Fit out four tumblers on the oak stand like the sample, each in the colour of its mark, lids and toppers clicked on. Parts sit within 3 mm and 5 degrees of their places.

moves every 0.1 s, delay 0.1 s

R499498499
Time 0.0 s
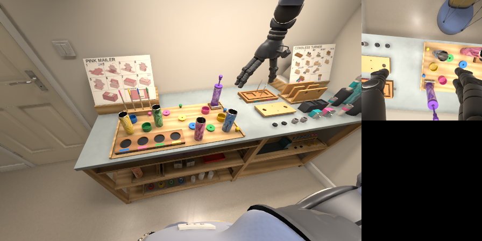C544 R593570392501600500402501479153t500408677i515590678m485590678e646463297

R499497499
R499494498e501498502
R499490498e502493502
R499485498e502488502
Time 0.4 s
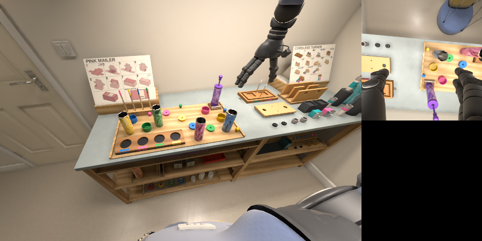C544 R593570392501600499402501479153t500408677i515590678m485590678e646463296

R499481499e501484502
R499476499e501481501
R499472499e500479501
R499472498e500479500
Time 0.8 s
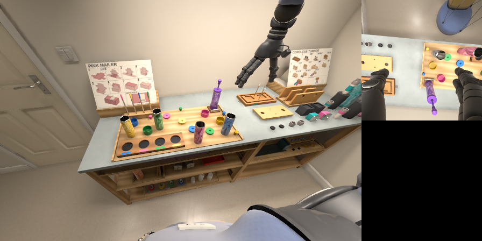C544 R593569392501600500402501479153t500408677i515590678m485590678e646464296

R499475498e500480501
R499478499e501481502
R499478499e501481502
R499477499e501481502
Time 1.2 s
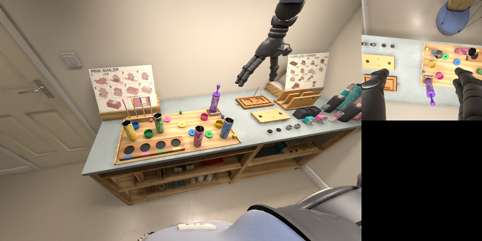C544 R593568392501600500402501479153t500408677i515590678m485590678e645463296

R499478498e502482502
R499477498e502481502
R499476498e501480502
R499476499e501480502
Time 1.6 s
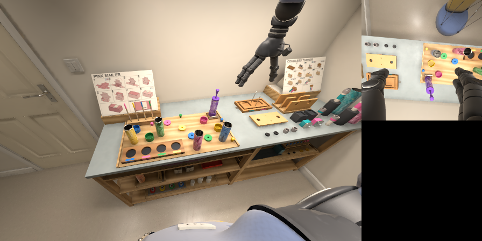C544 R593568392501600499402501479153t500408677i515590678m485590678e645463296

R499478499e501481502
R499479499e502482502
R499477498e501481502
R499477498e502481502
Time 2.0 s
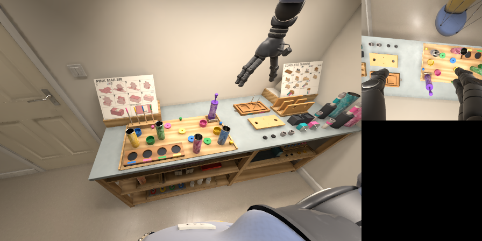C544 R593568392501600499402501479153t500408677i515590678m485590678e645463296

R498476498e501480502
R498476498e501480502
R499476499e501480502
R499477499e501481502
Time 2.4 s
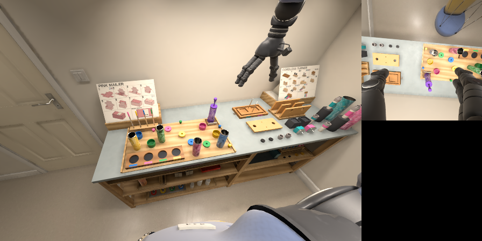C544 R592568392501600499402501479153t500408677i515590678m485590678e645463296

R499477498e501481502
R499478498e502481502
R499476498e502480502
R499476498e501480502
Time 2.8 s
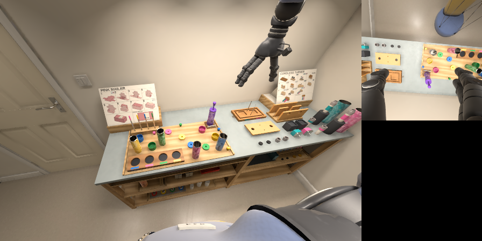C544 R592568392501600499402501479153t500408677i515590678m485590678e645463296

R499476499e501480502
R499477499e501481502
R499479499e502482502
R499482498e503484503
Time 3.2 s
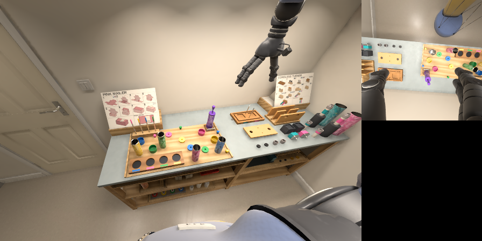C544 R592568392501600500402501479153t500408677i515590678m485590678e645463296

R499486498e503487504
R498491498e502493503
hold
hold
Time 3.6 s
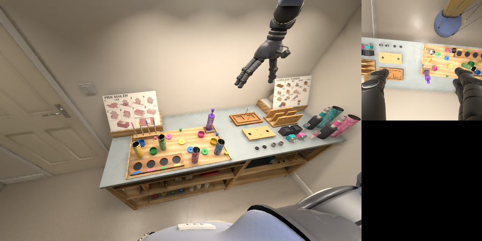C544 R592570392501600499402501479153t500408677i515590678m485590678e646463297

hold
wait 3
R500498498
hold
R501498498
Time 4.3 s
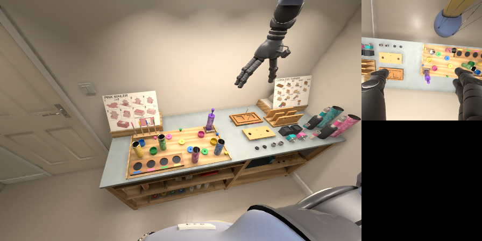C544 R592570391501600499402501479153t500408677i515590678m485590678e646463296

R501498498501501501500
R502498498
R503497497501501501500
R504497497501501501500e505502496
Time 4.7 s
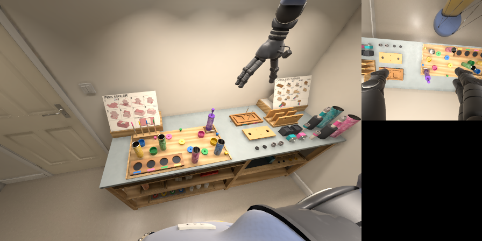C544 R593570391500600500402500479153t500408677i515590678m485590678e647464295

R504498497501501501500e506503495
R504498497501501502500e507504495
R505498497501502502500
R506498497501502502500
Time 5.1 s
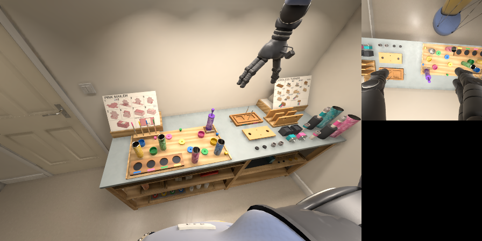C544 R595570391498600501402498481153t500408677i515590678m485590678e649465293

R506499496501502502500
R507498496501502502500e509507492
R507498496501502503500e509506491
R507498496501502503500e510507491
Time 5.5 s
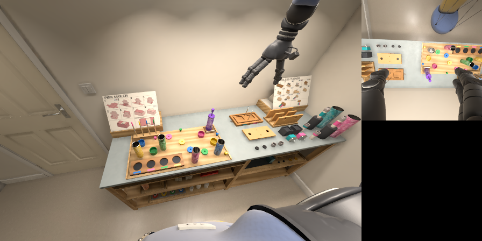C544 R598570390495600503401495484153t500408677i515590678m485590678e653467289

R507499496501502503500e512510491
R507500495502502503500e513511490
R507501495502502503500e514512489
R507500495502502504500e513512489
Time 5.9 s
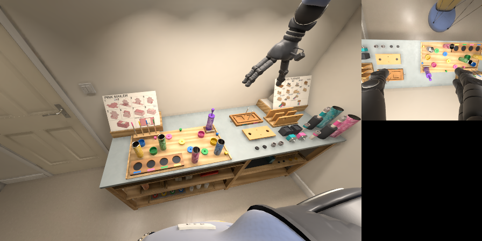C544 R602570389490599505401491487153t500408677i515590678m485590678e657470285

R507501495501502504500e513513490
R507501496501502504500e514514490
R507502496502502504500e515515489
R507502496502502505500e515516488
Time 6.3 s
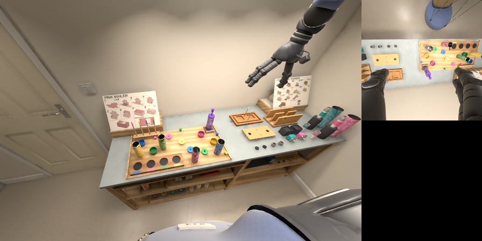C544 R605571388484599507402485489153t500408677i515590678m485590678e663474280

R506502495502502505500e515517488
R505503495501502505500e515518489
R504503495501502505500e515519490
R504504496502502505500e515520490
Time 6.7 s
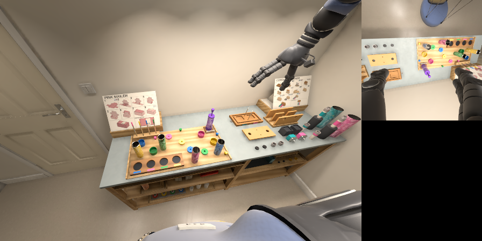C544 R608572387477597510403478492153t500408677i515590678m485590678e668481274

R502505497502502506500e515521489
R501506497502502506500e514522490
R501506497502502506500e514523491
R500505497502502506500e514524491
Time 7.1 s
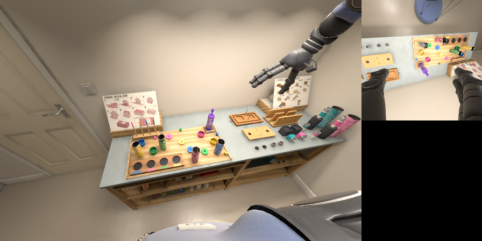C544 R609575386470594513405470494153t500408677i515590678m485590678e674488270

R498506497502501507500e513525493
R497507498502501507500
R496507499502501507500
R494507499501500507500
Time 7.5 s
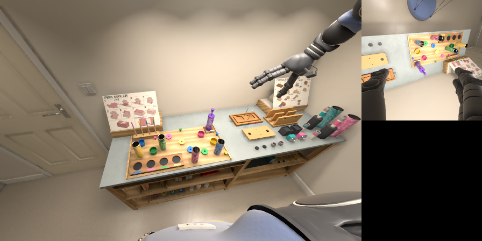C544 R609578386461591516408461495153t500408677i515590678m485590678e679498266

R492507500501500507500
R490506501502500507500
R488507500502500507500
R487506500502500507500
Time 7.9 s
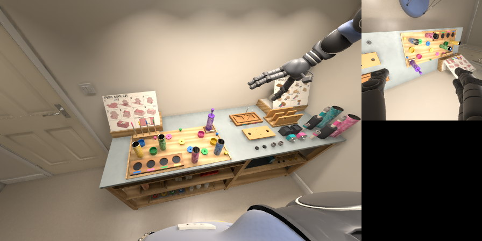C544 R606582386452586518412452494153t500408677i515590678m485590678e684509265

R485506501502499508500e508528501
R483506502502499508500e508532503
R482506504501499508500e507530505
R481506504501499507500e505529507
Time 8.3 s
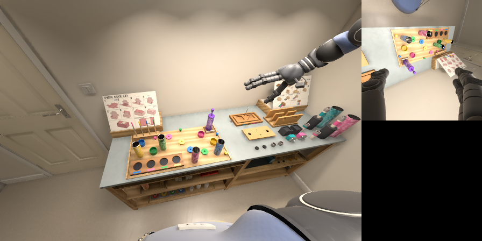C544 R600585387443579520418443492153t500408677i515590678m485590678e687521265

R479506504501498507500e505529508
R478507503501498507500e503528509
R477507504500499507500e502527511
R476508504499499507500e501528513
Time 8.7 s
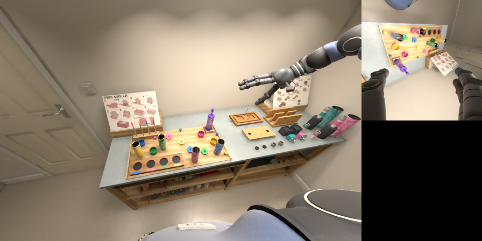C544 R592588389434573519425435490153t500408677i515590678m485590678e689534269

R474509505498498507500e501527516
R473511505498498506500e499526518
R472512506497499506500e497526520
R470512505497498505500
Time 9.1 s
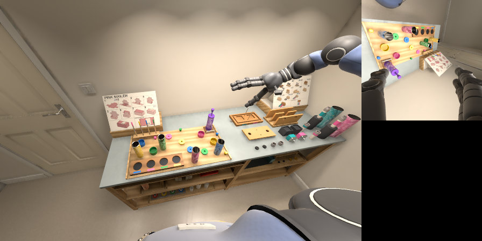C544 R582592392427567516432428490153t500408677i515590678m485590678e689546276

R469513505496498505500
R468513505496498504500e493522525
R466512505495498503500e491520528
R464510504496497503500e490519530
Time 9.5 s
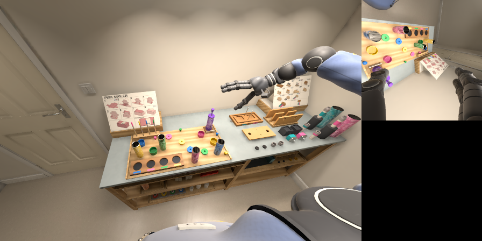C544 R570598394422562511437422493153t500408677i515590678m485590678e687557286

R460510504495496503500e486519532
R459509504495496502500e485515534
R462507503496496501500e485513532
R461506501496496500500e484509532
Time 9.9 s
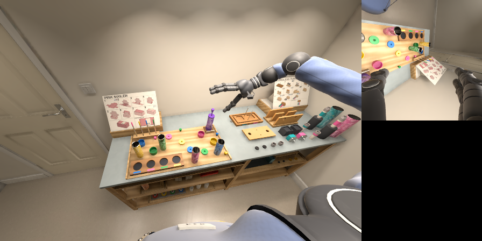C544 R555603397419559502441420495153t500408677i515590678m485590678e681564300

R460506500496496500500e483506532
R460504500497496499500e481506534
R460504499497496498500e480504533
R460503498497495498500e479500533
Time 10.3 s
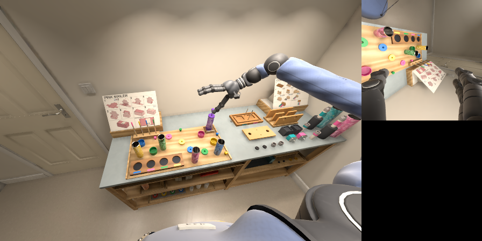C544 R539606397420559494441419497153t500408677i515590678m485590678e674567314

R461502498497495498500e479497531
R462501497498495497500e478495530
R464501496498496496500e477495532
R464500496498496496500e476492531
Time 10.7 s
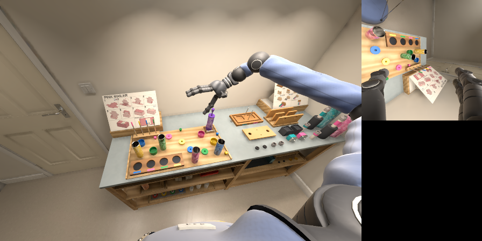C544 R523608397422561486439421496153t500408677i515590678m485590678e665566328

R465500495498496496500e477487529
R467500495499495495500e475486528
R469499495500496494500e475485526
R470499495500496494500e475482526
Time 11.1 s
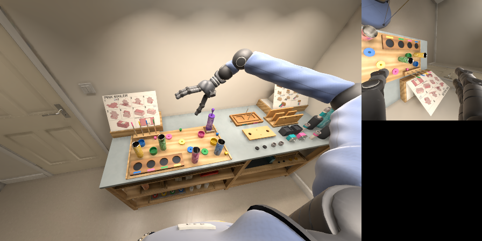C544 R510609395427565479434425494153t500408677i515590678m485590678e655562341

R472499494500496494500e476480524
R474499495500496493500e474479524
R476499495500497493500e475478521
R477499495501497493500e475477519
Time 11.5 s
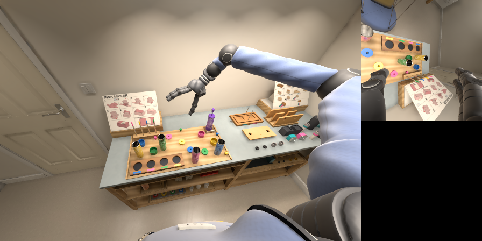C544 R499609394435571475428431490153t500408677i515590678m485590678e644553351

R479499495501497492500e475478519
R481498496502498492500e474474516
R483499497502498492500e476473514
R485498497502498492500e475473513
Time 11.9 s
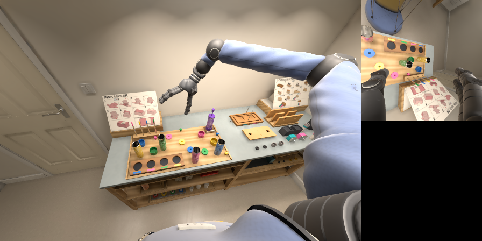C544 R490610392443578473422439487153t500408677i515590678m485590678e633543359

R487498498502498492500e475474512
R488498498503499492500e475474510
R490498498503499492500e477474508
R491497499503499492500e477473507
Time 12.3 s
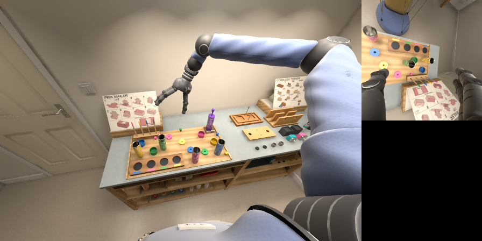C544 R486610392453585474416448483153t500408677i515590678m485590678e623532363

R493496500503499492500e476473506
R494496501503500492500e478473504
R496497502503500492500e479474503
R497496502504500493500e479475502
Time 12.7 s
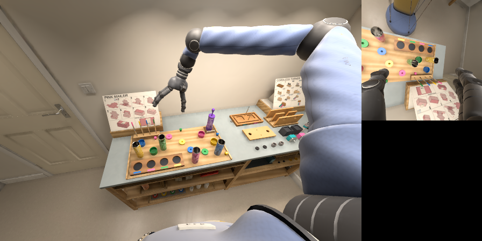C544 R483609393463590477411459481153t500408677i515590678m485590678e613520366

R497495502504500493500e480476501
R498495502504500493500e480476500
R499495503504501493500e479478500
R500494504504501493500e482478499
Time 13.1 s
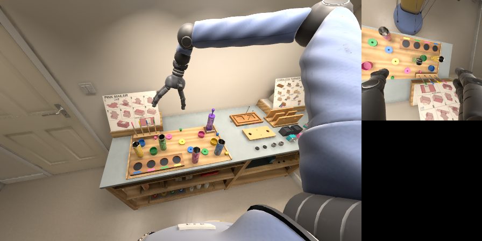C544 R483608394472594481407469479153t500408677i515590678m485590678e605510366

R500494503504501493500e482478498
R502494503503501494500e483479497
R502494503503501494500e484481497
R502493504504501494500e485482497
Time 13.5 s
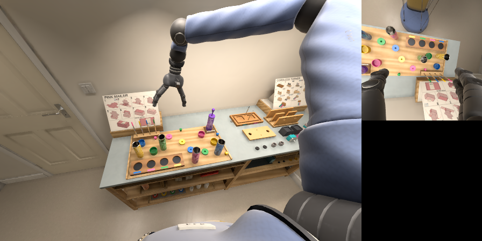C544 R484607397481597486405478479153t500408677i515590678m485590678e598500365

R502494504504501494500e485483497
R502493504503501495500e487484496
R503494504503501495500e488485496
R502493504503501496500e488486496
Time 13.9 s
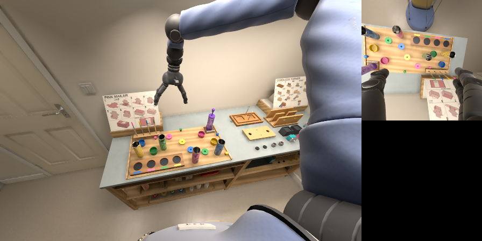C544 R485605399488599491403487480153t500408677i515590678m485590678e592492363

R503493503503501496500e489488497
R502494502503501496500e490489497
R502494502503501496500e490490497
R502495502502501497500e491492497
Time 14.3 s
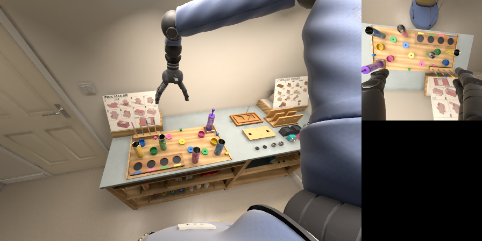C544 R487602401494600495402493481153t500408677i515590678m485590678e588486361

R502494502502501497500e493493498
R502495502e493494498
R501496501502500498500
R501496500502500498500
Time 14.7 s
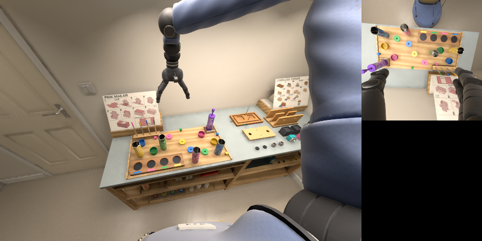C544 R488601403497600498402497482153t500408677i515590678m485590678e585482360

R500496500
R500497500501501499500
R500498500
R500498499
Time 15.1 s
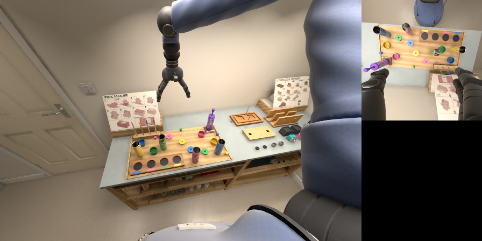C544 R489600404499600500402499482153t500408677i515590678m485590678e584481359

hold
R499498498
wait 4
R499498497
R498497497
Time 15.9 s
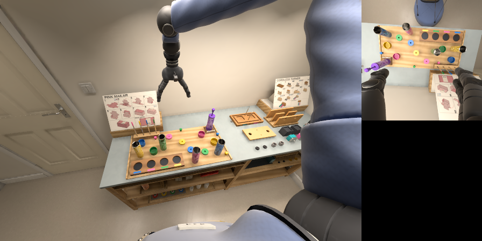C544 R489599404500600500402500482153t500408677i515590678m485590678e584480359

hold
hold
hold
R504496500t500506500i500494500m500494500
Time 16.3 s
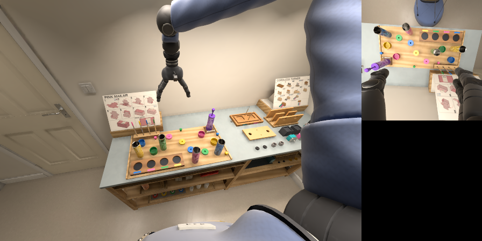C544 R489599404500600500402500482153t500408677i515590678m485590678e584480359

R510496501t500512500i500488500m500488500e506498498
R518504504t500511500i500489500m500489500
R524515506500501499500t500509499i500490499m500490499
R527524508500502499500t500507500i500489500m500489500
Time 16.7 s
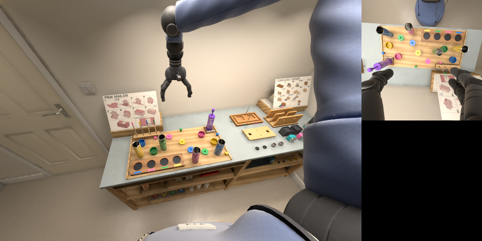C544 R495601405500600500402500483136t500420677i515578679m485578679e587480358

R526526508500502500500t500506500i500489500m500489500
R525528507500502500500t500506500i500488500m500488500e518517504
R524528506t500507500i500489500m500489500
R522528505501501500500t500507500i500489500m500489500e518523506
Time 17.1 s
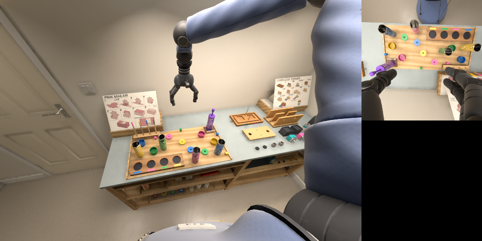C544 R505612409500600499401500485113t500429677i515564678m485564678e594486359

R522529505501502500500t500508500i500488500m500488500e523535510
R522530505t500509500i500488500m500488500e522535509
R522530506t500509500i500488500m500488500
R521530506500501500500t500509500i500495500m500495500
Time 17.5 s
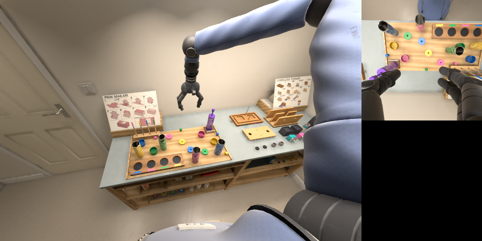C544 R515625411500600500401500487088t500439677i515549678m485549678e602497362

R520531505501502499500t500509500i500495500m500495500
R519531504501502499500t500509500e517533506
R519532504t500505500i500499500m500499500e518537506
R520533505500501500500t500505499i500494499m500494499e516532504
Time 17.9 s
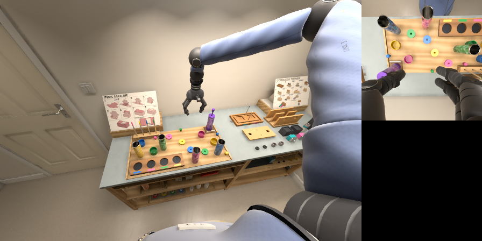C544 R524638414501600500401501489072t500450677i515544678m485544678e608507364

R518533505500501500500i500499500m500499500e511524503
R517532504t500501500e508521503
R516532504501501500500t500507500i500496500m500496500e508523503
R516534504501501500500t500503500i500501500m500501500e512534503
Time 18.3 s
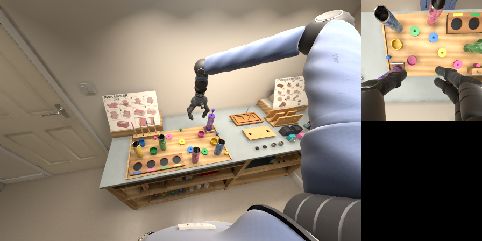C544 R531653416501600499400500490067t500453676i515542678m485542678e613518365

R516534503t500502500e514538502
R517535503
R515534504501501500500
R513535503
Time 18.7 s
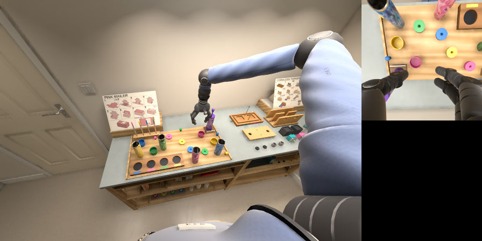C544 R538668418500600499400500491064t500456676i515542678m485542678e618530366

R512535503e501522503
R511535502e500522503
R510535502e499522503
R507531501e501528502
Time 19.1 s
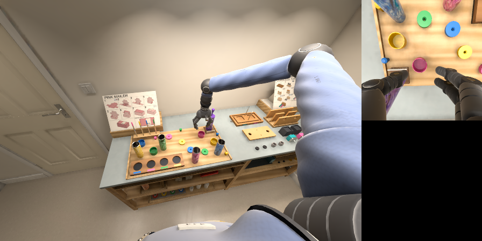C544 R544683420501600500400501492064t500456676i515542678m485542678e618539367

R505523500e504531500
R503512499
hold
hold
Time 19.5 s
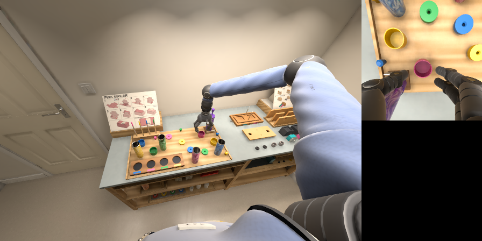C544 R546692420501600500400501492064t500456676i515542678m485542678e620548367

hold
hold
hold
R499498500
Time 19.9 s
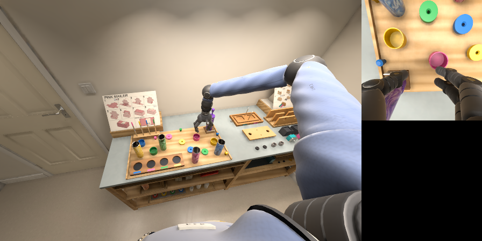C544 R546692421501600500400501492064t500456676i515542678m485542678e620548367

hold
hold
hold
R495494496
R490491492
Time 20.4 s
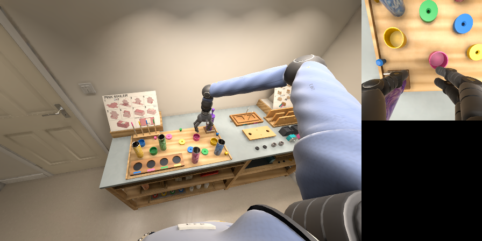C544 R546691421501600500400501492064t500456676i515542678m485542678e620548367

R480494486
R473500481
R475504482
R482504487
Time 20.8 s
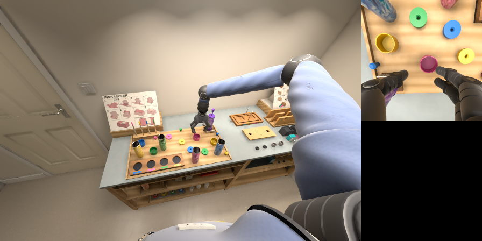C544 R537690415501600500400501492064t500456676i515542678m485542678e617548368

R491502493
hold
hold
hold
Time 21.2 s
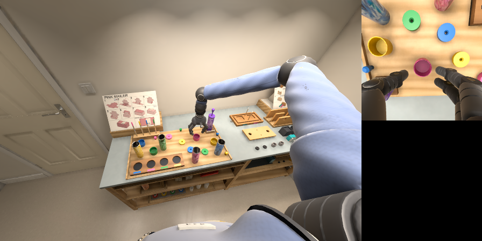C544 R534692413501600500400501492064t500456676i515542678m485542678e615550369

R499509499e497505502
R498519498
R498525498
R500524499
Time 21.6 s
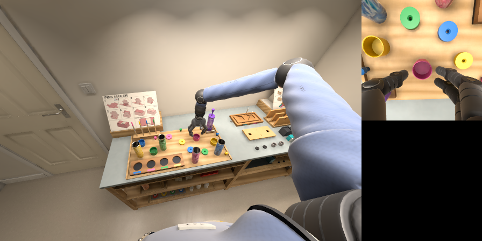C544 R534697413501600500400501492064t500456676i515542678m485542678e614552370

R500521498
R500514499
R500507499
hold
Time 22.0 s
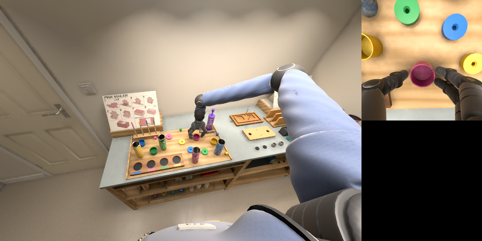C544 R534705413501600500400501492064t500456676i515542678m485542678e612558371

hold
R499498498
hold
hold
Rt500505500i500495500m500495500
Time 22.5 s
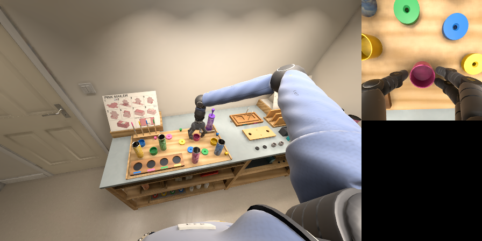C544 R534706413501600500400501492064t500456676i515542678m485542678e612558371

hold
Rt500505500i500495500m500495500
Rt500505500i500495500m500495500
Rt500501500i500499500m500499500
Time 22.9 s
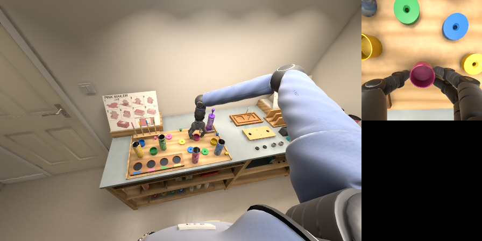C544 R534706413501600500400501492054t500461677i515537678m485537678e612558371

Rt500508499i500494499m500494499
Rt500515496i500489497m500489497
Rt500519495i500486497m500486497
R498493499t500516495i500487497m500487497
R497484498t500516496i500487497m500487497
R490473492t500515496e500485501
R478466484t500514497i500488498m500488498
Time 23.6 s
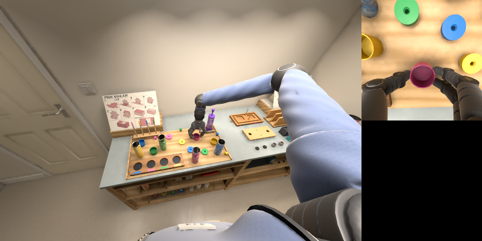C544 R534703412501600500400501492050t500464676i515536678m485536678e613557371

R465462476499500500500
R459463472e483485507
R456466470t500513497i500489498m500489498e477484509
R455468468e476485509
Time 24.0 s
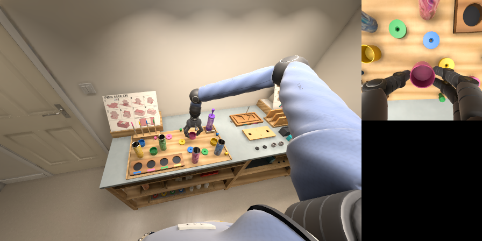C544 R522689404500600500400500492050t500464676i515536678m485536678e609549372

R454470467e471487510
R454473467i500490498m500490498e469491510
R451473467t500512497e467490510
R451477465e462492510
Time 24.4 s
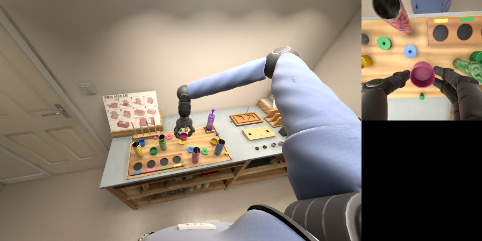C544 R503677392500600500400500492050t500463676i515536678m485536678e597543376

R451479465e460492509
R450481465e459495509
R449486465e454497508
R448489464e451498507
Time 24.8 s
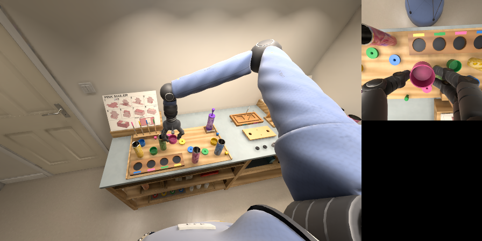C544 R483668378501600500400501492050t500463676i515536678m485536678e580538380

R449496463e450505506
R449503463e450509505
R452514466e448515503
R456527469
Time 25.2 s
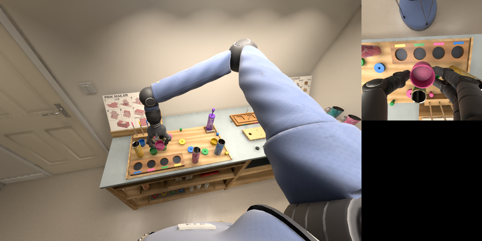C544 R463666364501600500400501492050t500463676i515536678m485536678e558539383

R464538475
R475546482
R486545489
R495536494e491526499
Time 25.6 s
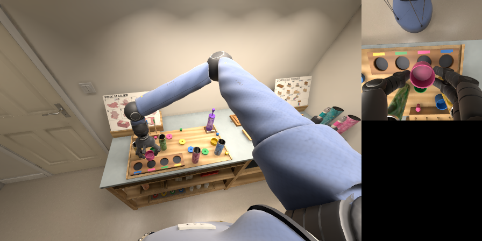C544 R448681354501600499400501492050t500463676i515536678m485536678e540551383

R498522497
hold
hold
hold
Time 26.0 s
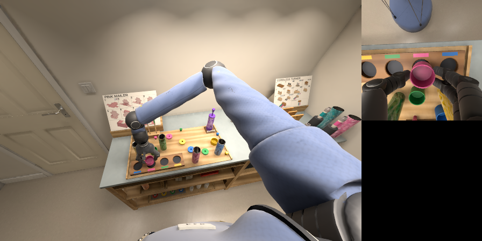C544 R446691352501600499400501492050t500463676i515536678m485536678e536558383

R500508500
R501516501501500501500
R501518500
R500514500501500500500
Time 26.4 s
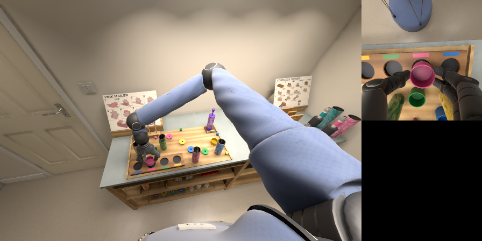C544 R447695353500600500400500492050t500463676i515536678m485536678e537561383

R500511499
R500509498
R500508499
R499508499
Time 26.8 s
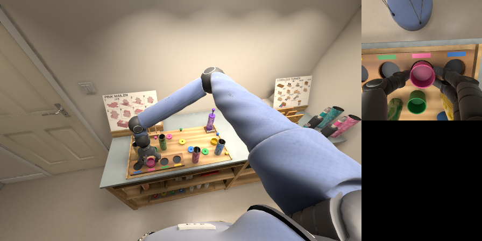C544 R447700353500600500400500492050t500463676i515536678m485536678e536565382

hold
R499501499
hold
hold
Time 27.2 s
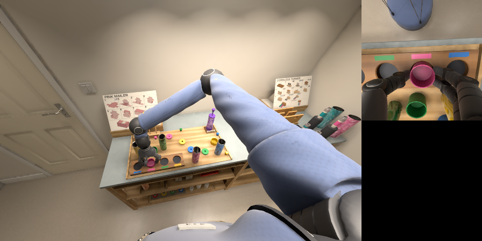C544 R447703353500600500400500492050t500463676i515536678m485536678e536567382

hold
Rt500509498i500492499m500492499
Rt500503500i500497500m500497500
Rt500499500i500501500m500501500
Rt500498500i500502500m500502500
Rt500497500i500503500m500503500
Rt500496500i500504500m500504500
Ri500504500
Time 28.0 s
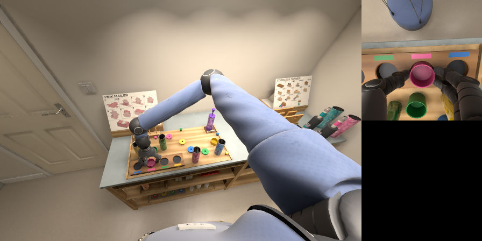C544 R447703353500600500400500492056t500460677i515538678m485538678e536567382

hold
hold
Rt500499500m500501500
R500497499
R500489499e502490501
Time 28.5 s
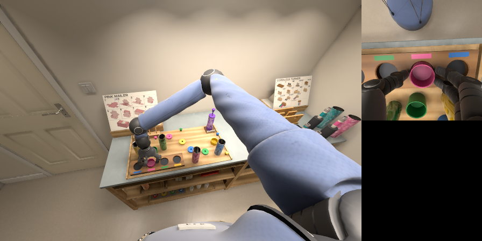C544 R447703353500600500400500492062t500457677i515542678m485541678e536567382

R499477499
R499461503500502500500
R500451508500504500500
R500446517500511500500
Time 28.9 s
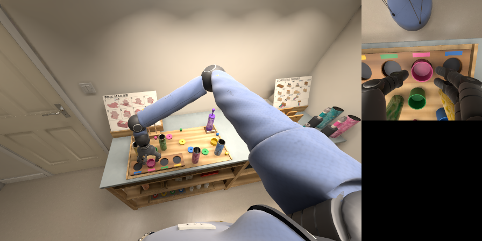C544 R447695353500600501400500493063t500457677i515542678m485541678e537561383

R500448525499518499500e514468501
R499457535499526499500e515475501
R499470539500530500500e511476500
R499492537500529500500e502482499
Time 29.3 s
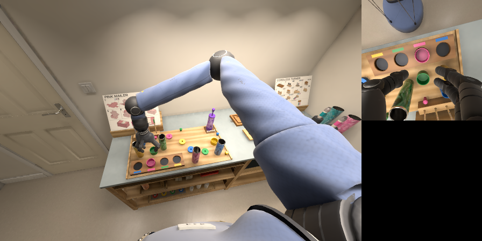C544 R447673364500600500401500517063t500457677i515542678m485541678e543548384

R499513532500524500500e500500500
R499535522500516500500e497524501
R500544515500509500500e498535502
R500541506501504500500
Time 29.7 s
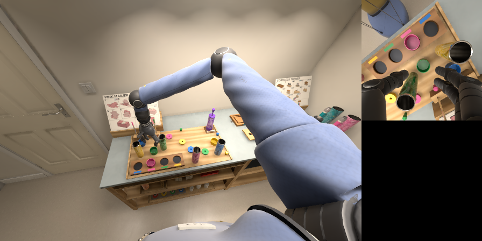C544 R447678377500600499413500550063t500457677i515542678m485542678e544547383

R500530501e500532500
R499515498
hold
hold
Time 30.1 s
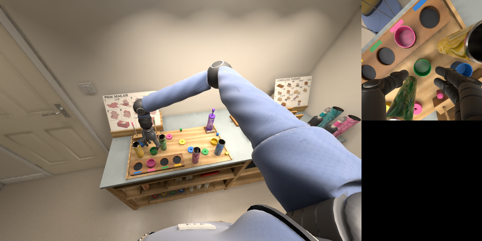C544 R447691379500600500415501553063t500457677i515542678m485541678e543559383

hold
R499509499t500499500i500501500m500501500
R499519499
R499526499
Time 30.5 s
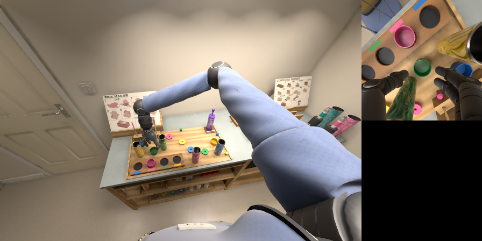C544 R447693379500600500415500553063t500457677i515542678m485542678e543560383

R499525499
R499521499
R499515499e498509499
R499507498
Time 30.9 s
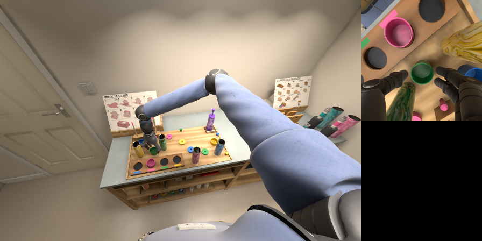C544 R447703379500600500415500553064t500456677i515542678m485542678e542567383

hold
hold
R500499499
hold
hold
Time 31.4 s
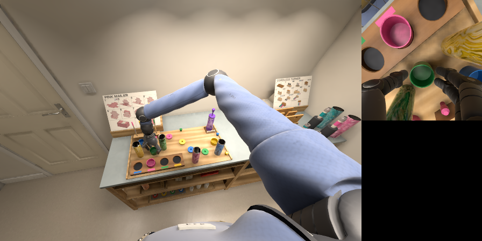C544 R447705379500600500415500553064t500456677i515542678m485542678e541568383

Rt500505500i500495500m500495500
hold
Rt500505500i500495500m500495500
Rt500505500i500495500m500495500
Rt500501500i500499500m500499500
Rt500508498i500494498m500494498
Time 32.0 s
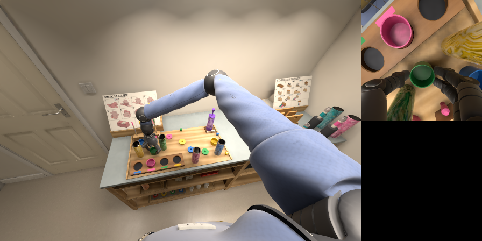C544 R447705379500600500415500553053t500462677i515536678m485537678e541568383

Rt500516496i500489497m500488497
Rt500519495i500486497m500486497
R500493499t500517495i500488497
R500481499i500487497m500486497
R503466496t500516496m500487497
R507453490t500515497i500488498e514471502
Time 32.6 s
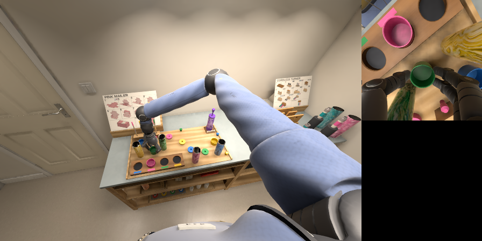C544 R447702379500600500415500553050t500463676i515536678m485536678e542566383

R517454481e521471503
R527468471
R536491463i500489498m500488498
R540505461t500514497e532506500
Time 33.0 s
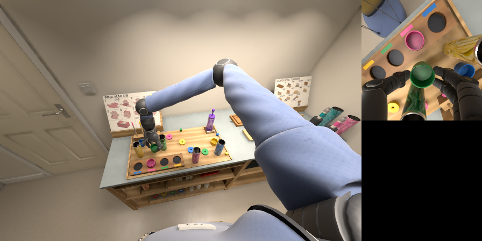C544 R454686372500600501415499553050t500463676i515536678m485536678e551556384

R536518463e525513499
R526518472t500513497i500490498m500489498e517513499
R514512483e512509500
R506506492
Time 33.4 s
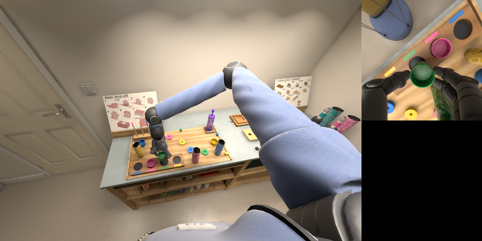C544 R468691358499600501415499553050t500463676i515536678m485536678e560560384

hold
hold
R499499499499500500500
hold
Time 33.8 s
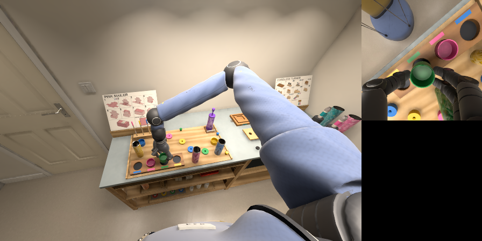C544 R470691357500600500415500553050t500463676i515536678m485536678e562559384

hold
R500507499
R500516498501500499500
R499518498
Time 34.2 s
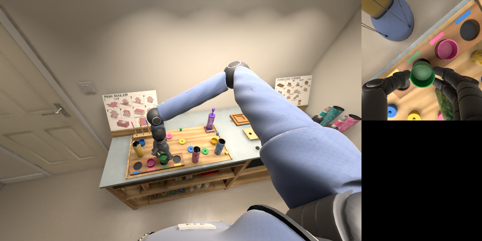C544 R470692357500600499415500553050t500463676i515536678m485536678e562560384

R499515498501500500500
R499512499
R500510499
R499507499
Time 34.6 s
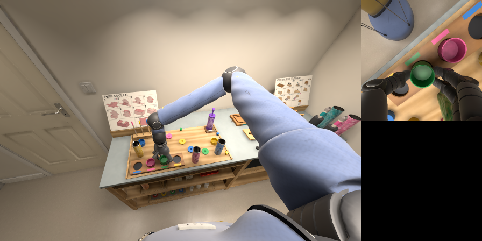C544 R470699357500600500415500553050t500463676i515536678m485536678e561565383

R499507498
R499504499
hold
hold
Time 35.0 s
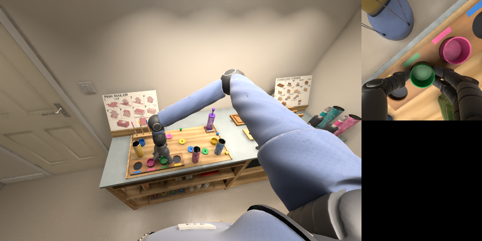C544 R470702357500600500415500553050t500463676i515536678m485536678e560567383

hold
Rt500509498i500493499m500492499
Rt500503500i500498500m500497500
Rt500499500i500501500m500501500
Rt500498500i500502500m500502500
Rt500497500i500503500m500503500
Rt500496500i500504500m500504500
Rt500496500i500504500
hold
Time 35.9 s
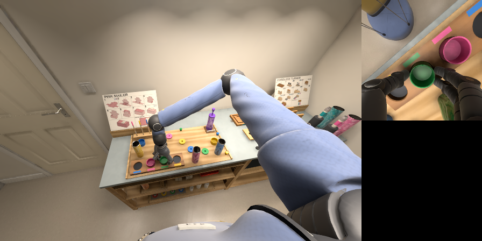C544 R470702357500600500415500553061t500458677i515540678m485541678e560567383

R499497498t500499500
R499489498m500501500e501490501
R499479500
R494468504500498500500
R487461509500495500500
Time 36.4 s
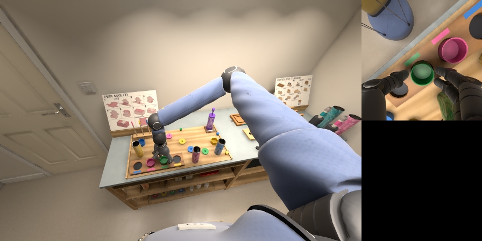C544 R470698357500600501415500553063t500457677i515542678m485541678e560564383

R478457516500489499500e487469501
R470456522500483499500e479466500
R465459526500478500500e476465499
R463462527500475500500
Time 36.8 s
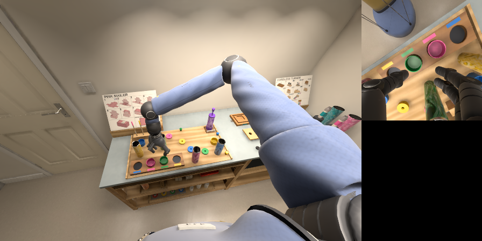C544 R461681363500600501408500540063t500457677i515542678m485542678e555551384

R461464530500472500500
R460471530500470500500
R459475533500469500500
R457481534500468500500e460481493
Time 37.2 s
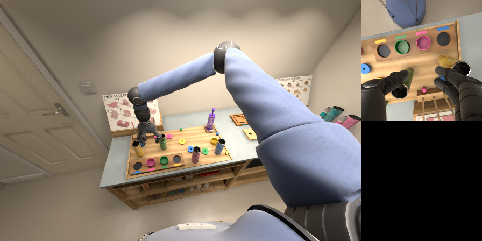C544 R446668376500600500400500501063t500457677i515542678m485542678e544539383

R455492534500468500500e455489492
R456505533501469500500e452498491
R462523529501474500500e455513492
R470538523501481501500e460524493
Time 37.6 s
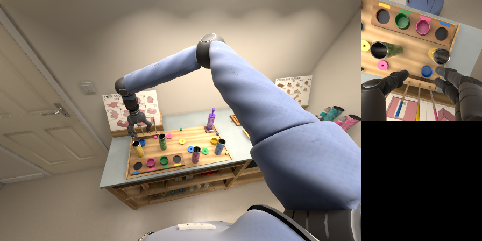C544 R428664391501600499410500457063t500457677i515542678m485542678e526534379

R481549515501489501500
R489550508
R496541502
R499529499
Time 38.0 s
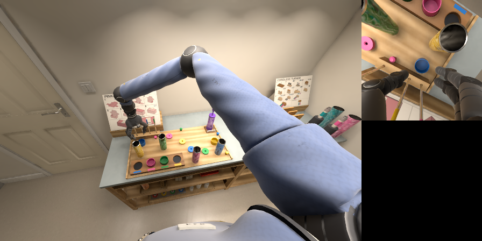C544 R419682398500600498419499441063t500457677i515542678m485542678e513545377

R500515498
R500505498
hold
hold
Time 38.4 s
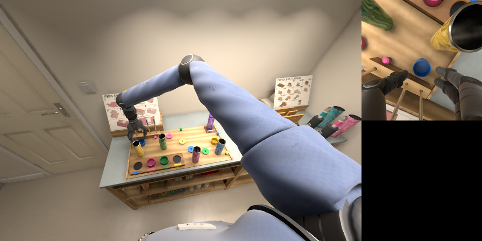C544 R419690398500600499419500441063t500457677i515542678m485542678e511550377

hold
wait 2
R500500498
hold
hold
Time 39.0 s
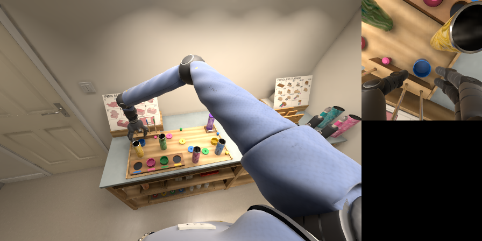C544 R419690398500600499419500441063t500457677i515542678m485542678e512551377

hold
R499509499t500499500i500501500m500501500
R499519500
R499525499e490519498
R499523500501500500500
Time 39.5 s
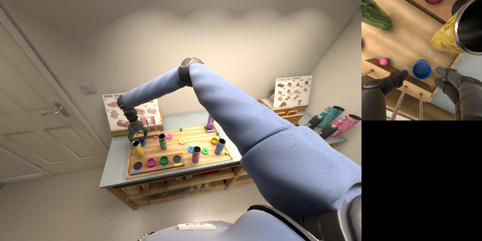C544 R419694398500600499419499441064t500456677i515542678m485542678e511554377

R499520499
R499515499
R500507499
hold
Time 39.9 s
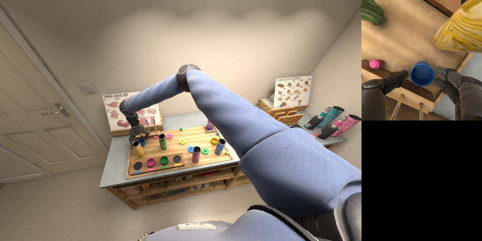C544 R419703399500600500419500441064t500456677i515542678m485542678e509560376

hold
hold
R499499499
Rt500504500i500496500m500496500
Rt500505500i500495500m500495500
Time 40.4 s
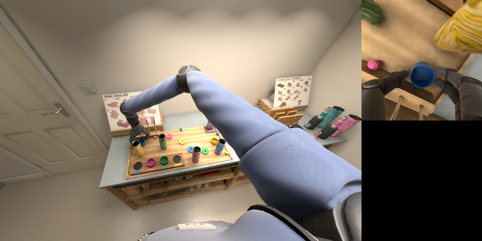C544 R419704399500600500419500441064t500456677i515542678m485542678e509560376

Rt500505500i500495500m500495500
Rt500505500i500495500m500495500
Rt500505500i500495500m500495500
Rt500507498i500495499m500495499
Rt500514496i500490497m500489497
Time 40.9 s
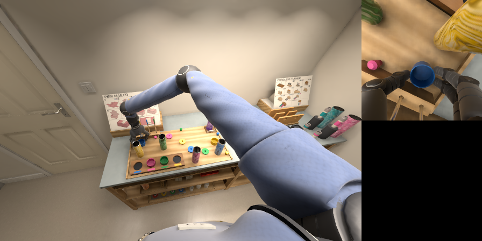C544 R419704399500600500419500441053t500462677i515537678m485537678e509560376

Rt500518495i500487497m500487497
R499497499t500515496i500488497m500488497
R499487499t500516496m500487497
R500474499t500515497m500488498
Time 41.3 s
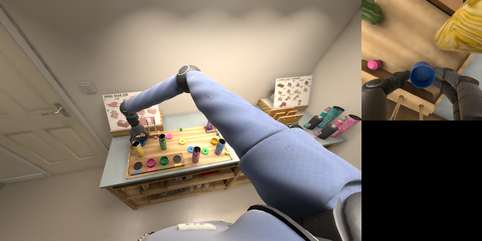C544 R419704398500600500419500441050t500463676i515536678m485536678e509560376

R500458499i500489498e505473502
R500445498t500514497e506463501
R500437495m500489498
R500436490t500513497i500490498
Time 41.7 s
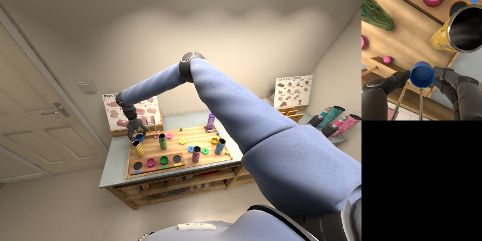C544 R419684398499600501419500441050t500463676i515536678m485536678e512548377

R500437480499499499500
R502443470499498499500m500490498e509463498
R503451459t500512497e510467498
R504460450499498499500e507472497
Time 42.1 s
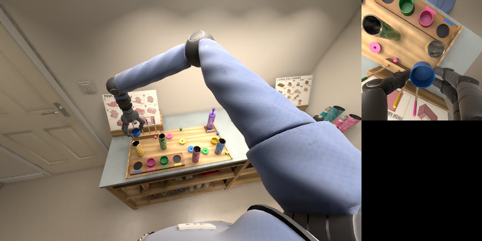C544 R420661389499600501420500440050t500463676i515536678m485536678e518532377

R505477442499497499500e505486498
R505491439e501495499
R504513441499498499500e495510501
R504531446499497499500e489522502
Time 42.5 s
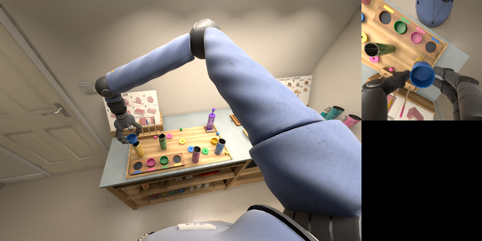C544 R422653367500600501422500437050t500463676i515536678m485536678e520524376

R503547458e487534503
R502554469e487539503
R501558480e489543503
R501556487e491542502
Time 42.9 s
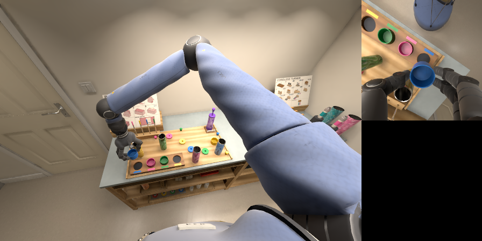C544 R423673351501600500424500436050t500463676i515536678m485536678e515535377

R500545493e493534501
R500531496
R499515498
hold
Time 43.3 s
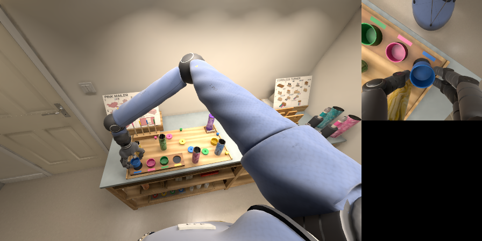C544 R424691348501600499424500436050t500463676i515536678m485536678e511549377

hold
hold
hold
hold
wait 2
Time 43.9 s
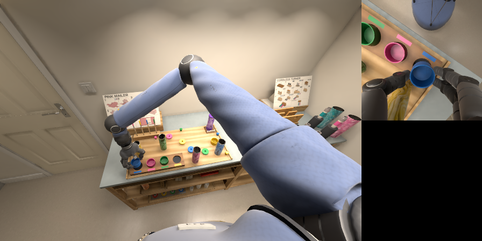C544 R424691349500600500424500436050t500463676i515536678m485536678e511550377

hold
R499507499501500501500
R500515499
R500518499
R499514500
R499512499
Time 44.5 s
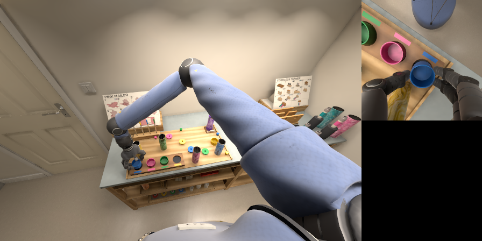C544 R424696349500600500423500436050t500463676i515536678m485536678e511554377

R500510498
R500508499
R499507499
R499506500
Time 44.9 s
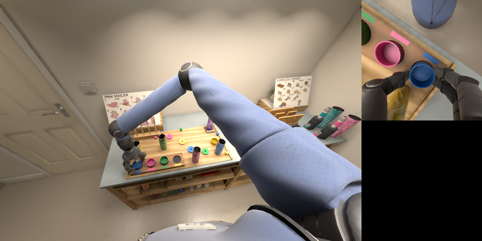C544 R424701349500600500424500436050t500463676i515535678m485535678e511558377

hold
Rt500514497
hold
R499499499
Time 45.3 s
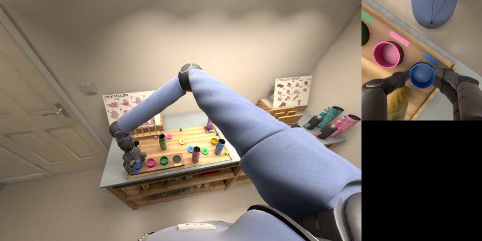C544 R424702349499600500424500436050t500463676i515535678m485535678e510559377

hold
hold
hold
hold
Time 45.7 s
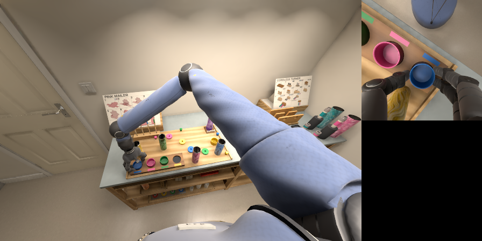C544 R424702348499600500424500436050t500463676i515535678m485535678e511559377

R499499499
hold
hold
hold
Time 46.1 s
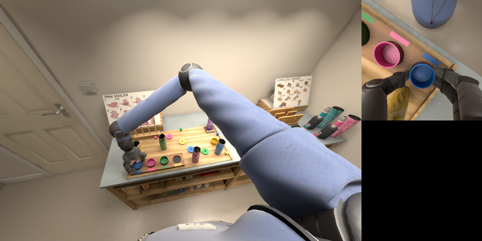C544 R424701348499600501423500436050t500463676i515535678m485536678e511558377

hold
Rt500512497i500491498m500491498
Rt500505499i500496499m500496499
Rt500499500i500501500m500501500
R500499499t500498500i500502500m500502500
Rt500497500i500503500m500503500
Rt500496500i500504500m500504500
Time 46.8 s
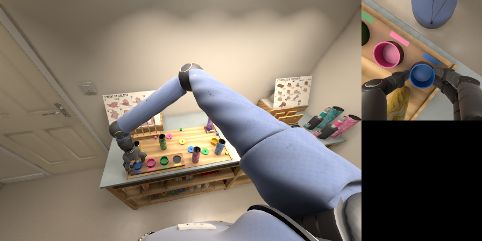C544 R424701348499600500424500436054t500461676i515537678m485537678e511559377

hold
Rm500503500
Ri500502500
R498492499t500499500
R498483500
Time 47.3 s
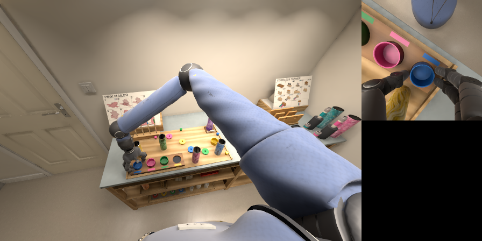C544 R424701348500600500424500436062t500457676i515541678m485541678e511558377

R506471503
R517464506
R531463511e535469509
R544468516500499500500e547471510
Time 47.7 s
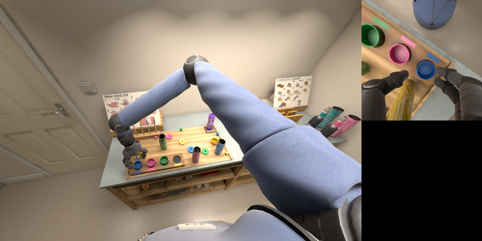C544 R429689350499600501424500436063t500457676i515542678m485542678e516551379

R552474519e556476510
R556480519e557481507
R556483520499499499500e558482505
R556486520e557486502
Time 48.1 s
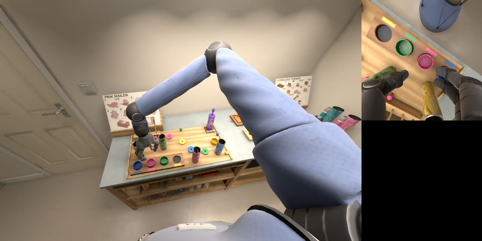C544 R450679358499600501424499435063t500457676i515542678m485542678e537540382

R556487521500499499500e559487500
R557490520e558489497
R557491520500499499500e559490495
R557492520e558491492
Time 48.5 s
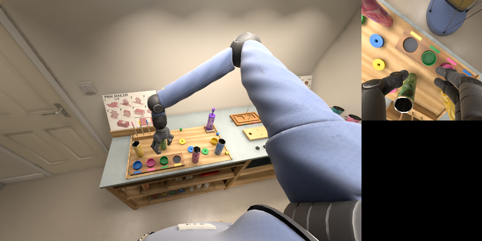C544 R474674367499600501425499434063t500457676i515542678m485542678e562533382

R558494520e559494490
R557495521500499499500e558496488
R558496520e558495485
R558497520500499499500e554498483
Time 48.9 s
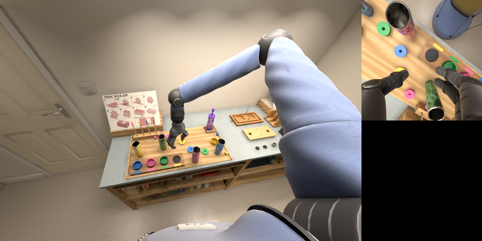C544 R498673376499600500426499432063t500457676i515542678m485542678e586531378

R557498520e554497481
R557499521500499499500e551500480
R558501521e551501478
R558502521e548503477
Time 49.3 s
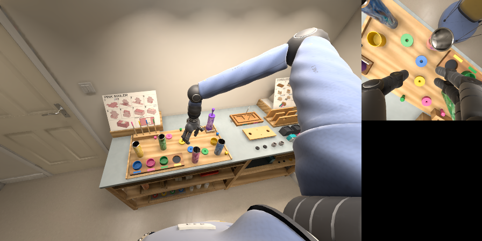C544 R522673384499600500427499431063t500457676i515542678m485542678e609529370

R557505520501499499500e545505477
R556507520e546519476
R555510520500499499500e552541473
R556514519e551550471
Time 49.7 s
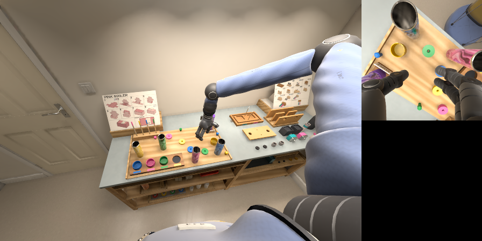C544 R545675393499600500428500431063t500457676i515542678m485542678e628532360

R554520518e540538474
R547526516e523523483
R531526511
R515523505
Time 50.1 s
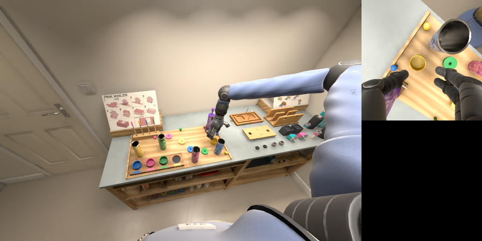C544 R566685401500600499428499430063t500457676i515542678m485542678e644547350

R505514501
R501505499
hold
hold
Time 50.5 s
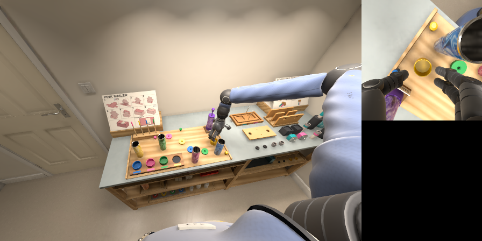C544 R569690402500600500428500430063t500457676i515542678m485542678e646550349

hold
hold
R498498499
hold
hold
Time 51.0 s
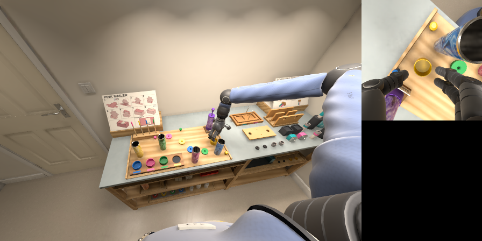C544 R569690402500600500428500430063t500457676i515542678m485542678e645550349

hold
R499508498t500499500m500501500
R499519498
R499525498
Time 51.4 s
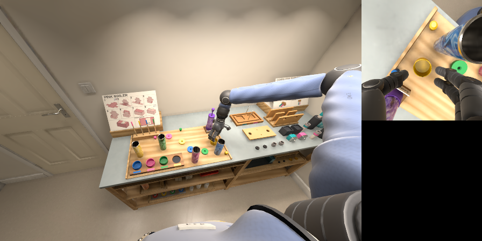C544 R569693402500600500428500430063t500456676i515542678m485542678e645551350

R499525498e493512507
R498520498
R499514498
R500507499
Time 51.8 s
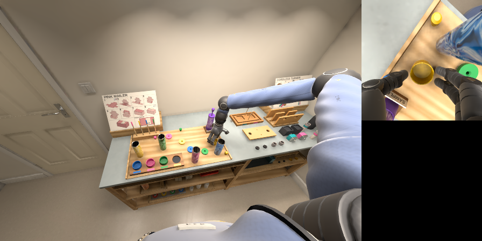C544 R568703401500600499428500430064t500456676i515542678m485542678e642555352

hold
hold
R499498498
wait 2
Rt500505500i500496500m500495500
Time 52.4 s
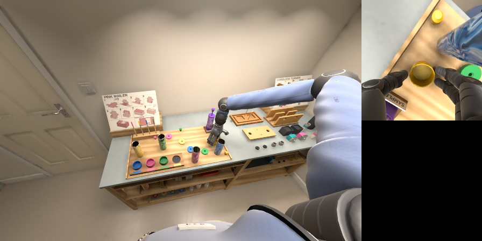C544 R569704401500600500428500430064t500456676i515542678m485542678e642557352

hold
Rt500505500i500495500m500495500
Rt500505500i500496500m500495500
Rt500501500i500500501m500495500
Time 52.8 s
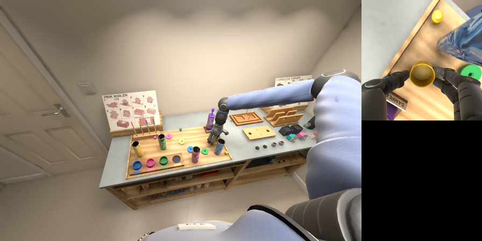C544 R569704401500600500428500430055t500461676i515538678m485537678e642557352

Rt500507499i500495499m500495499
Rt500515496i500488497m500490497
Rt500520494i500484496m500486496
R499493499t500518495i500486497m500487497
R498482499i500485497m500487497
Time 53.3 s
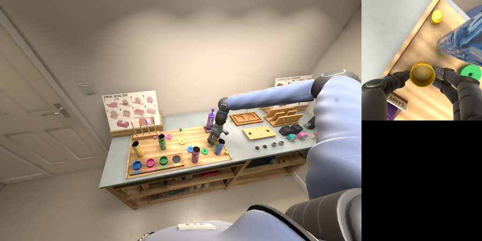C544 R569704401500600500428500430050t500463676i515537678m485535678e642557352

R493468496500499500500t500517496i500486497
R484456491e502481498
R473451485500498500500t500516496e498478501
R464452481500498500500e491479506
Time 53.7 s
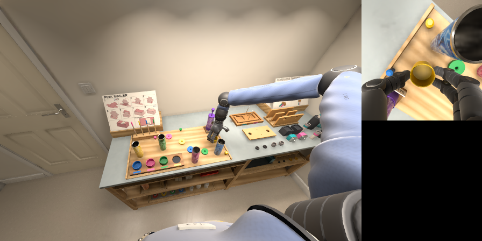C544 R564691399500600500429500430050t500463676i515537678m485535678e644552350

R459457477499497499500m500488498e487482510
R455459477499497499500i500487498e481482514
R452465475499496500500e477484516
R450470474499496500500e473486518
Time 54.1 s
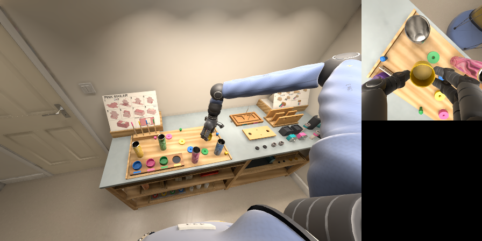C544 R548674391500600500432500427051t500463676i515537678m485535678e639543354

R448472473499495500500e469487520
R447477471500495500500t500515496m500489497e465489521
R446482470500495500500e461491522
R445489470499495500500e454496524
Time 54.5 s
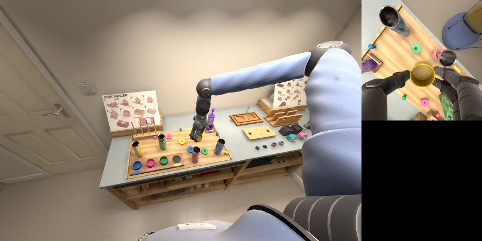C544 R527663379500600501437501422051t500463676i515537678m485535678e626536362

R445498470499495500500e452500524
R445507471499496500500e448507524
R450520473500496500500e450516522
R456533477500497501500e454525519
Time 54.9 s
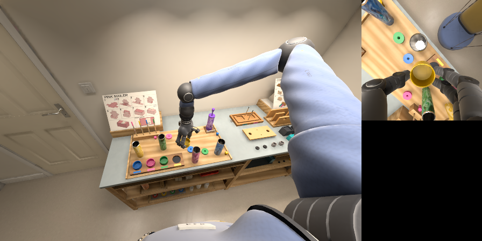C544 R505664368501600500442500418051t500463676i515537678m485535678e605536373

R467544481500498501500
R478551487
R488549492500499501500
R495537496
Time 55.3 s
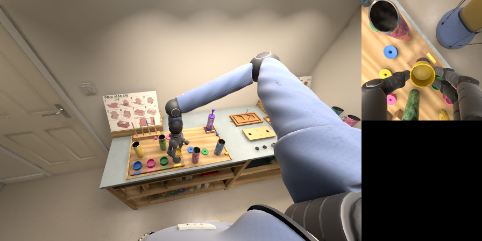C544 R493684361501600500444500417051t500463676i515537678m485535678e587549380

R499521498e499517501
R500509498e502505500
Re504502499
hold
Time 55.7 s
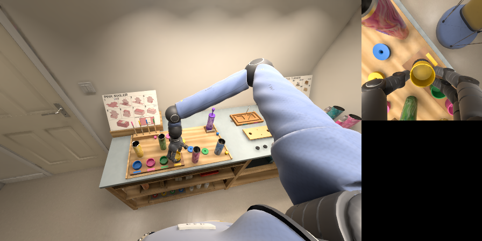C544 R492691361500600500445500417051t500463676i515537678m485535678e584555381

hold
hold
hold
R500499499
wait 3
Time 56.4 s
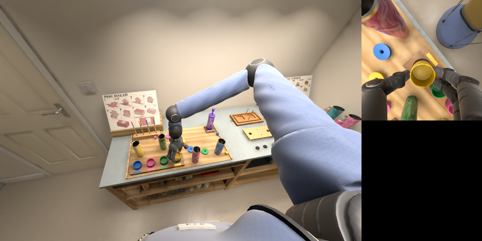C544 R492691361500600500445500417051t500463676i515537678m485535678e585556381

R499508499
R499516500
R499518500
R498514500t500514497i500487497m500489498
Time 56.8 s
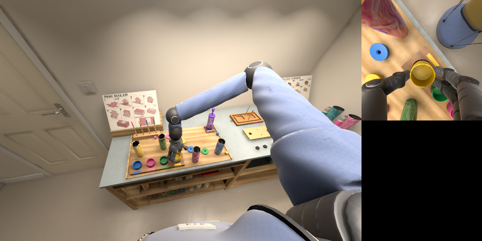C544 R492695361500600500445500417051t500463676i515537678m485535678e584558381

R499511498
R499509499
R500508499e500503500
R500507499e498505499
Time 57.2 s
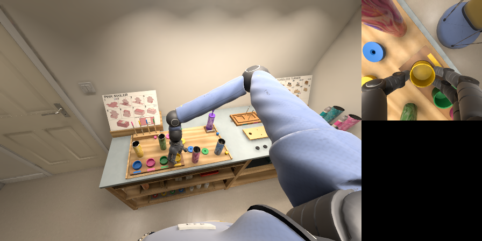C544 R492700361500600500445500417051t500463676i515536678m485535678e584562381

R499504499m500490498e500505499
Re501504499
Ri500488497
hold
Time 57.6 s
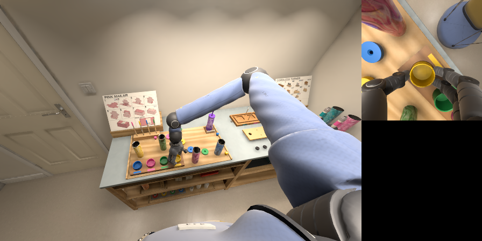C544 R492703362500600500445500417051t500463676i515536678m485535678e583564381

Rt500511498i500491498m500492499
Rt500504500i500497500m500497500
Rt500499500i500501500m500501500
Rt500498500i500502500m500502500
Rt500497500i500503500m500503500
Rt500497500i500504500m500504500
Rt500497500i500503500
Rm500503500
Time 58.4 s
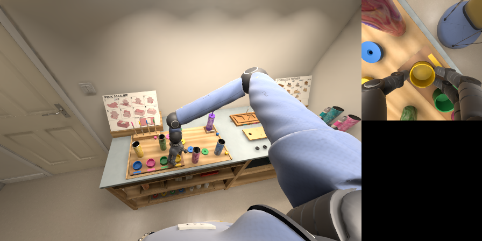C544 R492703361500600500445500417060t500458676i515541678m485539678e583564381

R499497499m500502500
R499488499
R500477499m500501500
R505462499
R511452499e518466496
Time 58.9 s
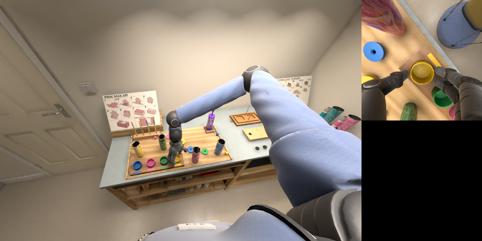C544 R492699361500600500445500417062t500457676i515541678m485541678e584562380

R520447499e529461492
R530449498e536463488
R539454498
R544459499
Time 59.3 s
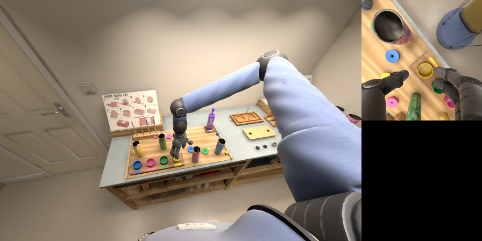C544 R500678361500600500445500417062t500457676i515541678m485541678e595546378

R548468499
R546473500
R538484499e541491477
R527494499
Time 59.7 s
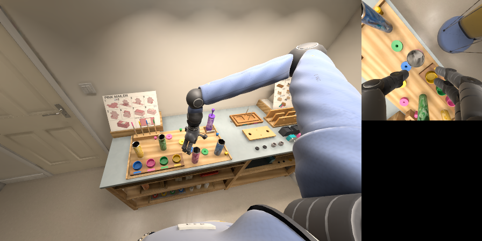C544 R519665361499600500445500417062t500457676i515541678m485541678e617538368

R513499499
R504499499
hold
R499499498500501499500
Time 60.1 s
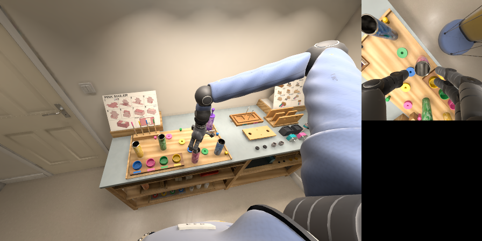C544 R526663361499600500445500417062t500457676i515541678m485541678e624536364

hold
hold
R499510499
R499521499t500504500i500498500m500497500
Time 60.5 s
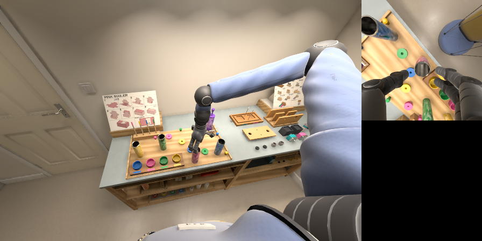C544 R526663361500600500444500417062t500457676i515541678m485541678e624536364

R499527499t500501500i500500501m500500501
R499526499t500503500i500498500m500497500e500517502
R499522499t500499500i500499500m500499500e498515502
R499516498m500500499e500511501
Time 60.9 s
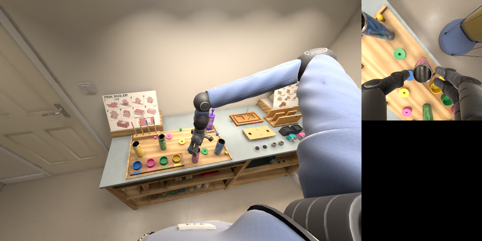C544 R526673361500600499444500417059t500459677i515541678m485540678e622543366

R499507498t500499500m500501500
hold
hold
hold
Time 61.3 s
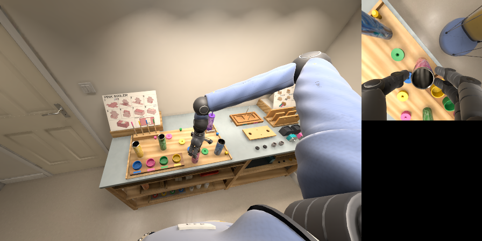C544 R526678361500600500444500417059t500459676i515540678m485540678e621545366

hold
hold
R498498499
hold
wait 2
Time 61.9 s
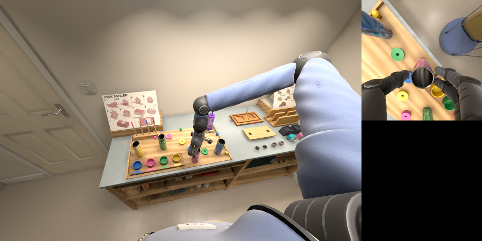C544 R526678361500600500444500417059t500459676i515540678m485540678e621545366

Rt500508500i500492500m500492500
Rt500502500i500498500m500498500
Rt500509498i500493499m500493499
Rt500505500i500495500m500495500
hold
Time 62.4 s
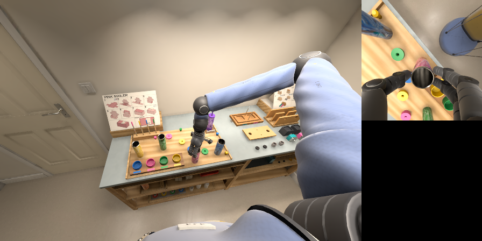C544 R526678361500600500444500417050t500464676i515536678m485536678e621545366

Rt500501500i500499500m500499500
Rt500509497i500493498m500494498
Rt500518494i500487496m500487496
Rt500521494i500484496m500485496
Rt500521494i500483496m500484496
R499493498
R497482498
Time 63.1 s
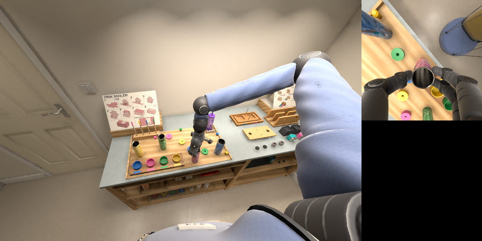C544 R526678361500600500444500417042t500468676i515533678m485532677e621545366

R487470497t500519494
R470462496
R453464494e461477517
R443470493e447479521
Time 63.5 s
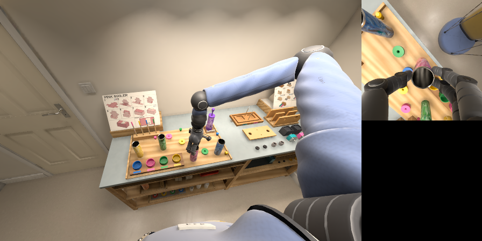C544 R520668360500600500444500417042t500468676i515533678m485532678e617539368

R438476492e442485521
R437481492e442489519
R437485491e442492516
R437487490t500518494i500484496m500485496e440494513
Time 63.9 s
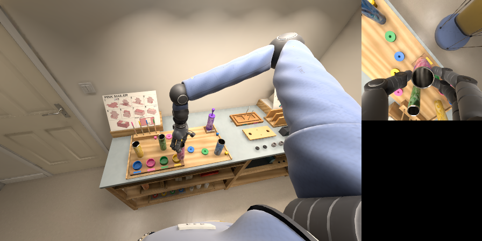C544 R497658358501600500444500417042t500468676i515533678m485532678e593532377

R436490491e438496510
R435492491e440499508
R436495491e441502505
R438498491e444505503
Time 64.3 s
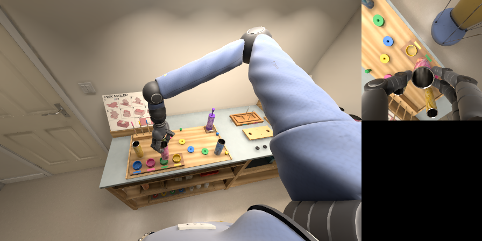C544 R470654355501600500444500417042t500468676i515533678m485532678e565529381

R446501493e448499499
R459503494500499501500e459489496
R476503496e474487495
R490500498e492493498
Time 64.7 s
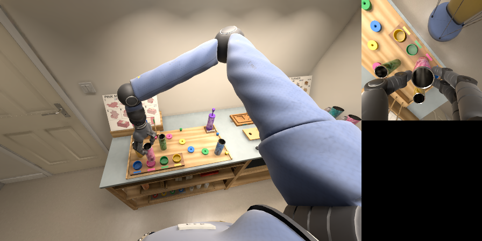C544 R449655353501600499444500417042t500468676i515533678m485532678e543528381

R499499499
hold
hold
hold
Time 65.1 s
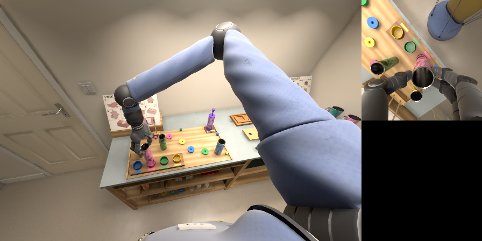C544 R447655352500600500445500417042t500468676i515533678m485532678e540526380

R498509499
R499520500
R500527501
R500526501500500499500
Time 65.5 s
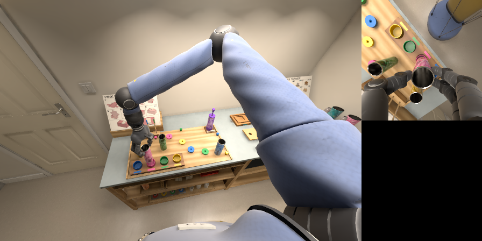C544 R446659353500600500445500417042t500468676i515533678m485532678e539529381

R500521500
R499515498500500500500e497511501
R499514498e499509501
R499517498
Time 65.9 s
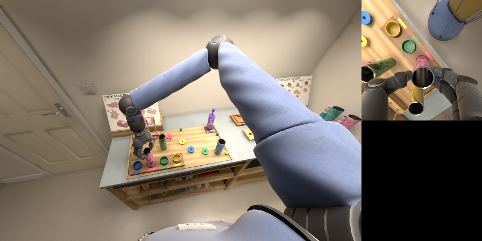C544 R446669353501600499445500417042t500468676i515533678m485532678e537535381

R500515499
R499510499
hold
hold
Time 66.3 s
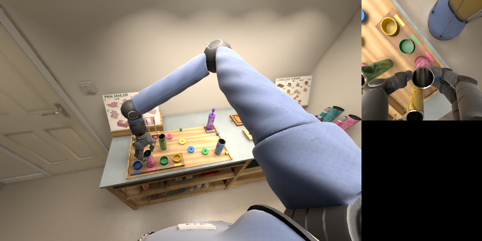C544 R446675353501600499445500417042t500468676i515533678m485532677e536539382

hold
hold
R499499499
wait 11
Rt500515496i500487497m500488498
Rt500506499i500495499m500496499
Rt500499500i500501500m500501500
Rt500498500i500502500m500502500
Rt500497500i500503500m500503500
Rt500497500i500504500m500504500
Rt500495500i500504500m500505500
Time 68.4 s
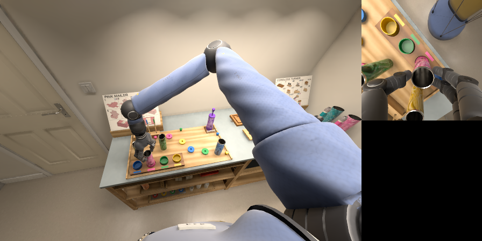C544 R446675353501600499445500417048t500465676i515535678m485535678e536539382

Rm500503500
Rm500502500
hold
R499498499
R500490499
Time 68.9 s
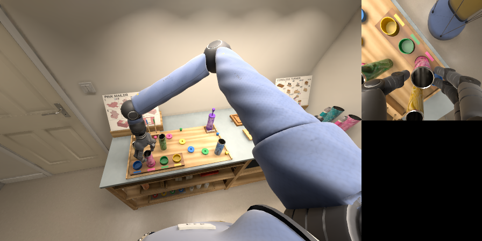C544 R446675353501600499445500417057t500460676i515539678m485539678e536539382

R499480499
R496472501
R491470505
R478476516e488486496
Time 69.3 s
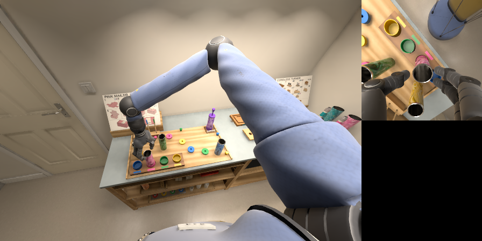C544 R446668353500600499445500417057t500460676i515539678m485539678e537535381

R463483527e476490495
R454492534e467498494
R453499535501500500500e465504494
R463504528e471508495
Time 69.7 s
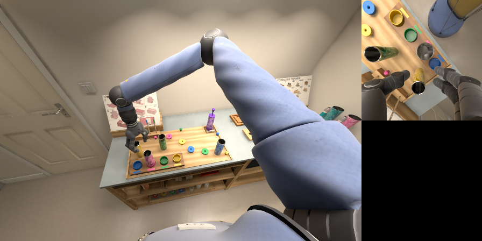C544 R433661364501600499445499417057t500460676i515539678m485539678e528531380

R475505520e481509497
R488504509e491508499
Re497504500
hold
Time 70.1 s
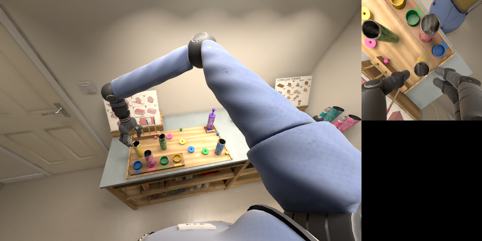C544 R422663373501600499445500417057t500460676i515539678m485539678e520533378

hold
R499499499
hold
R499504499t500498500i500501500m500501500
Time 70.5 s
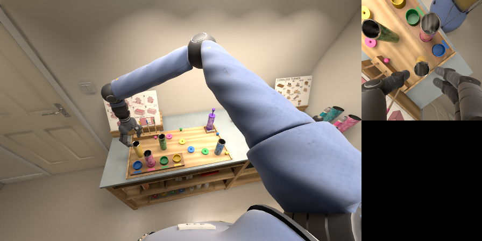C544 R422663373501600500445500417057t500460676i515539678m485539678e519533378

R499514499
R499523499
R499528500e494521501
R499527500e496518501
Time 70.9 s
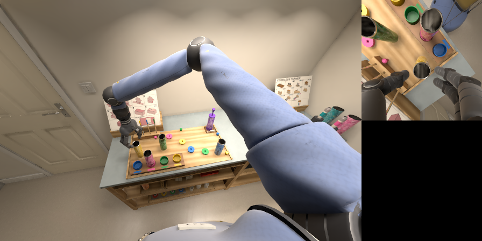C544 R422668373501600500445500417059t500458676i515540678m485540678e518537378

R499521499e498514501
R499512498
R499505498
hold
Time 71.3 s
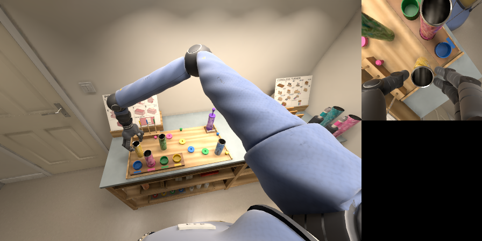C544 R422677373501600500445500417059t500458676i515540678m485540678e517542378

hold
Rt500503500i500497500m500497500
Rt500511500i500489500m500489500
hold
Rt500504500i500496500m500497500
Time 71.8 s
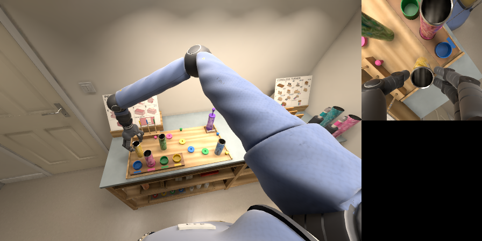C544 R422678374501600500445500417052t500462676i515536678m485536678e517543378

Rt500510497i500492498m500494498
Rt500518494i500486496m500488496
R499498499t500519494i500485495m500486496
R499489499t500520494i500483495m500485496
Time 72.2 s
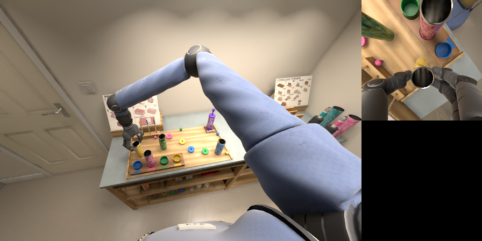C544 R422678374501600500445500417043t500467676i515532678m485531677e517543378

R500476498t500520494i500483495m500485496
R501459498
R502446498e510467498
R506438498500501500500e514460497
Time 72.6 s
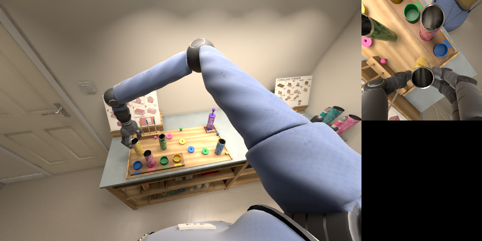C544 R422666373500600500445500417042t500467676i515532678m485531677e519537378

R511437497e520460497
R521441495e526463497
R530446494e534467498
R542458492e545474500
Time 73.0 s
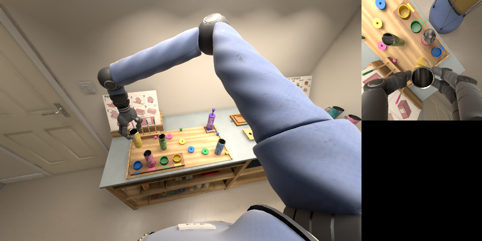C544 R429642372500600501444500417042t500467676i515532678m485531677e528520377

R551469491e550476499
R559485490e551472495
R561496489e552477494
R561508488e553494498
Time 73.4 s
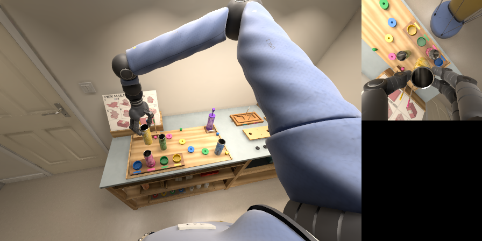C544 R450631369500600501444500417042t500467676i515532678m485531677e547508376

R559516489e553508501
R558522490e551515501
R555527490e548519501
R551532490e545523501
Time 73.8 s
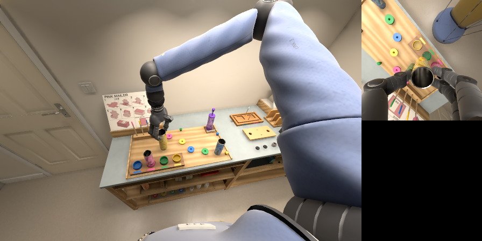C544 R474639365500600500444500417042t500467676i515532678m485531677e569508375

R545534491e542532502
R532531493e532534503
R519524495e518524502
R507514497e508514502
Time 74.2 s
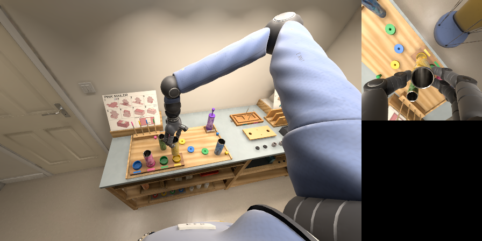C544 R491652362500600500444500417042t500467676i515532678m485531677e585519376

Re503506501
hold
R499498499
R500499499
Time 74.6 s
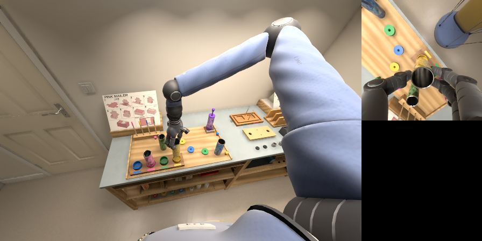C544 R492655361500600500444500417042t500467676i515532678m485531677e587523376

R500508499
R499519499
R498526499
R498526499e494519504
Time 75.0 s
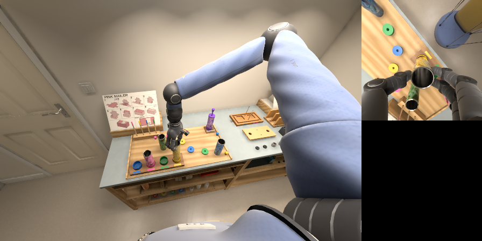C544 R492661362500600500444500417042t500467676i515532678m485531677e586526377

R499521498
R499515498500500500500
R499515499
R499518499
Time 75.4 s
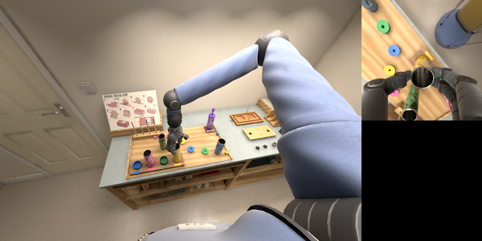C544 R492669361500600499444500417042t500467676i515532678m485531677e584531379

R499515499
R499509499
R499504499
hold
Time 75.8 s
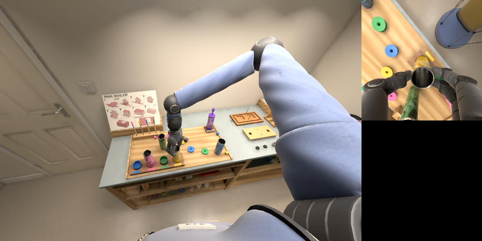C544 R492675361500600499444500417042t500467676i515532678m485531677e583537380

hold
hold
R499499499
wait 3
Rt500513496i500489497m500491498
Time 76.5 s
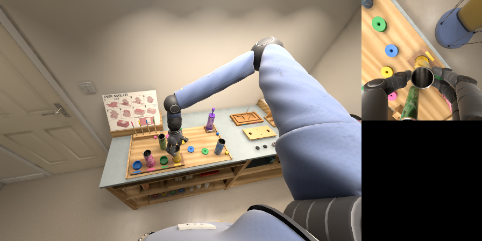C544 R492675362500600499444500417043t500467676i515532678m485531677e583537380

Rt500503500i500497500m500498500
Rt500499500i500501500m500501500
Rt500498500i500502500m500502500
Rt500497500i500503500m500503500
Rt500496500i500505500m500505500
Rt500495500m500505500
Rt500497500m500504500
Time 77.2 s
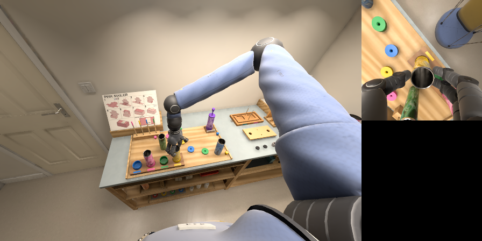C544 R492675362500600499444500417051t500463676i515536678m485535678e583537380

hold
Ri500501500
R499496499
R500488499
R499479499
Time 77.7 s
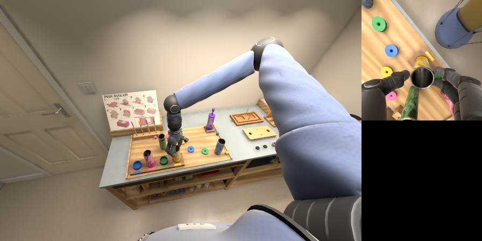C544 R492674362500600499444500417057t500460676i515539678m485539678e583536380

R497472500t500499501
R492471505
R481475518e489482499
R470482529
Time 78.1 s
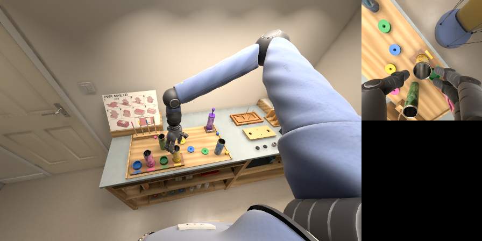C544 R490665363500600500444500417058t500459677i515539678m485539678e584530379

R461489537
R459496539
R460501538e464503505
R464503534
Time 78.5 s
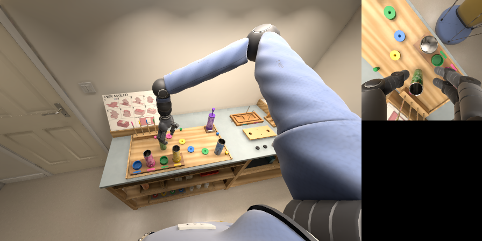C544 R477660377501600499444499417058t500459677i515539678m485539678e572527380

R472504525
R482505516
R492503507
hold
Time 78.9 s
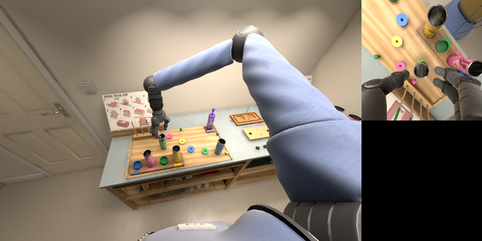C544 R465662389501600499444499417058t500459677i515539678m485539678e561529381

hold
hold
R499510499i500501501m500501501
R499521499
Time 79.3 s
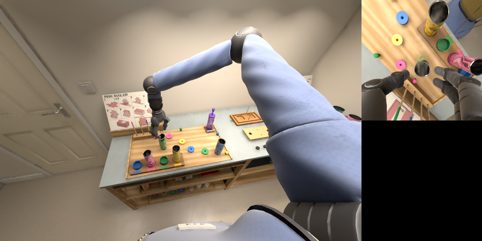C544 R465662389500600499444500417058t500459677i515539678m485539678e560529381

R499528499i500501500
R499527499
R499523498e495515502
R500516499
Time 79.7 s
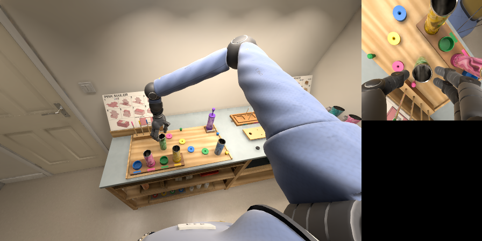C544 R465673389501600499444500417059t500459677i515540678m485540678e559537383

R500507498
hold
R499499499
hold
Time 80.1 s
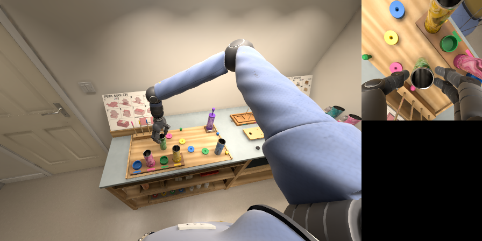C544 R465677389501600499444500417059t500459677i515540678m485540678e558538383

Rt500505500i500496500m500495500
Rt500511500i500488500m500489500
Rt500506499i500495499m500495499
Rt500503500i500498500m500497500
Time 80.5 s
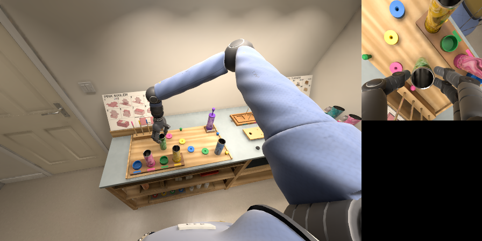C544 R465677389500600499444500417050t500464677i515536678m485535678e558539383

Rt500506498i500496499m500495499
Rt500515496i500489498m500488497
Rt500522493i500483496m500483495
Rm500483495
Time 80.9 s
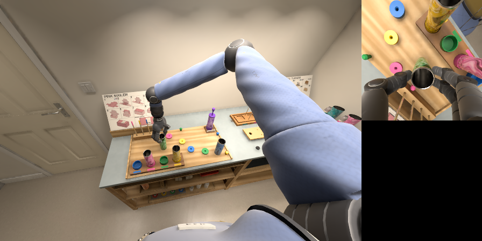C544 R465677389500600499444500417043t500467676i515533678m485532678e558539383

R499496498
R499488498t500519494i500485496m500484496
R500479496i500486496m500485496
R501468485t500518494
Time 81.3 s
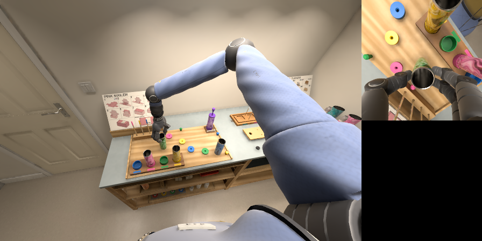C544 R465675389500600500444500417043t500468676i515533678m485532678e558538383

R503460472t500518495
R505460460e511476496
R506466453e509479496
R506474449e505482496
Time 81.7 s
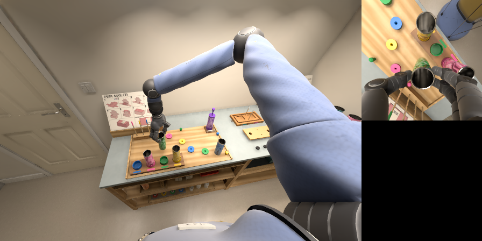C544 R466661377500600500444500417043t500468676i515532678m485532678e562529381

R506482450
R504490460
R503498471
R501501484
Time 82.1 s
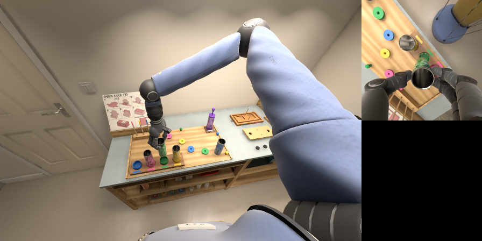C544 R469654360500600500444500417043t500468676i515532678m485532678e564523380

R500500494
R499498499500500500500
Rt500517495i500487497m500486497
R499500498
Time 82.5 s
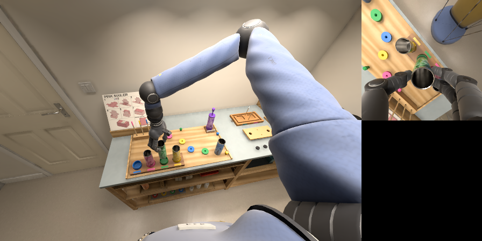C544 R469654357500600500444500417043t500468676i515532678m485532678e563524380

R499510498
R499520499
R500526499499500500500e498520504
R500525499e496518503
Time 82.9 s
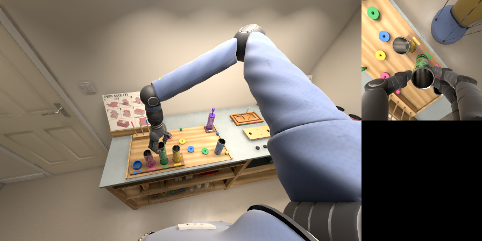C544 R469660357500600500444500417043t500467676i515533678m485532678e562527381

R499521499
R499515499
R500515498
R499517498
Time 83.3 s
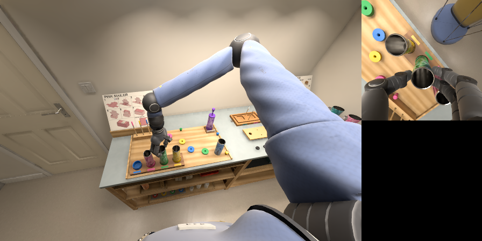C544 R469669357500600499444499417043t500467676i515533678m485532678e561534382

R499515499
R499509500
R499504499
hold
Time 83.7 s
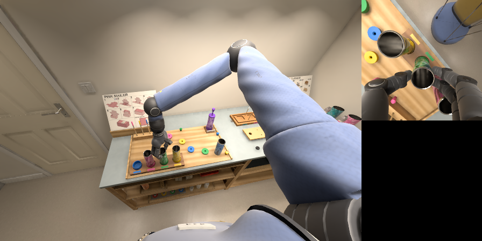C544 R469675357500600499444499417043t500468676i515533678m485532678e560539383

hold
R499498499
hold
hold
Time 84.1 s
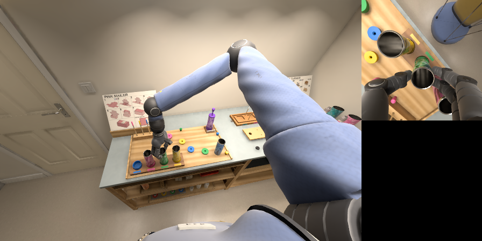C544 R469675357500600499444499417043t500467676i515533678m485532678e560539383

hold
Rt500515496i500489497m500488497
Rt500507499i500495499m500494499
R499499499t500499500i500501500m500501500
Rt500498500i500502500m500502500
Rt500498500i500503500m500503500
Rt500497500i500504500m500504500
Rt500494500i500505500m500505500
Rt500495500i500503500
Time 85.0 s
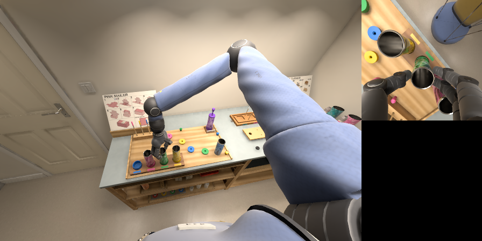C544 R469675357500600499444499417050t500464677i515536678m485536678e560539383

hold
hold
hold
R500492498
R500482498
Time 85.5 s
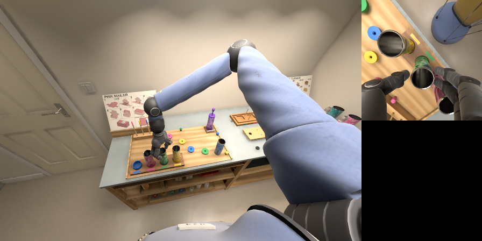C544 R469675357500600499444499417057t500459677i515539678m485539678e560539383

R502474499
R505471500
R520473502e526481495
R537478506e541482492
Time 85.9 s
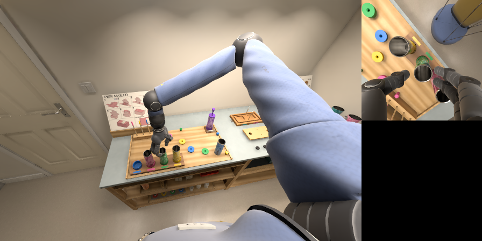C544 R471664358500600499444499417057t500459677i515539678m485539678e563533382

R550484510e557488490
R557489511e563494487
R559493511e563496484
R558495511e562498481
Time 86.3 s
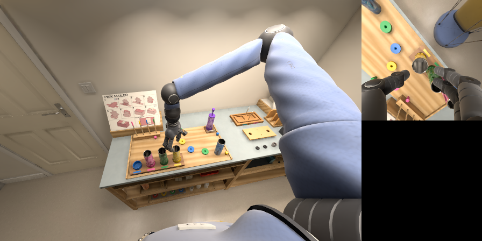C544 R492659362499600499444499417058t500459677i515539678m485539678e584527378

R558497511e562499478
R559497511501500499500
R559499511
R559500511
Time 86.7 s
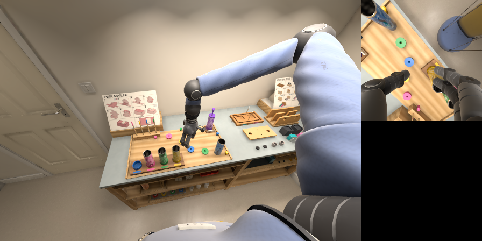C544 R517658367499600500444499417058t500459677i515539678m485539678e610526369

R559500511e558504467
R559501511e555505465
R559502511e553508463
R559503511e550511462
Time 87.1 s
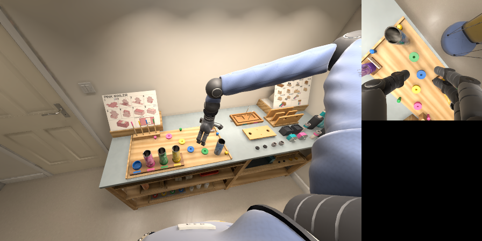C544 R541659372499600500444499417058t500459677i515539678m485539678e634528355

R557504511e546513462
R555505510e541513463
R545505508e531512470
R532504506e522508478
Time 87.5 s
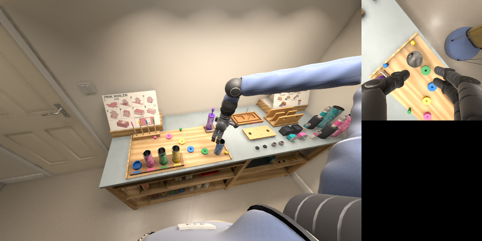C544 R565661376499600499444499417058t500459677i515539678m485539678e653533340

R517503502
R506500500
R500499499
hold
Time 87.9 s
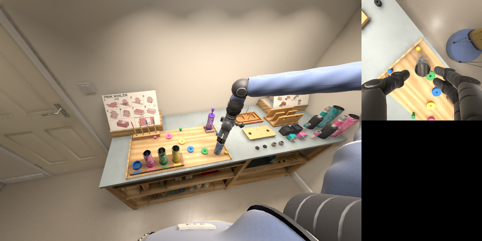C544 R571663378500600500444500417058t500459677i515539678m485539678e659535334

Rt500499500i500501500m500501500
R499506498
R498516498
R498525498e500523504
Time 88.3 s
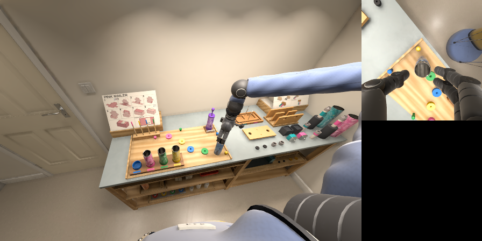C544 R571665378500600500444500417059t500459677i515539678m485540678e659535334

R498528499e500525504
R499525499
R499518499
R499509498
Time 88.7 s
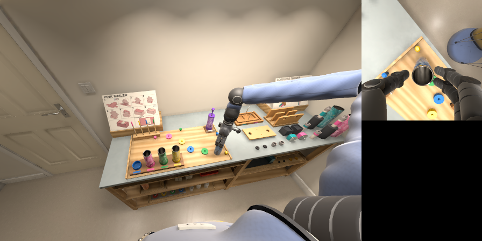C544 R571676378500600499444500417059t500459677i515539678m485540678e658543337

R499502498
hold
hold
R499499499500499500500t500502500i500499500m500498500
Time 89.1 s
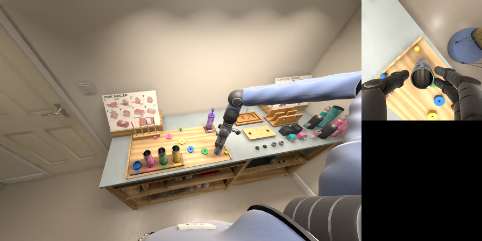C544 R571678378500600500444500417059t500459677i515539678m485540678e658544337

Rt500510500i500490500m500489500
Rt500503500i500497500m500497500
Rt500501500m500498500
Rt500505500i500495500m500495500
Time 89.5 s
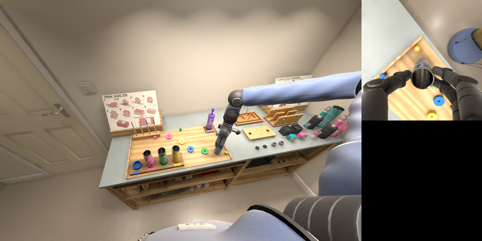C544 R571678378500600500445500417050t500463677i515535678m485535678e658544337

Rt500505500i500495500
Rt500505500i500495500
Rt500507498i500496499m500495498
Rt500514495i500490497m500489496
Rt500518494i500487496m500486496
R499498499
R499490499t500517495i500487497m500486496
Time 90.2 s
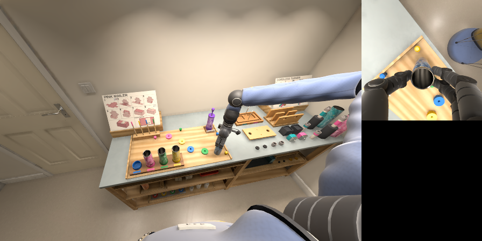C544 R571678378500600500445500417043t500467676i515532678m485532678e658544337

R498479498
R490464497
R481452495e495480502
R469449493e487475510
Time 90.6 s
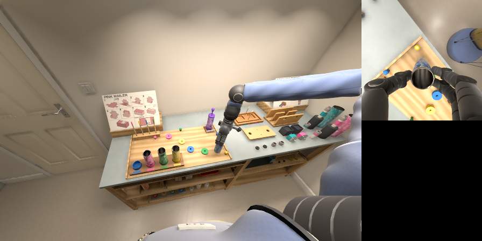C544 R569668377500600500445500417043t500467676i515532678m485532678e658542336

R459451491e480476517
R451457489e471476524
R448462489e468476526
R445467488e462477528
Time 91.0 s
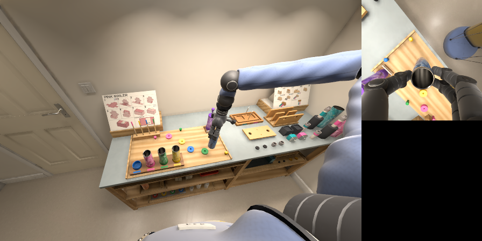C544 R552649374500600500445500417043t500467676i515532678m485532678e650531343

R444470487e459478528
R442473487e456479528
R441475487e454481527
R440477487e452482525
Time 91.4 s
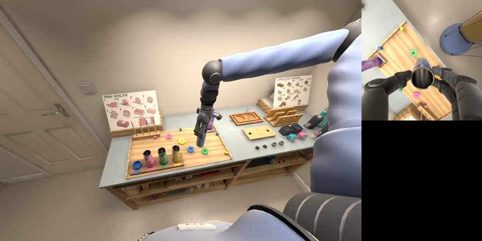C544 R529638369500600500445500417043t500467676i515532678m485532678e632520355

R440479487e450483523
R440481486e448484521
R439483486e446487520
R439486486e445490518
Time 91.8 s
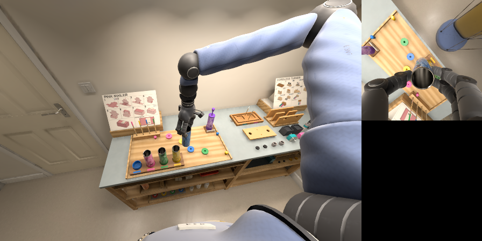C544 R505630364501600500445500417043t500467676i515532678m485532678e609512365

R438487486e444492516
R438489486500500501500e443493513
R438491486e443495511
R438494485e441495508
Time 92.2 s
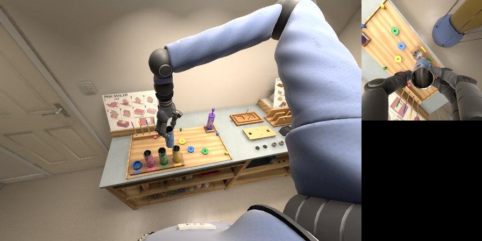C544 R480625359501600500445500417043t500467676i515532678m485532678e583507372

R438495486e437482500
R438499486e436482497
R438501486e439494498
R438507486e441508500
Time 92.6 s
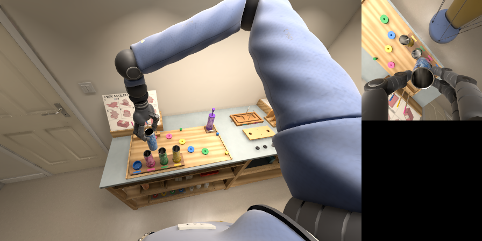C544 R455625354501600500445500417043t500467676i515532678m485532678e556501373

R440513487e442514500
R444523488e445520500
R450532489e448527500
R464542492e461534503
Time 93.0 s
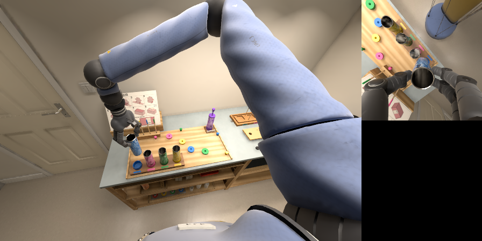C544 R431632350501600500445500417043t500467676i515532678m485532678e530505373

R480550495e474538506
R493547498e487534507
R499535499e495526506
R501519499
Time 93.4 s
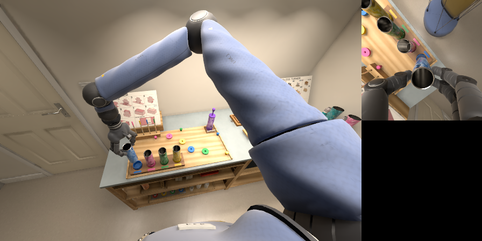C544 R423651348501600500445500417043t500467676i515532678m485532678e517518374

R501507498
hold
hold
hold
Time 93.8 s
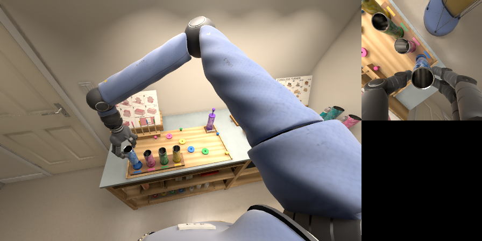C544 R423655348500600500445500417043t500467676i515532678m485532678e516522375

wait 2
R500499499
R500499499
hold
R499499499
hold
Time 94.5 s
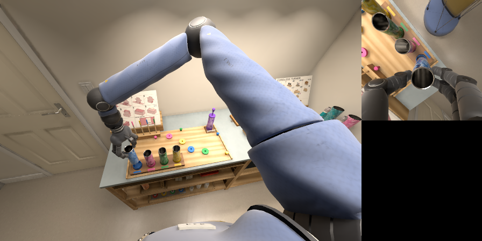C544 R423655348500600500445500417043t500467676i515532678m485532678e516522375

R499502499
R500512499
R500521500
R500526500499500499500
R499525500
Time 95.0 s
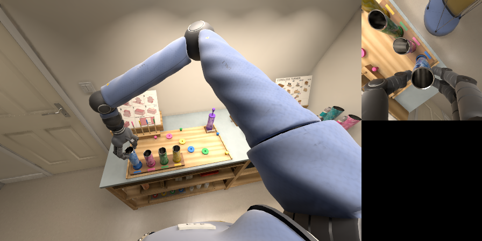C544 R424660348500600500445500417043t500467676i515532678m485532678e516526376

R499520499e495514501
R500515499
R500515499
R499517498
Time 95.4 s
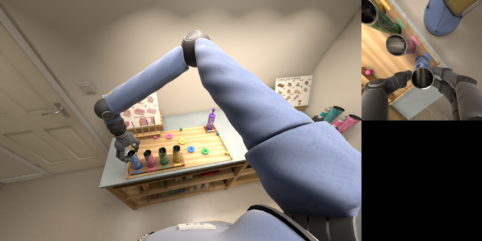C544 R424669349501600499445500417043t500467676i515532678m485532678e514531376

R499514499
R499508499
hold
R499500498
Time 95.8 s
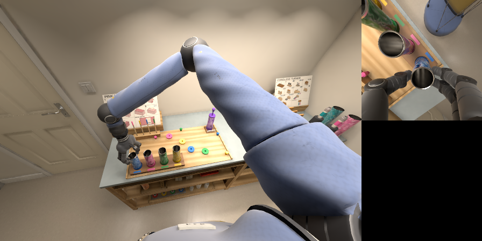C544 R424675349501600499445500417042t500467676i515532678m485532678e513536376

hold
hold
R499499499
hold
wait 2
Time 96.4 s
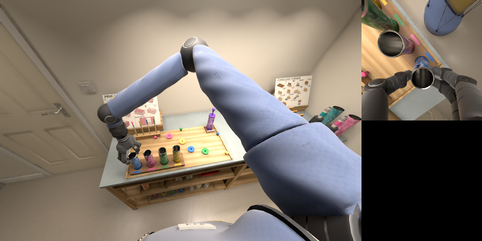C544 R424675349501600499445500417044t500466676i515532678m485532678e512536376

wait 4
Rt500514496i500488497m500489498
Rt500506499i500495499m500495499
Rt500499500i500501500m500501500
Rt500498500i500502500m500502500
Rt500497500i500503500m500503500
Rt500497500i500504500m500504500
Rt500495500i500505500m500505500
Rm500504500
hold
hold
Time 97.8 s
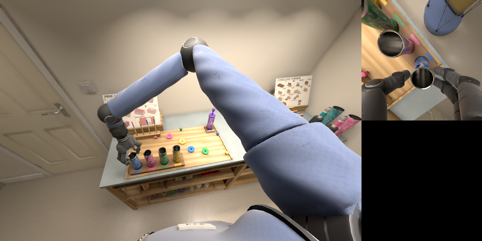C544 R424675349501600499445500417057t500460676i515539678m485539678e513536376

R499498499
R500491499
R500481498
R502473501
R505470506
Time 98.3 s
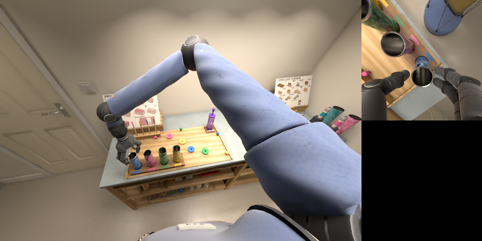C544 R424671349501600499445500417057t500459676i515539678m485539678e514534376

R514476519
R525484533e533487506
R533493544500500500500e539490507
R537499549e541495507
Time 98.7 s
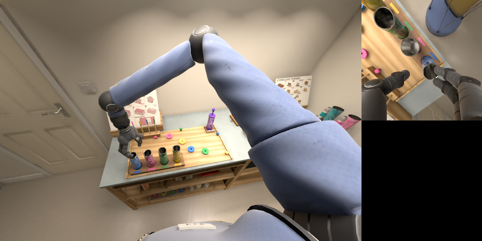C544 R430662357501600499445500417057t500459676i515539678m485539678e523527378

R537504550e540501507
R537507549e537504506
R536510548501500500500e534506505
R536513548e530507504
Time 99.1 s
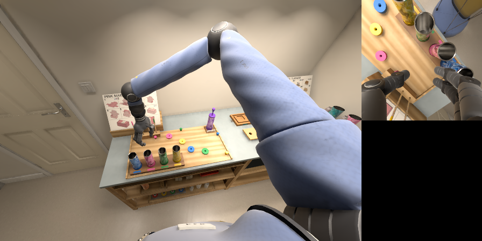C544 R445663377500600499445499417057t500459676i515539678m485539678e539526380

R535516548
R534519547
R534524545
R533528543
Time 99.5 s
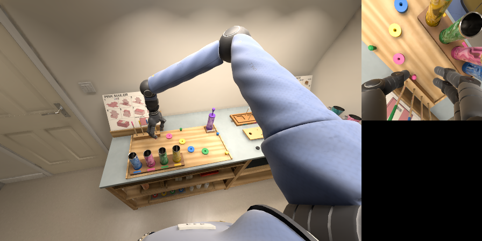C544 R460670397500600499445499416057t500459676i515539678m485539678e551529382

R529534538e511522503
R524539532502501500500e505525503
R516537521
R507529510
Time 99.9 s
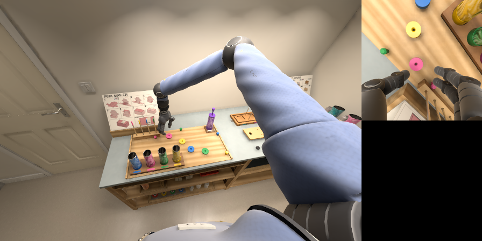C544 R472684413500600499445499417057t500459676i515539678m485539678e556537383

R501516502
R499505499
hold
hold
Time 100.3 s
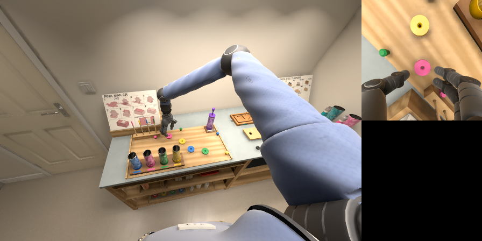C544 R474693417500600500444500417057t500459676i515539678m485539678e556543383

hold
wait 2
R498498498
hold
hold
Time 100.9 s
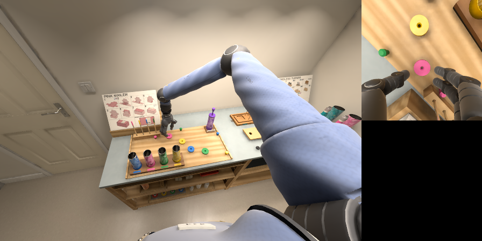C544 R474693416500600500444500417057t500459676i515539678m485539678e556543383

hold
R500508499t500499500i500501500m500501500
R500519499
R500526499
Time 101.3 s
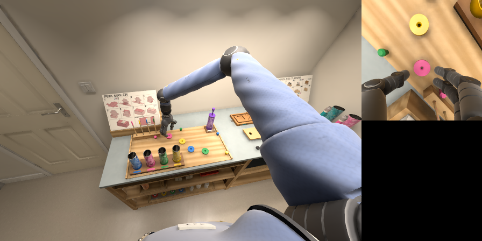C544 R474695416500600500444500417058t500459676i515539678m485539678e556544383

R499524500
R499520499e494517501
R499514498e494511501
R500507498
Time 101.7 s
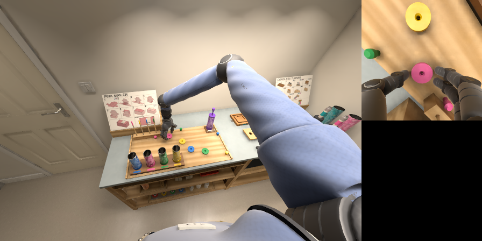C544 R474705416500600500444500417059t500459676i515540678m485540678e554552383

R500502499
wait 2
Rt500504500i500496500m500496500
Rt500512500i500488500m500489500
Rt500505499i500496499m500496499
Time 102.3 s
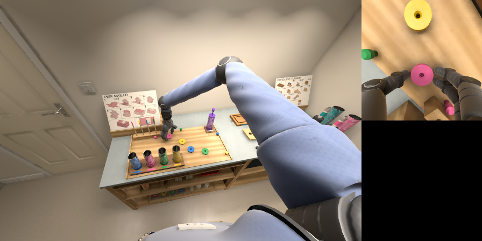C544 R474707417500600500444500417058t500459676i515539678m485539678e553554384

Rt500511497i500491498m500491498
Rt500519494i500486496m500486496
Rt500520494i500484496m500485496
R500497499t500521494i500483496m500484496
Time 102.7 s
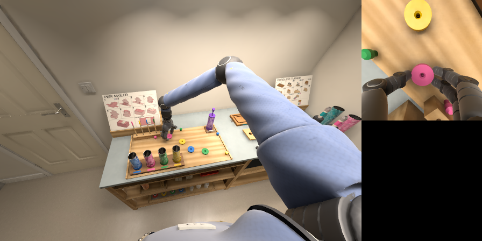C544 R474707417500600500444500417046t500465676i515534678m485533678e553554384

R500489498i500482496
R499478497m500484496
R496464490500500501500
R492455481e508471498
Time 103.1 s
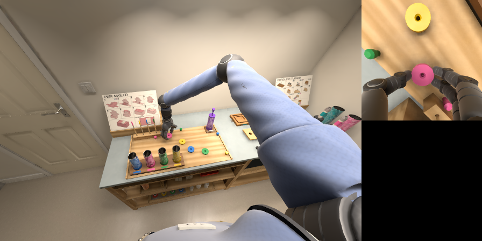C544 R474703416500600500444500417045t500466676i515534678m485533677e554551383

R488452472501500501500
R484455464501500502500
R483459459502500503500
R482463456502500503500
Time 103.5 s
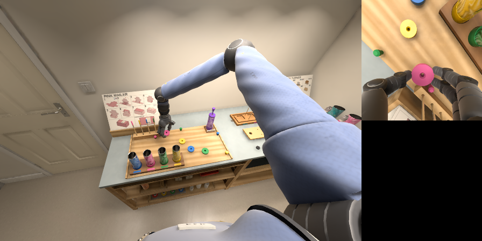C544 R470684406498600502444500417045t500466676i515534678m485533677e559537383

R481466454502499503500e501480497
R479469452501499504500e500483498
R478471450501500504500e498485498
R479474449502500504500e495489498
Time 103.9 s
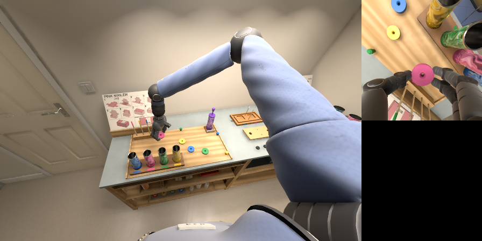C544 R462670388492600506445501417045t500466676i515534678m485533677e561529381

R479476448502500504500e491490498
R478478449502500505500e487491498
R478485449502500504500
R480491453502500503500
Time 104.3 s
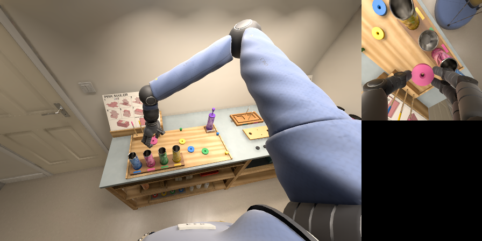C544 R453661368486599510444500417045t500466676i515534678m485533677e556524380

R485499465501500502500
R490506479
R496507490
hold
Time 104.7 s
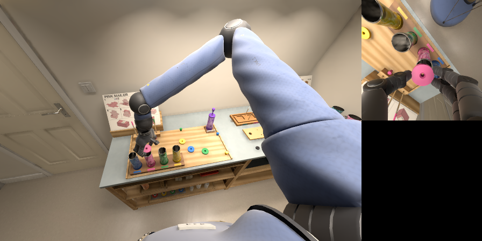C544 R447660353483598512444500417045t500466676i515534678m485533677e548524381

hold
hold
hold
R499501499
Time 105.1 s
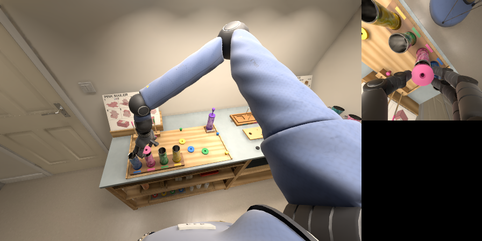C544 R447661352483598511444500417045t500466676i515534678m485533677e547525381

R499504499
R499505499499500500500
R498505500
R498505500e501503501
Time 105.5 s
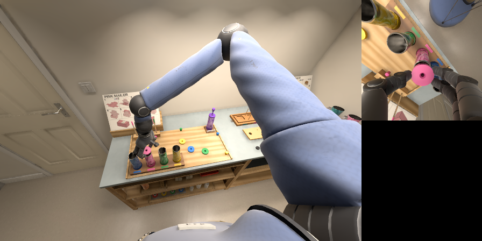C544 R447662353483598510444499417045t500466676i515534678m485533677e547527381

R499505499
R499504498
R499505498
R499504498
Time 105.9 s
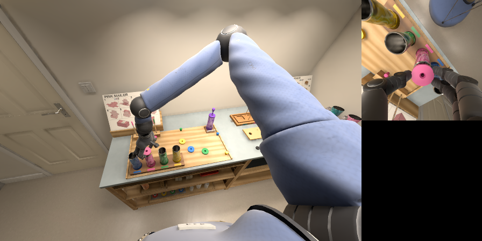C544 R447665353483598510444499417045t500466676i515534678m485533677e547528381

R500503498
R501502498
R502501498499500499500
R501500498497500497500
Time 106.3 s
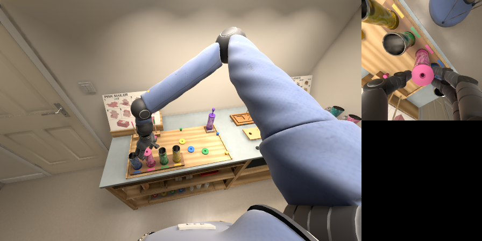C544 R447667352483598510444499417045t500466676i515534678m485533677e546529381

R498499499495500493500
R495500501494500490500
R494501501493500488500
R495501501494500490500
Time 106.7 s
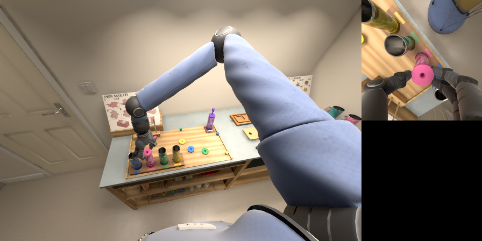C544 R447667353493600503444499417045t500466676i515534678m485533677e541529381

R498502500
R500503499
R500504499
R500505499
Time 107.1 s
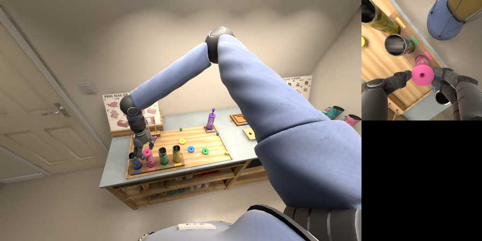C544 R446668353500600499444499417045t500466676i515534678m485533677e536529380

R499507499
R499509499
R499499499
R500498499
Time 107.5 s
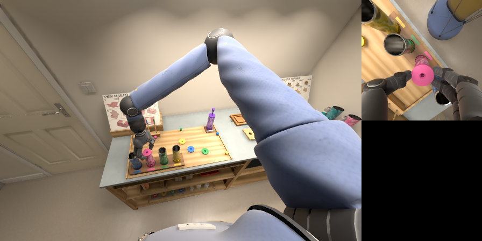C544 R446669353500600499444499417045t500466676i515534678m485533677e535530381

hold
hold
hold
hold
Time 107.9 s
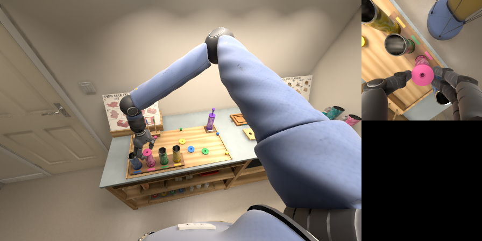C544 R446668353500600499444499417045t500466676i515534678m485533677e536529380

Rt500514496i500488497m500489497
Rt500504499i500496499m500497499
Rt500499500i500501500m500501500
Rt500498500i500502500m500502500
Rt500497500i500503500m500503500
Rt500497500i500503500m500503500
hold
Rm500502500
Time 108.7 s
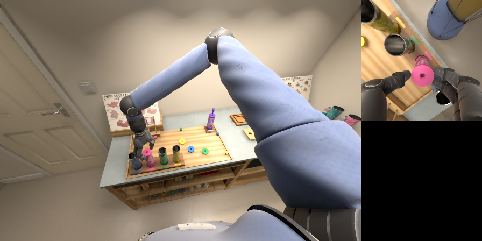C544 R446669353500600499444499417053t500462676i515538678m485537677e536530380

R499496499t500498500
R499487499
R501478500t500498501m500501501
R509475506t500499501i500501500
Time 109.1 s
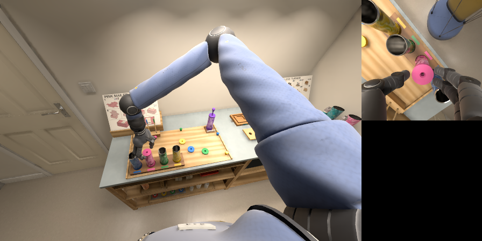C544 R446665353500600499444499417056t500460676i515539678m485538677e536528380

R519479515e526484499
R532488527e538488500
R541496536e547495501
R546504541e550501501
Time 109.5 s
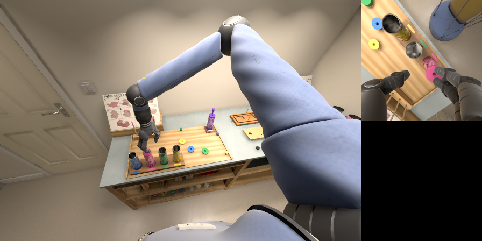C544 R456659362500600499444499417058t500459677i515539678m485539678e547521380

R547508541
R546513539
R545516539501500499500
R544520538e537511498
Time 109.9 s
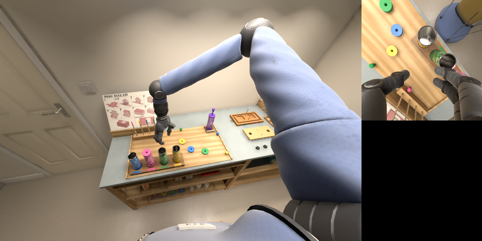C544 R475663378500600498444498417058t500459677i515539678m485539678e567523380

R543524537e533513498
R540529536e529519499
R538534533502500500500e526522499
R533540528e519525500
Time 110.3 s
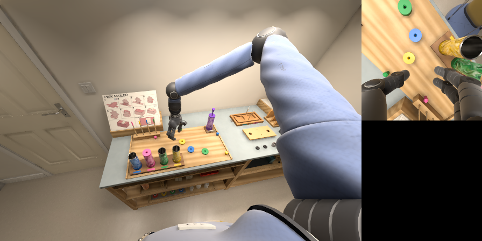C544 R493675394500600498445499417058t500459677i515539678m485539678e581529379

R525542521e517537501
R515537512e513543502
R506527505e509534501
R500513501
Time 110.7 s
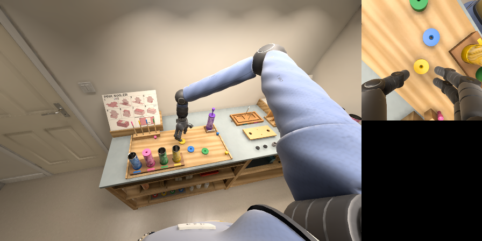C544 R502691402500600499445499417058t500459677i515539678m485539678e588542379

R499504498
hold
hold
hold
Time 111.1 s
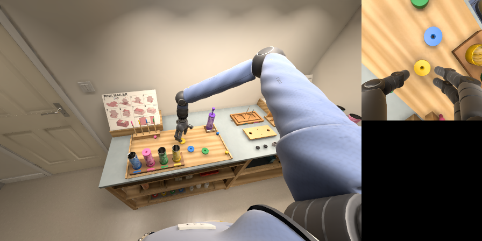C544 R503692402500600500445500417058t500459677i515539678m485539678e588544379

R499501499t500499500m500501500
R499509499e503517500
R498518499e504531501
R499524498e502531502
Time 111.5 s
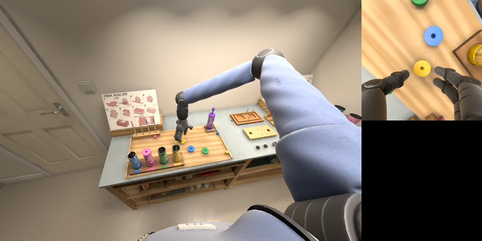C544 R503694402500600500445500417059t500459677i515539678m485540678e589545379

R499523499500500500500
R499522497
R499514499
R500507499
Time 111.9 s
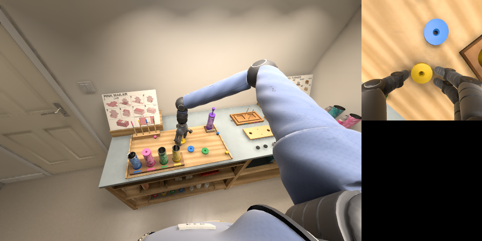C544 R502704402500600499445499417059t500458677i515539678m485540678e588556379

hold
hold
R499499499
R499499499t500504500i500496500m500495500
Rt500512500i500489500m500488500
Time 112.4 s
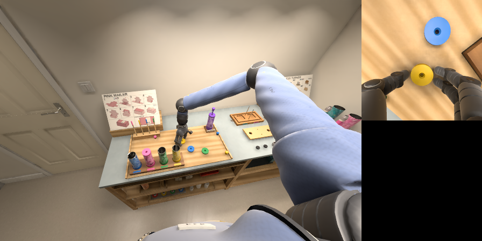C544 R502706402500600500445500417059t500458677i515539678m485540678e588558380

Rt500505499i500496500m500496499
Rt500501500m500497500
Rt500507498i500495499m500495499
Rt500516496i500488497m500488497
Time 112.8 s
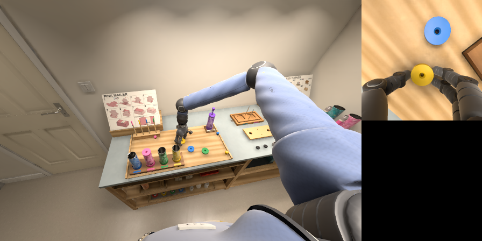C544 R502706402500600500445500417049t500463677i515535678m485534678e588558380

Rt500523493i500482495m500483495
Rm500483495
R499497499
R499487499i500483496
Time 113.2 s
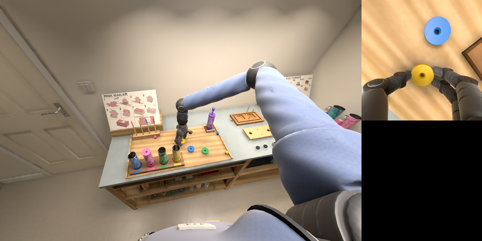C544 R502706402500600500445500417045t500466676i515534678m485532678e588558380

R499474498
R499458494
R498447489500500500500e512470496
R495440482501500501500e515464494
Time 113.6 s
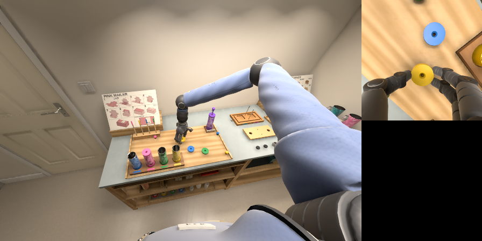C544 R502697401500600500445500417045t500466676i515534678m485532678e591552379

R494441475501500502500e518465492
R492446466502500504500e519473491
R490450460503500505500e521475490
R489456453503500506500
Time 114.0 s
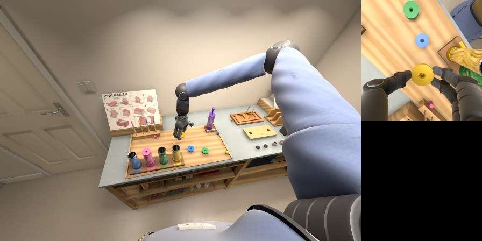C544 R500673392496600503445500417045t500466676i515534678m485532678e598538376

R487463448503500506500
R487474446504500506500
R487485447504500506500e506499498
R490499460502500505500e501506500
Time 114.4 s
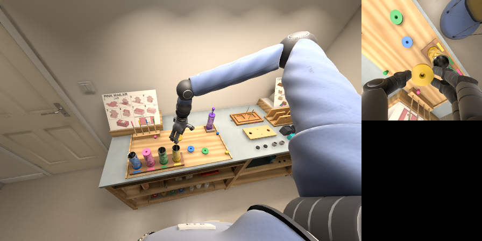C544 R495658372487599509444501417045t500466676i515534678m485532678e604531373

R493507476e501508501
R496509489
hold
hold
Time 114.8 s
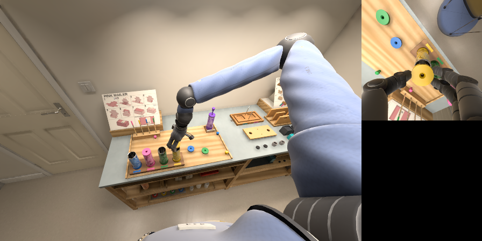C544 R492659361483598511444500417045t500466676i515534678m485532678e602533374

hold
hold
hold
R499500499
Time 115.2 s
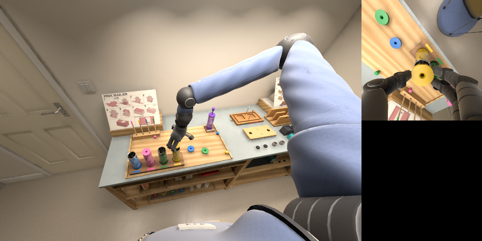C544 R492659361483598511444500417045t500466676i515534678m485532678e602533374

R499502499
R499504499
R499505499499500500500
R499505499
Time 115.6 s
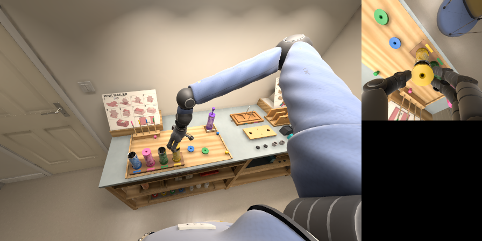C544 R492661361483598511444499417045t500466676i515534678m485532678e602534374

R499505499
R499505499
R499504499
R499504499
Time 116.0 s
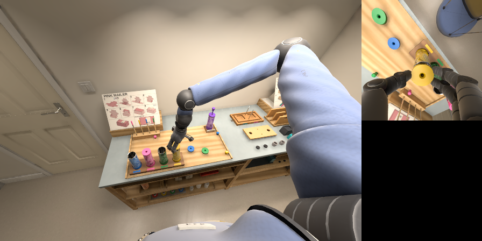C544 R492663361483598510444499417045t500466676i515534678m485532678e602536374

R499504498
R500503498
R501501497
R501499497499499499500
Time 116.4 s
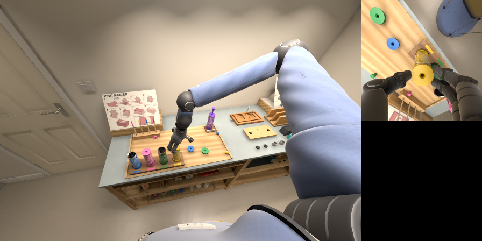C544 R492665361483598510444499417045t500466676i515534678m485532678e602538374

R500499498497499495500
R497499500495500492500
R495501501493500489500
R494501502492500488500
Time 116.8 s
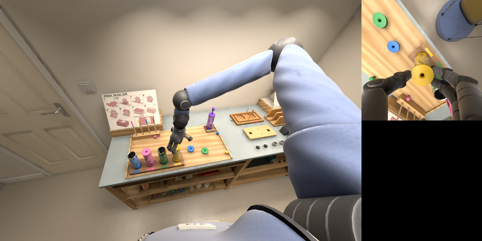C544 R492665361490599505445498417045t500466676i515534678m485532678e597536376

R496501501495500491500
R498502499
R500503498e498501501
R500504499
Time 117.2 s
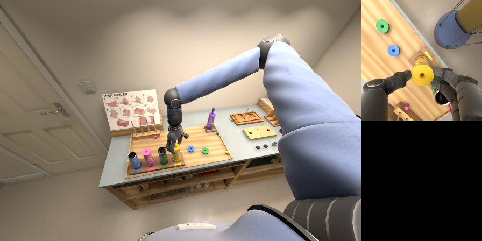C544 R492667361500600498445499417045t500466676i515534678m485532678e587534379

R499506499
R499507499
R499509499
R500499499
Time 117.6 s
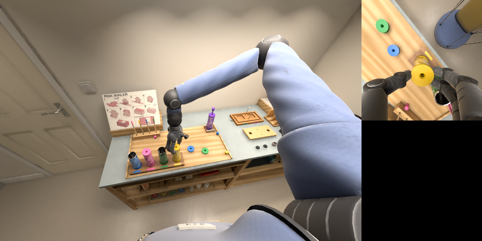C544 R492668362500600499445499417045t500466676i515534677m485532677e586535379

hold
hold
hold
hold
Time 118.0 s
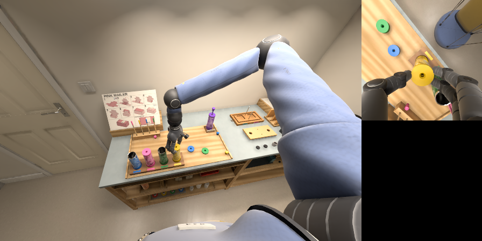C544 R492667362500600498445499417045t500466676i515534678m485532678e586535379

hold
Rt500511497i500491498m500491498
Rt500501500i500499500m500499500
Rt500499500i500501500m500501500
Rt500498500i500503500m500503500
Rt500497500i500504500m500504500
Rt500497500
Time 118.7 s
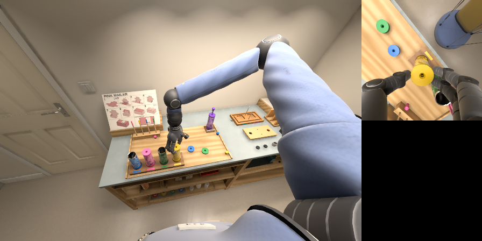C544 R492667362500600498445499417049t500463676i515536678m485534678e586535379

hold
Rm500502500
R499493498t500499500m500502500
R499483498
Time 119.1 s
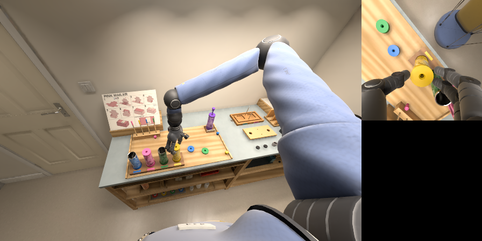C544 R492667361500600498445499417055t500461676i515539678m485538678e586535379

R503475502
R511472508t500499500m500501500
R525477518e533486488
R538487528e545490484
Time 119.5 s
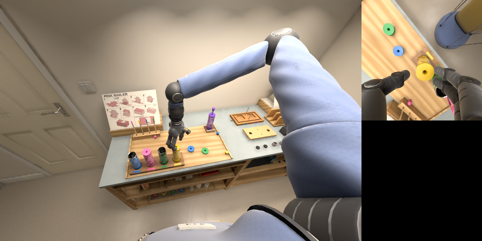C544 R495658364500600499445499417057t500460676i515539678m485539678e591530377

R544501534e546502484
R544517534501501500500e542513486
R537532529e531521491
R528546521e518530497
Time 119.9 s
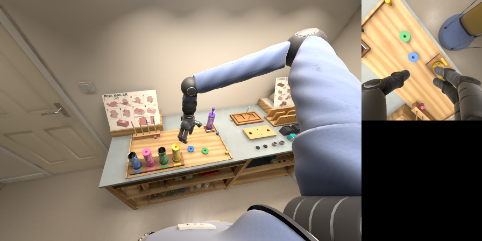C544 R512661378499600499444499417057t500460676i515539678m485539678e607529371

R517554512e507535502
R508557506e498538505
R502551501e496534505
R500538499
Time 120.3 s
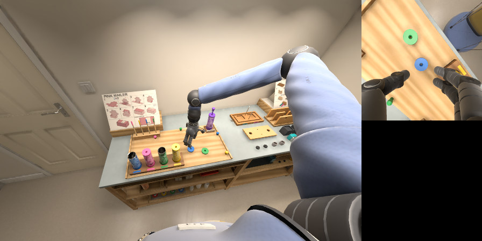C544 R520683383500600498444499417057t500460676i515539678m485539678e611542371

R499522498
hold
R498500498
hold
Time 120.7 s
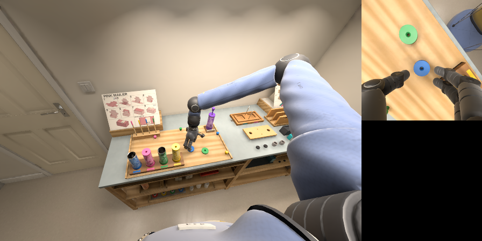C544 R520691383500600499444499417057t500460676i515539678m485539678e610549372

hold
R499509499t500499500i500501500m500501500
R499519499
R500526499
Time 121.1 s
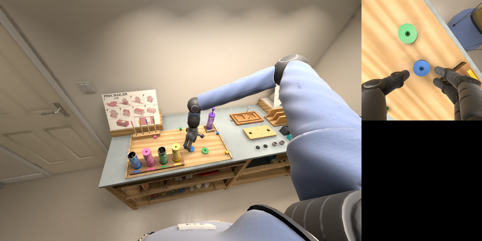C544 R519694383500600499444499417058t500459676i515539678m485539678e610549372

R500525500
R499521499e495513502
R499514499501499500500
R499507499
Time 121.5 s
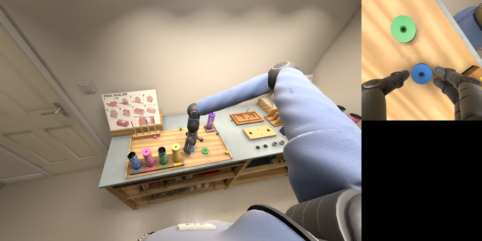C544 R519704383500600499444499417059t500459676i515539678m485540678e607557373

hold
hold
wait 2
Rt500503500i500496500m500496500
Rt500511500i500489500m500489500
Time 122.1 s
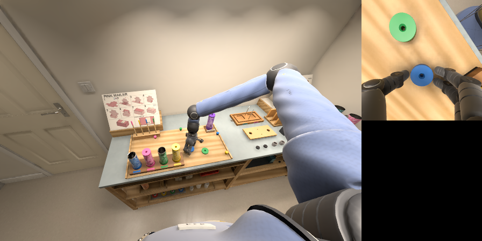C544 R519706383500600500445500417059t500459676i515539678m485540678e607558373

Rm500489500
Rt500504500i500497500m500497500
Rt500510497i500493498m500493498
Rt500519494i500487496m500487496
R499497499t500520494i500485496m500485496
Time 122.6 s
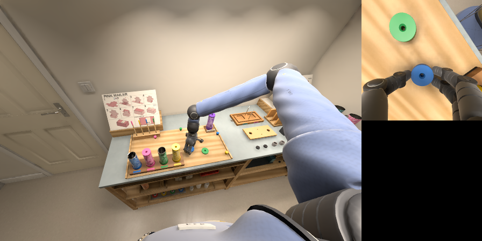C544 R519706383500600500445500417046t500465676i515533678m485533678e607558374

R499487499t500521494i500483496m500483496
R499474499
R499456498
R497443498e509466495
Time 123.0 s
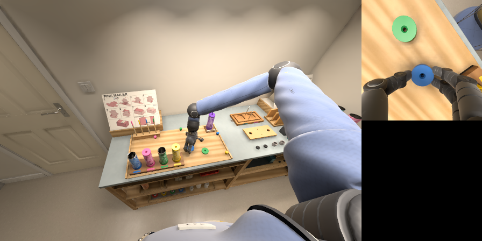C544 R519701383500600500445500417044t500466676i515533678m485533678e608555373

R493436497e506461495
R488436495e502462496
R481438492e496465498
R473440489500500501500e490466499
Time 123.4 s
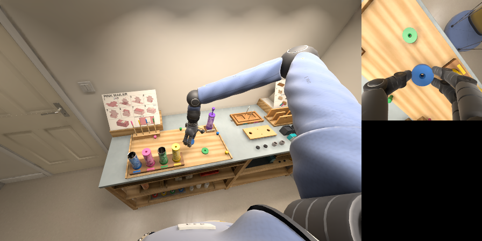C544 R517677382499600500445500417044t500466676i515532678m485533678e611540371

R463447485501500501500e482471503
R456454482501500502500e473476506
R448464480501500503500e466483509
R444473479502500503500e462488511
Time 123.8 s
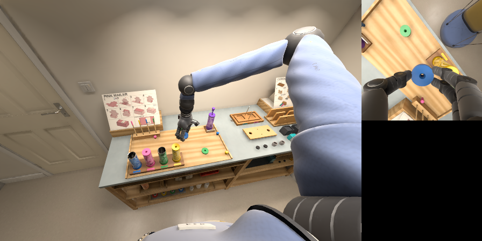C544 R503655377497600502445500417044t500466676i515532678m485533678e603527372

R442483477502500504500e457493511
R440489476502500504500e453496511
R439496476502500504500e451504512
R438501476502500504500e447507511
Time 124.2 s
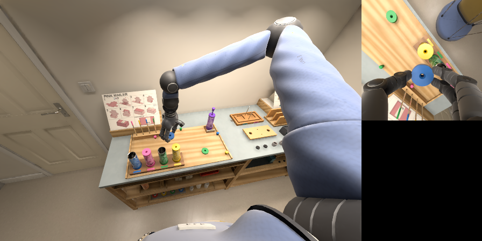C544 R480647369493600505445500417044t500466676i515532678m485533678e584522377

R439507476502500505500e446511509
R440510476503500505500e446513507
R441512476502500504500e446517506
R441515476502500504500e443518503
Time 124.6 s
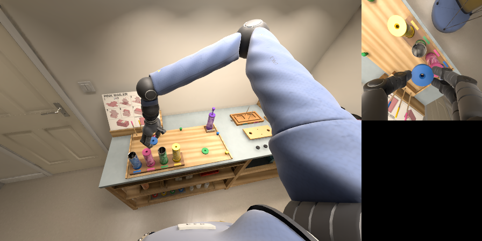C544 R455649360487599509444500417044t500466676i515532678m485533678e560525381

R442516478502500503500
R446517478502500503500
R457513483
R471510488
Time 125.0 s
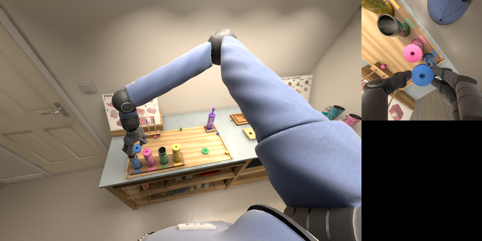C544 R432656351484598511444500417044t500466676i515532678m485533678e536532381

R486504494
R495501497
hold
hold
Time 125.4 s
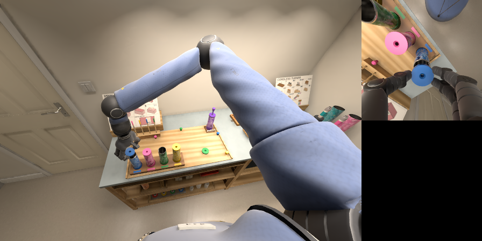C544 R424659348483598511444500417044t500466676i515532678m485533678e528535380

hold
hold
R499501499e500501500
R500504499e502503501
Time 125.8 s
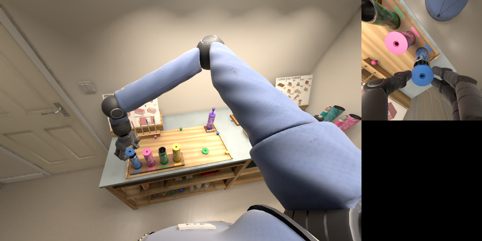C544 R424659348483598511444500417044t500466676i515532678m485533678e528535380

R500505499e502504501
R500505499499500500500
R499504500
R500505500
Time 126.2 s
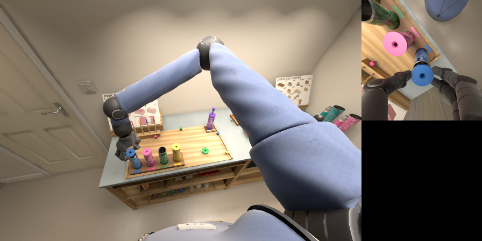C544 R424662348483598510444499417044t500466676i515532678m485533678e528536380

R500505499
R499505499
R499504499
R500503498
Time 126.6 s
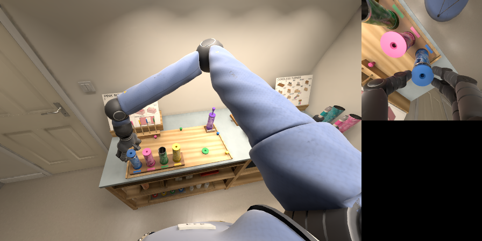C544 R424664348483598510444499417044t500466676i515532678m485533678e528538380

R501502498
R501501497500500499500
R500500498498500497500
R498500499496500493500
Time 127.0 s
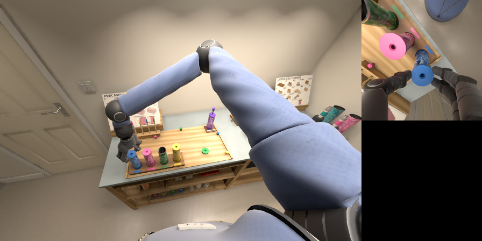C544 R424665348484598510444499417044t500466676i515532678m485533678e528539381

R497500500494500490500
R495501500493500489500
R495501501493500490500
R497502501496500494500
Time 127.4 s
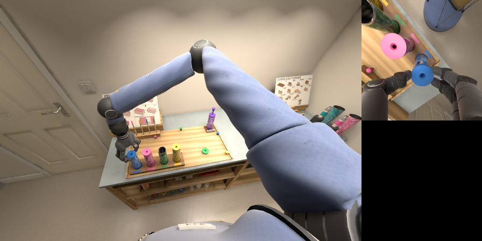C544 R424666348497600501444499417044t500466676i515532678m485533678e521538379

R498503500
R500504499
R500505498
R499507499
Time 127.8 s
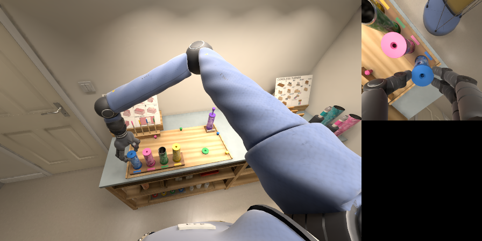C544 R423667349500600499444499417044t500466676i515532678m485533678e518539378

R499508499
R499499499
hold
R499500499
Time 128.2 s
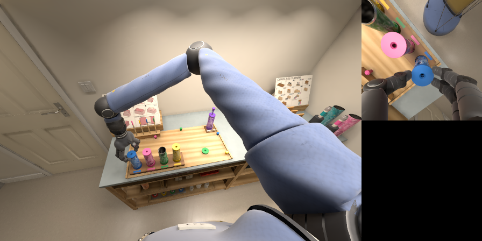C544 R423667349500600499444499417044t500466676i515532678m485533678e517539378

hold
hold
hold
Rt500520494i500484496m500484496
Rt500510497i500492498m500492498
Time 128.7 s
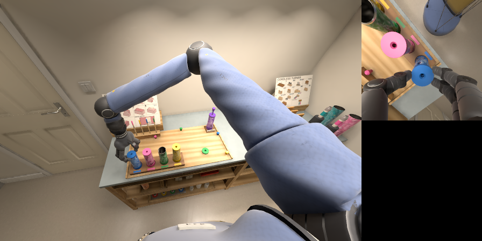C544 R423667349500600499444499417045t500466676i515533678m485533678e518539378

Rt500499500i500500501m500500501
R500500498t500498500i500502500m500502500
Rt500498500i500503500m500503500
Rt500497500i500504500m500504500
Rt500496500i500505500m500505500
R499499499
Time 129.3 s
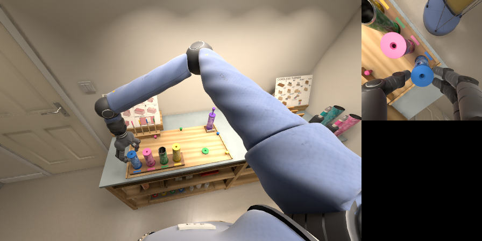C544 R424667349500600499444499417052t500462676i515536678m485537678e518540378

Rm500502500
R499493499t500499501
R499483499
R505477500
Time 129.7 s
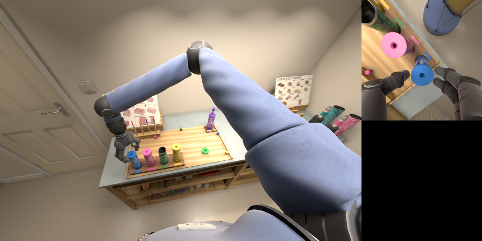C544 R424666349500600499444499417058t500459676i515539678m485539678e518539378

R515475502
R530478506
R544482510e547483507
R554486513
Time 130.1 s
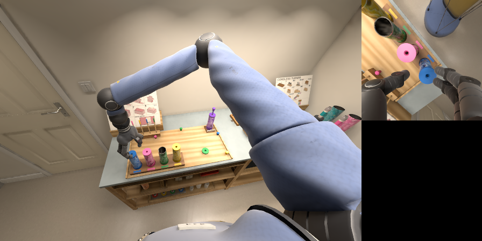C544 R432657351500600499444499417058t500459677i515540678m485539678e526533379

R558488514
R558492513
R557494514e559494500
R557496513e557494497
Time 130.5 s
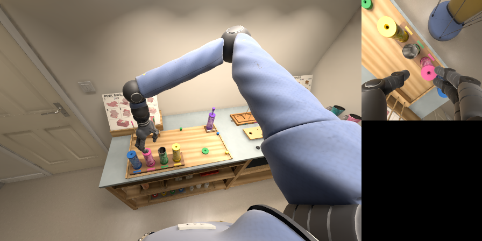C544 R456653356499600499444499417058t500459677i515540678m485539678e550528381

R557497513e559496495
R558500513500500499500
R558502514
R558504514e560503488
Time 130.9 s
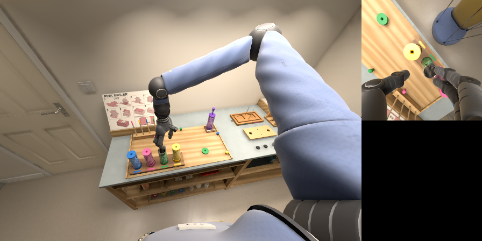C544 R480652362499600499444499417058t500459677i515540678m485539678e575526380

R557505514
R557507513501500499500
R557510512e557509481
R556513512e556509479
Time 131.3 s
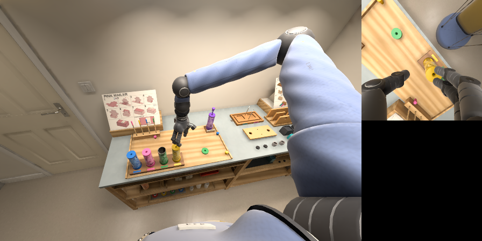C544 R504655368500600499444499417058t500459677i515540678m485539678e600528374

R555516513e553513478
R554520513e551517477
R552525512e544519478
R548531511e540521479
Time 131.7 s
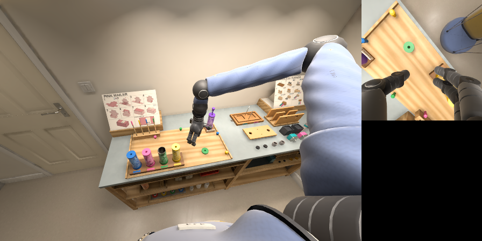C544 R527663374500600499444499417058t500459677i515540678m485539678e621533365

R543536510e532523482
R536543508e523526487
R527547506
R516542503
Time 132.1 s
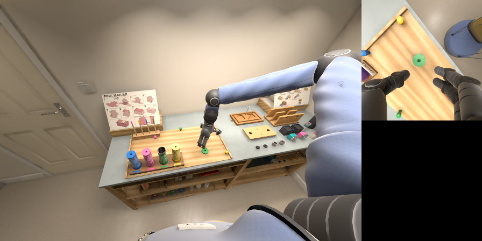C544 R543680378500600499444499417058t500459677i515540678m485539678e634542358

R507532501
R501518499
R500507498
hold
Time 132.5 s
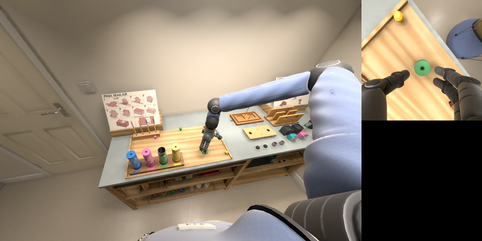C544 R547692379500600499444499417058t500459677i515540678m485539678e636550357

hold
R499500499
R499508499t500499500m500501500
R498518499e500518501
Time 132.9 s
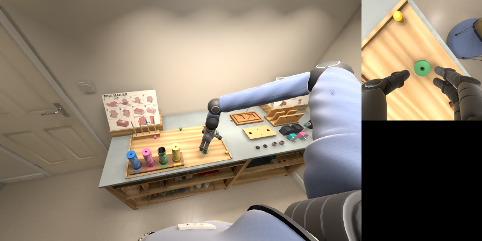C544 R547693379500600500444500417058t500459677i515540678m485539678e636551357

R498524498
R498524498e501525499
R499520499
R500515498
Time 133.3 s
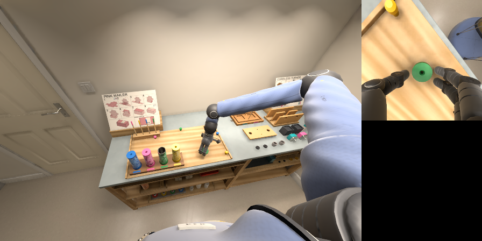C544 R547703378500600499444499417059t500459677i515540678m485540678e635559358

R499507499
hold
hold
hold
Rt500509500i500491500m500491500
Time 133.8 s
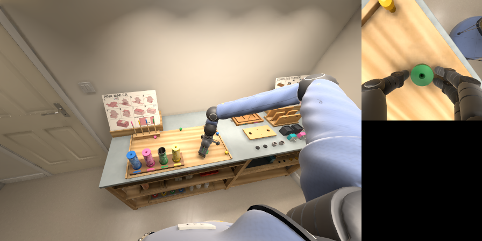C544 R547706378500600500444500417059t500459677i515540678m485540678e634562358

Rt500503500i500498500m500498500
Rt500510498i500493499m500493499
Rt500501500i500499500m500495500
hold
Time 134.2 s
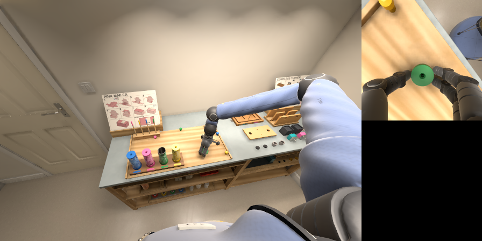C544 R547706378500600500444500417048t500465676i515535678m485535678e634562358

Rt500506499i500495499m500496499
Rt500516495i500489497m500491497
Rt500524493i500483496m500486496
R499493499t500522493i500484496m500485496
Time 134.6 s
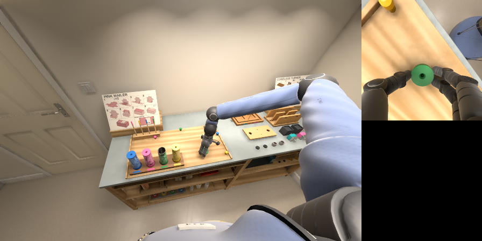C544 R547706378500600500444500417045t500466676i515534678m485533678e635562358

R499482499i500483496m500484496
R496466498
R492452497e504476498
R484444494
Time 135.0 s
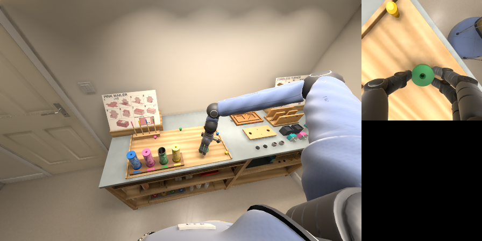C544 R546697378500600500444500417045t500467676i515534678m485533678e636559357

R476442492501500501500
R467445490e489473507
R461450488501500502500e483474510
R455455487501500502500e476477514
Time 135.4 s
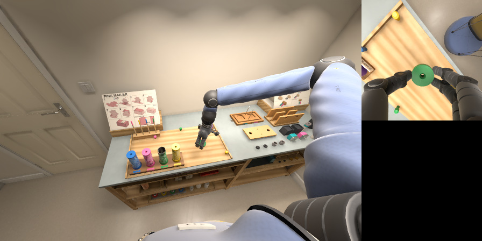C544 R535674375498600502444500417045t500467676i515534678m485533678e634547358

R451461485502500503500e473482515
R447465484502499504500e470484516
R446471482502499504500e466487517
R443475482502500504500e461489519
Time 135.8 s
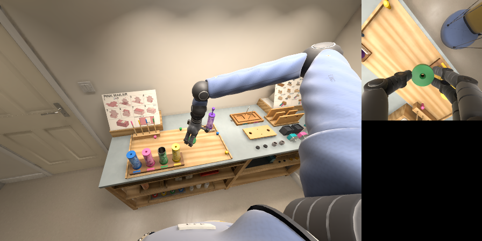C544 R515659370493600505445500417045t500467676i515534678m485533678e623538365

R441480482502500505500e458491518
R440486482502500505500
R440491481503500505500
R441498481503500504500e449504518
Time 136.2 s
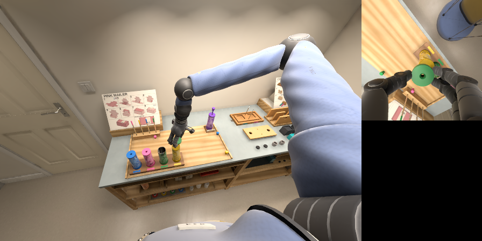C544 R491651363488599508444500417045t500467676i515534678m485533678e603533373

R443507481502500504500e448510516
R455515485502500503500e460515513
R473520491501500502500e478521508
R488516496e493516504
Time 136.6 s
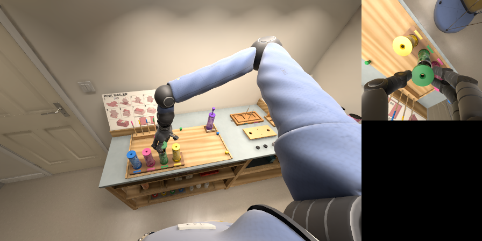C544 R471656357484598511444501417045t500467676i515534678m485533678e581536380

R498509497e503510501
Re503502499
R499499498
hold
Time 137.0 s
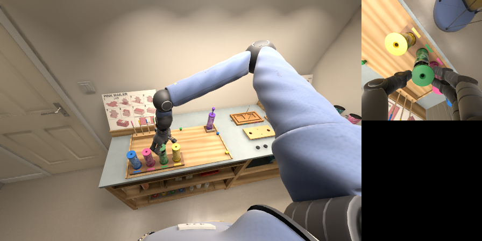C544 R470659356483598511444500417045t500467676i515534678m485533678e578539381

R498500500
R499503500
R500504500
R500504500499500501500
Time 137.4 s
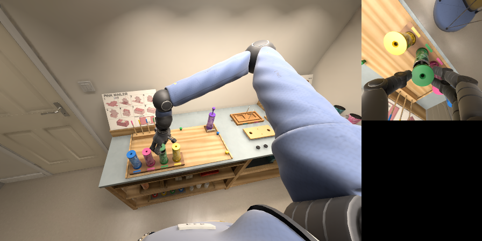C544 R469660357483598511444500417045t500467676i515534678m485533678e578539381

R499504500
R500505500
R499505500
R499505499
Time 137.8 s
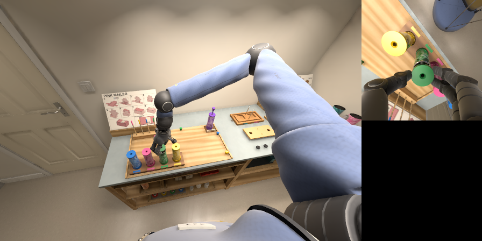C544 R469662357482598510444499417045t500467676i515534678m485533678e579541381

R499505498
R500504498
R501502498
R502501498499499499500
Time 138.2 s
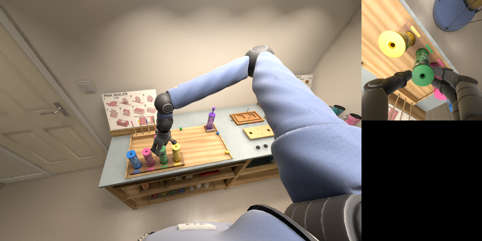C544 R469664357482598510444499417045t500467676i515534678m485533678e579544381

R501500497499499498500
R499500498497500495500
R497500500495500492500
R495500501493500489500
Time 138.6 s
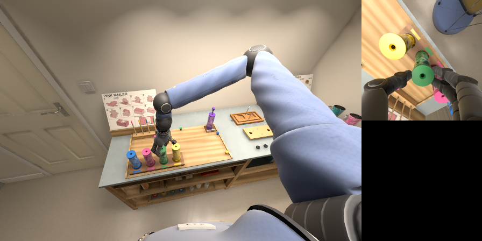C544 R470665357487599507445499417045t500467676i515534678m485533678e577543382

R495500501493500488500
R496501500495500492500
R498503499
R500504499
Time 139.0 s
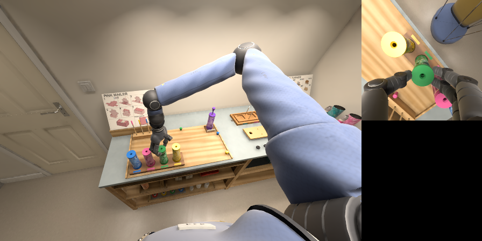C544 R469666357499600499445498417045t500467676i515534678m485533678e566541383

R500504498
R499505499500500499500
R499506499e498503501
R499508499e500505501
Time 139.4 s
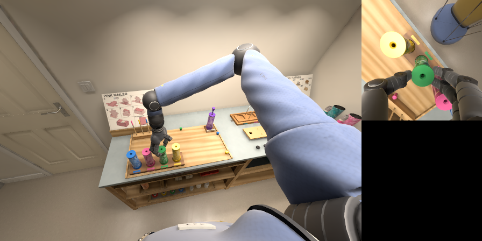C544 R469667358500600498445499417044t500467676i515534678m485533678e565542383

R499509499e501506501
R500499499
hold
hold
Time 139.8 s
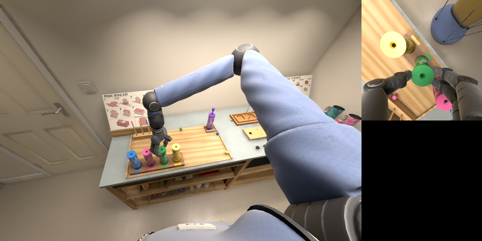C544 R469668358500600498445499417044t500467676i515534678m485533678e565543383

hold
R499500498
hold
R499499499
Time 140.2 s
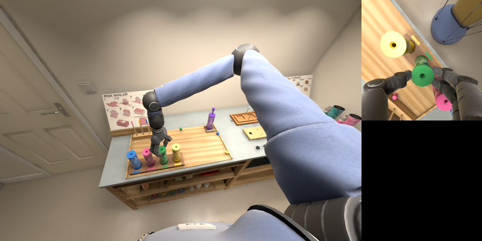C544 R469668357500600498445499417044t500467676i515534678m485533678e565542383

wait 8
Rt500512497i500490498m500491498
Rt500501500i500499500m500499500
Rt500499500i500501500m500501500
Rt500498500i500503500m500503500
Rt500497500i500504500m500504500
Rt500497500
hold
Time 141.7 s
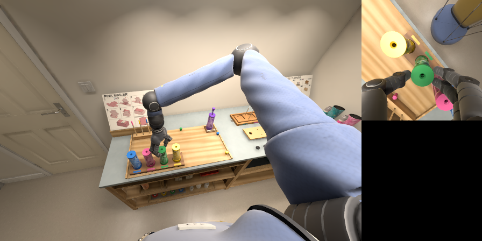C544 R469668358500600498445499417052t500463676i515538678m485537678e565542383

Rt500498500m500502500
R499494498t500498500i500501500
R499486498
R498477501e504479498
R496471508500499500500e499462495
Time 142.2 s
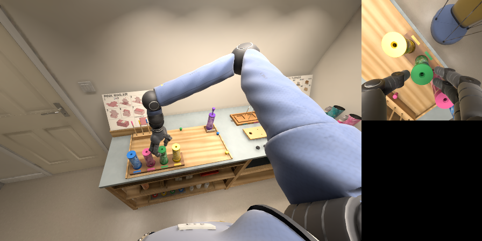C544 R469665357500600498445499417056t500460676i515539678m485539678e565541383

R491469521500496500500e496461494
R484472535500491500500e493472495
R480478547500488500500e491484497
R479483553501486500500e487489498
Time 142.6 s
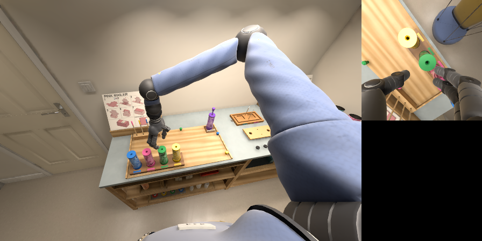C544 R466654366500600498450499413057t500460676i515539678m485539678e563527381

R479487554501486500500e484492499
R478489553501485500500e479493499
R477491553501486500500e475495499
R477493554502486500500e472498499
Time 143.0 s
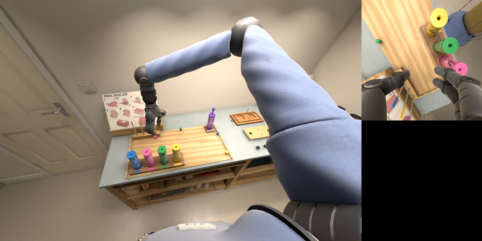C544 R457648388500600498469498405057t500460676i515539678m485539678e556522380

R478496553502487500500e470500499
R478500551502489501500e468503499
R481502545502493501500e470508500
R486504533502496500500e476510500
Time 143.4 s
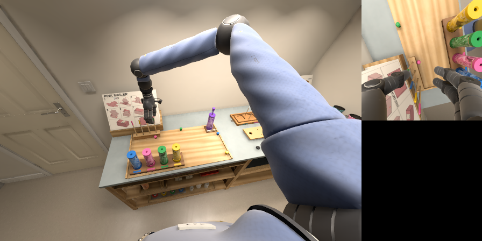C544 R449647411500600498487498401057t500460676i515539678m485539678e544521379

R492503519e484508500
R496502507
hold
hold
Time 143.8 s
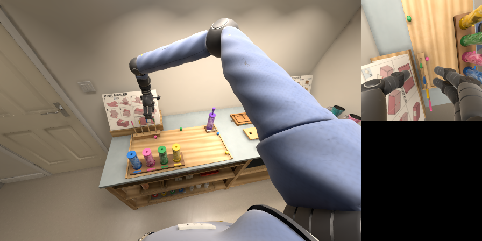C544 R445649421501600499491499400057t500460676i515539678m485539678e537523379

hold
hold
R499502499t500507500i500493500m500493500
R499506499t500511500i500488500m500488500
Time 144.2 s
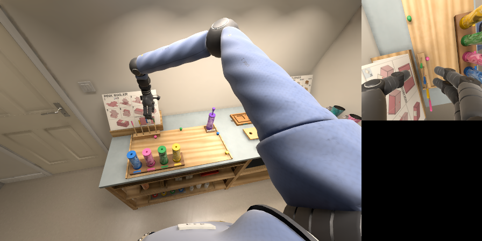C544 R445649421500600500490500400057t500460676i515539678m485539678e537523379

R499508499t500511500i500488500m500488500
R499507499t500511500i500488500m500488500
R499506499t500501500i500498500m500499500
R499507498t500508498i500493498m500494498
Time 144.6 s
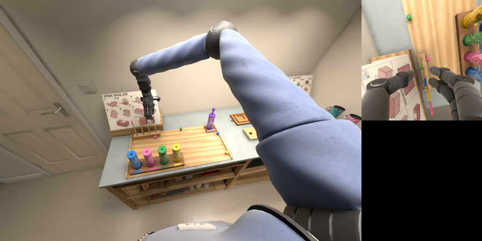C544 R445652421500600500490500400031t500472676i515526678m485526678e537525379

R499507498t500504500i500495500m500496500
R499507499t500503501
R500507499t500498501i500501501m500501501
R500507499t500508498i500494498m500495498
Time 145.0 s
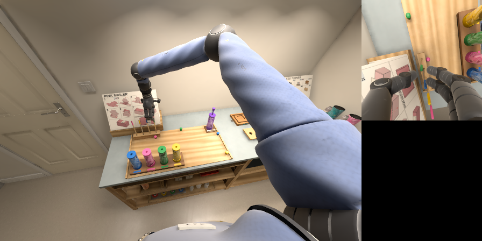C544 R445655421500600500490500400021t500478676i515520678m485521678e536527380

R500507499t500502500i500499500m500499500
R499507499t500503499i500497499m500497499
R499507498t500497501i500502501m500501501
R499507498t500498501
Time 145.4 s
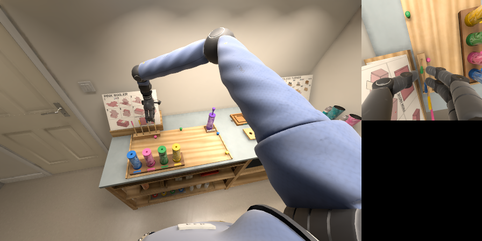C544 R445659421500600500490500400016t500481676i515518677m485519677e536530380

R499507499
R499507499
R500507498
R500507498
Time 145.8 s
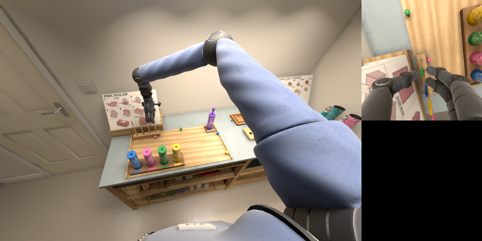C544 R445662421500600500490500400019t500479676i515519678m485520678e535532381

hold
hold
hold
hold
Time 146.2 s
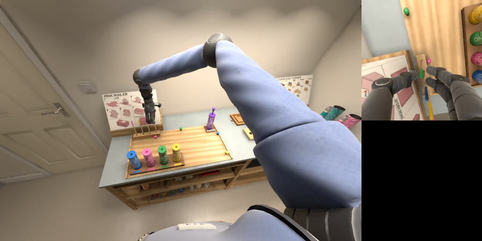C544 R445664421500600500490500400019t500479676i515519678m485520678e535534381

R499499499t500504500i500496500m500496500
Rt500505500i500495500
Rt500505500i500495500m500496500
Rt500505500i500495500m500496500
Rt500505500i500495500m500496500
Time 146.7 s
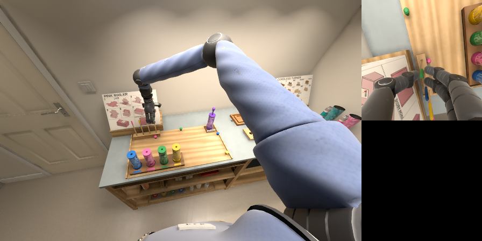C544 R445665421500600500490500400009t500484676i515515678m485516678e535534381

Rt500505500i500495500m500496500
Rt500505500i500495500m500495500
Rt500499500i500500499m500495500
Ri500500499m500495500
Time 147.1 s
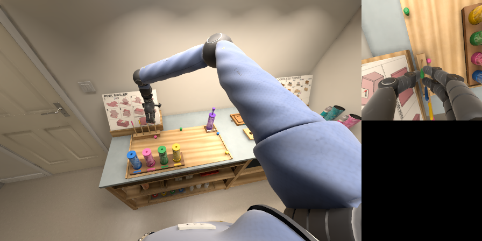C544 R445664421500600500490500400000t500488677i515511679m485511678e535534381

Rt500504499i500496499m500500499
Rt500508498i500494499m500499499
Rt500508497i500494498
Ri500493497m500498499
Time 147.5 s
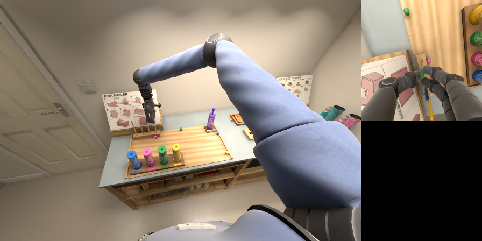C544 R445664421500600500490500400000t500490677i515511679m485508677e535534381

hold
Rt500505498
Ri500493498
hold
R499497498
R499491498
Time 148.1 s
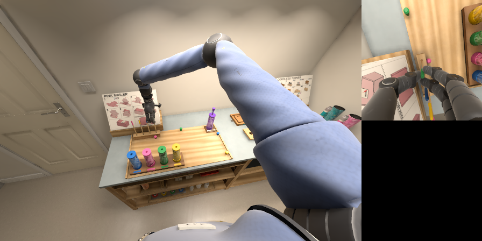C544 R445664421500600500490500400000t500490676i515511679m485507676e535534381

R499483499
R500473499e500484497
R500464498
R501456494
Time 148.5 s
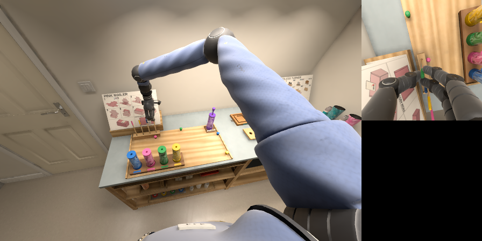C544 R445657421500600500490500400000t500490676i515511679m485507676e536529380

R503453488499501500500
R507452478
R511454469498500499500e517471494
R514457461e519471493
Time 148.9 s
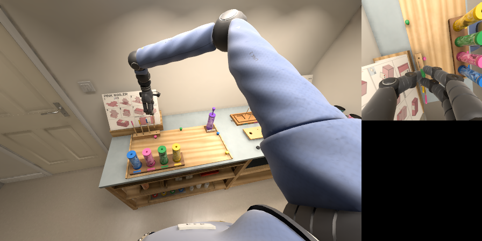C544 R447638415500600500490500401000t500490676i515511679m485507676e542518378

R514461456498500498500e519472492
R516467453497500498500e517466488
R517470451496500498500e516466487
R518473450e520475490
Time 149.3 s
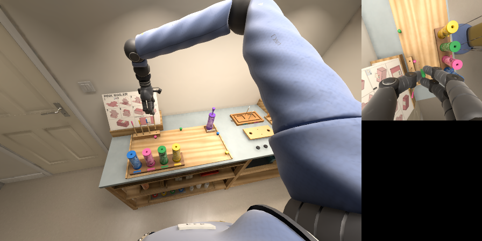C544 R454623398502600498490498401000t500490676i515511679m485507676e551504374

R517476448497500499500e521484493
R518480448496500498500i500492496e520488494
R517484449e519491495
R515489454e516495496
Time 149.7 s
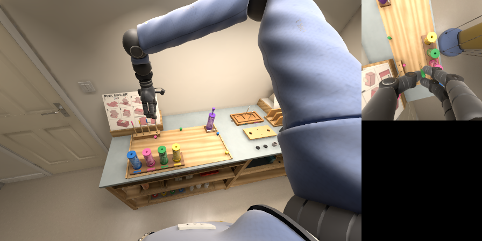C544 R461613377503600495490495401000t500490676i515511679m485507676e560494370

R513493460498500499500e513498498
R509499470e509502500
R506502480e506503501
R502502489
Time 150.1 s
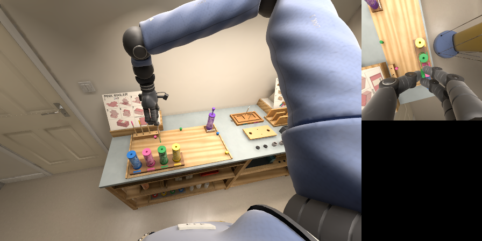C544 R466611363503600494489494401000t500490676i515511678m485507676e566492369

R500500496
hold
hold
hold
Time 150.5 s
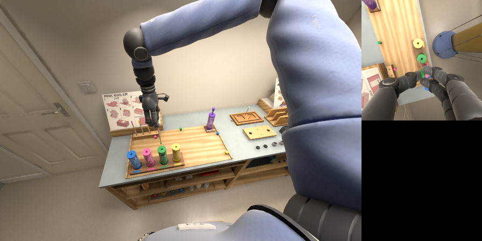C544 R467612361504600493489493401000t500490676i515511678m485507676e566492369

hold
R499499498
R499499497
hold
hold
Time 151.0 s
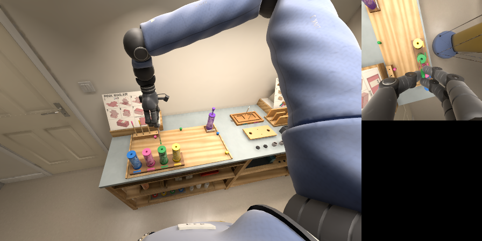C544 R467612361504600493489493401000t500490676i515511678m485507676e566492369

hold
R499504497
R499509495
R499514492500500499500
R499514491
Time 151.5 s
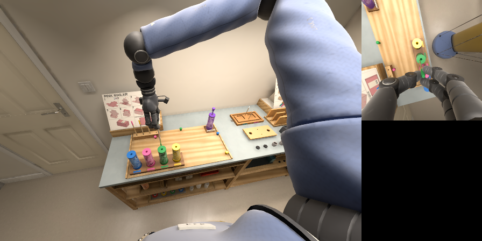C544 R467615360504600492489493401000t500490676i515511678m485507676e566493370

R499512492
R499510495
R500507497
R500506498
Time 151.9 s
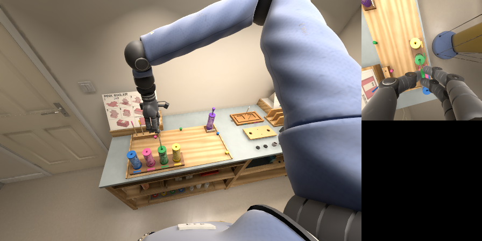C544 R467620358505600492489493401000t500490676i515511678m485507676e564497371

R499505498
R499505498
R499505499
R499505499
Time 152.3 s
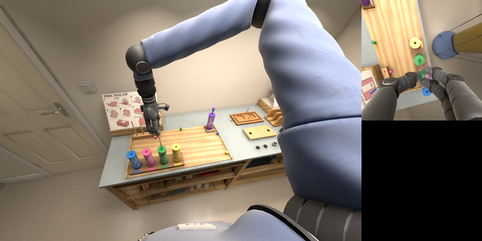C544 R467623358505600492489493401000t500490676i515511678m485507676e564499372

hold
R499501498
hold
hold
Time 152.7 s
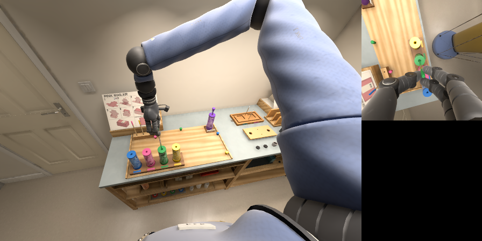C544 R467624358504600492489493401000t500490676i515511678m485507676e563500373

R499506499
R499516499e496509504
R500528499
R499535499
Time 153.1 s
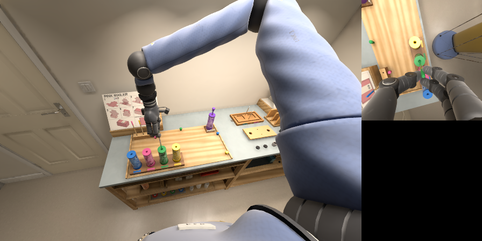C544 R467629358505600492489493401000t500490676i515511678m485507676e562502374

R499541498
R499542499e493529510
R500541499e494529509
R500538498e494527508
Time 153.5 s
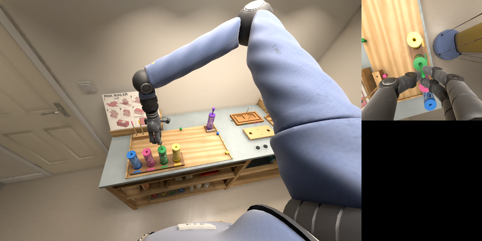C544 R467646358505600492489493401000t500490676i515511678m485507676e559512377

R499529498
R499520498
R499513498
R499508499
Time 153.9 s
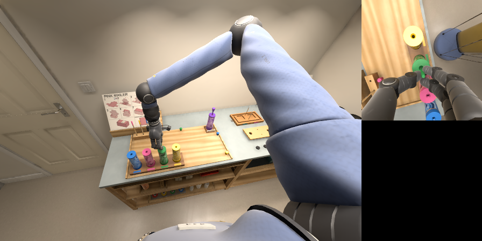C544 R467658357505600492489493401000t500490676i515511678m485507676e556521380

R499503499
hold
hold
hold
R499499499
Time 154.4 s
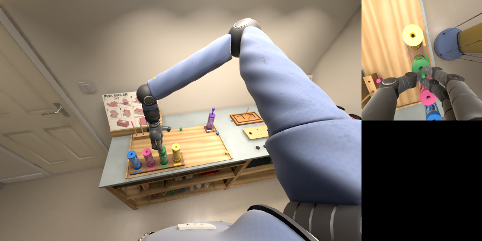C544 R467660358505600492489493401000t500491676i515511678m485507676e556523381

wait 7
Rt500502499i500494498
Rt500501500i500498500
Rt500499500i500501500m500501500
Rt500498500i500502500m500503500
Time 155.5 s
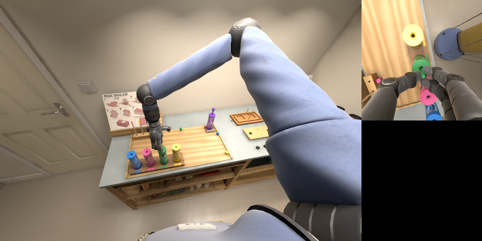C544 R467659358505600492489493401000t500490676i515512678m485507676e556523380

Rt500496499i500503499m500504500
Rt500495500i500504500m500505501
Rt500491500i500508500m500509501
Ri500505500m500509501
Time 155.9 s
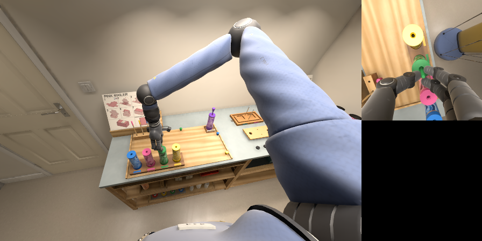C544 R467660358505600492489493401004t500486676i515515678m485510676e556523380

hold
hold
R499496499m500502501
R499487499
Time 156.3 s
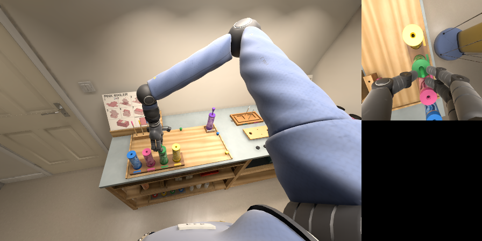C544 R467660358505600492489493401018t500479676i515520678m485519677e556523380

R499476499
R498466500
R495464506
R486470522501500500500e497482495
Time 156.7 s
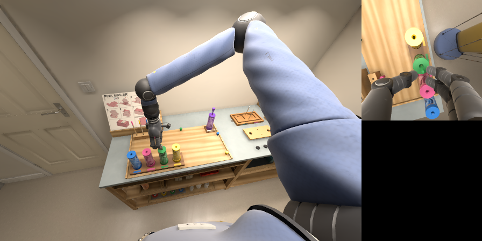C544 R467651358504600493489493401019t500479676i515520678m485520678e558518379

R477480538e486486496
R470490549502500501500
R466496553
R466500554503500501500
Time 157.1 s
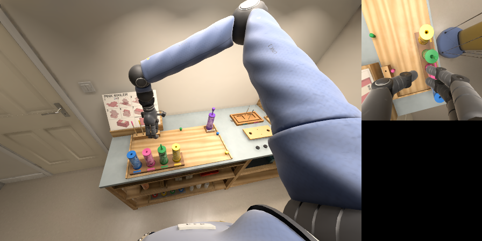C544 R459642372504600494490494401019t500479676i515520678m485520678e553512378

R467502554504500502500e471508501
R467505554504500502500e468509500
R468507554503500502500e464512500
R467510553503500502500
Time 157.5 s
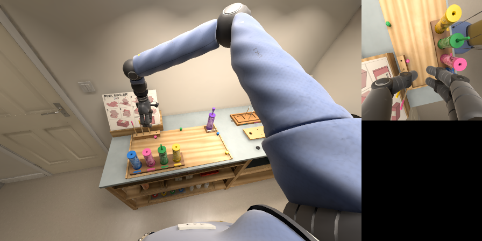C544 R446643395502600496490497401019t500479676i515520678m485520678e541514377

R470511549
R476511538503500501500
R483508525
R492504512
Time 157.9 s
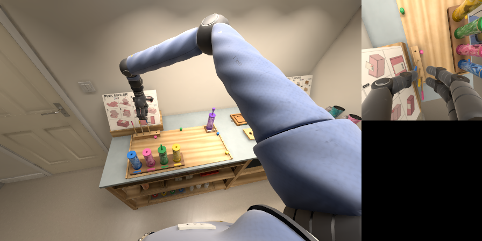C544 R434648415500600498490498401019t500479676i515520678m485520678e527521377

hold
hold
hold
R499511498
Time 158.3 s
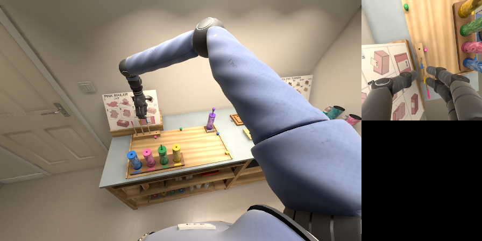C544 R432649419500600499490499401019t500479676i515520678m485520678e524522377

R498522499
R498530499
R499529499e492520502
R500524498
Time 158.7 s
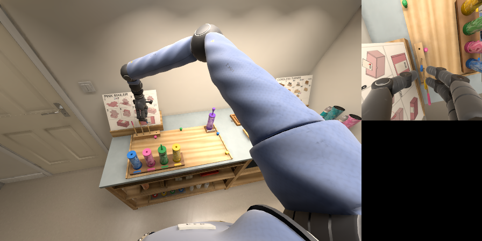C544 R432657419500600499490499401019t500479676i515520678m485520678e523528378

R500516498
R499507498
hold
hold
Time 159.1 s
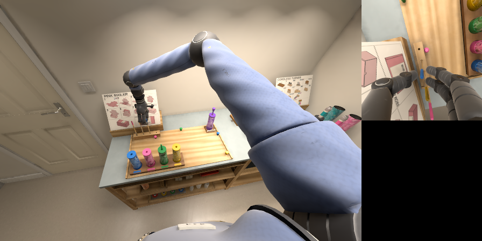C544 R432665419500600499490499401019t500479676i515520678m485520678e522532378

hold
Rt500504501i500495500m500494500
hold
Rt500504500i500495500m500494500
Rt500506500i500495500m500494500
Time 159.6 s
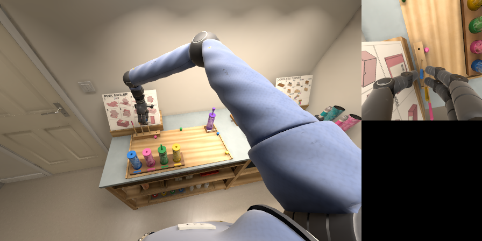C544 R432665419500600500490500401013t500482677i515516678m485516678e522532378

Ri500495500m500494500
Rt500505500i500495500m500494500
Rt500506500i500495500m500495500
Rt500502499i500498499m500498499
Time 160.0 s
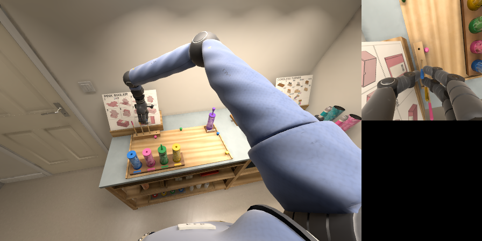C544 R432665419500600500490500401001t500487677i515512678m485510679e522532378

Rt500504498i500496498m500498498
Rt500505497i500495497m500498498
Rt500506498i500494498m500497499
Ri500494498
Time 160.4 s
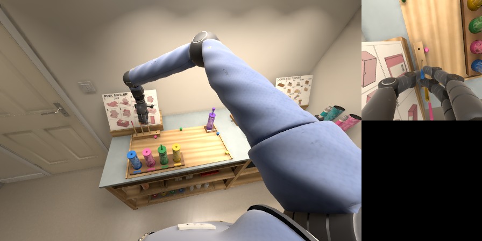C544 R432665419500600500490500401000t500489676i515511678m485506677e522532378

Rt500505498
hold
hold
R499492499
R499484499
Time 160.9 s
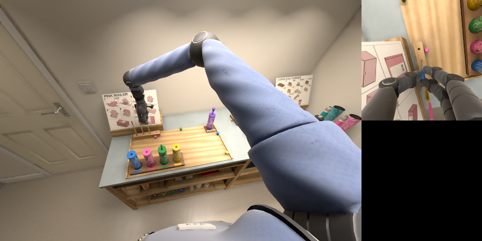C544 R432665419500600500490500401000t500490676i515511678m485505677e522532378

R499473499
R500465498
R500456498
R500449499e500471493
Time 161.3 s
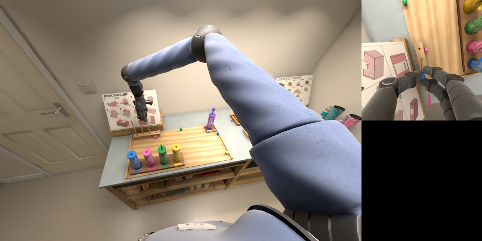C544 R432655419500600500490500401000t500490676i515511678m485505677e524526377

R499444499
R499443498
R499445498
R499448498
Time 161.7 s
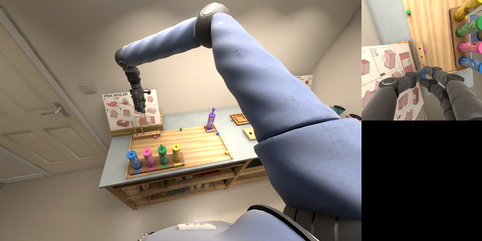C544 R432633419500600500490500401000t500490676i515511679m485505677e526512374

R498454493
R497461485e496476490
R494467473499500499500i500492497e496476489
R493473462498500498500e494472486
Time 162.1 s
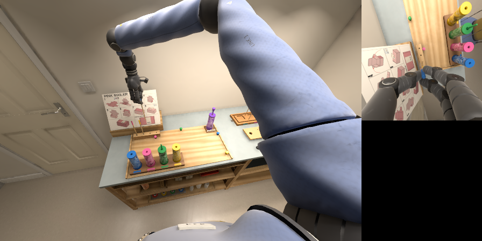C544 R431614416500600500490500401000t500490676i515511679m485505677e527501370

R492480453e494475487
R491487447498500498500
R491494444497500498500
R491499444497500498500
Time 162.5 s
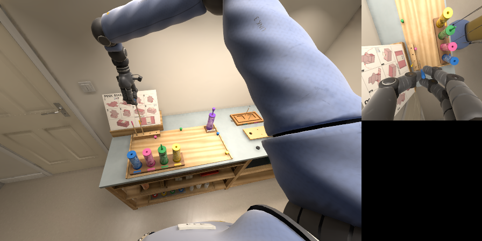C544 R428606399502600498490499401000t500490676i515511678m485505677e527490365

R490503444497500499500e494501499
R490506443497500499500
R491507444497500499500
R491509446497500499500
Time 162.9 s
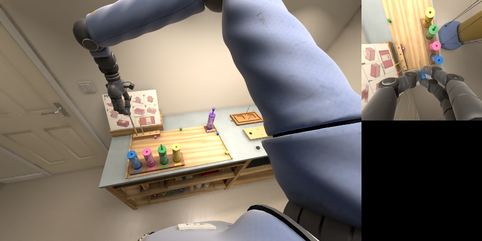C544 R425607376504600495490496401000t500490676i515511678m485505677e525489364

R492510454498500499500
R493510463
R495507473e491505500
R497505481
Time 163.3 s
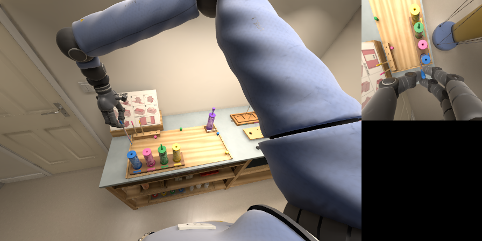C544 R422611357505600494490494401000t500490676i515511678m485505677e522492365

R498502490499500500500
hold
hold
hold
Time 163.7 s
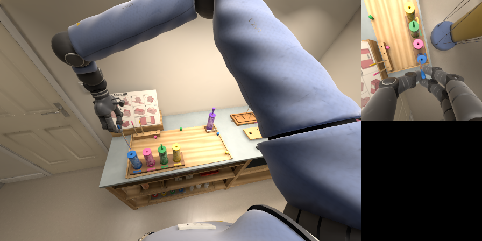C544 R421612353505600493490493401000t500490676i515511678m485505677e520493365

R499504496
R500510494
R500514492
R500514491499500501500
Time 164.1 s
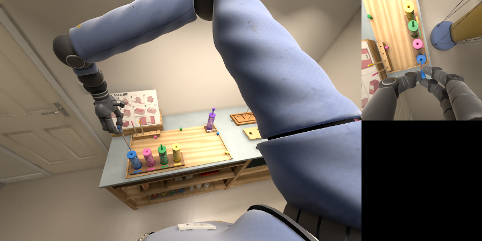C544 R421614352505600492490493401000t500490676i515511678m485505677e520494366

R500512492
R501510495
R500507497
R499506498
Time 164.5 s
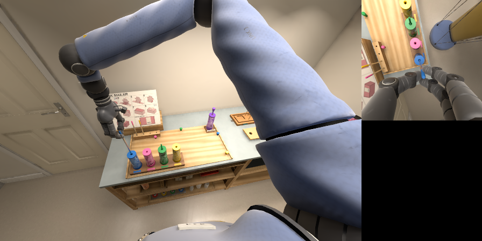C544 R422620349504600491490492401000t500490676i515511678m485505677e520498367

R498505499
R499505499
R499505499
R499505498
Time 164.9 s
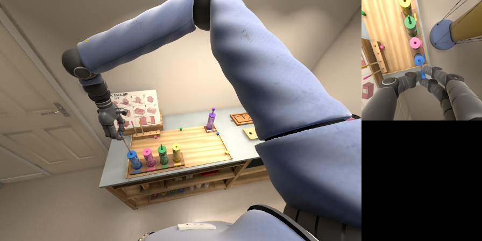C544 R422623349504600491490492401000t500490676i515511678m485505677e520500368

R499503498
hold
hold
hold
R499507499501500500500
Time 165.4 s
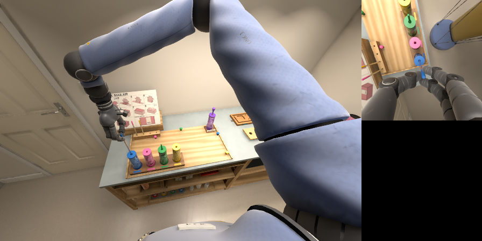C544 R422624349504600491490492401000t500490676i515511678m485505677e519501369

R499517499t500503499e495509503
R499529498e493517505
R499535498e493523507
R499541498e492529508
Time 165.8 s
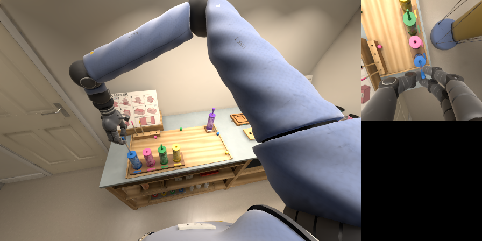C544 R421633349504600492490493401000t500489677i515511678m485505677e518504370

R499541499e493529508
R500541499e493529507
R500538499e493527506
R500531498
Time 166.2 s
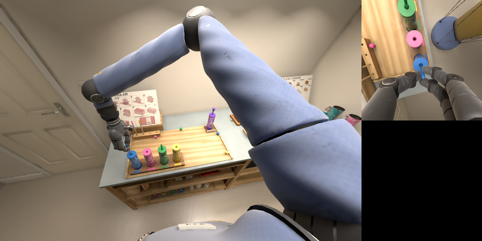C544 R422650349504600492490492401000t500489677i515511678m485504677e514516372

R499521498
R499513499
R499508499
hold
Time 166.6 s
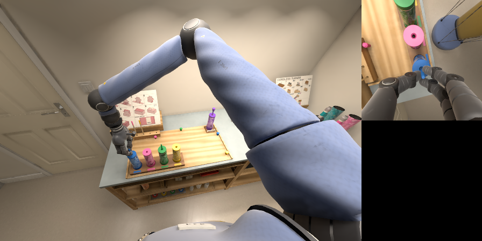C544 R422659349504600492490493401000t500489677i515511678m485504677e512523374

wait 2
Rt500503499i500494498
Rt500501500i500498500
Rt500499500i500501500m500501500
Rt500498500i500502500m500503500
Rt500496500i500503500m500504500
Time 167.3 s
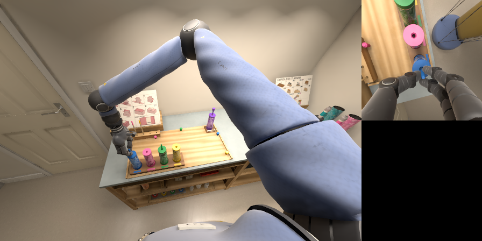C544 R421660349504600492490493401000t500489677i515511679m485505677e512524374

Rt500496500i500504500m500505500
Rt500491500i500509500m500512501
Rt500493500i500506500m500511501
hold
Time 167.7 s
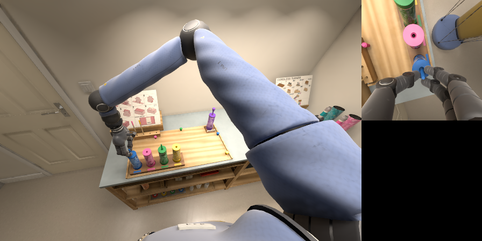C544 R422660349504600492490493401008t500483677i515516679m485511677e512524374

Rm500504501
R500497499
R500488499
R499478499
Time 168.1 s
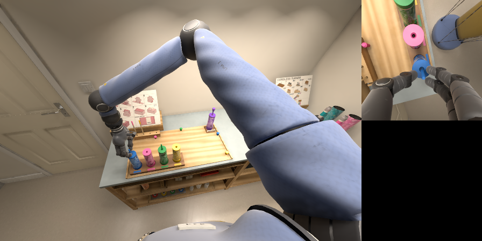C544 R422660349504600492490493401019t500479677i515520679m485519678e512524374

R499468500
R498464504e506477495
R494469520501500500500e504479495
R489478537502500500500e500487496
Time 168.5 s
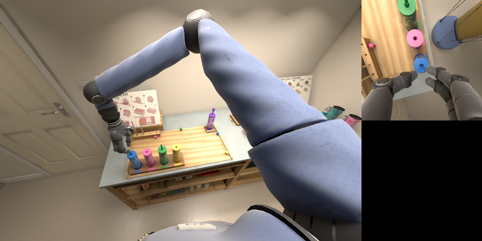C544 R421648350504600492490493401019t500478677i515520679m485519678e515516373

R486488551502500501500e495495497
R484495557502500501500e491500497
R483499559503500501500e487504497
R483502559503500501500e484508497
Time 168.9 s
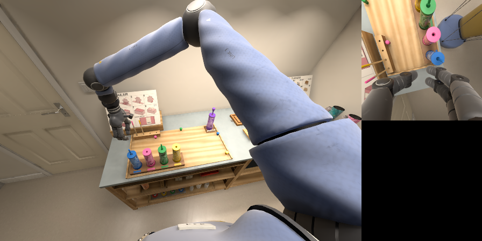C544 R416642370503600494490495401019t500478677i515520679m485519678e513512371

R483505559504500501500
R484507559504500501500
R484509557504500502500
R485511553
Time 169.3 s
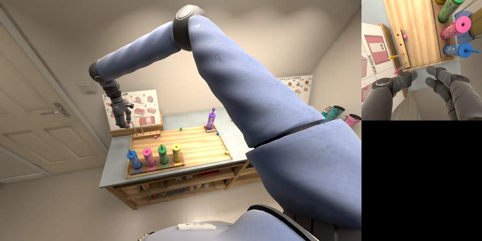C544 R410644395502600497490498401019t500478677i515520679m485519678e506516369

R489511542
R492508528e480515495
R496504513
hold
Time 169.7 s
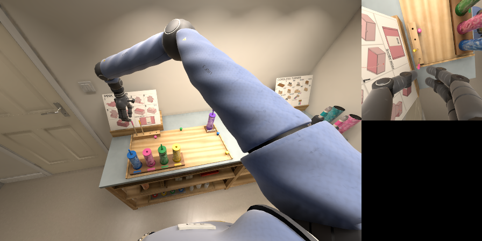C544 R405649413501600498490499401019t500478677i515520679m485519678e498523367

hold
hold
R499511499
R498522499
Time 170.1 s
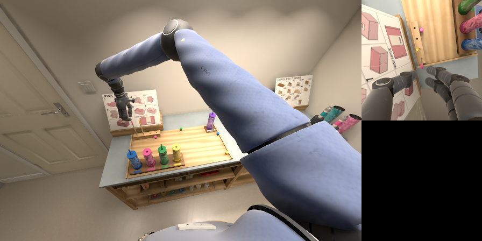C544 R405649414500600500490500401019t500478677i515520679m485519678e497523368

R498530498
R499529499
R501524499
R501516498
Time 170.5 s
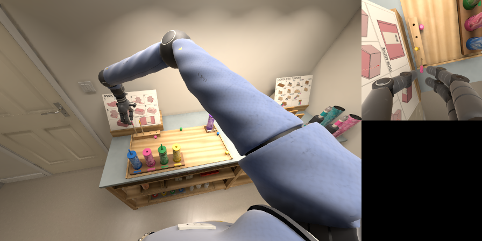C544 R405660414500600499490499401019t500478677i515520679m485519678e495531368

R500507499
hold
hold
hold
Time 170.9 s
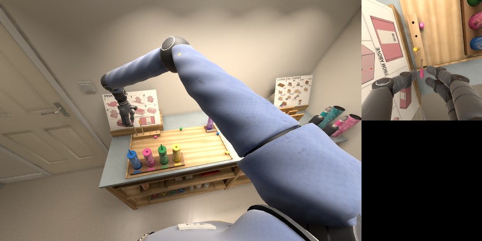C544 R405665414500600500490500401019t500478677i515520679m485519678e495534369

hold
hold
R501499499
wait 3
Rt500506500i500494500m500494500
hold
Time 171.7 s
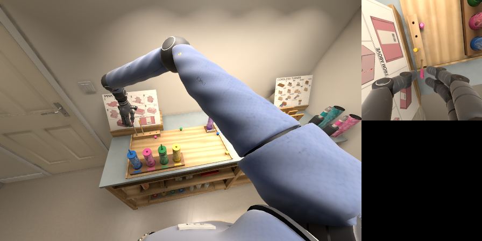C544 R405665414500600500490500401019t500478677i515520679m485519678e495534369

Rt500506500i500493500m500494500
Rt500506500i500493500m500494500
Rt500506500i500493500m500494500
Rt500506499i500494499m500494499
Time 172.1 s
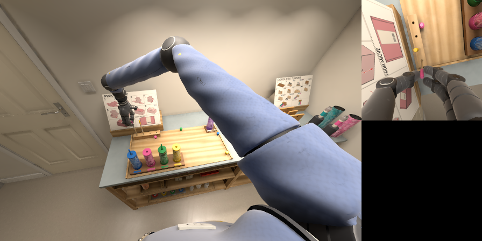C544 R405665414500600500490500401005t500486677i515512679m485513678e495534369

Rt500502499i500497498m500499499
Rt500504497i500495497m500498498
Rt500505497i500494497
Rt500506498m500497499
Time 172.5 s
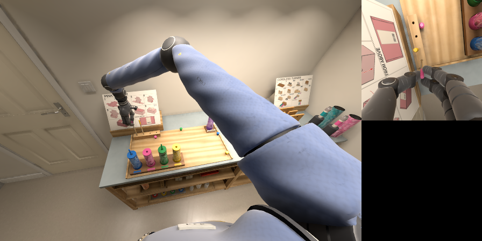C544 R405665414500600500490500401000t500488677i515511679m485508677e495534369

Rt500505498i500494498
R500495499
R500489499
R500480499
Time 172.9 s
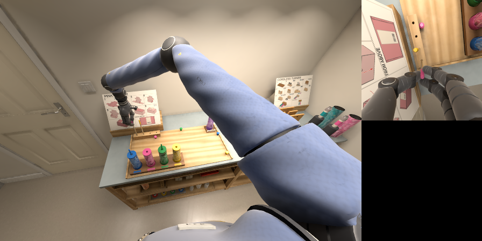C544 R405664414500600500490500401000t500489676i515511679m485506676e495534369

R500471498
R501462497e501478496
R503458494e503472495
R507455488e509471497
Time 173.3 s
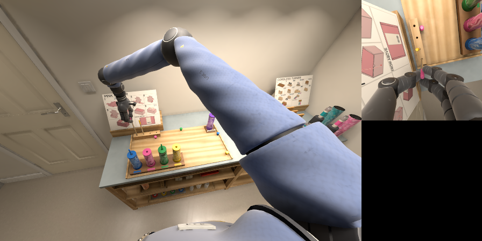C544 R405654414500600500490500401000t500489676i515511679m485505676e497526368

R512455480e517470499
R519458473499500499500
R523461467498500499500i500492497
R525466463497500498500
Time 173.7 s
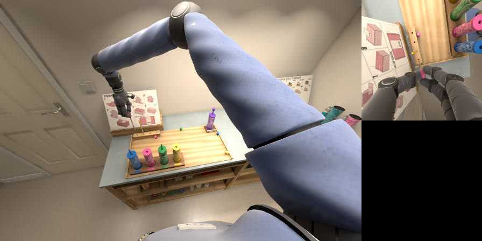C544 R410636407500600500490500401000t500490676i515511679m485505676e506511368

R526469460497500498500
R527473458497500498500e528478500
R527474457497500498500e529479499
R528477456497500498500e528484500
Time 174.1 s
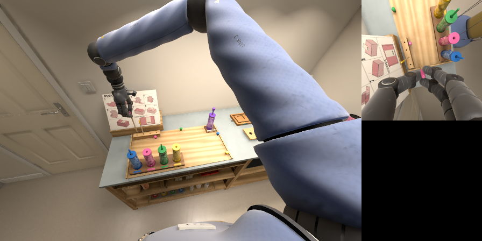C544 R420623391502600498490498401000t500490676i515511679m485505676e520500368

R529480456496500498500e529487500
R529483456e528488500
R528486456497500498500e526491500
R526490459e523494501
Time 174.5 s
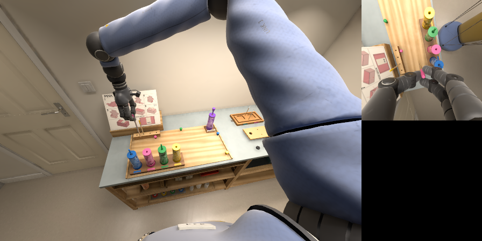C544 R432614374503600495490496401000t500490676i515511679m485505676e533493368

R522494465e519497501
R516498472498500499500e514500502
R511502479e509503502
R507502487
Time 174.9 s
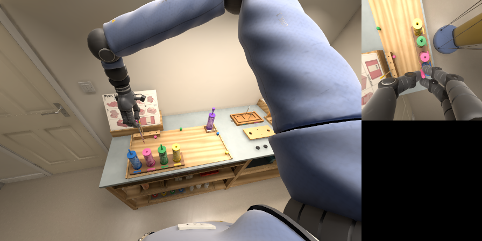C544 R442612360504600494490494401000t500490676i515511679m485505676e541490368

hold
hold
hold
hold
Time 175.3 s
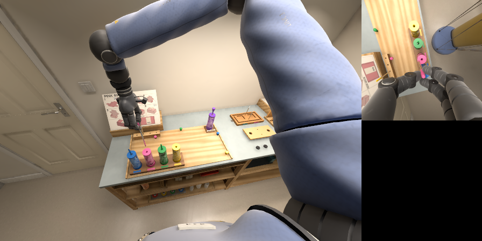C544 R444612357504600493490493401000t500490676i515511679m485505676e542490368

hold
R499500498
hold
R498499498
hold
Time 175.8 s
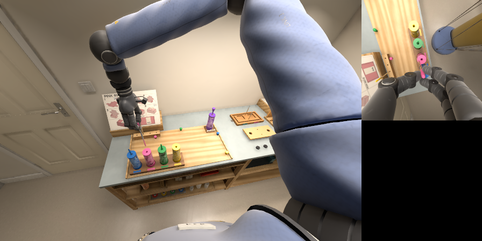C544 R444612357504600493490493401000t500490676i515511679m485505676e542490368

hold
R500504496
R500509494499500499500t500503499
R500514492
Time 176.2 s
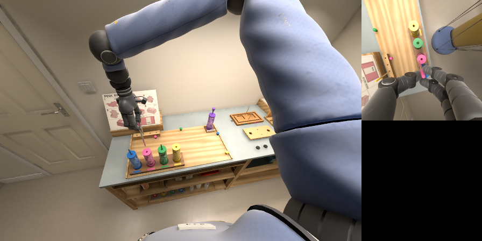C544 R444613356504600493490493401000t500490676i515511679m485505676e542491368

R499514491499500499500
R499513492
R499510495
R499507497
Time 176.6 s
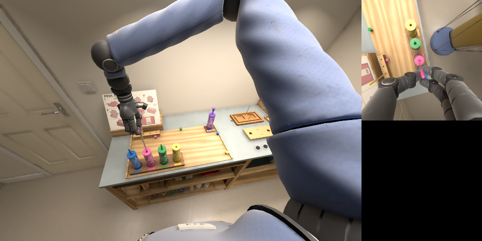C544 R444619354506599491490492401000t500489676i515510679m485505676e540495370

R500506498
R499506498
R499506499
R499505499
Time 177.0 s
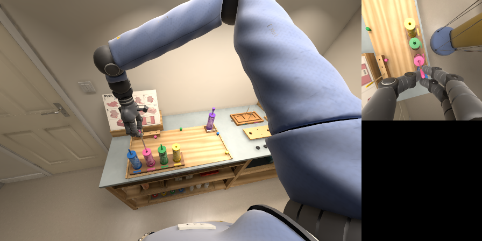C544 R444622353506599491490492401000t500489676i515510679m485505676e539497371

R499504498
R499502498
hold
hold
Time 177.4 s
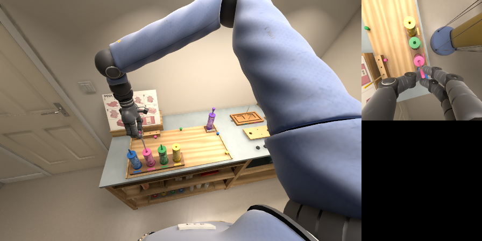C544 R444624353506599491490492401000t500489676i515510679m485505676e539498371

hold
R499507498
R499517498e495510504
R499529498
R499535499
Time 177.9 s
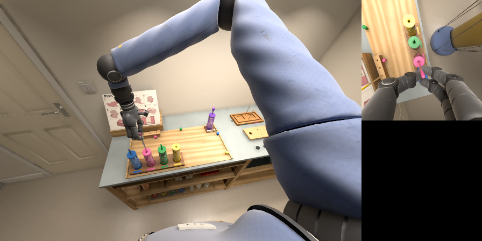C544 R444629353506599491490492401000t500489676i515510679m485505676e538501372

R499541498
R499541499e491528508
R500541499
R499538498
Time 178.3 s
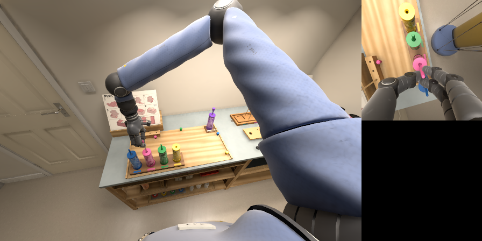C544 R444646353506599491490491401000t500489676i515510679m485505676e534511375

R500530498
R500521499501500500500
R500513499
R499508499
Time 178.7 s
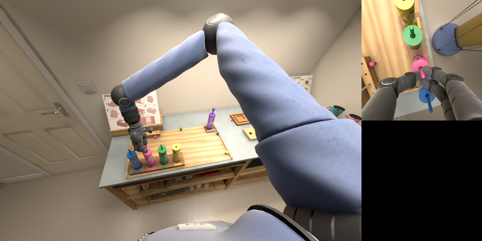C544 R444658353506599491490492401000t500489676i515510679m485505676e532520378

R499503499
Ri500492496
hold
hold
R499499499
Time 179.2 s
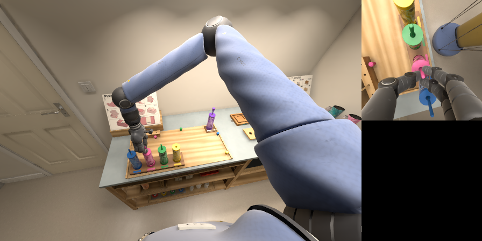C544 R444660353506599491490492401000t500489676i515510678m485505676e531522378

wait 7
Rt500502499i500495498
Rt500501500i500498500
Rt500499500i500501500m500501500
Rt500498500i500502500m500503500
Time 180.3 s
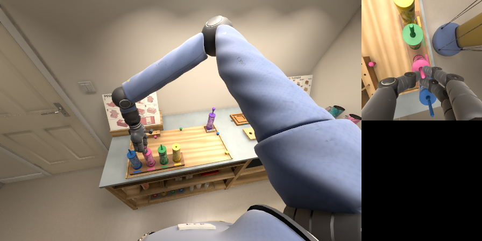C544 R444660353506599491490492401000t500489676i515511679m485505676e531522378

Rt500496500i500503499m500504500
Rt500495500i500504500m500506501
Rt500492500i500508500m500510501
Rm500510501
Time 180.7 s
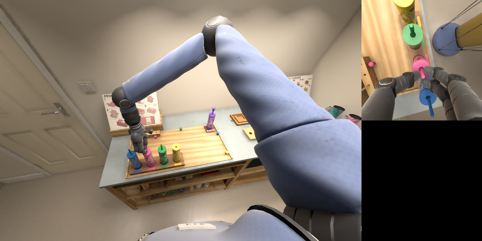C544 R444660353506599491490492401007t500484676i515515678m485510677e531522378

Ri500504500
Rm500504501
R499496499
R499487499
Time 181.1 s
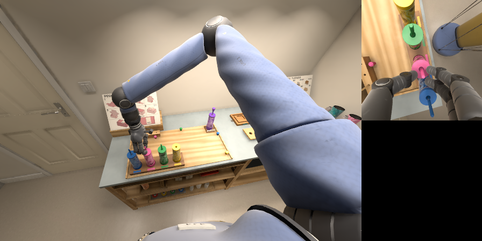C544 R444660353506599491490492401019t500479676i515520678m485519678e531522378

R499477499
R499468500
R497465505
R490469521501500500500e501480494
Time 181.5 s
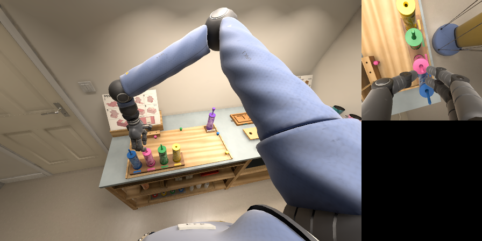C544 R444650354506599492490492401019t500479676i515520678m485519678e533517377

R483479538501500501500e494487495
R477488550502500501500e489496497
R476495556503500501500e486502498
R475501558503500502500e482506498
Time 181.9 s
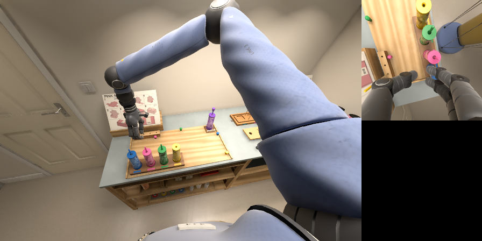C544 R437642371505600493490494401019t500479676i515520678m485519678e532511375

R475503557504500502500e479507498
R476505557504500502500e477512499
R475507556504500502500e475516499
R476510555504500502500e471519498
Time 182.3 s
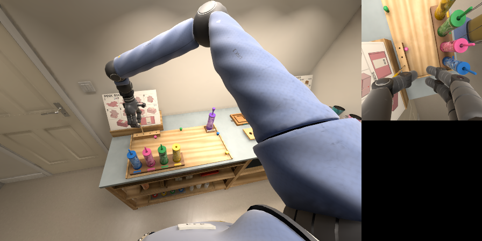C544 R427644395502600496490496401019t500479676i515520678m485519678e523513374

R477511551e468519496
R483511540503500501500
R488508527
R494504511
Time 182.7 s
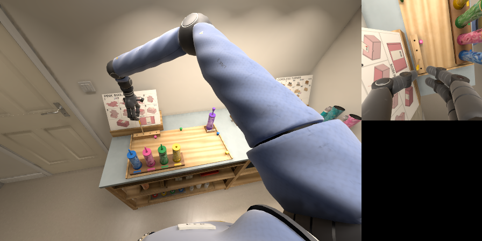C544 R419648414501600499490499401019t500479676i515520678m485519678e512519372

R498500502
hold
hold
R499511498
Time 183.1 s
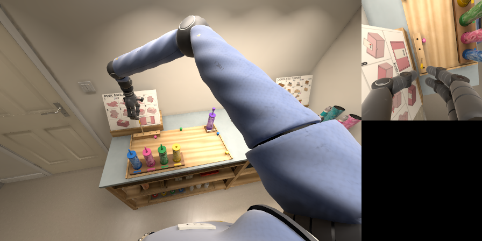C544 R419649417501600500490500400019t500479676i515520678m485519678e510521372

R498523498
R498530498
R499528499500500501500
R500524498
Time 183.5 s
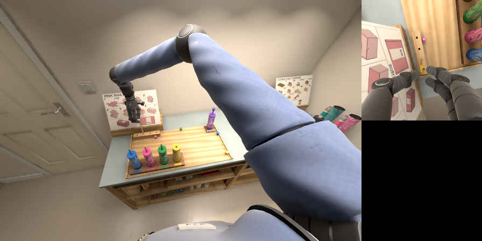C544 R418658416501600500490500400019t500479676i515520678m485519678e509526373

R500516499
R499508498
hold
hold
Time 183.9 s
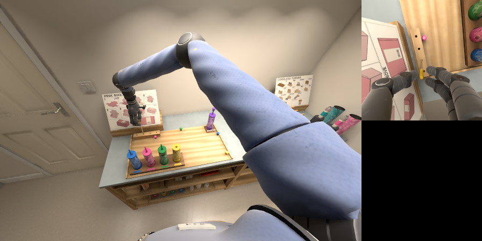C544 R418665416500600500490500400019t500479676i515520678m485519678e509532374

hold
Rt500504500i500495500m500495500
hold
Rt500504500i500494500m500495500
Rt500504500i500494500m500495500
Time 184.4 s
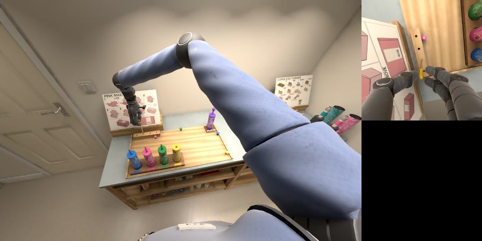C544 R418665416500600500490500400013t500481676i515517678m485516678e509532374

Rt500504500i500494500m500495500
Rt500504500i500494500m500495500
Rt500504500i500495500m500495500
Rt500501500i500498499m500499500
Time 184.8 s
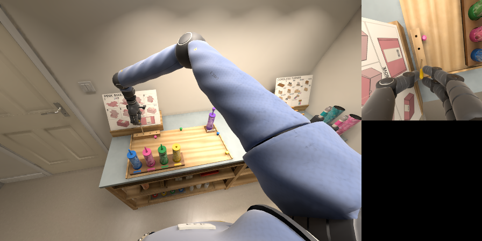C544 R418665416500600500490500400003t500486676i515510679m485511678e509532374

Rt500503499i500497498m500498499
Rt500505497i500495497m500498498
hold
Rt500505498i500494498m500497499
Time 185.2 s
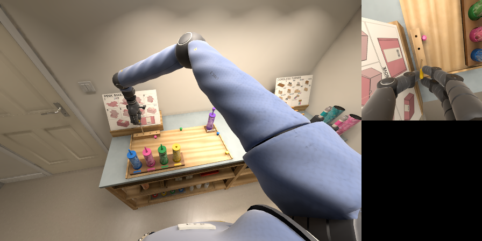C544 R418665416500600500490500400000t500487676i515509678m485508677e509532374

hold
hold
R500492499
R500483499
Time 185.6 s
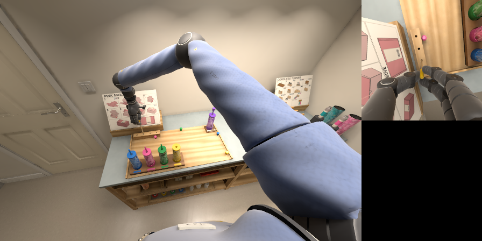C544 R418665416500600500490500400000t500488676i515509678m485505676e509532374

R499472499e497484496
R500465498
R503460495
R508458493
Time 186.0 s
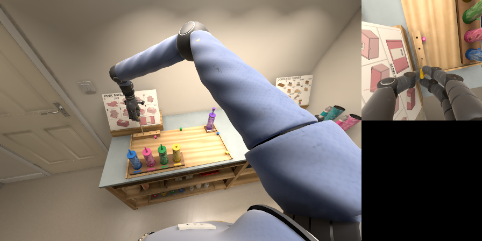C544 R418653416500600500490500400000t500488676i515510678m485505676e510525373

R517458487499500499500
R526459480
R535462475498500498500e535469499
R539465472
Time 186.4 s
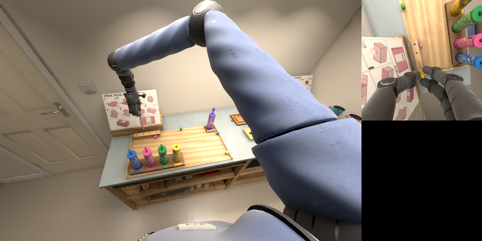C544 R427636410500600500490500400000t500488676i515510679m485505676e520512373

R541470470497500498500
R542474468
R542476468497500498500
R543478467497500498500e542483496
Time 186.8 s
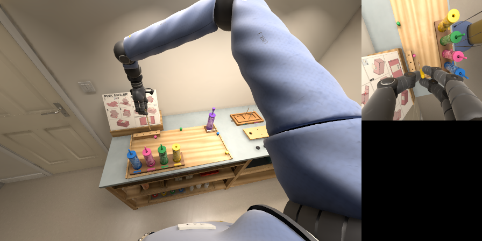C544 R444624398501600498490498400000t500488676i515510679m485505676e538501372

R544480467497500498500e542484495
R545481467497500498500e544486494
R545483467497500498500e544489493
R546485466497501498500e544491492
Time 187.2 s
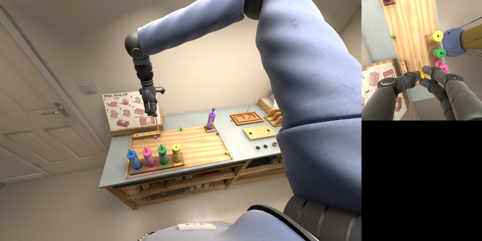C544 R462616385503600495490495401000t500488676i515510679m485505676e557493370

R545488466497501498500e543493492
R543490467497500498500e542495492
R538494471e537497492
R532497476
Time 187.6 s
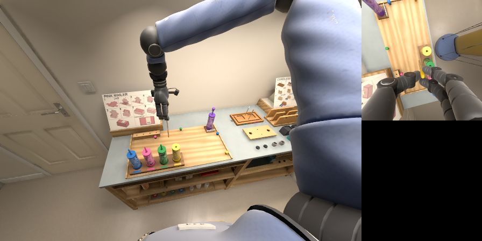C544 R480612372504600493490493401000t500488676i515510679m485505676e576489366

R523500482
R515502487i500493497
R507502493
hold
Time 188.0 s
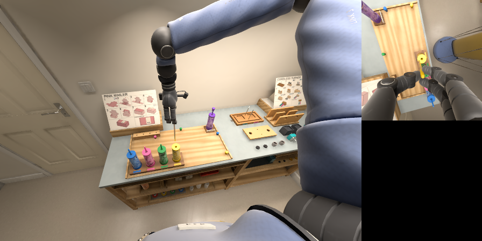C544 R489612366505600492490493401000t500488676i515510678m485505676e586489364

hold
hold
R499503496
R499508494
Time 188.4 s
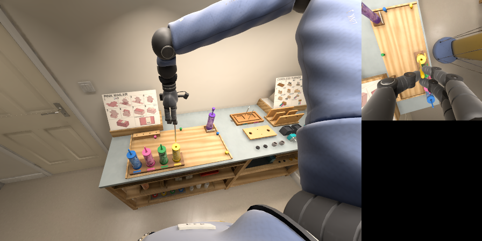C544 R489612366505600492490492401000t500488676i515510678m485505676e586489364

R500513491
R500514490
R499512491
R499509494
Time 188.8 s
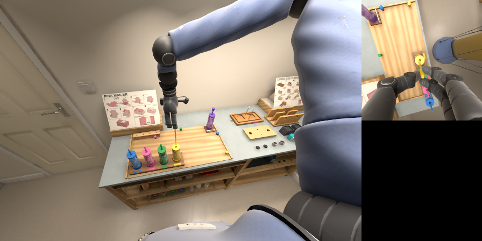C544 R490618362505600492490492401000t500488676i515510678m485505676e586492365

R499507497
R499506498e500503502
R499506498
R499505498
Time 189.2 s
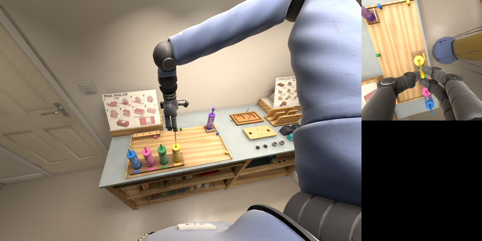C544 R490622362505600492490492401000t500488676i515510678m485505676e585494367

R499505499
R499505499
hold
hold
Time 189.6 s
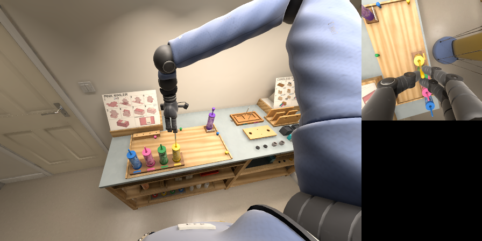C544 R490624362505600491490492401000t500488676i515510678m485505676e584496367

hold
R499507498
R499516499
R500528499
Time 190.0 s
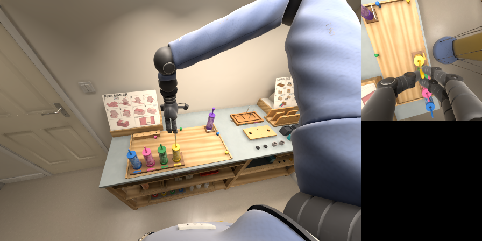C544 R490626362505600492490492401000t500488676i515510678m485505676e584497368

R499536499e495524511
R499541498e493527512
R499541499e494528512
R500540499e495529511
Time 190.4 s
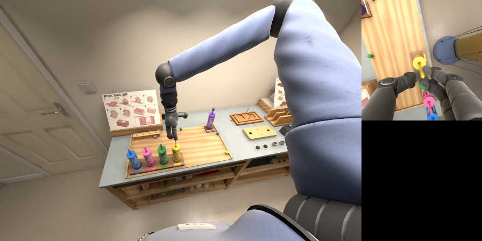C544 R490642362505599491490492401000t500488676i515510678m485505676e581505372

R500538498e495528510
R499530498
R499521499
R499513499
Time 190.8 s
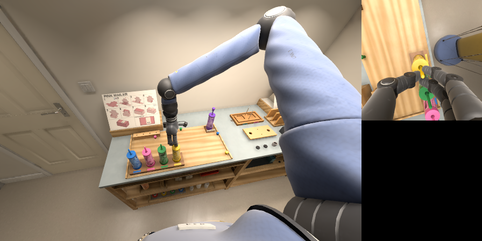C544 R490656362505599491490492401000t500488676i515510678m485505676e578516376

R499507498
R499503498
hold
hold
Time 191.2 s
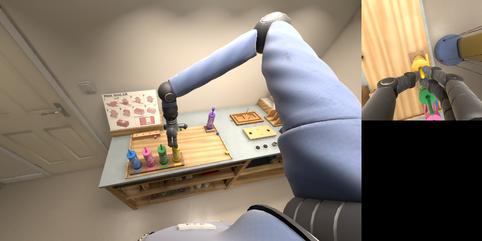C544 R490659362505600492490492401000t500488676i515509678m485505676e577519378

Rt500501500i500496499
Rt500501500i500499500
Rt500498500i500502500m500502500
Rt500497500i500503500m500503500
Rt500496500i500504500m500505500
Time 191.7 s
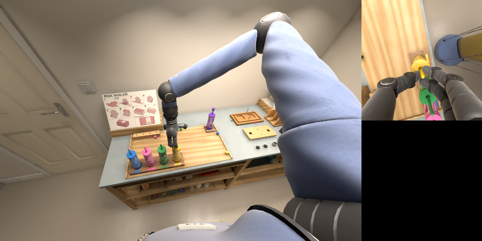C544 R490659362505600492490492401000t500488676i515511679m485505676e577519378

Rt500491500i500509500m500511501
Rt500489500i500512499m500515501
Rt500492500m500513501
Ri500505500m500508501
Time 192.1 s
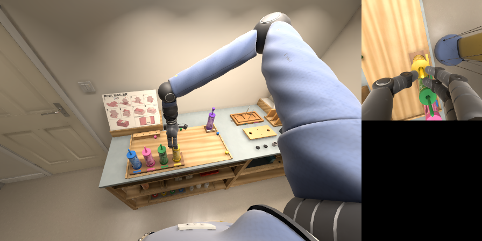C544 R490660362505600492490492401016t500479676i515519678m485515677e577519377

Rm500504501
R499493499
R499483499
R500471499e507480493
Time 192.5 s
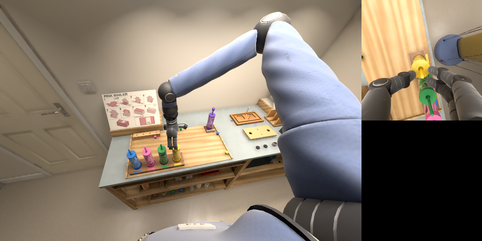C544 R490659361505600491490492401027t500475676i515524678m485523678e577519377

R500462501
R501464510
R502477524501500500500
R504495539
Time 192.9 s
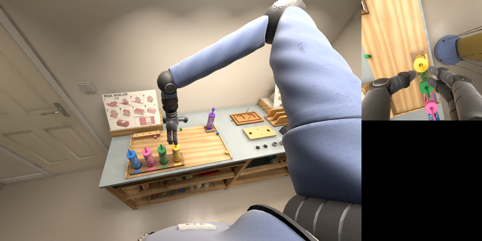C544 R490646363505600492490492401027t500475676i515524678m485524678e581510374

R506509551502500501500e508508501
R507519556e505514504
R507523555503500501500e502517505
R507527553503500501500e501519506
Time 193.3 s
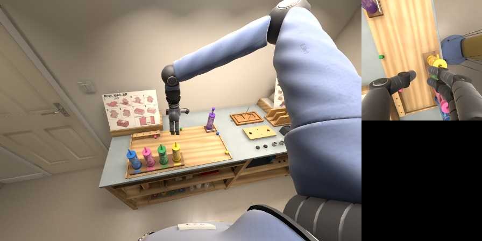C544 R493648383504600493490494401027t500475676i515524678m485524678e583512374

R507530551504500501500e498523507
R506531550504500501500e496525508
R506534549503500501500e494526508
R506536549503500501500e492527508
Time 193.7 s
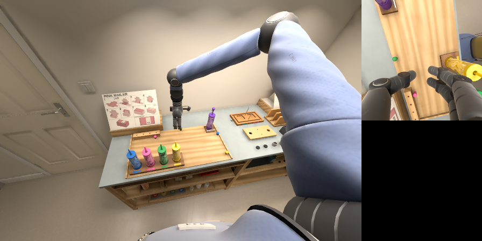C544 R496660405502600496490496401027t500475676i515524678m485524678e582520377

R506538547503500501500e488531509
R505539545503500501500e491540509
R504540541e494547508
R504538533
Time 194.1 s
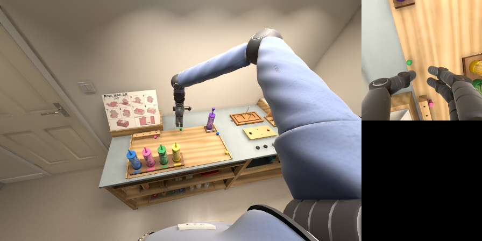C544 R498676425501600498490498401027t500475676i515524678m485524678e577532380

R503530523
R500517512
R499507503502500500500
hold
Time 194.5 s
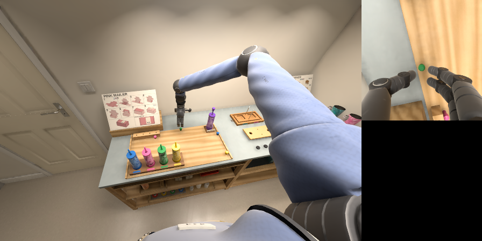C544 R500689436501600498490498401027t500475676i515524678m485524678e574544381

hold
hold
hold
hold
R499498499
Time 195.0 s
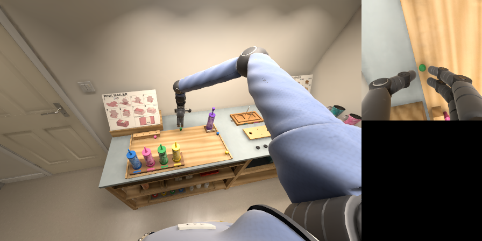C544 R500689436501600500490500401027t500475676i515524678m485524678e574545382

hold
R499498499
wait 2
R499508499
R499519499
R499526498
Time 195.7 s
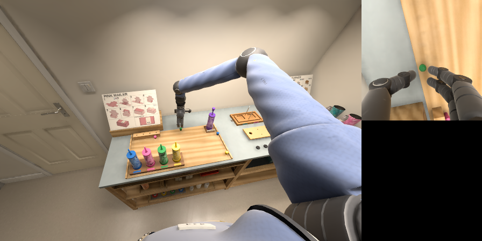C544 R500692436501600500490500401027t500475676i515524678m485524678e574545382

R500525499
R500520499
R500514499
R499507498
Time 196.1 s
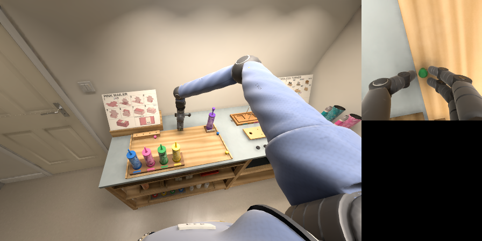C544 R500702436501600499490499401027t500475676i515524678m485524678e571553382

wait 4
R500498499
hold
hold
hold
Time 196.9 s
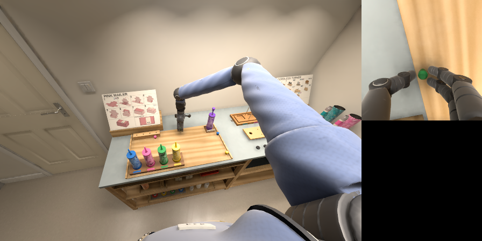C544 R500703436501600500490500401027t500475676i515524678m485524678e571554383

Rt500504501i500495500m500495500
hold
Rt500504500i500495500m500495500
Rt500506500i500495500m500495500
Ri500495500m500495500
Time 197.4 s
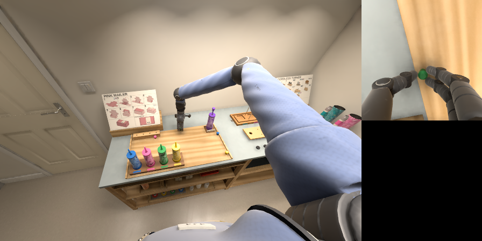C544 R500703436501600500490500401018t500479677i515519678m485519678e571554383

Rt500501500i500494500m500495500
Rt500505497i500496498m500496498
Rt500513494i500491496m500491496
Rt500521491i500486494m500486494
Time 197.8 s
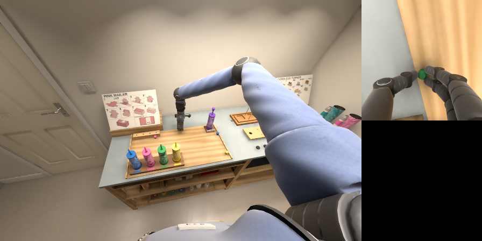C544 R500703436501600500490500401013t500481677i515516678m485516678e571554383

Rt500521491i500485494m500485494
R499492499i500485494
R499481498t500520491m500484494e501490500
R498465495e506478499
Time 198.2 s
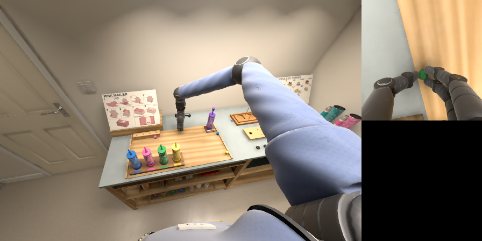C544 R500701436501600500490500401011t500483676i515515678m485516678e571554382

R496451488e511469497
R492444480e511466496
R488444471e510467495
R485446465e508470495
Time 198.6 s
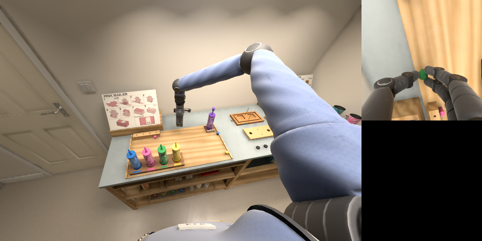C544 R498682431500600501490501401010t500483676i515515678m485516678e576541381

R483451459499500500500e506473495
R482455455e504475495
R481458453e501476495
R479461450e499477495
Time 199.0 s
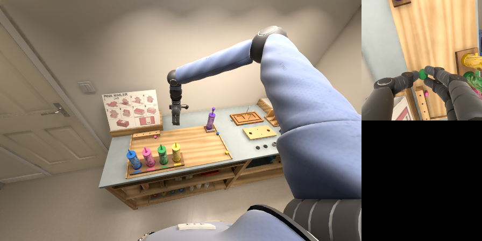C544 R491663414500600501490501401010t500483676i515515678m485516678e580528379

R478464448
R478467446
R477469445
R477473443e486484498
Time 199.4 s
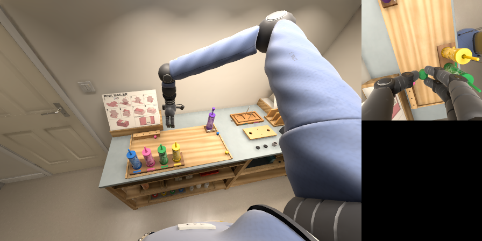C544 R483648394500600501490501401010t500483676i515515678m485516678e580518377

R476476442e482483498
R475478442
R476483442
R479489449
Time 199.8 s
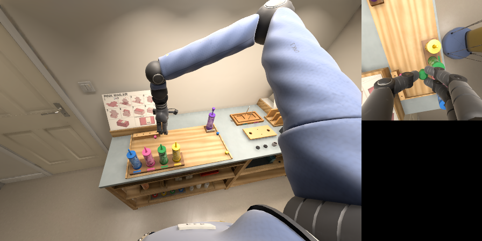C544 R473639371500600501490501401010t500483676i515515678m485516678e573511376

R484496461
R489500475
hold
R498500496
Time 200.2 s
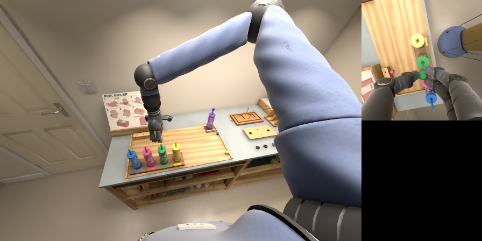C544 R468637358500600501490501401010t500483676i515515678m485516678e565510376

hold
hold
hold
hold
R498499498
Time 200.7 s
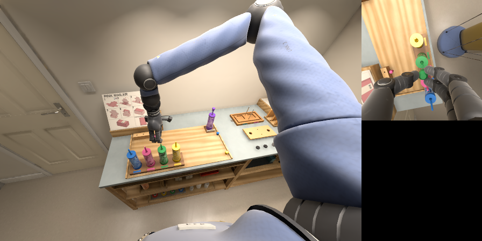C544 R468637357500600500490500401010t500483676i515515678m485516678e565510376

hold
hold
hold
R501508500499500500500e503506502
R502517501498500500500m500483493e504513504
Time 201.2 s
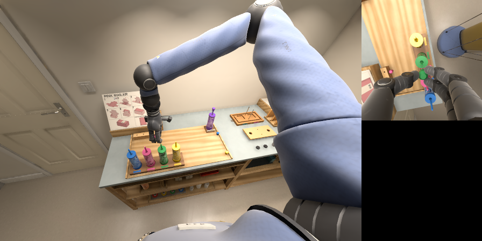C544 R468637357500600500490500401010t500483676i515515678m485516678e565510377

R503520501498500500500e505517505
R502518500498500500500e505516505
R501513499
R499510498
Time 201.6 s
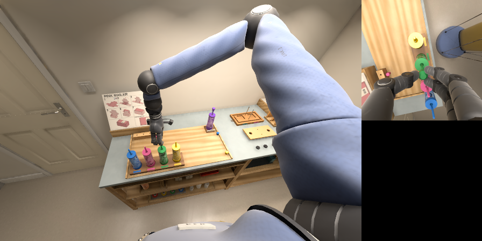C544 R469645358500600497490497401010t500483676i515515678m485516678e565516378

R499508498
R499507499
R499507499
R499508499
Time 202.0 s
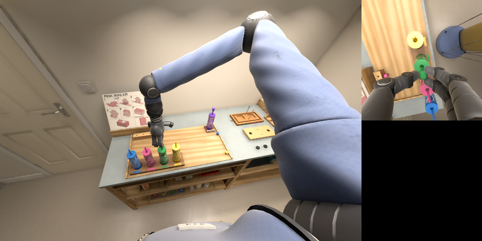C544 R469649358500600496490496401010t500483676i515515678m485516678e565519379

R500511499
R500513499m500485494
hold
hold
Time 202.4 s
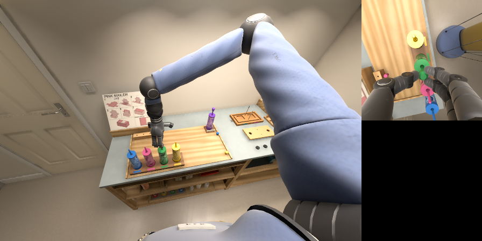C544 R469650359500600497490497401010t500484675i515515677m485516677e564520380

R500508498
R500504498
R500504498
hold
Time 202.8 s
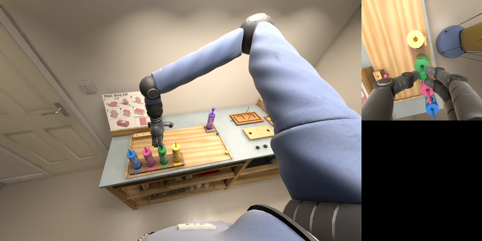C544 R469650359500600496490496401010t500484675i515516677m485516677e564520380

hold
R499499498
hold
R499500499
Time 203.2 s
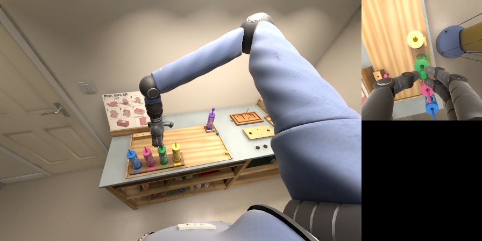C544 R469650358500600496490496401010t500484675i515516678m485516678e565520379

hold
hold
hold
R499499499
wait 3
Rt500516493i500487495m500486495
Rt500507497i500494498m500494498
Rt500499500i500501500m500501500
Rt500498500i500502500m500502500
Rt500497500i500503500m500503500
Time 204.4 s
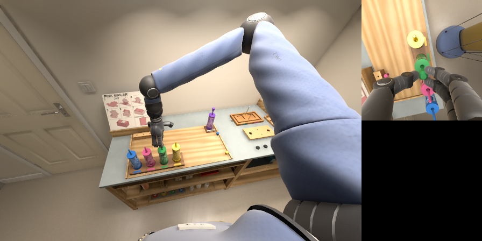C544 R469650358500600496490496401013t500482676i515517678m485518678e565520379

Rt500497500i500504500m500504500
Rt500495500i500506500m500506500
Rt500496501i500506500
Rt500497501i500503500
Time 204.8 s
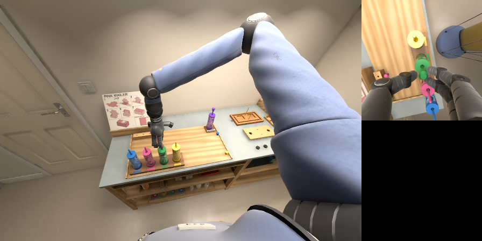C544 R469650358500600496490496401023t500478676i515522678m485523678e565520379

Rm500501500
R499498498t500499500
R500493498t500499500
R500486498
R504478498
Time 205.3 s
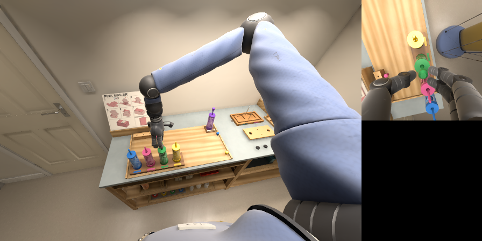C544 R469649358500600497490497401027t500475676i515524678m485524678e565519379

R510474499
R525479502
R542489505e547493491
R554500507500500500500e557500489
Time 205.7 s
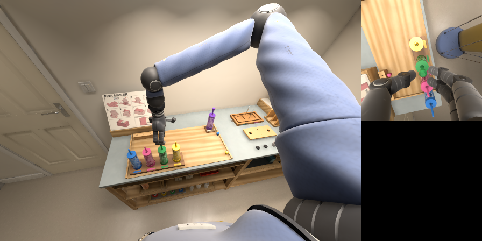C544 R474640358500600497490497401027t500475676i515524678m485524678e572514377

R558508508501500500500e559507488
R558513507e558512487
R557515507e557514485
R556517507e555517483
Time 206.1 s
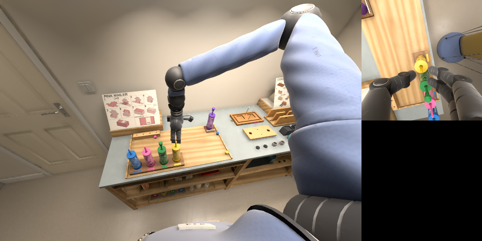C544 R497643362499600498490497401027t500475676i515524678m485524678e596515372

R556519507501500499500e555516480
R556520507
R556521507
R555522507501500499500
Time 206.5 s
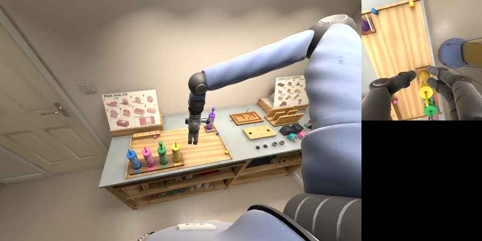C544 R521651365499600498490498401027t500475676i515524678m485524678e619521364

R555524506e547520473
R553524507e546518471
R553524507e544520469
R554526506501500499500e544522467
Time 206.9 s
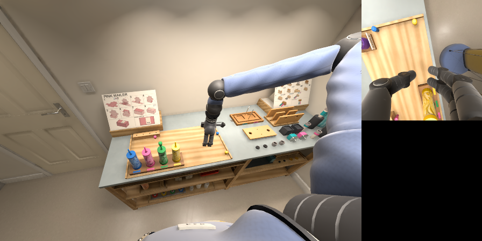C544 R543661368499600498490498401027t500475676i515524678m485524678e638530352

R553527506e540522467
R552529506e536522468
R551531506e532522469
R548532506e527520472
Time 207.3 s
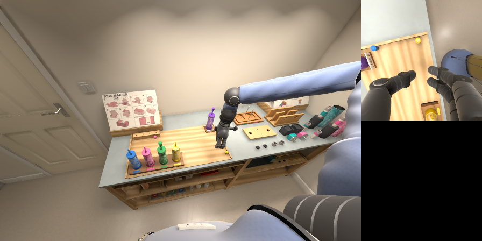C544 R565673371500600499490499400027t500475676i515524678m485524678e655538339

R545532506e524520474
R534527504e519519479
R523521502e514521484
R510511501e509514490
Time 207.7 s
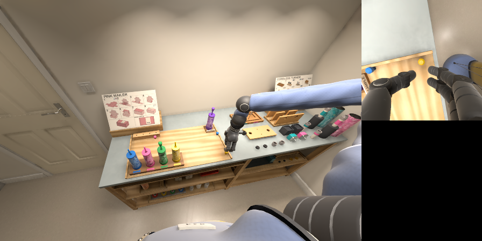C544 R584687374500600498490498400027t500475676i515524678m485524678e664546329

R503503499
hold
hold
R499498499501500500500
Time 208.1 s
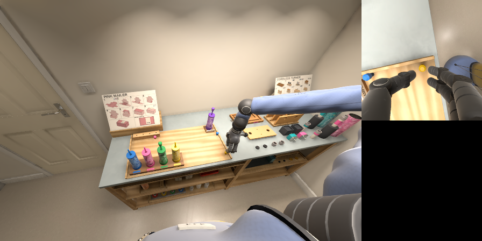C544 R587690374500600499490499400027t500475676i515524678m485524678e666550327

hold
R499502499
R498511499e500514501
R498520499e500521501
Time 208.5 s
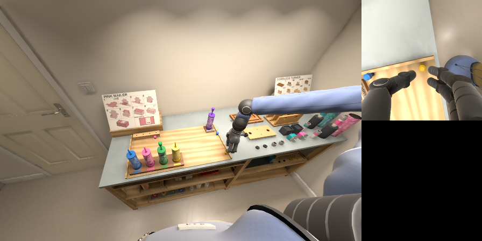C544 R587690374500600500490500400027t500475676i515524678m485524678e666550327

R499525499
R499523499
R499518499e500518499
R499512499e501514498
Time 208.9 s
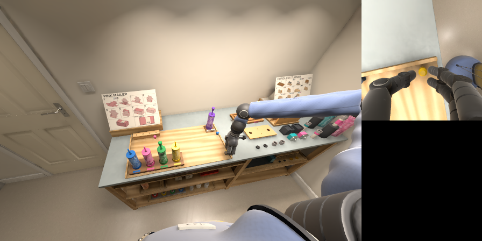C544 R586699374500600499490499400027t500475676i515524678m485524678e665556329

R499506497e501508498
Re501502499
R499498499
hold
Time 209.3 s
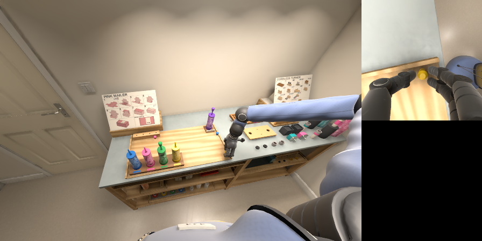C544 R586704374500600500490500400027t500475676i515524678m485524678e665561329

hold
hold
R500498500
hold
hold
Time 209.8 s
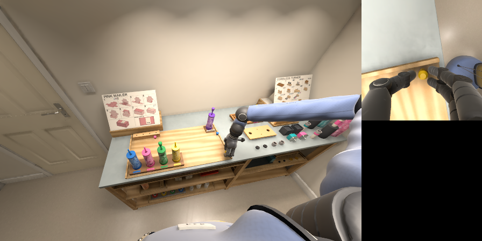C544 R587704375500600500490500400027t500475676i515524678m485524678e665561328

hold
Rt500505500i500496500m500496500
hold
Rt500505500i500496500m500496500
Rt500505500i500496500m500496500
Rt500505500i500496500m500496500
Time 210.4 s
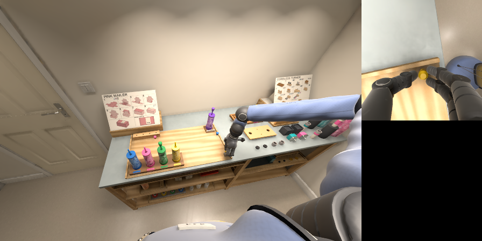C544 R587704375500600500490500400019t500480676i515520678m485521678e665561328

Rt500499500i500501500m500496500
Rt500503499i500498499m500499499
Rt500511495i500492497m500493497
Rt500517493i500488496m500490496
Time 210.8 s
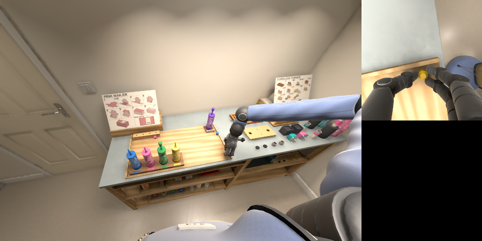C544 R587703375500600500490500400016t500481677i515519678m485518678e665560328

Rt500514494
R499494499m500490497
R499484499t500513495i500488496
R496471498
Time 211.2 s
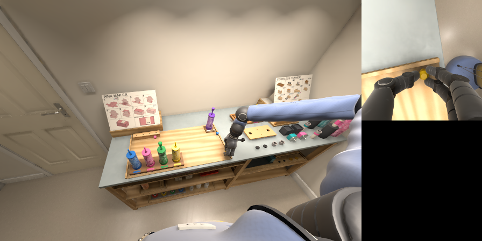C544 R587703375500600500490500400011t500484676i515519678m485517677e665560328

R489456496m500490496
R480447496t500514494i500487495m500489496e501483501
R470445495t500516492i500485494m500488495e493481509
R462448495t500518492i500484494m500486495e487480517
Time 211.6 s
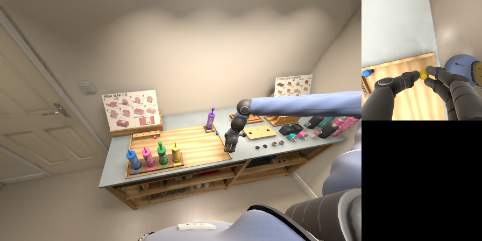C544 R583687374500600500490500401011t500484676i515518678m485517677e667556326

R456453493e481483523
R452457493e476481528
R449460492
R447461492
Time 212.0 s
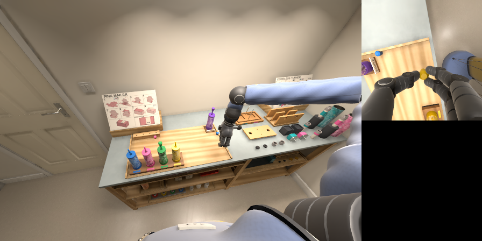C544 R566668372500600501490501400011t500485675i515518677m485516677e660547335

R446466491
R444468491e459479534
R443470491e457478533
R442472490e454481532
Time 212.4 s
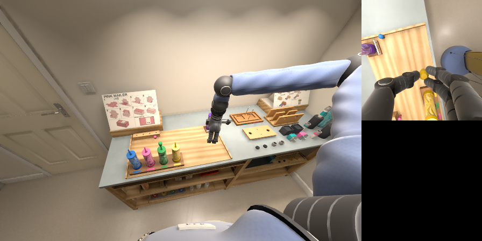C544 R544654369500600500490501400011t500485675i515518677m485516677e644539350

R441474490e454482530
R441477491
R442480491
R442482491e446474522
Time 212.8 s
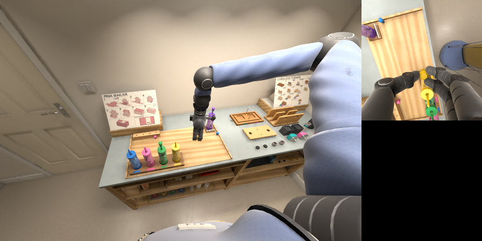C544 R521643366501600500490500400011t500485675i515518677m485516677e623530363

R441485490e439455516
R445489491e442457511
R457495492e458481509
R472499495e477498507
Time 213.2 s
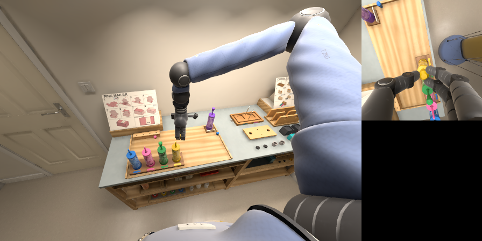C544 R498637362501600500490500400011t500485675i515518677m485516677e596515371

R488500498
hold
hold
R499499498
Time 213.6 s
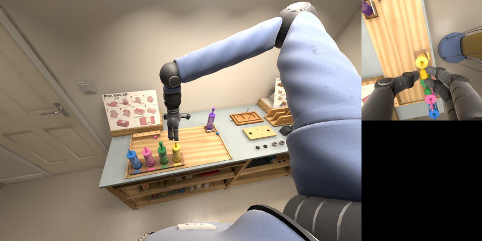C544 R491638362500600500490500400011t500485675i515518677m485516677e590514373

hold
hold
R498499498
hold
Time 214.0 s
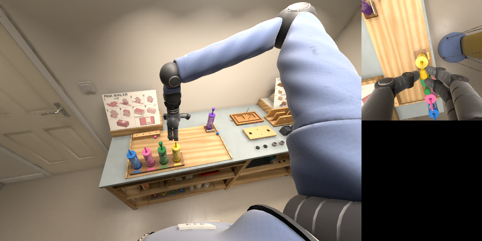C544 R491638361500600500490500400011t500485675i515518677m485516677e589514373

hold
R501508501498500500500
R502516503497500501500
R502520503496500501500
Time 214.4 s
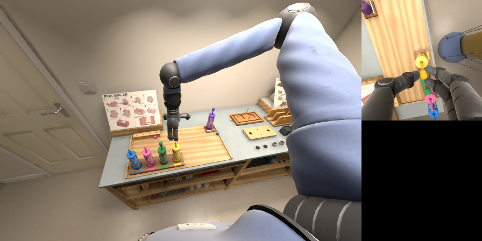C544 R491639362500600499490499400011t500485675i515518677m485516677e589515374

R502518502497500501500
R500514500
R499510499
R498507498
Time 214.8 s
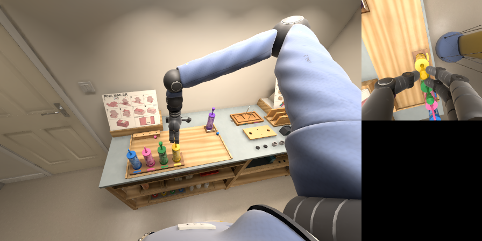C544 R492647363499600494490494401011t500485675i515518677m485516677e591522375

R499507498
R499508499
R500508499e500506501
R500510499e500506501
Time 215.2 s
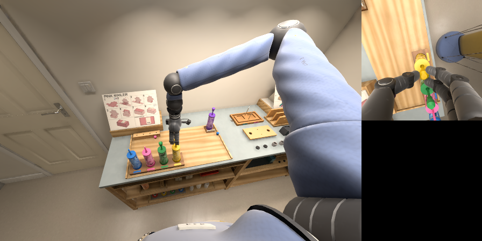C544 R491650363499600495490495401010t500485675i515518677m485517677e591524376

R500512499
R500512499
hold
R500507498
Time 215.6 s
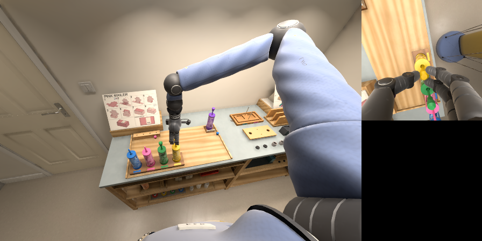C544 R491650364499600495490495401010t500485675i515518677m485516677e591524376

R500503498
R500503498
hold
hold
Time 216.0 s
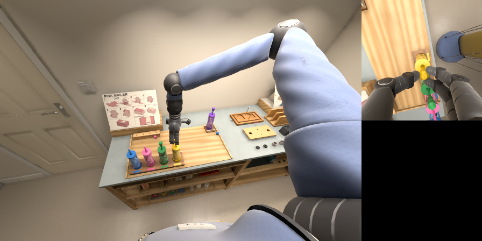C544 R491650363499600494490494401010t500485675i515518677m485517677e591524376

R499499498
hold
R499500499
hold
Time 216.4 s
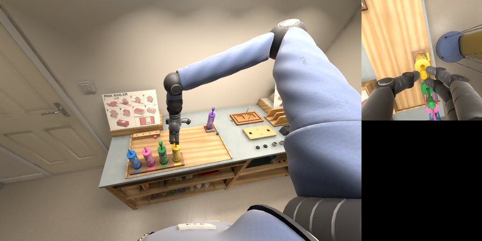C544 R491650363499600495490494401010t500485675i515518677m485517677e591524376

hold
hold
R499499499
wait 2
R499499498
Rt500516492i500486495m500488495
Rt500508497i500494498m500494498
Rt500499500i500501500m500501500
Rt500498500i500502500m500502500
Rt500497500i500503500m500503500
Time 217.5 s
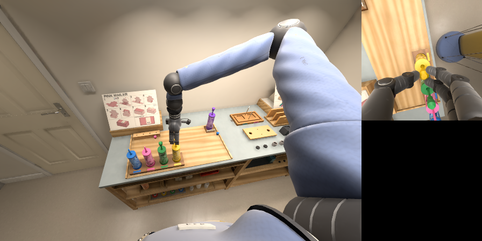C544 R491650363499600495490495401012t500484676i515519677m485517678e591523375

Rt500496500i500504500m500504500
Rt500494500i500505500m500505500
Rt500494500i500505500m500505500
Rt500496501i500501501m500502501
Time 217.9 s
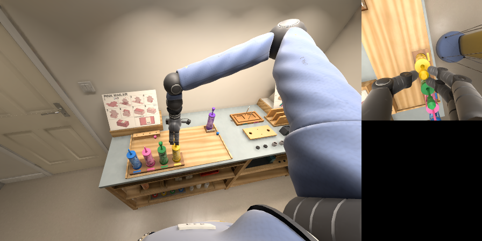C544 R491650363499600495490495401021t500479676i515523677m485522678e591523375

R499493498
R500485498
R503477500t500499500i500499500
R507473503
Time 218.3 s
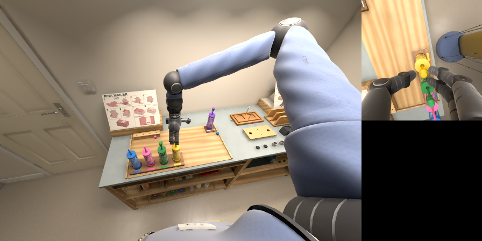C544 R492647363499600495490495401027t500475677i515525678m485524678e591522375

R520478512500503500500
R535490522500506500500e539497485
R546502529501508499500e545504484
R549509532501509499500e544511484
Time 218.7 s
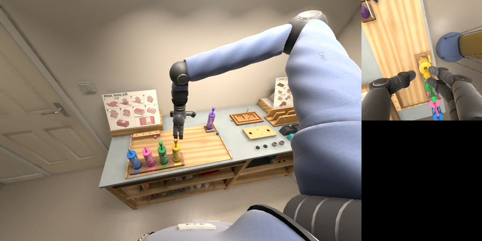C544 R500640368498600495486495401028t500474676i515525678m485524679e602518371

R549515532501509499500e543515484
R548518531501509499500e540516484
R547520530502509499500e537517484
R546522530502509499500e533518485
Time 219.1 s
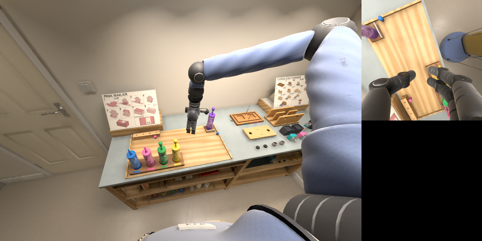C544 R520645382498600496474495404028t500474676i515525678m485524679e619523363

R547523530502509499500e531518485
R546524530502509499500e528518486
R545526529502509499500e525519487
R544527529502509499500e522518488
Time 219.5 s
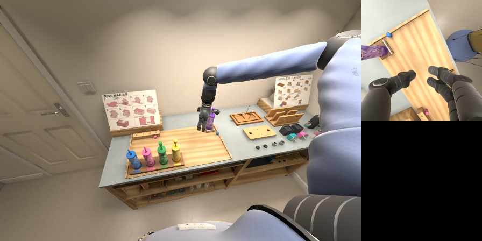C544 R540656395499600497461497408028t500474676i515525678m485524679e632530357

R545528529502508499500e518519490
R544529528502507499500e516519491
R542530528501507499500e513518493
R542532527501506499500e510520495
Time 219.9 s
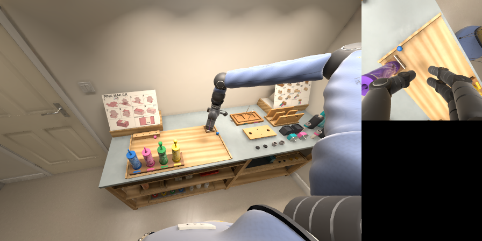C544 R558668407499600499451498413028t500474676i515525678m485524679e639537353

R540533526502504499500e507519497
R537535524502503499500e504519499
R529531519e501517501
R519523513501501500500e499514502
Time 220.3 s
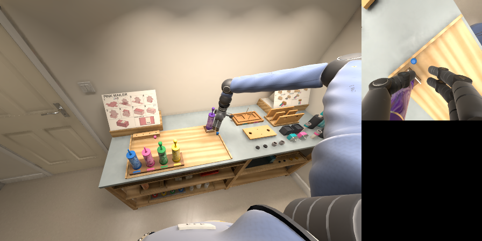C544 R575682418500600499445499417028t500474676i515525678m485524679e642544352

R509511507
R502504501
hold
hold
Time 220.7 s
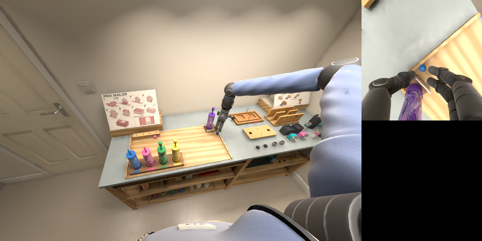C544 R581689422500600499444499417028t500474676i515525678m485524679e642547352

hold
R500499499
hold
R501498499
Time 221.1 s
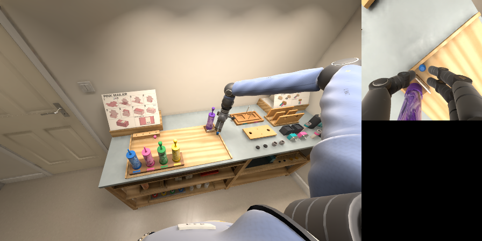C544 R581689422500600500444500417028t500474676i515525678m485524679e642547352

hold
R500498499
hold
hold
R499508499
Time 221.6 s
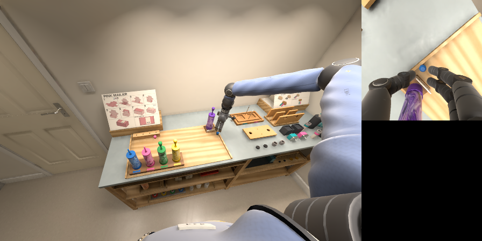C544 R582689422500600500444500417028t500474676i515525678m485524679e642547352

R498519499
R498525499
R498524499e497525504
R498520499e499525501
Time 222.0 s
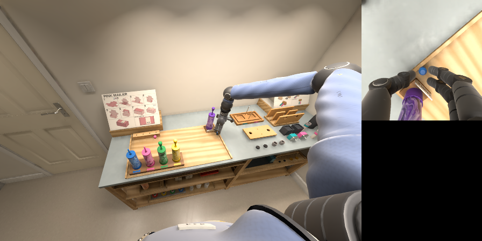C544 R581697422500600499444500417028t500474676i515525678m485524679e640551353

R500515498e498517502
R499507499
hold
hold
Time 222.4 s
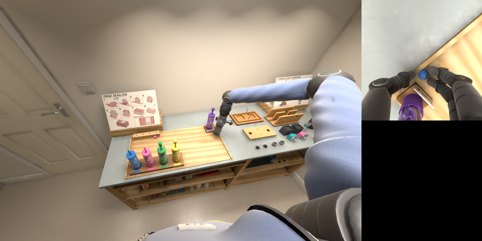C544 R581704422500600500444500417028t500474676i515525678m485524679e640557354

hold
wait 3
R499497498
hold
hold
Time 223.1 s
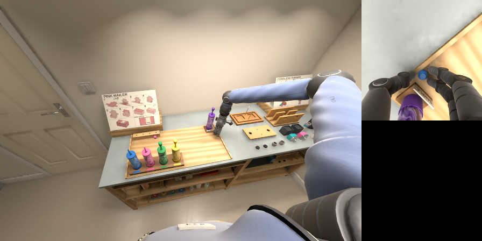C544 R581703422500600500444500417028t500474676i515525678m485524679e640557354

hold
Rt500504500i500495499m500495499
Rt500505500m500494499
Ri500495500m500494500
Rt500505500i500496500m500495500
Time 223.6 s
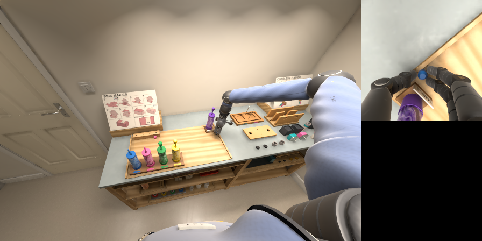C544 R581703422500600500444500417020t500478676i515521678m485519678e640557354

Rt500504500i500496500m500495500
Rt500499500i500495500m500499500
Rt500499500
Rt500504499i500498500m500496499
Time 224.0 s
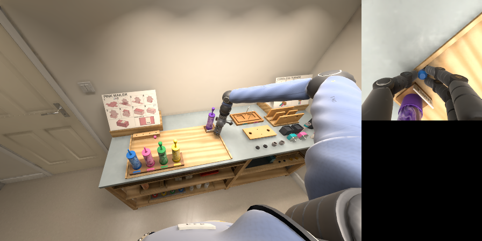C544 R581703422500600500444500417016t500479677i515517678m485517679e640557354

Rt500513495i500494497m500491496
Rt500517493i500491495m500487495
R499497499i500490496
R499488499
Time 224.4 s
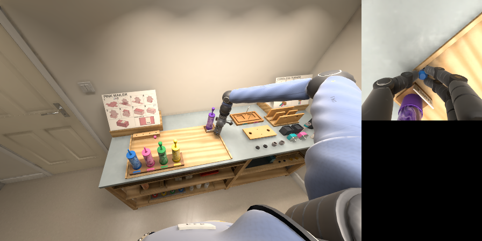C544 R581703422500600500444500417011t500482676i515515677m485516678e640557354

R498476498t500514495i500491497
R492460496
R484449492
R474446488t500515494i500490496m500487495e500477499
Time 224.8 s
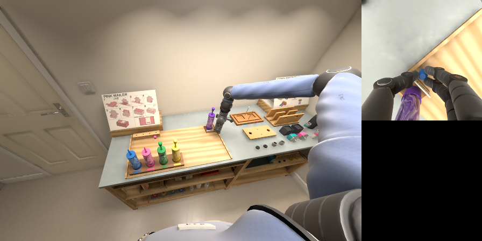C544 R579692421500600500444500417011t500482676i515515677m485516678e642554352

R466450484t500517493i500489496m500486495e495478503
R459456481t500519492i500487495m500484494e488481508
R455460479t500520491i500486494m500483493
R452465477
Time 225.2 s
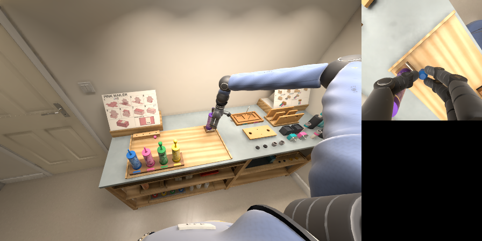C544 R565673415500600501444501417011t500482676i515515677m485516678e642544352

R450467477
R448472476e476488516
R447474475e473486517
R447476474e471487517
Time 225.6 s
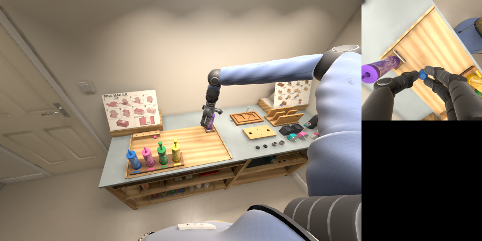C544 R545660406500600501444501417011t500483676i515515677m485516678e634538357

R446477474e467486518
R446479474e461475518
R445481474t500517492i500488495m500485494e458476518
R445483474t500514494i500490496m500487495e459484517
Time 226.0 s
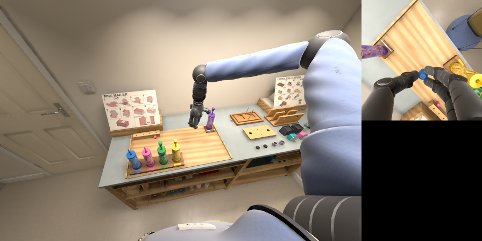C544 R523652395500600500444501417011t500483676i515515677m485516678e620530364

R445484474t500513495i500491497m500488496e459490516
R445484473e458490515
R444485473e451477512
R444486474e447475510
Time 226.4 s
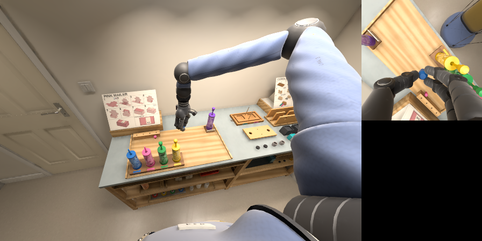C544 R501645385500600500444500417011t500482676i515515677m485516678e602523371

R444487473t500515494i500490496m500487495e448485510
R444489472t500517493i500488495m500485494e451495510
R444490473t500514494i500491496m500488495e450498509
R444491473e449499507
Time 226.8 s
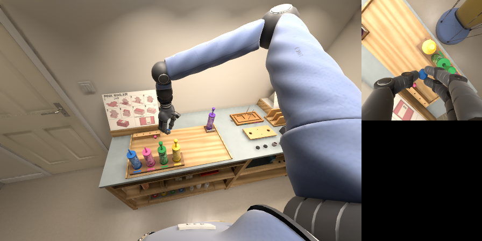C544 R478641375500600500444501417011t500482676i515515677m485516678e579515376

R444491473e449500505
R444493473e447499502
R443493472e445499500
R443495472e445502499
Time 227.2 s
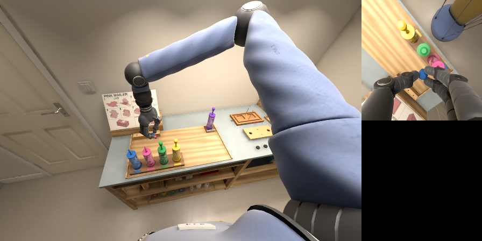C544 R455638364501600500444500417011t500482676i515515677m485516678e556513378

R443495473e446503497
R445498474e448505495
R449500475e450506493
R460501479e461506494
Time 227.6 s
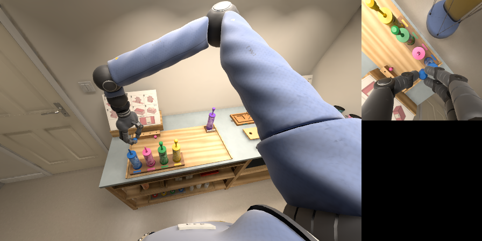C544 R432637354501600500444500417011t500482676i515515677m485516678e533513376

R472501485
R486501492i500490496m500487495
R495500497i500491496m500488495
hold
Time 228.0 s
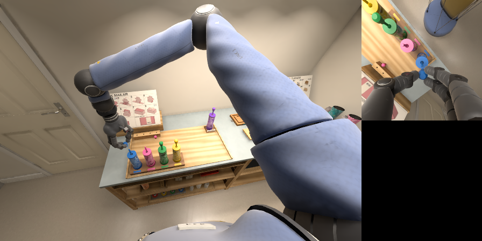C544 R423638349501600500444500417011t500482676i515515677m485516678e520515374

Ri500491497
R500500499
R501508498499500501500
R502516498
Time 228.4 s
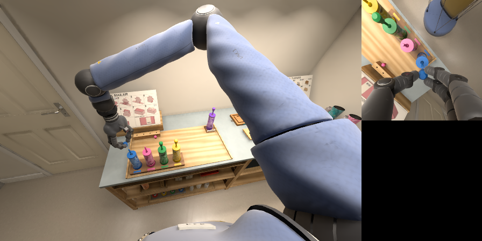C544 R423638349500600500444500417011t500482676i515515677m485516678e520515374

R503519499499500501500
R502518499
R501514498
R499510498500500500500
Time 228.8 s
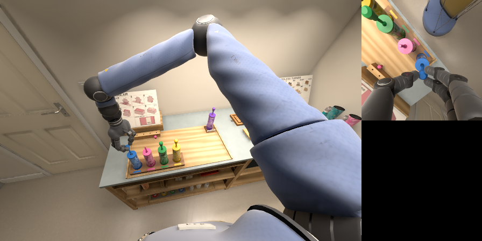C544 R424646349499600498444498417011t500482676i515515677m485516678e521521376

R499508498
R499508498
R499507499
R499508499t500514494i500490496m500487495e497505500
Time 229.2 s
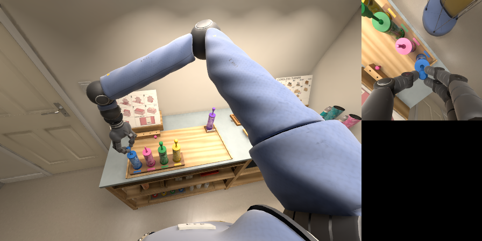C544 R424649349499600498444498417011t500483676i515515677m485516678e521524377

R500511499t500516493i500488495m500485494e499506501
R500513498t500519492i500487495m500484494
Rt500520491i500486495m500484494
Rt500519492
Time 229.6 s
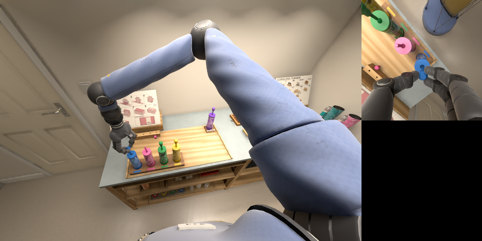C544 R423650350498600498444498417010t500483675i515515676m485515677e520524377

R500508499
R500504499
R501504498
R501504498
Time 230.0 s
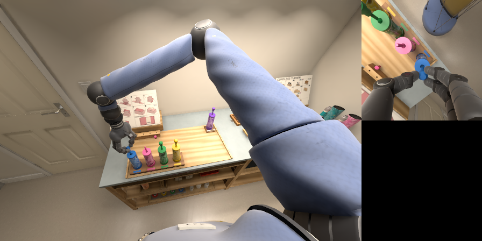C544 R423650350498600498444498417010t500483675i515515677m485516677e520524377

hold
hold
R499499498500500500500
hold
hold
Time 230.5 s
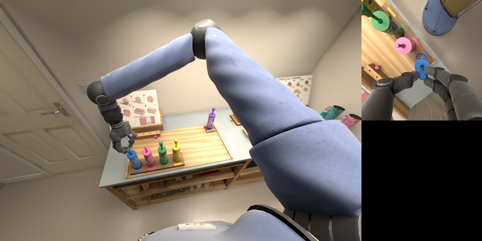C544 R423649349498600498444498417010t500483675i515515677m485516677e521524377

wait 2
R499499498
hold
R499499499
hold
Rt500515494i500489496m500486495
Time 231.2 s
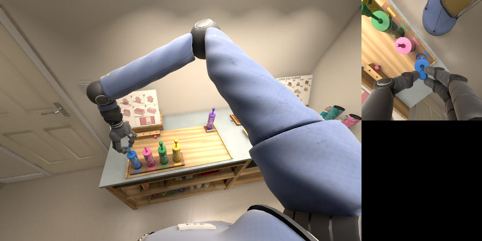C544 R423649349498600498444498417010t500483675i515515677m485516678e521524376

Rt500506498i500496499m500495499
Rt500499500i500501500m500501500
Rt500498500i500502500m500502500
Rt500497500i500503500m500503500
Rt500496500i500504500m500504500
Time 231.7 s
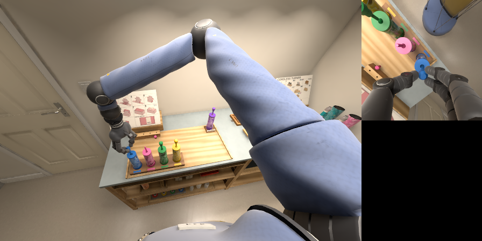C544 R423649349498600498444498417014t500481676i515517678m485518678e521523376

Rt500494500i500507500m500507500
Ri500507500
Rt500497501i500504501m500503500
hold
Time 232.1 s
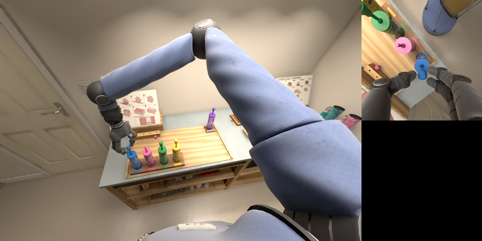C544 R423649349498600498444498417026t500475676i515523678m485524678e521524376

hold
R500493498
R501486499
R502477502
R503472507500501500500
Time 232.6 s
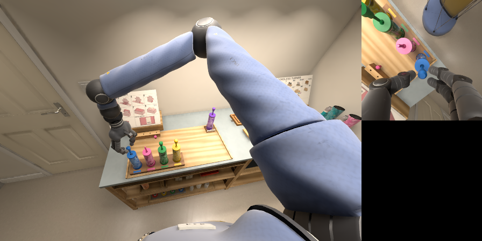C544 R424647349498600498444498417028t500474677i515525679m485525678e522522376

R507479521501504500500
R513492535502508501500e521495503
R516507545503511501500
R518516549504513502500
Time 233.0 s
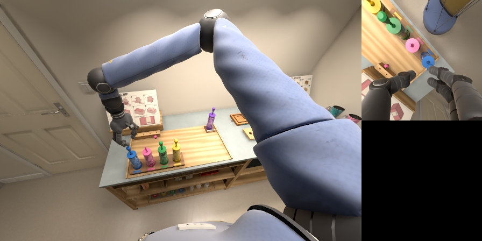C544 R427639358498600500440498420028t500474677i515525679m485525678e528517377

R518523548505513502500
R518527548506513502500
R516530545505513501500e514520506
R515534543505512501500
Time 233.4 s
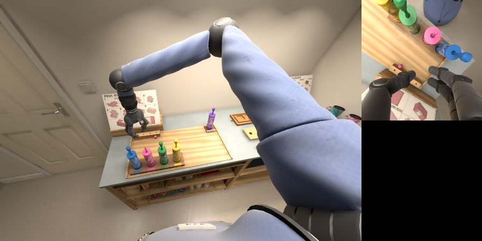C544 R434648378496600506426501433028t500474677i515525679m485525678e538524379

R514536541505511501500
R514539539505511501500
R513542536505510501500
R512545533504508501500e501531504
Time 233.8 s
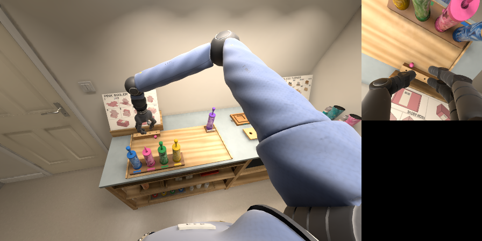C544 R441663396496599512416503446028t500474677i515525679m485525678e542533382

R509547527504506500500
R507547520503504500500
R503540511
R502528505
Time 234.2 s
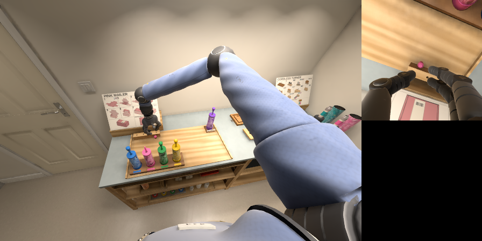C544 R445683408497599516411505455028t500474677i515525679m485525678e541546383

R499514500
hold
hold
hold
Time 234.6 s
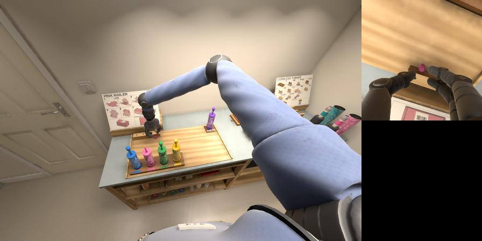C544 R446691410497599517411505455028t500474677i515525679m485525678e541552383

R499508499
R499517499e494511500
R499520499
R499516499
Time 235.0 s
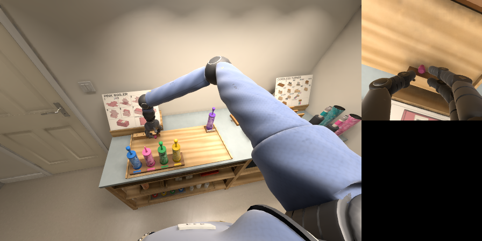C544 R446694410497599517411505455028t500474677i515525679m485525678e540554383

R500513498
R500511498
R499510499
R499510499
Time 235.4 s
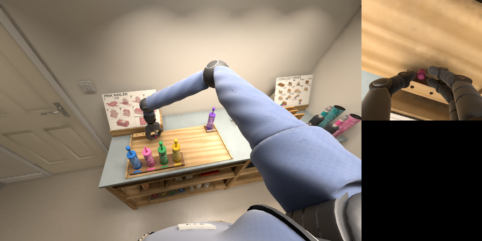C544 R446701410497599517411505455028t500474677i515525679m485525678e539558383

R499506498
hold
hold
hold
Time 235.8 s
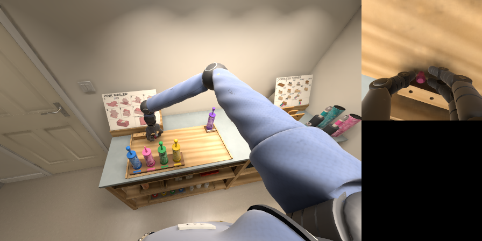C544 R446704409497599517411505455028t500474677i515525679m485525678e539560383

Rt500505500i500495500m500496500
Ri500494500m500495500
Rt500506500i500494500m500495500
Rt500504500i500495500m500495500
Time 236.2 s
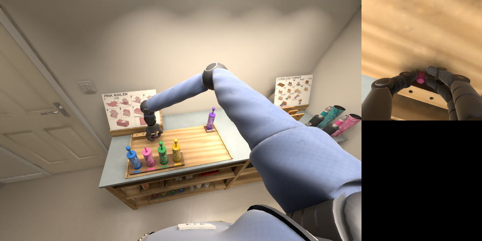C544 R446704410497599517411505455020t500478677i515520679m485521678e539560383

Rt500503499i500497499m500498499
Rt500505498i500497498m500496498
hold
Rt500505498i500497499m500494498
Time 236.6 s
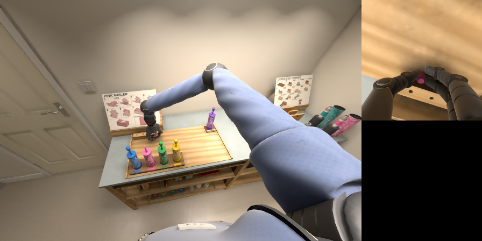C544 R446704410497599517411505455015t500481676i515516677m485520678e539560383

R500498497m500494499
R500497494t500504499
R501497492
R501498491
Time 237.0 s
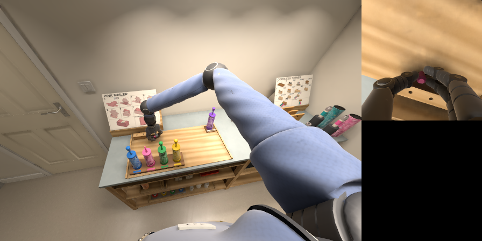C544 R446703408497599517411505455013t500482676i515513677m485520679e539560383

R501499491
R500500493
R500501496
hold
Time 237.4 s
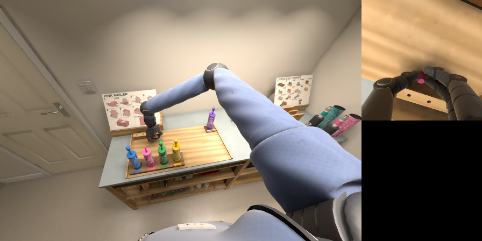C544 R447703406497599517411505455013t500482676i515513677m485520679e540560383

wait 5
R499500499
hold
hold
Rt500503499m500495498
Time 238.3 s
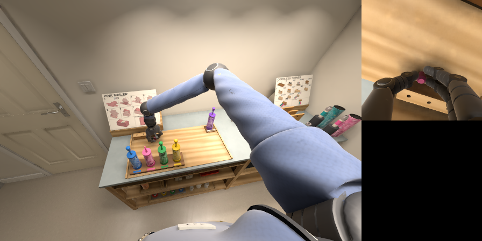C544 R447704406497599517411505455013t500482676i515513677m485520678e540561383

Rt500501500m500498500
Rt500499500i500501500m500501500
Rt500498500i500503500m500502500
Rt500497500i500504500m500504500
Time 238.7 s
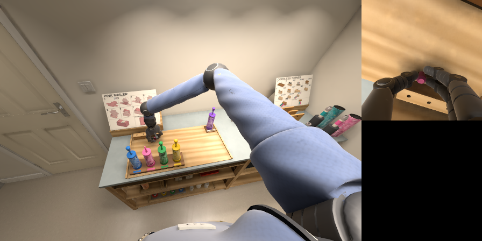C544 R447704406497599517411505455015t500480677i515514677m485521679e540561383

Rt500496500i500505500m500505500
Rt500495500i500508501
Rt500496500i500507501m500501500
Ri500505501
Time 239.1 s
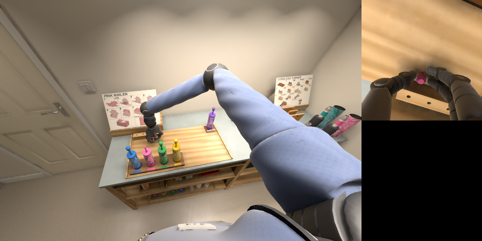C544 R447704405497599517411505455026t500475677i515521677m485526679e540561383

Ri500503501
R499498500499500500500
R499498503495500499500
R498497506491500498500
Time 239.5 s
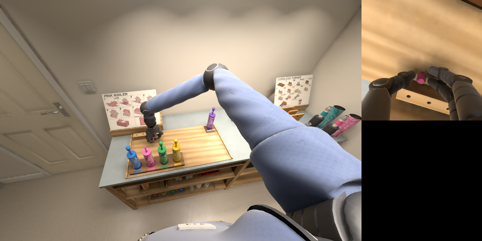C544 R447704406497599516411505455029t500474677i515524678m485525679e540561383

R497497508489500498500
R497497507489500498500e486504498
R498498504e490502498
Re494501499
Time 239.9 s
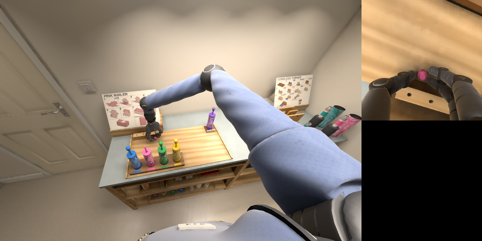C544 R446703409500600501411500454029t500474677i515524678m485525679e536562382

hold
R500498499500500500500
hold
hold
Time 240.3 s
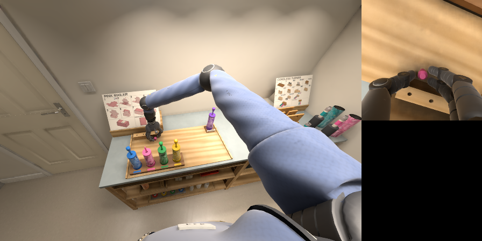C544 R446704409500600500411500454029t500474677i515524678m485525679e535562382

Rt500504500i500496500m500495500
Rt500505500i500495500m500494500
Rt500505500i500495500m500494500
Rt500505500i500495500m500494500
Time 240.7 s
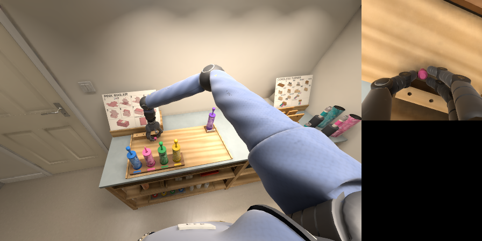C544 R446704409500600500411500454021t500478677i515521678m485521679e535562382

Rt500505500i500495500m500494500
Rt500502500i500495500m500494500
Rt500504499i500497499m500496499
Rt500512495i500491496m500491496
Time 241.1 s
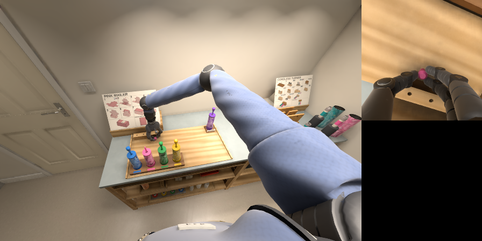C544 R446704409500600500411500454014t500480677i515518679m485516679e535562382

Rt500520491i500486494m500486493
Rt500522490i500485494m500484493
R499497499
R499489498t500514494i500489496m500489496
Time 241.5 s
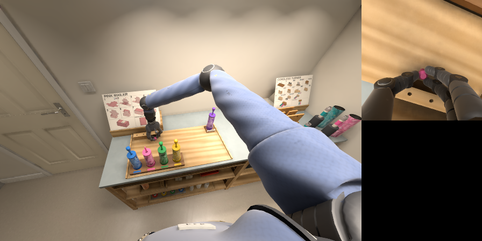C544 R446704409500600500411500454010t500483676i515516678m485514678e535562382

R500478498t500513494i500490496m500490496
R500463495
R500451491
R499445484t500514494i500489496m500489495e507465500
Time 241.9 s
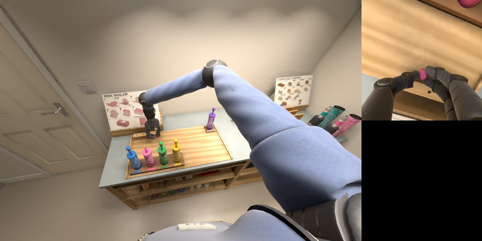C544 R446693408500600500411500454011t500483676i515516678m485515678e538557383

R499445478t500516493i500487495m500487494
R498446473t500518492i500485494m500485493
R499449469t500519492
R499452464m500485494e506473497
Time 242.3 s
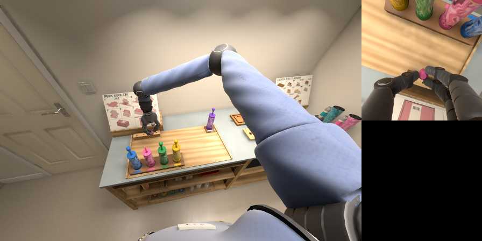C544 R446671399499600501411500454010t500483676i515516678m485514677e543543383

R500454461e505472496
R499456458e503471495
R499459455e498460492
R498463451e495460491
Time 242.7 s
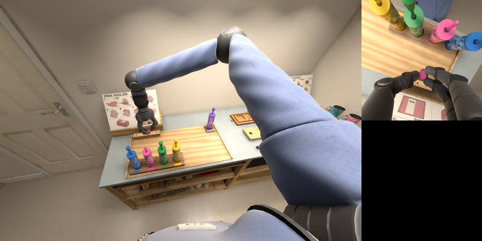C544 R446652383499600501411500454010t500483676i515516678m485515678e546529381

R498466450e496469492
R499471448498501499500e497482495
R499478450e495488496
R499488460
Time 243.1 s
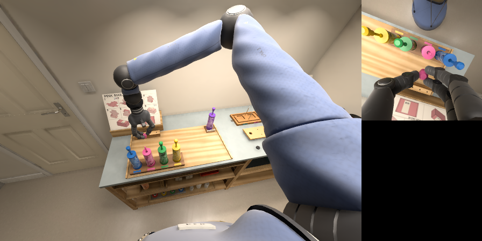C544 R446639363500600501411500455010t500483676i515516678m485515678e545515378

R499497471
R499500484
Rt500514494i500489495m500488495
Rt500512495i500489496m500489496
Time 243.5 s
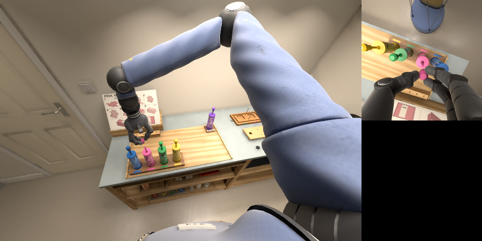C544 R446637354500600500411500455010t500483676i515516677m485515678e543513377

R499499498
hold
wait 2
R498499498
hold
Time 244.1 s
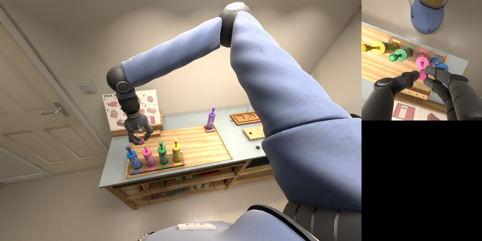C544 R446638354500600500411500455011t500483676i515516677m485515678e543514377

R499499498
hold
hold
R501508498499500501500
R502516497498500502500
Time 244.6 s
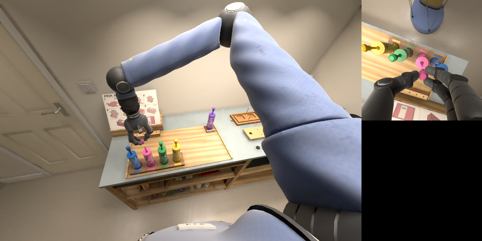C544 R446638353500600500411500455011t500483676i515516677m485515678e543514377

R502520498
R501517499499500501500
R500513498
R500509498500500501500
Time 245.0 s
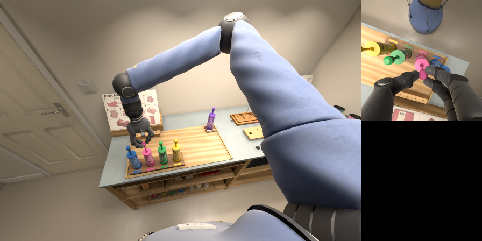C544 R446645353498600497411497455011t500483676i515516677m485515678e544520379

R500507499
R500508499
R499508499e498505501
R499508499
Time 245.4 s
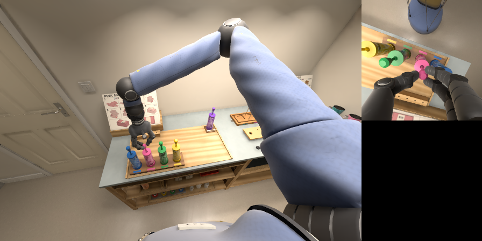C544 R447649353497600497411496455010t500483676i515516677m485515678e545523380

R499510499t500515494i500488496m500487495
R500512498t500517493i500487495m500486494
R500511499t500519492i500485495m500485494
hold
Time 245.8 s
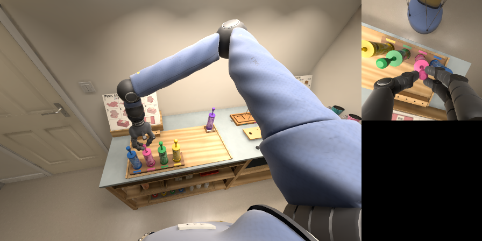C544 R446651353497600497411496455010t500483675i515516677m485514677e544524381

R500507499
R500503499
R500503499
hold
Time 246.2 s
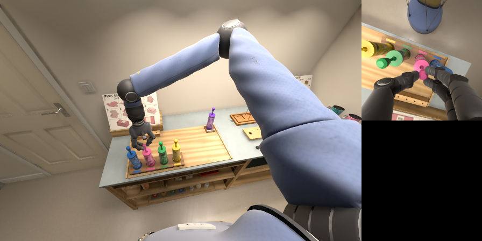C544 R446650353497600497411496455010t500484675i515516677m485515677e545524381

hold
R499499498
R499499499500500500500
R499500499
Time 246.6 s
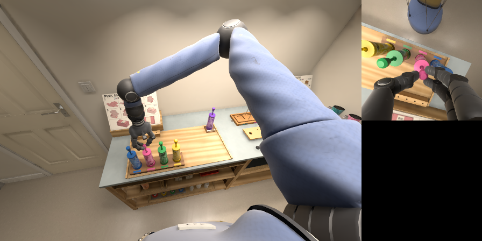C544 R447650353497600497411496455010t500484675i515516677m485515677e545524381

hold
hold
hold
R499499499
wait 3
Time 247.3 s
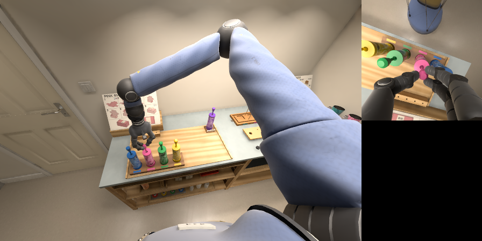C544 R447650353497600497411496455010t500484676i515516678m485515678e545524380

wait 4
Rt500513495i500489496m500489496
R500502498t500504499i500497499m500497499
R500504498t500499500i500501500m500501500
Rt500498500i500502500m500502500
Rt500497500i500503500m500503500
R499503499t500496500i500505501m500506501
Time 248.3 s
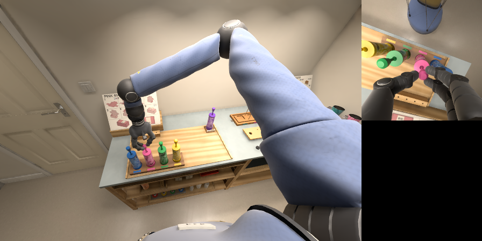C544 R447650353497600497411496455013t500482676i515518677m485516677e545524381

Rt500486500i500514500m500516500
Rt500478500i500522500m500524500
Rt500477500i500522500m500523500
Rt500485500
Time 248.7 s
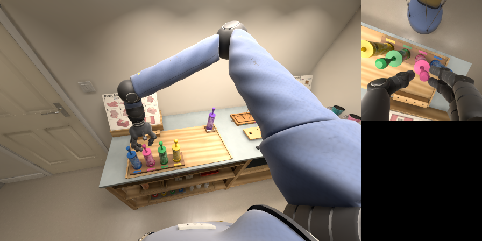C544 R447651353497600497411496455041t500468676i515531678m485531678e545525380

hold
hold
hold
hold
R499497499
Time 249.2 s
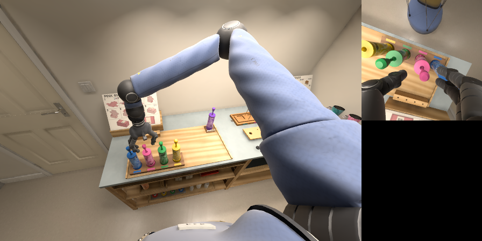C544 R447651353497600497411496455070t500453676i515545678m485545678e545525381

R499489498
R500479499
R500464500
R502454502500501499500e509470492
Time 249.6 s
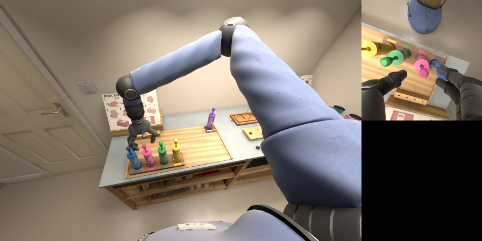C544 R447645353497600497411496455070t500453676i515545678m485546678e546522380

R504448507501504499500e512464490
R508448512501507498500
R511452519501510498500
R513460522501511498500e516475490
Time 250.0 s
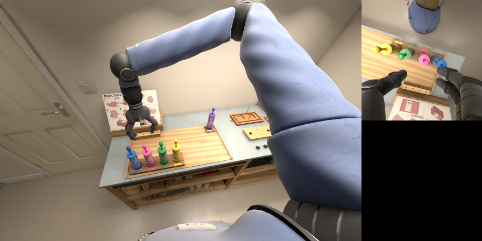C544 R450625357498600498408497461070t500453676i515545678m485546678e551509376

R511473520501509498500e511473489
R508484514501506498500e505474489
R504493507e502484493
hold
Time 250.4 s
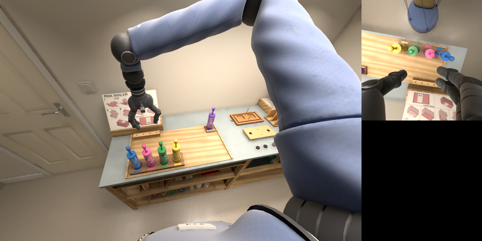C544 R454615365500600500404500472070t500453676i515545678m485546678e556497372

hold
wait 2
R499500498t500501500i500499500m500499500
R496500494t500509500i500491500m500491500
R493504489t500512500i500488500m500488500
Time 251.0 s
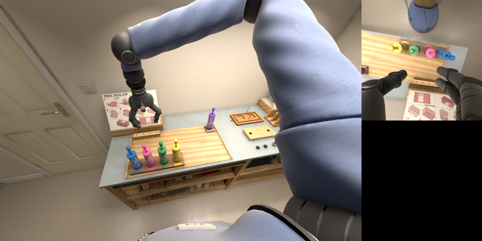C544 R454615365500600500404500472070t500453676i515545678m485546678e556495371

R488517482t500512500i500488500m500488500
R484532477t500512500i500488500m500488500
R482543475t500504500i500497500m500497500e473527510
R484545477t500505499i500495499m500495499e475528510
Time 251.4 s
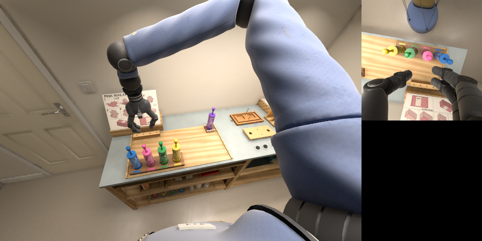C544 R450622359500600500404500472042t500467676i515532678m485532678e550500373

R490538483t500503500i500497500m500497500e481525508
R495527489t500504500i500495500m500495500
R498513495t500503501
Rt500506499i500495499m500495499
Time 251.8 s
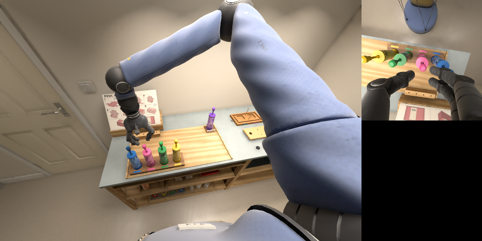C544 R446638352501600500404501472032t500472676i515527678m485527678e541509376

Rt500501500i500498500m500498500
Rt500505498i500496499m500496499
Rt500498501i500501501m500500501
Rt500498501
R499499499
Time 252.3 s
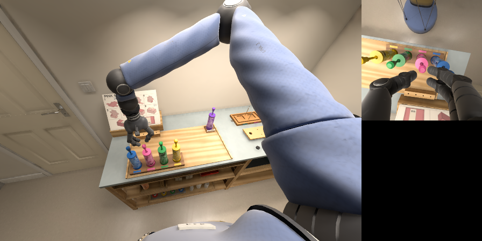C544 R446639352500600500404500472025t500476676i515523678m485523678e541510376

hold
hold
R500508499i500499500m500499500
R500516499t500503499i500497499m500497499
R499520499t500502500i500498500m500498500
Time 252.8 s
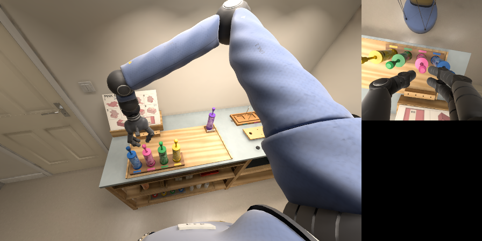C544 R446641353500600500404500472027t500475677i515524678m485523678e541511377

R499519499t500503499i500497499m500497499
R499517498t500501500i500499500m500499500
R499512498
R499506498m500501500
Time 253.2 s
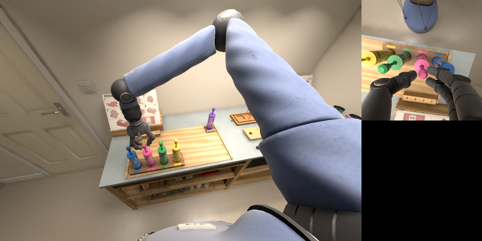C544 R446649352500600500404500472022t500477676i515521678m485521678e539518378

hold
hold
hold
Rt500504500i500495500m500496500
hold
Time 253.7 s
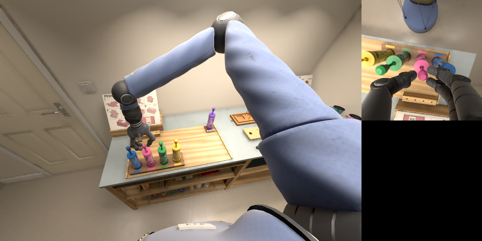C544 R446650352500600500404500472022t500477676i515521678m485522678e539519379

Rt500504500i500495500m500496500
Rt500499500i500501500m500496500
Ri500501500m500496500
Rt500501500i500498500m500501500
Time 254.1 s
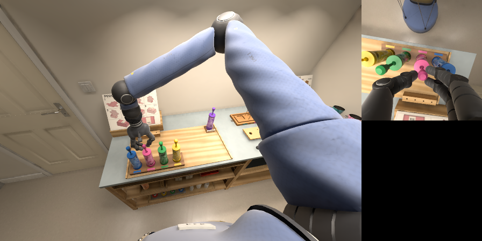C544 R446650352500600500404500472016t500479676i515519678m485517678e539519379

Rm500501500
hold
hold
Ri500499499
R499498499
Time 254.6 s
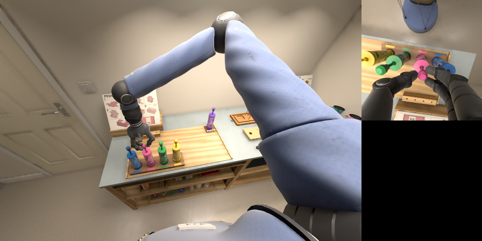C544 R446650352500600500404500472016t500480677i515518679m485518678e539519379

R499497499
hold
R499498498
hold
hold
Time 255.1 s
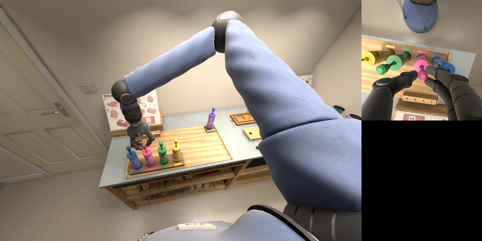C544 R446650352500600500404500472016t500480677i515518678m485518678e539519378

hold
R500491500499500501500e509496500
R501483500499500502500e515491499
R502473500499500502500e518486498
R501467500499500502500e516482496
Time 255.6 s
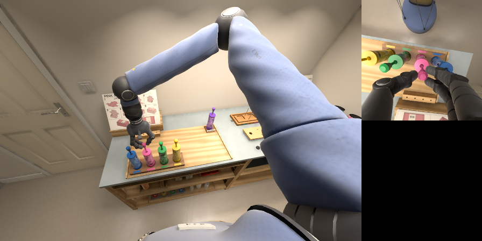C544 R446645353498600499404498472016t500480677i515518678m485518678e542516378

R500462499
R499462499
R498462499
R499465499
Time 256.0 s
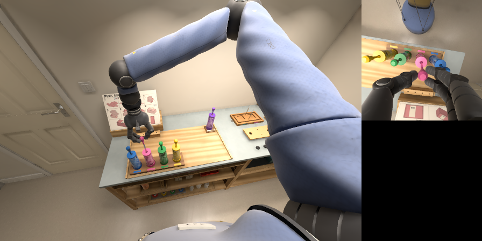C544 R446631353497600498404496472016t500480677i515518678m485518678e547508376

R499471498e505482493
R499480498
R499495498
R499511499
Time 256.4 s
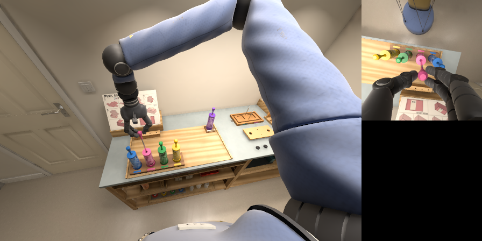C544 R446620353497600498404496472016t500480677i515518678m485518678e549500373

R499524500
R499532499
R499535499e493523508
R499535498e493523507
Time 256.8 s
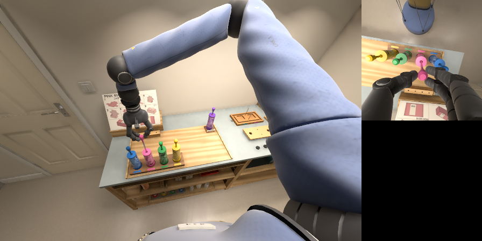C544 R446631353497600498404497472016t500480677i515518678m485518678e547506375

R499534498e494523507
R500533498
R500526499
R500519499
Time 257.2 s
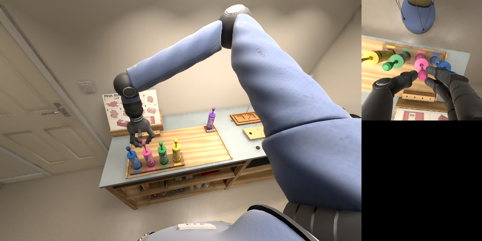C544 R447645353497600498404497472016t500480677i515518678m485518678e544515378

R499511499
R499507498
hold
R499500498
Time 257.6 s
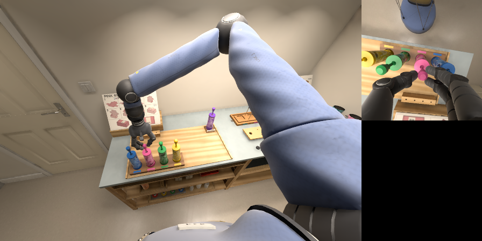C544 R447650353497600498404497472016t500480677i515518678m485518678e543520379

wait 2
Ri500499500
Rt500499500i500500501
Rt500498500i500502500m500502500
Rt500497500i500503500m500503500
Rt500496500i500504499m500505500
Ri500505500m500505500
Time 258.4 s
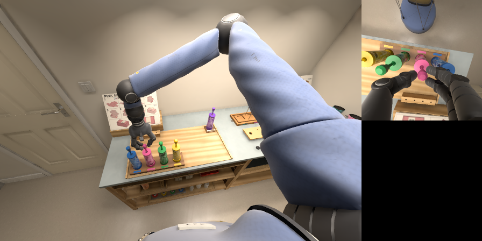C544 R447650353497600498404497472021t500477677i515520678m485520678e543520379

hold
Ri500502500
R499493499
R499482499
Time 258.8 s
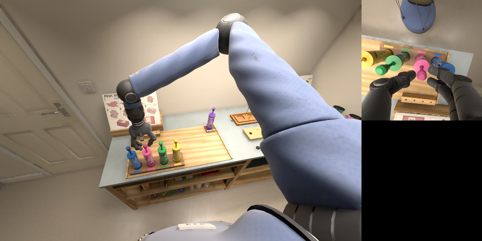C544 R447650353497600498404497472027t500475677i515524678m485524678e543520379

R494474497e499483495
R485473495500500499500
R470478493501500498500
R452485490501500497500
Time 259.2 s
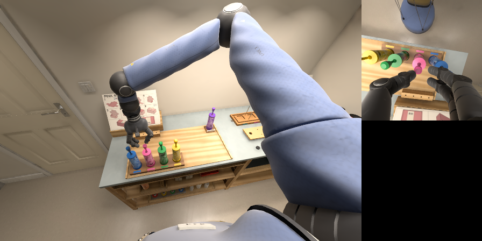C544 R442641352497600498404497472027t500475677i515524678m485524678e542514377

R447493490501500498500e445497489
R457500491
R476502494501500500500
R492501497
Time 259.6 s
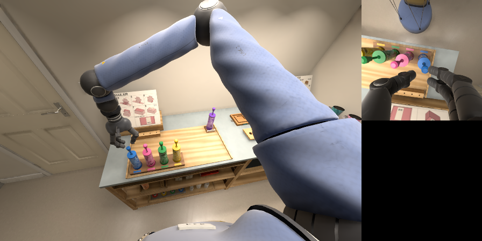C544 R425639349500600499404500472027t500475677i515524678m485524678e523512374

hold
hold
hold
R498508499t500501500m500499500
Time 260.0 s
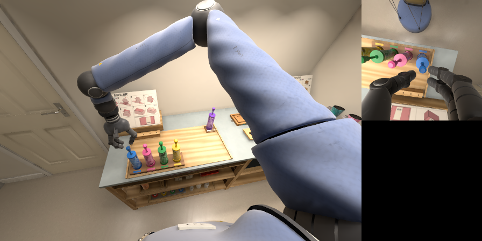C544 R424639349500600500404500472027t500475677i515524678m485524678e520512373

R498516499t500504499i500497499m500497499
R499521499t500502500i500497500m500497500
R499519500t500503499i500497499m500498499
R499516499t500500501i500499500m500499500
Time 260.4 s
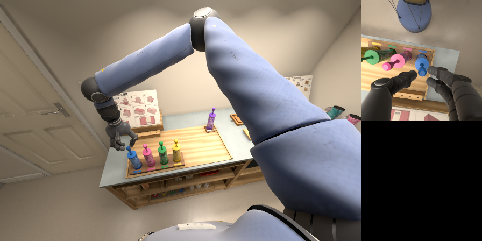C544 R424646349500600499404500472022t500477676i515522678m485522678e519516374

R499512498t500499500
R499507498501499500500t500499500
hold
hold
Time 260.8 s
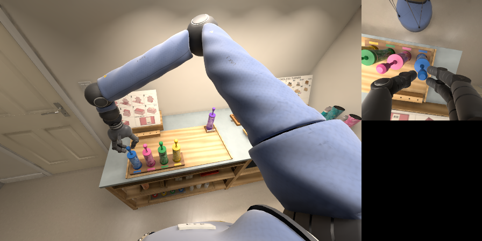C544 R423650349500600500404500472022t500477676i515521678m485521678e518520375

R500499498
Rt500504500i500497500m500497500
Ri500496500m500496500
Rt500504500i500496500m500496500
Rt500501500i500496500m500496500
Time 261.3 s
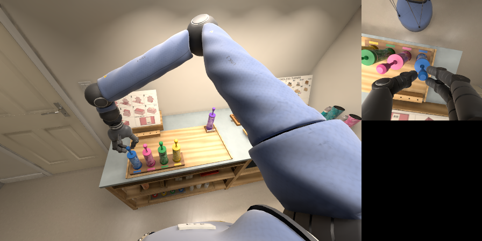C544 R423650349500600500404500471017t500480676i515519678m485519678e518520375

Ri500501500m500500499
Ri500501500m500501500
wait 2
Rm500499500
Re499498499
R499498498
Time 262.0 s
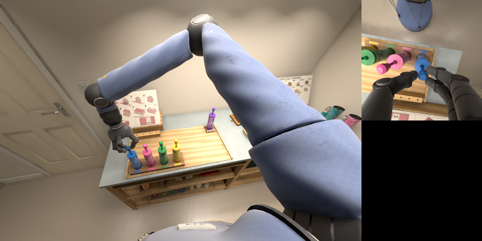C544 R423650349500600500404500471017t500480677i515519678m485519678e518520375

R499497498i500499500
R499497499
hold
R500498499
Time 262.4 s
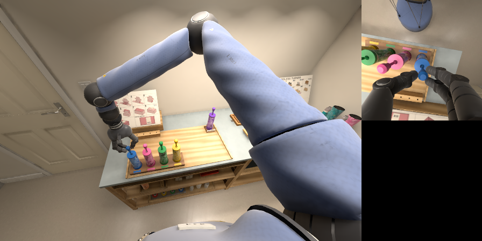C544 R423650349500600500404500471017t500480677i515519678m485519678e518519374

Rt500502500
hold
hold
hold
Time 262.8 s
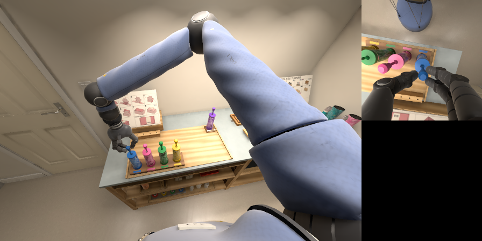C544 R424649349500600500404500471016t500481677i515519678m485519678e518519374

R500492498
R500484497501500501500t500501499
R500473497502500502500
R500466498
R500462499e508476494
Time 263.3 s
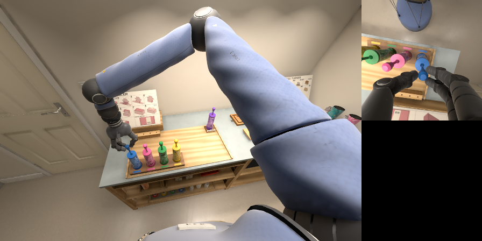C544 R424644348499600501404499471016t500481677i515519678m485519678e520515374

R500463499e506476493
R498463498e506477493
R499465498
R499471499
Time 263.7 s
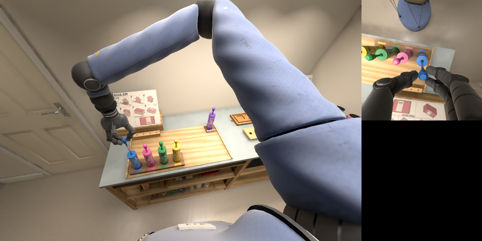C544 R424628349498600502404499471016t500480676i515519678m485519678e523505371

R499480499
R499496499
R499510499
R499524499
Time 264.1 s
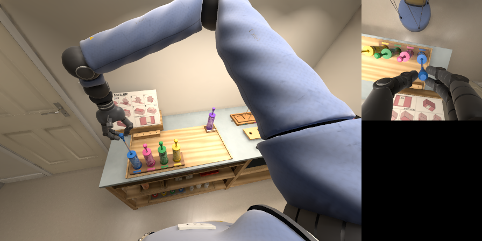C544 R424621349498600502404499471016t500480676i515519678m485519678e525500370

R499531499e492520506
R499535499e493522507
R499535498e493523507
R500535498
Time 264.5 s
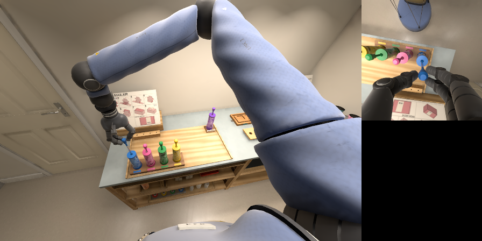C544 R424633349499600502404499471016t500480676i515519678m485519678e522508372

R500533498
R500526498
R499519498
R499512499
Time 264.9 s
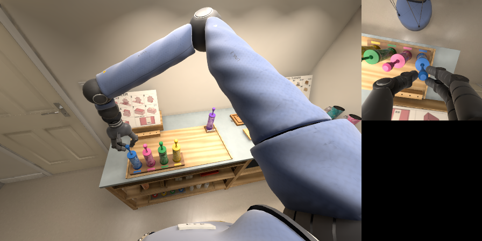C544 R424647349499600502404499471016t500480676i515519678m485519678e519517374

R499508499
hold
hold
hold
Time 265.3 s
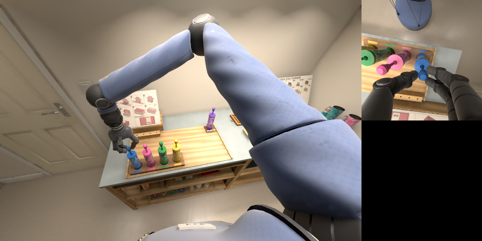C544 R424651349498600502404499471016t500481676i515519678m485519678e519520375

hold
Rt500501500i500499500m500499500
Rt500498500i500502500m500502500
Rt500497500i500503500m500503500
Rt500495500i500505500m500505500
Rt500492500i500508500m500508500
Rt500485500i500515500m500515500
Rt500479500i500521500m500521500
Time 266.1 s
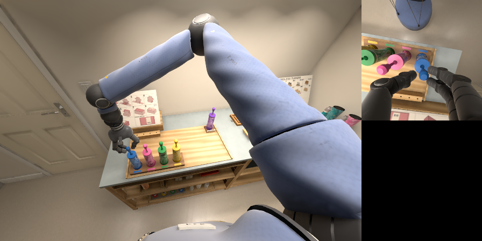C544 R424651349498600502404499471027t500475677i515524678m485524678e519520375

Rt500483500i500517500m500517500
Rt500490500
Rt500496500
Rm500502500
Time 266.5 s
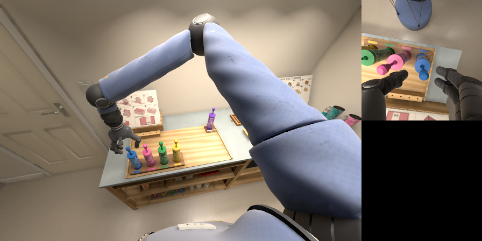C544 R424651349498600502404499471067t500455677i515544678m485544678e519520375

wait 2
R499494498
R499485498e502488497
R502472500
R506458502
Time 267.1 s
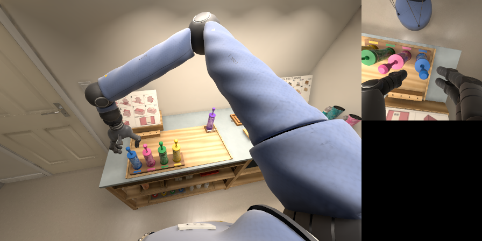C544 R424648348498600502404499471070t500453677i515545678m485545678e519518374

R514451506
R523451512e533470496
R532457517499500499500e540472497
R537461521e544476497
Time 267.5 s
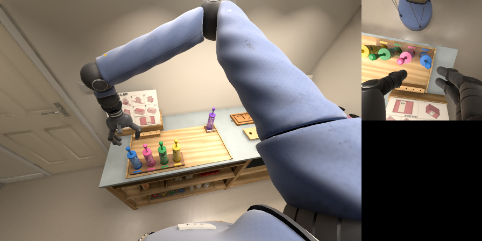C544 R430630352498600502404499471070t500453677i515545678m485545678e529506373

R540468522499501498500e546482498
R542475522499501498500e545487498
R537483520e539491498
R528492515499500499500
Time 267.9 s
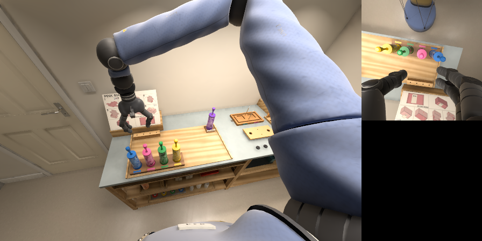C544 R446616361499600501404499472070t500453677i515545678m485545678e548497371

R516498508
R505500503
hold
R498499498
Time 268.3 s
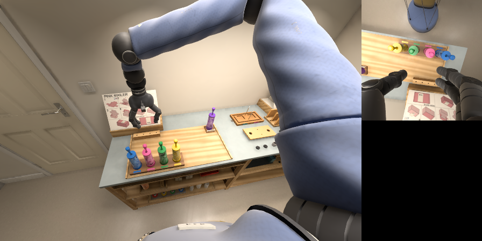C544 R454615365499600500404499472070t500453677i515545678m485545678e557496371

hold
hold
hold
R500499499
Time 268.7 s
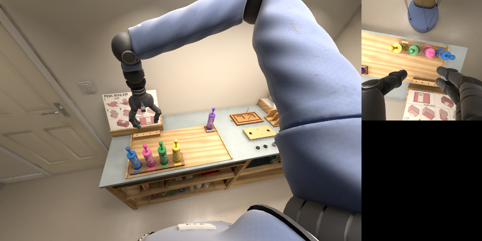C544 R454615365500600500404500472070t500453677i515545678m485545678e557496371

hold
hold
hold
R497500494t500508500i500491500m500491500
R494504489t500512500i500488500m500488500
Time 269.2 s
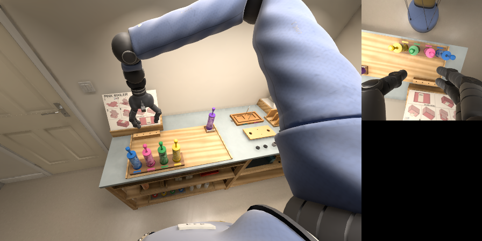C544 R454615365500600500404500472069t500454677i515545678m485545678e557496371

R489517482t500512500i500488500m500488500
R486531478t500512500i500487500m500487500
R485543476t500502499i500498499m500498499e475527510
R487546479t500509498i500493498m500493498e476527509
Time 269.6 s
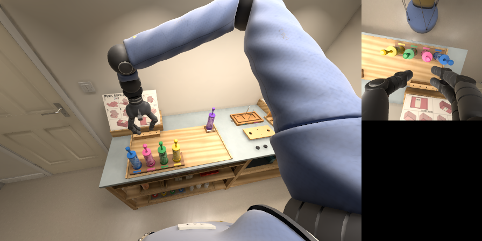C544 R450624358500600500404500472039t500469677i515530678m485530678e551501373

R491538484t500505500i500495500m500495500e483526508
R495526490t500503501i500496501m500496501e492521507
R498512495t500502501i500498501m500497501
R499503497t500507498i500495498m500495498
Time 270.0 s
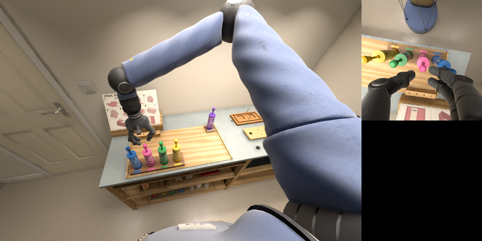C544 R447639353500600500404500472030t500473677i515525678m485526678e543510376

Rt500501500i500499500m500499500
hold
hold
hold
R499499499
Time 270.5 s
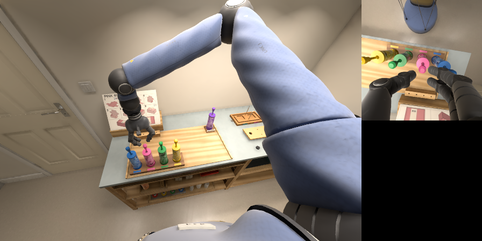C544 R447639353500600500404500472027t500475677i515524678m485524678e543511377

R499499500
hold
R499499499
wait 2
R499508498t500502500i500498500m500498500
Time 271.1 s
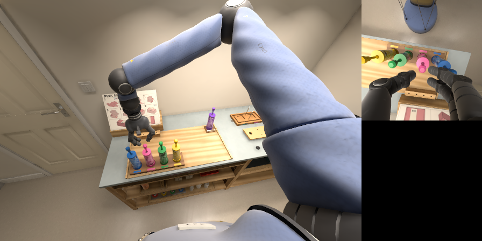C544 R447639353500600500404500472028t500475677i515524678m485524678e543511377

R499516498t500505499i500495499m500496499
R499521499t500502499i500498499m500498499
R500519499t500505499i500495499m500495499
R500517498t500499501i500500501m500500501
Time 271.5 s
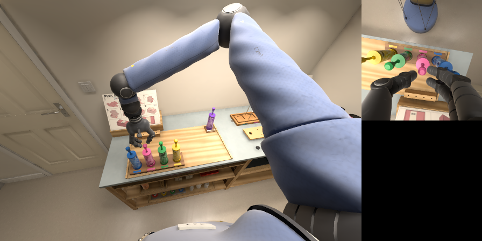C544 R447644353500600500404500472021t500478676i515521678m485522678e541515378

R499512498i500501501
R499506498
hold
hold
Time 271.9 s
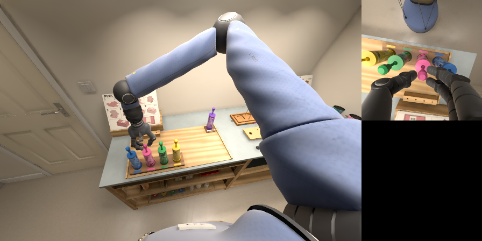C544 R447650353500600500404500472022t500477677i515521678m485521678e540519379

R499499499t500505500i500495500m500495500
Rm500494500
Rt500506500i500494500m500494500
Rt500501499i500499499m500498499
Rt500502499i500499499
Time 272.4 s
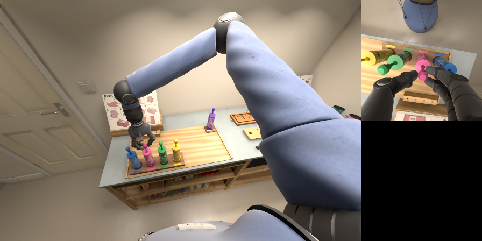C544 R447650353500600500404500472015t500480677i515518679m485518679e541519379

hold
hold
R499498499
R500496499
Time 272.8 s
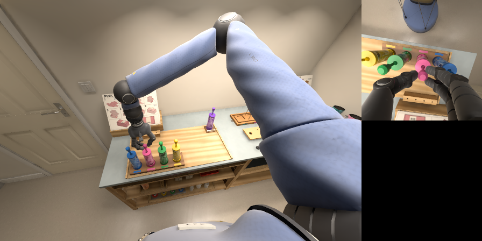C544 R447650353500600500404500472016t500480677i515518678m485518678e541519379

hold
hold
hold
R498499498e498498499
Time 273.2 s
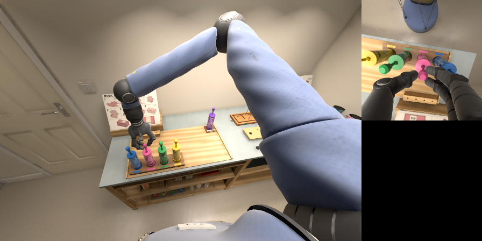C544 R447650353500600500404500472016t500480677i515518678m485518678e541519379

R497499497
R497499497501500499500
R497499497501500498500
hold
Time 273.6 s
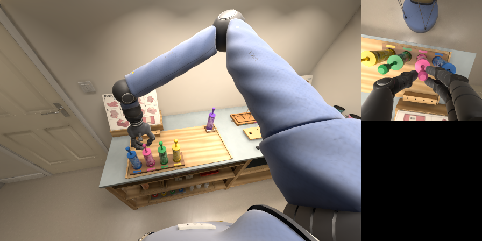C544 R447650353500600500404500472015t500480677i515518678m485518678e539518378

hold
hold
R500500499500500501500
R500500499
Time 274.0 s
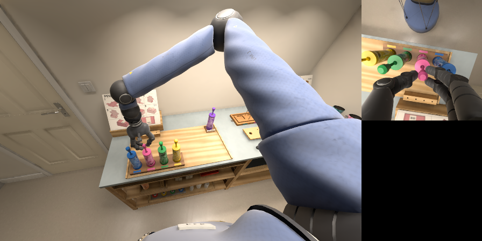C544 R446649353502600501404502472015t500480677i515518678m485518678e538517378

R500501499499500501500
R499501498
R499501498
hold
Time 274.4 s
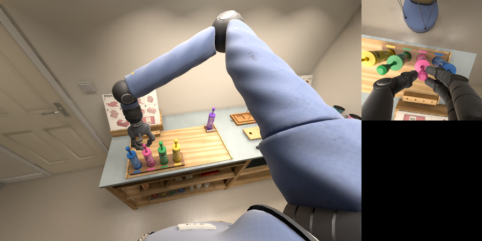C544 R446650353500600500404500472015t500480677i515518678m485518678e539519378

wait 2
Rt500501500i500499500m500499500
Ri500499500
Rt500499500i500501500m500501500
Rt500498500i500502500m500502500
Rt500496500i500504500m500504500
Rt500495500i500505500m500505500
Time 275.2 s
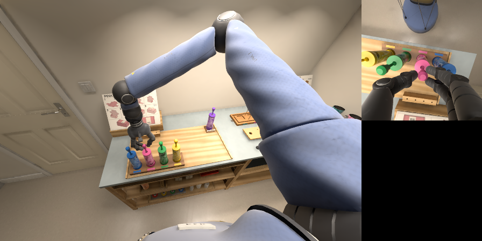C544 R446650352500600500404500472018t500479677i515519678m485519678e539519379

hold
hold
hold
hold
R499497499
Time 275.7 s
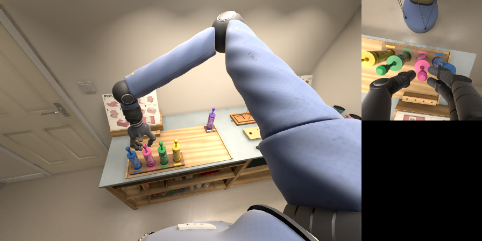C544 R446650352500600500404500472027t500474677i515524678m485524678e539519379

R499488499
R498477498
R490472496
R479474495
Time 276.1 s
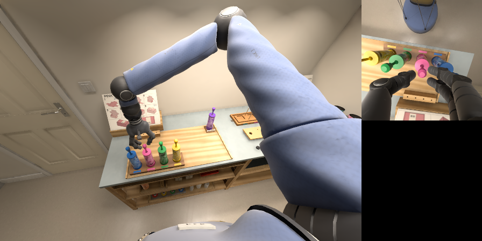C544 R446645352500600500404500472027t500474677i515524678m485524678e540516378

R461482492e465490492
R447489489e452495490
R451497489
R466502492
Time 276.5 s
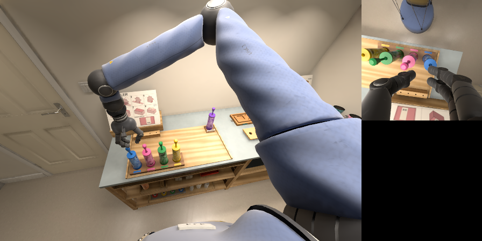C544 R429638349500600500404500472027t500474677i515524678m485524678e527511375

R484501496
R495500498
R500499499
hold
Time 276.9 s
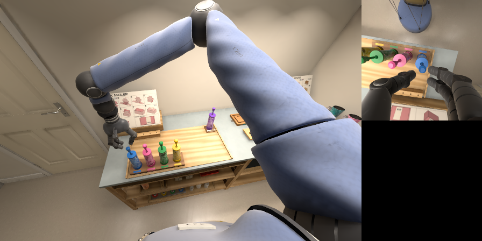C544 R423639348501600500404500472027t500474677i515524678m485524678e520513373

hold
hold
R498507499t500503499i500498499m500497499
R499516499t500506498i500495499m500495499
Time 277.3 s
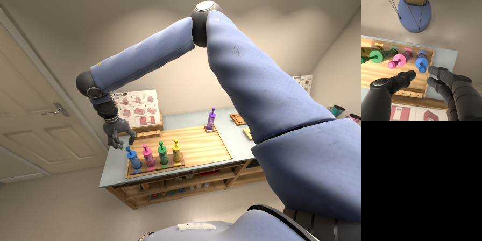C544 R423639348500600500404500472027t500474677i515524678m485524678e520513373

R499521499t500502499i500498499m500498499
R499519499t500504499i500497499m500497499
R499516499t500499501i500501501m500501501e494510501
R500513498i500501501m500501501
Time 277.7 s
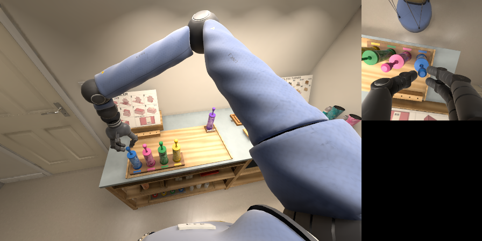C544 R423647348500600500404500472019t500479676i515520677m485520677e518518374

R499507498
hold
hold
hold
Rt500505500i500495500m500495500
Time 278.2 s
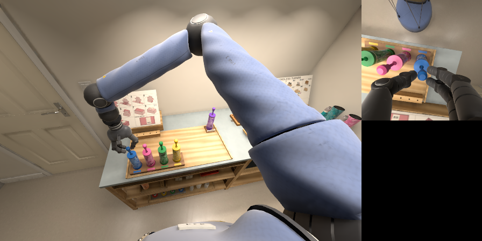C544 R423650348500600500404500472022t500478677i515521678m485521678e517520374

hold
Rt500505500i500495500m500495500
Rt500501500i500499500m500499500
Rt500501499m500499499
R500499499
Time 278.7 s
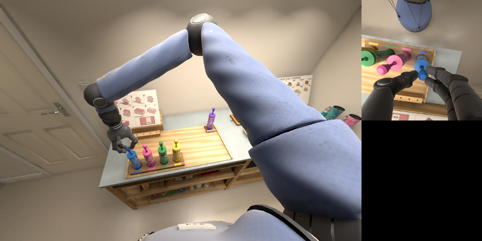C544 R423650348500600500404500472016t500480677i515518679m485518679e517520375

R500498499i500499499
R500496498
hold
hold
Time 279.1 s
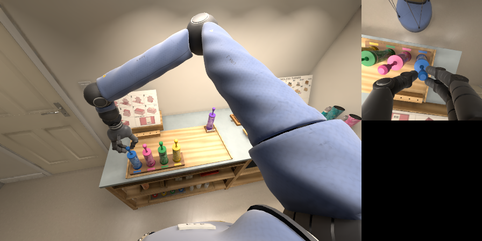C544 R423650348500600500404500472016t500480677i515518678m485518678e517520374

R499499499
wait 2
R500499499
hold
R501499500
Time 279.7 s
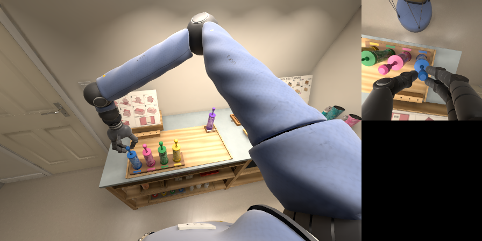C544 R424650348500600500404500472016t500480677i515518678m485518678e518520374

R501499500500500501500
hold
hold
hold
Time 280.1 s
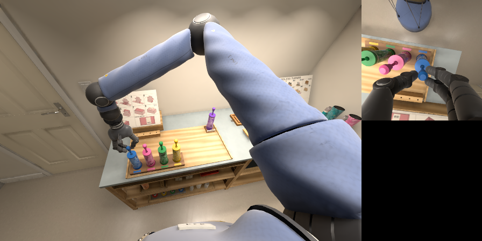C544 R424650349499600500404499472016t500480677i515518678m485518678e519520375

R500500499
R500501499
R500502499501500501500
hold
hold
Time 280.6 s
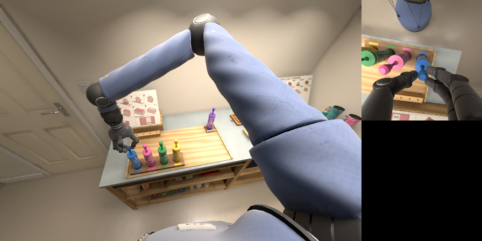C544 R424650349499600500404499472016t500480677i515518678m485518678e519520375

R499500499
hold
hold
hold
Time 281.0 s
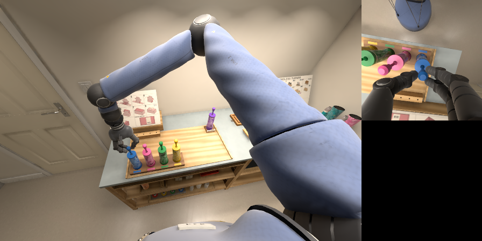C544 R424651349498600500404498472016t500480677i515518678m485518678e520521375

Rt500501500m500499500
R499499498t500499500i500501500m500501500
Rt500498500i500503500m500502500
Rt500496500i500504500m500504500
R500499499t500495500i500505500m500505500
Rt500489500i500511500m500512500
Rt500482500i500518500m500519500
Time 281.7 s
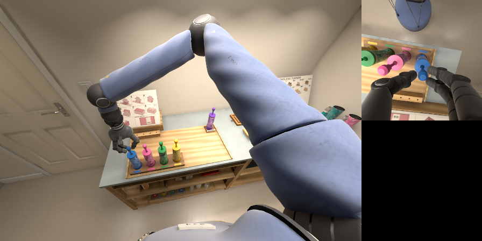C544 R424651349498600500404498472023t500476677i515522678m485522678e520521375

Rt500480500i500521500m500521500
hold
hold
Rt500497500
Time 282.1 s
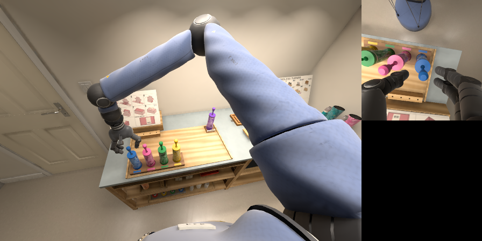C544 R424651349498600500404498472065t500456677i515543678m485543678e520521375

hold
hold
R499497499
R499489499
R500479499
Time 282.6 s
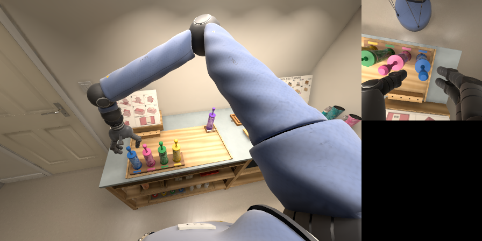C544 R424650349498600500404498472070t500453677i515545678m485545678e520520375

R503465500e510477496
R508454502e515470494
R518450509500500499500e527468495
R527454514e536472497
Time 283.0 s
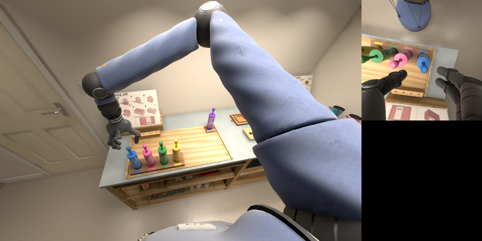C544 R426637350498600501404498472070t500453677i515545678m485545678e524511373

R535459519499500499500e542474497
R539464521
R541471523500500498500
R540478522e540479493
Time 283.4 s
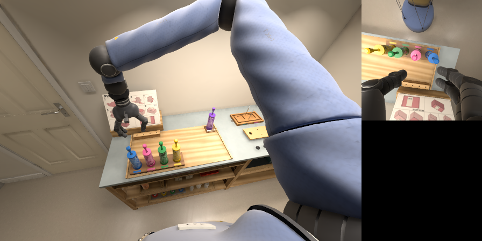C544 R439620357498600500404499472070t500453677i515545678m485545678e541500372

R531487517e528474489
R522495511e519482492
R511500504
R503500501
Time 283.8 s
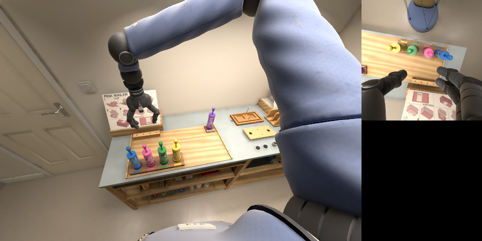C544 R453615365500600500404500472070t500453677i515545678m485545678e554491369

hold
hold
hold
hold
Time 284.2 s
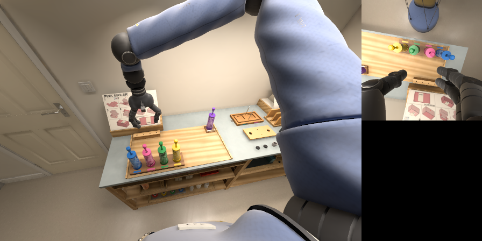C544 R454615365500600500404500472070t500453677i515545678m485545678e555491369

hold
hold
hold
hold
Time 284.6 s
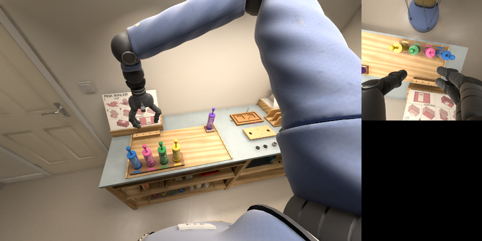C544 R454615365500600500404500472070t500453677i515545678m485545678e555491369

hold
hold
hold
hold
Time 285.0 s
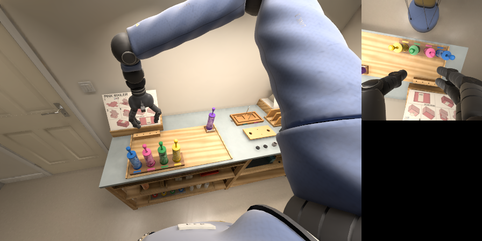C544 R454615365500600500404500472070t500453677i515545678m485545678e555491369

done
